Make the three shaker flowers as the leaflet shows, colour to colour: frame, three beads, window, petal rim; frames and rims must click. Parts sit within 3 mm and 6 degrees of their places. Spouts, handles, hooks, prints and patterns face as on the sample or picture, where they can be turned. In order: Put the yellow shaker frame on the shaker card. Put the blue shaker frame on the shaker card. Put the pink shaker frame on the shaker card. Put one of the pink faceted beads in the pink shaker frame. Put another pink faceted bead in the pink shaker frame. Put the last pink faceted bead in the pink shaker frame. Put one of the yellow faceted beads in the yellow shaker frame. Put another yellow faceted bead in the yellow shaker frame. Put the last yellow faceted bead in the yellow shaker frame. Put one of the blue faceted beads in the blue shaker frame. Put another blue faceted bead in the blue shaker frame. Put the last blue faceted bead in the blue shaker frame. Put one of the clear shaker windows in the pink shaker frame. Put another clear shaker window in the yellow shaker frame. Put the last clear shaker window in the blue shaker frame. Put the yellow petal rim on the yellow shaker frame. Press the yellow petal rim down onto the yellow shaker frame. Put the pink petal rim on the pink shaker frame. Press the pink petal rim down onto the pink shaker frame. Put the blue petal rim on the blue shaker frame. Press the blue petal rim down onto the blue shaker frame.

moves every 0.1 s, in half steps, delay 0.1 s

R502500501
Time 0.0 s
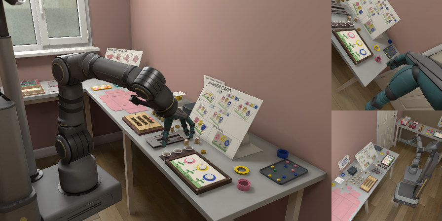C521 R505596437500600500577500564081t513490603i518589604m503590605e427551467

R502494501
R502482501e500482500
R502464501e500464500
R502446501e500448500
R502434501e500444500
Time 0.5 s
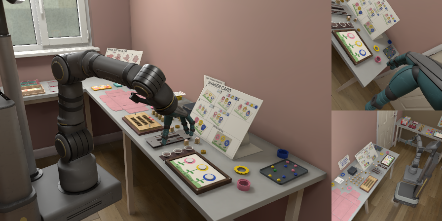C521 R505592437500600500577500564081t513490603i518589604m503590605e427547467

R502436501e500444500
R502438501e500444500
R502442501e500444500
R502446501e500444500
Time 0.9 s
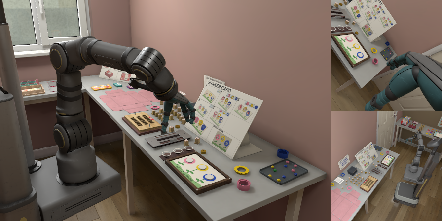C521 R505582437500600500577500564081t513490603i518589604m503590605e427538467

R502460501e500446500
hold
R502490501
hold
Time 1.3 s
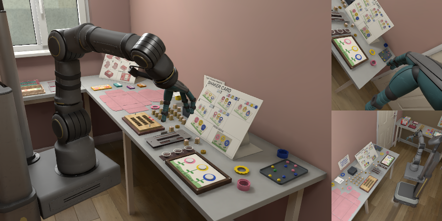C521 R505576437500600500577500564081t513490603i518589604m503590605e427531467

hold
hold
B501503499
B503510496
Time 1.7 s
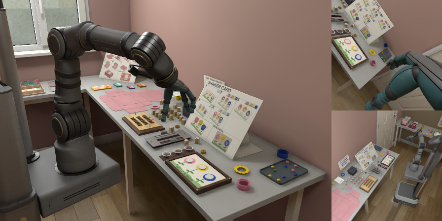C521 R505576437500600500577500564081t513490603i518589604m503590605e426531467

B505520493
B508529490
B511538487
B513546484
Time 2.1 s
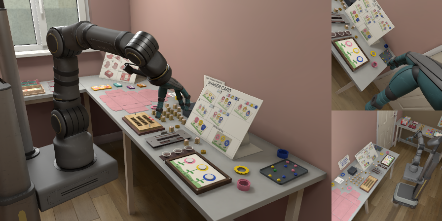C521 R499576445500600500579500562081t513490603i518589604m503590605e422531478

B515553482
B517558480
B519562478
B519565476
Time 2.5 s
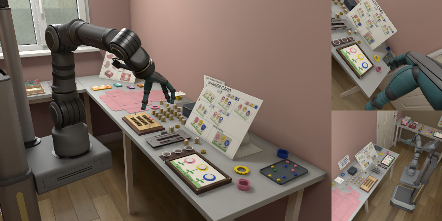C521 R489576463500600500582500557081t513490603i518589604m503590605e413531500

B520568476
B520568476
B520567476
R503500500 B519565477
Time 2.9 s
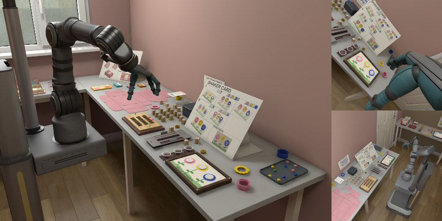C521 R477576485500600500586500551081t513490603i518589604m503590605e404531527

B517561478
B516556480
B514550482
B513543485
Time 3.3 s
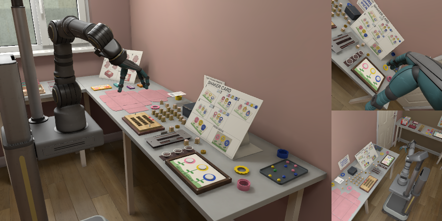C521 R468576504500600500589500546081t513490603i518589604m503590605e398531550

B510535488
B507526491
B504517494
B502508497
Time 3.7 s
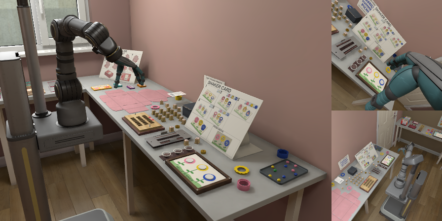C521 R464576514500600500590500543081t513490603i518589604m503590605e396531562

B501505499
B501509500
B501517501
B502525501
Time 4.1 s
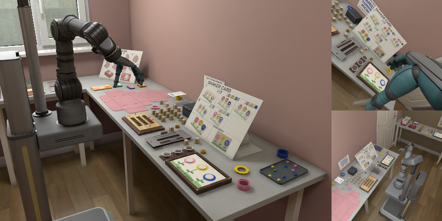C521 R463576517500600500590500543081t513490603i518589604m503590605e395531566

B503533500
B503540500
B503546501
B504552501
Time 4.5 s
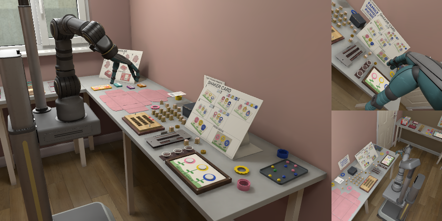C521 R457576532500600500590500543081t513490603i518589604m503590605e389531581

B504557501
B505562501
B505566501
B505569501
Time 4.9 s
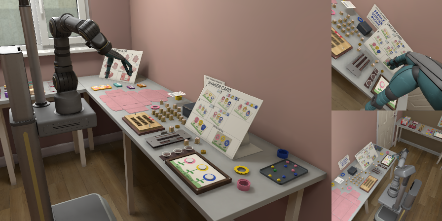C521 R448576557500600500590500544081t513490603i518589604m503590605e379531605

B505571501
B505573501
B506574501
B506574501
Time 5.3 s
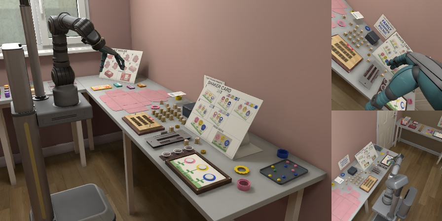C521 R437576586500600500590500544081t513490603i518589604m503590605e368531634

B505573501
B505571501
B505568501
B505565501
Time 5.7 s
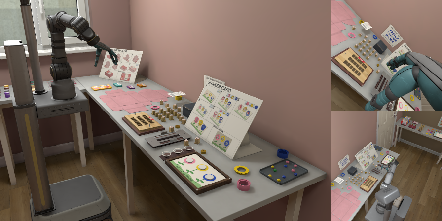C521 R426576614500600500590500544081t513490603i518589604m503590605e357531662

B504561501
B504556501
B504550501
B504545500
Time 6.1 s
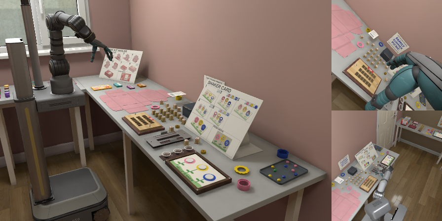C521 R417576637500600500590500544081t513490603i518589604m503590605e348531684

B503538500
B502531500
B501523501
B501516501
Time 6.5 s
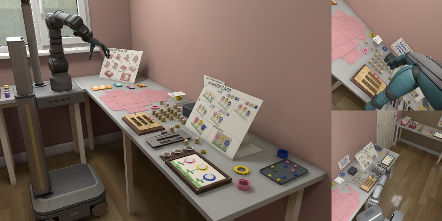C521 R412576650500600500590500544081t513490603i518589604m503590605e343531697

B501508500
B505503500
B515502500
B529504500
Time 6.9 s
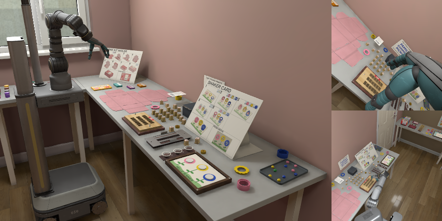C521 R412576652500600500590500544081t513490603i518589604m503590605e344531701

B542506500
B553508500
B559509500
B561509500
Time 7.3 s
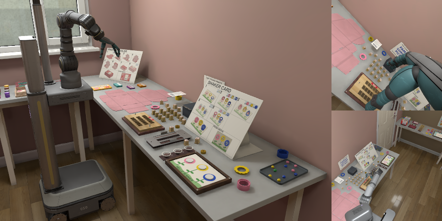C521 R431576665500600500590500545081t513490603i518589604m503590605e361531712

B559509500
B554508499
B545506499
B532504500
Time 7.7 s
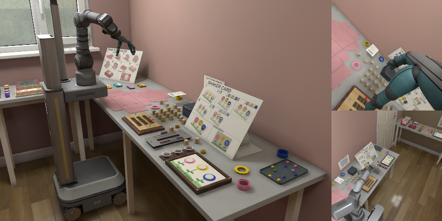C521 R450576678499600500590500544081t513490603i518589604m503590605e380531726

B517502500
hold
hold
hold
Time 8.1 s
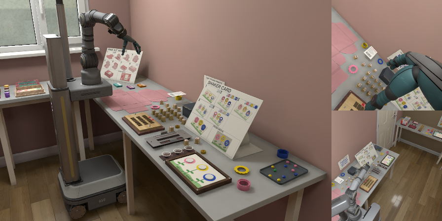C521 R453576680500600500590500544081t513490603i518589604m503590605e384531728

hold
hold
R511510512500504500500t500505501i500495501m500494500
R524522524500508500500t500511501i500489501m500489500
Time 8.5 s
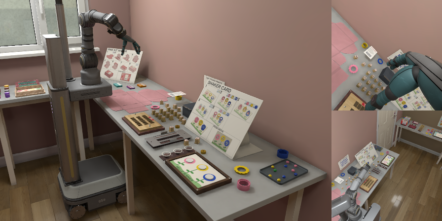C521 R453576680500600500590500544081t513491604i518588605m503588605e384531728

R545542543500514500500t500508501i500491501m500488500
R561556558500520500500t500505500m500495500
R572570573500526500500t500501500i500501500m500500499
R579576581500528500500t500509501i500495500m500498500
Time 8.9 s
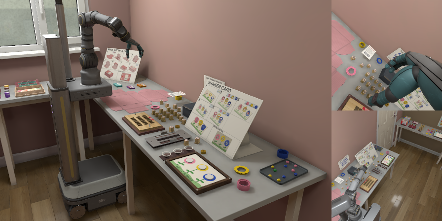C521 R461584688499600500594500535067t513499605i518579606m503579605e383531731

R584580584500530500500t500502500i500499500m500498500
R584582584500530500500t500505500i500498500m500497500
R585582585500530500500t501514499i500492500m500494500
R584582587498530499500t500502500i500498500m500498500
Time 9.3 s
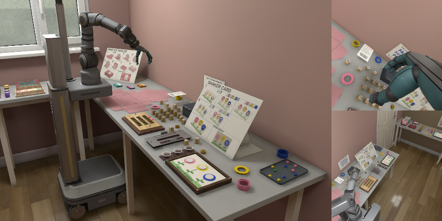C521 R474597701499600500598501519056t513507605i518575606m503575605e385531732

R584582587498528499500t500495499i500502499m500501500
R585582585498528499500m500503500
R585582585501528498500t500494500
R587582587501530498500i500501500
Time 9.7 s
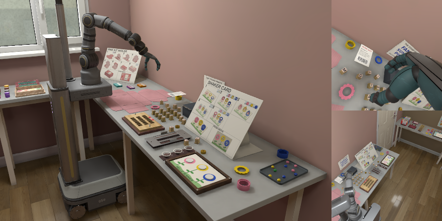C521 R487610715498600500600502503061t513503604i518577605m503576605e392532728

R588582588501530496500
R587582590500528497500
R587584590500528497500
R587584587498528499500
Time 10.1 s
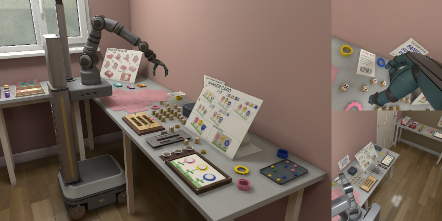C521 R501623728499600501599501488063t513502605i518577605m503576605e407537730

R587584584498530499500
R587582584498530499500
R585582583497530498500
R585582583497530498500
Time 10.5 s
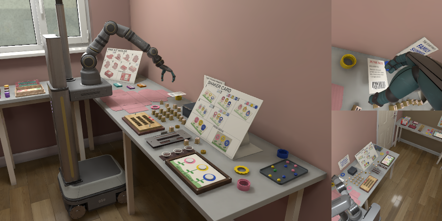C521 R514637742499600501596501472063t513502605i518577605m503576605e423548743

R582580580497528498500
R577576574498526499500
R561562558498522499500
R545546543498516499500
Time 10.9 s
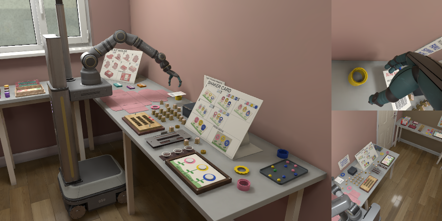C521 R527649754499600500591501458063t513502605i518577605m503576605e433565754

R526526525
hold
R505504504501502498500
hold
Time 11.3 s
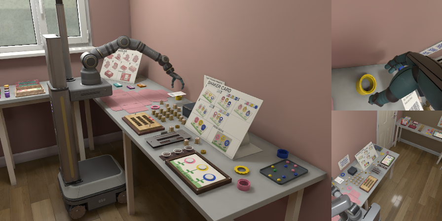C521 R530652757500600500589500454063t513502605i518577605m503576605e435571756

hold
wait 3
R501498496
hold
hold
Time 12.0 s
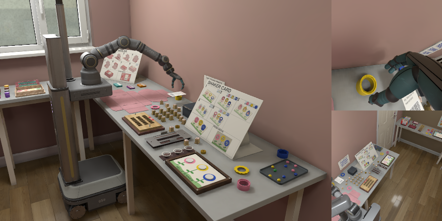C521 R530652757500600500589500454063t513502605i518577605m503576605e435571756

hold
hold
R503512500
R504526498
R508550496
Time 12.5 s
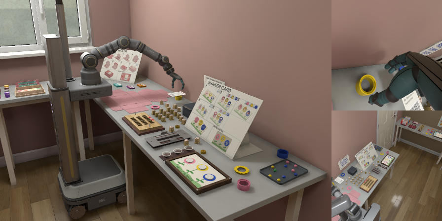C521 R530654757500600500589500454063t513502605i518577605m503576605e436572756

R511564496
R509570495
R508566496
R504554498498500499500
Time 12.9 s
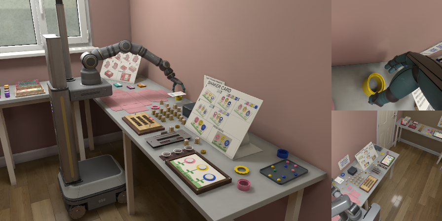C521 R532664756500600500589500454063t513502605i518577605m503576605e439580756

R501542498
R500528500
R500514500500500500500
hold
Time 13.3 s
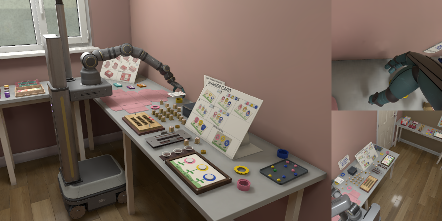C521 R532669756500600500589500454063t513502605i518577605m503576605e439584757

hold
hold
R496498499497494500500t500497500i500503500m500504500
R492496501494488501500t500495500i500505500m500505500
R483492502490476503500
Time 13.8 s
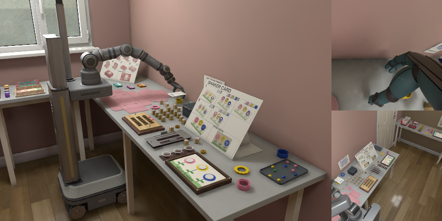C521 R531670756500600499590500456068t513499605i518580605m503579605e439583757

R478490505486468504500i500502500
R472490506482460506500
R469490506479458507500
R472492506478456505500
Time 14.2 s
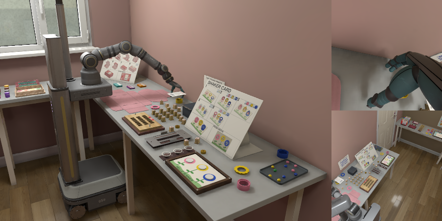C521 R528668757498599490597499474073t513497605i518582605m503581605e437578758

R476494504476458504500
R484496500472462500500
R490498497466464498500
R494500495462466496500
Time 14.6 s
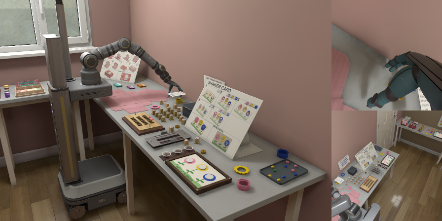C521 R525667757501597475600498497073t513497605i518582605m503581605e435575761

R497502495462468496500
R499504494461468495500
R499504494461468495500
R499504494461468495500
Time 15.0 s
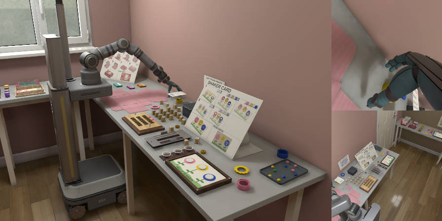C521 R524668755510589456599497515073t513497605i518582605m503581605e432578768

R498504493462468493500
R498504493462468493500
R498504493462468493500
R498502493462470493500
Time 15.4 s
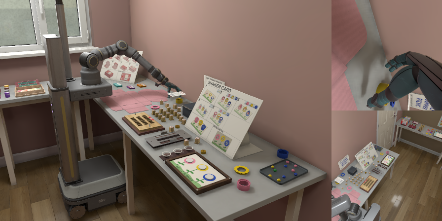C521 R524668754522578441594499533073t513497605i518582605m503581605e427585778

R499502494464472494500
R499502494471478495500
R501500496480484497500
R500500497488490498500
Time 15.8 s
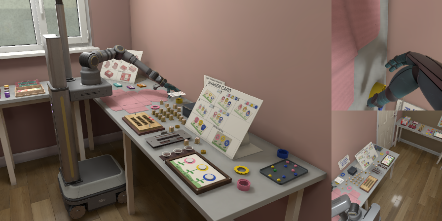C521 R525668753532566432589503545073t513497605i518582605m503581605e421594784

hold
hold
R501500498
hold
hold
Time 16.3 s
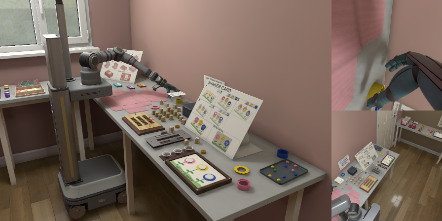C521 R525668752534564432588504547073t513497605i518582605m503581605e420595785

R506502487
R513506474
R519510459500500497500
R524512453e514542486
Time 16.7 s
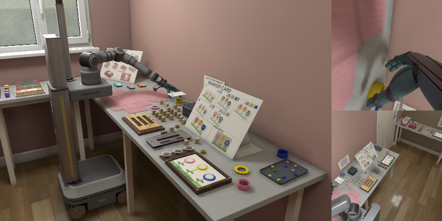C521 R526669749534564431588504547073t513497605i518582605m503581605e422597784

R524510453
R522508456
R518506461
R516504467
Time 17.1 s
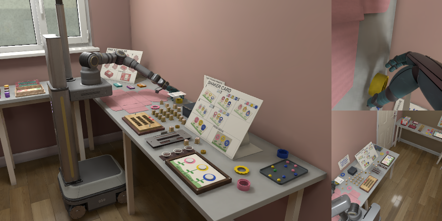C521 R530671742535564431588503547073t513497605i518582605m503581605e425602781

R510502477
hold
hold
hold
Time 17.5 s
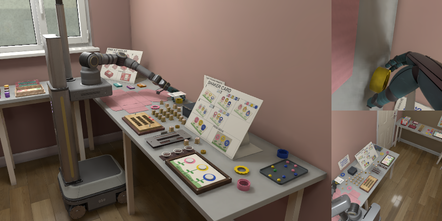C521 R531671739535564431588503547073t513497605i518582605m503581605e426604780

hold
R503500500t500504500i500494500m500495500
hold
Rt500504500i500494500m500495500
Rt500504499i500494500m500495500
Rt500504500i500494500m500495500
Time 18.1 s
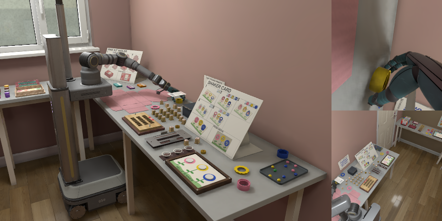C521 R531671739535564431588503547062t513501605i518575605m503576605e426604779

Rt500504500i500494500m500495500
Rt500505500i500495500m500495500
Ri500495500m500495500
Rt500504500i500495500m500495500
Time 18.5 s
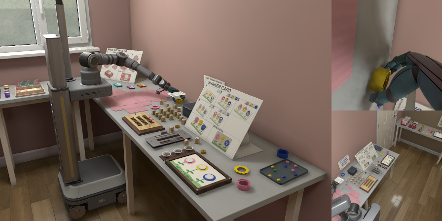C521 R531671739535564431588503547050t513506605i518568605m504570605e426604779

Rt500505500i500495500m500495500
Rt499500500i500501500m500495500
Rm500495500
Rt500504500i500497500m500500499
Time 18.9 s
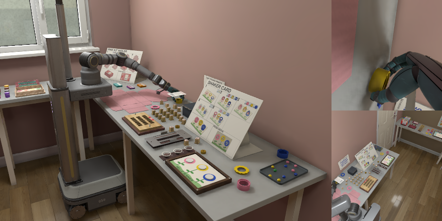C521 R531671739535564431588503547048t513506604i518567605m503564605e426604779

Rt501510500i500494500m500500499
R496498505t501514499i500492499m500498499
R491496518
R484496533i500492499m500495500
R478496544
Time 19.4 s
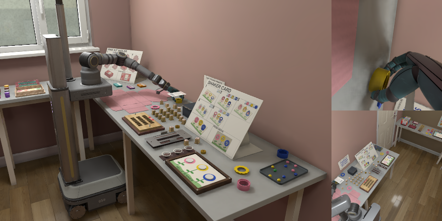C521 R530671742535564432588503547045t513509605i518566605m503566605e425603781

R474498549
R474500549
R477502545
R481504536
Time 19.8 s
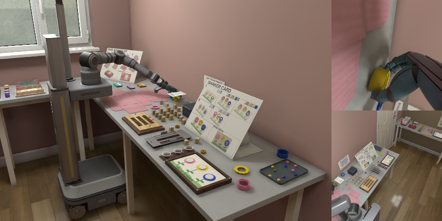C521 R526671749535564431588503547045t513508605i518565605m503565606e421600784

R486504527
hold
hold
hold
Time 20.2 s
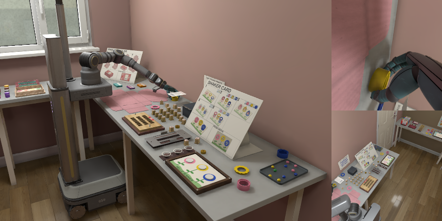C521 R525671753535564431588503547045t513508605i518565605m503565606e420599786

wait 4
Rt500506500i500496500m500498500
Rt500501500i500499500m500499500
Rt500499500i500501500m500501500
Rt500499500i500502500m500502500
Rt500498500i500503500m500503500
Rt500497500i500503500m500503500
Rt500493500i500509500m500509500
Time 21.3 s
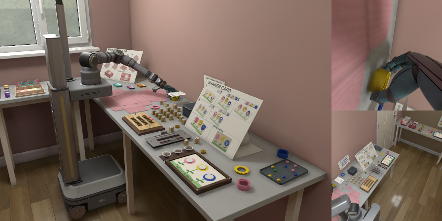C521 R524671753535564431588503547050t513506605i518568606m503568606e420599786

Rt500496500
Rt500499500
hold
hold
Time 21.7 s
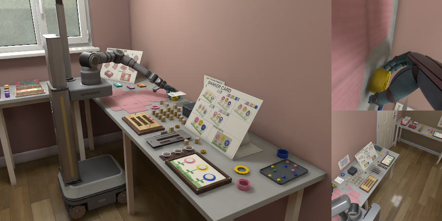C521 R524671753535564431588503547062t513502605i518576606m503576606e420599786

hold
R501498498503500502500
R501498498509502505500
R501498496518504506500i499500500
R502496494528508510500
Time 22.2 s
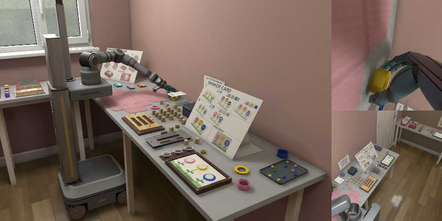C521 R524671753533567434588503547062t513502605i518576606m503576606e421597785

R501496493536510513500
R502494491542510515500
R502494491545510518500
R503494492546510519500
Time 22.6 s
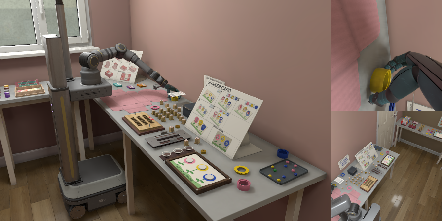C521 R524672752524582447591500542062t513502605i517577606m503576606e428586777

R503494492546512519500
R502494494546512519500
R502494494546512516500
R502492494546510516500i501499500
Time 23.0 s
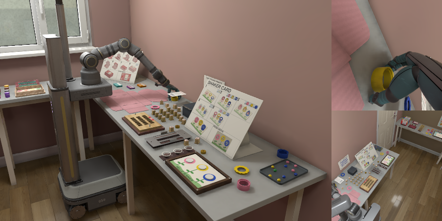C521 R524672752512594468593500536062t513502605i517577605m503576606e437573754

R505490494544510515500
R505488494544510515500
R507486495538510513500
R504490495533508510500
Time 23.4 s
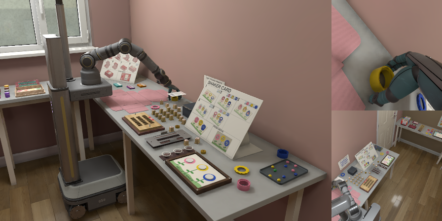C521 R524671751503599490595500530061t513502605i518576605m503576606e441574728

R502492497523504506500
hold
hold
hold
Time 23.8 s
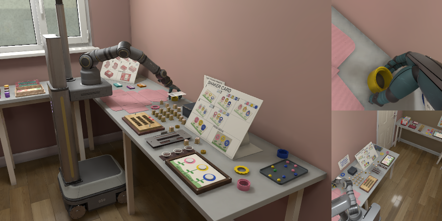C521 R524670751500600500596500529061t513502605i518576605m503576606e440577720

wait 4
R500500503
hold
hold
R499500502
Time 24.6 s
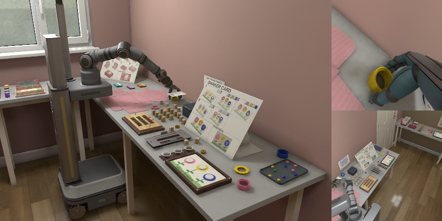C521 R524670752500600500596500529061t513502605i518576605m503576606e440577720

hold
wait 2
R503500500t500505500i500495500m500495500
hold
Rm500495500
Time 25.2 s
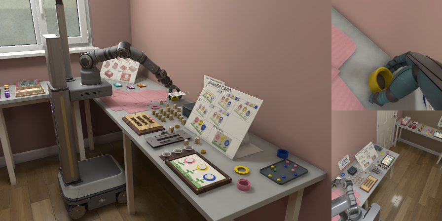C521 R525670752500600500596500529055t513506605i518573605m503573606e441577720

Rt500504500i500495500m500495500
R502498501t500504500m500495500
Rt500504500i500495500m500494500
Rt500504500i500495500m500494500
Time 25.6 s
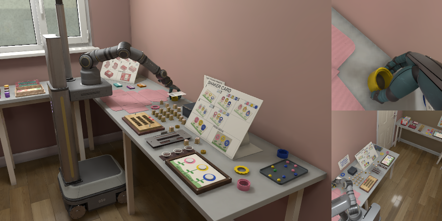C521 R525670752500600500596500528046t513509605i518568605m503567606e441578720

R500500500t499500500i500499500m500499499
Rt501516498i500491499m500496498
Rt502531493i499482496m500491497
Rt504541486i499475493m501486496
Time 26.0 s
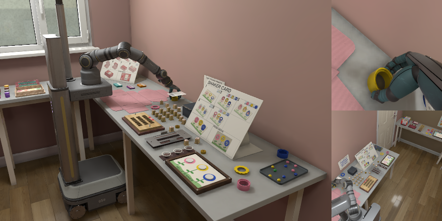C521 R525670752500600500596500529042t513511604i518566605m503566605e441578720

Rt504539487i499475493
Rt504540486i499472492m501484496
hold
R500490500
R499472502
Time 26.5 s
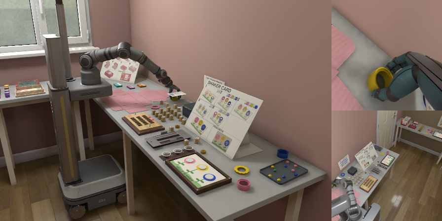C521 R525670752500600500596500529042t513512605i517566605m503565605e441578720

R491444505e485462490
R479412514e475438490
R459400513499496502500
R435402507499488502500
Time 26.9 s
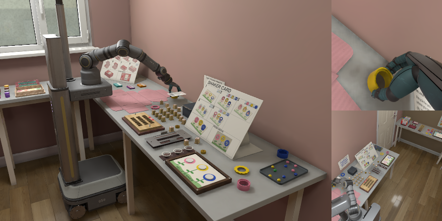C521 R523661753501600501596499528042t513511605i517566605m503565605e437569718

R409424492499476502500
R387452475500464500500
R372476462500454503500
R364488456500450503500
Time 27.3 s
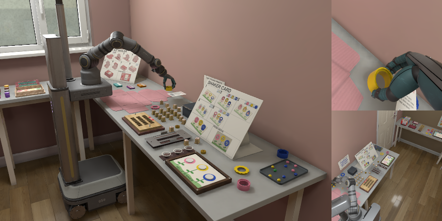C521 R509650751501600500591500541042t513511605i517566605m503565605e426558708

R361492456500448503500
R361490456502448501500e395530371
R361490456502448501500e386548374
R364488456501448498500
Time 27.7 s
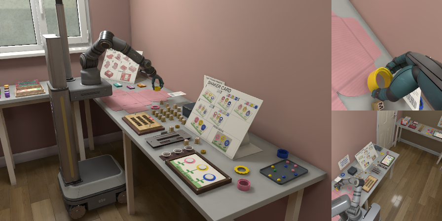C521 R487649744499600500577501564042t513511605i517566605m503565605e411560689

R365488454501448498500
R365488454501446498500
R367488456502448501500
R371488459502450501500
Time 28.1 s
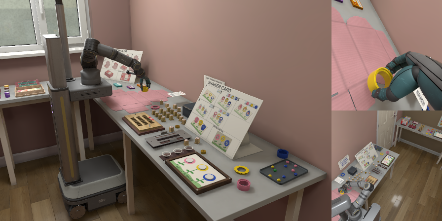C521 R465647737500600499556500583042t513511605i517566605m503565605e390569675

R388490465502456501500
R414492473500466500500
R442496482500476500500e442528492
hold
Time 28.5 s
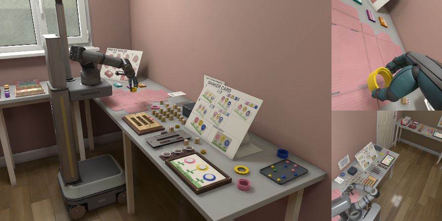C521 R448646731500600499536500593042t513511605i517566605m503565605e374575672

hold
hold
R500500500
Rt503540485i500473492
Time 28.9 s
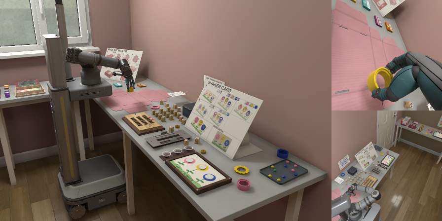C521 R446646731500600499532500595042t513511605i517566605m503565605e373577672

B499500500
B492500500
B480499500
B466499501
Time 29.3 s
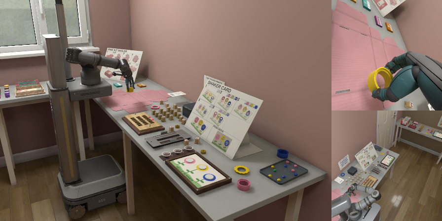C521 R444646730500600499532501595042t512512604i519566605m504565605e370577670

B454498501
B445498501
R498498499 B439498501
B438498501
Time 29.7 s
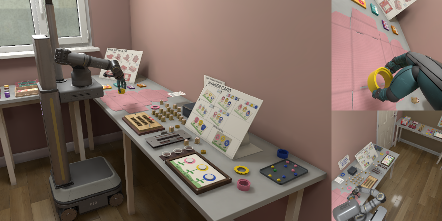C521 R426646720500600499532501595042t512512604i519566605m504565605e350577659

B441498501
B447498501
B456499501
B468499500
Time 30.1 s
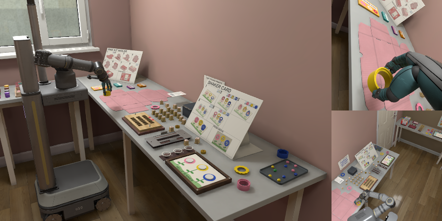C521 R404646709500600499532500595042t512512604i519566605m504565605e331577649

B483499500
B495498500
B500493500
Rt505540485 B501485500
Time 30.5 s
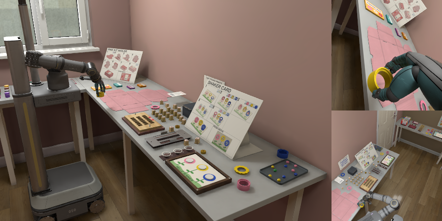C521 R399646706500600499532501595042t512512604i519566605m504565605e328577646

B500477500
B500469500
B500462500
R503500500502500501500 B500455500
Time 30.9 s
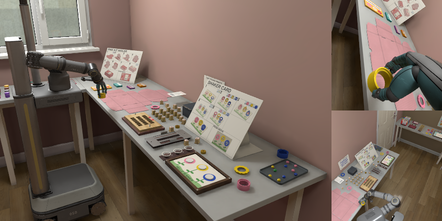C521 R404646696500600499532501595042t513512604i519566605m504565605e333577635

B500449500
B500443500
B500438500
B500434500
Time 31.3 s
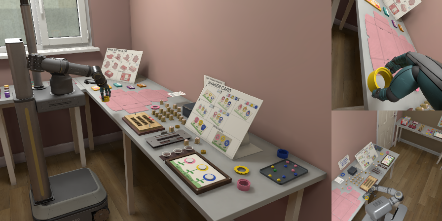C521 R414646676500600500532500595042t513512604i519566605m504565605e343577614

B500431500
B500429500
B500427500
B500426500
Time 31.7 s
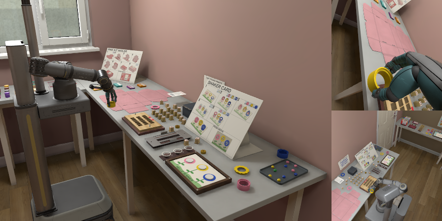C521 R427646650500600500532500595042t513512604i519566605m504565605e357577587

B500427500
Rt506540485 B500429500
B500431500
B500433500
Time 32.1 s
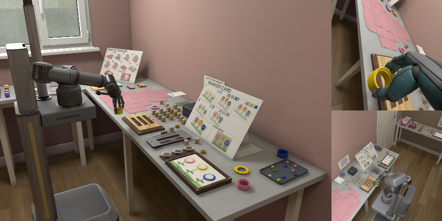C521 R441646622500600500532500595042t514512605i519566605m504565605e370577560

B500437501
B500442501
B500448500
B500454500
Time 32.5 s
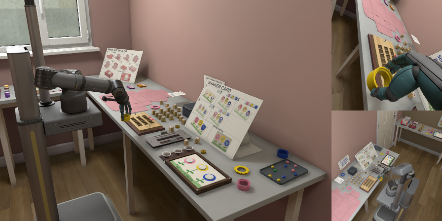C521 R453646599500600500531500595041t516512605i519566605m504564605e381577537

B500461500
Rt502540485m500486496 B500468500
B500476500
B500483500
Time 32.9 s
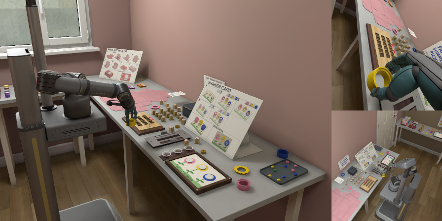C521 R460646585500600500532500595041t516512605i519566605m503564605e388577525

B500491500
B501495500
B504492500
Rt501540485 B509483500
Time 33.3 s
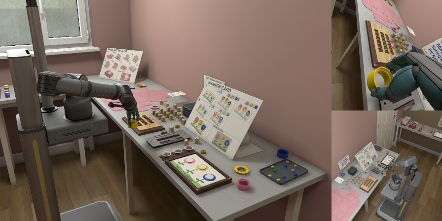C521 R461646582500600500531500595041t515512605i519566605m503564605e390577522

B514472500
B518463500
B521456500
B524451500
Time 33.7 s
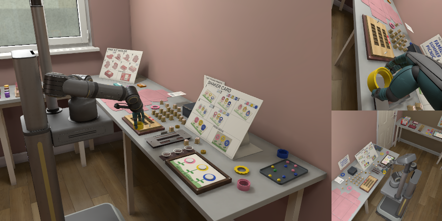C521 R473646573500600500532500595041t513512604i519566605m503565606e403577512

B526445500
B528441500
B530438501
B531437501
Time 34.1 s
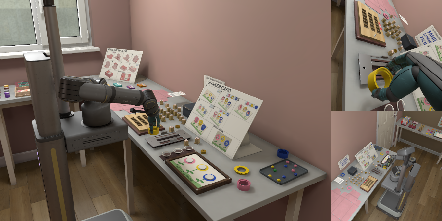C521 R493646557500600500532500595041t513512604i519566605m503565606e424577495

B530437500
B529439500
B528442500
B526446501
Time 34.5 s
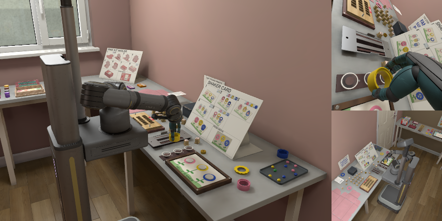C521 R516646539500600500531500595041t513512604i519566605m503565606e447577478

B524451501
B520458500
B516466500
B512475500
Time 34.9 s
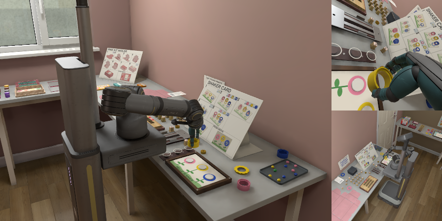C521 R534646526500600500531500595041t513512604i519566605m503565606e463577465

B508484500
B504493500
hold
hold
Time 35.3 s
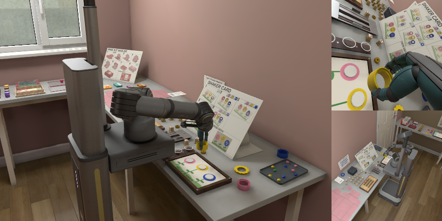C521 R539646522500600500531500595041t513512604i519566605m503565606e467577463

hold
hold
R502512491
R503526480
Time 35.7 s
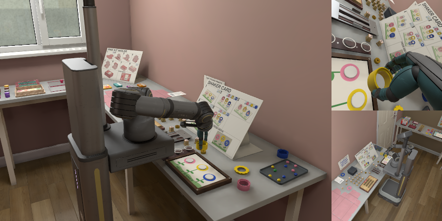C521 R539646522500600500531500595041t513512604i519566605m503565606e467577463

R505548468500502500500
R506562464
R503564474
R502554484
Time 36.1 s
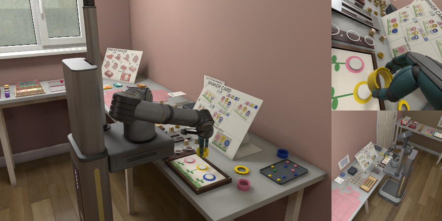C521 R540654517500600500532500595041t513512604i519566605m503565606e467581462

R501534496
R501518498
hold
hold
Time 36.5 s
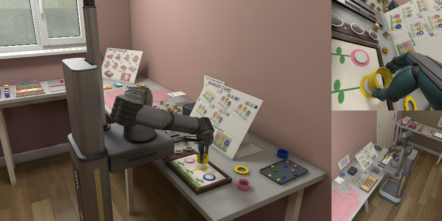C521 R539659516500600500532500595041t513512604i519566605m503565606e468582461

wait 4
R503498502
hold
hold
hold
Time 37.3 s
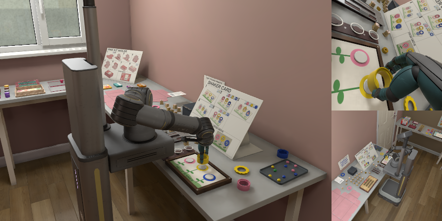C521 R540659517500600500532500595041t513512604i519566605m503565606e468582461

hold
R503514500
R503526500
R503536500
R503536500
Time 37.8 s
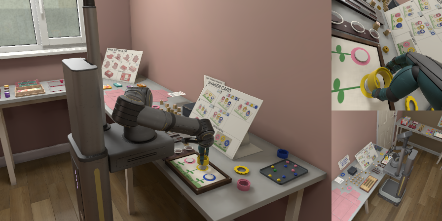C521 R540662516500600500532500595041t513512604i519566605m503565606e470583461

R502532501
R502528501e504518495
R500524500
R502522501
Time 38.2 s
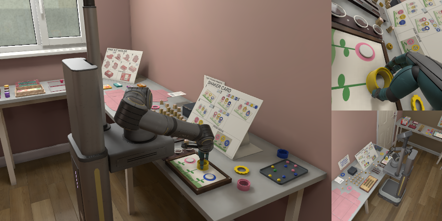C521 R540666516500600500532500595041t513512604i519566605m503565606e471586460

R502524501
R503526500
R501526498
hold
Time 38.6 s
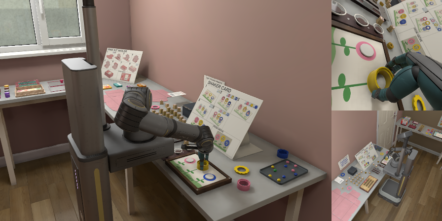C521 R540667517500600500532499595041t513511604i519565605m503564605e472587460

hold
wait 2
R501510498
R501504498
R501496498
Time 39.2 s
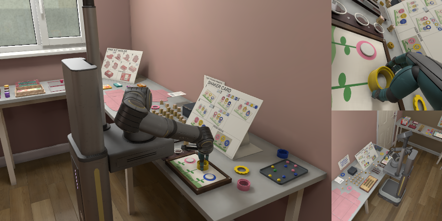C521 R540668517500600500532499595041t513511604i519565605m503564605e472587460

R501492498
R501492498
Rm501485495
hold
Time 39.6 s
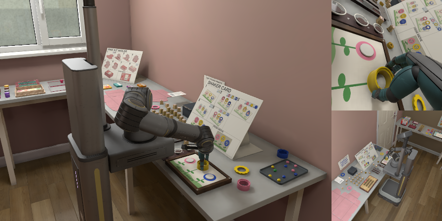C521 R540667516500600500532500595041t513511604i519565605m503564605e471586460

hold
hold
R502502501t503532492i498480495m500489497
R502504501t501511499i499493499m500496499
Rt500499500i500501500m500501500
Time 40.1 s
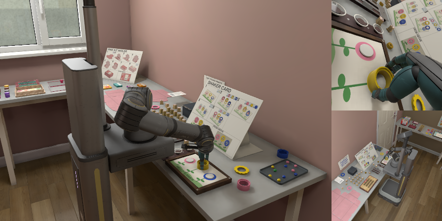C521 R540667516500600500532500595042t513510604i519565605m503564605e471586460

Rt500499500
Rt500499500i500502500m500502500
R500500500t500499500i500502500m500503500
Rt500495499i500506500m500506500
Rt500492499i500511500m500510500
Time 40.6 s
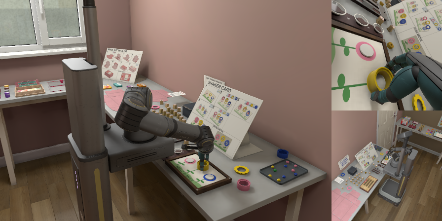C521 R540667516500600500532500595048t513507604i519568605m503567605e471586460

Rt500495500i499508500
Rt500498500i499503500
R502494501t500501501
R502482501m501500500
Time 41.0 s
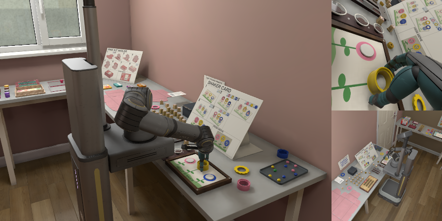C521 R540667516500600500532500595063t513501604i518577605m503576605e471586460

R503460500t500501500
R507438495
R514428486t500501500
R527428473e488488503
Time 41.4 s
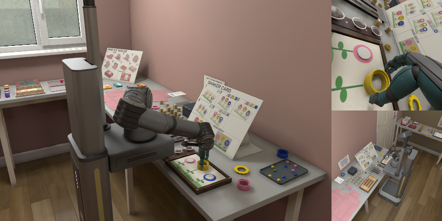C521 R541661516500600500532500595061t513503604i518576605m504576605e469583461

R533442465
R532458466
R523474475
hold
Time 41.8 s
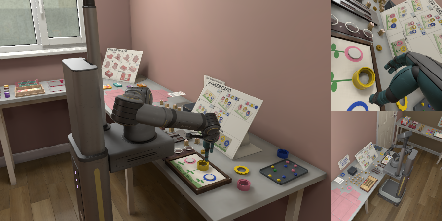C521 R545652511500600500532500595061t513503605i518576605m504576605e469582461

hold
hold
hold
B501500500
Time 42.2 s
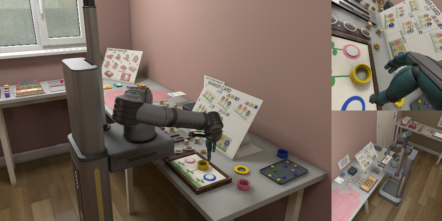C521 R546650509500600500532500595061t513503605i518576605m504576605e469582461

R502500501 B508497500
B522493500
B536488499
B547484499
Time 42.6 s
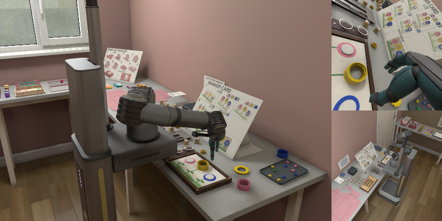C521 R554650511500600500532500595061t513503605i518576605m504576605e478582462

B553482499
B553483499
B546485499
B535489500
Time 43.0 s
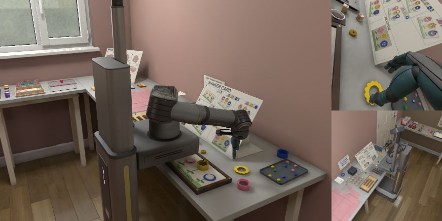C521 R577651514500600500532500595061t513503605i518576605m504576605e500582466

B520493500
hold
hold
hold
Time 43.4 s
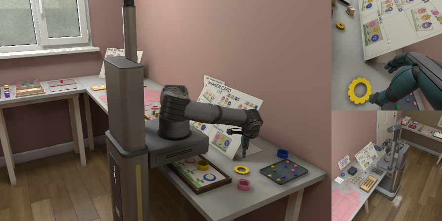C521 R582650514500600500532500595061t513503605i518576605m504576605e505582466

hold
hold
R515500507500498500500
R532502515500494500500
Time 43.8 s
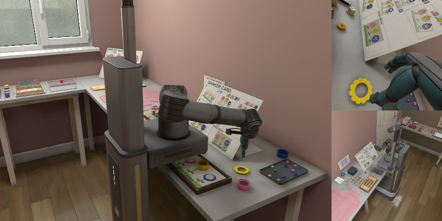C521 R582650515500600500532500595061t513503605i518576605m504576605e505582466

R560504527500490500500
R583504537500486500500
R604504546500482500500
R614504552500480500500e634528524
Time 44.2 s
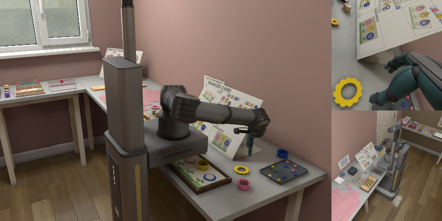C521 R593651519500600500526500597061t513503605i518576605m504576605e519584467

R621506557498480499500e637534537
R621506560498480499500
R620506562498480499500
R620504564500478497500
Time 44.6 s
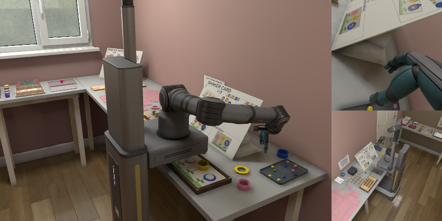C521 R612652528499600500515500599061t513503605i518576605m504576605e541589474

R617504568500478497500
R615506568501478498500
R603516564500480500500
R587528554498484499500
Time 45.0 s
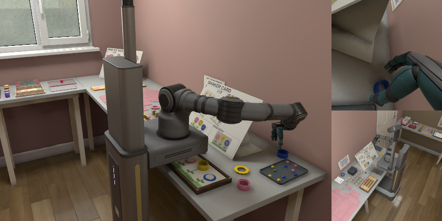C521 R631653538499600500502500600061t513503605i518576605m504576605e560594489

R557538538500490497500
R531540519
R512530507
hold
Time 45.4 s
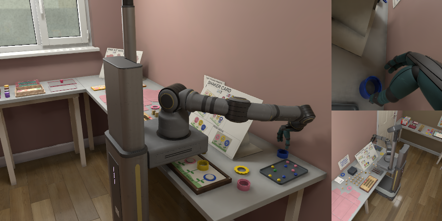C521 R638659543500600500498500600061t513503605i518576605m504576605e567599499

hold
hold
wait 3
R498498499
hold
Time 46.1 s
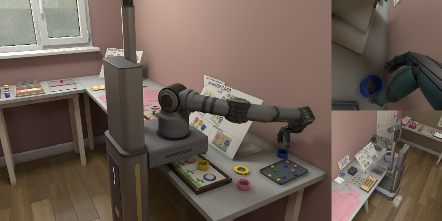C521 R638660543500600500498500600061t513503605i518576605m504576605e567599500

hold
hold
R502512501
R506526502
R508540503
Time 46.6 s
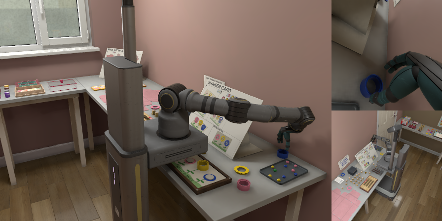C521 R638660543500600500498500600061t513503605i518576605m504576605e567600500

R508546503
R503546502e508530516
R502538501e506528512
R502526501
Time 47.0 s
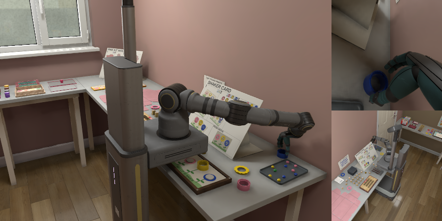C521 R639668543500600500498500600061t513503605i518576605m504576605e568604503

R500512500
hold
hold
R500500500
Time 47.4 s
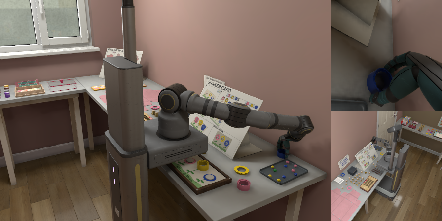C521 R639670543500600500498500600061t513503605i518576605m504576605e568605503

hold
Rt500504500i500495500m500495500
hold
Rt500504500i500495500m500495500
Rt500504500i500495500m500495500
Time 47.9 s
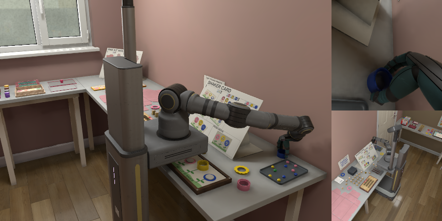C521 R639670543500600500498500600052t513507605i518571605m504571605e568605503

Rt500504500i500495500m500495500
Rt500504500i500495500m500495500
Rt500499500i500498500m500495500
Rt500507500i500496500m500498500
Rt501523496i499486498m500494498
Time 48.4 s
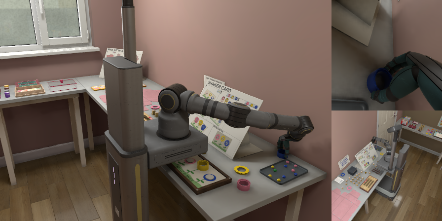C521 R639670543500600500498500600046t513508605i518567605m504566605e568605503

Rt503538490i499478495m500490497
Rt504540487i499475493m500487496
Rt504541486i499472492m500484496
hold
hold
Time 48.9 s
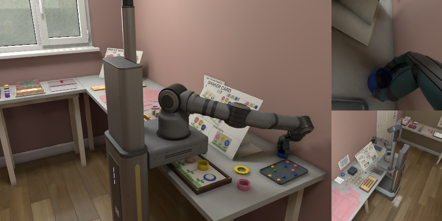C521 R639670543500600500498500600042t513511605i518566605m503565605e568605503

Rt504540485
hold
R500496500
R500482500
R500460500
R496430499
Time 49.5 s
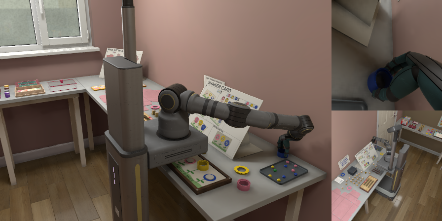C521 R639668543500600500498500600042t513512604i518566605m503565605e568604502

R485406493
R455414477499508502500
R420436459499518502500e426450390
R391466444499524502500
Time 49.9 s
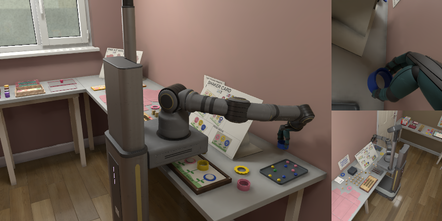C521 R634655541500600499502501600042t513512604i518566605m503565605e562595493

R375484439502528501500
R369494440502528501500
R366500440502528501500
R366500440502528501500e355464429
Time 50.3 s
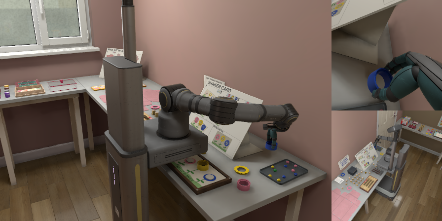C521 R614653531501600499517501599042t513512604i518566605m503565605e542589475

R366500440502528501500e353470444
R366500440500528503500
R368500441500526503500
R374500443500526503500
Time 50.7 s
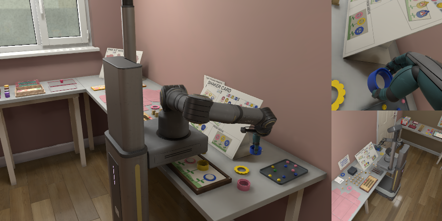C521 R593653521500600499532500595042t513512604i518566605m503565605e518583467

R383500448502524501500
R407500460500520500500e378486513
R432500469500514500500
R462500483
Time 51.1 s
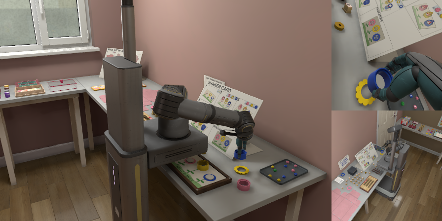C521 R576653514501600500543500590042t513512604i518566605m503565605e497580468

R482500491500504503500
hold
hold
hold
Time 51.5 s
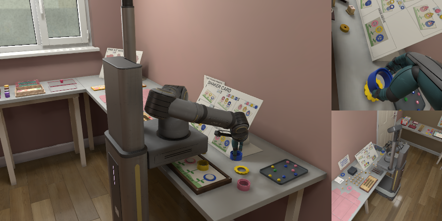C521 R574653513500600500544500590042t513512604i518566605m503565605e494580469

hold
hold
hold
R503500502t503540485m502484495
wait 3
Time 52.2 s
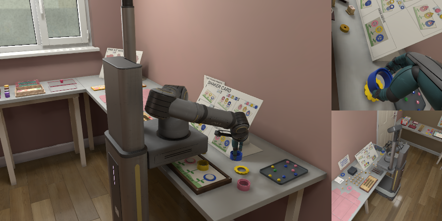C521 R574653513499600500544500590042t512511604i518565605m504566605e495580469

B499500500
B491500500
B476500500
B461500499
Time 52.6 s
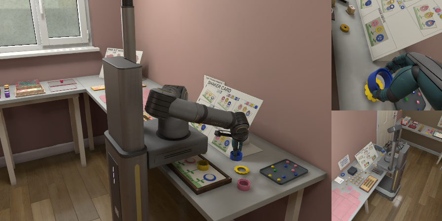C521 R572653512499600500544501590042t511511604i518565605m504566605e491580467

R495498496 B450500499
B445499499
B447499499
B455500499
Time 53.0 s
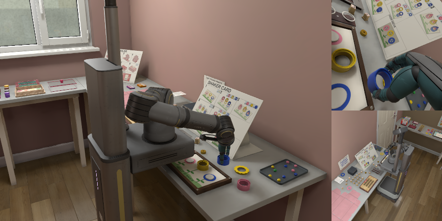C521 R553653502500600500544500590042t511511604i518565605m504566605e471580457

B469500500
B486500500
hold
hold
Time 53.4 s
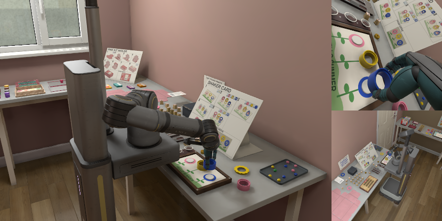C521 R543653497500600500545500590042t511511604i518565605m504566605e464580453

Rt505541485
hold
hold
hold
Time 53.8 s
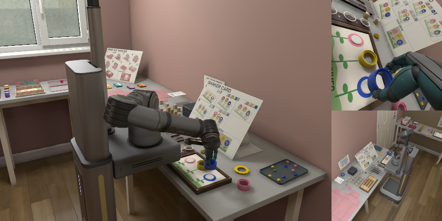C521 R543653497500600500545500589042t512511604i518565605m504566605e464580453

R503508505
R504518508
R505528507
R503530505
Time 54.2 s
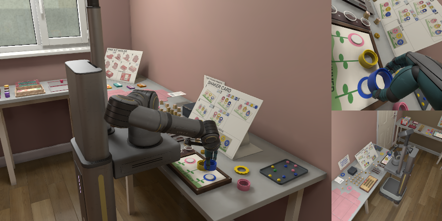C521 R544655498500600500545500590042t512511604i518565605m504566605e465580453

R502522501t506541485
R502512501
hold
hold
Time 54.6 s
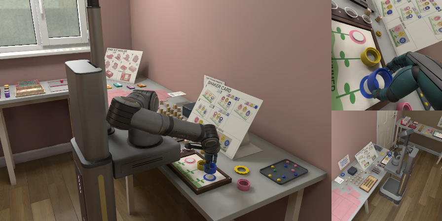C521 R544658498499600500545500589042t513511604i518565605m504565605e466581452

hold
R502512501
R502526501500498497500
R502536501
R502538501
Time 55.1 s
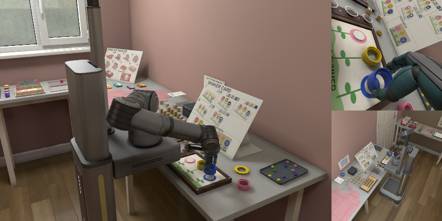C521 R544660498500600500544500590042t513511604i518565605m504565605e467582452

R500532500500500500500
R500528500
R502524501
R502522501
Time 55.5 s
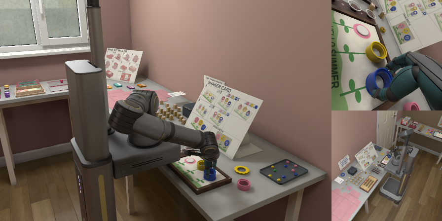C521 R544666498500600500544500590042t513511604i518565605m504565605e469584451

R502524501
R502528501
Rt503541485m500486496
hold
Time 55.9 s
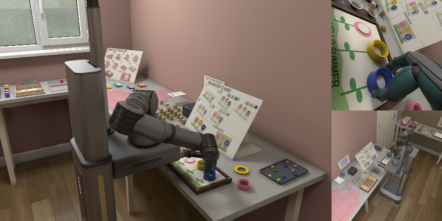C521 R544667498501600500544499590042t514510604i518564605m504564604e469585451

hold
R501520498
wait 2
R501510498
R501504498
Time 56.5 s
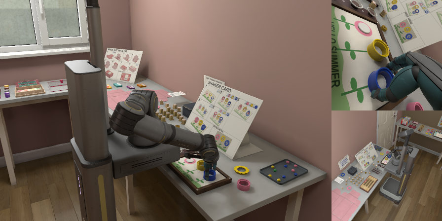C521 R544667498501600500544499590042t514510604i518564605m504564604e469585451

R503496500
R503492500e494500501
R503492500
hold
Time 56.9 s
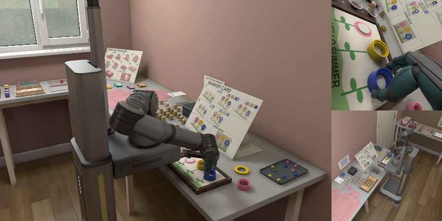C521 R544667498501600500544499590042t514510604i518564605m504565604e469585451

hold
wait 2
R500502500t502532492i499480495m500489498
R500504500t500511499i500493499m500496499
Rt500499500i500501500m500501500
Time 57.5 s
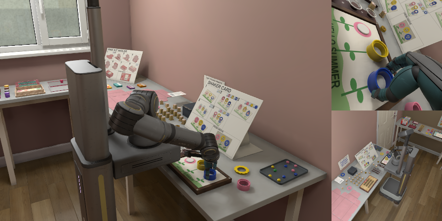C521 R544666498501600500544500590042t514510604i518565605m504565605e468585451

Rt500499500
Rt500499500i500502500m500502500
Rt500499500i500502500m500502500
Rt500495499i500506500m500506500
Rt500492499i500510500m500511500
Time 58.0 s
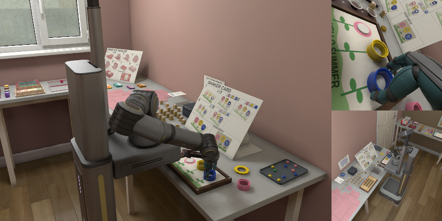C521 R544667498501600500544500590049t514507604i518568605m504568605e469585451

R502502501t499495500i500507500m500508501
Rt499498501m500503501
R502492501t499499501i500503500m500502500
R502472501m500502500
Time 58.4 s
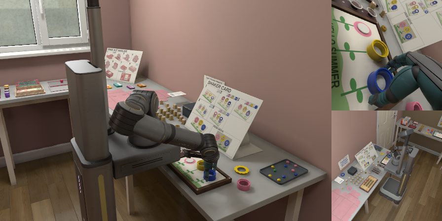C521 R544667498501600500544500590063t513501604i518576605m503576606e469585451

R510448497
R522422492500502500500
R548422482500506500500
R583444469500510500500e545494495
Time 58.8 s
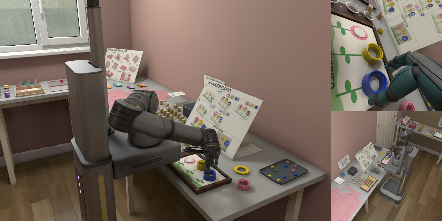C521 R546658497501600500545500590066t512500605i518578605m503578605e468581452

R613472457500514500500e577512490
R631490451500516500500e594522491
R627506453500516500500e598528496
R613524457500514500500e591530501
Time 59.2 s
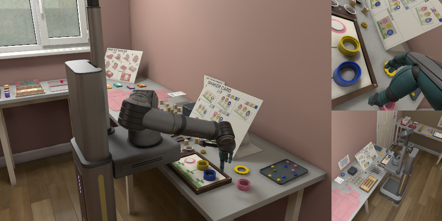C521 R562653490500600500551500586066t512500605i518578605m503578605e481583451

R586540469500512500500e570534502
R551548481e547534502
R525542491
R507528498
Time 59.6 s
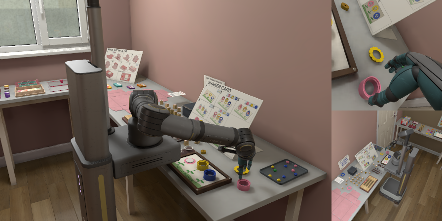C521 R575659485500600501556500583066t512500605i518578605m503578605e490589451

hold
hold
hold
hold
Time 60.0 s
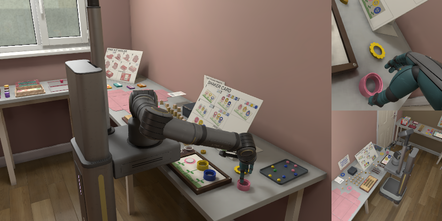C521 R576661485500600500556500583066t512500605i518578605m503578605e490589451

R502510501
R502522501
R500534503497500500500
R499542502
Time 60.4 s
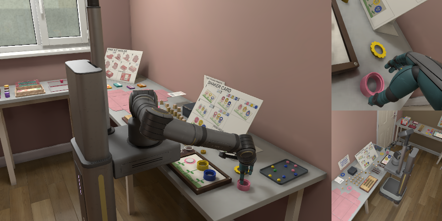C521 R576664485500600500556500583066t512500605i518578605m503578605e491590451

R499540502
R500534500
R502522501
hold
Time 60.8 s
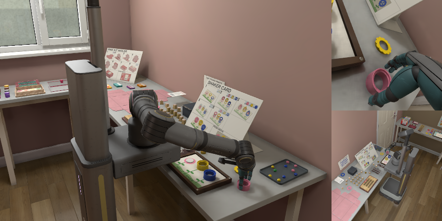C521 R576670485500600499556501583066t512500605i518578605m503578605e492593451

hold
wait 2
Rt500503500i500496500m500495500
hold
Rt500503500i500496500m500495500
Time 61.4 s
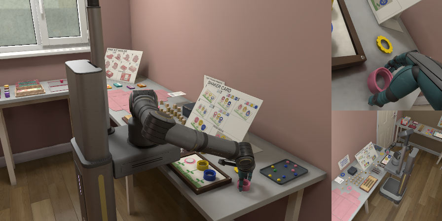C521 R576670485500600499556501583062t513501605i518576605m503576605e492593451

Rt500503500i500496500m500495500
Rt500503500i500496500m500495500
Rt500503500i500496500m500495500
Rt500503500i500495500m500495500
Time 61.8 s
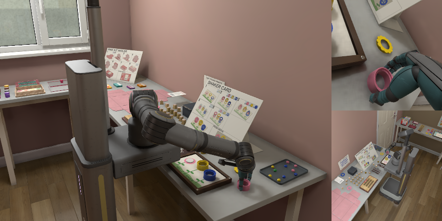C521 R576670485500600499556501583054t513505605i518571605m503570605e492593451

Rt500503500i500495500m500495500
Rt500503500i500495500m500495500
Rt500503500i500495500m500494500
Rt500499500i500498500m500500499
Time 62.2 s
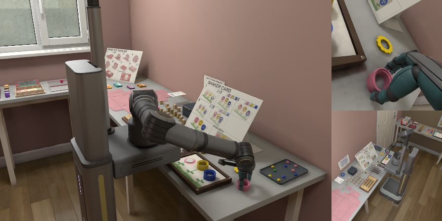C521 R576670485500600499556501583046t513507605i518566606m503565606e492593451

Rt501514499i499492499m500496499
Rt502531494i499483496m500491497
Rt503542488i499475493m500486496
Rt503539488i499475492
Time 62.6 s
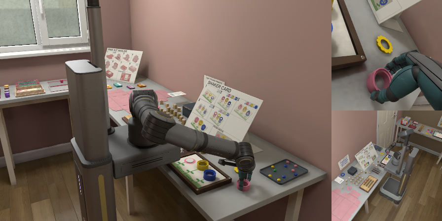C521 R576670485500600499556501583043t513509605i518565605m503564605e492593451

Rt503541486i499472491m501483495
hold
hold
hold
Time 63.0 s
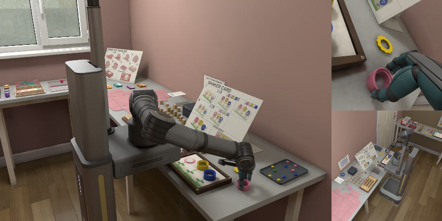C521 R576670485500600499556501583042t513510605i517564605m503563605e492593451

hold
R502482501
R502462501
R498428503e483468499
R493408509500498500500
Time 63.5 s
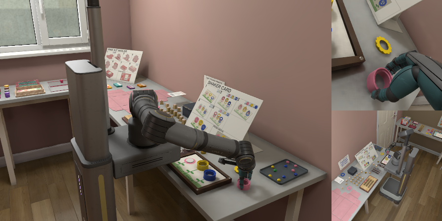C521 R576667485500600499556501583042t513510605i517564605m503563605e491590451

R480412522500486500500
R464436535502472501500
R450464550502460501500
R440482557502454501500
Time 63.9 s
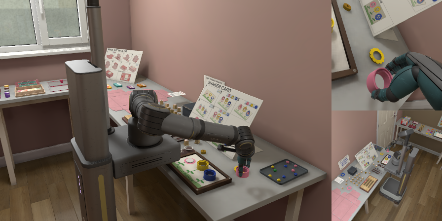C521 R572654489500600499549501587042t513510605i517564605m503563605e488585451

R435494563500452500500
R432498566500452500500
R432500566502452501500e490508497
R432500566502450501500
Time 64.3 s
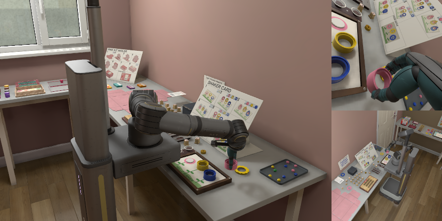C521 R562653498501600499525501597042t513510605i517564605m503563605e486585451

R432500566502450501500
R432498566502450501500
R432498566502452501500
R432500566502452501500
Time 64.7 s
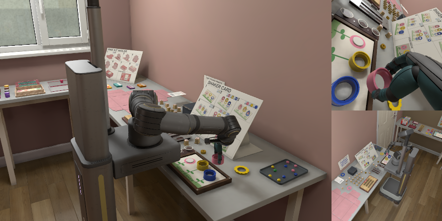C521 R551653509500600500498500600042t513510605i517564605m503563605e487586451

R432500566500452500500e519504502
R431500565500450500500
R431500565500450500500
R433500565502450501500t502540486
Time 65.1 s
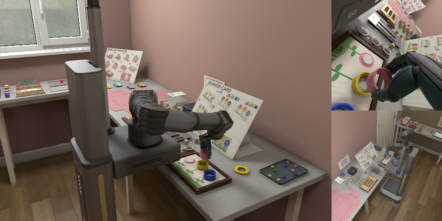C521 R540653519501600500471500596042t513510605i517564605m503563605e490586451

R437504560502454501500
R445512553502460501500
R460524537500472500500
R477532523
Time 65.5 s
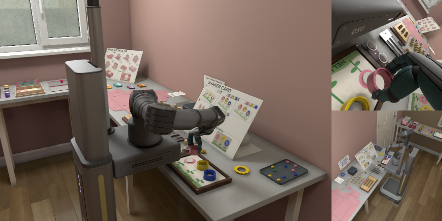C521 R530654529500600500448500586042t512510604i517564605m503563605e496586452

R491526511
hold
R500506503
hold
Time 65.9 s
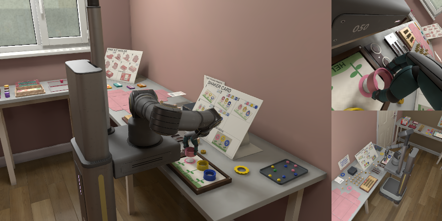C521 R528658531500600500445500583042t512510604i517564605m503563605e498587453

hold
hold
R500512500e503514502
R499526502500500503500
R499536502
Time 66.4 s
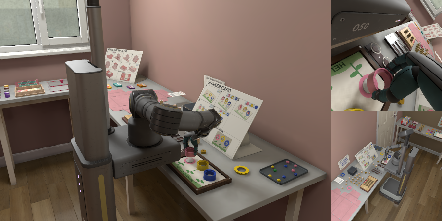C521 R528659531500600500445500583042t512510604i517564605m503563605e498589453

R499538502
R499534502
R499528502
R500524500
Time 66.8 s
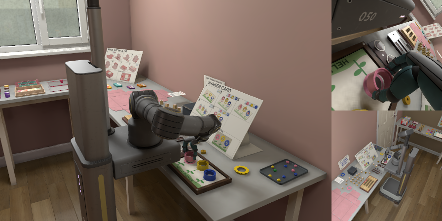C521 R527665531499600500445499583042t512510604i517564605m503563605e500591453

R500522500
R501522498
R501526498
R501526498t505541486m501484495
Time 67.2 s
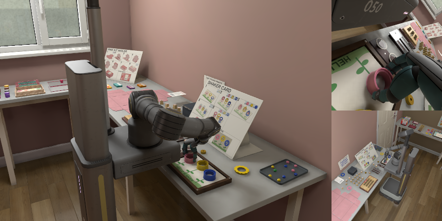C521 R527667531499600501445499583042t511509604i517563605m503563605e501591453

hold
hold
hold
hold
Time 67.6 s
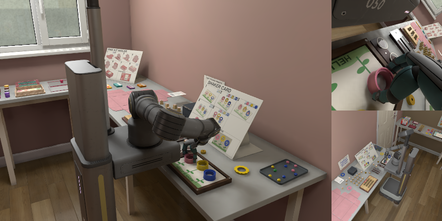C521 R527668531499600501445499583041t510509604i517563605m504562604e501592453

R501510498
R503502500
R503496500
R503492500
hold
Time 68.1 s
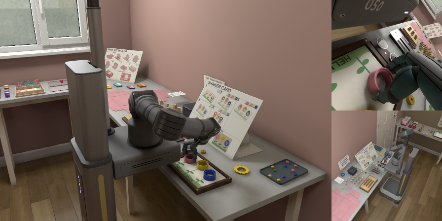C521 R527667531499600501445499583042t511509604i517563605m504562605e501591454

R501494498
R500494500498500499500
R500496500
hold
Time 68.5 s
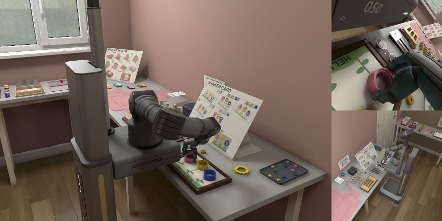C521 R527666531499600501445499583042t511509604i517563605m504562605e501591453

hold
R501502498t504532493i500480495m500489497
R501504498t501512499i500493499m500496499
Rt500499500i499500500m500501500
Rt500499500i499501500m500501500
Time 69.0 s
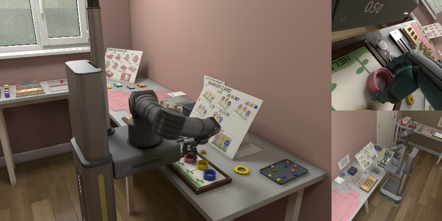C521 R527667531499600501445499583043t511508604i518564605m503563605e501591453

Rt500499500i500502500m500501500
Rt500498500i500502500m500502500
Rt500496500i500505500m500505500
Rt501494500i500511500m500512500
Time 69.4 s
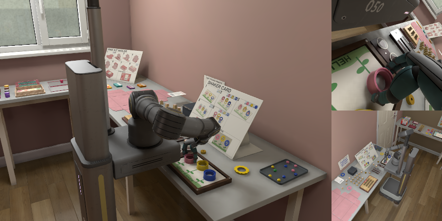C521 R527667531500600500445500583050t511505604i518567605m503566605e501591453

Rt502496500i500509500
Rt502499500i500505500m500506500
Rt501501500
R502492501
R502480501e492498497
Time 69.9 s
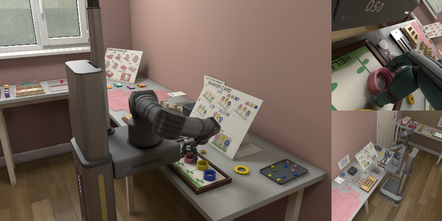C521 R527667531500600500445500583062t512502604i518576605m503576605e501591453

R502462501
R502450501
R500452500t500501500
R500460500
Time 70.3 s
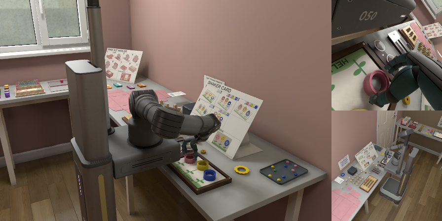C521 R528661531500600500445500583062t512502604i518576605m503576605e499588453

R500474500
hold
hold
hold
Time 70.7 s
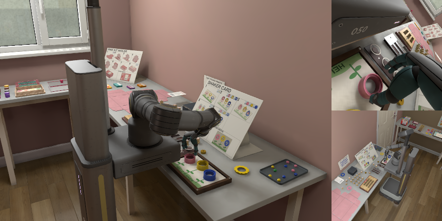C521 R527657531500600500445500583061t512503604i518576605m503576605e498587453

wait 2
Rt500497500i499503500m500491499
Rt500493501i497508500m500474487
Rt500489500i496511499m501463468
Rt500490499i496509498m502472462
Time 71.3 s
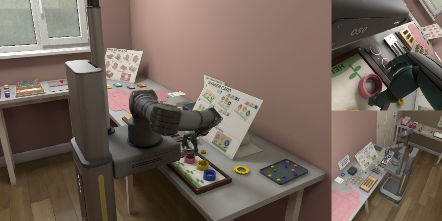C521 R527657531500600500445500583059t512496605i515584605m504549592e498587453

Rm502487471
hold
hold
Ri500503499
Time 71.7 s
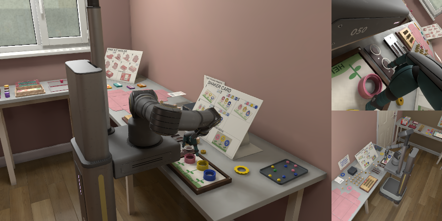C521 R527657531500600500445500583059t512490603i513586605m506536563e498587453

hold
R503496500t500507501i500495501
R506484499500502500500t501511498i500489495
R514474498500508500500t500514493i500488492
R529474495500520500500t500512487i500491488
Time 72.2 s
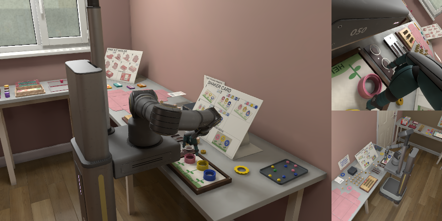C521 R528656531500600500445500584046t513499603i513577605m506536563e497586453

R546482490500532500500t500510488i501492489
R561492487500542500500t501511493i501490494e490500497
R568498485500546500500t501510497i501490497e494504498
R572500486500548500500t501511499i501491499
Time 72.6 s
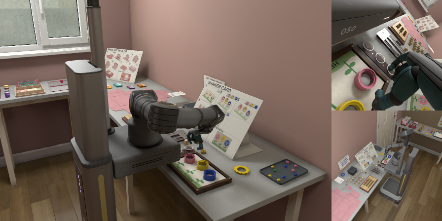C521 R535653529500600500460500592026t514513591i514565592m506536563e496586452

R572500486500550500500t500506500i500499499
R572500486500550500500t500505499i501494498m500500498
R574500484500550500500t499496500i500497500m499500500
R574500484500550500500t500499500i500496501
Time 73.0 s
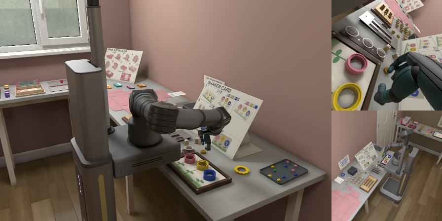C521 R546653527499600500486500599014t514521590i514558590m506536562e496585453

R574500484500550500500t500501500i500497501m500500501
R572498486500550500500
R574498484498550499500t501504500
R574500484498550499500t501508498i501492497m500500499e517482511
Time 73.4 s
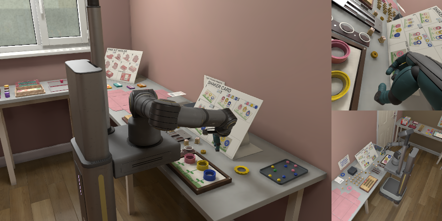C521 R558653525499600501514500599012t514521590i514555591m505536563e498582454

R575500486500550497500t501500500i500500501e518480512
R574500484501550498500t500499500i500502500m500501500
R572498486501550498500t500499501i499504501m500500501
R572500486500550500500
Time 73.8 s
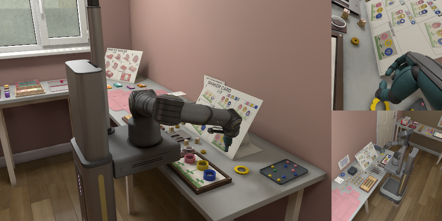C521 R569653522500600501541500591010t515523590i515554591m505537562e501578456

R572500486498550499500
R572500486498550499500
R574500484498552499500
R574498484500550500500
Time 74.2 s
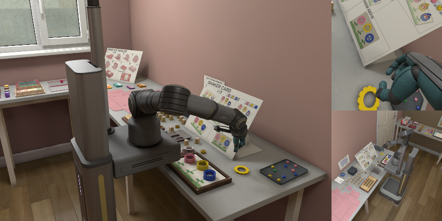C521 R581653520500600500564500577009t515525591i514555591m505536563e508571462

R574498484500550500500
R574498484498550499500
R574498484498550499500
R575498486500550497500e550454585
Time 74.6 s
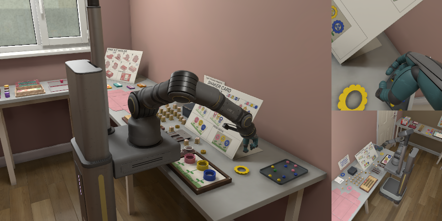C521 R592654517499600500583501556009t515525591i514555591m505536563e515562472

R574496484500550497500e547462588
R574496484498550499500
R574496484498550499500
R575496486498552499500
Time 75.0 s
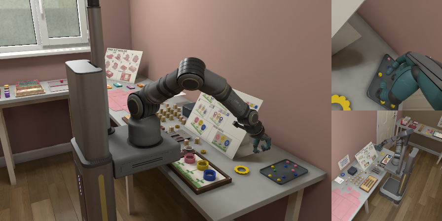C521 R604654515499600500595501532009t515525591i514555591m505536563e523558486

R575496486500552497500
R575494486500550497500
R574496484498550499500
R574496484500550500500
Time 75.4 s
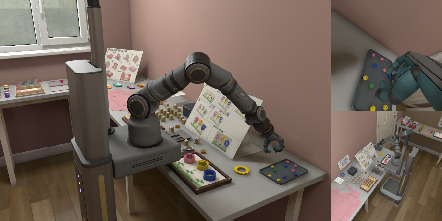C521 R615653512500600500600500504009t515525591i514555591m505536563e530558499

R572500486500550500500
R572500486498550499500
R570502486498550499500
R561510487498548499500
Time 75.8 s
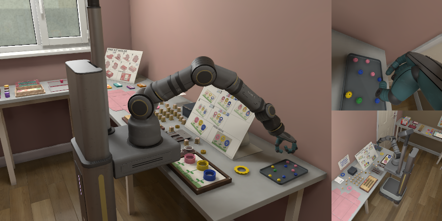C521 R627653510500600500597500477009t515525591i514555591m505536563e536565506

R550524491500542500500
R538550494
R525568494498514499500
R514570496
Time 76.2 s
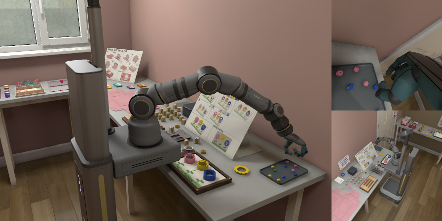C521 R635658508500600501590501457009t515525591i514555591m505536563e541577510

R506558499
hold
R500518500
hold
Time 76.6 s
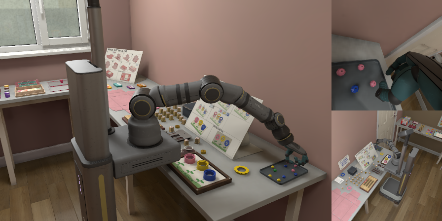C521 R636667508500600500590500456009t515525591i514555591m505536563e543582512

hold
hold
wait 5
R499502502500494500500
R499508502500488500500
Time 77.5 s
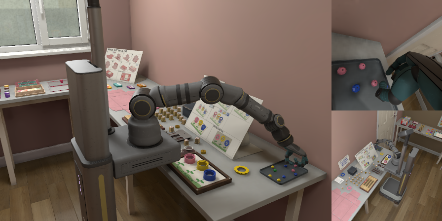C521 R636667508500600500590500456009t515525591i514555591m505536563e543582512

R498516503502480501500
R499524504502474501500
R498532503502478501500
R500534503
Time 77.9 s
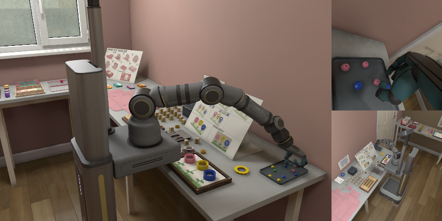C521 R636670508500600500594500466009t515525591i514555591m505536563e543584509

R499526502500494500500
R500514500
hold
R500500500
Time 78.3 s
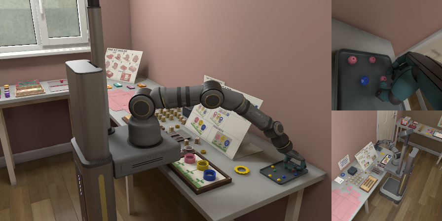C521 R636674509500600500595500470009t515525591i514555591m505536563e543586509

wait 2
Rt500505500i501495500
hold
Ri501495500
Ri500495500
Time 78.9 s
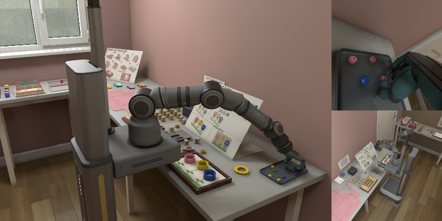C521 R636674509500600500595500470002t515529591i515550592m505536563e543586509

Ri500495500
Rt500497499i500500499m500500499
Rm500500498
Rt500500499i500499499
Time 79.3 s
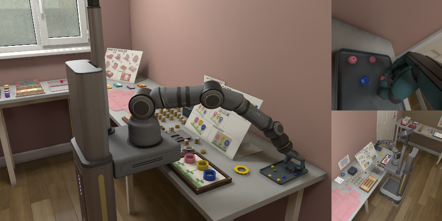C521 R636674509500600500595500470004t515526590i515549591m505536561e543586509

Rt500502500i500498500m500500498
hold
Rt500500501i500501500m500500502
Rt500501500i500499500m500500501
R500498500
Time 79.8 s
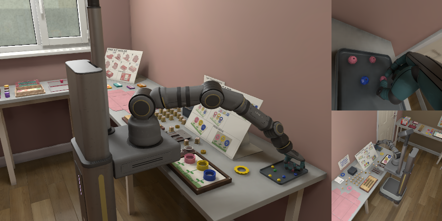C521 R636674509500600500595500470003t515527591i515549591m505536561e543586509

R500482500m500500499
R500462500t500502499
R500430500
R496404499e482434484
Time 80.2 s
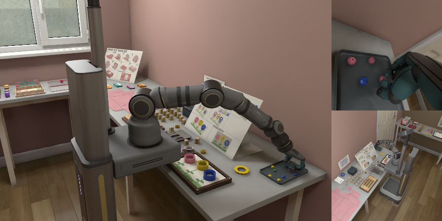C521 R636670509500600500595500470002t514528591i515548592m506536561e542583508

R473396499499508502500e471408492
R444404499496516502500m500501499e458390508
R410430498495528503500
R384458498493536502500
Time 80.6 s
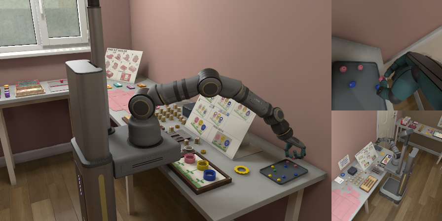C521 R631655509500600499594500465002t514528590i515548592m506537560e537567509

R367478497495542503500
R359488498493546505500
R357492504493546505500
R356494508492548507500e440442544
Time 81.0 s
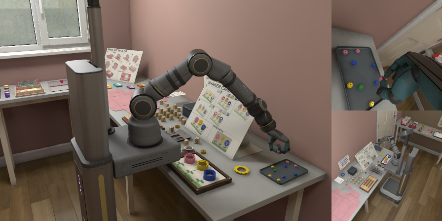C521 R611651509497600496584500446003t514528590i515548592m506537560e527552519

R358496515492548507500e444450535
R360498519494550508500
R360500525494548508500
R362504529494548508500
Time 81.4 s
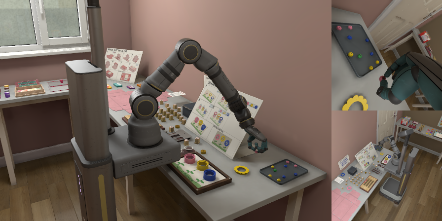C521 R588650511494600494567500426003t514528590i515548592m506537560e518545524

R363504532494548508500
R366506534495550509500
R367506535495550509500
R368506538497550510500
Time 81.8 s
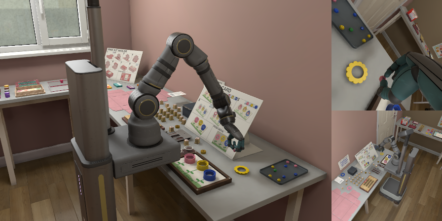C521 R567651516489599494546500411003t514528590i515548592m506537560e512541527

R368506538497550510500
R369506539497550510500
R371508541498550512500
R375512539498548512500
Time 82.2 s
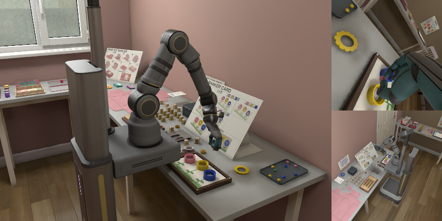C521 R546652522483598496520500402003t514528590i515548592m506537560e508539529

R396528532500540510500
R422544525499530507500
R452552516
R475550509e536528519
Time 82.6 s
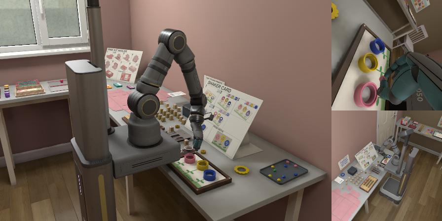C521 R530656527479598500499500400003t514528590i515548592m506537560e509541533

R490534503
hold
hold
hold
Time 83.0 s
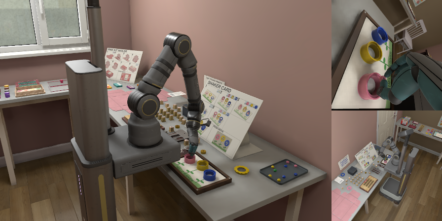C521 R527662528478598500497500400003t514528590i515548592m506537560e513543534

hold
R500508500500502500500
R500516500
R500520500
R501520498
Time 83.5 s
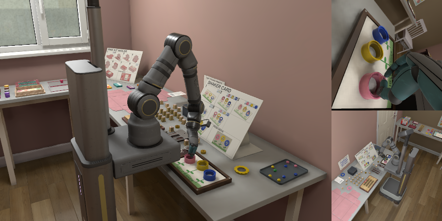C521 R527663528478598501497500400003t514528590i515548592m506537560e514545535

hold
hold
hold
hold
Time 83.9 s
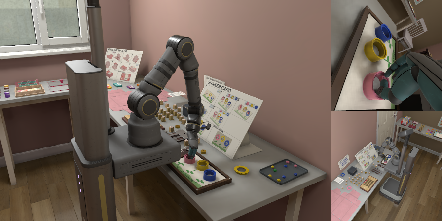C521 R527665528478598501496500400003t514528590i515548592m506537560e515546536

Rt500501500
R500500500
Rt500499500i500501500
Rt500498500i500502500
Rt500497500i500503500
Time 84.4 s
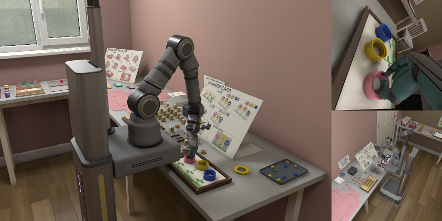C521 R527665528478598501496500400003t514528591i515549592m506537560e515546536

Rt500495500i499506500
Rt500497500
Rt500499500
Ri500502500
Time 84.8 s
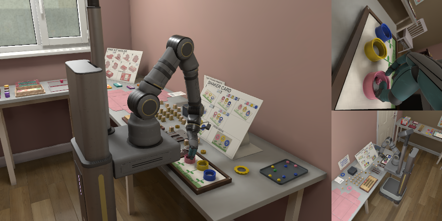C521 R527665528478598501496500400010t514524590i515554592m506537560e515546536

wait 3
R501498498
R501484498
R500470500m500500501
R499456507501500493500m500500502
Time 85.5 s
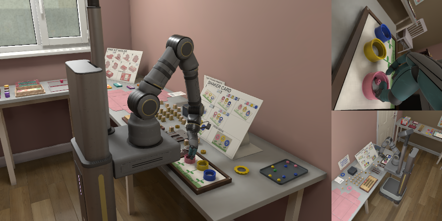C521 R527664528478598501497500400010t514524590i515555592m506537560e514544535

R499450514499500482500
R497452520500500472500
R497456523499500469500m500500501
R498466519500500472500
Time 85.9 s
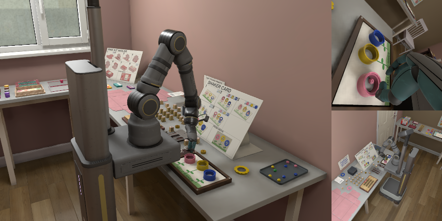C521 R527656531490600500497500400010t514524590i515555592m506537562e505539533

R499476514499500479500
hold
Ri500499500
hold
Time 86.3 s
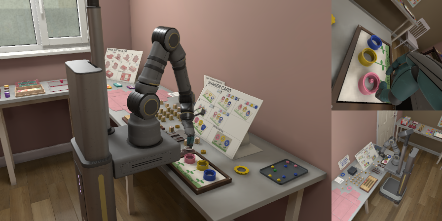C521 R527653532499600500497500400010t514524590i515555592m506537562e501537532

hold
R518496494500494500500
R538494484500488500500
R568492472500478500500
R595490461500468500500
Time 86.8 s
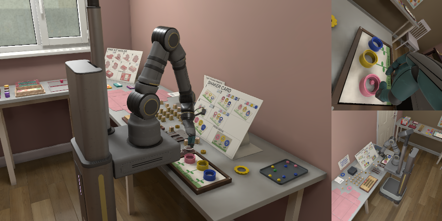C521 R530653531500600500500500400009t514524590i515554592m506537562e501537531

R617490452501460498500
R629488447501456498500
R635488446500454497500
R636488444498454499500
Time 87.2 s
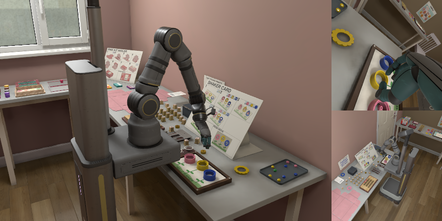C521 R548651524499600501521501402009t514524590i515554592m506537562e505538529

R638490448498452499500
R639490450498452499500
R641492454500452497500
R642492459500452497500
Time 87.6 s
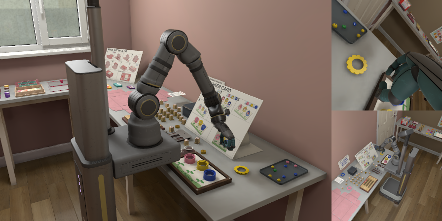C521 R570650516499600500545501411009t514524590i515554592m506537562e511540526

R644494466500452497500
R645496472500454500500e560540469
R649500480500454500500e566548465
R648502487501454498500e568556462
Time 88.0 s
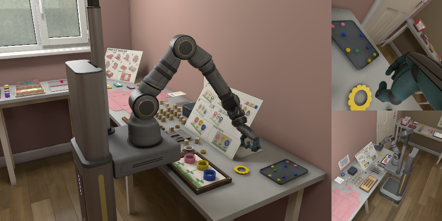C521 R592649511499600500566501425009t514524590i515554592m506537562e521546522

R648506500500456497500e568566462
R648508510500458497500
R646512521500458497500
R644514527501460498500
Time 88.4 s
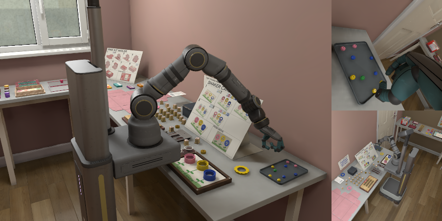C521 R615650511499600499582501443009t514524590i515554592m506537562e532558516

R635524533502460497500
R622536533502464497500
R588556524502474497500
R556574513
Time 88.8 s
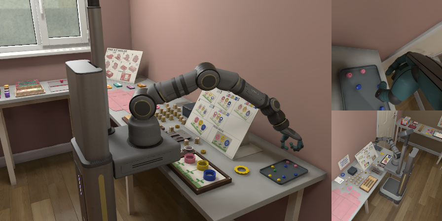C521 R636654516499600500592501461009t514524590i515554592m506537562e541578513

R528576507
R512564504
R503542502
hold
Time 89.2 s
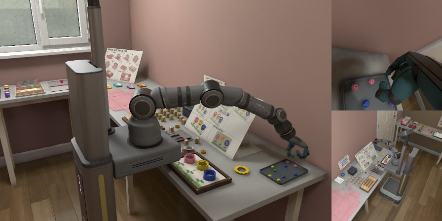C521 R642665517500600500594500465009t514524590i515554592m506537562e544589514

R500508500
hold
hold
hold
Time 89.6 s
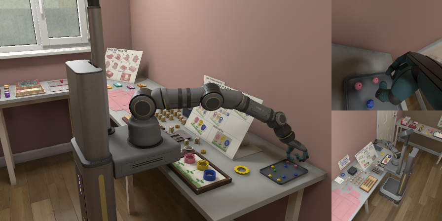C521 R642667517500600500594500465009t514524590i515554592m506537562e544590514

R500512503
R501526506
R501534506
R499534504
R499524502
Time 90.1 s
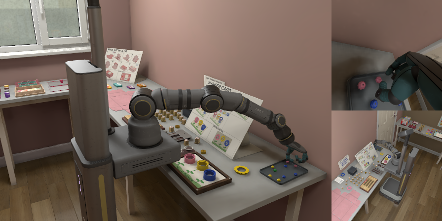C521 R642670518500600500594500465009t514524590i515554592m506537562e544594515

hold
R496506502
R492504504
R488504506
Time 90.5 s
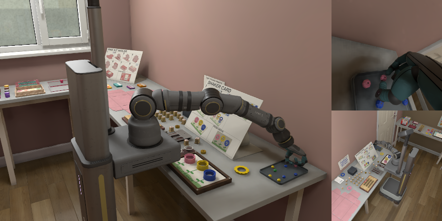C521 R641673518500600500594500465009t514524590i515554592m506537562e544595515

R486504504
hold
hold
hold
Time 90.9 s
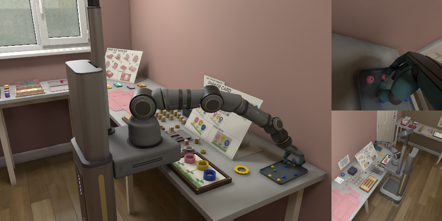C521 R639674519500600500594500465009t514524590i515554592m506537562e544592516

hold
Rt500502500i500497500
Rt500505500i500495500
hold
Ri500495500
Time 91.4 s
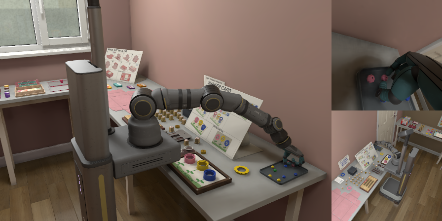C521 R639674519500600500594500465005t514527591i515551592m506537562e544592516

Ri500495500
Rt500497500i500499500
Rt500498499i500500499m500500499
Rt501501499i501498499
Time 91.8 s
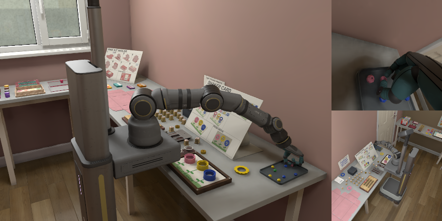C521 R639674519500600500594500465004t514527591i515548592m506537562e544592516

Rm500500498
Ri500498500
hold
hold
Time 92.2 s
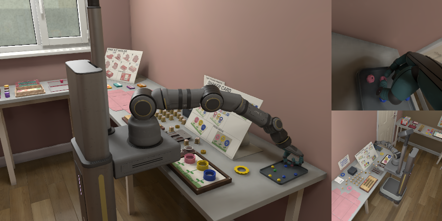C521 R639674519500600500594500465003t515527590i515548592m506537560e544592516

R500480500
R498458499
R498420499
R491396495499502502500
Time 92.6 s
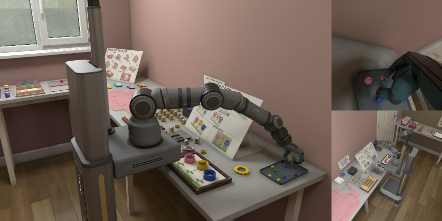C521 R639668519500600500594500465003t515527590i515547592m506537560e543588515

R464390487498510503500e473390486
R430406473496520502500
R396432461495530503500
R372458452493536505500
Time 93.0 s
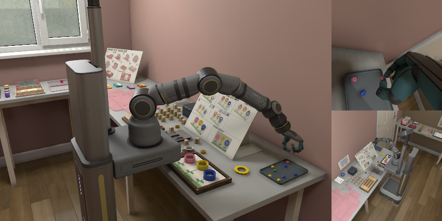C521 R631653515500600499591500458003t515527590i515547592m506537560e538569514

R360474455493542505500
R353484460492544507500
R349488472492546507500e435422530
R346494485494548508500
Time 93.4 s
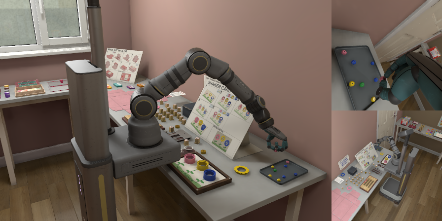C521 R609649509497600495579500438003t515527590i515547592m506537560e527553520

R348496499494548508500
R348500512494548508500
R349502523493548509500
R351506530494548511500
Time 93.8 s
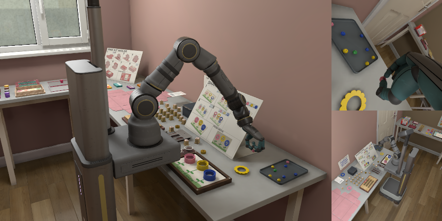C521 R584649510492599494560500420003t515527590i515547592m506537560e518544524

R352508538494548511500
R356508544495548509500
R355508548495548509500
R358510551497548510500
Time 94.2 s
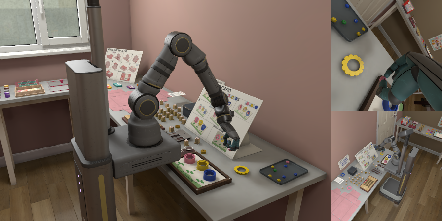C521 R561650517486599495538500407003t515527590i515547592m506537560e511540527

R358510553497548510500
R360512555497548510500
R365518554498548512500
R375526551500546510500
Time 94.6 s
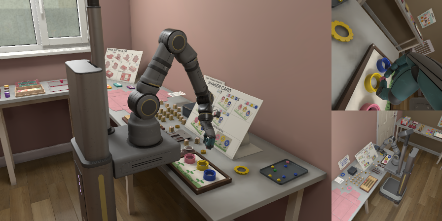C521 R539652525481598498513500401003t515527590i515547592m506537560e507539530

R405548539499534507500e524520524
R438568527501520506500e544536532
R468574515
R485564506500504503500
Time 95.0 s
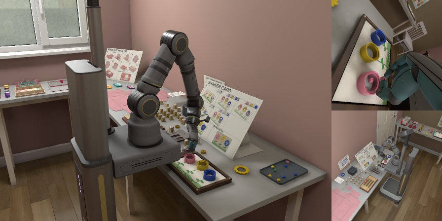C521 R526661531478597500499500400003t515527590i515547592m506537560e512543535

R496542502
R498522499
hold
R500502500
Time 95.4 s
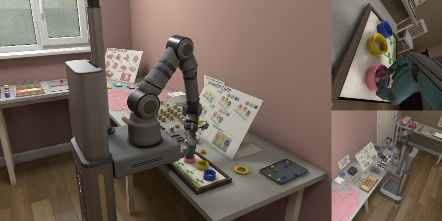C521 R526666531477597500498500400003t515527590i515547592m506537560e515546537

hold
hold
Rt500501500
Rt500501500i500499500
Rt500499500i500501500
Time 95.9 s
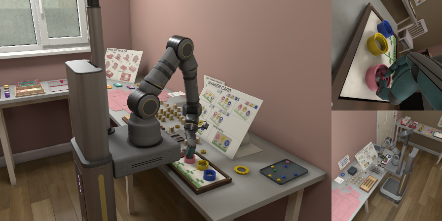C521 R525666531477597501498500400003t515527591i515547592m506537560e515546537

Rt500498500i500502500
Rt500497500i500503500
R501498498t500496500i499507500m500500501
R501484498
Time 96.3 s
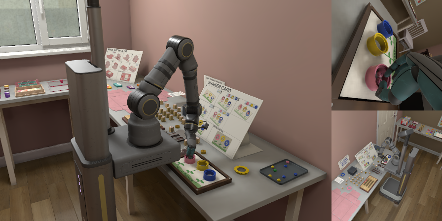C521 R525666531477597501498500400007t515524590i515551592m506537560e515546537

R503470500500500497500
R506450499500500490500t499500500m500500501
R508438499501500480500t500501500
R512434497500500472500m500500501
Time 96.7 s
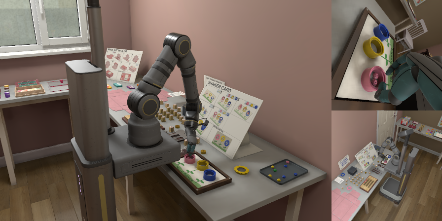C521 R526660531482598501498500400011t514523591i514555592m506537561e510542535

R512438497499500469500t500501500
R512450497500500472500
R510462497499500479500
R507478498
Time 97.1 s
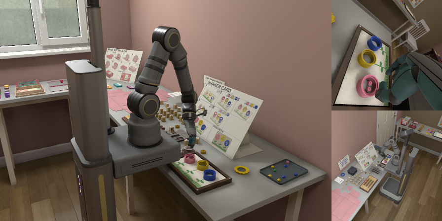C521 R529651531498600501498501400010t515524591i514555592m506537562e500536530

R504488498499500494500
R503496500
hold
hold
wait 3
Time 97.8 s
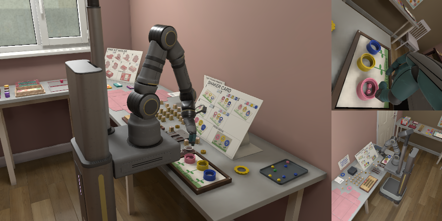C521 R529650531500600500498500400010t514524591i514555592m506537562e498535530

R503500500
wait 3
R512500497500494500500
R525500494500486500500
R546498490500476500500
R563498488500466500500
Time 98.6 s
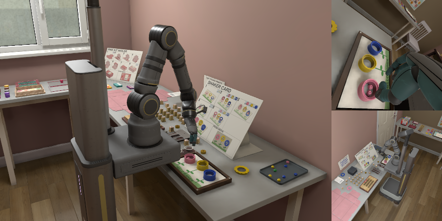C521 R531650530500600500502500400010t514524591i514555592m506537562e499535530

R575498486500458500500
R584498485500452500500
R586498484500450500500
R589498484500450500500
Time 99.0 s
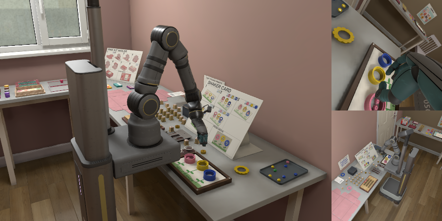C521 R543650528499600500524500403010t514524591i514555592m506537562e501536529

R589498484498450499500
R589498484500450497500
R588498486500450497500
R590496487501450498500
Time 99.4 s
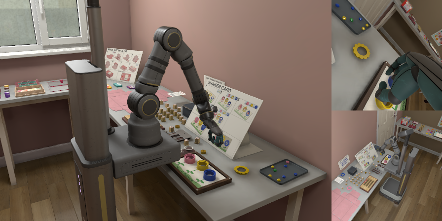C521 R557650526500600500550500413010t514524591i514555592m506537562e504537528

R590498487500450500500
R591498485500450500500
R592498486500450500500
R591498488501450498500
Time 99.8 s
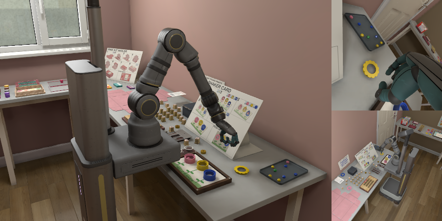C521 R571649524499600500572501430010t514524591i514555592m506537562e508539527

R593498489501450498500e536518483
R593500489500450497500
R594500491500450497500
R596500492501450498500
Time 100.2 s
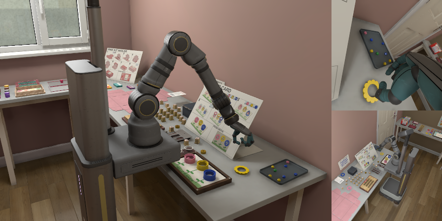C521 R586649522499600500588500452010t514524591i514555592m506537562e514542524

R596500495500450500500
R599502497500450500500
R601504498500450500500
R602506500501450498500
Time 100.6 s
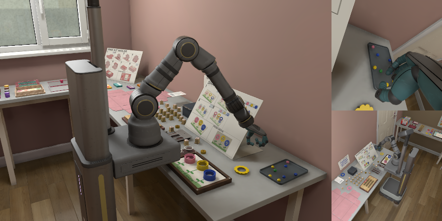C521 R601650521499600499598501478010t514524591i514555592m506537562e522547518

R604506504501450498500
R607504506502450497500
R611504511502450497500
R611504511502450497500
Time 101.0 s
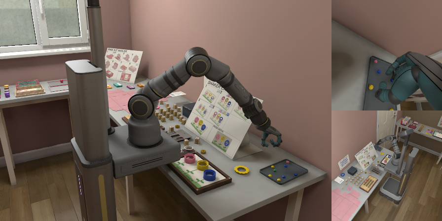C521 R618652522499600499600501506010t514524591i514555592m506537562e532561500

R603514512501452498500
R588528511503458500500
R563554507503470500500
R538574504
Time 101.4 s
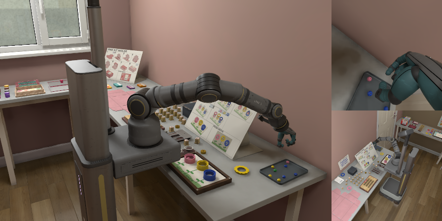C521 R634654524500600499595501531010t514524591i514555592m506537562e539583494

R519576502
R508564503
R503540502
hold
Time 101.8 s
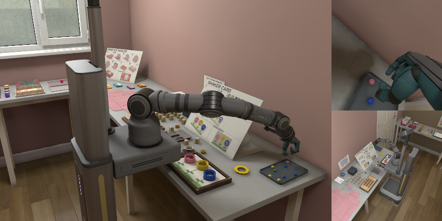C521 R637665524500600500594500535010t514524591i514555592m506537562e542593497

hold
hold
hold
R500500500
hold
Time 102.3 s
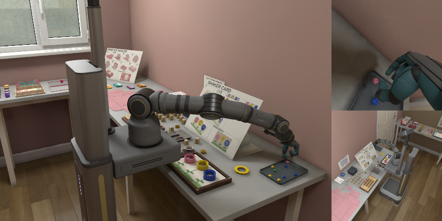C521 R637667525500600500594500535010t514524591i514555592m506537562e542594497

R500504500500498500500
R497510500500494500500
R496516502500492500500
R496524502500490500500
R496526502498490499500
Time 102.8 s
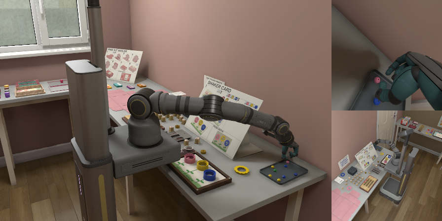C521 R637669525500600500592500539010t514524591i514555592m506537562e542596497

R499528502
R499520502
hold
R497506500
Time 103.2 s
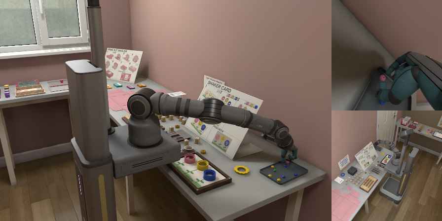C521 R637673525500600500591500541010t514524591i514555592m506537562e542599498

R494504498
R489504494
R488504493
R488504493i500500499
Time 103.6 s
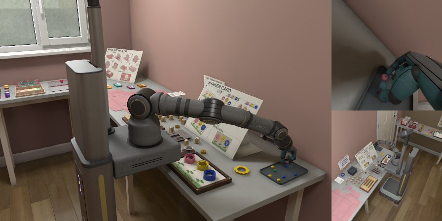C521 R635673524501600500591500541010t514524591i514555592m506537562e541598496

hold
hold
hold
hold
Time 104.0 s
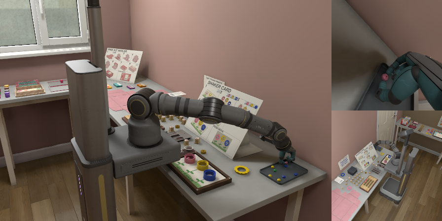C521 R634674524501600500591500541010t515524591i515555591m506537562e541597495

Ri500499501
hold
Rt500504500i500495500
Ri501495500
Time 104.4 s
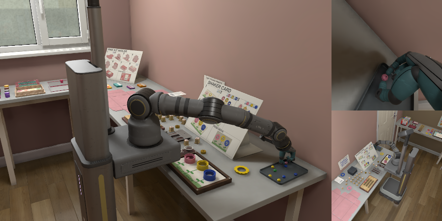C521 R634674524501600500591500541008t514525591i515554592m506537562e541597495

Rt500504500i501495500
Ri501495500
Ri500495500
Rt500498499i500499499
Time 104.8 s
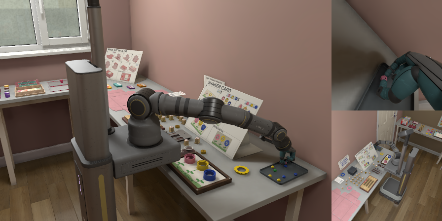C521 R634674524501600500591500541003t514527591i515549592m506537562e541597495

Rm500500499
hold
Rt500502500i500498500m500500498
hold
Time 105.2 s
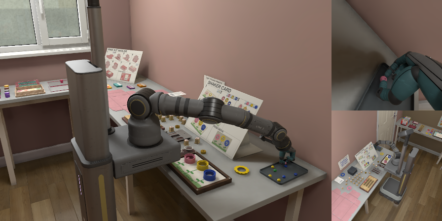C521 R634674524501600500591500541004t514526591i515548592m506537560e541597495

hold
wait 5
R500482500
R500460500
R501424498e492454484
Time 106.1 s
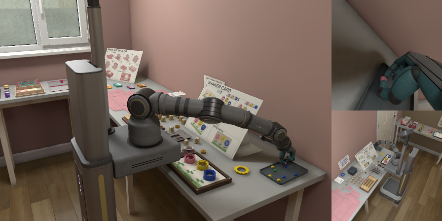C521 R634673524500600500591500541003t514527591i515547592m506537560e541595495

R496398499500498500500i500498499e487442474
R478396498500490500500e477434461
R456410498497478500500
R433440498497466500500
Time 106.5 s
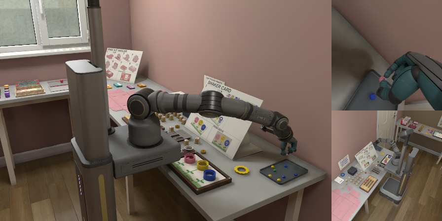C521 R633658524501600499590500544003t514527591i515547592m506537560e538585489

R414466499496458499500
R404484498497452498500
R399492499497450498500
R397494498497448498500
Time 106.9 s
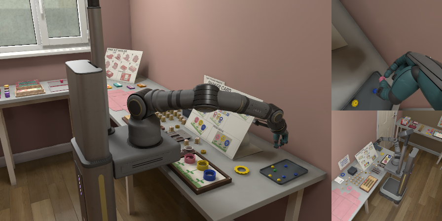C521 R620652523502600497578500563003t514527591i515547592m506537560e530579478

R396496499497448498500
R398496500497448498500
R398496500498448496500e446512442
R399498502498448496500e444514445
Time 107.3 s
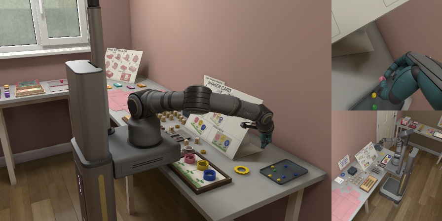C521 R604651523505600496558500582003t514527591i515547592m506537560e521578469

R399498502498448496500e447520451
R399498505498448496500
R401500506498448496500
R401500509499450494500
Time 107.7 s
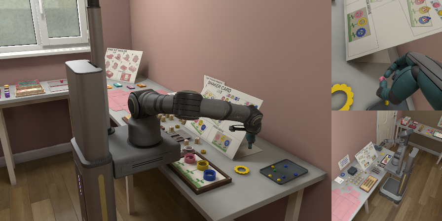C521 R588651523509600497532500595003t514527591i515547592m506537560e513581461

R403500510499450494500
R403502510501450496500
R404502511501448496500
R406502512501448496500
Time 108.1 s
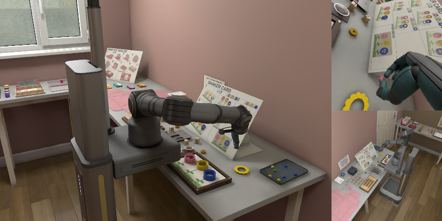C521 R572651525513599499505500600003t514527591i515547592m506537560e505583456

R405502514501448496500e462520480
R405502514501450496500e462516483
R405502514501450496500e464518484
R406504515501450496500
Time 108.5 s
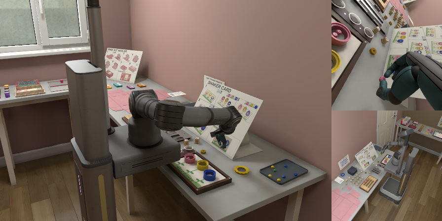C521 R557652527516599504477500597003t514527591i515547592m506537560e499585453

R408504516502448494500
R408504516504448495500
R408504516504450495500
R415510514502452497500
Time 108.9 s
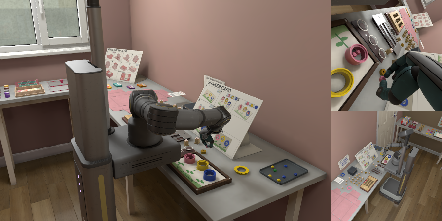C521 R542652529518598509451500587003t514527591i515547592m506537560e494587452

R426520513502454497500
R444544509501466498500
R464564507
R479570504e513526500
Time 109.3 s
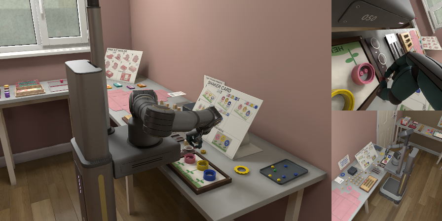C521 R531657531517597515432501574003t514527591i515547592m506537560e493589451

R490562503e513530503
R496540502e509522502
Re504512501
hold
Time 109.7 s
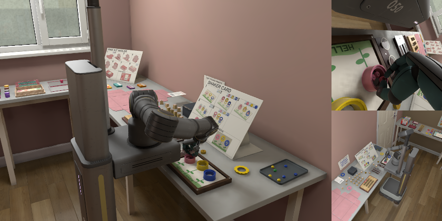C521 R529666532516597515431501572003t514527591i515547592m506537560e495593452

hold
hold
hold
Ri500499500
R503500500502500501500t500499500i500499500
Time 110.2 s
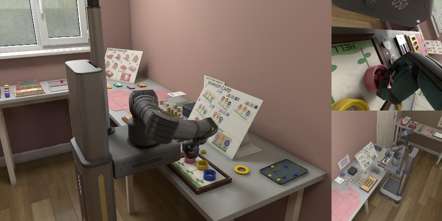C521 R529666532516598515431501572003t514527591i515547592m506537560e495593452

Ri500501500
Rt500498500i500502500
Rt500496500i499507500m500500501
R500498500t500497500i499507500
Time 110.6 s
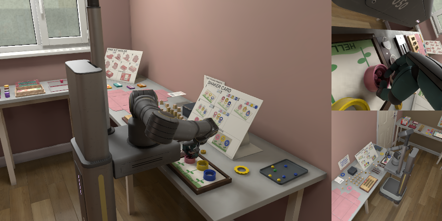C521 R529666532516597516431500572005t514525591i515548592m506537560e495593452

R500486500t500499500m500500502
R500472503
R504460511492500507500
R507458523486500514500
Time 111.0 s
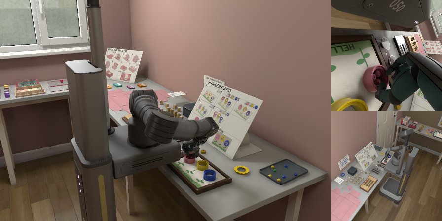C521 R529664532516598515431500572010t514524591i514555592m506537562e495591452

R510462533481500521500
R511470537479500524500
R510476533481500521500
R507484526485500516500
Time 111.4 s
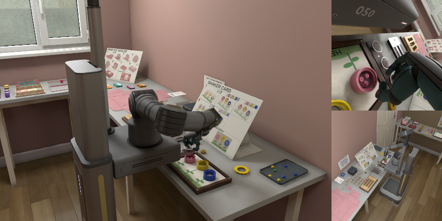C521 R530658536505600505431500572010t514524591i514555592m506537562e507587457

R505490517
hold
hold
hold
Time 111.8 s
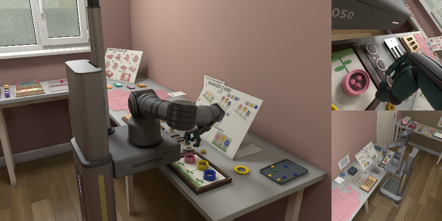C521 R530656539500600500431500572010t514524591i514555592m506537562e511586459

hold
R490504513
R480508528
R472510539
R472510539
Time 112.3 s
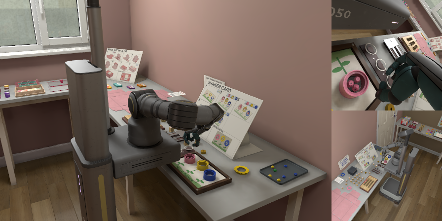C521 R529657541500600500431500572010t514524591i514555592m506537562e513586460

R478508528
hold
hold
hold
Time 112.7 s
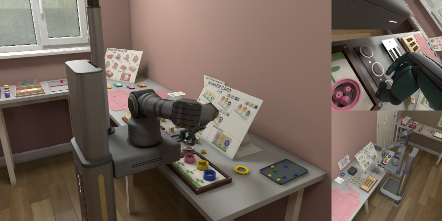C521 R525658545500600500431500572010t514524591i514555592m506537562e515586461

hold
hold
Rt511505502i499509504m499500506
Rt530519499i500531507m498508527
Rt539534490i503549500m497544543
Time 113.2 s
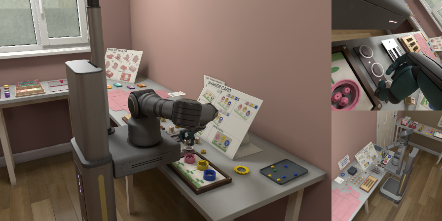C521 R525658546500600500431500572010t526529593i513566597m505536571e515586461

Rt530546478i505552486m498582524
Rt508547470i507536483m500583496
Rt493534476i506517488
Rt488519487i504503497m501511492
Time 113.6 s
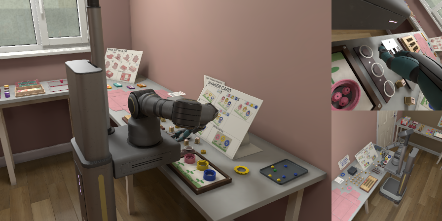C521 R525658546500600500431500572029t555580565i520619584m503624591e515586461

Rt493505499i499490509m500493504
Rt496489508i493467521m499464516
Rt492475512i492442522m500428500
Rt482464508i496436512m502424470
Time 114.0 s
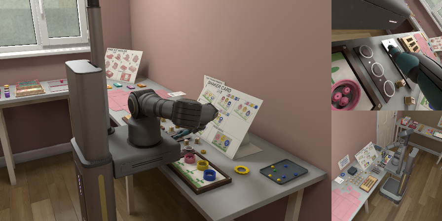C521 R525658546500600500431500572000t545577571i515588604m503586605e515586461

Rt475462498i500451501m503451459
Rt479472496m502484471
Rt488485496i500492498
Rm500499495
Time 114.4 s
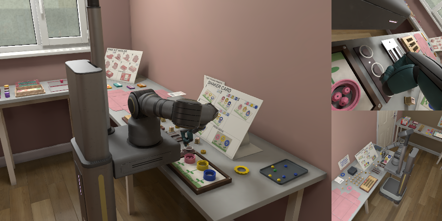C521 R525658546500600500431500572000t521539570i514542605m505537566e515586461

R503500500t498498498i500498500
R505500494502500504500t498498498
R508500483507500508500t499499499
R515502468514500514500t499500499e470538476
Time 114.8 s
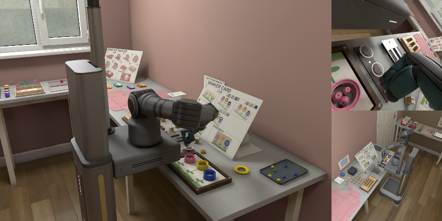C521 R526658545499600501431498572000t518537568i515540604m505536562e514587461

R518502455521500519500e458548469
R525504443524500524500e455558470
R526506439527500527500e460554476
R523508442526500525500e468552485
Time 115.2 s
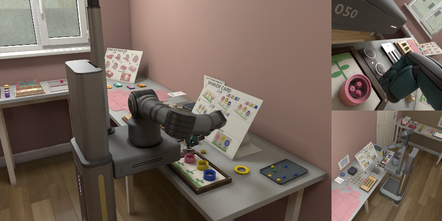C521 R529659537487598514432481571000t518537567i515539604m505536562e508595456

R519510454524500521500e479540491
R513516467516500515500e490532497
R509522479
R504526488503500505500
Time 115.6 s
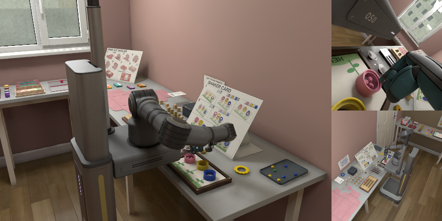C521 R531661531477594524435467568000t518537567i515539604m505536562e505601455

R502526494
R501520498
hold
R499504504
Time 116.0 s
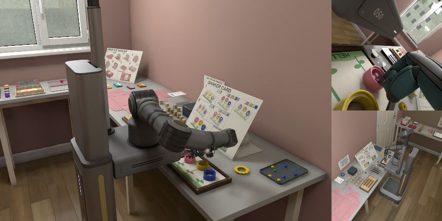C521 R531664530476594525435466568000t518537567i515539604m505536562e505602455

R498502506
R495500506
R495500506
R495500506
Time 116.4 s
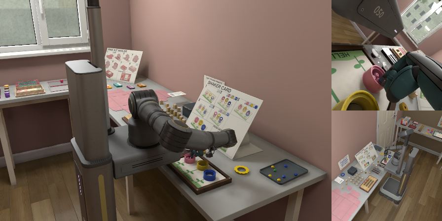C521 R530665531476594525435466568000t518537567i515539604m505536562e506603456

R495500506
hold
R498496503
R500480503
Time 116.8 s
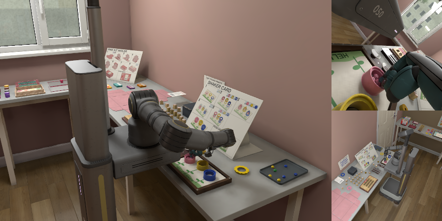C521 R529665532476594525435466568000t518537567i515539604m505536562e505602455

R499464507
R494456533
R487458561
R487468571e530502516
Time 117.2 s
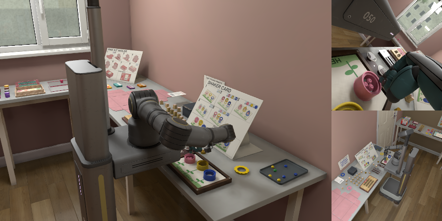C521 R529659536477594524435466568000t518537567i515539604m505536562e507600456

R487480564e529506515
R492490542
R495496522
hold
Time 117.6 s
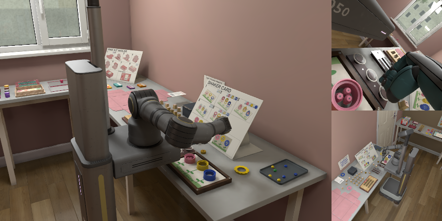C521 R527656544476594524435466568000t518537567i515539604m505536562e510601458

hold
hold
R504504485
R508510468
R512518446
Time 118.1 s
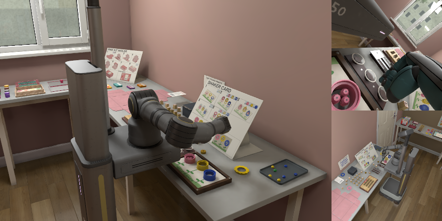C521 R527657543476594525435466568000t518537567i515539604m505536562e510601457

R514522434
R510528442
R508532458
R505534478
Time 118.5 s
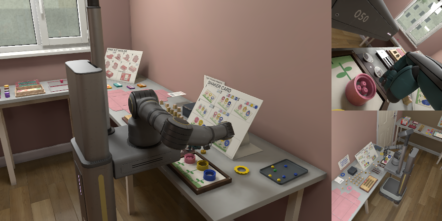C521 R529660534476594525435466568000t518537567i515539604m505536562e505601455

R502532491
R501524498
hold
R504506498
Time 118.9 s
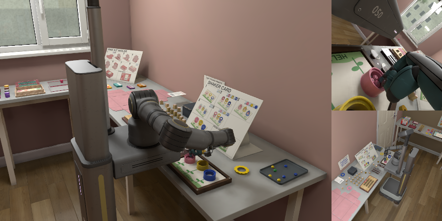C521 R529665532476594525435466568000t518537567i515539604m505536562e506602456

R505502497
R505500497
R504496498
R503480500i500502501
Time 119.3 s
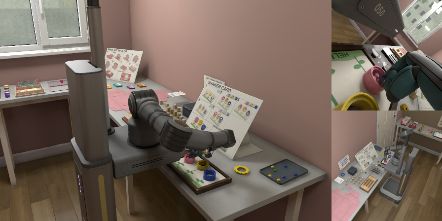C521 R530665531476594525435466568000t518537567i515539604m505536562e506602456

R499462507e495488496
R493454535i500501500e506490502
R486454563e521492509
R484466574e530500516
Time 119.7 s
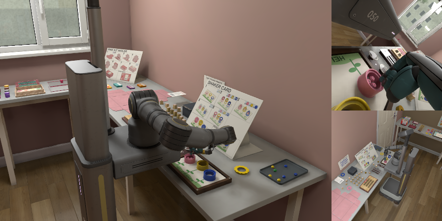C521 R529660534477594524435466568000t518537567i515540605m505536562e507600456

R486478566i500499500e530502516
R491486544i500498500
Ri500499500
hold
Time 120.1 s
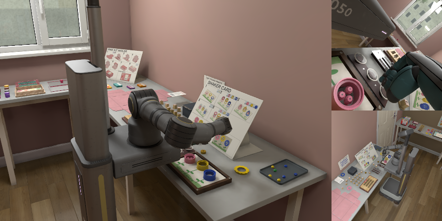C521 R527656544476594524435466568000t518537567i515539604m505536562e510601458

Ri500501500
hold
hold
Rt500500502i499504501
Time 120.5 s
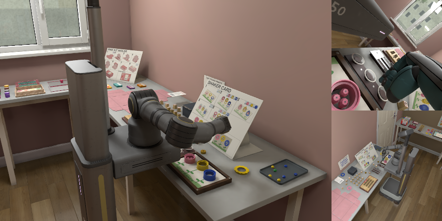C521 R527656544476594525435466568000t518537567i515538604m505536562e510601458

Rt499499513i498516504
Rt497486531i497534504
Rt496462535i499540501
Rt496454522i500536496
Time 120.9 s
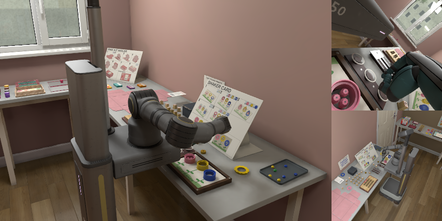C521 R527656544476594525435466568014t515525597i512567608m505536562e510601458

Rt498466507
Rt499484499
Rt500494498
Rt500497499
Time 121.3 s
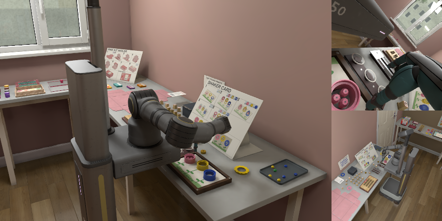C521 R527656544476594525435466568058t513491604i513586605m505536562e510601458

hold
R503494500t500505501i500495499
R507482498500502500500t500509499i500489492
R521476493498512499500t500513494i500488490
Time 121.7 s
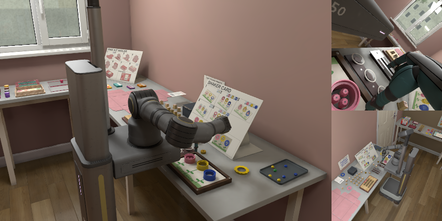C521 R527655544477594525435466568051t513495604i513579604m505536562e510600458

R541478487497524498500t500513488i500489487
R562486480495536496500t500511488i501490492
R577494474494542495500t500511492i501490496
R584498472492546494500t501511496i501491499
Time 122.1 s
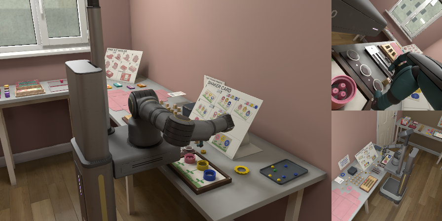C521 R535653541482595526447469579028t513510592i514565591m505536562e507598456

R585498470491548495500t501510498i501490500
R586498471491548495500t501510499i500495500
R586498471491550495500i500496500
R586498471491550495500t500500499i501496498m500500499e494490498
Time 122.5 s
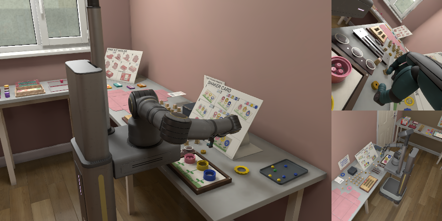C521 R549653537491597525468474591012t514522590i514557591m505536562e505595455

R586498471490550497500t499495500i500498500m500500501
R588498473491548498500t500500501m500500501
R588500473490548500500
R588500473490548500500t501504500
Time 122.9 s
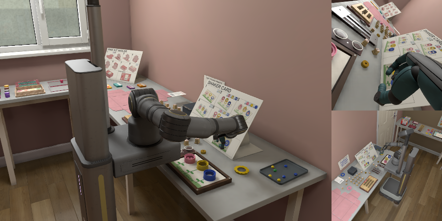C521 R563652532498598521494479598012t514521591i515555591m505536563e506593455

R588498473488550498500t500503499i500496499m500500499
R590498474490550500500t501510496i502490496m500500498
R590498474490550500500t500501499i500498499m500500499
R588500476492548501500t500499501i499504501m500500501
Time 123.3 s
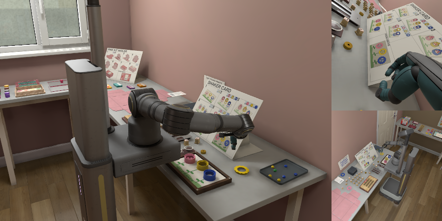C521 R577652527503599515521485597002t515528589i516549589m505536561e509588457

R588500476490548503500
R590500477490548503500
R591500478490550503500
R591500478490550503500
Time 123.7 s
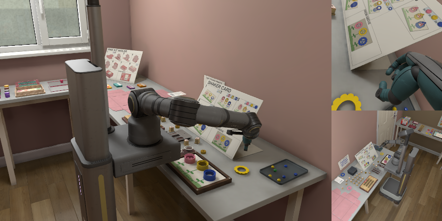C521 R591653523504599509546490588009t514524591i515555591m505536563e514582462

R591500478490550503500
R591500478492548504500e546472552
R593500476492548507500e546476557
R587504480492548507500e546486557
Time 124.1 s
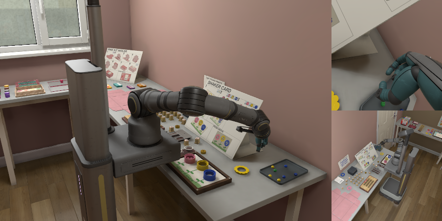C521 R606653519503600504568495573009t514524591i515555591m505536563e522577469

R579512481493546505500e545486559
R562530486495536503500e543504549
R543556491496522502500
R525570494
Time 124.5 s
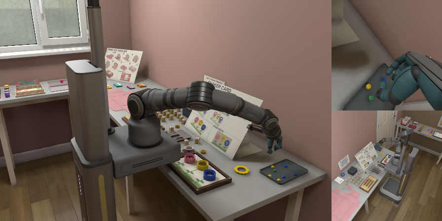C521 R617657517500600501582500557009t514524591i515555591m505536563e529578477

R510570497
R504552498
hold
hold
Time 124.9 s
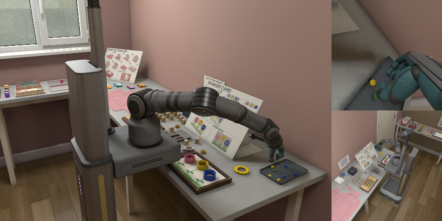C521 R618666516500600500583500556009t514524591i515555591m505536563e532583479

hold
hold
hold
R500502503500506500500
R500504503500514500500
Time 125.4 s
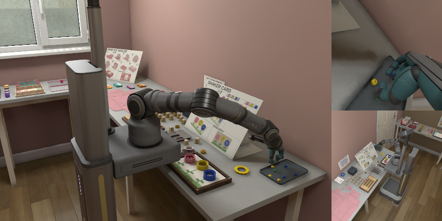C521 R618667516500600500583500556009t514524591i515555591m505536563e532583479

R500508503500526500500
R502510501500536500500
R500512503500544500500
R502514501500548500500
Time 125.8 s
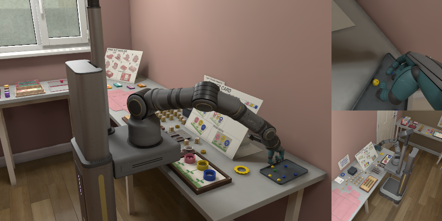C521 R618669517500600500591500541009t514524591i515555591m505536563e534577485

R503512500498546499500
R503510500498542499500
R504512498500530497500
R503516500500518497500
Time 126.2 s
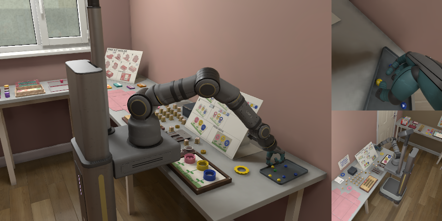C521 R618671517500600500598500519009t514524591i515555591m505536563e537570500

R501514498
hold
R504504501
R512502502
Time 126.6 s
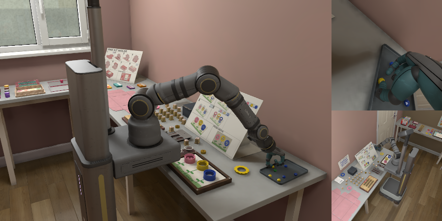C521 R618673517501600500599499515009t514524591i515555591m505536563e538571504

R516504502
R516504502
hold
hold
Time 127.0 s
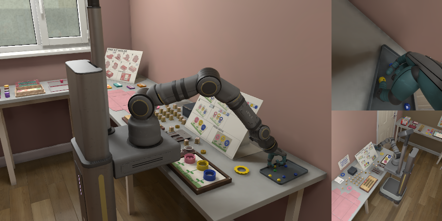C521 R621674517501600500599499515009t514524591i515555591m505536563e539573503

hold
hold
R500500500
hold
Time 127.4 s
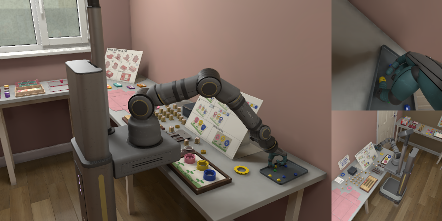C521 R621674517501600500599499515009t514524591i515555591m505536563e539573503

Rt500505500i500495501
R500500503
Ri500495500
Ri501494500
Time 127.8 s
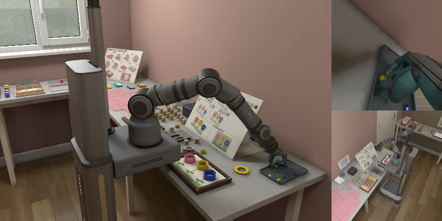C521 R621674518501600500599499516003t514529591i515551592m505536563e539573503

Rt500499500i501494500
Rt500497499i500499499m500500499
Rm500500498
Rt500501499i500499499
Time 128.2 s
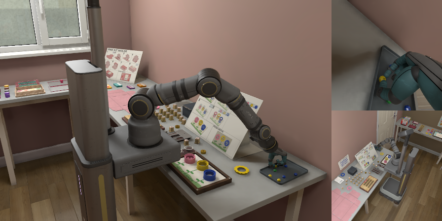C521 R621674518501600500599499516004t514526590i515548592m505536562e539573504

Rt500502500i500498500m500500498
hold
Ri500498499
hold
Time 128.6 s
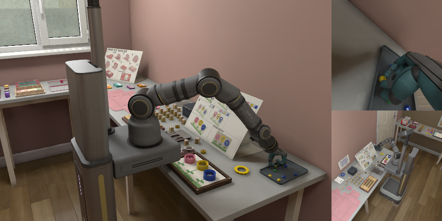C521 R621674518501600500599499516003t514527591i515547592m505536560e539573504

hold
R499482502
R499460502
R500422500
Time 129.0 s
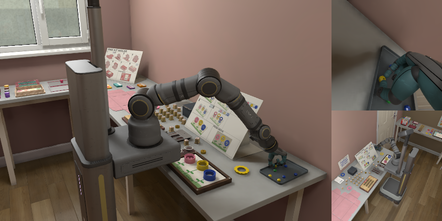C521 R621672518501600500599500515003t514527591i515547592m505536560e538572503

R497398500
R482396501499490502500
R462414500497478500500
R442446500496466499500
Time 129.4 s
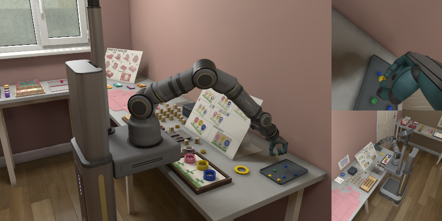C521 R619657518501600499598500519003t514527591i515547592m505536560e532562499

R429472500496456499500
R420488501494452498500
R418496501494450498500
R415498501494448498500
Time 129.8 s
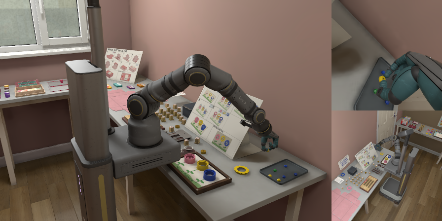C521 R607653518502600496590500543003t514527591i515547592m505536560e524558488

R415500501494448498500
R415500501495448496500
R415500501495448496500
R415498501495450496500
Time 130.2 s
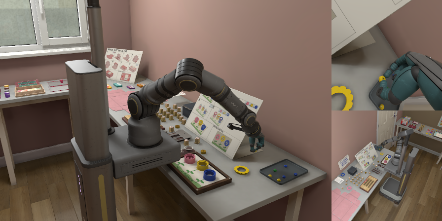C521 R593653518506600494575500566003t514527591i515547592m505536560e516560475

R415498501495450496500e437540422
R415500501497448495500e436546426
R416498500497448495500e434550432
R415500501498448496500e435546443
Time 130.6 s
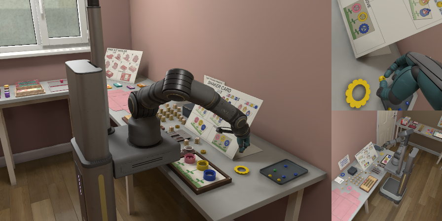C521 R580653518511599493553500585003t514527591i515547592m505536560e505566463

R415498501498450496500e436546452
R415500501498450496500
R415500501499450494500
R415500501499448494500
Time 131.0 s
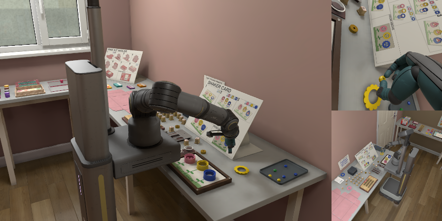C521 R566653518515599495528500596003t514527591i515547592m505536560e495572456

R416500500499448494500
R416500500499448494500
R416502500499450494500
R423504500501450493500
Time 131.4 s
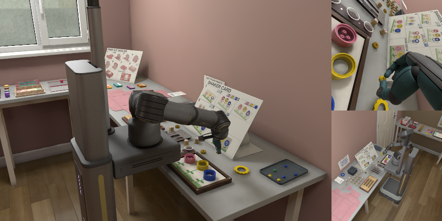C521 R553653518520598500500500600003t514527591i515547592m505536560e485578452

R430514501501452493500
R446536501501464496500
R462560500
R479566501500490500500
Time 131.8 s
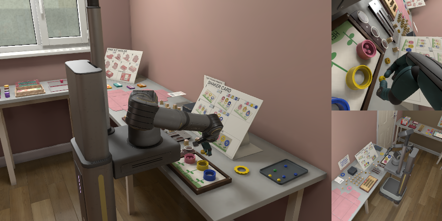C521 R543658518522597505479500598003t514527591i515547592m505536560e480583451

R490560500
R497540500
hold
hold
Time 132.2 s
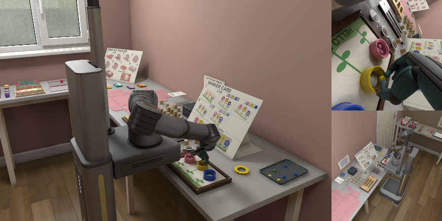C521 R542665518522597505477500597003t514527591i515547592m505536560e482585450

hold
hold
Ri500499500
R502500501499500502500t500501500i500499500
Rt500499500i500501500
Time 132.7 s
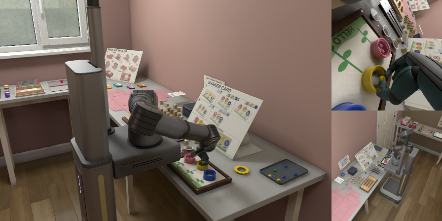C521 R542666518522597505477500597003t514527591i515547592m505536560e483585450

Rt500498500i500502500
Rt500497500i500503500
R500498500t500496500i499507500m500500501
R502486501t500499500m500500502e491502498
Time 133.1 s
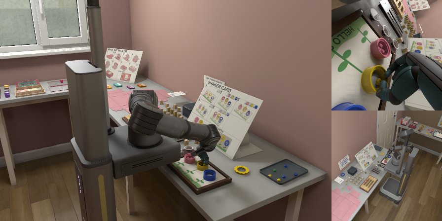C521 R542666518522598505477501597006t514525591i515549592m505536560e483585450

R505472504500500503500
R514462514500500510500
R527460527497500520500
R539464538493500528500
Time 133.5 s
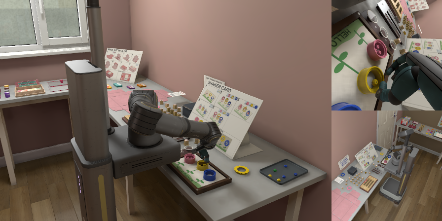C521 R542661519519598504477500597009t514524591i515555592m505536562e485584451

R542470544491500531500
R537478540493500528500
R529486531494500521500
R518492519
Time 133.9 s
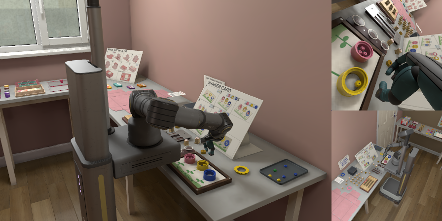C521 R548657525503600500477500597009t514524591i515555592m505536562e500582455

hold
hold
R502500501502500501500
R500500500
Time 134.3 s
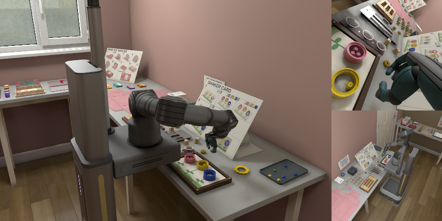C521 R549656526500600499477501597009t514524591i515555592m505536562e502581456

hold
hold
R504488498500502500500
R511476496500506500500
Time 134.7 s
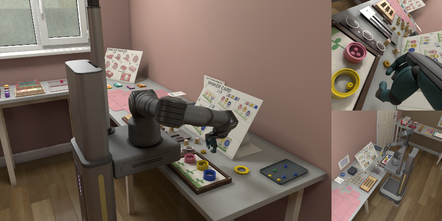C521 R549656526499600500477500597009t514524591i515555592m505536562e502582455

R526476487500518500500
R542484480500530500500
R558492472500540500500
R566496468500546500500
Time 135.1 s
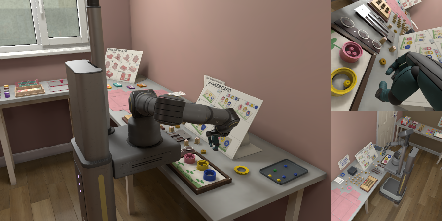C521 R553653524499600500487500599009t514524591i515555592m505536562e501580455

R569498465498548499500
R570500463498548499500e497494500
R570500463498548499500
R571500465500548500500
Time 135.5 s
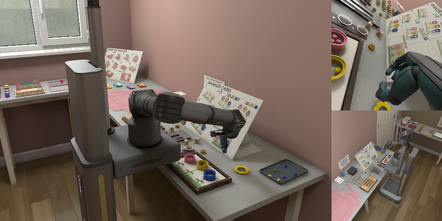C521 R564653518499600500513500599009t514524591i515555592m505536562e501579456

R571500465500550500500
R571500465500550500500
R571500462498550499500
R571500462500548497500
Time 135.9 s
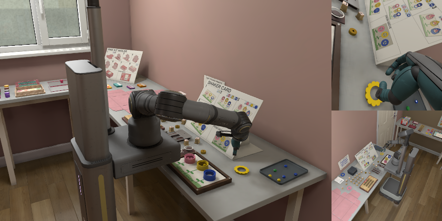C521 R575653513499600500539500592009t514524591i515555592m505536562e503577457

R570500463500548497500
R570498463498550499500
R570498463498550499500
R571498465498550499500
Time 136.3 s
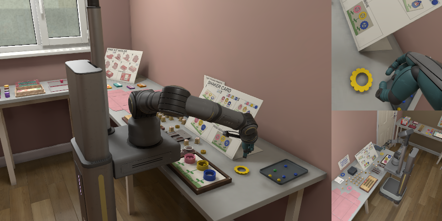C521 R586653507500600500563500578009t514524591i515555592m505536562e507573460

R571498465500548500500
R571498465500548500500
R571498465498548499500
R570500463498550499500
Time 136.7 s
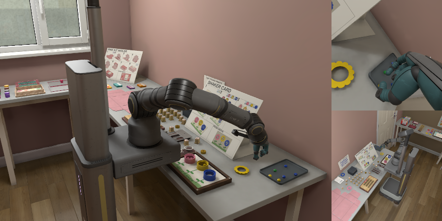C521 R598653501499600500581501559009t514524591i515555592m505536562e512569466

R570500463498550499500
R569502465498550499500
R563508468500546497500
R554520474500542497500
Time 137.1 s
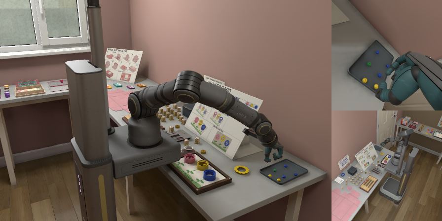C521 R608653495499600500594501534009t514524591i515555592m505536562e520566474

R539542480498528499500
R527562486498516499500
R515568491
R507560498
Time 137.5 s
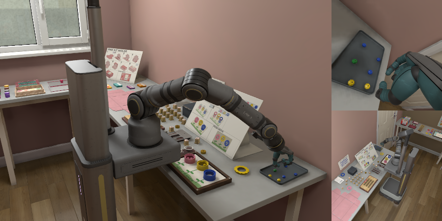C521 R615660492500600500598500520009t514524591i515555592m505536562e526570478

R503540500
hold
hold
hold
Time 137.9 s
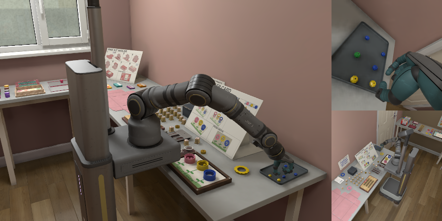C521 R615667492500600500598500519009t514524591i515555592m505536562e528573479

hold
R499506502500504500500
R499512504500506500500
R499520507500510500500
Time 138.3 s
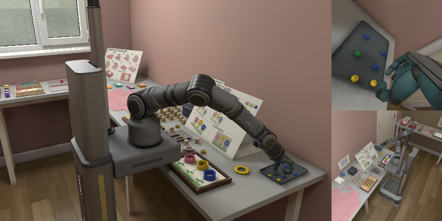C521 R615668492500600500598500518009t514524591i515555592m505536562e528572480

R501526506500512500500
R499526504
R500524503
R500518500
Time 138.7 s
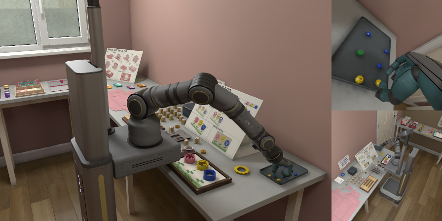C521 R615672492500600500599500513009t514524591i515555592m505536562e531573483

hold
R506504499
R510502500
R513504503
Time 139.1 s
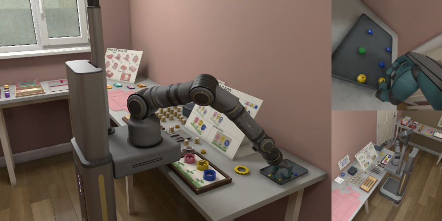C521 R616673492500600500599500512009t514524591i515555592m505536562e532574484

R515504504
R510504503
hold
hold
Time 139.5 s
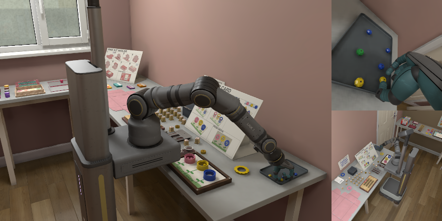C521 R618674493500600500599500512009t514524591i515555592m505536562e533576484

hold
Rt500503500i500497500
Rt501505500i501495500
R500500503i501495500
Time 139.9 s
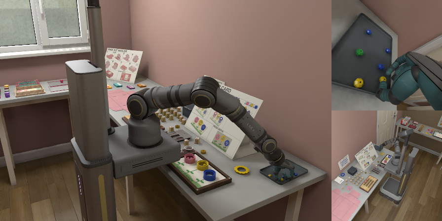C521 R618674493500600500599500512006t514526591i515552592m505536562e533576484

Rt500503500i500495500
Ri500495500
Rt500498499i500499499
R500500500m500500499
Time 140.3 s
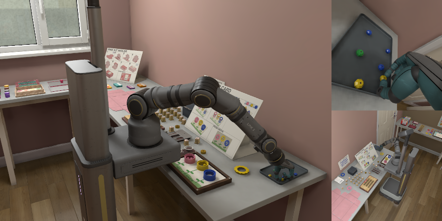C521 R618674493500600500599500512003t514528591i515549592m505536562e533576484

hold
Rt500501500i500498500
Rm500500499
hold
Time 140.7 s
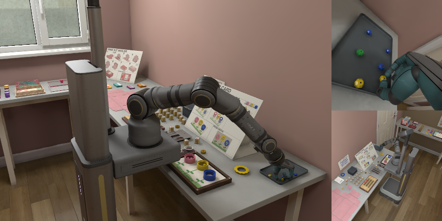C521 R618674493500600500599500512003t515527590i515548592m505536561e533576484

hold
hold
hold
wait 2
R500482500
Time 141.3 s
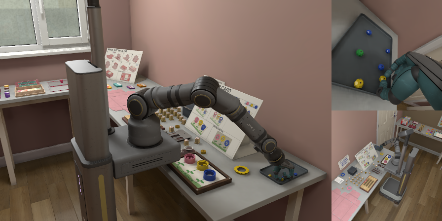C521 R618674493500600500599500512003t515527590i515548592m505536560e533576484

R500460500
R500424500e475456490
R496400502500502500500t500502499e466442491
R481398505499510502500
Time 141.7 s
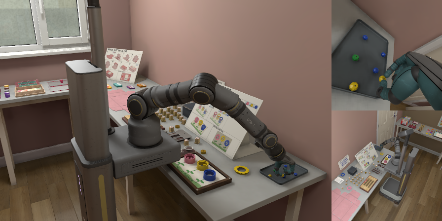C521 R618664493500600500599500512003t515527590i515548592m505536560e530570483

R463414511497520500500i500498499
R439446518494532501500t500501500
R424472522494540501500
R414486521493546499500
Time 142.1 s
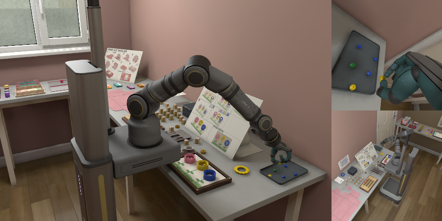C521 R610655496499600498600501499002t514527591i515548592m505536560e526555496

R413488520493550499500
R413488520493552499500
R413488520492552501500
R413490520492552501500
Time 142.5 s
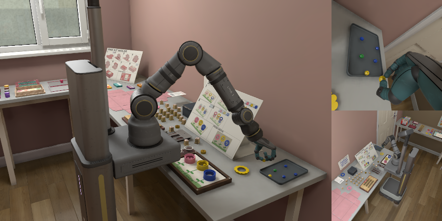C521 R595654499498600495596501472003t514527591i515547592m505536560e522547523

R411494522490552503500
R411496522490550503500
R412496524492550504500
R410496523492550504500
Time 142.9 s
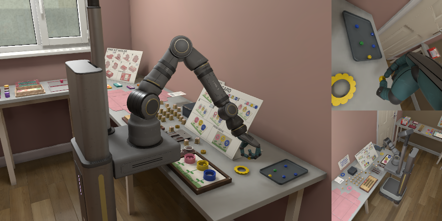C521 R581653503494599492585500447003t514527591i515547592m505536560e513548544

R410498523493550505500
R410500523493550505500
R410500523494550508500
R410500523494550508500
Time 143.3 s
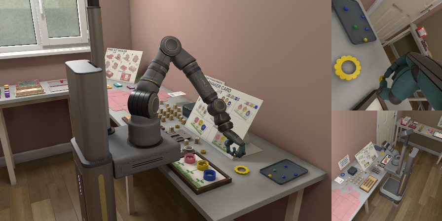C521 R566653506489599491567500426003t514527591i515547592m505536560e503551556

R409500522494550508500
R411500522495550506500
R411502522497550508500e456500516
R417506521498548509500
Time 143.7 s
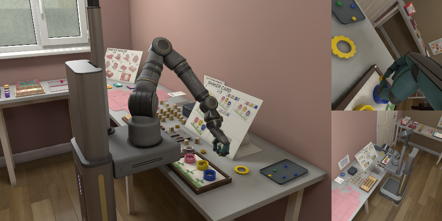C521 R551653510484598492544500410003t514527591i515547592m505536560e494552561

R425514517498546509500
R443536514498534506500
R460558509499522504500
R478564505
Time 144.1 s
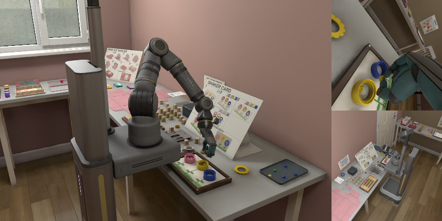C521 R541657513479598494524500403003t514527591i515547592m505536560e493555564

R489558501
R496538499
hold
hold
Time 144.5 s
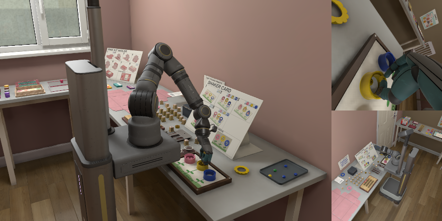C521 R539665513478598495522500403003t514527591i515547592m505536560e496559566

hold
hold
R503500500i500499500
R503500500499500502500t500501500
Rt500499500i500501500
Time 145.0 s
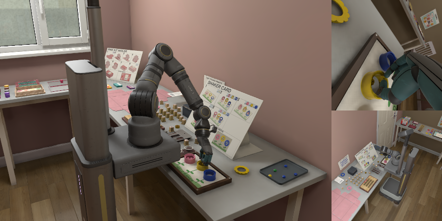C521 R539665513478598495523500403003t514527591i515548592m505536560e497559566

Rt500498500
Rt500497500i500503500
R501498498t500496500i499507500m500500501
R501486498t500498500m500500502
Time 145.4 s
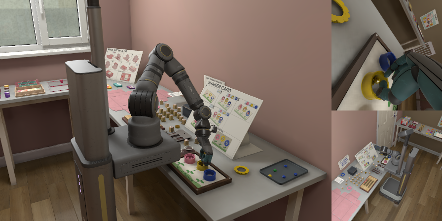C521 R539665513478597495523500403005t514525591i515549592m505536560e497559566

R503470500501500498500
R509452502503500490500
R518440506505500481500
R524438509507500472500
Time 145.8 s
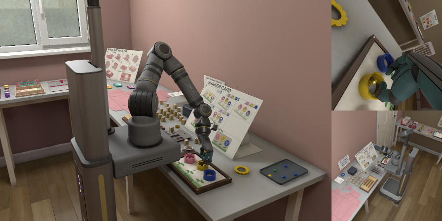C521 R540660513481598495523500403010t514524591i514555592m505536562e492555564

R527442511508500471500
R524454509506500474500
R519468508503500480500
R512482504503500487500
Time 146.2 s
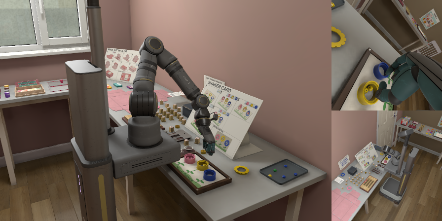C521 R544652515496600499523500403010t514524591i514555592m505536562e484551562

hold
hold
hold
hold
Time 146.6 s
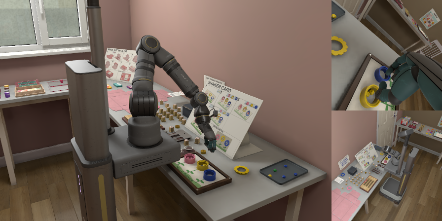C521 R546650515500600500523500403010t514524591i514555592m505536562e483550562

Rt503502501i500503501m500500501
Rt521512502i499514507m499502515
Rt536527495i500542504m498523538
Rt537541484i505555493m498567537
Rt519547473i507544487m499584512
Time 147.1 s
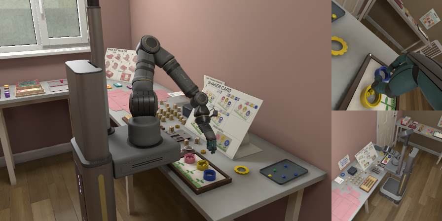C521 R546650515500600500523500403013t542539592i513583600m504545591e483550562

Rt497541473i507522488m500570485
Rt490525483i505508493
Rt493510494i501500500m500511490
Rt498496504i496482514m500485510
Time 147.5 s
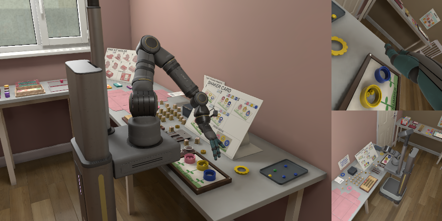C521 R546650515500600500523500403025t550585564i521616586m503627588e483550562

Rt495482510i492455522m500444517
Rt486470510i494434517m501417492
Rt475463501i498443505m502430463
Rt476468495
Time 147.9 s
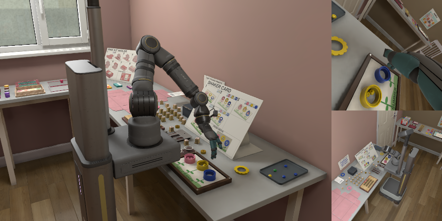C521 R546650515500600500523500403000t539565574i514565608m504556596e483550562

hold
Rt493490498m500499493
Ri499505502m500500497
R500502500497502500500t494497495i498507502
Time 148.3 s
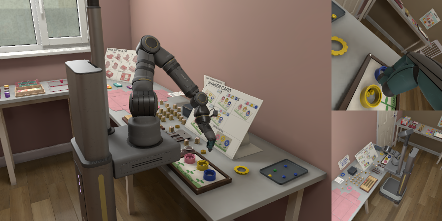C521 R546650515500600500523500403000t524540572i515536603m505537564e483550562

R497506500493504499500t494497497
R494514501484508498500t497499499i500501500
R489522501475512496500t498500498
R486530502468516495500
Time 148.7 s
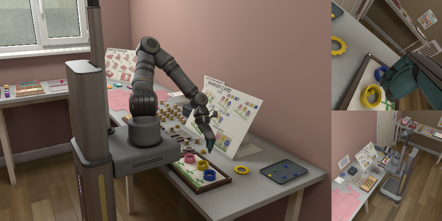C521 R545651515501600495520495402000t519536569i515539604m505537562e482555566

R482536501462518496500i500501501
R484538500462518496500
R486536499465518495500
R490534500474514494500
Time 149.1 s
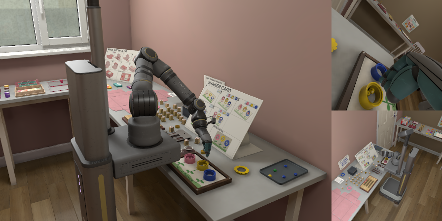C521 R542657515502597475511475404000t518537568i515540604m505537562e479570575

R493532499484508498500
R496532499493504499500
R497532498497502500500
R498528499
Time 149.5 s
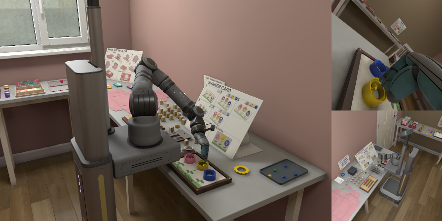C521 R541662515502594466505466406000t518537567i515540604m505537562e480577578

hold
R498508499
R497502498
R492500497
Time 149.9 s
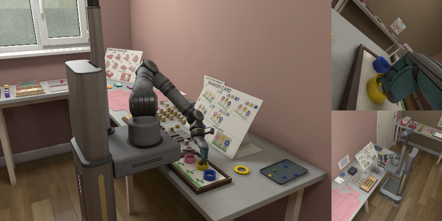C521 R541665515502594466505465406000t518537567i515540604m505537562e480579578

R490500497
hold
R495500496
R498490499
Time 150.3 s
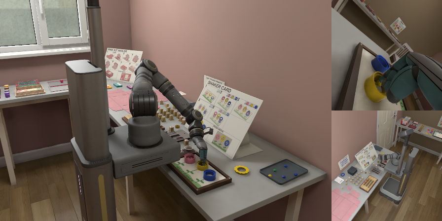C521 R539665514502594466505466406000t518537567i515540604m505537562e479578578

R500472497
R488458486
R470456464
R457464448
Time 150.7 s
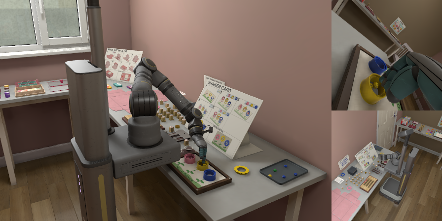C521 R538661513502594466505466406000t518537567i515540604m505537562e477574577

R455476447
R467484458
R481492475
hold
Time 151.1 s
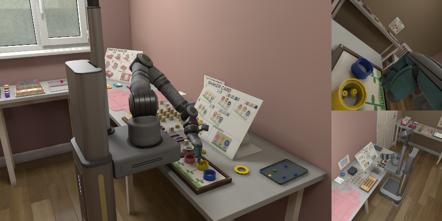C521 R531656506502594466505466406000t518537567i515540604m505537562e474571575

hold
hold
hold
R508504509
R518506522
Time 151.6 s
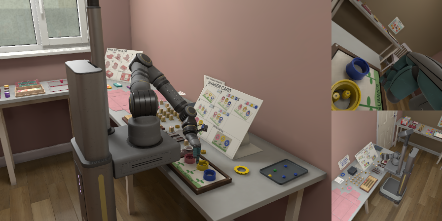C521 R531656505502594466505466406000t518537567i515540604m505537562e474571575

R535512540
R546516554
R549520557
R543522552
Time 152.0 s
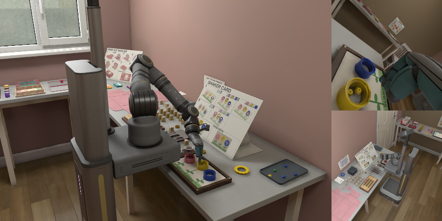C521 R536658511502594466505465406000t518537567i515540604m505537562e476574577

R531524538
R520528523
R511530512
R506528502
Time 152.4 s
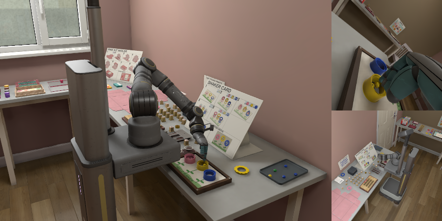C521 R541662518502594465505465406000t518537567i515540604m505537562e479578578

R503520500
hold
R498504496
R498500493
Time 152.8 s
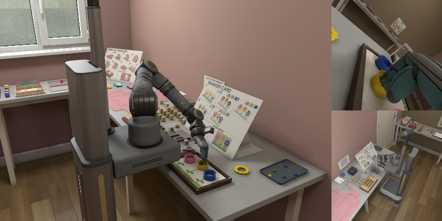C521 R541665518502594466505466406000t518537567i515540605m505537562e480579578

R498500493
R499498494
R500488497
R498474496
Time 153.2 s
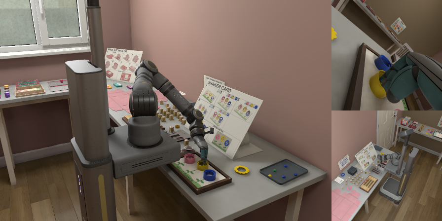C521 R541665517502594466505466406000t518537567i515540604m505537562e480579578

R486460482
R473456466
R460462448
R452472439
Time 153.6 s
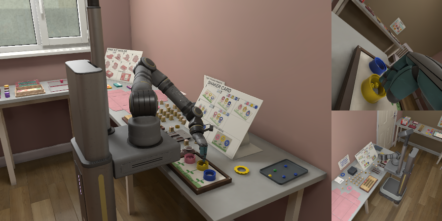C521 R538659514502594466505466406000t518537567i515540604m505537562e476574577

R457482445
R466490455
R480494474
hold
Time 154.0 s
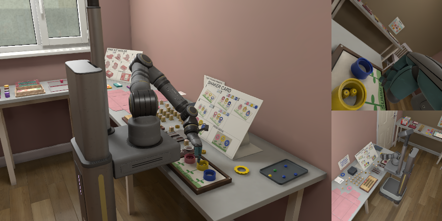C521 R531657506502594466505466406000t518537567i515540604m505537562e474571575

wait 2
R501500498
hold
Rt500500502i499503501
Rt499498515i498515503
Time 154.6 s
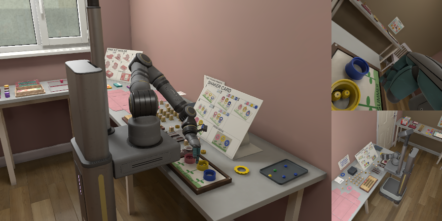C521 R531656505502594466505466406000t518537568i515541605m505537562e473571575

Rt497484532i497532503
Rt496465534i499541499
Rt497456521i500534496
Rt498468506
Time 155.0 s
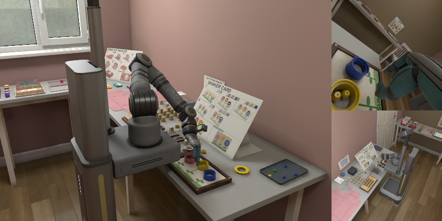C521 R531656505502594466505466406038t514508605i512579607m505537562e473571575

Rt499483498
Rt499493498
hold
hold
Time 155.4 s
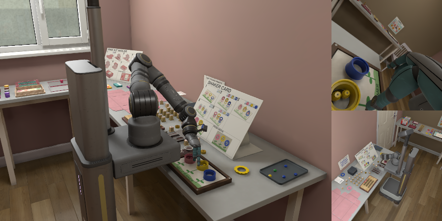C521 R531656505502594466505466406058t513490603i513585605m505537562e473571575

R508486499502498501500t500507500i500496500
R520476498503496500500t500512496i500490492
R551476494507486501500t500516490i500490491
R584484490512478502500t500513488i500492488
R615492487513470503500t501511490i501492490
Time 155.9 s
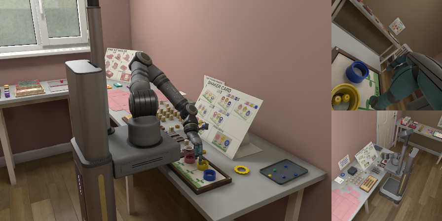C521 R535653505503595468509468406038t513505598i513573599m505537562e476569575

R634496486516466502500t501510495i501490494
R639498485516462502500t501510498i501490497
R642498485518462504500t501511500i501491500
R643498483516460505500t500505500i500498500
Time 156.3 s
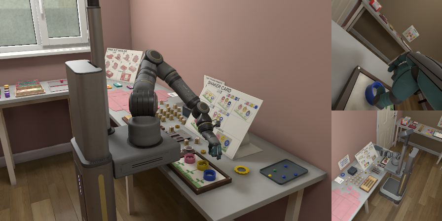C521 R555653503505597477527477406020t514517591i514562591m505537562e493566571

R643498483518462506500t500505498i501493497m500500498
R645498485518460506500t499496500i500496500m501500500
R645498485518462506500t500499500i500496501m500500501
R645496485515460507500t501501501m500500501
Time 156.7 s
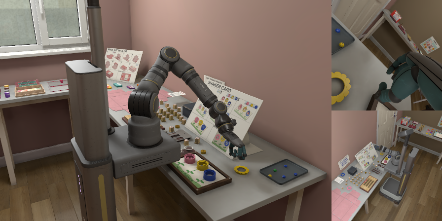C521 R577653501505599488546487412013t514521590i514556591m506537562e511561560

R642498485515462507500i500499500
R634506486514464508500t500504499i501495498m500500499
R620518488514466508500t501511495i502489494m500500497
R586542491t500501500i500499500m499500500
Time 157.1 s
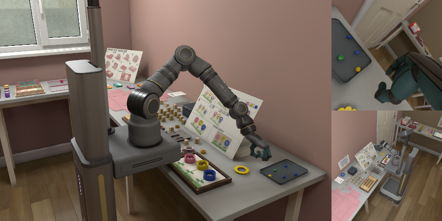C521 R599654499501600496563496423009t514524590i515553591m505537562e525560544

R552564495i499504502m500500501
R524570499503494500500
R510560500
R503538500
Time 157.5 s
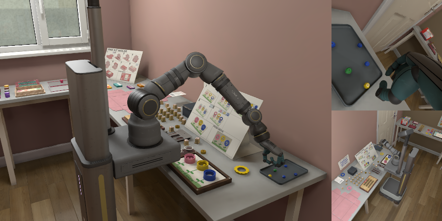C521 R607663499499600499569500428008t515525590i515554591m505537562e532567539

Ri500501500
hold
hold
hold
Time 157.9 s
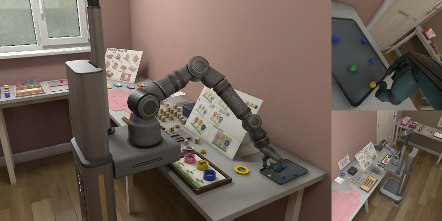C521 R608667499500600499570500428009t515524591i515555592m505537562e533569539

R502514504501500498500
R503526505
R503536505
R500536503
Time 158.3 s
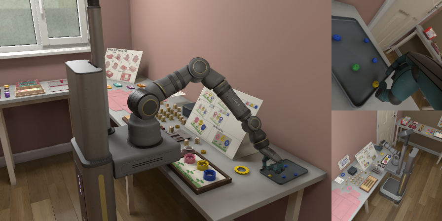C521 R608670499500600500570500428009t515524591i515555592m505537562e534571540

hold
R500514500
R507504495
R510502490
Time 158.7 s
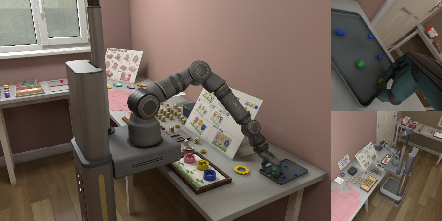C521 R608673499500600500570500428009t515524591i515555592m505537562e535573540

R513504487
R511506486
R510504490
hold
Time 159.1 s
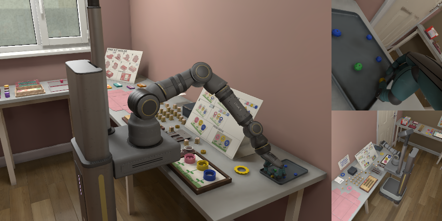C521 R610674497500600500570500428009t515524591i515555592m505537562e536575538

hold
hold
hold
Rt500502500i500498500
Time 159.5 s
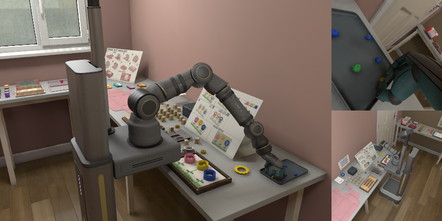C521 R610674497500600500570500428009t515524591i515555592m505537562e536575538

R502498501t500505500i500495500
hold
Ri501495500
Ri501495500
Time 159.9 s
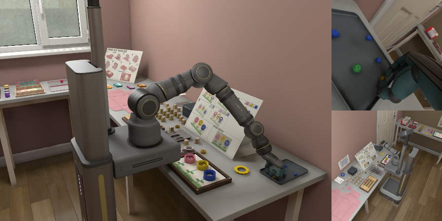C521 R611674497500600500570500428003t515528591i515550592m505537562e536575538

R500500500i501495500
Rt500498499i500499499
Rm500500499
Rt501501499i500499499m500500498
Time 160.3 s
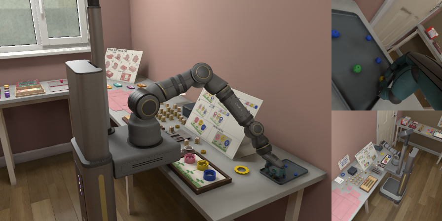C521 R611674497500600500570500428003t514527590i516548591m505537562e536575538

Rt500502500i500498500
hold
hold
hold
R500482500
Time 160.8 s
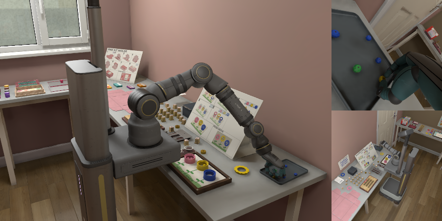C521 R610674497500600500570500428003t515527591i515547592m505537560e536575538

R500460500
R500426500
R494402501502502501500
R472398506500508503500
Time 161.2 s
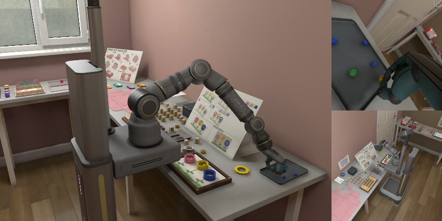C521 R610665498500600500569500428003t514527591i515547592m505537560e533568537

R442412512496518505500
R407442524495528506500e435446553
R384470531494538508500
R369488534494542511500
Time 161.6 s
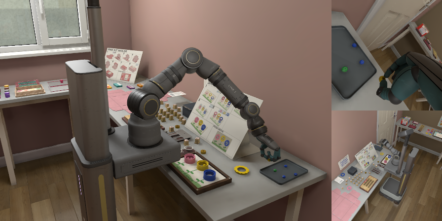C521 R599653500498600499560500420003t514527591i515547592m505537560e524559544

R362498536493544512500
R359500536494546513500
R360500535494546513500
R360500535494546513500
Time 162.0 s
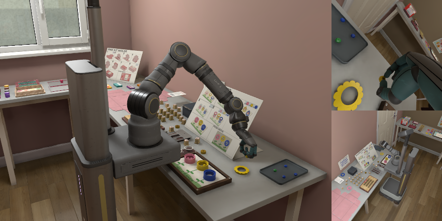C521 R577653506491600497539501408003t514527591i515547592m505537560e512555554

R360502535494546513500
R360502535497546513500
R361502533497546513500
R368508531499544514500
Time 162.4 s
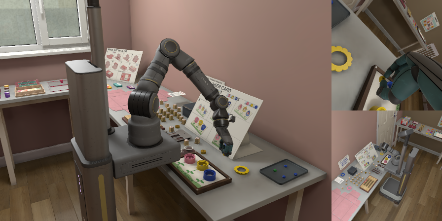C521 R554653512484599498516501401003t514527591i515547592m505537560e501552558

R381518528499542514500
R411542522500530510500
R444562512
R472570506
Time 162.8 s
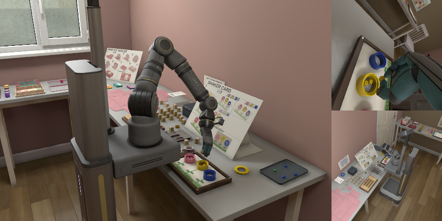C521 R538658516479598501498500400003t514527591i515547592m505537560e498553561

R489560501
R497540500
hold
hold
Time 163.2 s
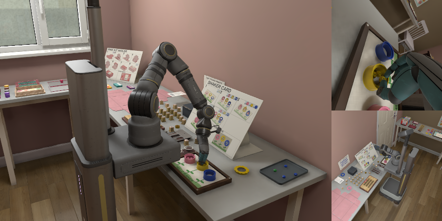C521 R537666516478598501496500400003t514527591i515547592m505537560e501558563

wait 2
R501500498499500502500t500501499
Rt500501500i500499500
Rt500499500i500501500
Rt500498500i500502500
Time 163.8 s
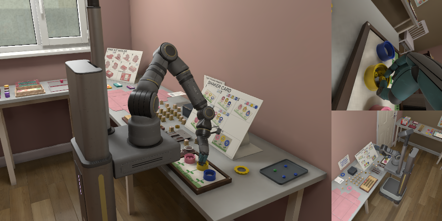C521 R537666516478597501496500400003t514527591i515547592m505537560e502558563

Rt500497500i500503500
R502496501t500495500i499507500m500500501
R501484498t500498500
R501470498m500500502
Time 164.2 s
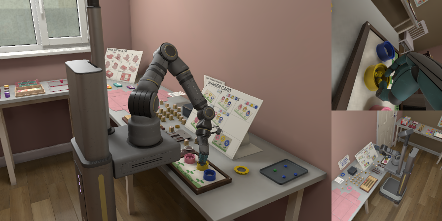C521 R537666516478597501497500400009t514524591i515552592m505537561e501558563

R506456492499500492500
R511448486499500482500
R515448481500500472500
R516454477499500469500
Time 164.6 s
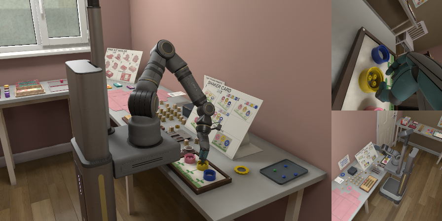C521 R538659515483599500497500400010t514524591i514555592m505537562e496553561

R515464481500500472500
R512474484499500479500
R507484491
hold
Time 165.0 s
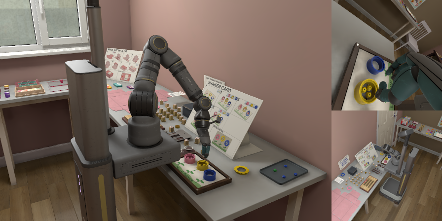C521 R541654512498600500497500400010t514524591i514555592m505537562e490550560

R501498498500500497500
hold
R501500498
hold
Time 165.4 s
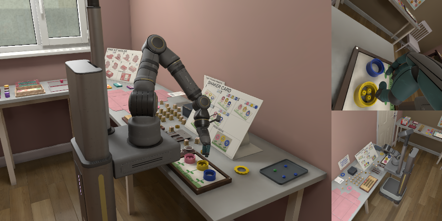C521 R541653512500600500497500400010t514524591i514555592m505537562e489550560

R511498496500498500500
R527498496500492500500
R553498491500484500500
R582498486500476500500
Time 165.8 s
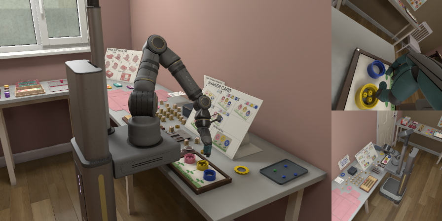C521 R544653511500600500500500400010t514524591i514555592m505537562e491550560

R607498480500470500500
R625500477500464500500
R635500474500460500500
R640500475498458499500
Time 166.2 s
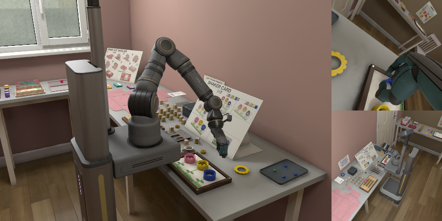C521 R562653508499600500518500402010t514524591i514555592m505537562e503553558

R641498474498458499500
R641498474500458497500
R641498474501460498500
R641498474501460498500
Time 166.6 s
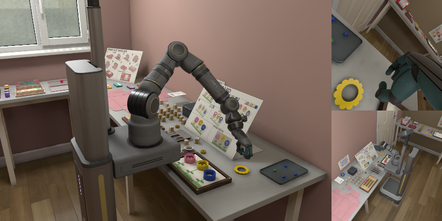C521 R584653504499600500539500408010t514524591i514555592m505537562e516557552

R640498475501458498500
R640498475500458497500
R634504476500460497500
R625514477500462497500
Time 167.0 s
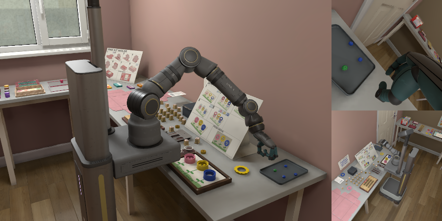C521 R606653500499600500559500419010t514524591i514555592m505537562e528562542

R600534483501468498500
R567558489
R535568495
R516566500
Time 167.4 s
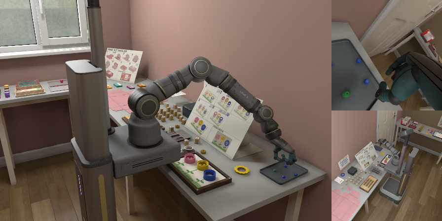C521 R619660498499600500569500428010t514524591i514555592m505537562e536571534

R506550499
hold
hold
hold
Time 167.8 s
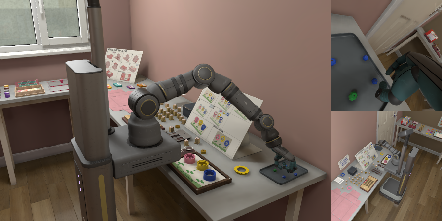C521 R620667498500600500569500428010t514524591i514555592m505537562e538575534

hold
R502514501
R505530504
R505540504
R503540502
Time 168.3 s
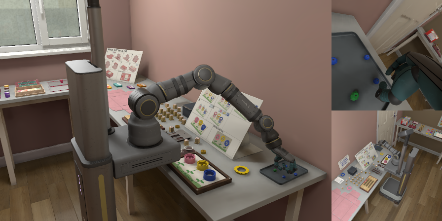C521 R620669498500600500569500428010t514524591i514555592m505537562e539578534

R502528501
hold
hold
hold
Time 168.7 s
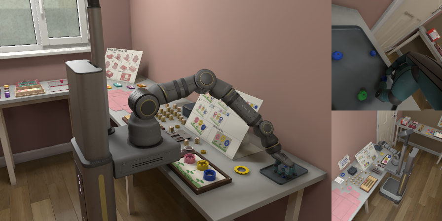C521 R620674499500600500569500428010t514524591i514555592m505537562e539581534

hold
Rt501505500i501494500
hold
Rt500504500i501494500
Ri501494500
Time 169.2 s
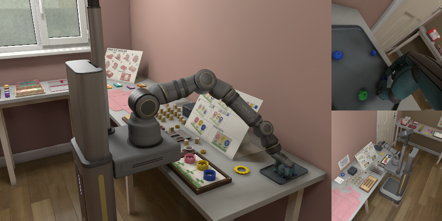C521 R621674499500600500569500428003t515528591i515550592m505537562e539581534

Ri501494500
Rt500498499i500499498
Rm500500499
Rm500500498
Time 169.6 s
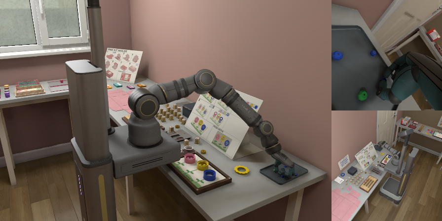C521 R620674499500600500569500428004t515526591i516547591m505537562e539581534

Rt500502500i500497500
Rt500502500
Rt500501500i500501501m500500502
Rt500502499i500501500m500500501
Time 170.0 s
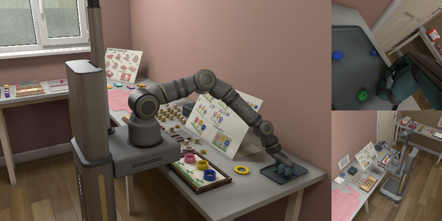C521 R621674499500600500569500428003t515526591i516547592m506536561e539581534

R500498500
R500482500t500502499i500498499m500500499
R500460500
R500428500m500500499
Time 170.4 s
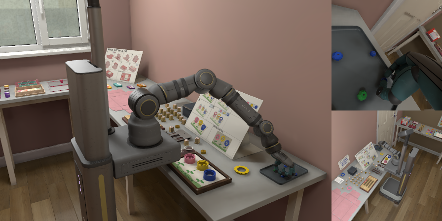C521 R621671499500600500569500428003t515527590i515548592m506537561e539579534

R494404498499500502500
R471398498498508503500m500500499
R441410497496516505500
R406440497495528506500
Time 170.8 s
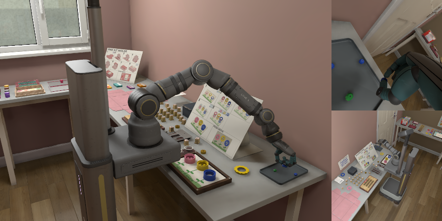C521 R617657498499600499567500426003t515527590i515548592m506537560e534568536

R381468495494536508500
R365488493494542511500e444458555
R359498491493544512500e445466551
R355500490493544512500
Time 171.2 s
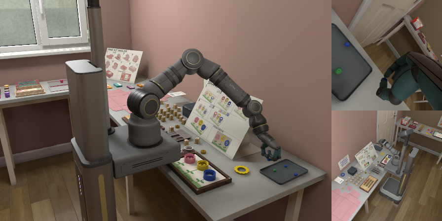C521 R597653497494600497551500414003t515527590i515548592m506537560e525560544

R355502490493544512500
R355500490494546513500
R357500491494546513500
R357500491497546513500
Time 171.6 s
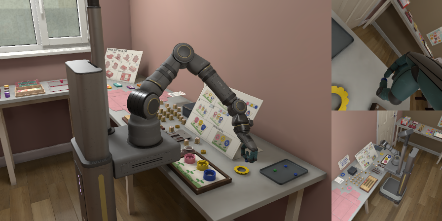C521 R574653496487599496529500404003t515527590i515548592m506537560e516556550

R357502491497544513500
R362506490499544514500
R375516490499542514500
R407538492500532510500
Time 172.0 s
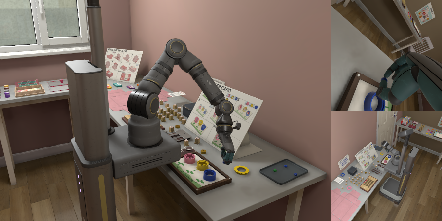C521 R552654495480598499506500400003t515527590i515548592m506537560e510552552

R438560494
R468566498
R486560499
R496540499
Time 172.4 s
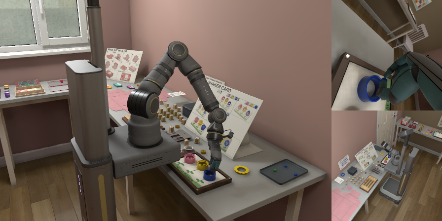C521 R544663494478597500498500400003t515527590i515548592m506537560e514557554

hold
hold
hold
hold
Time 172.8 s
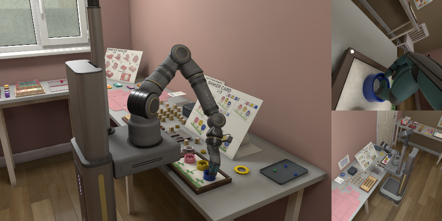C521 R544666494478597501497500400003t515527590i515548592m506537560e515559555

R501500498499502502500t500502500
Rt500501500i500499500
Rt500499500i500501500
Ri500502500
Rt500497500i500503500
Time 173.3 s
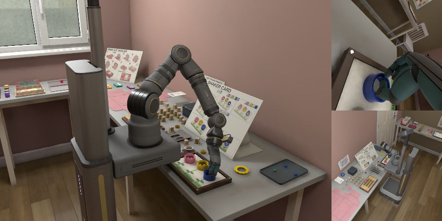C521 R544666494477597500497499400004t514526591i515548592m506537560e516559555

R500496500t500497500i500503500
R500484500t500496500i499504500
R501468498501500498500t500499500i499505500m500500501
R503456500500500490500
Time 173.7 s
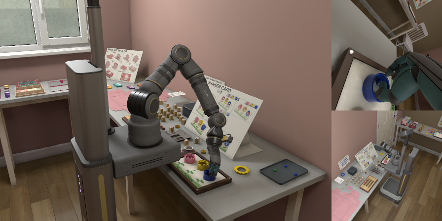C521 R544664494477597500497499400009t514523591i515552592m506537560e514558554

R502450497501500480500t500501500m500500502
R502452497500500472500t500501500
R501458496499498469500
R501468496500498472500
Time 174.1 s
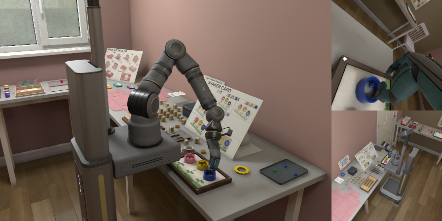C521 R545657494488599500497500400010t514524591i514555592m506536562e507552554

R502476497499500479500
hold
R501492498499500494500
hold
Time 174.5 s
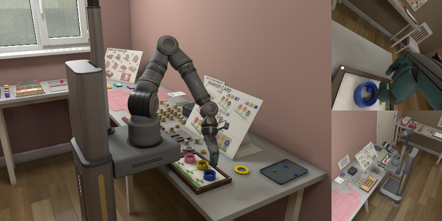C521 R545653493499600500497500400010t514524591i514555592m506536562e502550555

hold
hold
R514500501500494500500
R531500506500486500500
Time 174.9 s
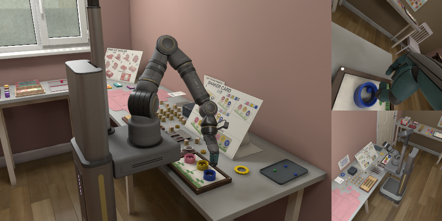C521 R545653493500600500497500400010t514524591i514555592m506536562e502550555

R555498511500474500500
R576498517500464500500
R592498519500456500500
R601498521500452500500
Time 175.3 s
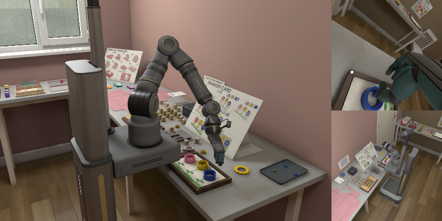C521 R554653495499600500512500401010t514524591i514555592m506536562e505551554

R605498522498450499500
R607498523500450497500
R608498524500450497500
R607498526501450498500
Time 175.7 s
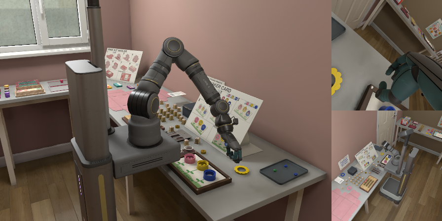C521 R570653499500600499538500407010t514524591i514555592m506536562e510552552

R607498526500450500500
R605498525500448500500
R605498525501448498500
R607498526501448498500
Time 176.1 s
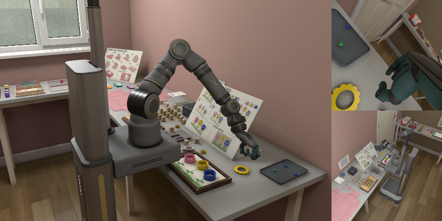C521 R587653503499600499562500421010t514524591i514555592m506536562e517553546

R606498528501450498500
R606500530501450498500
R606500530501450498500
R605500532501448498500
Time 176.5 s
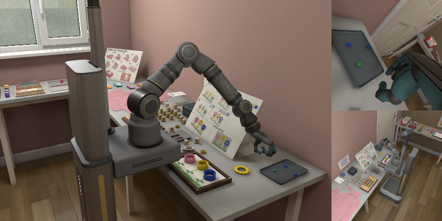C521 R604653508499600500581500442010t514524591i514555592m506536562e525555536

R606500533501448498500
R605502535501448498500
R596508533501452498500
R583518530501456498500
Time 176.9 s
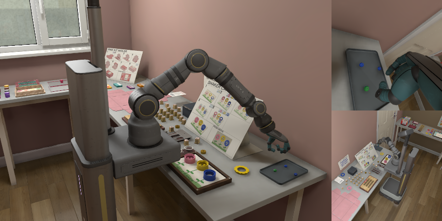C521 R621653513499600500594500467010t514524591i514555592m506536562e533561524

R561542523501468498500
R540566514
R522572507
R510564503
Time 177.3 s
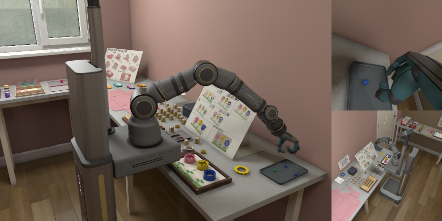C521 R631660517500600500599500483010t514524591i514555592m506536562e539571518

R503542502
hold
hold
hold
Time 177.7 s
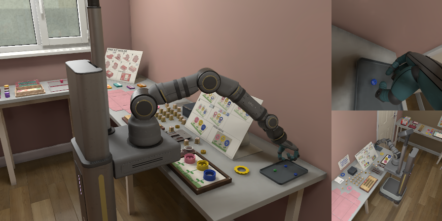C521 R632667517500600500599500484010t514524591i514555592m506536562e541575519

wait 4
R498498499
hold
hold
hold
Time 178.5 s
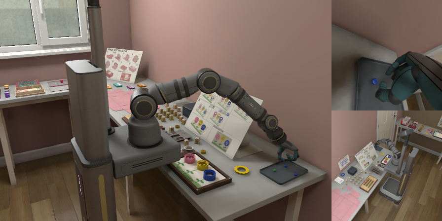C521 R631667517500600500599500484010t514524591i514555592m506536562e540575519

R500514503
R502528504499500502500
R503540505
R502540504
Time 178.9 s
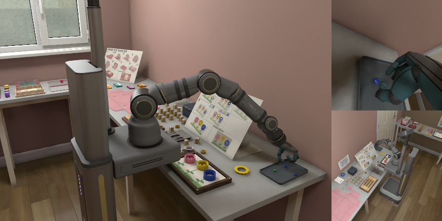C521 R631670517500600500599500484010t514524591i514555592m506536562e541578519

R500528503
hold
hold
hold
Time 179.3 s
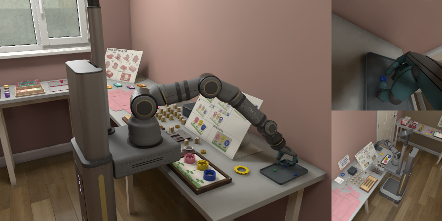C521 R632674518500600500599500484010t514524591i514555592m506536562e542580520

R500500500
hold
Rt500505500i500495500
hold
Ri500495500
Ri501495500
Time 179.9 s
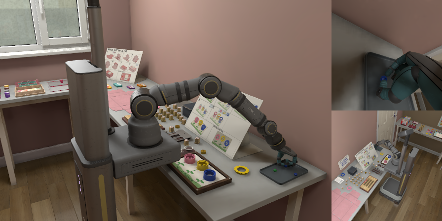C521 R632674518500600500599500484003t514528591i515550592m506536562e542580520

Ri501495500
Rt500497499i500499499
hold
Rt501501499i500498499m500500499
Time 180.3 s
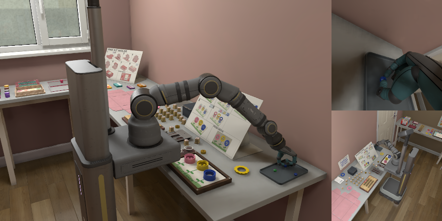C521 R632674518500600500599500484004t514526590i515548591m506536562e542580520

hold
Rt500502500m500500498
hold
hold
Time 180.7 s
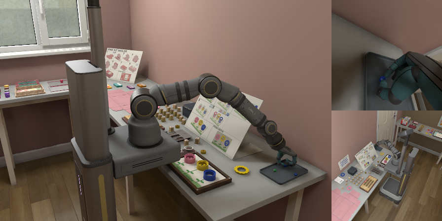C521 R632674518500600500599500484003t515527590i515547592m506537560e542580520

hold
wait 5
R500482500
R500460500
R500426500
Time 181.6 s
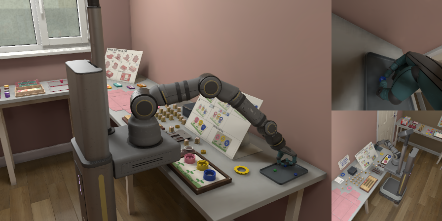C521 R632673518500600500599500484003t515527590i515547592m506537560e542579520

R496402499500502500500
R481396492500508500500
R459410481497518500500e459414516
R432440469496530502500e455422538
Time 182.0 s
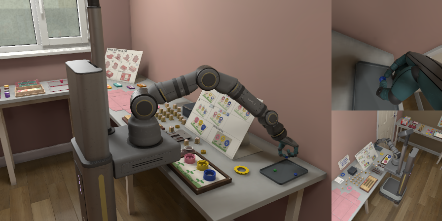C521 R630658517500600500598500481003t515527590i515547592m506537560e537567520

R414466460493540502500e451434558
R401484457492548504500
R395492458492550504500
R395496462493552505500
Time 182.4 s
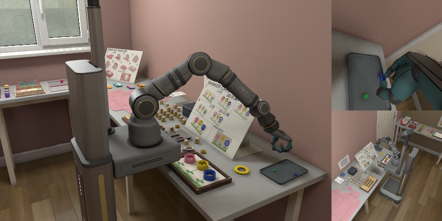C521 R617653512498600496592500462003t515527590i515547592m506537560e529557530

R395496465493552505500
R394498470493552505500
R393498471493550505500
R392500476493550505500
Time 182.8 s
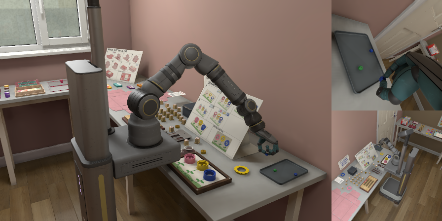C521 R600652506495600494578501438003t515527590i515547592m506537560e522554541

R392500478493550505500
R392500481494550508500
R392500481494550508500
R393502484495550509500
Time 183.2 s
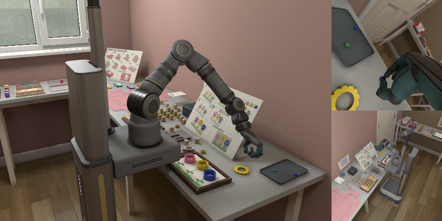C521 R582652503490599493559500419003t515527590i515547592m506537560e515552548

R393502484497550508500
R393502487497550508500
R393502487497550508500
R393502487497550510500
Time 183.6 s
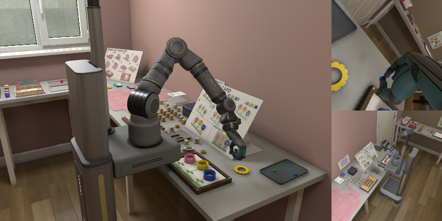C521 R565652500485599495534500406003t515527590i515547592m506537560e509551551

R395504488498550509500
R402508489498548509500
R413518490498544509500
R435542492499532507500
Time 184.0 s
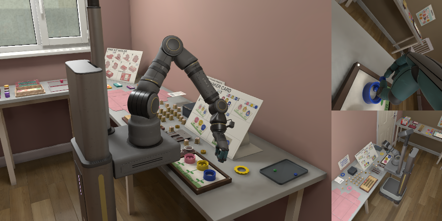C521 R548653499480598498508500400003t515527590i515547592m506537560e506549552

R458564495
R478570495
R491562498500502500500
R498540499
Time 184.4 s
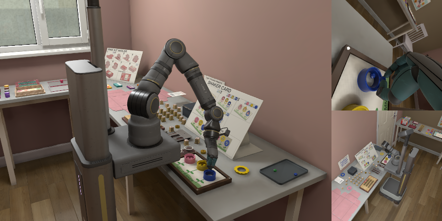C521 R541662498477597500497500400003t515527590i515547592m506537560e512555554

hold
hold
hold
hold
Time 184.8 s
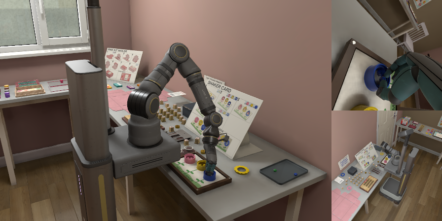C521 R541666498478598500497500400003t515527590i515547592m506537560e513557555

hold
hold
hold
R503500500
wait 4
Rt500501500i500499500
Rt500499500i500501500
Rt500498500i500502500
Rt500497500i500503500
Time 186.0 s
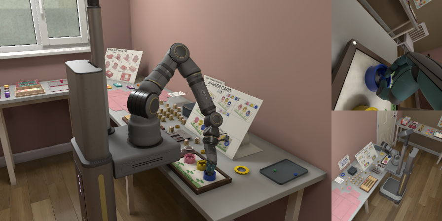C521 R541666498478598500497500400003t515526591i515548592m506537560e514557555

R501496498t500496500i499507500m500500501
R501484498502500501500t500498500m500500502
R501468498501500498500e484472485
R506456492500500490500t500501500
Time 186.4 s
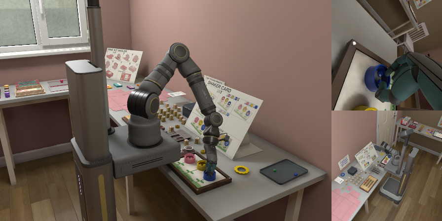C521 R542665498478597501497500400010t514523590i515554592m506536561e513556554

R508448486499500482500
R513448480498500473500
R513454477499500469500
R512464482500500472500
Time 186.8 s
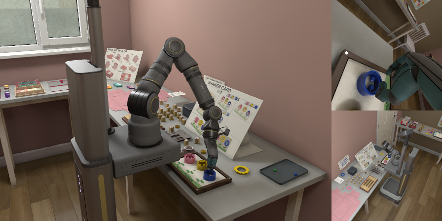C521 R543657496488599500497500400009t514524590i514555592m506536562e506549552

R510474485499500479500
R507484491500500487500
hold
hold
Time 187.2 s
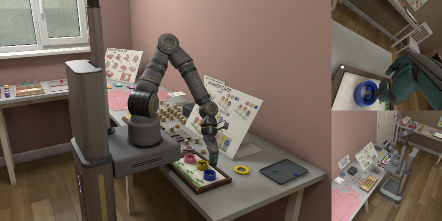C521 R545653493499600500497500400009t514524590i514555592m506536562e503547552

hold
hold
R512500502500494500500
R523500503500486500500
R540500504500476500500
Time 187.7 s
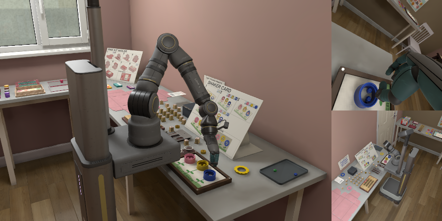C521 R546653493500600500500500400009t514524590i514555592m506536562e503547552

R556498503500466500500
R569498506500458500500
R577498505498454499500
R579500507498452499500
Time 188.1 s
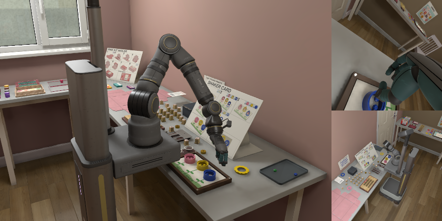C521 R556653494500600500520500402009t514524590i514555592m506536562e505548551

R580500505498450499500
R579500507500450500500
R581498508501450498500
R581498508501450498500
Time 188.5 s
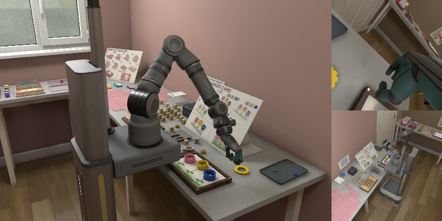C521 R569653495499600500546500411009t514524590i514555592m506536562e510549548

R582498506501450498500
R580498505500450500500
R580498505500450500500
R580498505498450499500
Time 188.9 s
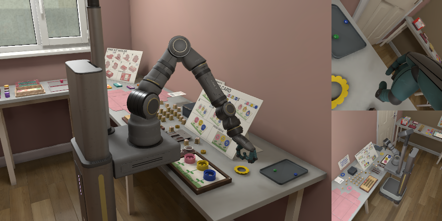C521 R581653496499600500568500427009t514524590i514555592m506536562e516549541

R582500506501450498500
R581500508501450498500
R579500507501450498500
R579498507501450498500
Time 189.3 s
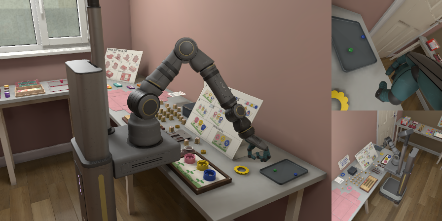C521 R594653498499600500586501449009t514524590i514555592m506536562e521549530

R579498507500452500500
R580498505500452500500
R580498505501450498500
R580498505501450498500
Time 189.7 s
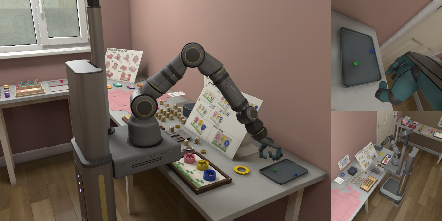C521 R607653499499600499597501474009t514524590i514555592m506536562e526551513

R580498505501450498500
R582498506501450498500
R582496506501452498500
R582496506502452497500
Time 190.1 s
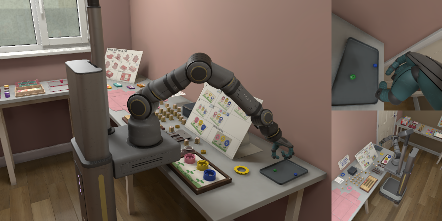C521 R620653500499600499600501501009t514524590i514555592m506536562e530561493

R579498507502452497500
R570506505503454500500
R560518502503458500500
R543546501501470498500
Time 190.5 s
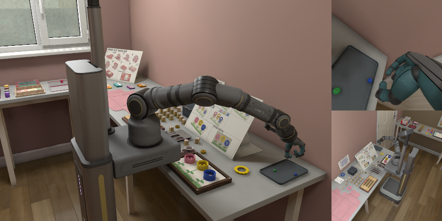C521 R632654501499600500596501526009t514524590i514555592m506536562e534580484

R527568501
R514574501
R506562502
R502540501
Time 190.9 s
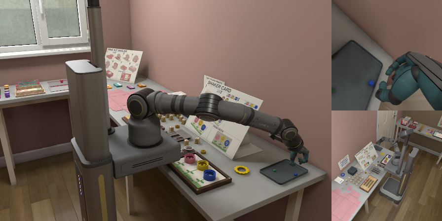C521 R635664501500600500594500533009t514524590i514555592m506536562e537592486

R500520500500500500500
hold
hold
hold
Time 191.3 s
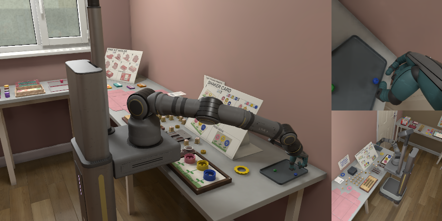C521 R635667501500600500594500533009t514524590i514555592m506536562e537594486

hold
hold
hold
R499498502
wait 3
R499514502
R499528502
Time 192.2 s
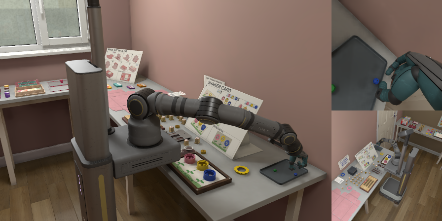C521 R635667501500600500594500533009t514524590i514555592m506536562e537594486

R499538502
R499536502
R500524500
R499514502
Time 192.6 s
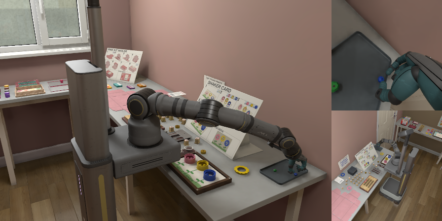C521 R635672501500600500594500533009t514524590i514555592m506536562e538597487

R496504499
R492502497
R488500496
R487500494
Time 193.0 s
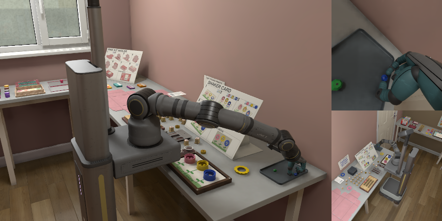C521 R634673501500600500594500533009t514524590i514555592m506536562e538597486

R485502496
R487502494
hold
hold
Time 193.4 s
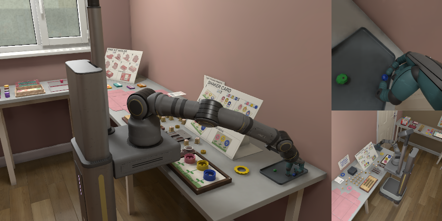C521 R632674500500600500594500533009t514524590i514555592m506536562e536595484

hold
hold
Rt500503500i500497500
R500500500t500505500i500495500
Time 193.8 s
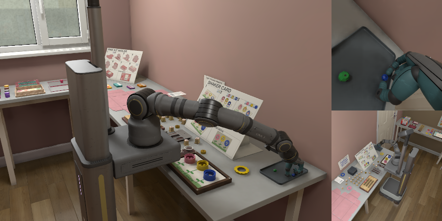C521 R631674500500600500594500533009t514524590i514555592m506536562e536595484

Ri501495500
Ri501494500
Ri501494500
Rt500497500i500499499
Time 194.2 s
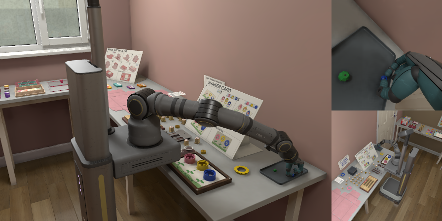C521 R632674500500600500594500533003t514528591i515549592m506536562e536595484

hold
Rt501499499m500500499
Rt500502499i500498499
Ri500497500m500500498
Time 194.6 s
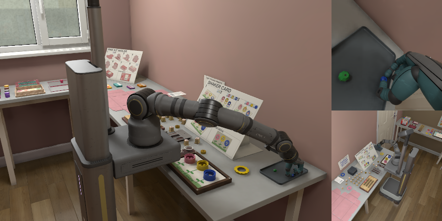C521 R631674500500600500594500533004t515526590i515548591m506537561e536595484

Rt500502500i500499500m499500501
hold
Rm500500501
Rm500500499
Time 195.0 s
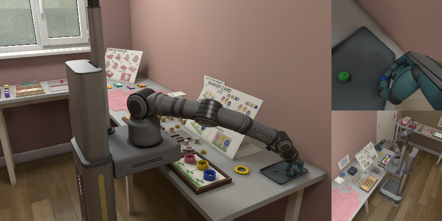C521 R631674500500600500594500533003t514527590i515548592m505536561e536595484

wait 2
R500482500e498494493
R500460500
R500424500i500498499m500500499
R494398501500498500500
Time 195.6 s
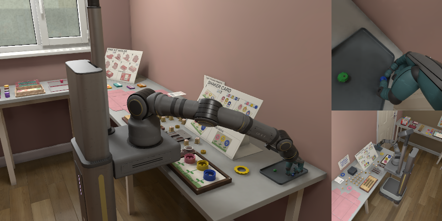C521 R631670500500600500594500533003t514527591i515548592m505536561e536592483

R474396500497490500500
R446412501496478499500
R416444500494466498500
R393472500492458497500
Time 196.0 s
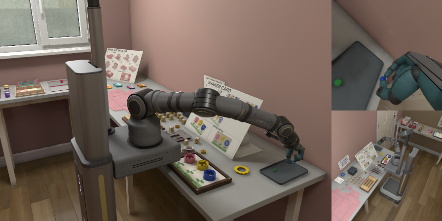C521 R627655500501600499592500539003t514527591i515548592m505536560e529579477

R380490500492452497500e419466425
R375498500492450497500e413480426
R375500500494450495500
R375500500494450495500
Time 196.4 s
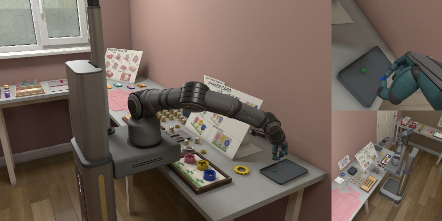C521 R609653500504600495579500561003t514527591i515548592m505536560e516574466

R374500502495448493500
R372500501495448493500
R372500501495448493500
R375500500495448493500
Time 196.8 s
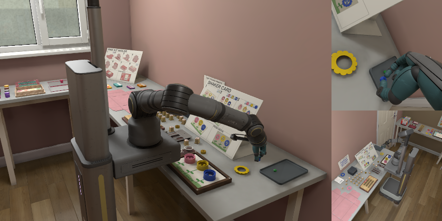C521 R589653499510599493560500580003t514527591i515548592m505536560e501574457

R375500500496450492500e396524464
R375500500496450492500
R373498499498450493500
R376500499499448492500
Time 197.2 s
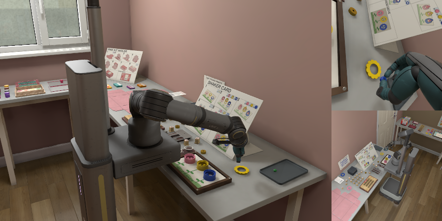C521 R569653499516598494536500593003t514527591i515548592m505536560e484577452

R383504499499448492500
R393514500499452492500
R419536499499464494500
R444560499500478497500
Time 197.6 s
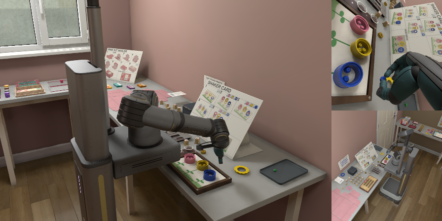C521 R550654499522598498509500600003t514527591i515548592m505536560e470581452

R470568502e492536494
R486560502
R496540502
hold
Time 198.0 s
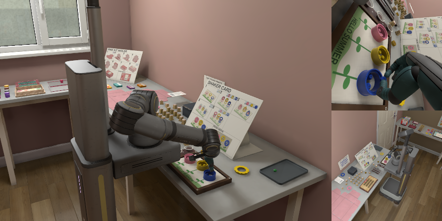C521 R545664499523597499503500600003t514527591i515548592m505536560e469586451

hold
hold
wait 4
R504500501
hold
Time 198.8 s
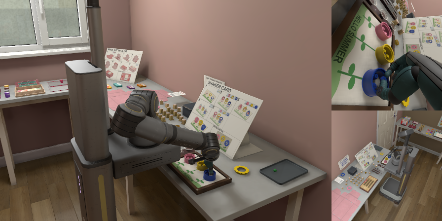C521 R545666499523597499503500600003t514527591i515548592m505536560e470586451

hold
hold
hold
Ri500499500
Rt499500500i500499500
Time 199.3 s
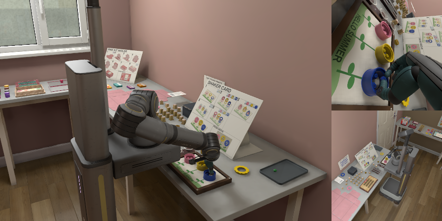C521 R545666499523597499503500600003t514527591i515548592m505536560e470587451

Rt500499500i500501500
Rt500498500i500502500
Rt500497500i499504500
R500498500t500497500i499506500m500500501
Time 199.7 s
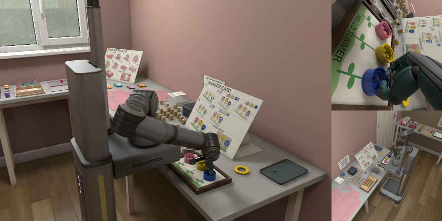C521 R545666499523597499503500600005t514525591i515550592m505536560e470587451

R502486501m500500502
R503472502500500503500
R513462513501500511500
R523460526502500520500t500501500m500500501
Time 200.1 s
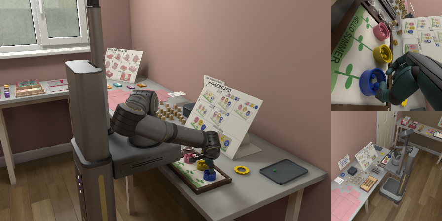C521 R546662499521598499503500600010t514523591i515554592m505536561e470585451

R533464536500500528500
R537470540501500531500
R533478536500500528500
R526486528501500521500
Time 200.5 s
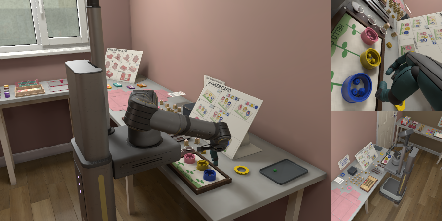C521 R550657505506600500503500600009t514524591i515554592m505536562e483581451

R516492518
hold
R502498504500500503500
hold
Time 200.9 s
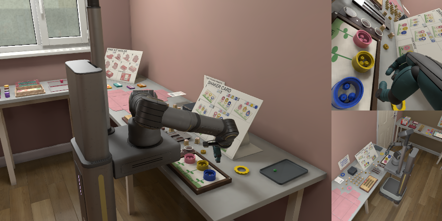C521 R552656507501600500503500600009t514524591i515554592m505536562e487581452

hold
R502500501
R503502502
R505506509
R507510513
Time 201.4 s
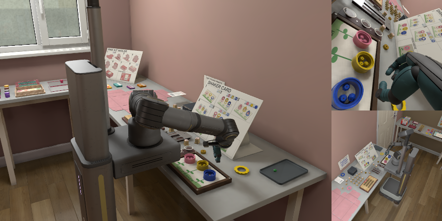C521 R552657508500600500503500600009t514524591i515554592m505536562e488581452

R508512516
R506510512
R504506508
hold
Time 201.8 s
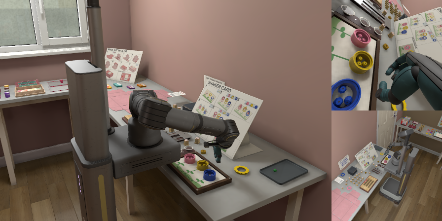C521 R553658510500600500503500600009t514524591i515554592m505536562e490582452

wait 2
Rt503501501i500503501m500500501
Rt521511502i498517507m500500512
Rt536526496i499540505m498525538
Rt537540484i506552495m498569537
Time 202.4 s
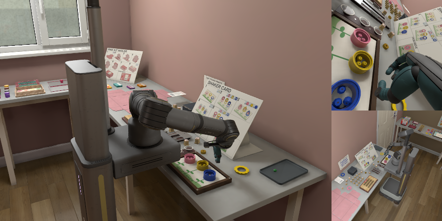C521 R553658510500600500503500600009t526529593i513565597m505536570e490582452

Rt520547473i506546484m499586512
Rt497542473i507524487m501566489
Rt488527482i505509493
Rt490512492i502499501m500507494
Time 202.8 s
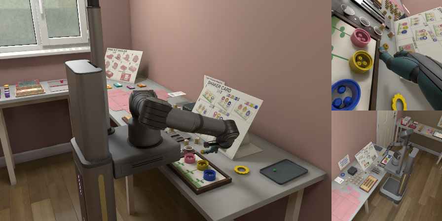C521 R553658510500600500503500600026t555580566i520616586m504621593e490582452

Rt496497503i496481515m499483510
Rt496482510i493453522m499442512
Rt488469511i494434517m501419485
Rt477461503i497446506m502435462
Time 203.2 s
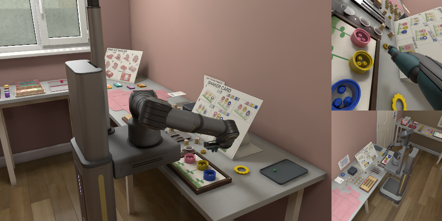C521 R553658510500600500503500600000t544576571i515586604m503585605e490582452

Rt477468495m502469462
Rt484479495m501493480
Rt491489497i500497499
Ri500497499m500500497
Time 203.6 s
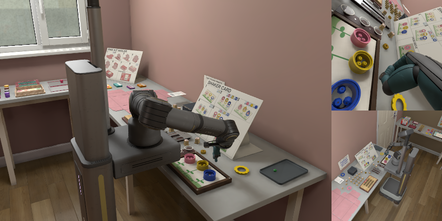C521 R553658510500600500503500600000t521540569i514545606m505536565e490582452

R500500497503500500500t498499499i501497499
R497500490507500501500t499499499
R492502478516500500500
R486502463524500499500
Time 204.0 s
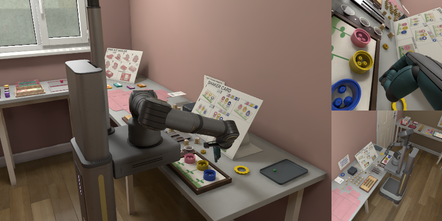C521 R552658509500600502503498600000t518537568i515540604m505537563e488584451

R482504452531500499500i499501500
R479504443537500499500
R479506445537500499500
R482508452534500499500
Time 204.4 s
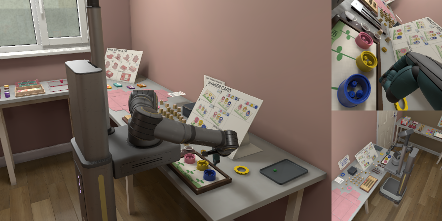C521 R550659502501598519503481598000t518537567i515538604m505537562e479593449

R486512463527500498500i500501501e472552500
R490520474517500501500e486544502
R494526485e496532502
R498528493i500501500
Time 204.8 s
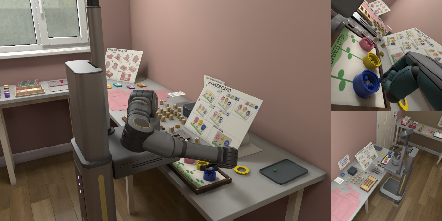C521 R547661496501594533503467594000t518537567i515539604m505537562e476600450

R501524498
R502516501500500500500
R500508503i500499500
R499502504
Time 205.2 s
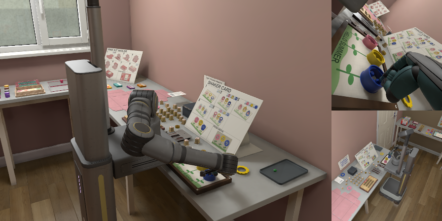C521 R547664496501594534503466594000t518537567i515540604m505537562e476602450

R499500507i500499500
R498500509i500501500
R498500512
R498500512
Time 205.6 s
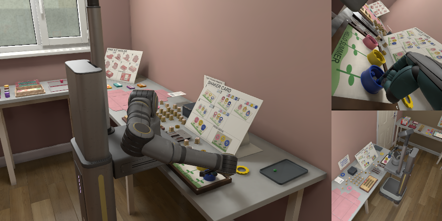C521 R547665497501594534503466594000t518537567i515539604m505537562e476602450

Ri500501501
hold
R500490503
R500474503
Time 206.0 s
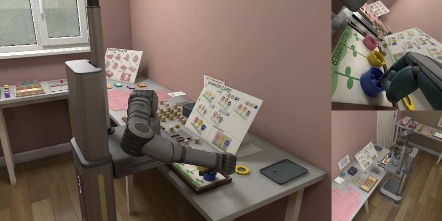C521 R546665498501594534503466594000t518537567i515539604m505537562e476602450

R510460516
R526456538
R539462554
R539474557
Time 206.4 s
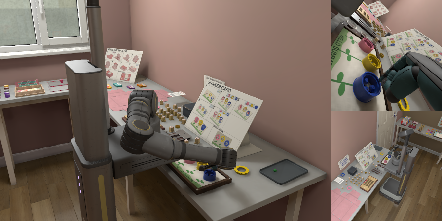C521 R548659501501594534503466594000t518537567i515540604m505537562e478599449

R529484544
R517492526
R508496512
hold
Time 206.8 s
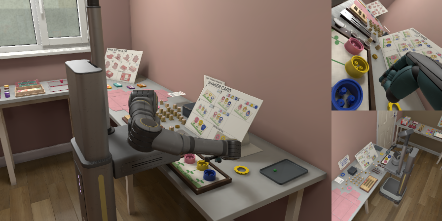C521 R553656507501594534503466594000t518537567i515540604m505537562e482598449

hold
hold
R494504488
R486510473
R475518455
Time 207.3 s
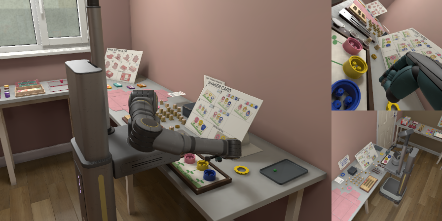C521 R552657507501594534503466594000t518537567i515540604m505537562e481598449

R469524445
R473530453e469516501
R482532468
R492534484
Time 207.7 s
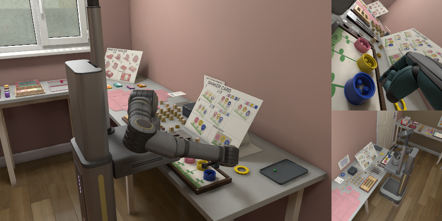C521 R548660499501594534503466594000t518537567i515540604m505537562e477600449

R497532495
R498522499
hold
R499506502
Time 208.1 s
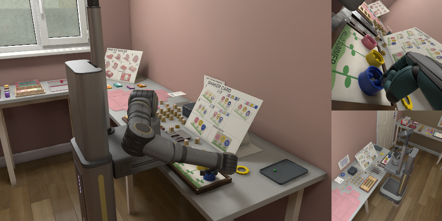C521 R547665498501594534503466594000t518537567i515540604m505537562e477602450

R496502502
Ri500499500
R496500502
R497496495
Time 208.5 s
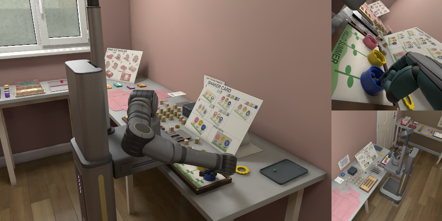C521 R546665498501594534503466594000t518537567i515540605m505537562e476602450

R493494487i499500500
R491496480i499501500
R489502478
Ri500501500
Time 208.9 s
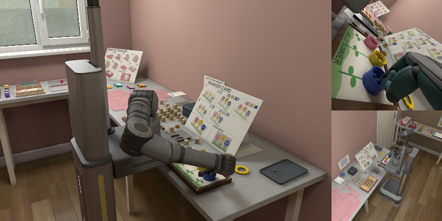C521 R545665495501594534503466594000t518537567i515539604m505537562e474601450

R496504492
R499502502i500501501
R501502506
hold
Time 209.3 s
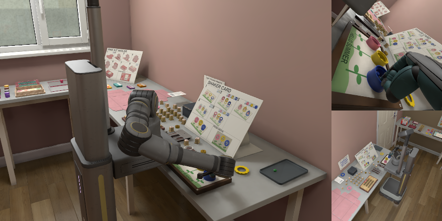C521 R544665494501594534503466594000t518537567i515539604m505537562e474601450

R501498506i500501500
R500486503
R503474505i499500500
R514462518i500499500
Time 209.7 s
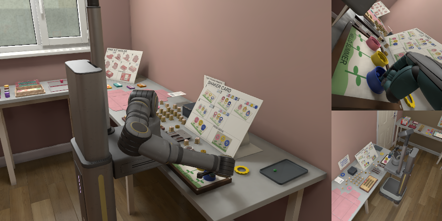C521 R544664495501594534503466594000t518537567i515539604m505537562e474600450

R527456537i500499500
R538462555i500501500
R544472563
R540482559e543506501
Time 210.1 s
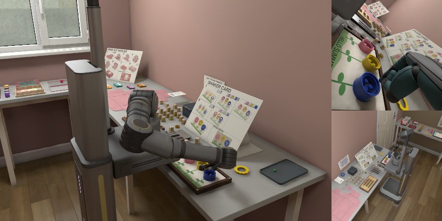C521 R548658500501594534503466594000t518537567i515539604m505537562e478598449

R531488545i500501501
R519494528
hold
hold
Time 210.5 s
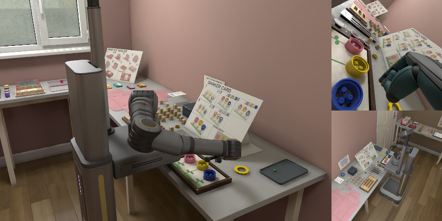C521 R553656507501594534503466594000t518537567i515539604m505537562e482599449

hold
hold
R502492501
R502484501
R502480501
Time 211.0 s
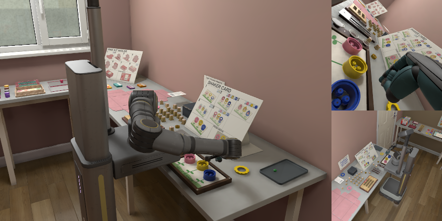C521 R553655507501594534503466594000t518537567i515540604m505537562e482598449

R502480501
hold
hold
hold
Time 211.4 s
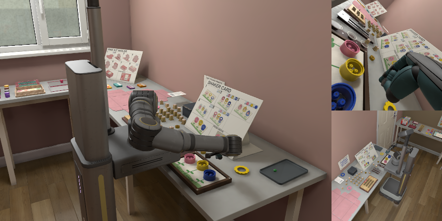C521 R553653508501594534503466594000t518537567i515540604m505537562e482597449

hold
hold
B493504500
B481511501
B468519501
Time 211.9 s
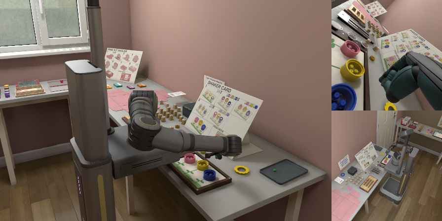C521 R550653508501594534503466594000t518537567i515540604m505537562e478597450

R494496501 B458525502
B451529502
B448531502
B450530502
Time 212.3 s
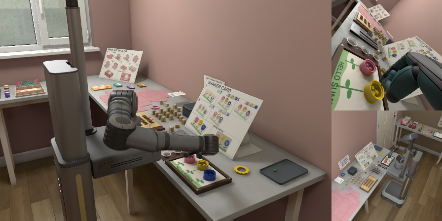C521 R527653510501594534502466594000t518537567i515540604m505537562e456597451

B455527502
B464521501
B476514501
B489506501
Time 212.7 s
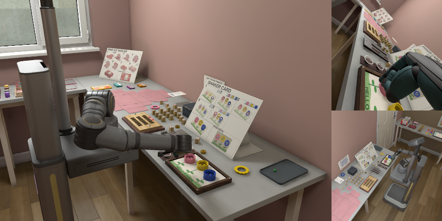C521 R508653512501594534502466594000t518537567i515540604m505537562e438597453

hold
hold
hold
hold
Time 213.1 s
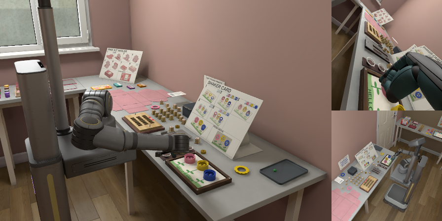C521 R508653512501594534502466594000t518537567i515540604m505537562e437597453

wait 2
Ri500501500
Rt499500505i499507502m500500502
Rt498494523i499522504m499503517
Rt496475535i502536502m499517534
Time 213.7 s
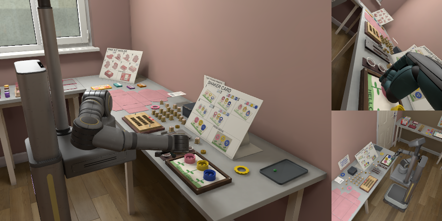C521 R508653512501594534502466594000t518537570i514544606m505536564e437597453

Rt496460530i503540498m500545538
Rt497458514i505528496m501545525
Rt499474503i504516497m501535509
Rt499488498m501518500
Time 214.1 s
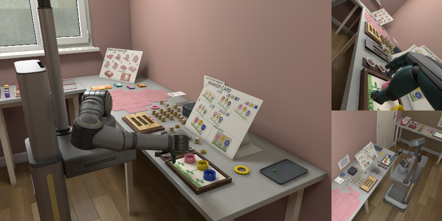C521 R508653512501594534502466594072t513497605i518585605m505578606e437597453

Rt500495499
hold
Rt500504501i501496501m500498500
R506502515497504500500t500513501i500489501m500492500
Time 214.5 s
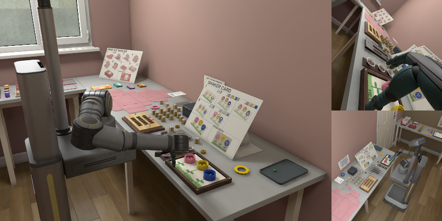C521 R508653512501594534502466594081t513490603i520589604m505590605e437597453

R515504535494508501500t500515501i500485501m500487500
R529508566486516502500i500488500m500488500
R542512595480524502500i500496500m500495500
R551516619476530504500i500498500m500495500
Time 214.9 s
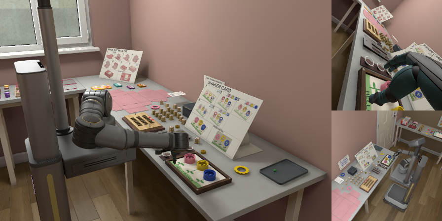C521 R511654518502595530507470595058t513505605i520574605m505577605e442594453

R555518633475534503500t500505500i500498500m500498500
R557518640473534504500t500501500i500499500m500499500
R561518642473536504500m500498500
R560518640474534507500
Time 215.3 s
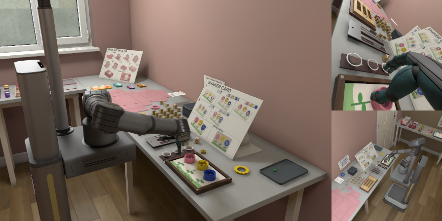C521 R519657537502599515524485596054t513507605i520573605m505574605e463580462

R558516633475534506500
R550514608482528504500
R536516577487520500500
R522512543
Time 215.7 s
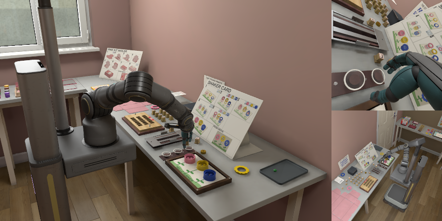C521 R527660557500600502540498591054t513507605i520573605m505573605e481565486

R511508522
hold
hold
R500500500
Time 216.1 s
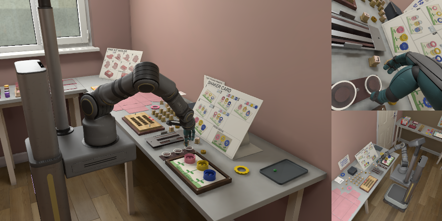C521 R529662561500600500543500590054t513507605i520573605m505573605e483564490

hold
hold
hold
R498500499
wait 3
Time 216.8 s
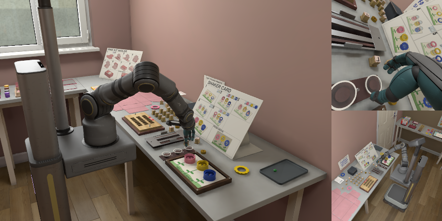C521 R529662560500600500543500590054t513507605i520573605m505573605e483564490

R500516500499502502500
R500532500
R500542500
R500542500
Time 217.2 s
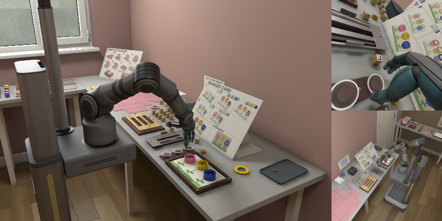C521 R529666560500600500544500590054t513507605i520573605m505573605e484565492

R500530500
hold
hold
hold
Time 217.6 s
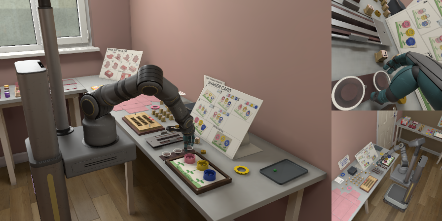C521 R529669560500600500544500590054t513507605i520573605m505573605e486567493

hold
Rt500503500i500497500m500497500
Rt500505500i500495500m500495500
R502498501m500495500
Rt499504500i500495500m500495500
Rt499504500i500495500m500495500
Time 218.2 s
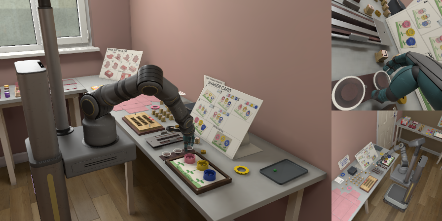C521 R529669561500600500544500590045t513511605i520568605m505568605e486567493

Rt500504500i500495500m500495500
Rt500504500i500495500m500495500
Rt500499500i500498500m500501500
Rt500504500m500499500
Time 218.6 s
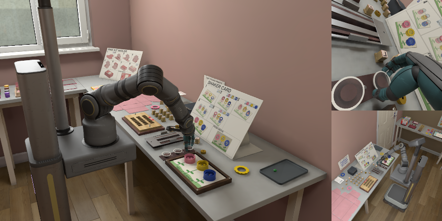C521 R529669561500600500544500590040t513512605i520563606m505564605e486567493

Rt501506499m500498499
Rt501507499i500498499m500497499
Ri500497499m500496499
hold
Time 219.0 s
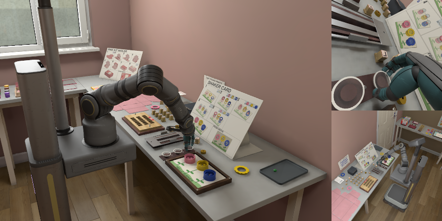C521 R529669561500600500544500590038t513513604i520564605m505564605e486567493

hold
Rt500506499
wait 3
R500486500
R501468498
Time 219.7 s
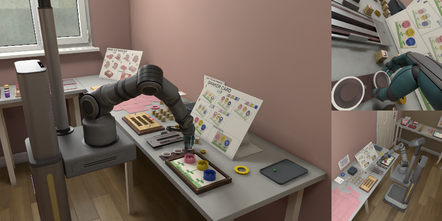C521 R529669561500600500544500590038t513513604i520563605m505564605e486567493

R501444493500502500500
R499428482500504500500
R495438455500516500500
R492458427500528500500
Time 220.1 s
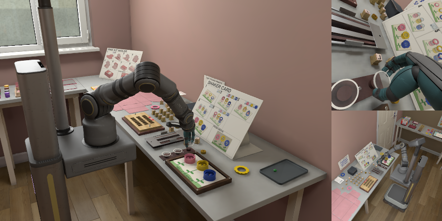C521 R529661559500600500545500589038t513513604i520563605m505564605e480561490

R490480403500538500500
R490492393500542500500
R490498393500540500500
R491500401500538500500
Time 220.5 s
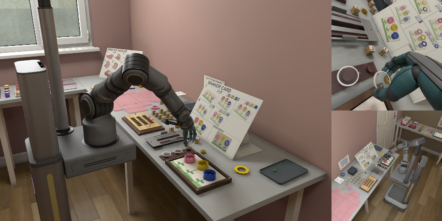C521 R528657544500600500562500578038t513513604i520563605m505564605e471554485

R494500421500530500500
R495500442500522500500
R496500466
hold
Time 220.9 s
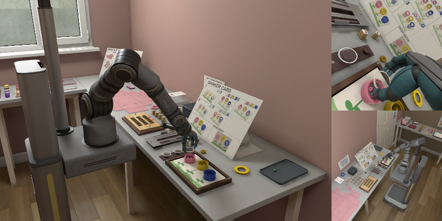C521 R526657532500600500574500568038t513513604i520563605m505564605e466552483

hold
R501500498
hold
hold
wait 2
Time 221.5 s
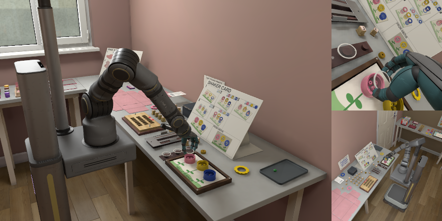C521 R526657531500600500575500567038t513513604i520563605m505564605e465551483

R502500501
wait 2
R504512501
R506524502
R506532502500502500500
R503530502t499506500
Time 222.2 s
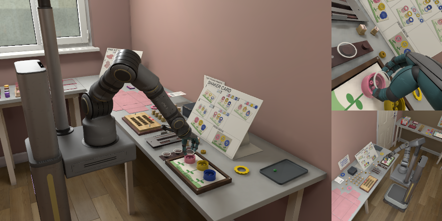C521 R527660531500600500575500566038t513513604i520563605m505564605e468553483

hold
R500510500
hold
hold
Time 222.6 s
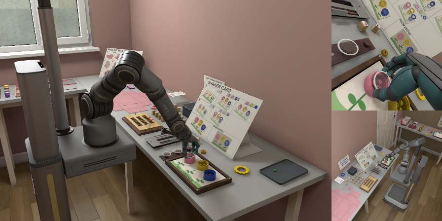C521 R527662531500600500575500566038t512513605i520563605m505564605e470554484

hold
Rt500503500i500499500m500498500
Rt500501500i500500501m500500501
Rt500499500i500501500m500501500
Rt500498500i500502500m500502500
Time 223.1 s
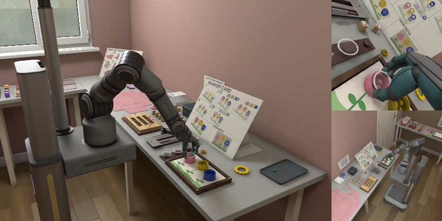C521 R527662531500600500575499566040t512512605i520564605m505564605e470554484

Rt500498500i500503500m500503500
Rt500497500i500503500m500504501
Rt500497500i500504500m500506501
Rm500507501
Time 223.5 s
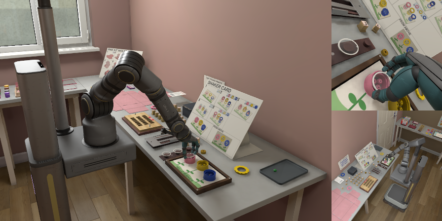C521 R527662531500600500575500566044t512509605i520567605m505565604e470554484

Rm500507501
Ri500501500m500502500
Rt501500500i500501500
Rm500499500
hold
Rt500501500
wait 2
R498490506500496500500t500498500i500503500m500502500
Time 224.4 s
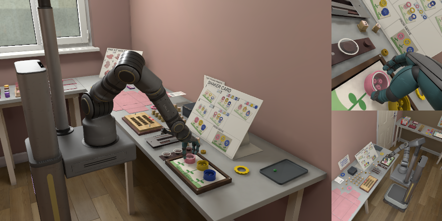C521 R527663531500600500575500566049t513508605i520570605m505570605e470554484

R494480513500492500500
R483480535500482500500
R471488556500472500500
R463494575500464500500
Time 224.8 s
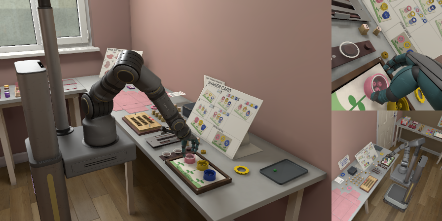C521 R525660534500600500571500570053t512507605i520572605m505572605e469553484

R457498586500458500500
R457500586500458500500
R459502580500460500500
R470508560500470500500
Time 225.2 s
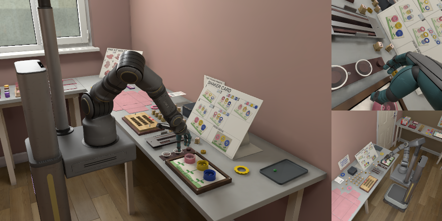C521 R519660547501600500554500584053t512507605i520572605m505572605e472555486

R481514541502480501500
R489512520
R495508509
R498502503500498500500
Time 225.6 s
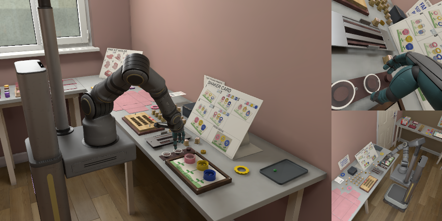C521 R516662553500600500545500590054t512507605i520572605m505572605e475557487

hold
hold
R502516501
R502532501
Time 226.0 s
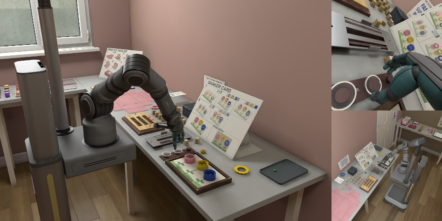C521 R515662554500600500544500590054t512507605i520572605m505572605e475557487

R502542501
R500542500
R500530500
hold
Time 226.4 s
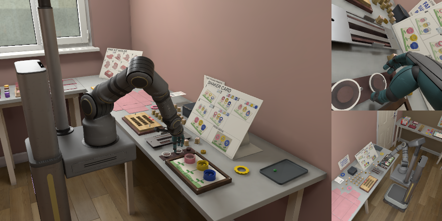C521 R515668554500600500544500590054t512507605i520572605m505572605e479560489

hold
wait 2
Rt500502500i500497500m500497500
Rt500504500i500495500m500495500
Ri500495500m500495500
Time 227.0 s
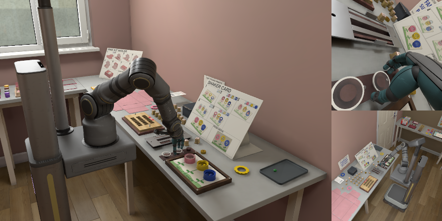C521 R515669554500600500544500590051t513507605i520571605m505571605e480560490

Rt500504500i500495500m500495500
Rt500504500i500495500m500495500
Rt500504500i500495500m500495500
Rt500504500i500495500m500495500
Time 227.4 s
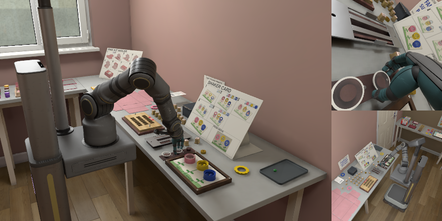C521 R515669554500600500544500590041t513512605i520565605m505565605e480560490

Rt500499500i500498500m500499500
Rt500504499m500498499
Rt500507499i499499500
Ri499498499m500497499
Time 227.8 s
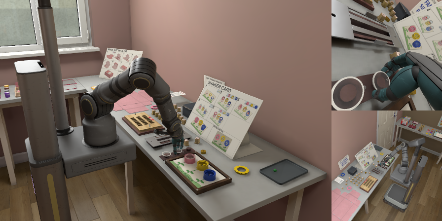C521 R515669554500600500544500590039t513512605i520563605m505563605e480560490

Ri499497499
hold
Ri500497500
hold
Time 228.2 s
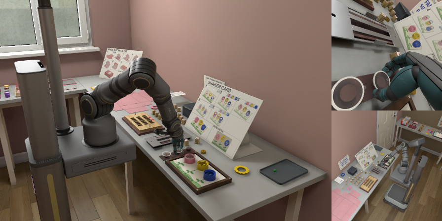C521 R515669554500600500544500590038t512512604i520563605m505563605e480560490

hold
R500480500
R502460497500502500500
R512436482500508500500
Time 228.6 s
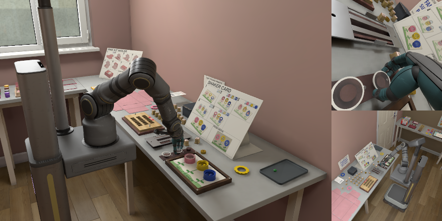C521 R515668554500600500544500590038t512512604i520563605m505563605e478559489

R525428461500516500500
R546442429499528502500
R563466402499538502500
R576484384500546500500
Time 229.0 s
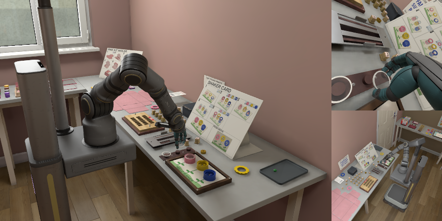C521 R520658547500600500553500585038t512512604i520563605m505563605e470555483

R580494377500550500500
R580498377500550500500
R573500382500548500500
R560500405500538500500
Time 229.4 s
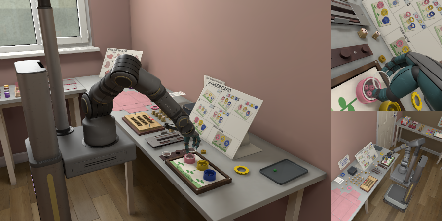C521 R532657528500600500573500568038t512512604i520563605m505563605e466556478

R544500428498528499500
R528500458498516499500
hold
hold
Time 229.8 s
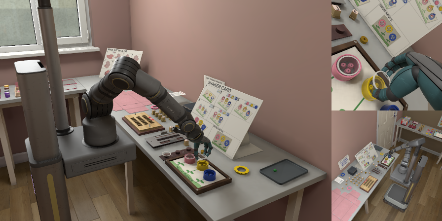C521 R539657517500600500583500556038t512512604i520563605m505563605e466557477

hold
hold
R500512500
R500526500500502500500
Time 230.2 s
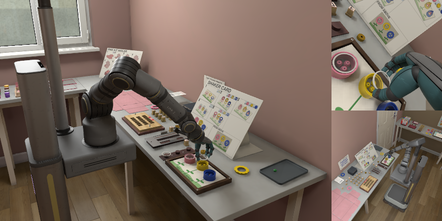C521 R540657516500600500583500556038t512512604i520563605m505563605e466557478

R500532500
R502530501
R500520500
hold
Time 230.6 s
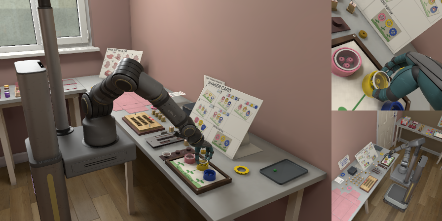C521 R539662516500600500584500555038t512512604i520563605m505563605e469559478

hold
hold
Rt501505500i500498500
Rt500502500i500499500m500499500
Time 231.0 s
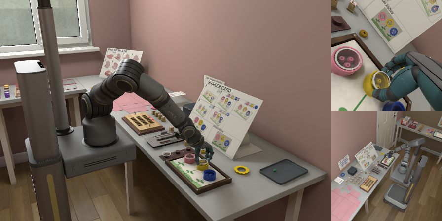C521 R540662516500600500584500555038t513512604i520563605m505563605e469559478

Rt500499500i500501500m500501500
Rt500499500m500502500
Rt500498500i500502500m500502500
Rt500498500i500503500m500503501
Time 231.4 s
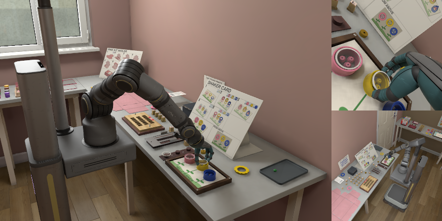C521 R539662516500600500584500555041t513511605i520564605m505564605e469559478

Rt500496500i500505500m500506501
hold
Rt500499500i500502500m500507501
Ri500502500m500503500
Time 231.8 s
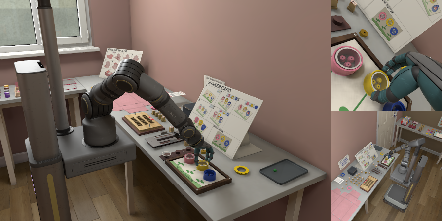C521 R539663516500600500584500555049t512507605i520569605m506570606e469559478

Rm500501500
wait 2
R496490505500496500500t500498500i500503500m500502500
R490480510500492500500
R473480524500482500500
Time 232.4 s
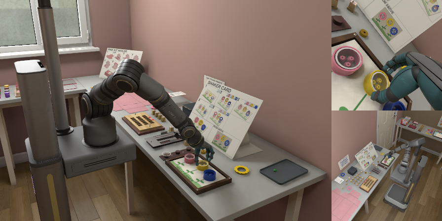C521 R539662516500600500583500556052t512507605i520571605m506571605e468559478

R453488540500472500500
R436496552500462500500
R427498560502458501500
R423498562502454501500e480520471
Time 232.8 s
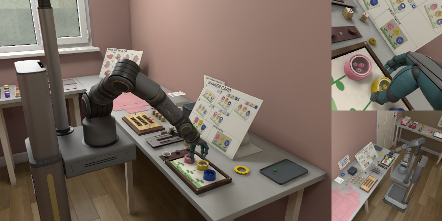C521 R532660522500600500574500568054t512506605i520573605m506572605e465559475

R422500563502454501500e482522471
R422500563500452500500e487522474
R423500564500452500500
R422500566500452500500
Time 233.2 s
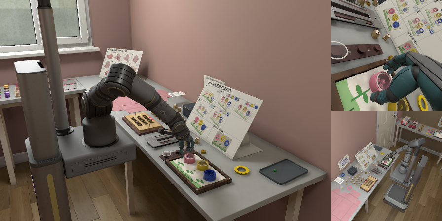C521 R519660532500600500554500584054t512506605i520573605m506572605e462562471

R423500564502454501500
R426500561502456501500
R431502555500460503500
R449506541500468500500
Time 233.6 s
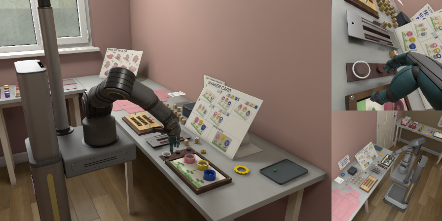C521 R507660542500600500531500595054t512506605i520573605m506572605e463564470

R466514527500480500500
R483514515
hold
hold
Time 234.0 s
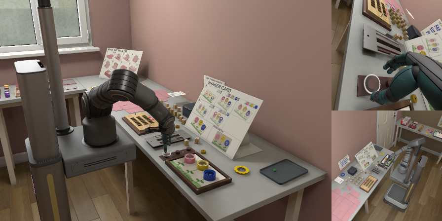C521 R502662547500600500520500598054t512506605i520573605m506572605e466565471

hold
hold
R501516498
R501530498499498502500
R501542498
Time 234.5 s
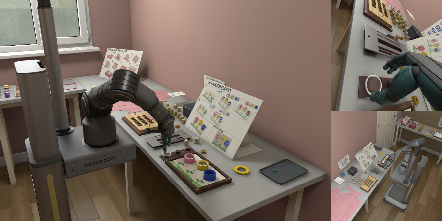C521 R502663547500600500520500598054t512506605i520573605m506572605e467566471

R502542501
R502530501500500500500
hold
hold
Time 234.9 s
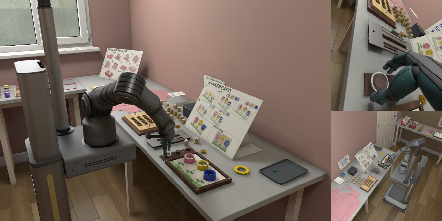C521 R502669547500600500520500598054t512506605i520573605m506572605e470568472

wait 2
Rt500503500i500498500m500497500
Rt500505500i500495500m500495500
Rm500495500
Rt500504500i500495500m500495500
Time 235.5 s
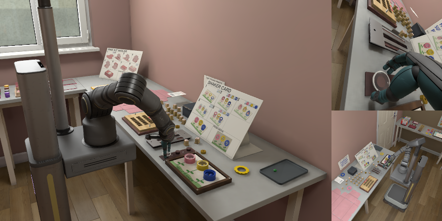C521 R502669547500600500520500598048t513509605i520570605m506569606e471568472

Rt500504500i500495500m500495500
Rt500504500i500495500m500495500
Rt500504500i500495500m500494500
Rt500499500i500494500m500500499
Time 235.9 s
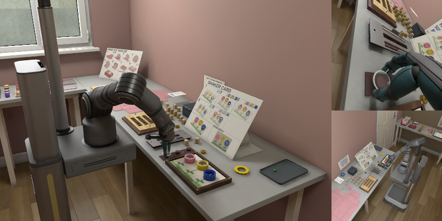C521 R502669547500600500520500598040t513512605i521564606m506564606e471568472

Rt500503499i499499499m500498499
Rt501507499i499499499m500498499
hold
Ri500498500m500497500
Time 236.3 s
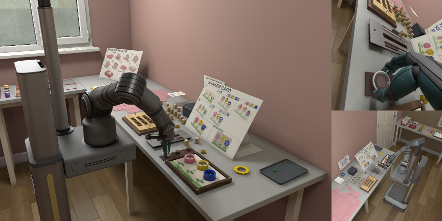C521 R502669547500600500520500598039t513512604i520563605m506564605e471568472

hold
Rt500505500m500496499
hold
hold
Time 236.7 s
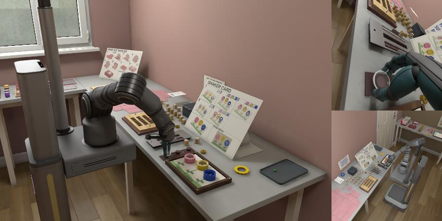C521 R502669547500600500520500598039t513513604i520563605m506563605e471568472

R500482500
R502462497
R511438486500506500500
R526426470500514500500
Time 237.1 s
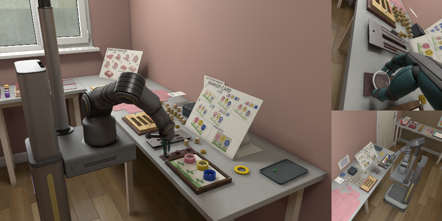C521 R502666547500600500520500598039t513512605i520563605m506563605e467566471

R550440443500526500500
R571464421500538500500
R585484402500546500500
R592496394500550500500
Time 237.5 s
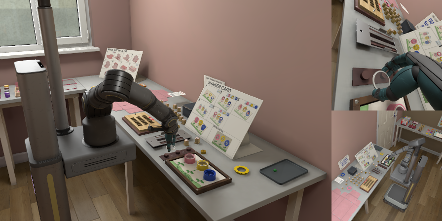C521 R510657538500600500534500594039t513512605i520563605m506563605e459564467

R594498388500550500500
R595500389500552500500
R595500389500552500500e496512492
R594500391498552499500
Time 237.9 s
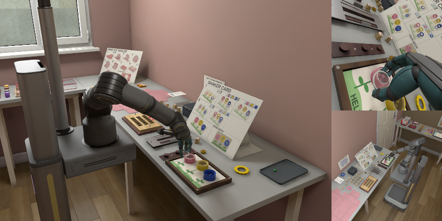C521 R524657520500600500559500581039t513512605i520563605m506563605e456566465

R592500394498548499500
R587500400498546499500
R569500419498538499500
R551500439498528499500
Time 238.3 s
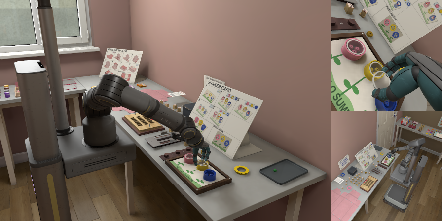C521 R539657504500600500578500563039t513512605i520563605m506563605e458568465

R530498465
R515498484500508500500t499506499
hold
R503500500
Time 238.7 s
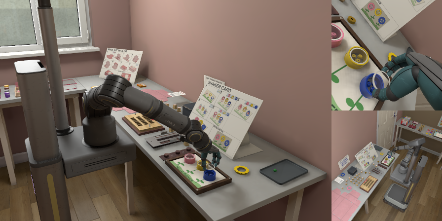C521 R544657498500600500583500555038t512512605i520563605m506563605e459568465

hold
hold
R502512501498500499500
R502526501
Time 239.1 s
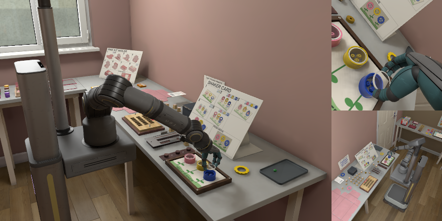C521 R544657497500600500584500555038t512513604i520563605m506563605e460568465

R500532503
R500530500
R500520500
hold
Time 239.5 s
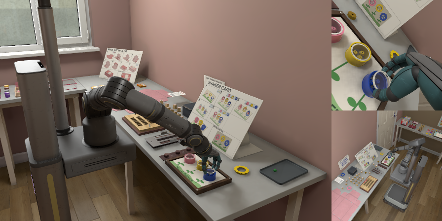C521 R544662497500600500584500555038t512513604i520563605m506563605e461570465

hold
hold
Rt501503500i500499500m500498500
Rt500501500i500501500m500500501
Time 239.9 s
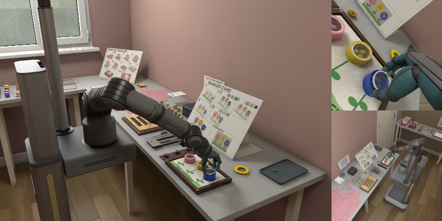C521 R544662497501600500584500555039t512512604i520563605m506563605e462570465

Rt500499500m500501500
Rt500498500i500502500m500502500
Rt500498500i500503500m500503500
Rt500497500i500503500m500504501
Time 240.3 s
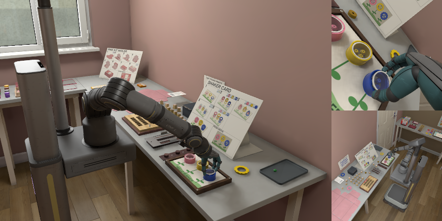C521 R544662497501600500584500555042t512510604i520565605m506564604e462570465

Rt500497500i500504500m500506501
Rm500507501
Rt500499500m500508501
Ri500502500m500504500
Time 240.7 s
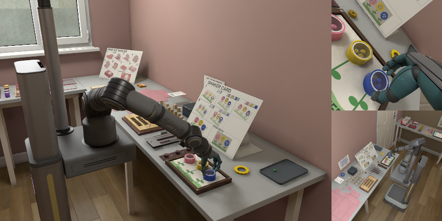C521 R544663497500600500584500555050t512507604i520569605m506570605e462570465

Rt500501500m500501500
Rm500499500
Rt501501500
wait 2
R502480501t500495500i500506500m500505500
R508460503t500490500i500510500m500510500
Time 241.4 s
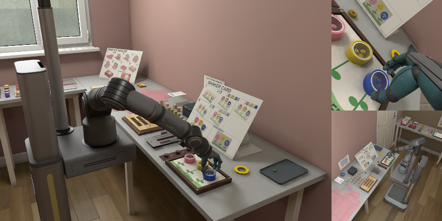C521 R544662497500600500584500555052t513508604i520571605m506571605e462570465

R532446515500508500500
R564444528500518500500
R599460543500530500500
R623476551500536500500
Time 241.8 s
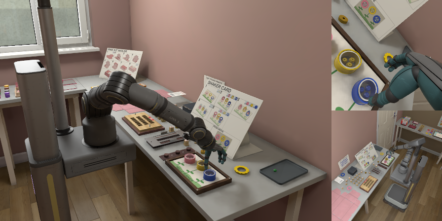C521 R552654501500600500588500548069t513499604i520580605m506580605e466565471

R636488557500540500500
R639496559500540500500
R627512555500536497500
R605530548500532497500
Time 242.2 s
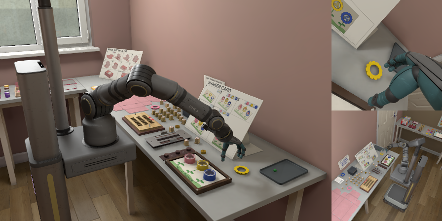C521 R573654509499600500596501529070t513498604i520580605m506580605e483566488

R571544533
R539546518498512499500
R516536505
hold
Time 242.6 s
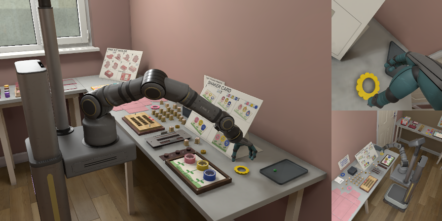C521 R581660513499600500598501520070t513498604i520580605m506580605e490573496

hold
hold
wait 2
R500500500
R500506500
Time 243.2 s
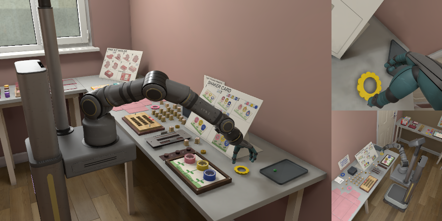C521 R582661513500600500598500520070t513498604i520580605m506580605e491573496

R500518500
R499532502
R497546500
R497550500
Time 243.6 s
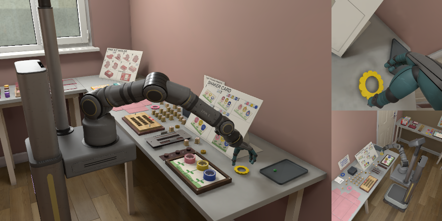C521 R582666513500600500598500520070t513498604i520580605m506580605e492576497

R500546500
R500534500
hold
hold
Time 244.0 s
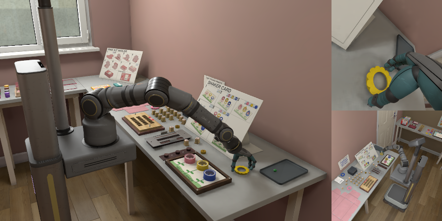C521 R581672513500600500598500520070t513498604i520580605m506580605e493580497

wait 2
Rt500503500i500497500m500497500
Rt500505500i500495500m500495500
Rt500505500i500495500m500495500
Rt500505500i500495500m500495500
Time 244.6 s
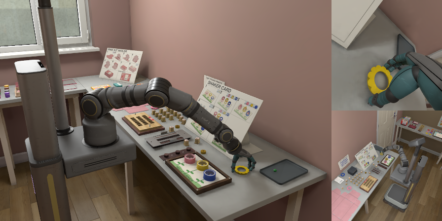C521 R581672513500600500598500520063t513502604i520576605m506577605e493580497

Rt500505500i500495500m500495500
Rt500501500i500495500m500495500
Rt500503500i499499500m500499500
Rt500509500i499498500m500498499
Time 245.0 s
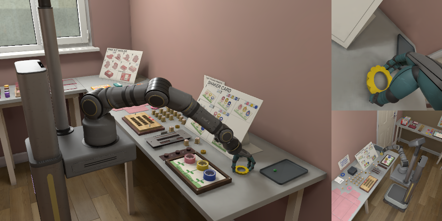C521 R581672513500600500598500520058t513502604i521573605m506573605e493580497

Rt501514500i499496500m500497499
hold
Rt501512500i500493500m500494500
hold
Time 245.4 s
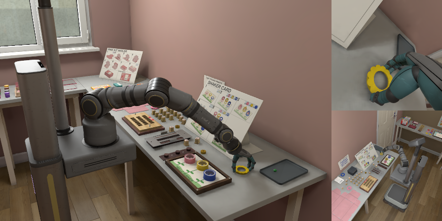C521 R581672513500600500598500520056t513506604i520573605m506574605e493580497

hold
R500484500
R500464500
R500432500e482458491
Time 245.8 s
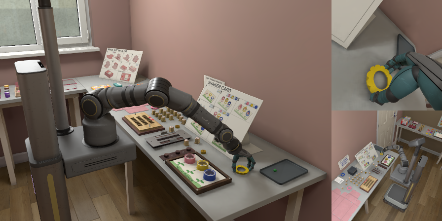C521 R581671513500600500598500520055t513505605i520573605m506573605e493578497

R494410501e473442489
R469406501e460420489
R436418503e446404491
R404446505500498500500
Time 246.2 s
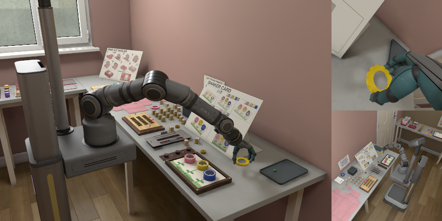C521 R579658513500600500598500520055t513505605i520573605m506573605e487567496

R383470506500496500500
R368490505500496500500
R364498507500496500500
R367500507500496500500
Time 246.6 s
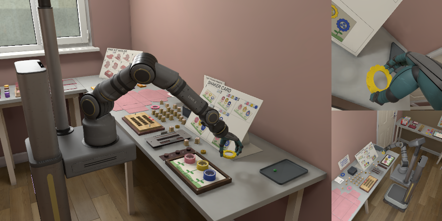C521 R561653514501600500598499521055t513505605i520573605m506573605e477552497

R380502507
R405504504502496501500
R433506503
R460504502
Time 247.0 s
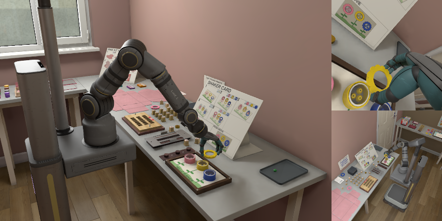C521 R543653515501600500597499523055t513505605i520573605m506573605e469545500

hold
hold
hold
hold
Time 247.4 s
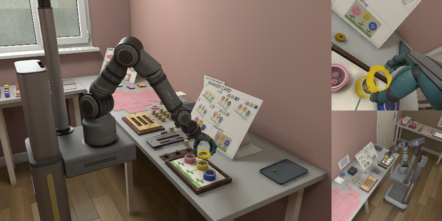C521 R540653516501600500597499524055t513505605i520573605m506573605e468544500

R502510501499506502500
R503518500499512502500
R501530498499520502500
R502536497499524502500
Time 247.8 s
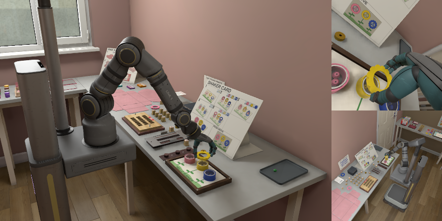C521 R540656516500600500598500519055t513505605i520573605m506573605e470544504

R501538496499520502500
R502536497
R502532497
R501526498
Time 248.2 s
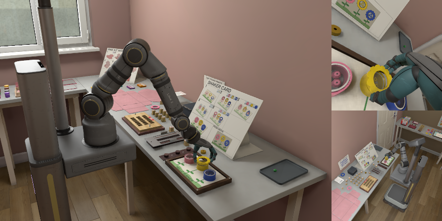C521 R540662515499600500599501510055t513505605i520573605m506573605e475547510

hold
R500510500
hold
hold
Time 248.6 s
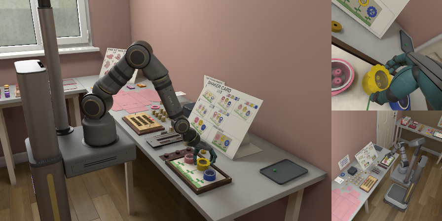C521 R540664515500600500599501510054t513506605i520572605m506572605e477548510

hold
R500490500
R500478500
R500458500
R500446500
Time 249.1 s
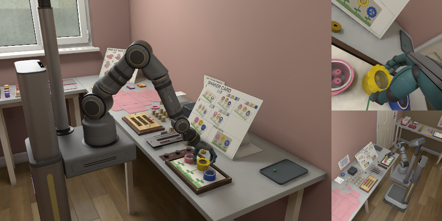C521 R540662515499600500599501510054t513506605i520572605m506572605e475546510

R500450500
R500462500501502498500
R500478500
hold
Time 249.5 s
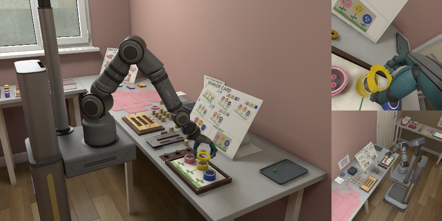C521 R540655515500600500600500510054t513506605i520572605m506572605e470543509

hold
hold
hold
R502518501498500496500
R499536502496500492500
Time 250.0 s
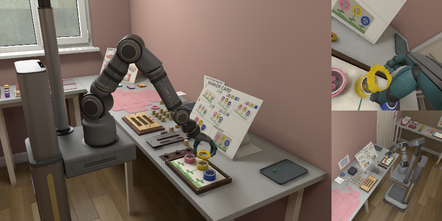C521 R540654515500600500600500509054t513506605i520572605m506572605e470543509

R499550502496500492500
R498550499
R498542499498500496500t500511499m499495499
R500534500
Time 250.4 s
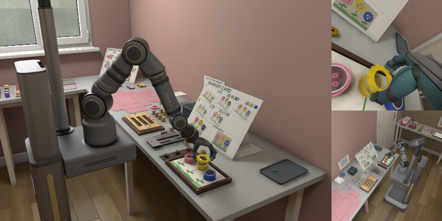C521 R539661515504600499599496509054t513506605i520572605m506572605e476547512

R500520500
hold
hold
hold
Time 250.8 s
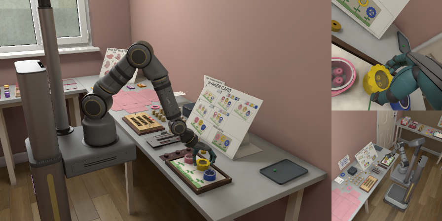C521 R539664515505600498599495509053t513506604i521572605m505572605e477548513

Rt500508500i500496500m500497500
Rt500503500i500499500m500499500
Rt500499500i500501500m500501500
Rt500499500i500501500m500501500
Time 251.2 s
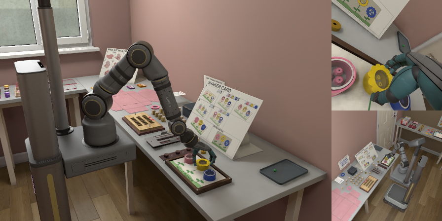C521 R539664515505600498599495509057t512505604i521574605m504573605e477548513

Rt500498500i500502500m500502500
Rt500498500i500502500m500503500
Rt500494500i499505500m500505500
Rt500496500
Rm501503500
hold
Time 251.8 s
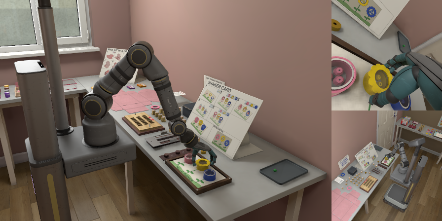C521 R539664515505600498599495509066t512500604i520579605m505578605e477548513

hold
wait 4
R502492501500500503500
R502484504502500507500
R501478506504500508500
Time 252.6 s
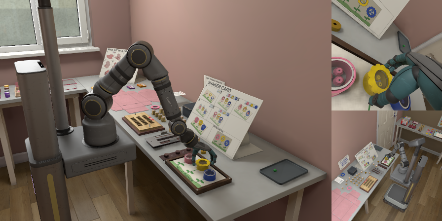C521 R540664515504600499599497509066t512500604i520579605m505578605e477548512

R501478506504500508500
R500484503
hold
hold
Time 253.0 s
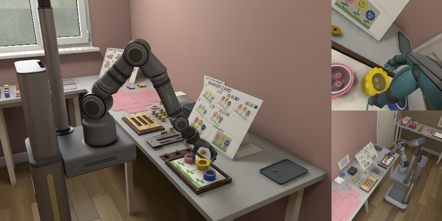C521 R539661516500600500600500509066t512500604i520579605m505578605e475546511

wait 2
Rt500507500i500494500m500494500
Rt500513500i500488500m500488500
Rt500514500i500488500m500488500
Rt500505500i500498500m500498500
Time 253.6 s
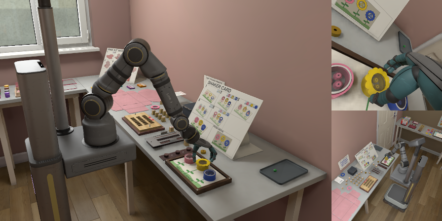C521 R539661516500600500600500509050t512508604i520571605m505570605e475546511

Rt501516498i499493500m500493499
Rt500502500i500496500m500496500
Rt501509499i500493499m500494499
R500500500499500502500t500496501i500499500m500499501
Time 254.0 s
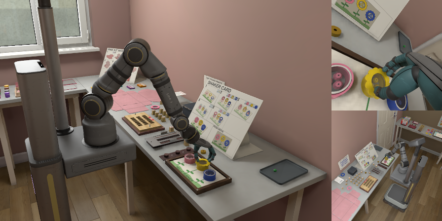C521 R539661516500600500600500509033t513518604i520564605m505564605e475546511

hold
R502502501
hold
hold
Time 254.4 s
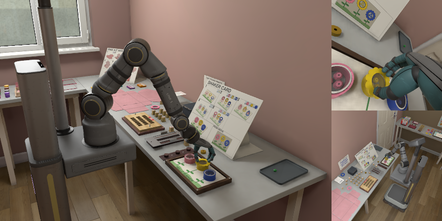C521 R539661516500600500600500509035t513516605i520564605m505563606e475546511

hold
R500502500
R500506500
R500512500
R500518500
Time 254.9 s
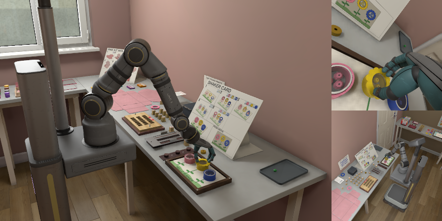C521 R539661516500600500600500509036t513515605i520564605m505563605e475546511

R500524500m500501500
R498528499
Ri501501500
hold
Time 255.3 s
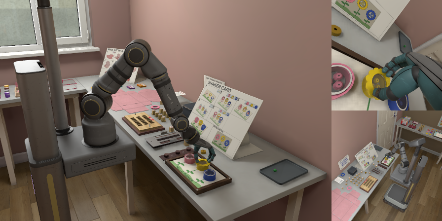C521 R540662516500600500600500510036t513514604i520563605m505563605e476547511

Rm500502500
hold
Rm500502501
R498524499t500502500i500502501m500502501
R498516499
R498506499
R498500499m500502501
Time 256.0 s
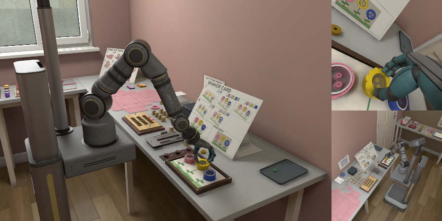C521 R540662516500600500600500509037t513515604i520563605m505564605e476547511

R498494499
R500492500t499502501
Rt499500500
Rt500499500i500499500m500499500
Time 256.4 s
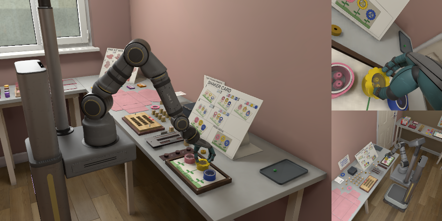C521 R539661516500600500600501509036t512516605i520565606m505565606e475546511

R500498500
hold
hold
R500482500t500495500i500505500m500505500
R498464506t500489500i500511500m500510500
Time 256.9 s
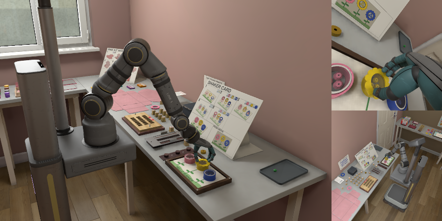C521 R539660516500600500600501509038t513514604i520565606m505565606e474546511

R485448526500492500500t500484500i500515500m500515500
R471444553500484500500i500512500
R454456581500474500500m500507499
R441474604500468500500i500502499
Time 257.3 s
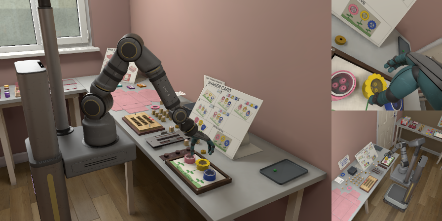C521 R536652522500600499599500516068t513499605i520580606m506579606e467540513

R432490617500464500500
R429498625500462500500
R426500625500460500500
R425502624502462501500
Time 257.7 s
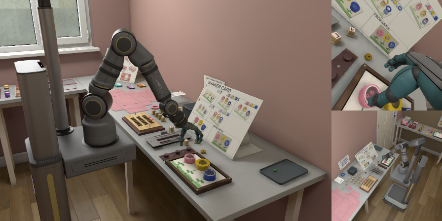C521 R525651542500600499593500536070t513498604i520580605m506580605e462537519

R423502623502462501500
R424500621502462501500
R422500622502460501500
R418500619500462500500
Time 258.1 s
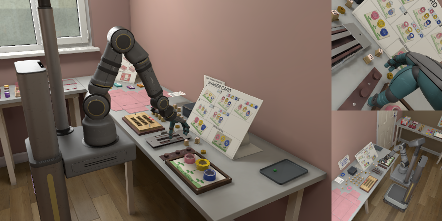C521 R513651561500600499584500555070t513498604i520580605m506580605e458536525

R415500617500462500500
R414500615500462500500
R411500613502462501500
R409500612502462501500
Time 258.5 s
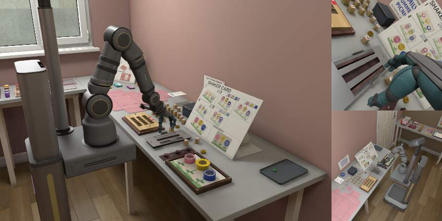C521 R499651580500600499570500571070t513498604i520580605m506580605e455536531

R406500609502464501500
R404500608502464501500
R403500607502464501500
R403500607500464500500
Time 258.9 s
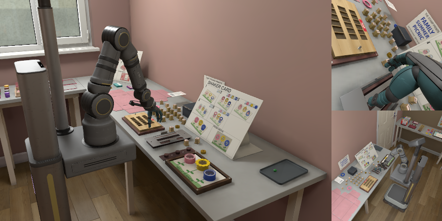C521 R484651597500600500555500584070t513498604i520580605m506580605e452537538

R401500605500464500500
R401500603500464500500
R403500599502464501500
R410498592502466501500
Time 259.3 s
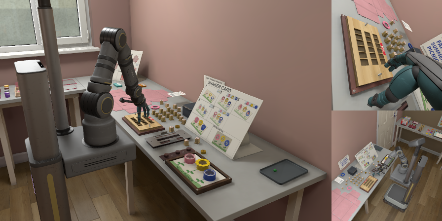C521 R468651614500600499537500593070t513498604i520580605m506580605e448539546

R429498574502474501500
R448498553502480501500
R470498532
hold
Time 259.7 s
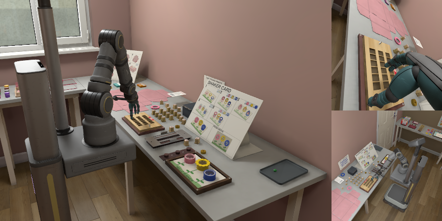C521 R458651624500600500525500597070t513498604i520580605m506580605e446541552

hold
hold
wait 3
R502500497
hold
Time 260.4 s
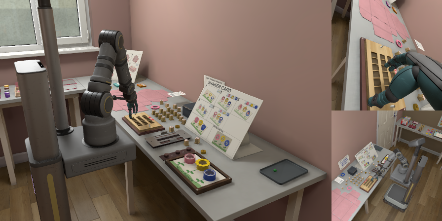C521 R457651625500600500525500597070t513498604i520580605m506580605e446541552

hold
R502498497
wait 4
B504504500
B511510500
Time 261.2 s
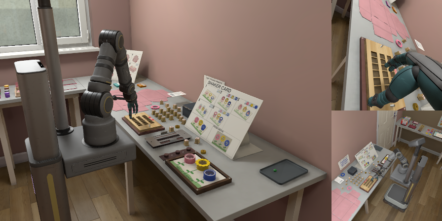C521 R458651625500600500525500597070t513498604i520580605m506580605e446541552

B520518499
B528525499
B534532499
B540537499
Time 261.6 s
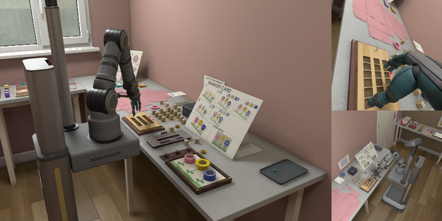C521 R463651638500600500525500597070t513498604i520580605m506580605e452541566

B544541499
B548544499
B550546499
B551547499
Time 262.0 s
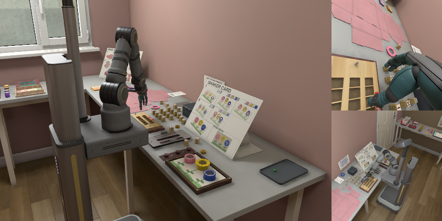C521 R473651664500600500525500597070t513498604i520580605m506580605e461541591

B550546499
B547544499
B544541499
B539536499
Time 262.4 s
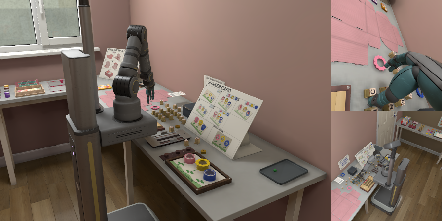C521 R483651690500600500525500597070t513498604i520580605m506580605e471541617

B533531499
B526524499
B519517499
B511510500
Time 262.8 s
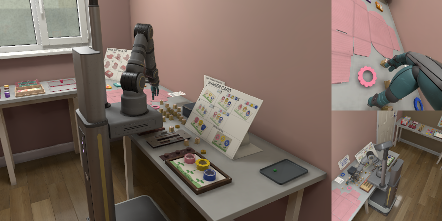C521 R489651704500600500526500597070t513498604i520580605m506580605e477541631

hold
hold
hold
hold
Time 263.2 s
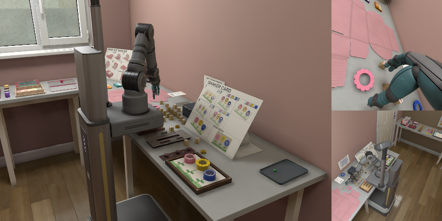C521 R489651705500600500526500597070t513498604i520580605m506580605e477541633

hold
R501510506500498500500
R500522513500496500500
R497540523500494500500
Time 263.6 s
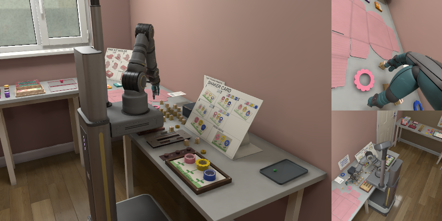C521 R489652706500600500525500597070t513498604i520580605m506580605e478542634

R496552530500492500500
R496552528500492500500
R497542523500494500500
R499524514
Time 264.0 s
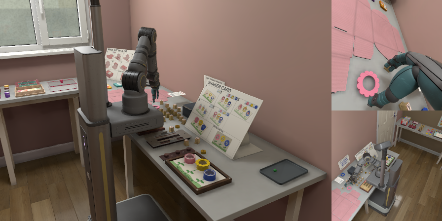C521 R488660711500600500521500598070t513498604i520580605m506580605e481548641

hold
R502504501
hold
hold
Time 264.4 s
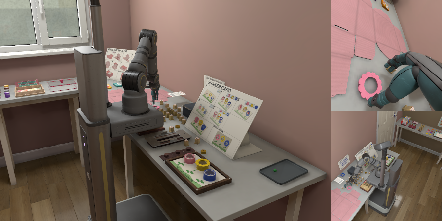C521 R488662712500600500520500598070t513498604i520580605m506580605e482549642

hold
R501510498
R501524498
R501538498
R502546497
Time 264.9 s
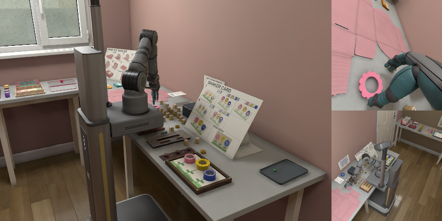C521 R488664712500600500520500598070t513498604i520580605m506580605e483551644

R502546497
R502540497500498500500
R501526498
hold
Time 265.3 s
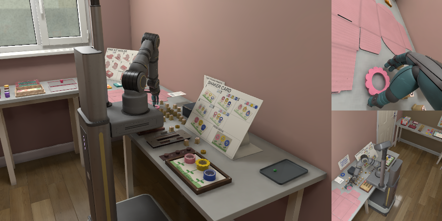C521 R488671711500600500520500598070t513498604i520580605m506580605e485556647

hold
hold
hold
Rt500505500i500494500m500495500
hold
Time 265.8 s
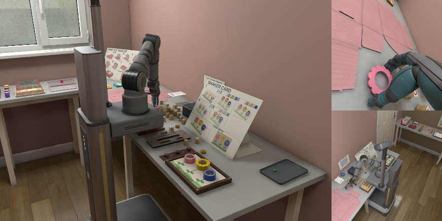C521 R488672712500600500520500598068t513499605i520579605m506579605e486556647

Rt500505500i500494500m500495500
Rt500505500i500494500m500495500
Rt500505500i500494500m500495500
Rt500499500i500499500m500495500
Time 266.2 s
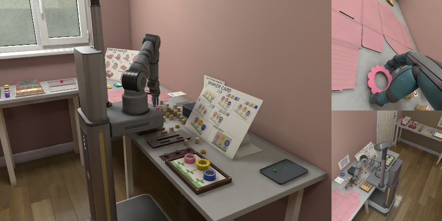C521 R488672712500600500520500598058t513503604i520572605m505573605e485556647

Rt500504500i500498500m500499500
Rt500509500i499496500m500498500
Rt501514500i499494500m500497500
hold
Rt501512500i500492500m500494499
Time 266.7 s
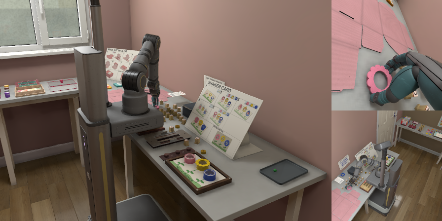C521 R488672712500600500520500598055t513505604i520572605m505573605e485556647

hold
hold
Re490498503
Re475496509
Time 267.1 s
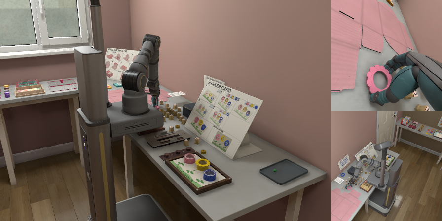C521 R488672712500600500520500598054t513505605i521572605m505572605e485556647

Re460496512
R500498500e450496514
Re446498513
Re445500515
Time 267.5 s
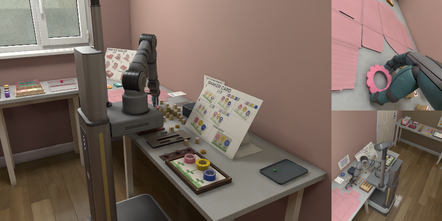C521 R488672712500600500520500598054t513505605i521572605m505572605e479556649

R501496498e444500512
R501480498e459490501
R501460498
R502428497
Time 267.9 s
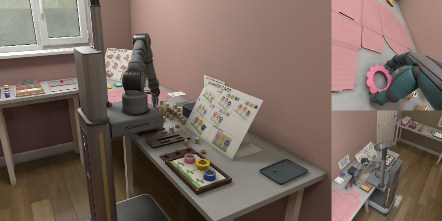C521 R488670711500600500520500598054t513505605i521572605m505572605e472554650

R506400492
R523392467500502500500
R544400441500504500500
R563420414
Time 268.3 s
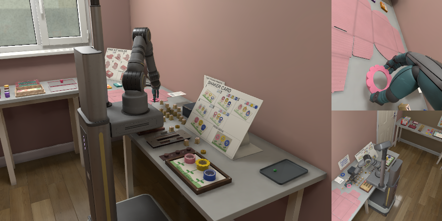C521 R491654708500600500521500598054t513505605i521572605m505572605e474544638

R575438399500506500500
R581450388500506500500
R583456385500506500500e534466389
R582458384500506500500e515472397
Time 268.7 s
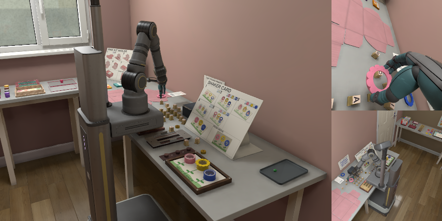C521 R503645691500600501524499597054t513505605i521572605m505572605e482537620

R582460384500508500500
R579464381497510500500
R577466377497510500500
R574468375497510500500
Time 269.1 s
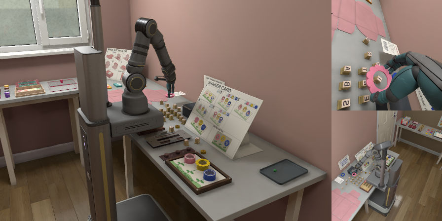C521 R516639673501600501528499596054t513505605i521572605m505572605e478533608

R573468372499512502500
R569470371499514502500
R566472369499516502500
R562476368499520502500
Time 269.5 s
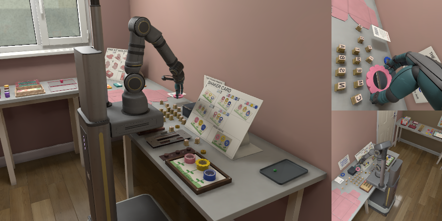C521 R527634653500600501535499594054t513505605i521572605m505572605e471531603

R557480364499522502500
R551486362498526499500
R545490360498530499500
R537496356498534499500
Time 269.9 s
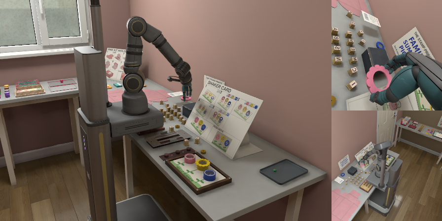C521 R535631631500600501547499588054t513505605i521572605m505572605e469531601

R530504356500536500500
R521510354499540502500
R514516353499542502500
R507520355497546500500
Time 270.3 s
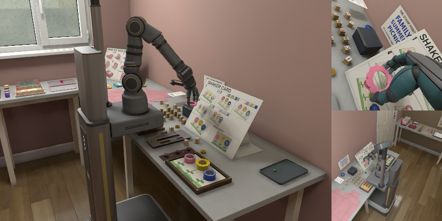C521 R539632608500600501564499576054t513505605i521572605m505572605e470531598

R501524358498548499500
R494528363498550499500
R490530364500552500500
R486532369499552502500
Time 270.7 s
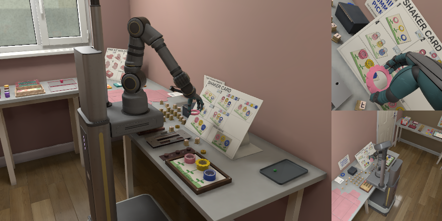C521 R539636586501600501582499557054t513505605i521572605m505572605e474531594

R483534374499552502500
R478534376497550500500
R476534379497550500500e525512459
R475534380497550500500e523514455
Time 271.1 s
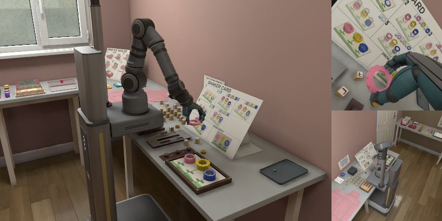C521 R536642566501600500595499531054t513505605i521572605m505572605e478533589

R474536382499552502500t502512500i498493500
R471536385500552500500
R471536385500552500500
R472534391498548499500
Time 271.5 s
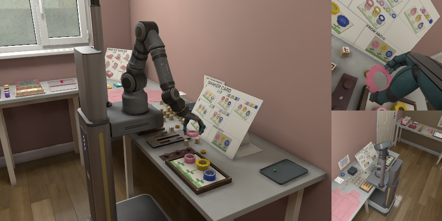C521 R531647547500600501600500503055t514505605i519572605m505572605e483536581

R474534395497546500500
R477530416497538500500
R483524438499528502500
R490516464500518500500t500512500m500496500
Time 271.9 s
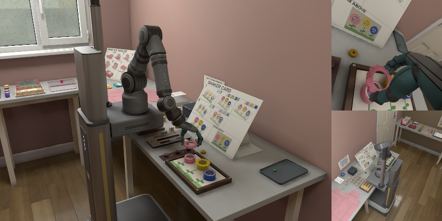C521 R527652532500600500598500481055t514505605i519572605m505572605e486540574

hold
hold
hold
hold
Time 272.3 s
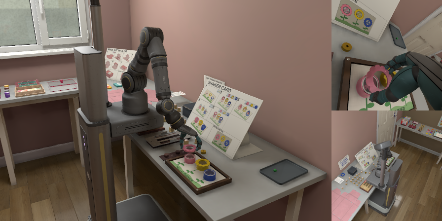C521 R527654530501600500597499477055t513505605i519572605m505572605e487541573

Rt499512499
hold
hold
R500498503
hold
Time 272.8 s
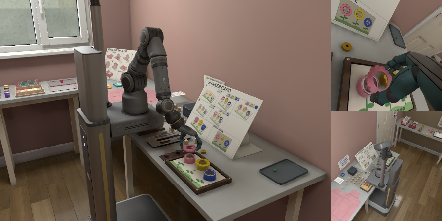C521 R527654530501600500597499477055t512505604i519572605m505572605e487541573

hold
R502500501
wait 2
R503504500499504502500
R503510500499510502500
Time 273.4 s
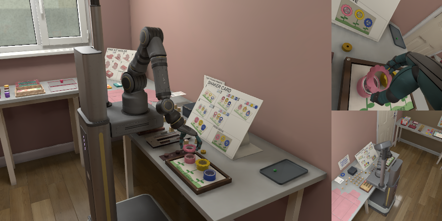C521 R527654531501600500597499477055t512505604i519572605m505572605e487541573

R503518500500520500500
R503526500500526500500
R504528498500528500500
R503530500499526502500
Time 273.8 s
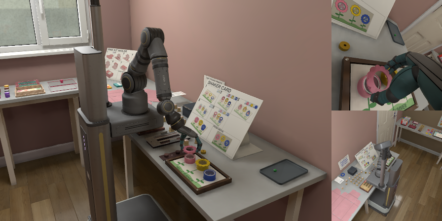C521 R527656530500600500594500467055t512505604i519572605m505572605e489542573

R501528498499520502500
R500530500
R500528500
R500524500
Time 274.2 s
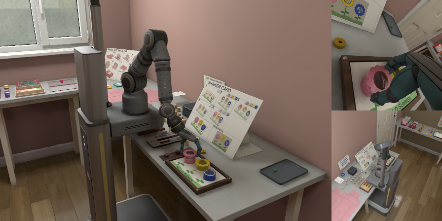C521 R527661530500600500591500458055t512505604i519572605m505572605e492544571

hold
R502508501
hold
hold
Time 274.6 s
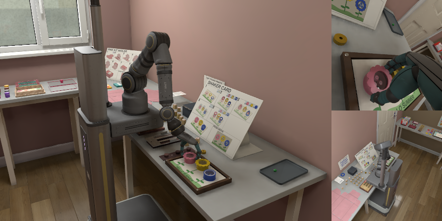C521 R527664530500600499590500457055t512505604i519572605m505572605e494546571

hold
Rt501506500i500496500m500497500
Rt500501500i500501500m500499500
Rt500499500m500501500
Rt500499500i500502500m500502500
Rt500498500i500502500m500503500
Rt500498500i500503500m500503500
Rt501496500i500504500m500506500
Rt501498500m500506500
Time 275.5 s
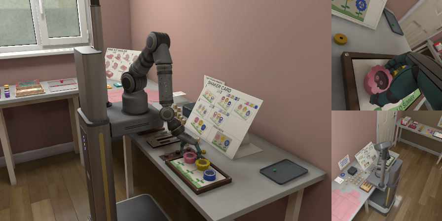C521 R527664530500600499590500457061t512502604i520576605m505574605e494546570

Rm500506500
Rm500506500
Rm500507500
hold
R503496500
R504490501m500507499
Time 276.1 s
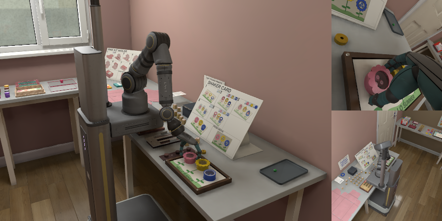C521 R527664530500600499591500457065t512500604i520578605m506578605e494546571

R504484501
R503480502503500500500
R503482502
Rm500498500
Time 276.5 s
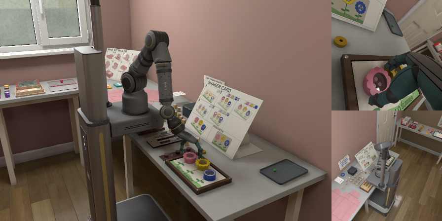C521 R527661531500600500591500458068t512500604i520578605m506584604e492544572

R502494501500500500500m500496501
Rm500495501
hold
hold
Rt500507500i500494500m500495500
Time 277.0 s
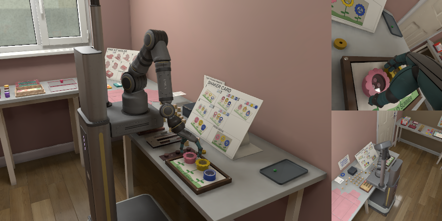C521 R527661531500600500591500458066t513500604i520578605m506579605e491543572

Rt500512500i500489500m500490500
R500502500t500513500i500488500m500488500
Rt500501500i500498500m500495500
Rt501510499i500495500m500495499
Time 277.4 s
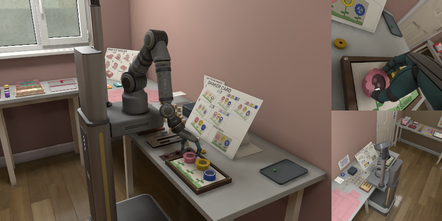C521 R527661531500600500591500458044t513511604i520567605m506568606e492544572

Rt500501500i500498500m500497500
R502502501t500504500i500496500m500496500
Rt500511499i500493499m500493499
Rt500501500i500499500m500499500
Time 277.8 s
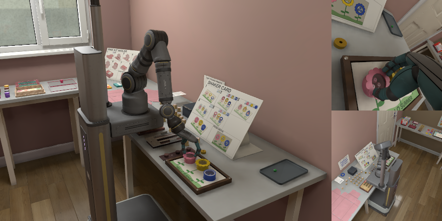C521 R527661531500600500591500457034t513517604i520563605m505563605e492544572

R502502501
R500508500
R500514500
R500520500
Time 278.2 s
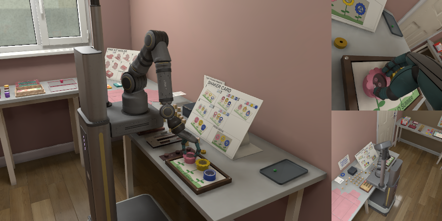C521 R527662531500600500591500458035t513516604i520563605m506563605e492544571

R500524500t500498500
R500524500i501500500
hold
Rt499499501i501501500
Rt499499501
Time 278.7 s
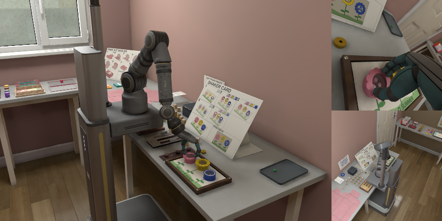C521 R528662531501600500591499458035t513515604i520563605m506563605e493545571

hold
Ri500502501m499502501
R498518503t499498501
R498510503t499498502
R499502502m500502502
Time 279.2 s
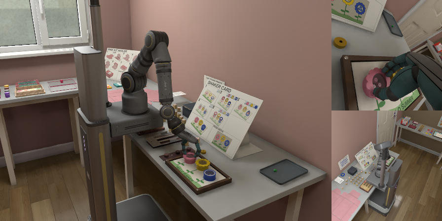C521 R528662531500600500591500458035t513516604i520563605m505563605e493545571

R499494502
R500492503t499496501m500502501
R500492503498500499500
R502494501t500500499i500499499m500500499
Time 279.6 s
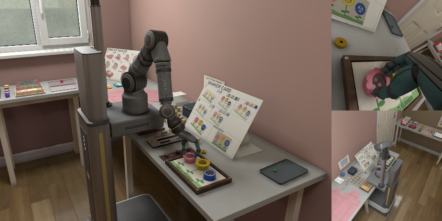C521 R527661531500600500591500458039t512513606i520565606m505565606e492544572

Ri500499500m500499499
hold
Rt500501499
hold
R500502500
R500506500
R500514500
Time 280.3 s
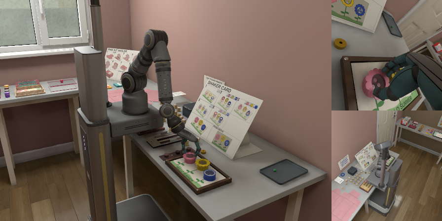C521 R527661531500600500591500458036t513515604i520564606m505564605e492544572

R500522500
R503526500
R502530501
R500532500500500503500i500501500
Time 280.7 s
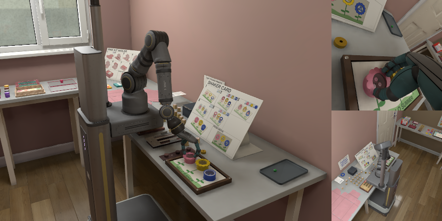C521 R527662531501600500590499457037t512514604i520563605m505563605e493545571

Rt500501501
R504502498500500500500i500503500
Rm501502500
Rm501502501
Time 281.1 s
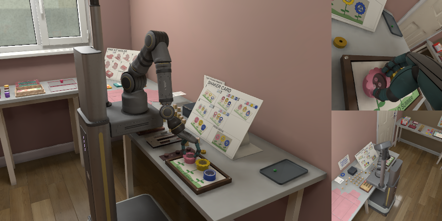C521 R528662531500600500591500457037t513514604i520563605m505563605e492544571

hold
Ri500499500
R502502501i500499500m499500500
R502500501t500503500
R502498501
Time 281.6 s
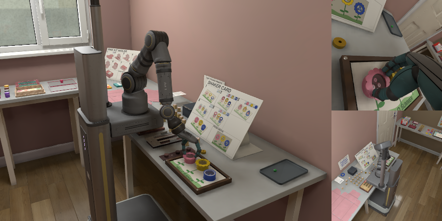C521 R528662531501600500590499457039t513513605i520564605m505565605e492544571

R500496500
R499494502500500500500t500503500
R498492503t500501500
R498492503t500499500
hold
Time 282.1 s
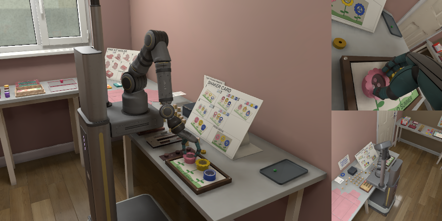C521 R527661531501600500590499457036t513516605i520564605m505564605e492543572

hold
hold
R502482501t500499500i500501500
R502464507499498502500t500493500i500506500m500506500
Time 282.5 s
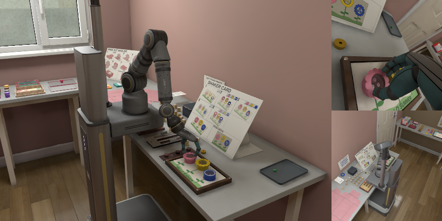C521 R527660531501600500590499457038t513515605i520564605m505564605e491543572

R507446523500488500500t500488500i500512500m500512500
R514438544500476500500t500485500i500514500m500515500
R522438566500464500500
R527444582502456501500i500505500
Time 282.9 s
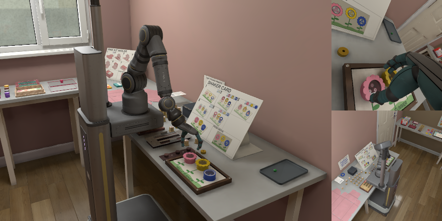C521 R529651536501600500594499467066t513500605i520578605m505579606e484537579

R528450591502452501500
R528452596502450501500
R528454596500450500500
R529454599500450500500
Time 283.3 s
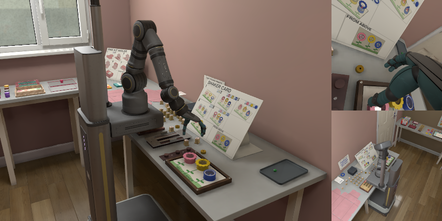C521 R533643551500600500600500493070t513498605i520580605m505580605e478533587

R527454601500448500500
R525454604502448501500
R524456605502448501500
R521456609502450501500
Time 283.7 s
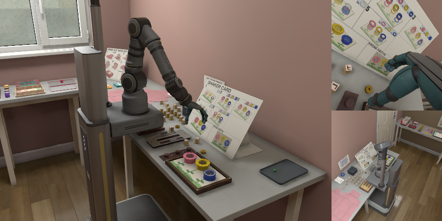C521 R537635567500600500598500521070t513498605i520580605m505580605e472531593

R519456612500450500500
R515458616500450500500
R510460623500448500500
R508464629502448501500
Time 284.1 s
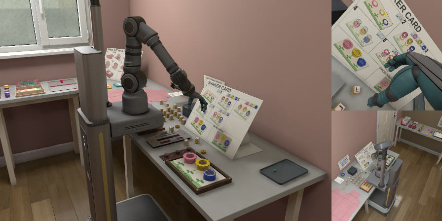C521 R540629585500600499588500547070t513498605i520580605m505580605e466531598

R503466635502450501500
R499470640502452501500
R495474644500452500500
R493478647500454500500
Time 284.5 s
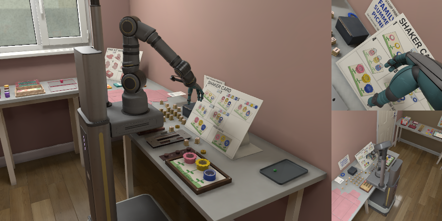C521 R540624607500600499572501569070t513498605i520580605m505580605e462531601

R493484647502458501500
R494490649502460501500
R498500647503462500500
R503506648503462500500
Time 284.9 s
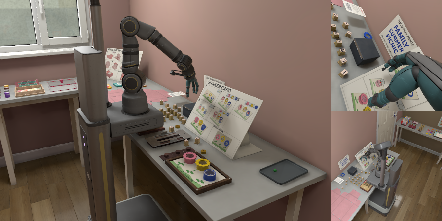C521 R539622631500600499555501584070t513498605i520580605m505581605e463531602

R508512647503464500500
R514518646500464500500
R521526644500466500500
R525534642500468500500
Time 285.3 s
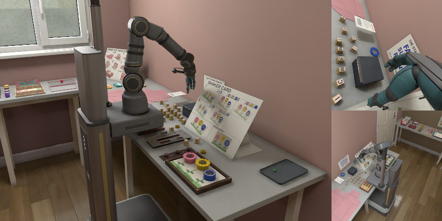C521 R541624654500600499537501593070t513498605i520580605m505581605e476532603

R531540642503470500500
R533546639503470500500
R537554634503472500500
R539560631501472498500
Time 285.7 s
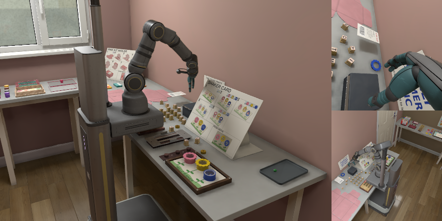C521 R545631676499600499520501598070t513498605i520580605m505581605e494539609

R540568626501472498500e584582590
R543574623501472498500e569592603
R542582618501474498500e559604606
R543588610500474497500e548618604
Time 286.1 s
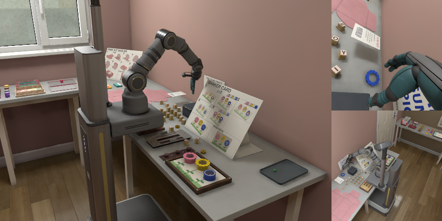C521 R551641696499600500505500600070t513498605i520580605m505581605e506552624

R536596590500478497500
R529598566500484497500
R517586539501490498500
R512570517
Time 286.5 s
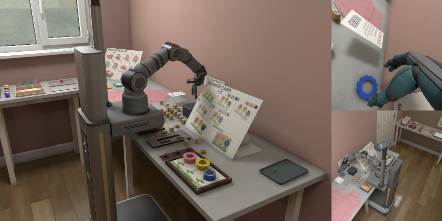C521 R556656709500600499495501600070t513498605i520580605m505581605e512570636

R506544505
hold
hold
hold
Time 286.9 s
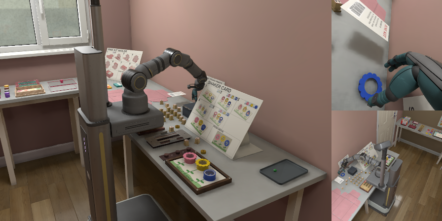C521 R557662710500600500494500600070t513498605i520580605m505581605e513574637

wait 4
R500498497
hold
hold
hold
R501512498
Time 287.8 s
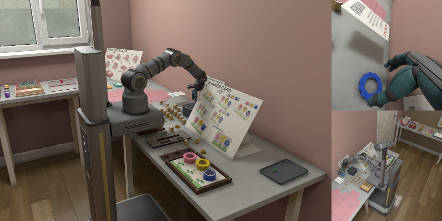C521 R557662710500600500494500600070t513498605i520580605m505581605e513574637

R502524497
R504540498
R504548498
R503548500
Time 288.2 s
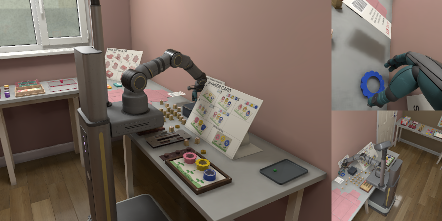C521 R557666710500600500494500600070t513498605i520580605m505581605e514578638

R501540498
R501526498
hold
hold
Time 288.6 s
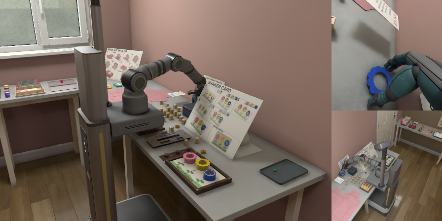C521 R557672710500600500494500600070t513498605i520580605m505581605e515582638

hold
hold
Rt500503500i500495500m500495500
hold
Rt500503500i500495500
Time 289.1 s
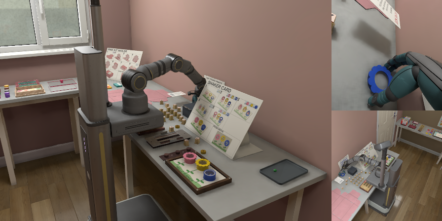C521 R557672710500600500494500600064t513500605i520576605m505577605e515582638

Rt500503500i500495500m500495500
Ri500495500m500495500
Rt500503500i500495500m500495500
Rt500498500i500501500m500498500
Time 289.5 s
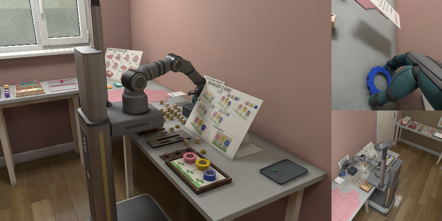C521 R557672710500600500494500600058t513502605i520572605m505572606e515582638

Rt500503500i500499500
Rt500508500i499497500m500498499
Rt500513500i499494500m500496499
Rt500510500
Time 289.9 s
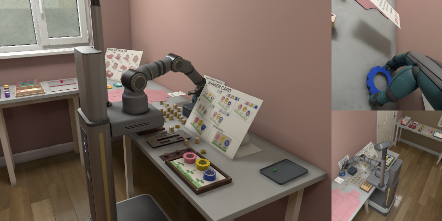C521 R557672710500600500494500600057t513503605i520572605m505572605e515582638

Rt501511500i500493500m500494499
Rt501510500
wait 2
R498480499
R498458499
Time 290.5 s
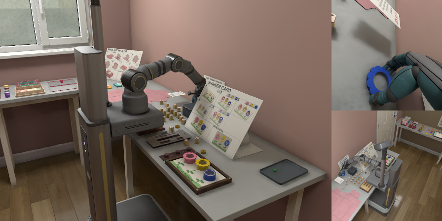C521 R557672710500600500494500600056t513503605i520571605m505571605e515582638

R500422497
R496396492500502500500e482424481
R488380470500508500500
R475380445500514500500
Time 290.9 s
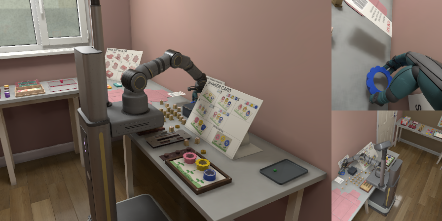C521 R557660709500600500494500600056t513503605i520571605m505571605e512571636

R463392417500522500500
R455404398500526500500
R452418383499528502500
R453428376499528502500
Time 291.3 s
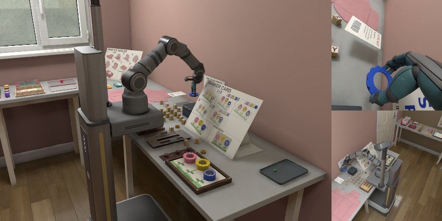C521 R552643697501600500506500600056t513503605i520571605m505571605e503550625

R454436372499530502500
R456442368499530502500
R460448364499530502500
R464454359499530502500
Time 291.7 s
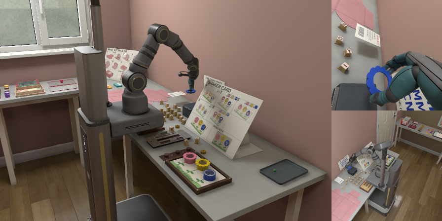C521 R544633677501600500522500598056t513503605i520571605m505571605e489537612

R469460356500532503500
R475466355502532501500
R480474354500532500500
R487480352499532502500
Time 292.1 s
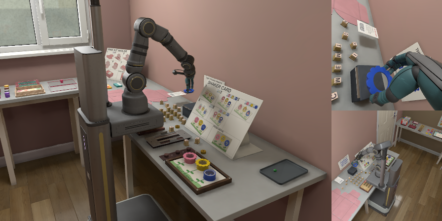C521 R539626654501600500538499592056t513503605i520571605m505571605e473531603

R494488350499532502500
R500492349499532502500
R504498350499534502500
R508504351499534502500
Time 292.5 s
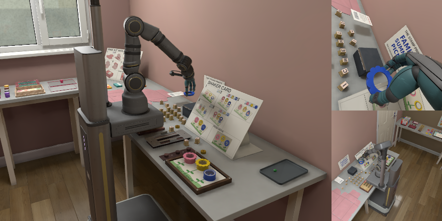C521 R538624631501600500554499584056t513503605i520571605m505571605e463530599

R510510349499536502500
R512514349500536500500
R511518351500538500500
R511522351500538500500
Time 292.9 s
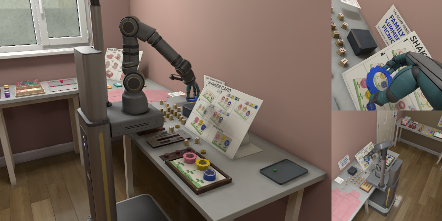C521 R539625607500600501569499572056t513503605i520571605m505571605e464530598

R508526351497540500500
R508528351497540500500
R507532353497542500500
R507532353497542500500
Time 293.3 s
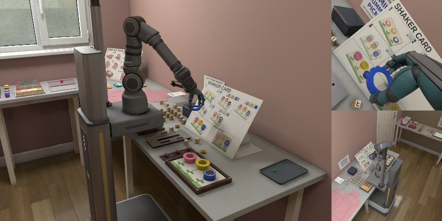C521 R541629584500600501583499556056t513503605i520571605m505571605e471531595

R506534354497542500500
R506536354499542502500
R506538354499542502500e570526451
R505538356498542499500
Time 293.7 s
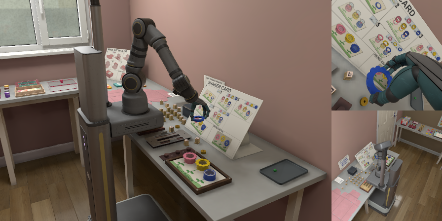C521 R541635560500600500594500535056t513503605i520571605m505571605e483534589

R505538356498542499500
R505540356498544499500
R505540356498544499500
R506540357498544499500
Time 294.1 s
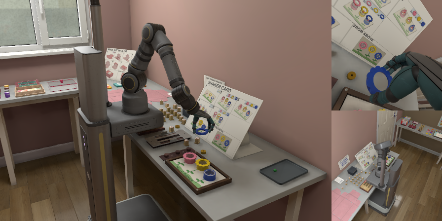C521 R542641537500600500599500513056t513503605i520571605m505571605e493541580

R505540358498544499500
R505540358499542502500
R506540364499542502500
R505538374498538499500
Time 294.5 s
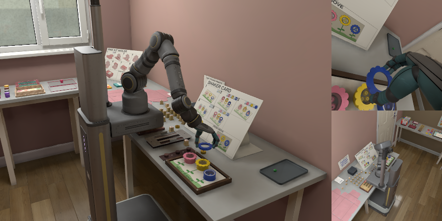C521 R542648514500600500599500489056t513503605i520571605m505571605e500551569

R505532400498532499500
R505526430498522499500
R504516460498514499500
hold
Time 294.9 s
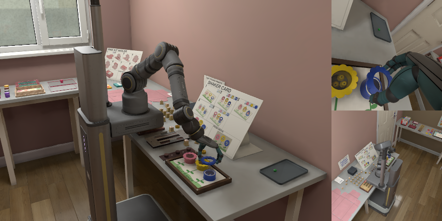C521 R543653499500600500596500473056t513503605i520571605m505571605e503559563

hold
hold
hold
hold
Rt502511500i499494499m501496500
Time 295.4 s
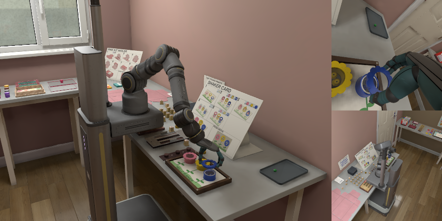C521 R543654497501600500596499470056t513503605i520571605m505571605e503559562

R502498504
hold
hold
hold
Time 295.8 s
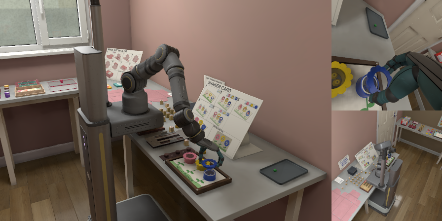C521 R543654497501600500596499471056t514503605i520571605m506571605e503559563

R503518502502506501500
R504534501502512501500
R507548501502514501500
R506548499
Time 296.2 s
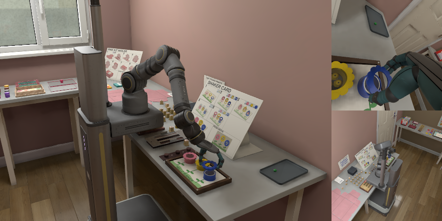C521 R544658497500600500594500466056t514503605i520571605m506571605e504561562

R503542500499506502500
R500532500
R502520501t499511500i499494500
hold
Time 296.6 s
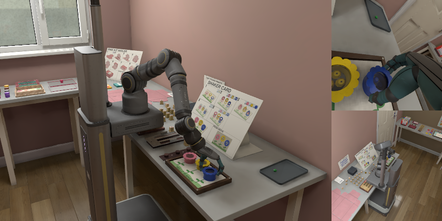C521 R544664497499600500593501464054t513504605i520571605m506570605e506564561

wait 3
Rt501505500i500497500m500498500
Rt501500500i501500500m500499500
Rt500499500i500501500m500501500
Rt500499500i500502500m500502500
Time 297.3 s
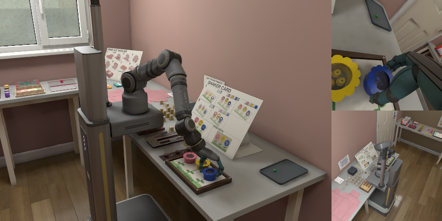C521 R544664497499600500593501464056t512502604i520571605m506570605e506564560

Rt500498500i499503500m500503500
Rt500498500i500503500m500504500
Rt500495500i500506500m500507500
Rt500497500
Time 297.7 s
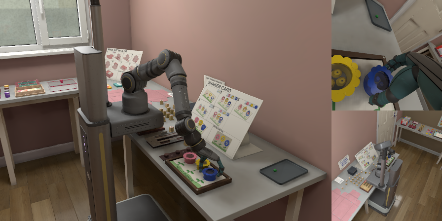C521 R544664497499600500593501464063t512500605i520575605m506574605e506564560

Rt501500500
Rt500502500
Rt500502500
hold
R499496502
R500488503
R499482504
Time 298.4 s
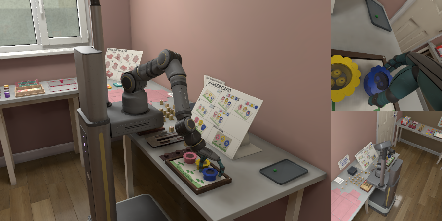C521 R544664497499600500593501464066t513500605i520578605m506578605e506564561

R501478506500500497500
R498482506
R499488504
R500494503500500500500
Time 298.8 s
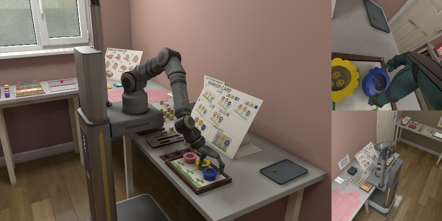C521 R544661498501600500593499464066t513500605i520578605m506578605e505562562

hold
hold
hold
Rt500505500i500493500m499494500
R502500501t500511500i500487500m499489500
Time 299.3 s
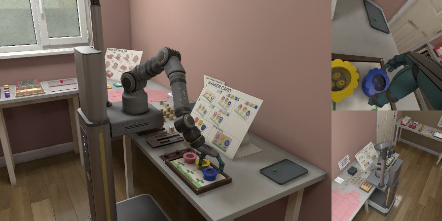C521 R544661498500600500593500464066t513500605i520578605m506578605e505562562

R502502501t500512500i500487500m500488500
Rt500510500i500495500m500495500
Rt500503500i500496500m500495500
Rt500503500
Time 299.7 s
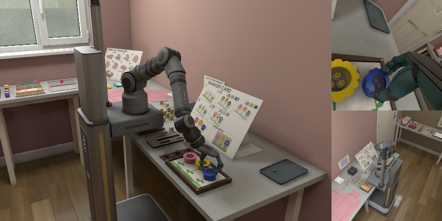C521 R544661498500600500593500464042t513513605i520566605m505567605e505562562

R502502501m500498500
Rt501513498i500493499m500494498
R502508501t500502500i500499500m500498500
R500514500t500499500i500501500m500501500
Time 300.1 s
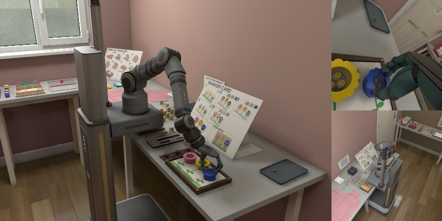C521 R544661498500600500593500464030t513519604i520561605m505562604e505562561

R500520500
R500524500t499495501i500503501
Rt499494501m500501501
R499524502500500503500t499494501
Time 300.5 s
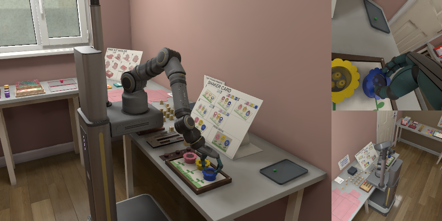C521 R544662498501600500593499464031t513519604i520562605m505563604e505563561

R499524502t499493501i500504501m500502501
Rt499493501
Rt498492501i500505501
Rt498491501
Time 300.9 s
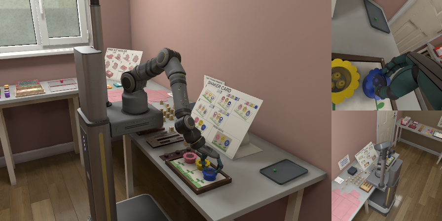C521 R544662498501600500593499464031t513518604i520561605m505562605e505563561

R499518502i501506501m500503502
R497510500t498490501
R496502502t498489501i501507501
R498496503t498488501i501507500m501504501
R498492503
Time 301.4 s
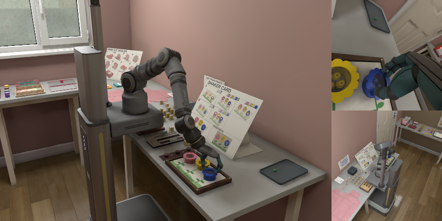C521 R544661498500600500593500464041t512512605i520566606m505564606e505562562

Rt499496500i500502500
Rt501507499i499496499m500497499
Rt502522497i499489499m499489497
Rt504535490i498482496m499483494
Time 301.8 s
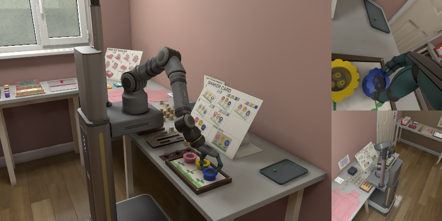C521 R544661498500600500593500464035t512515604i520563605m506562605e505562562

Rt500499500i500500501m500502500
Ri501506501
R503502500t499483504
R503506500501500498500
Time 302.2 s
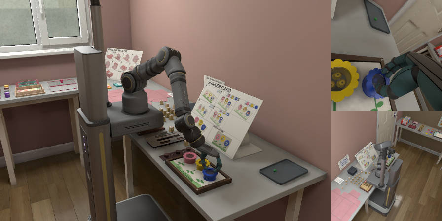C521 R544661498500600500593500464033t513518604i520562605m506563605e505562562

R503514500i500501500
R500520500
R500526500
R500532503
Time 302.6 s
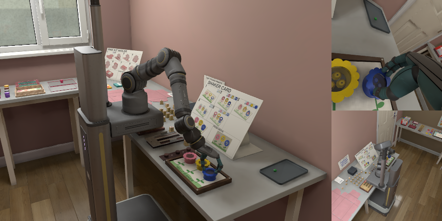C521 R544662498501600500593499464036t513515604i520563605m506563605e505563561

R500534503
hold
Rm500501501
Ri499501501
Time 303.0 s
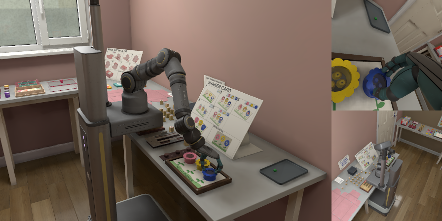C521 R544662498501600500593500464036t513515604i520563605m506563605e505563561

R504502498t499501501i499502501
hold
hold
Rm500502501
hold
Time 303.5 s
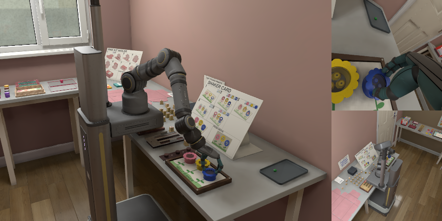C521 R544662497500600501593500464038t513514605i519564606m506563606e505563561

Ri501502500
R499502502
R496498502t499503499i501500499
R495496503i500499499m499501500
R498496503499500502500
Rt500499500i500499500
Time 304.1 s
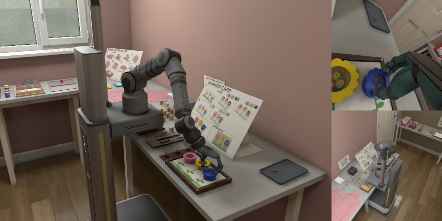C521 R544661498500600501593500464036t512517604i520564605m505565606e505562561

Rm500499499
hold
Rm501499500
R500492500t500495500i500505500m501504500
R500476500t500489500i500510500m500510500
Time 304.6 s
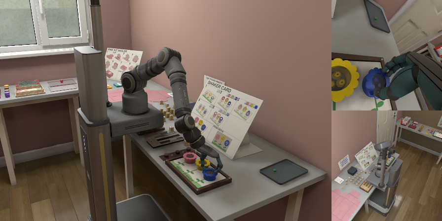C521 R544661498500600500593500464036t512516604i520564605m505564605e505562562

R498448506t500484500i500515500m500515500
R492416514t500487500i500513500m500513500
R480398528
R463398550
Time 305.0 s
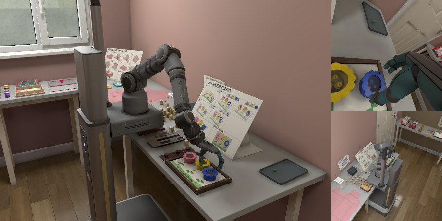C521 R543653499500600500593500464066t512500605i520579605m505579605e503555566

R452414561
R453438560
R466460547
R480480528
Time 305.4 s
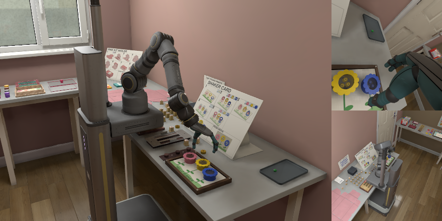C521 R536639507500600499593500464070t512498604i520581605m505580605e496544575

hold
hold
R500500503
hold
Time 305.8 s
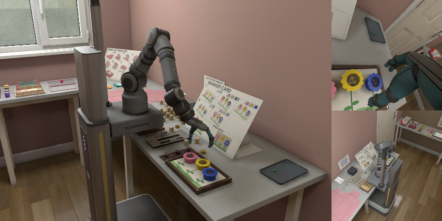C521 R534638509500600500593500464070t512498604i520581605m505580605e494543576

hold
hold
hold
hold
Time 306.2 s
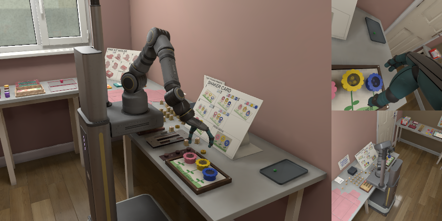C521 R534638510500600500593500464070t512498604i520581605m505580605e494543576

hold
hold
hold
hold
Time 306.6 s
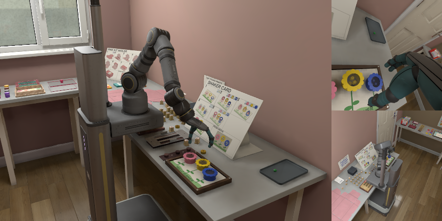C521 R534638510500600500593500464070t512498604i520581605m505580605e494543576

done
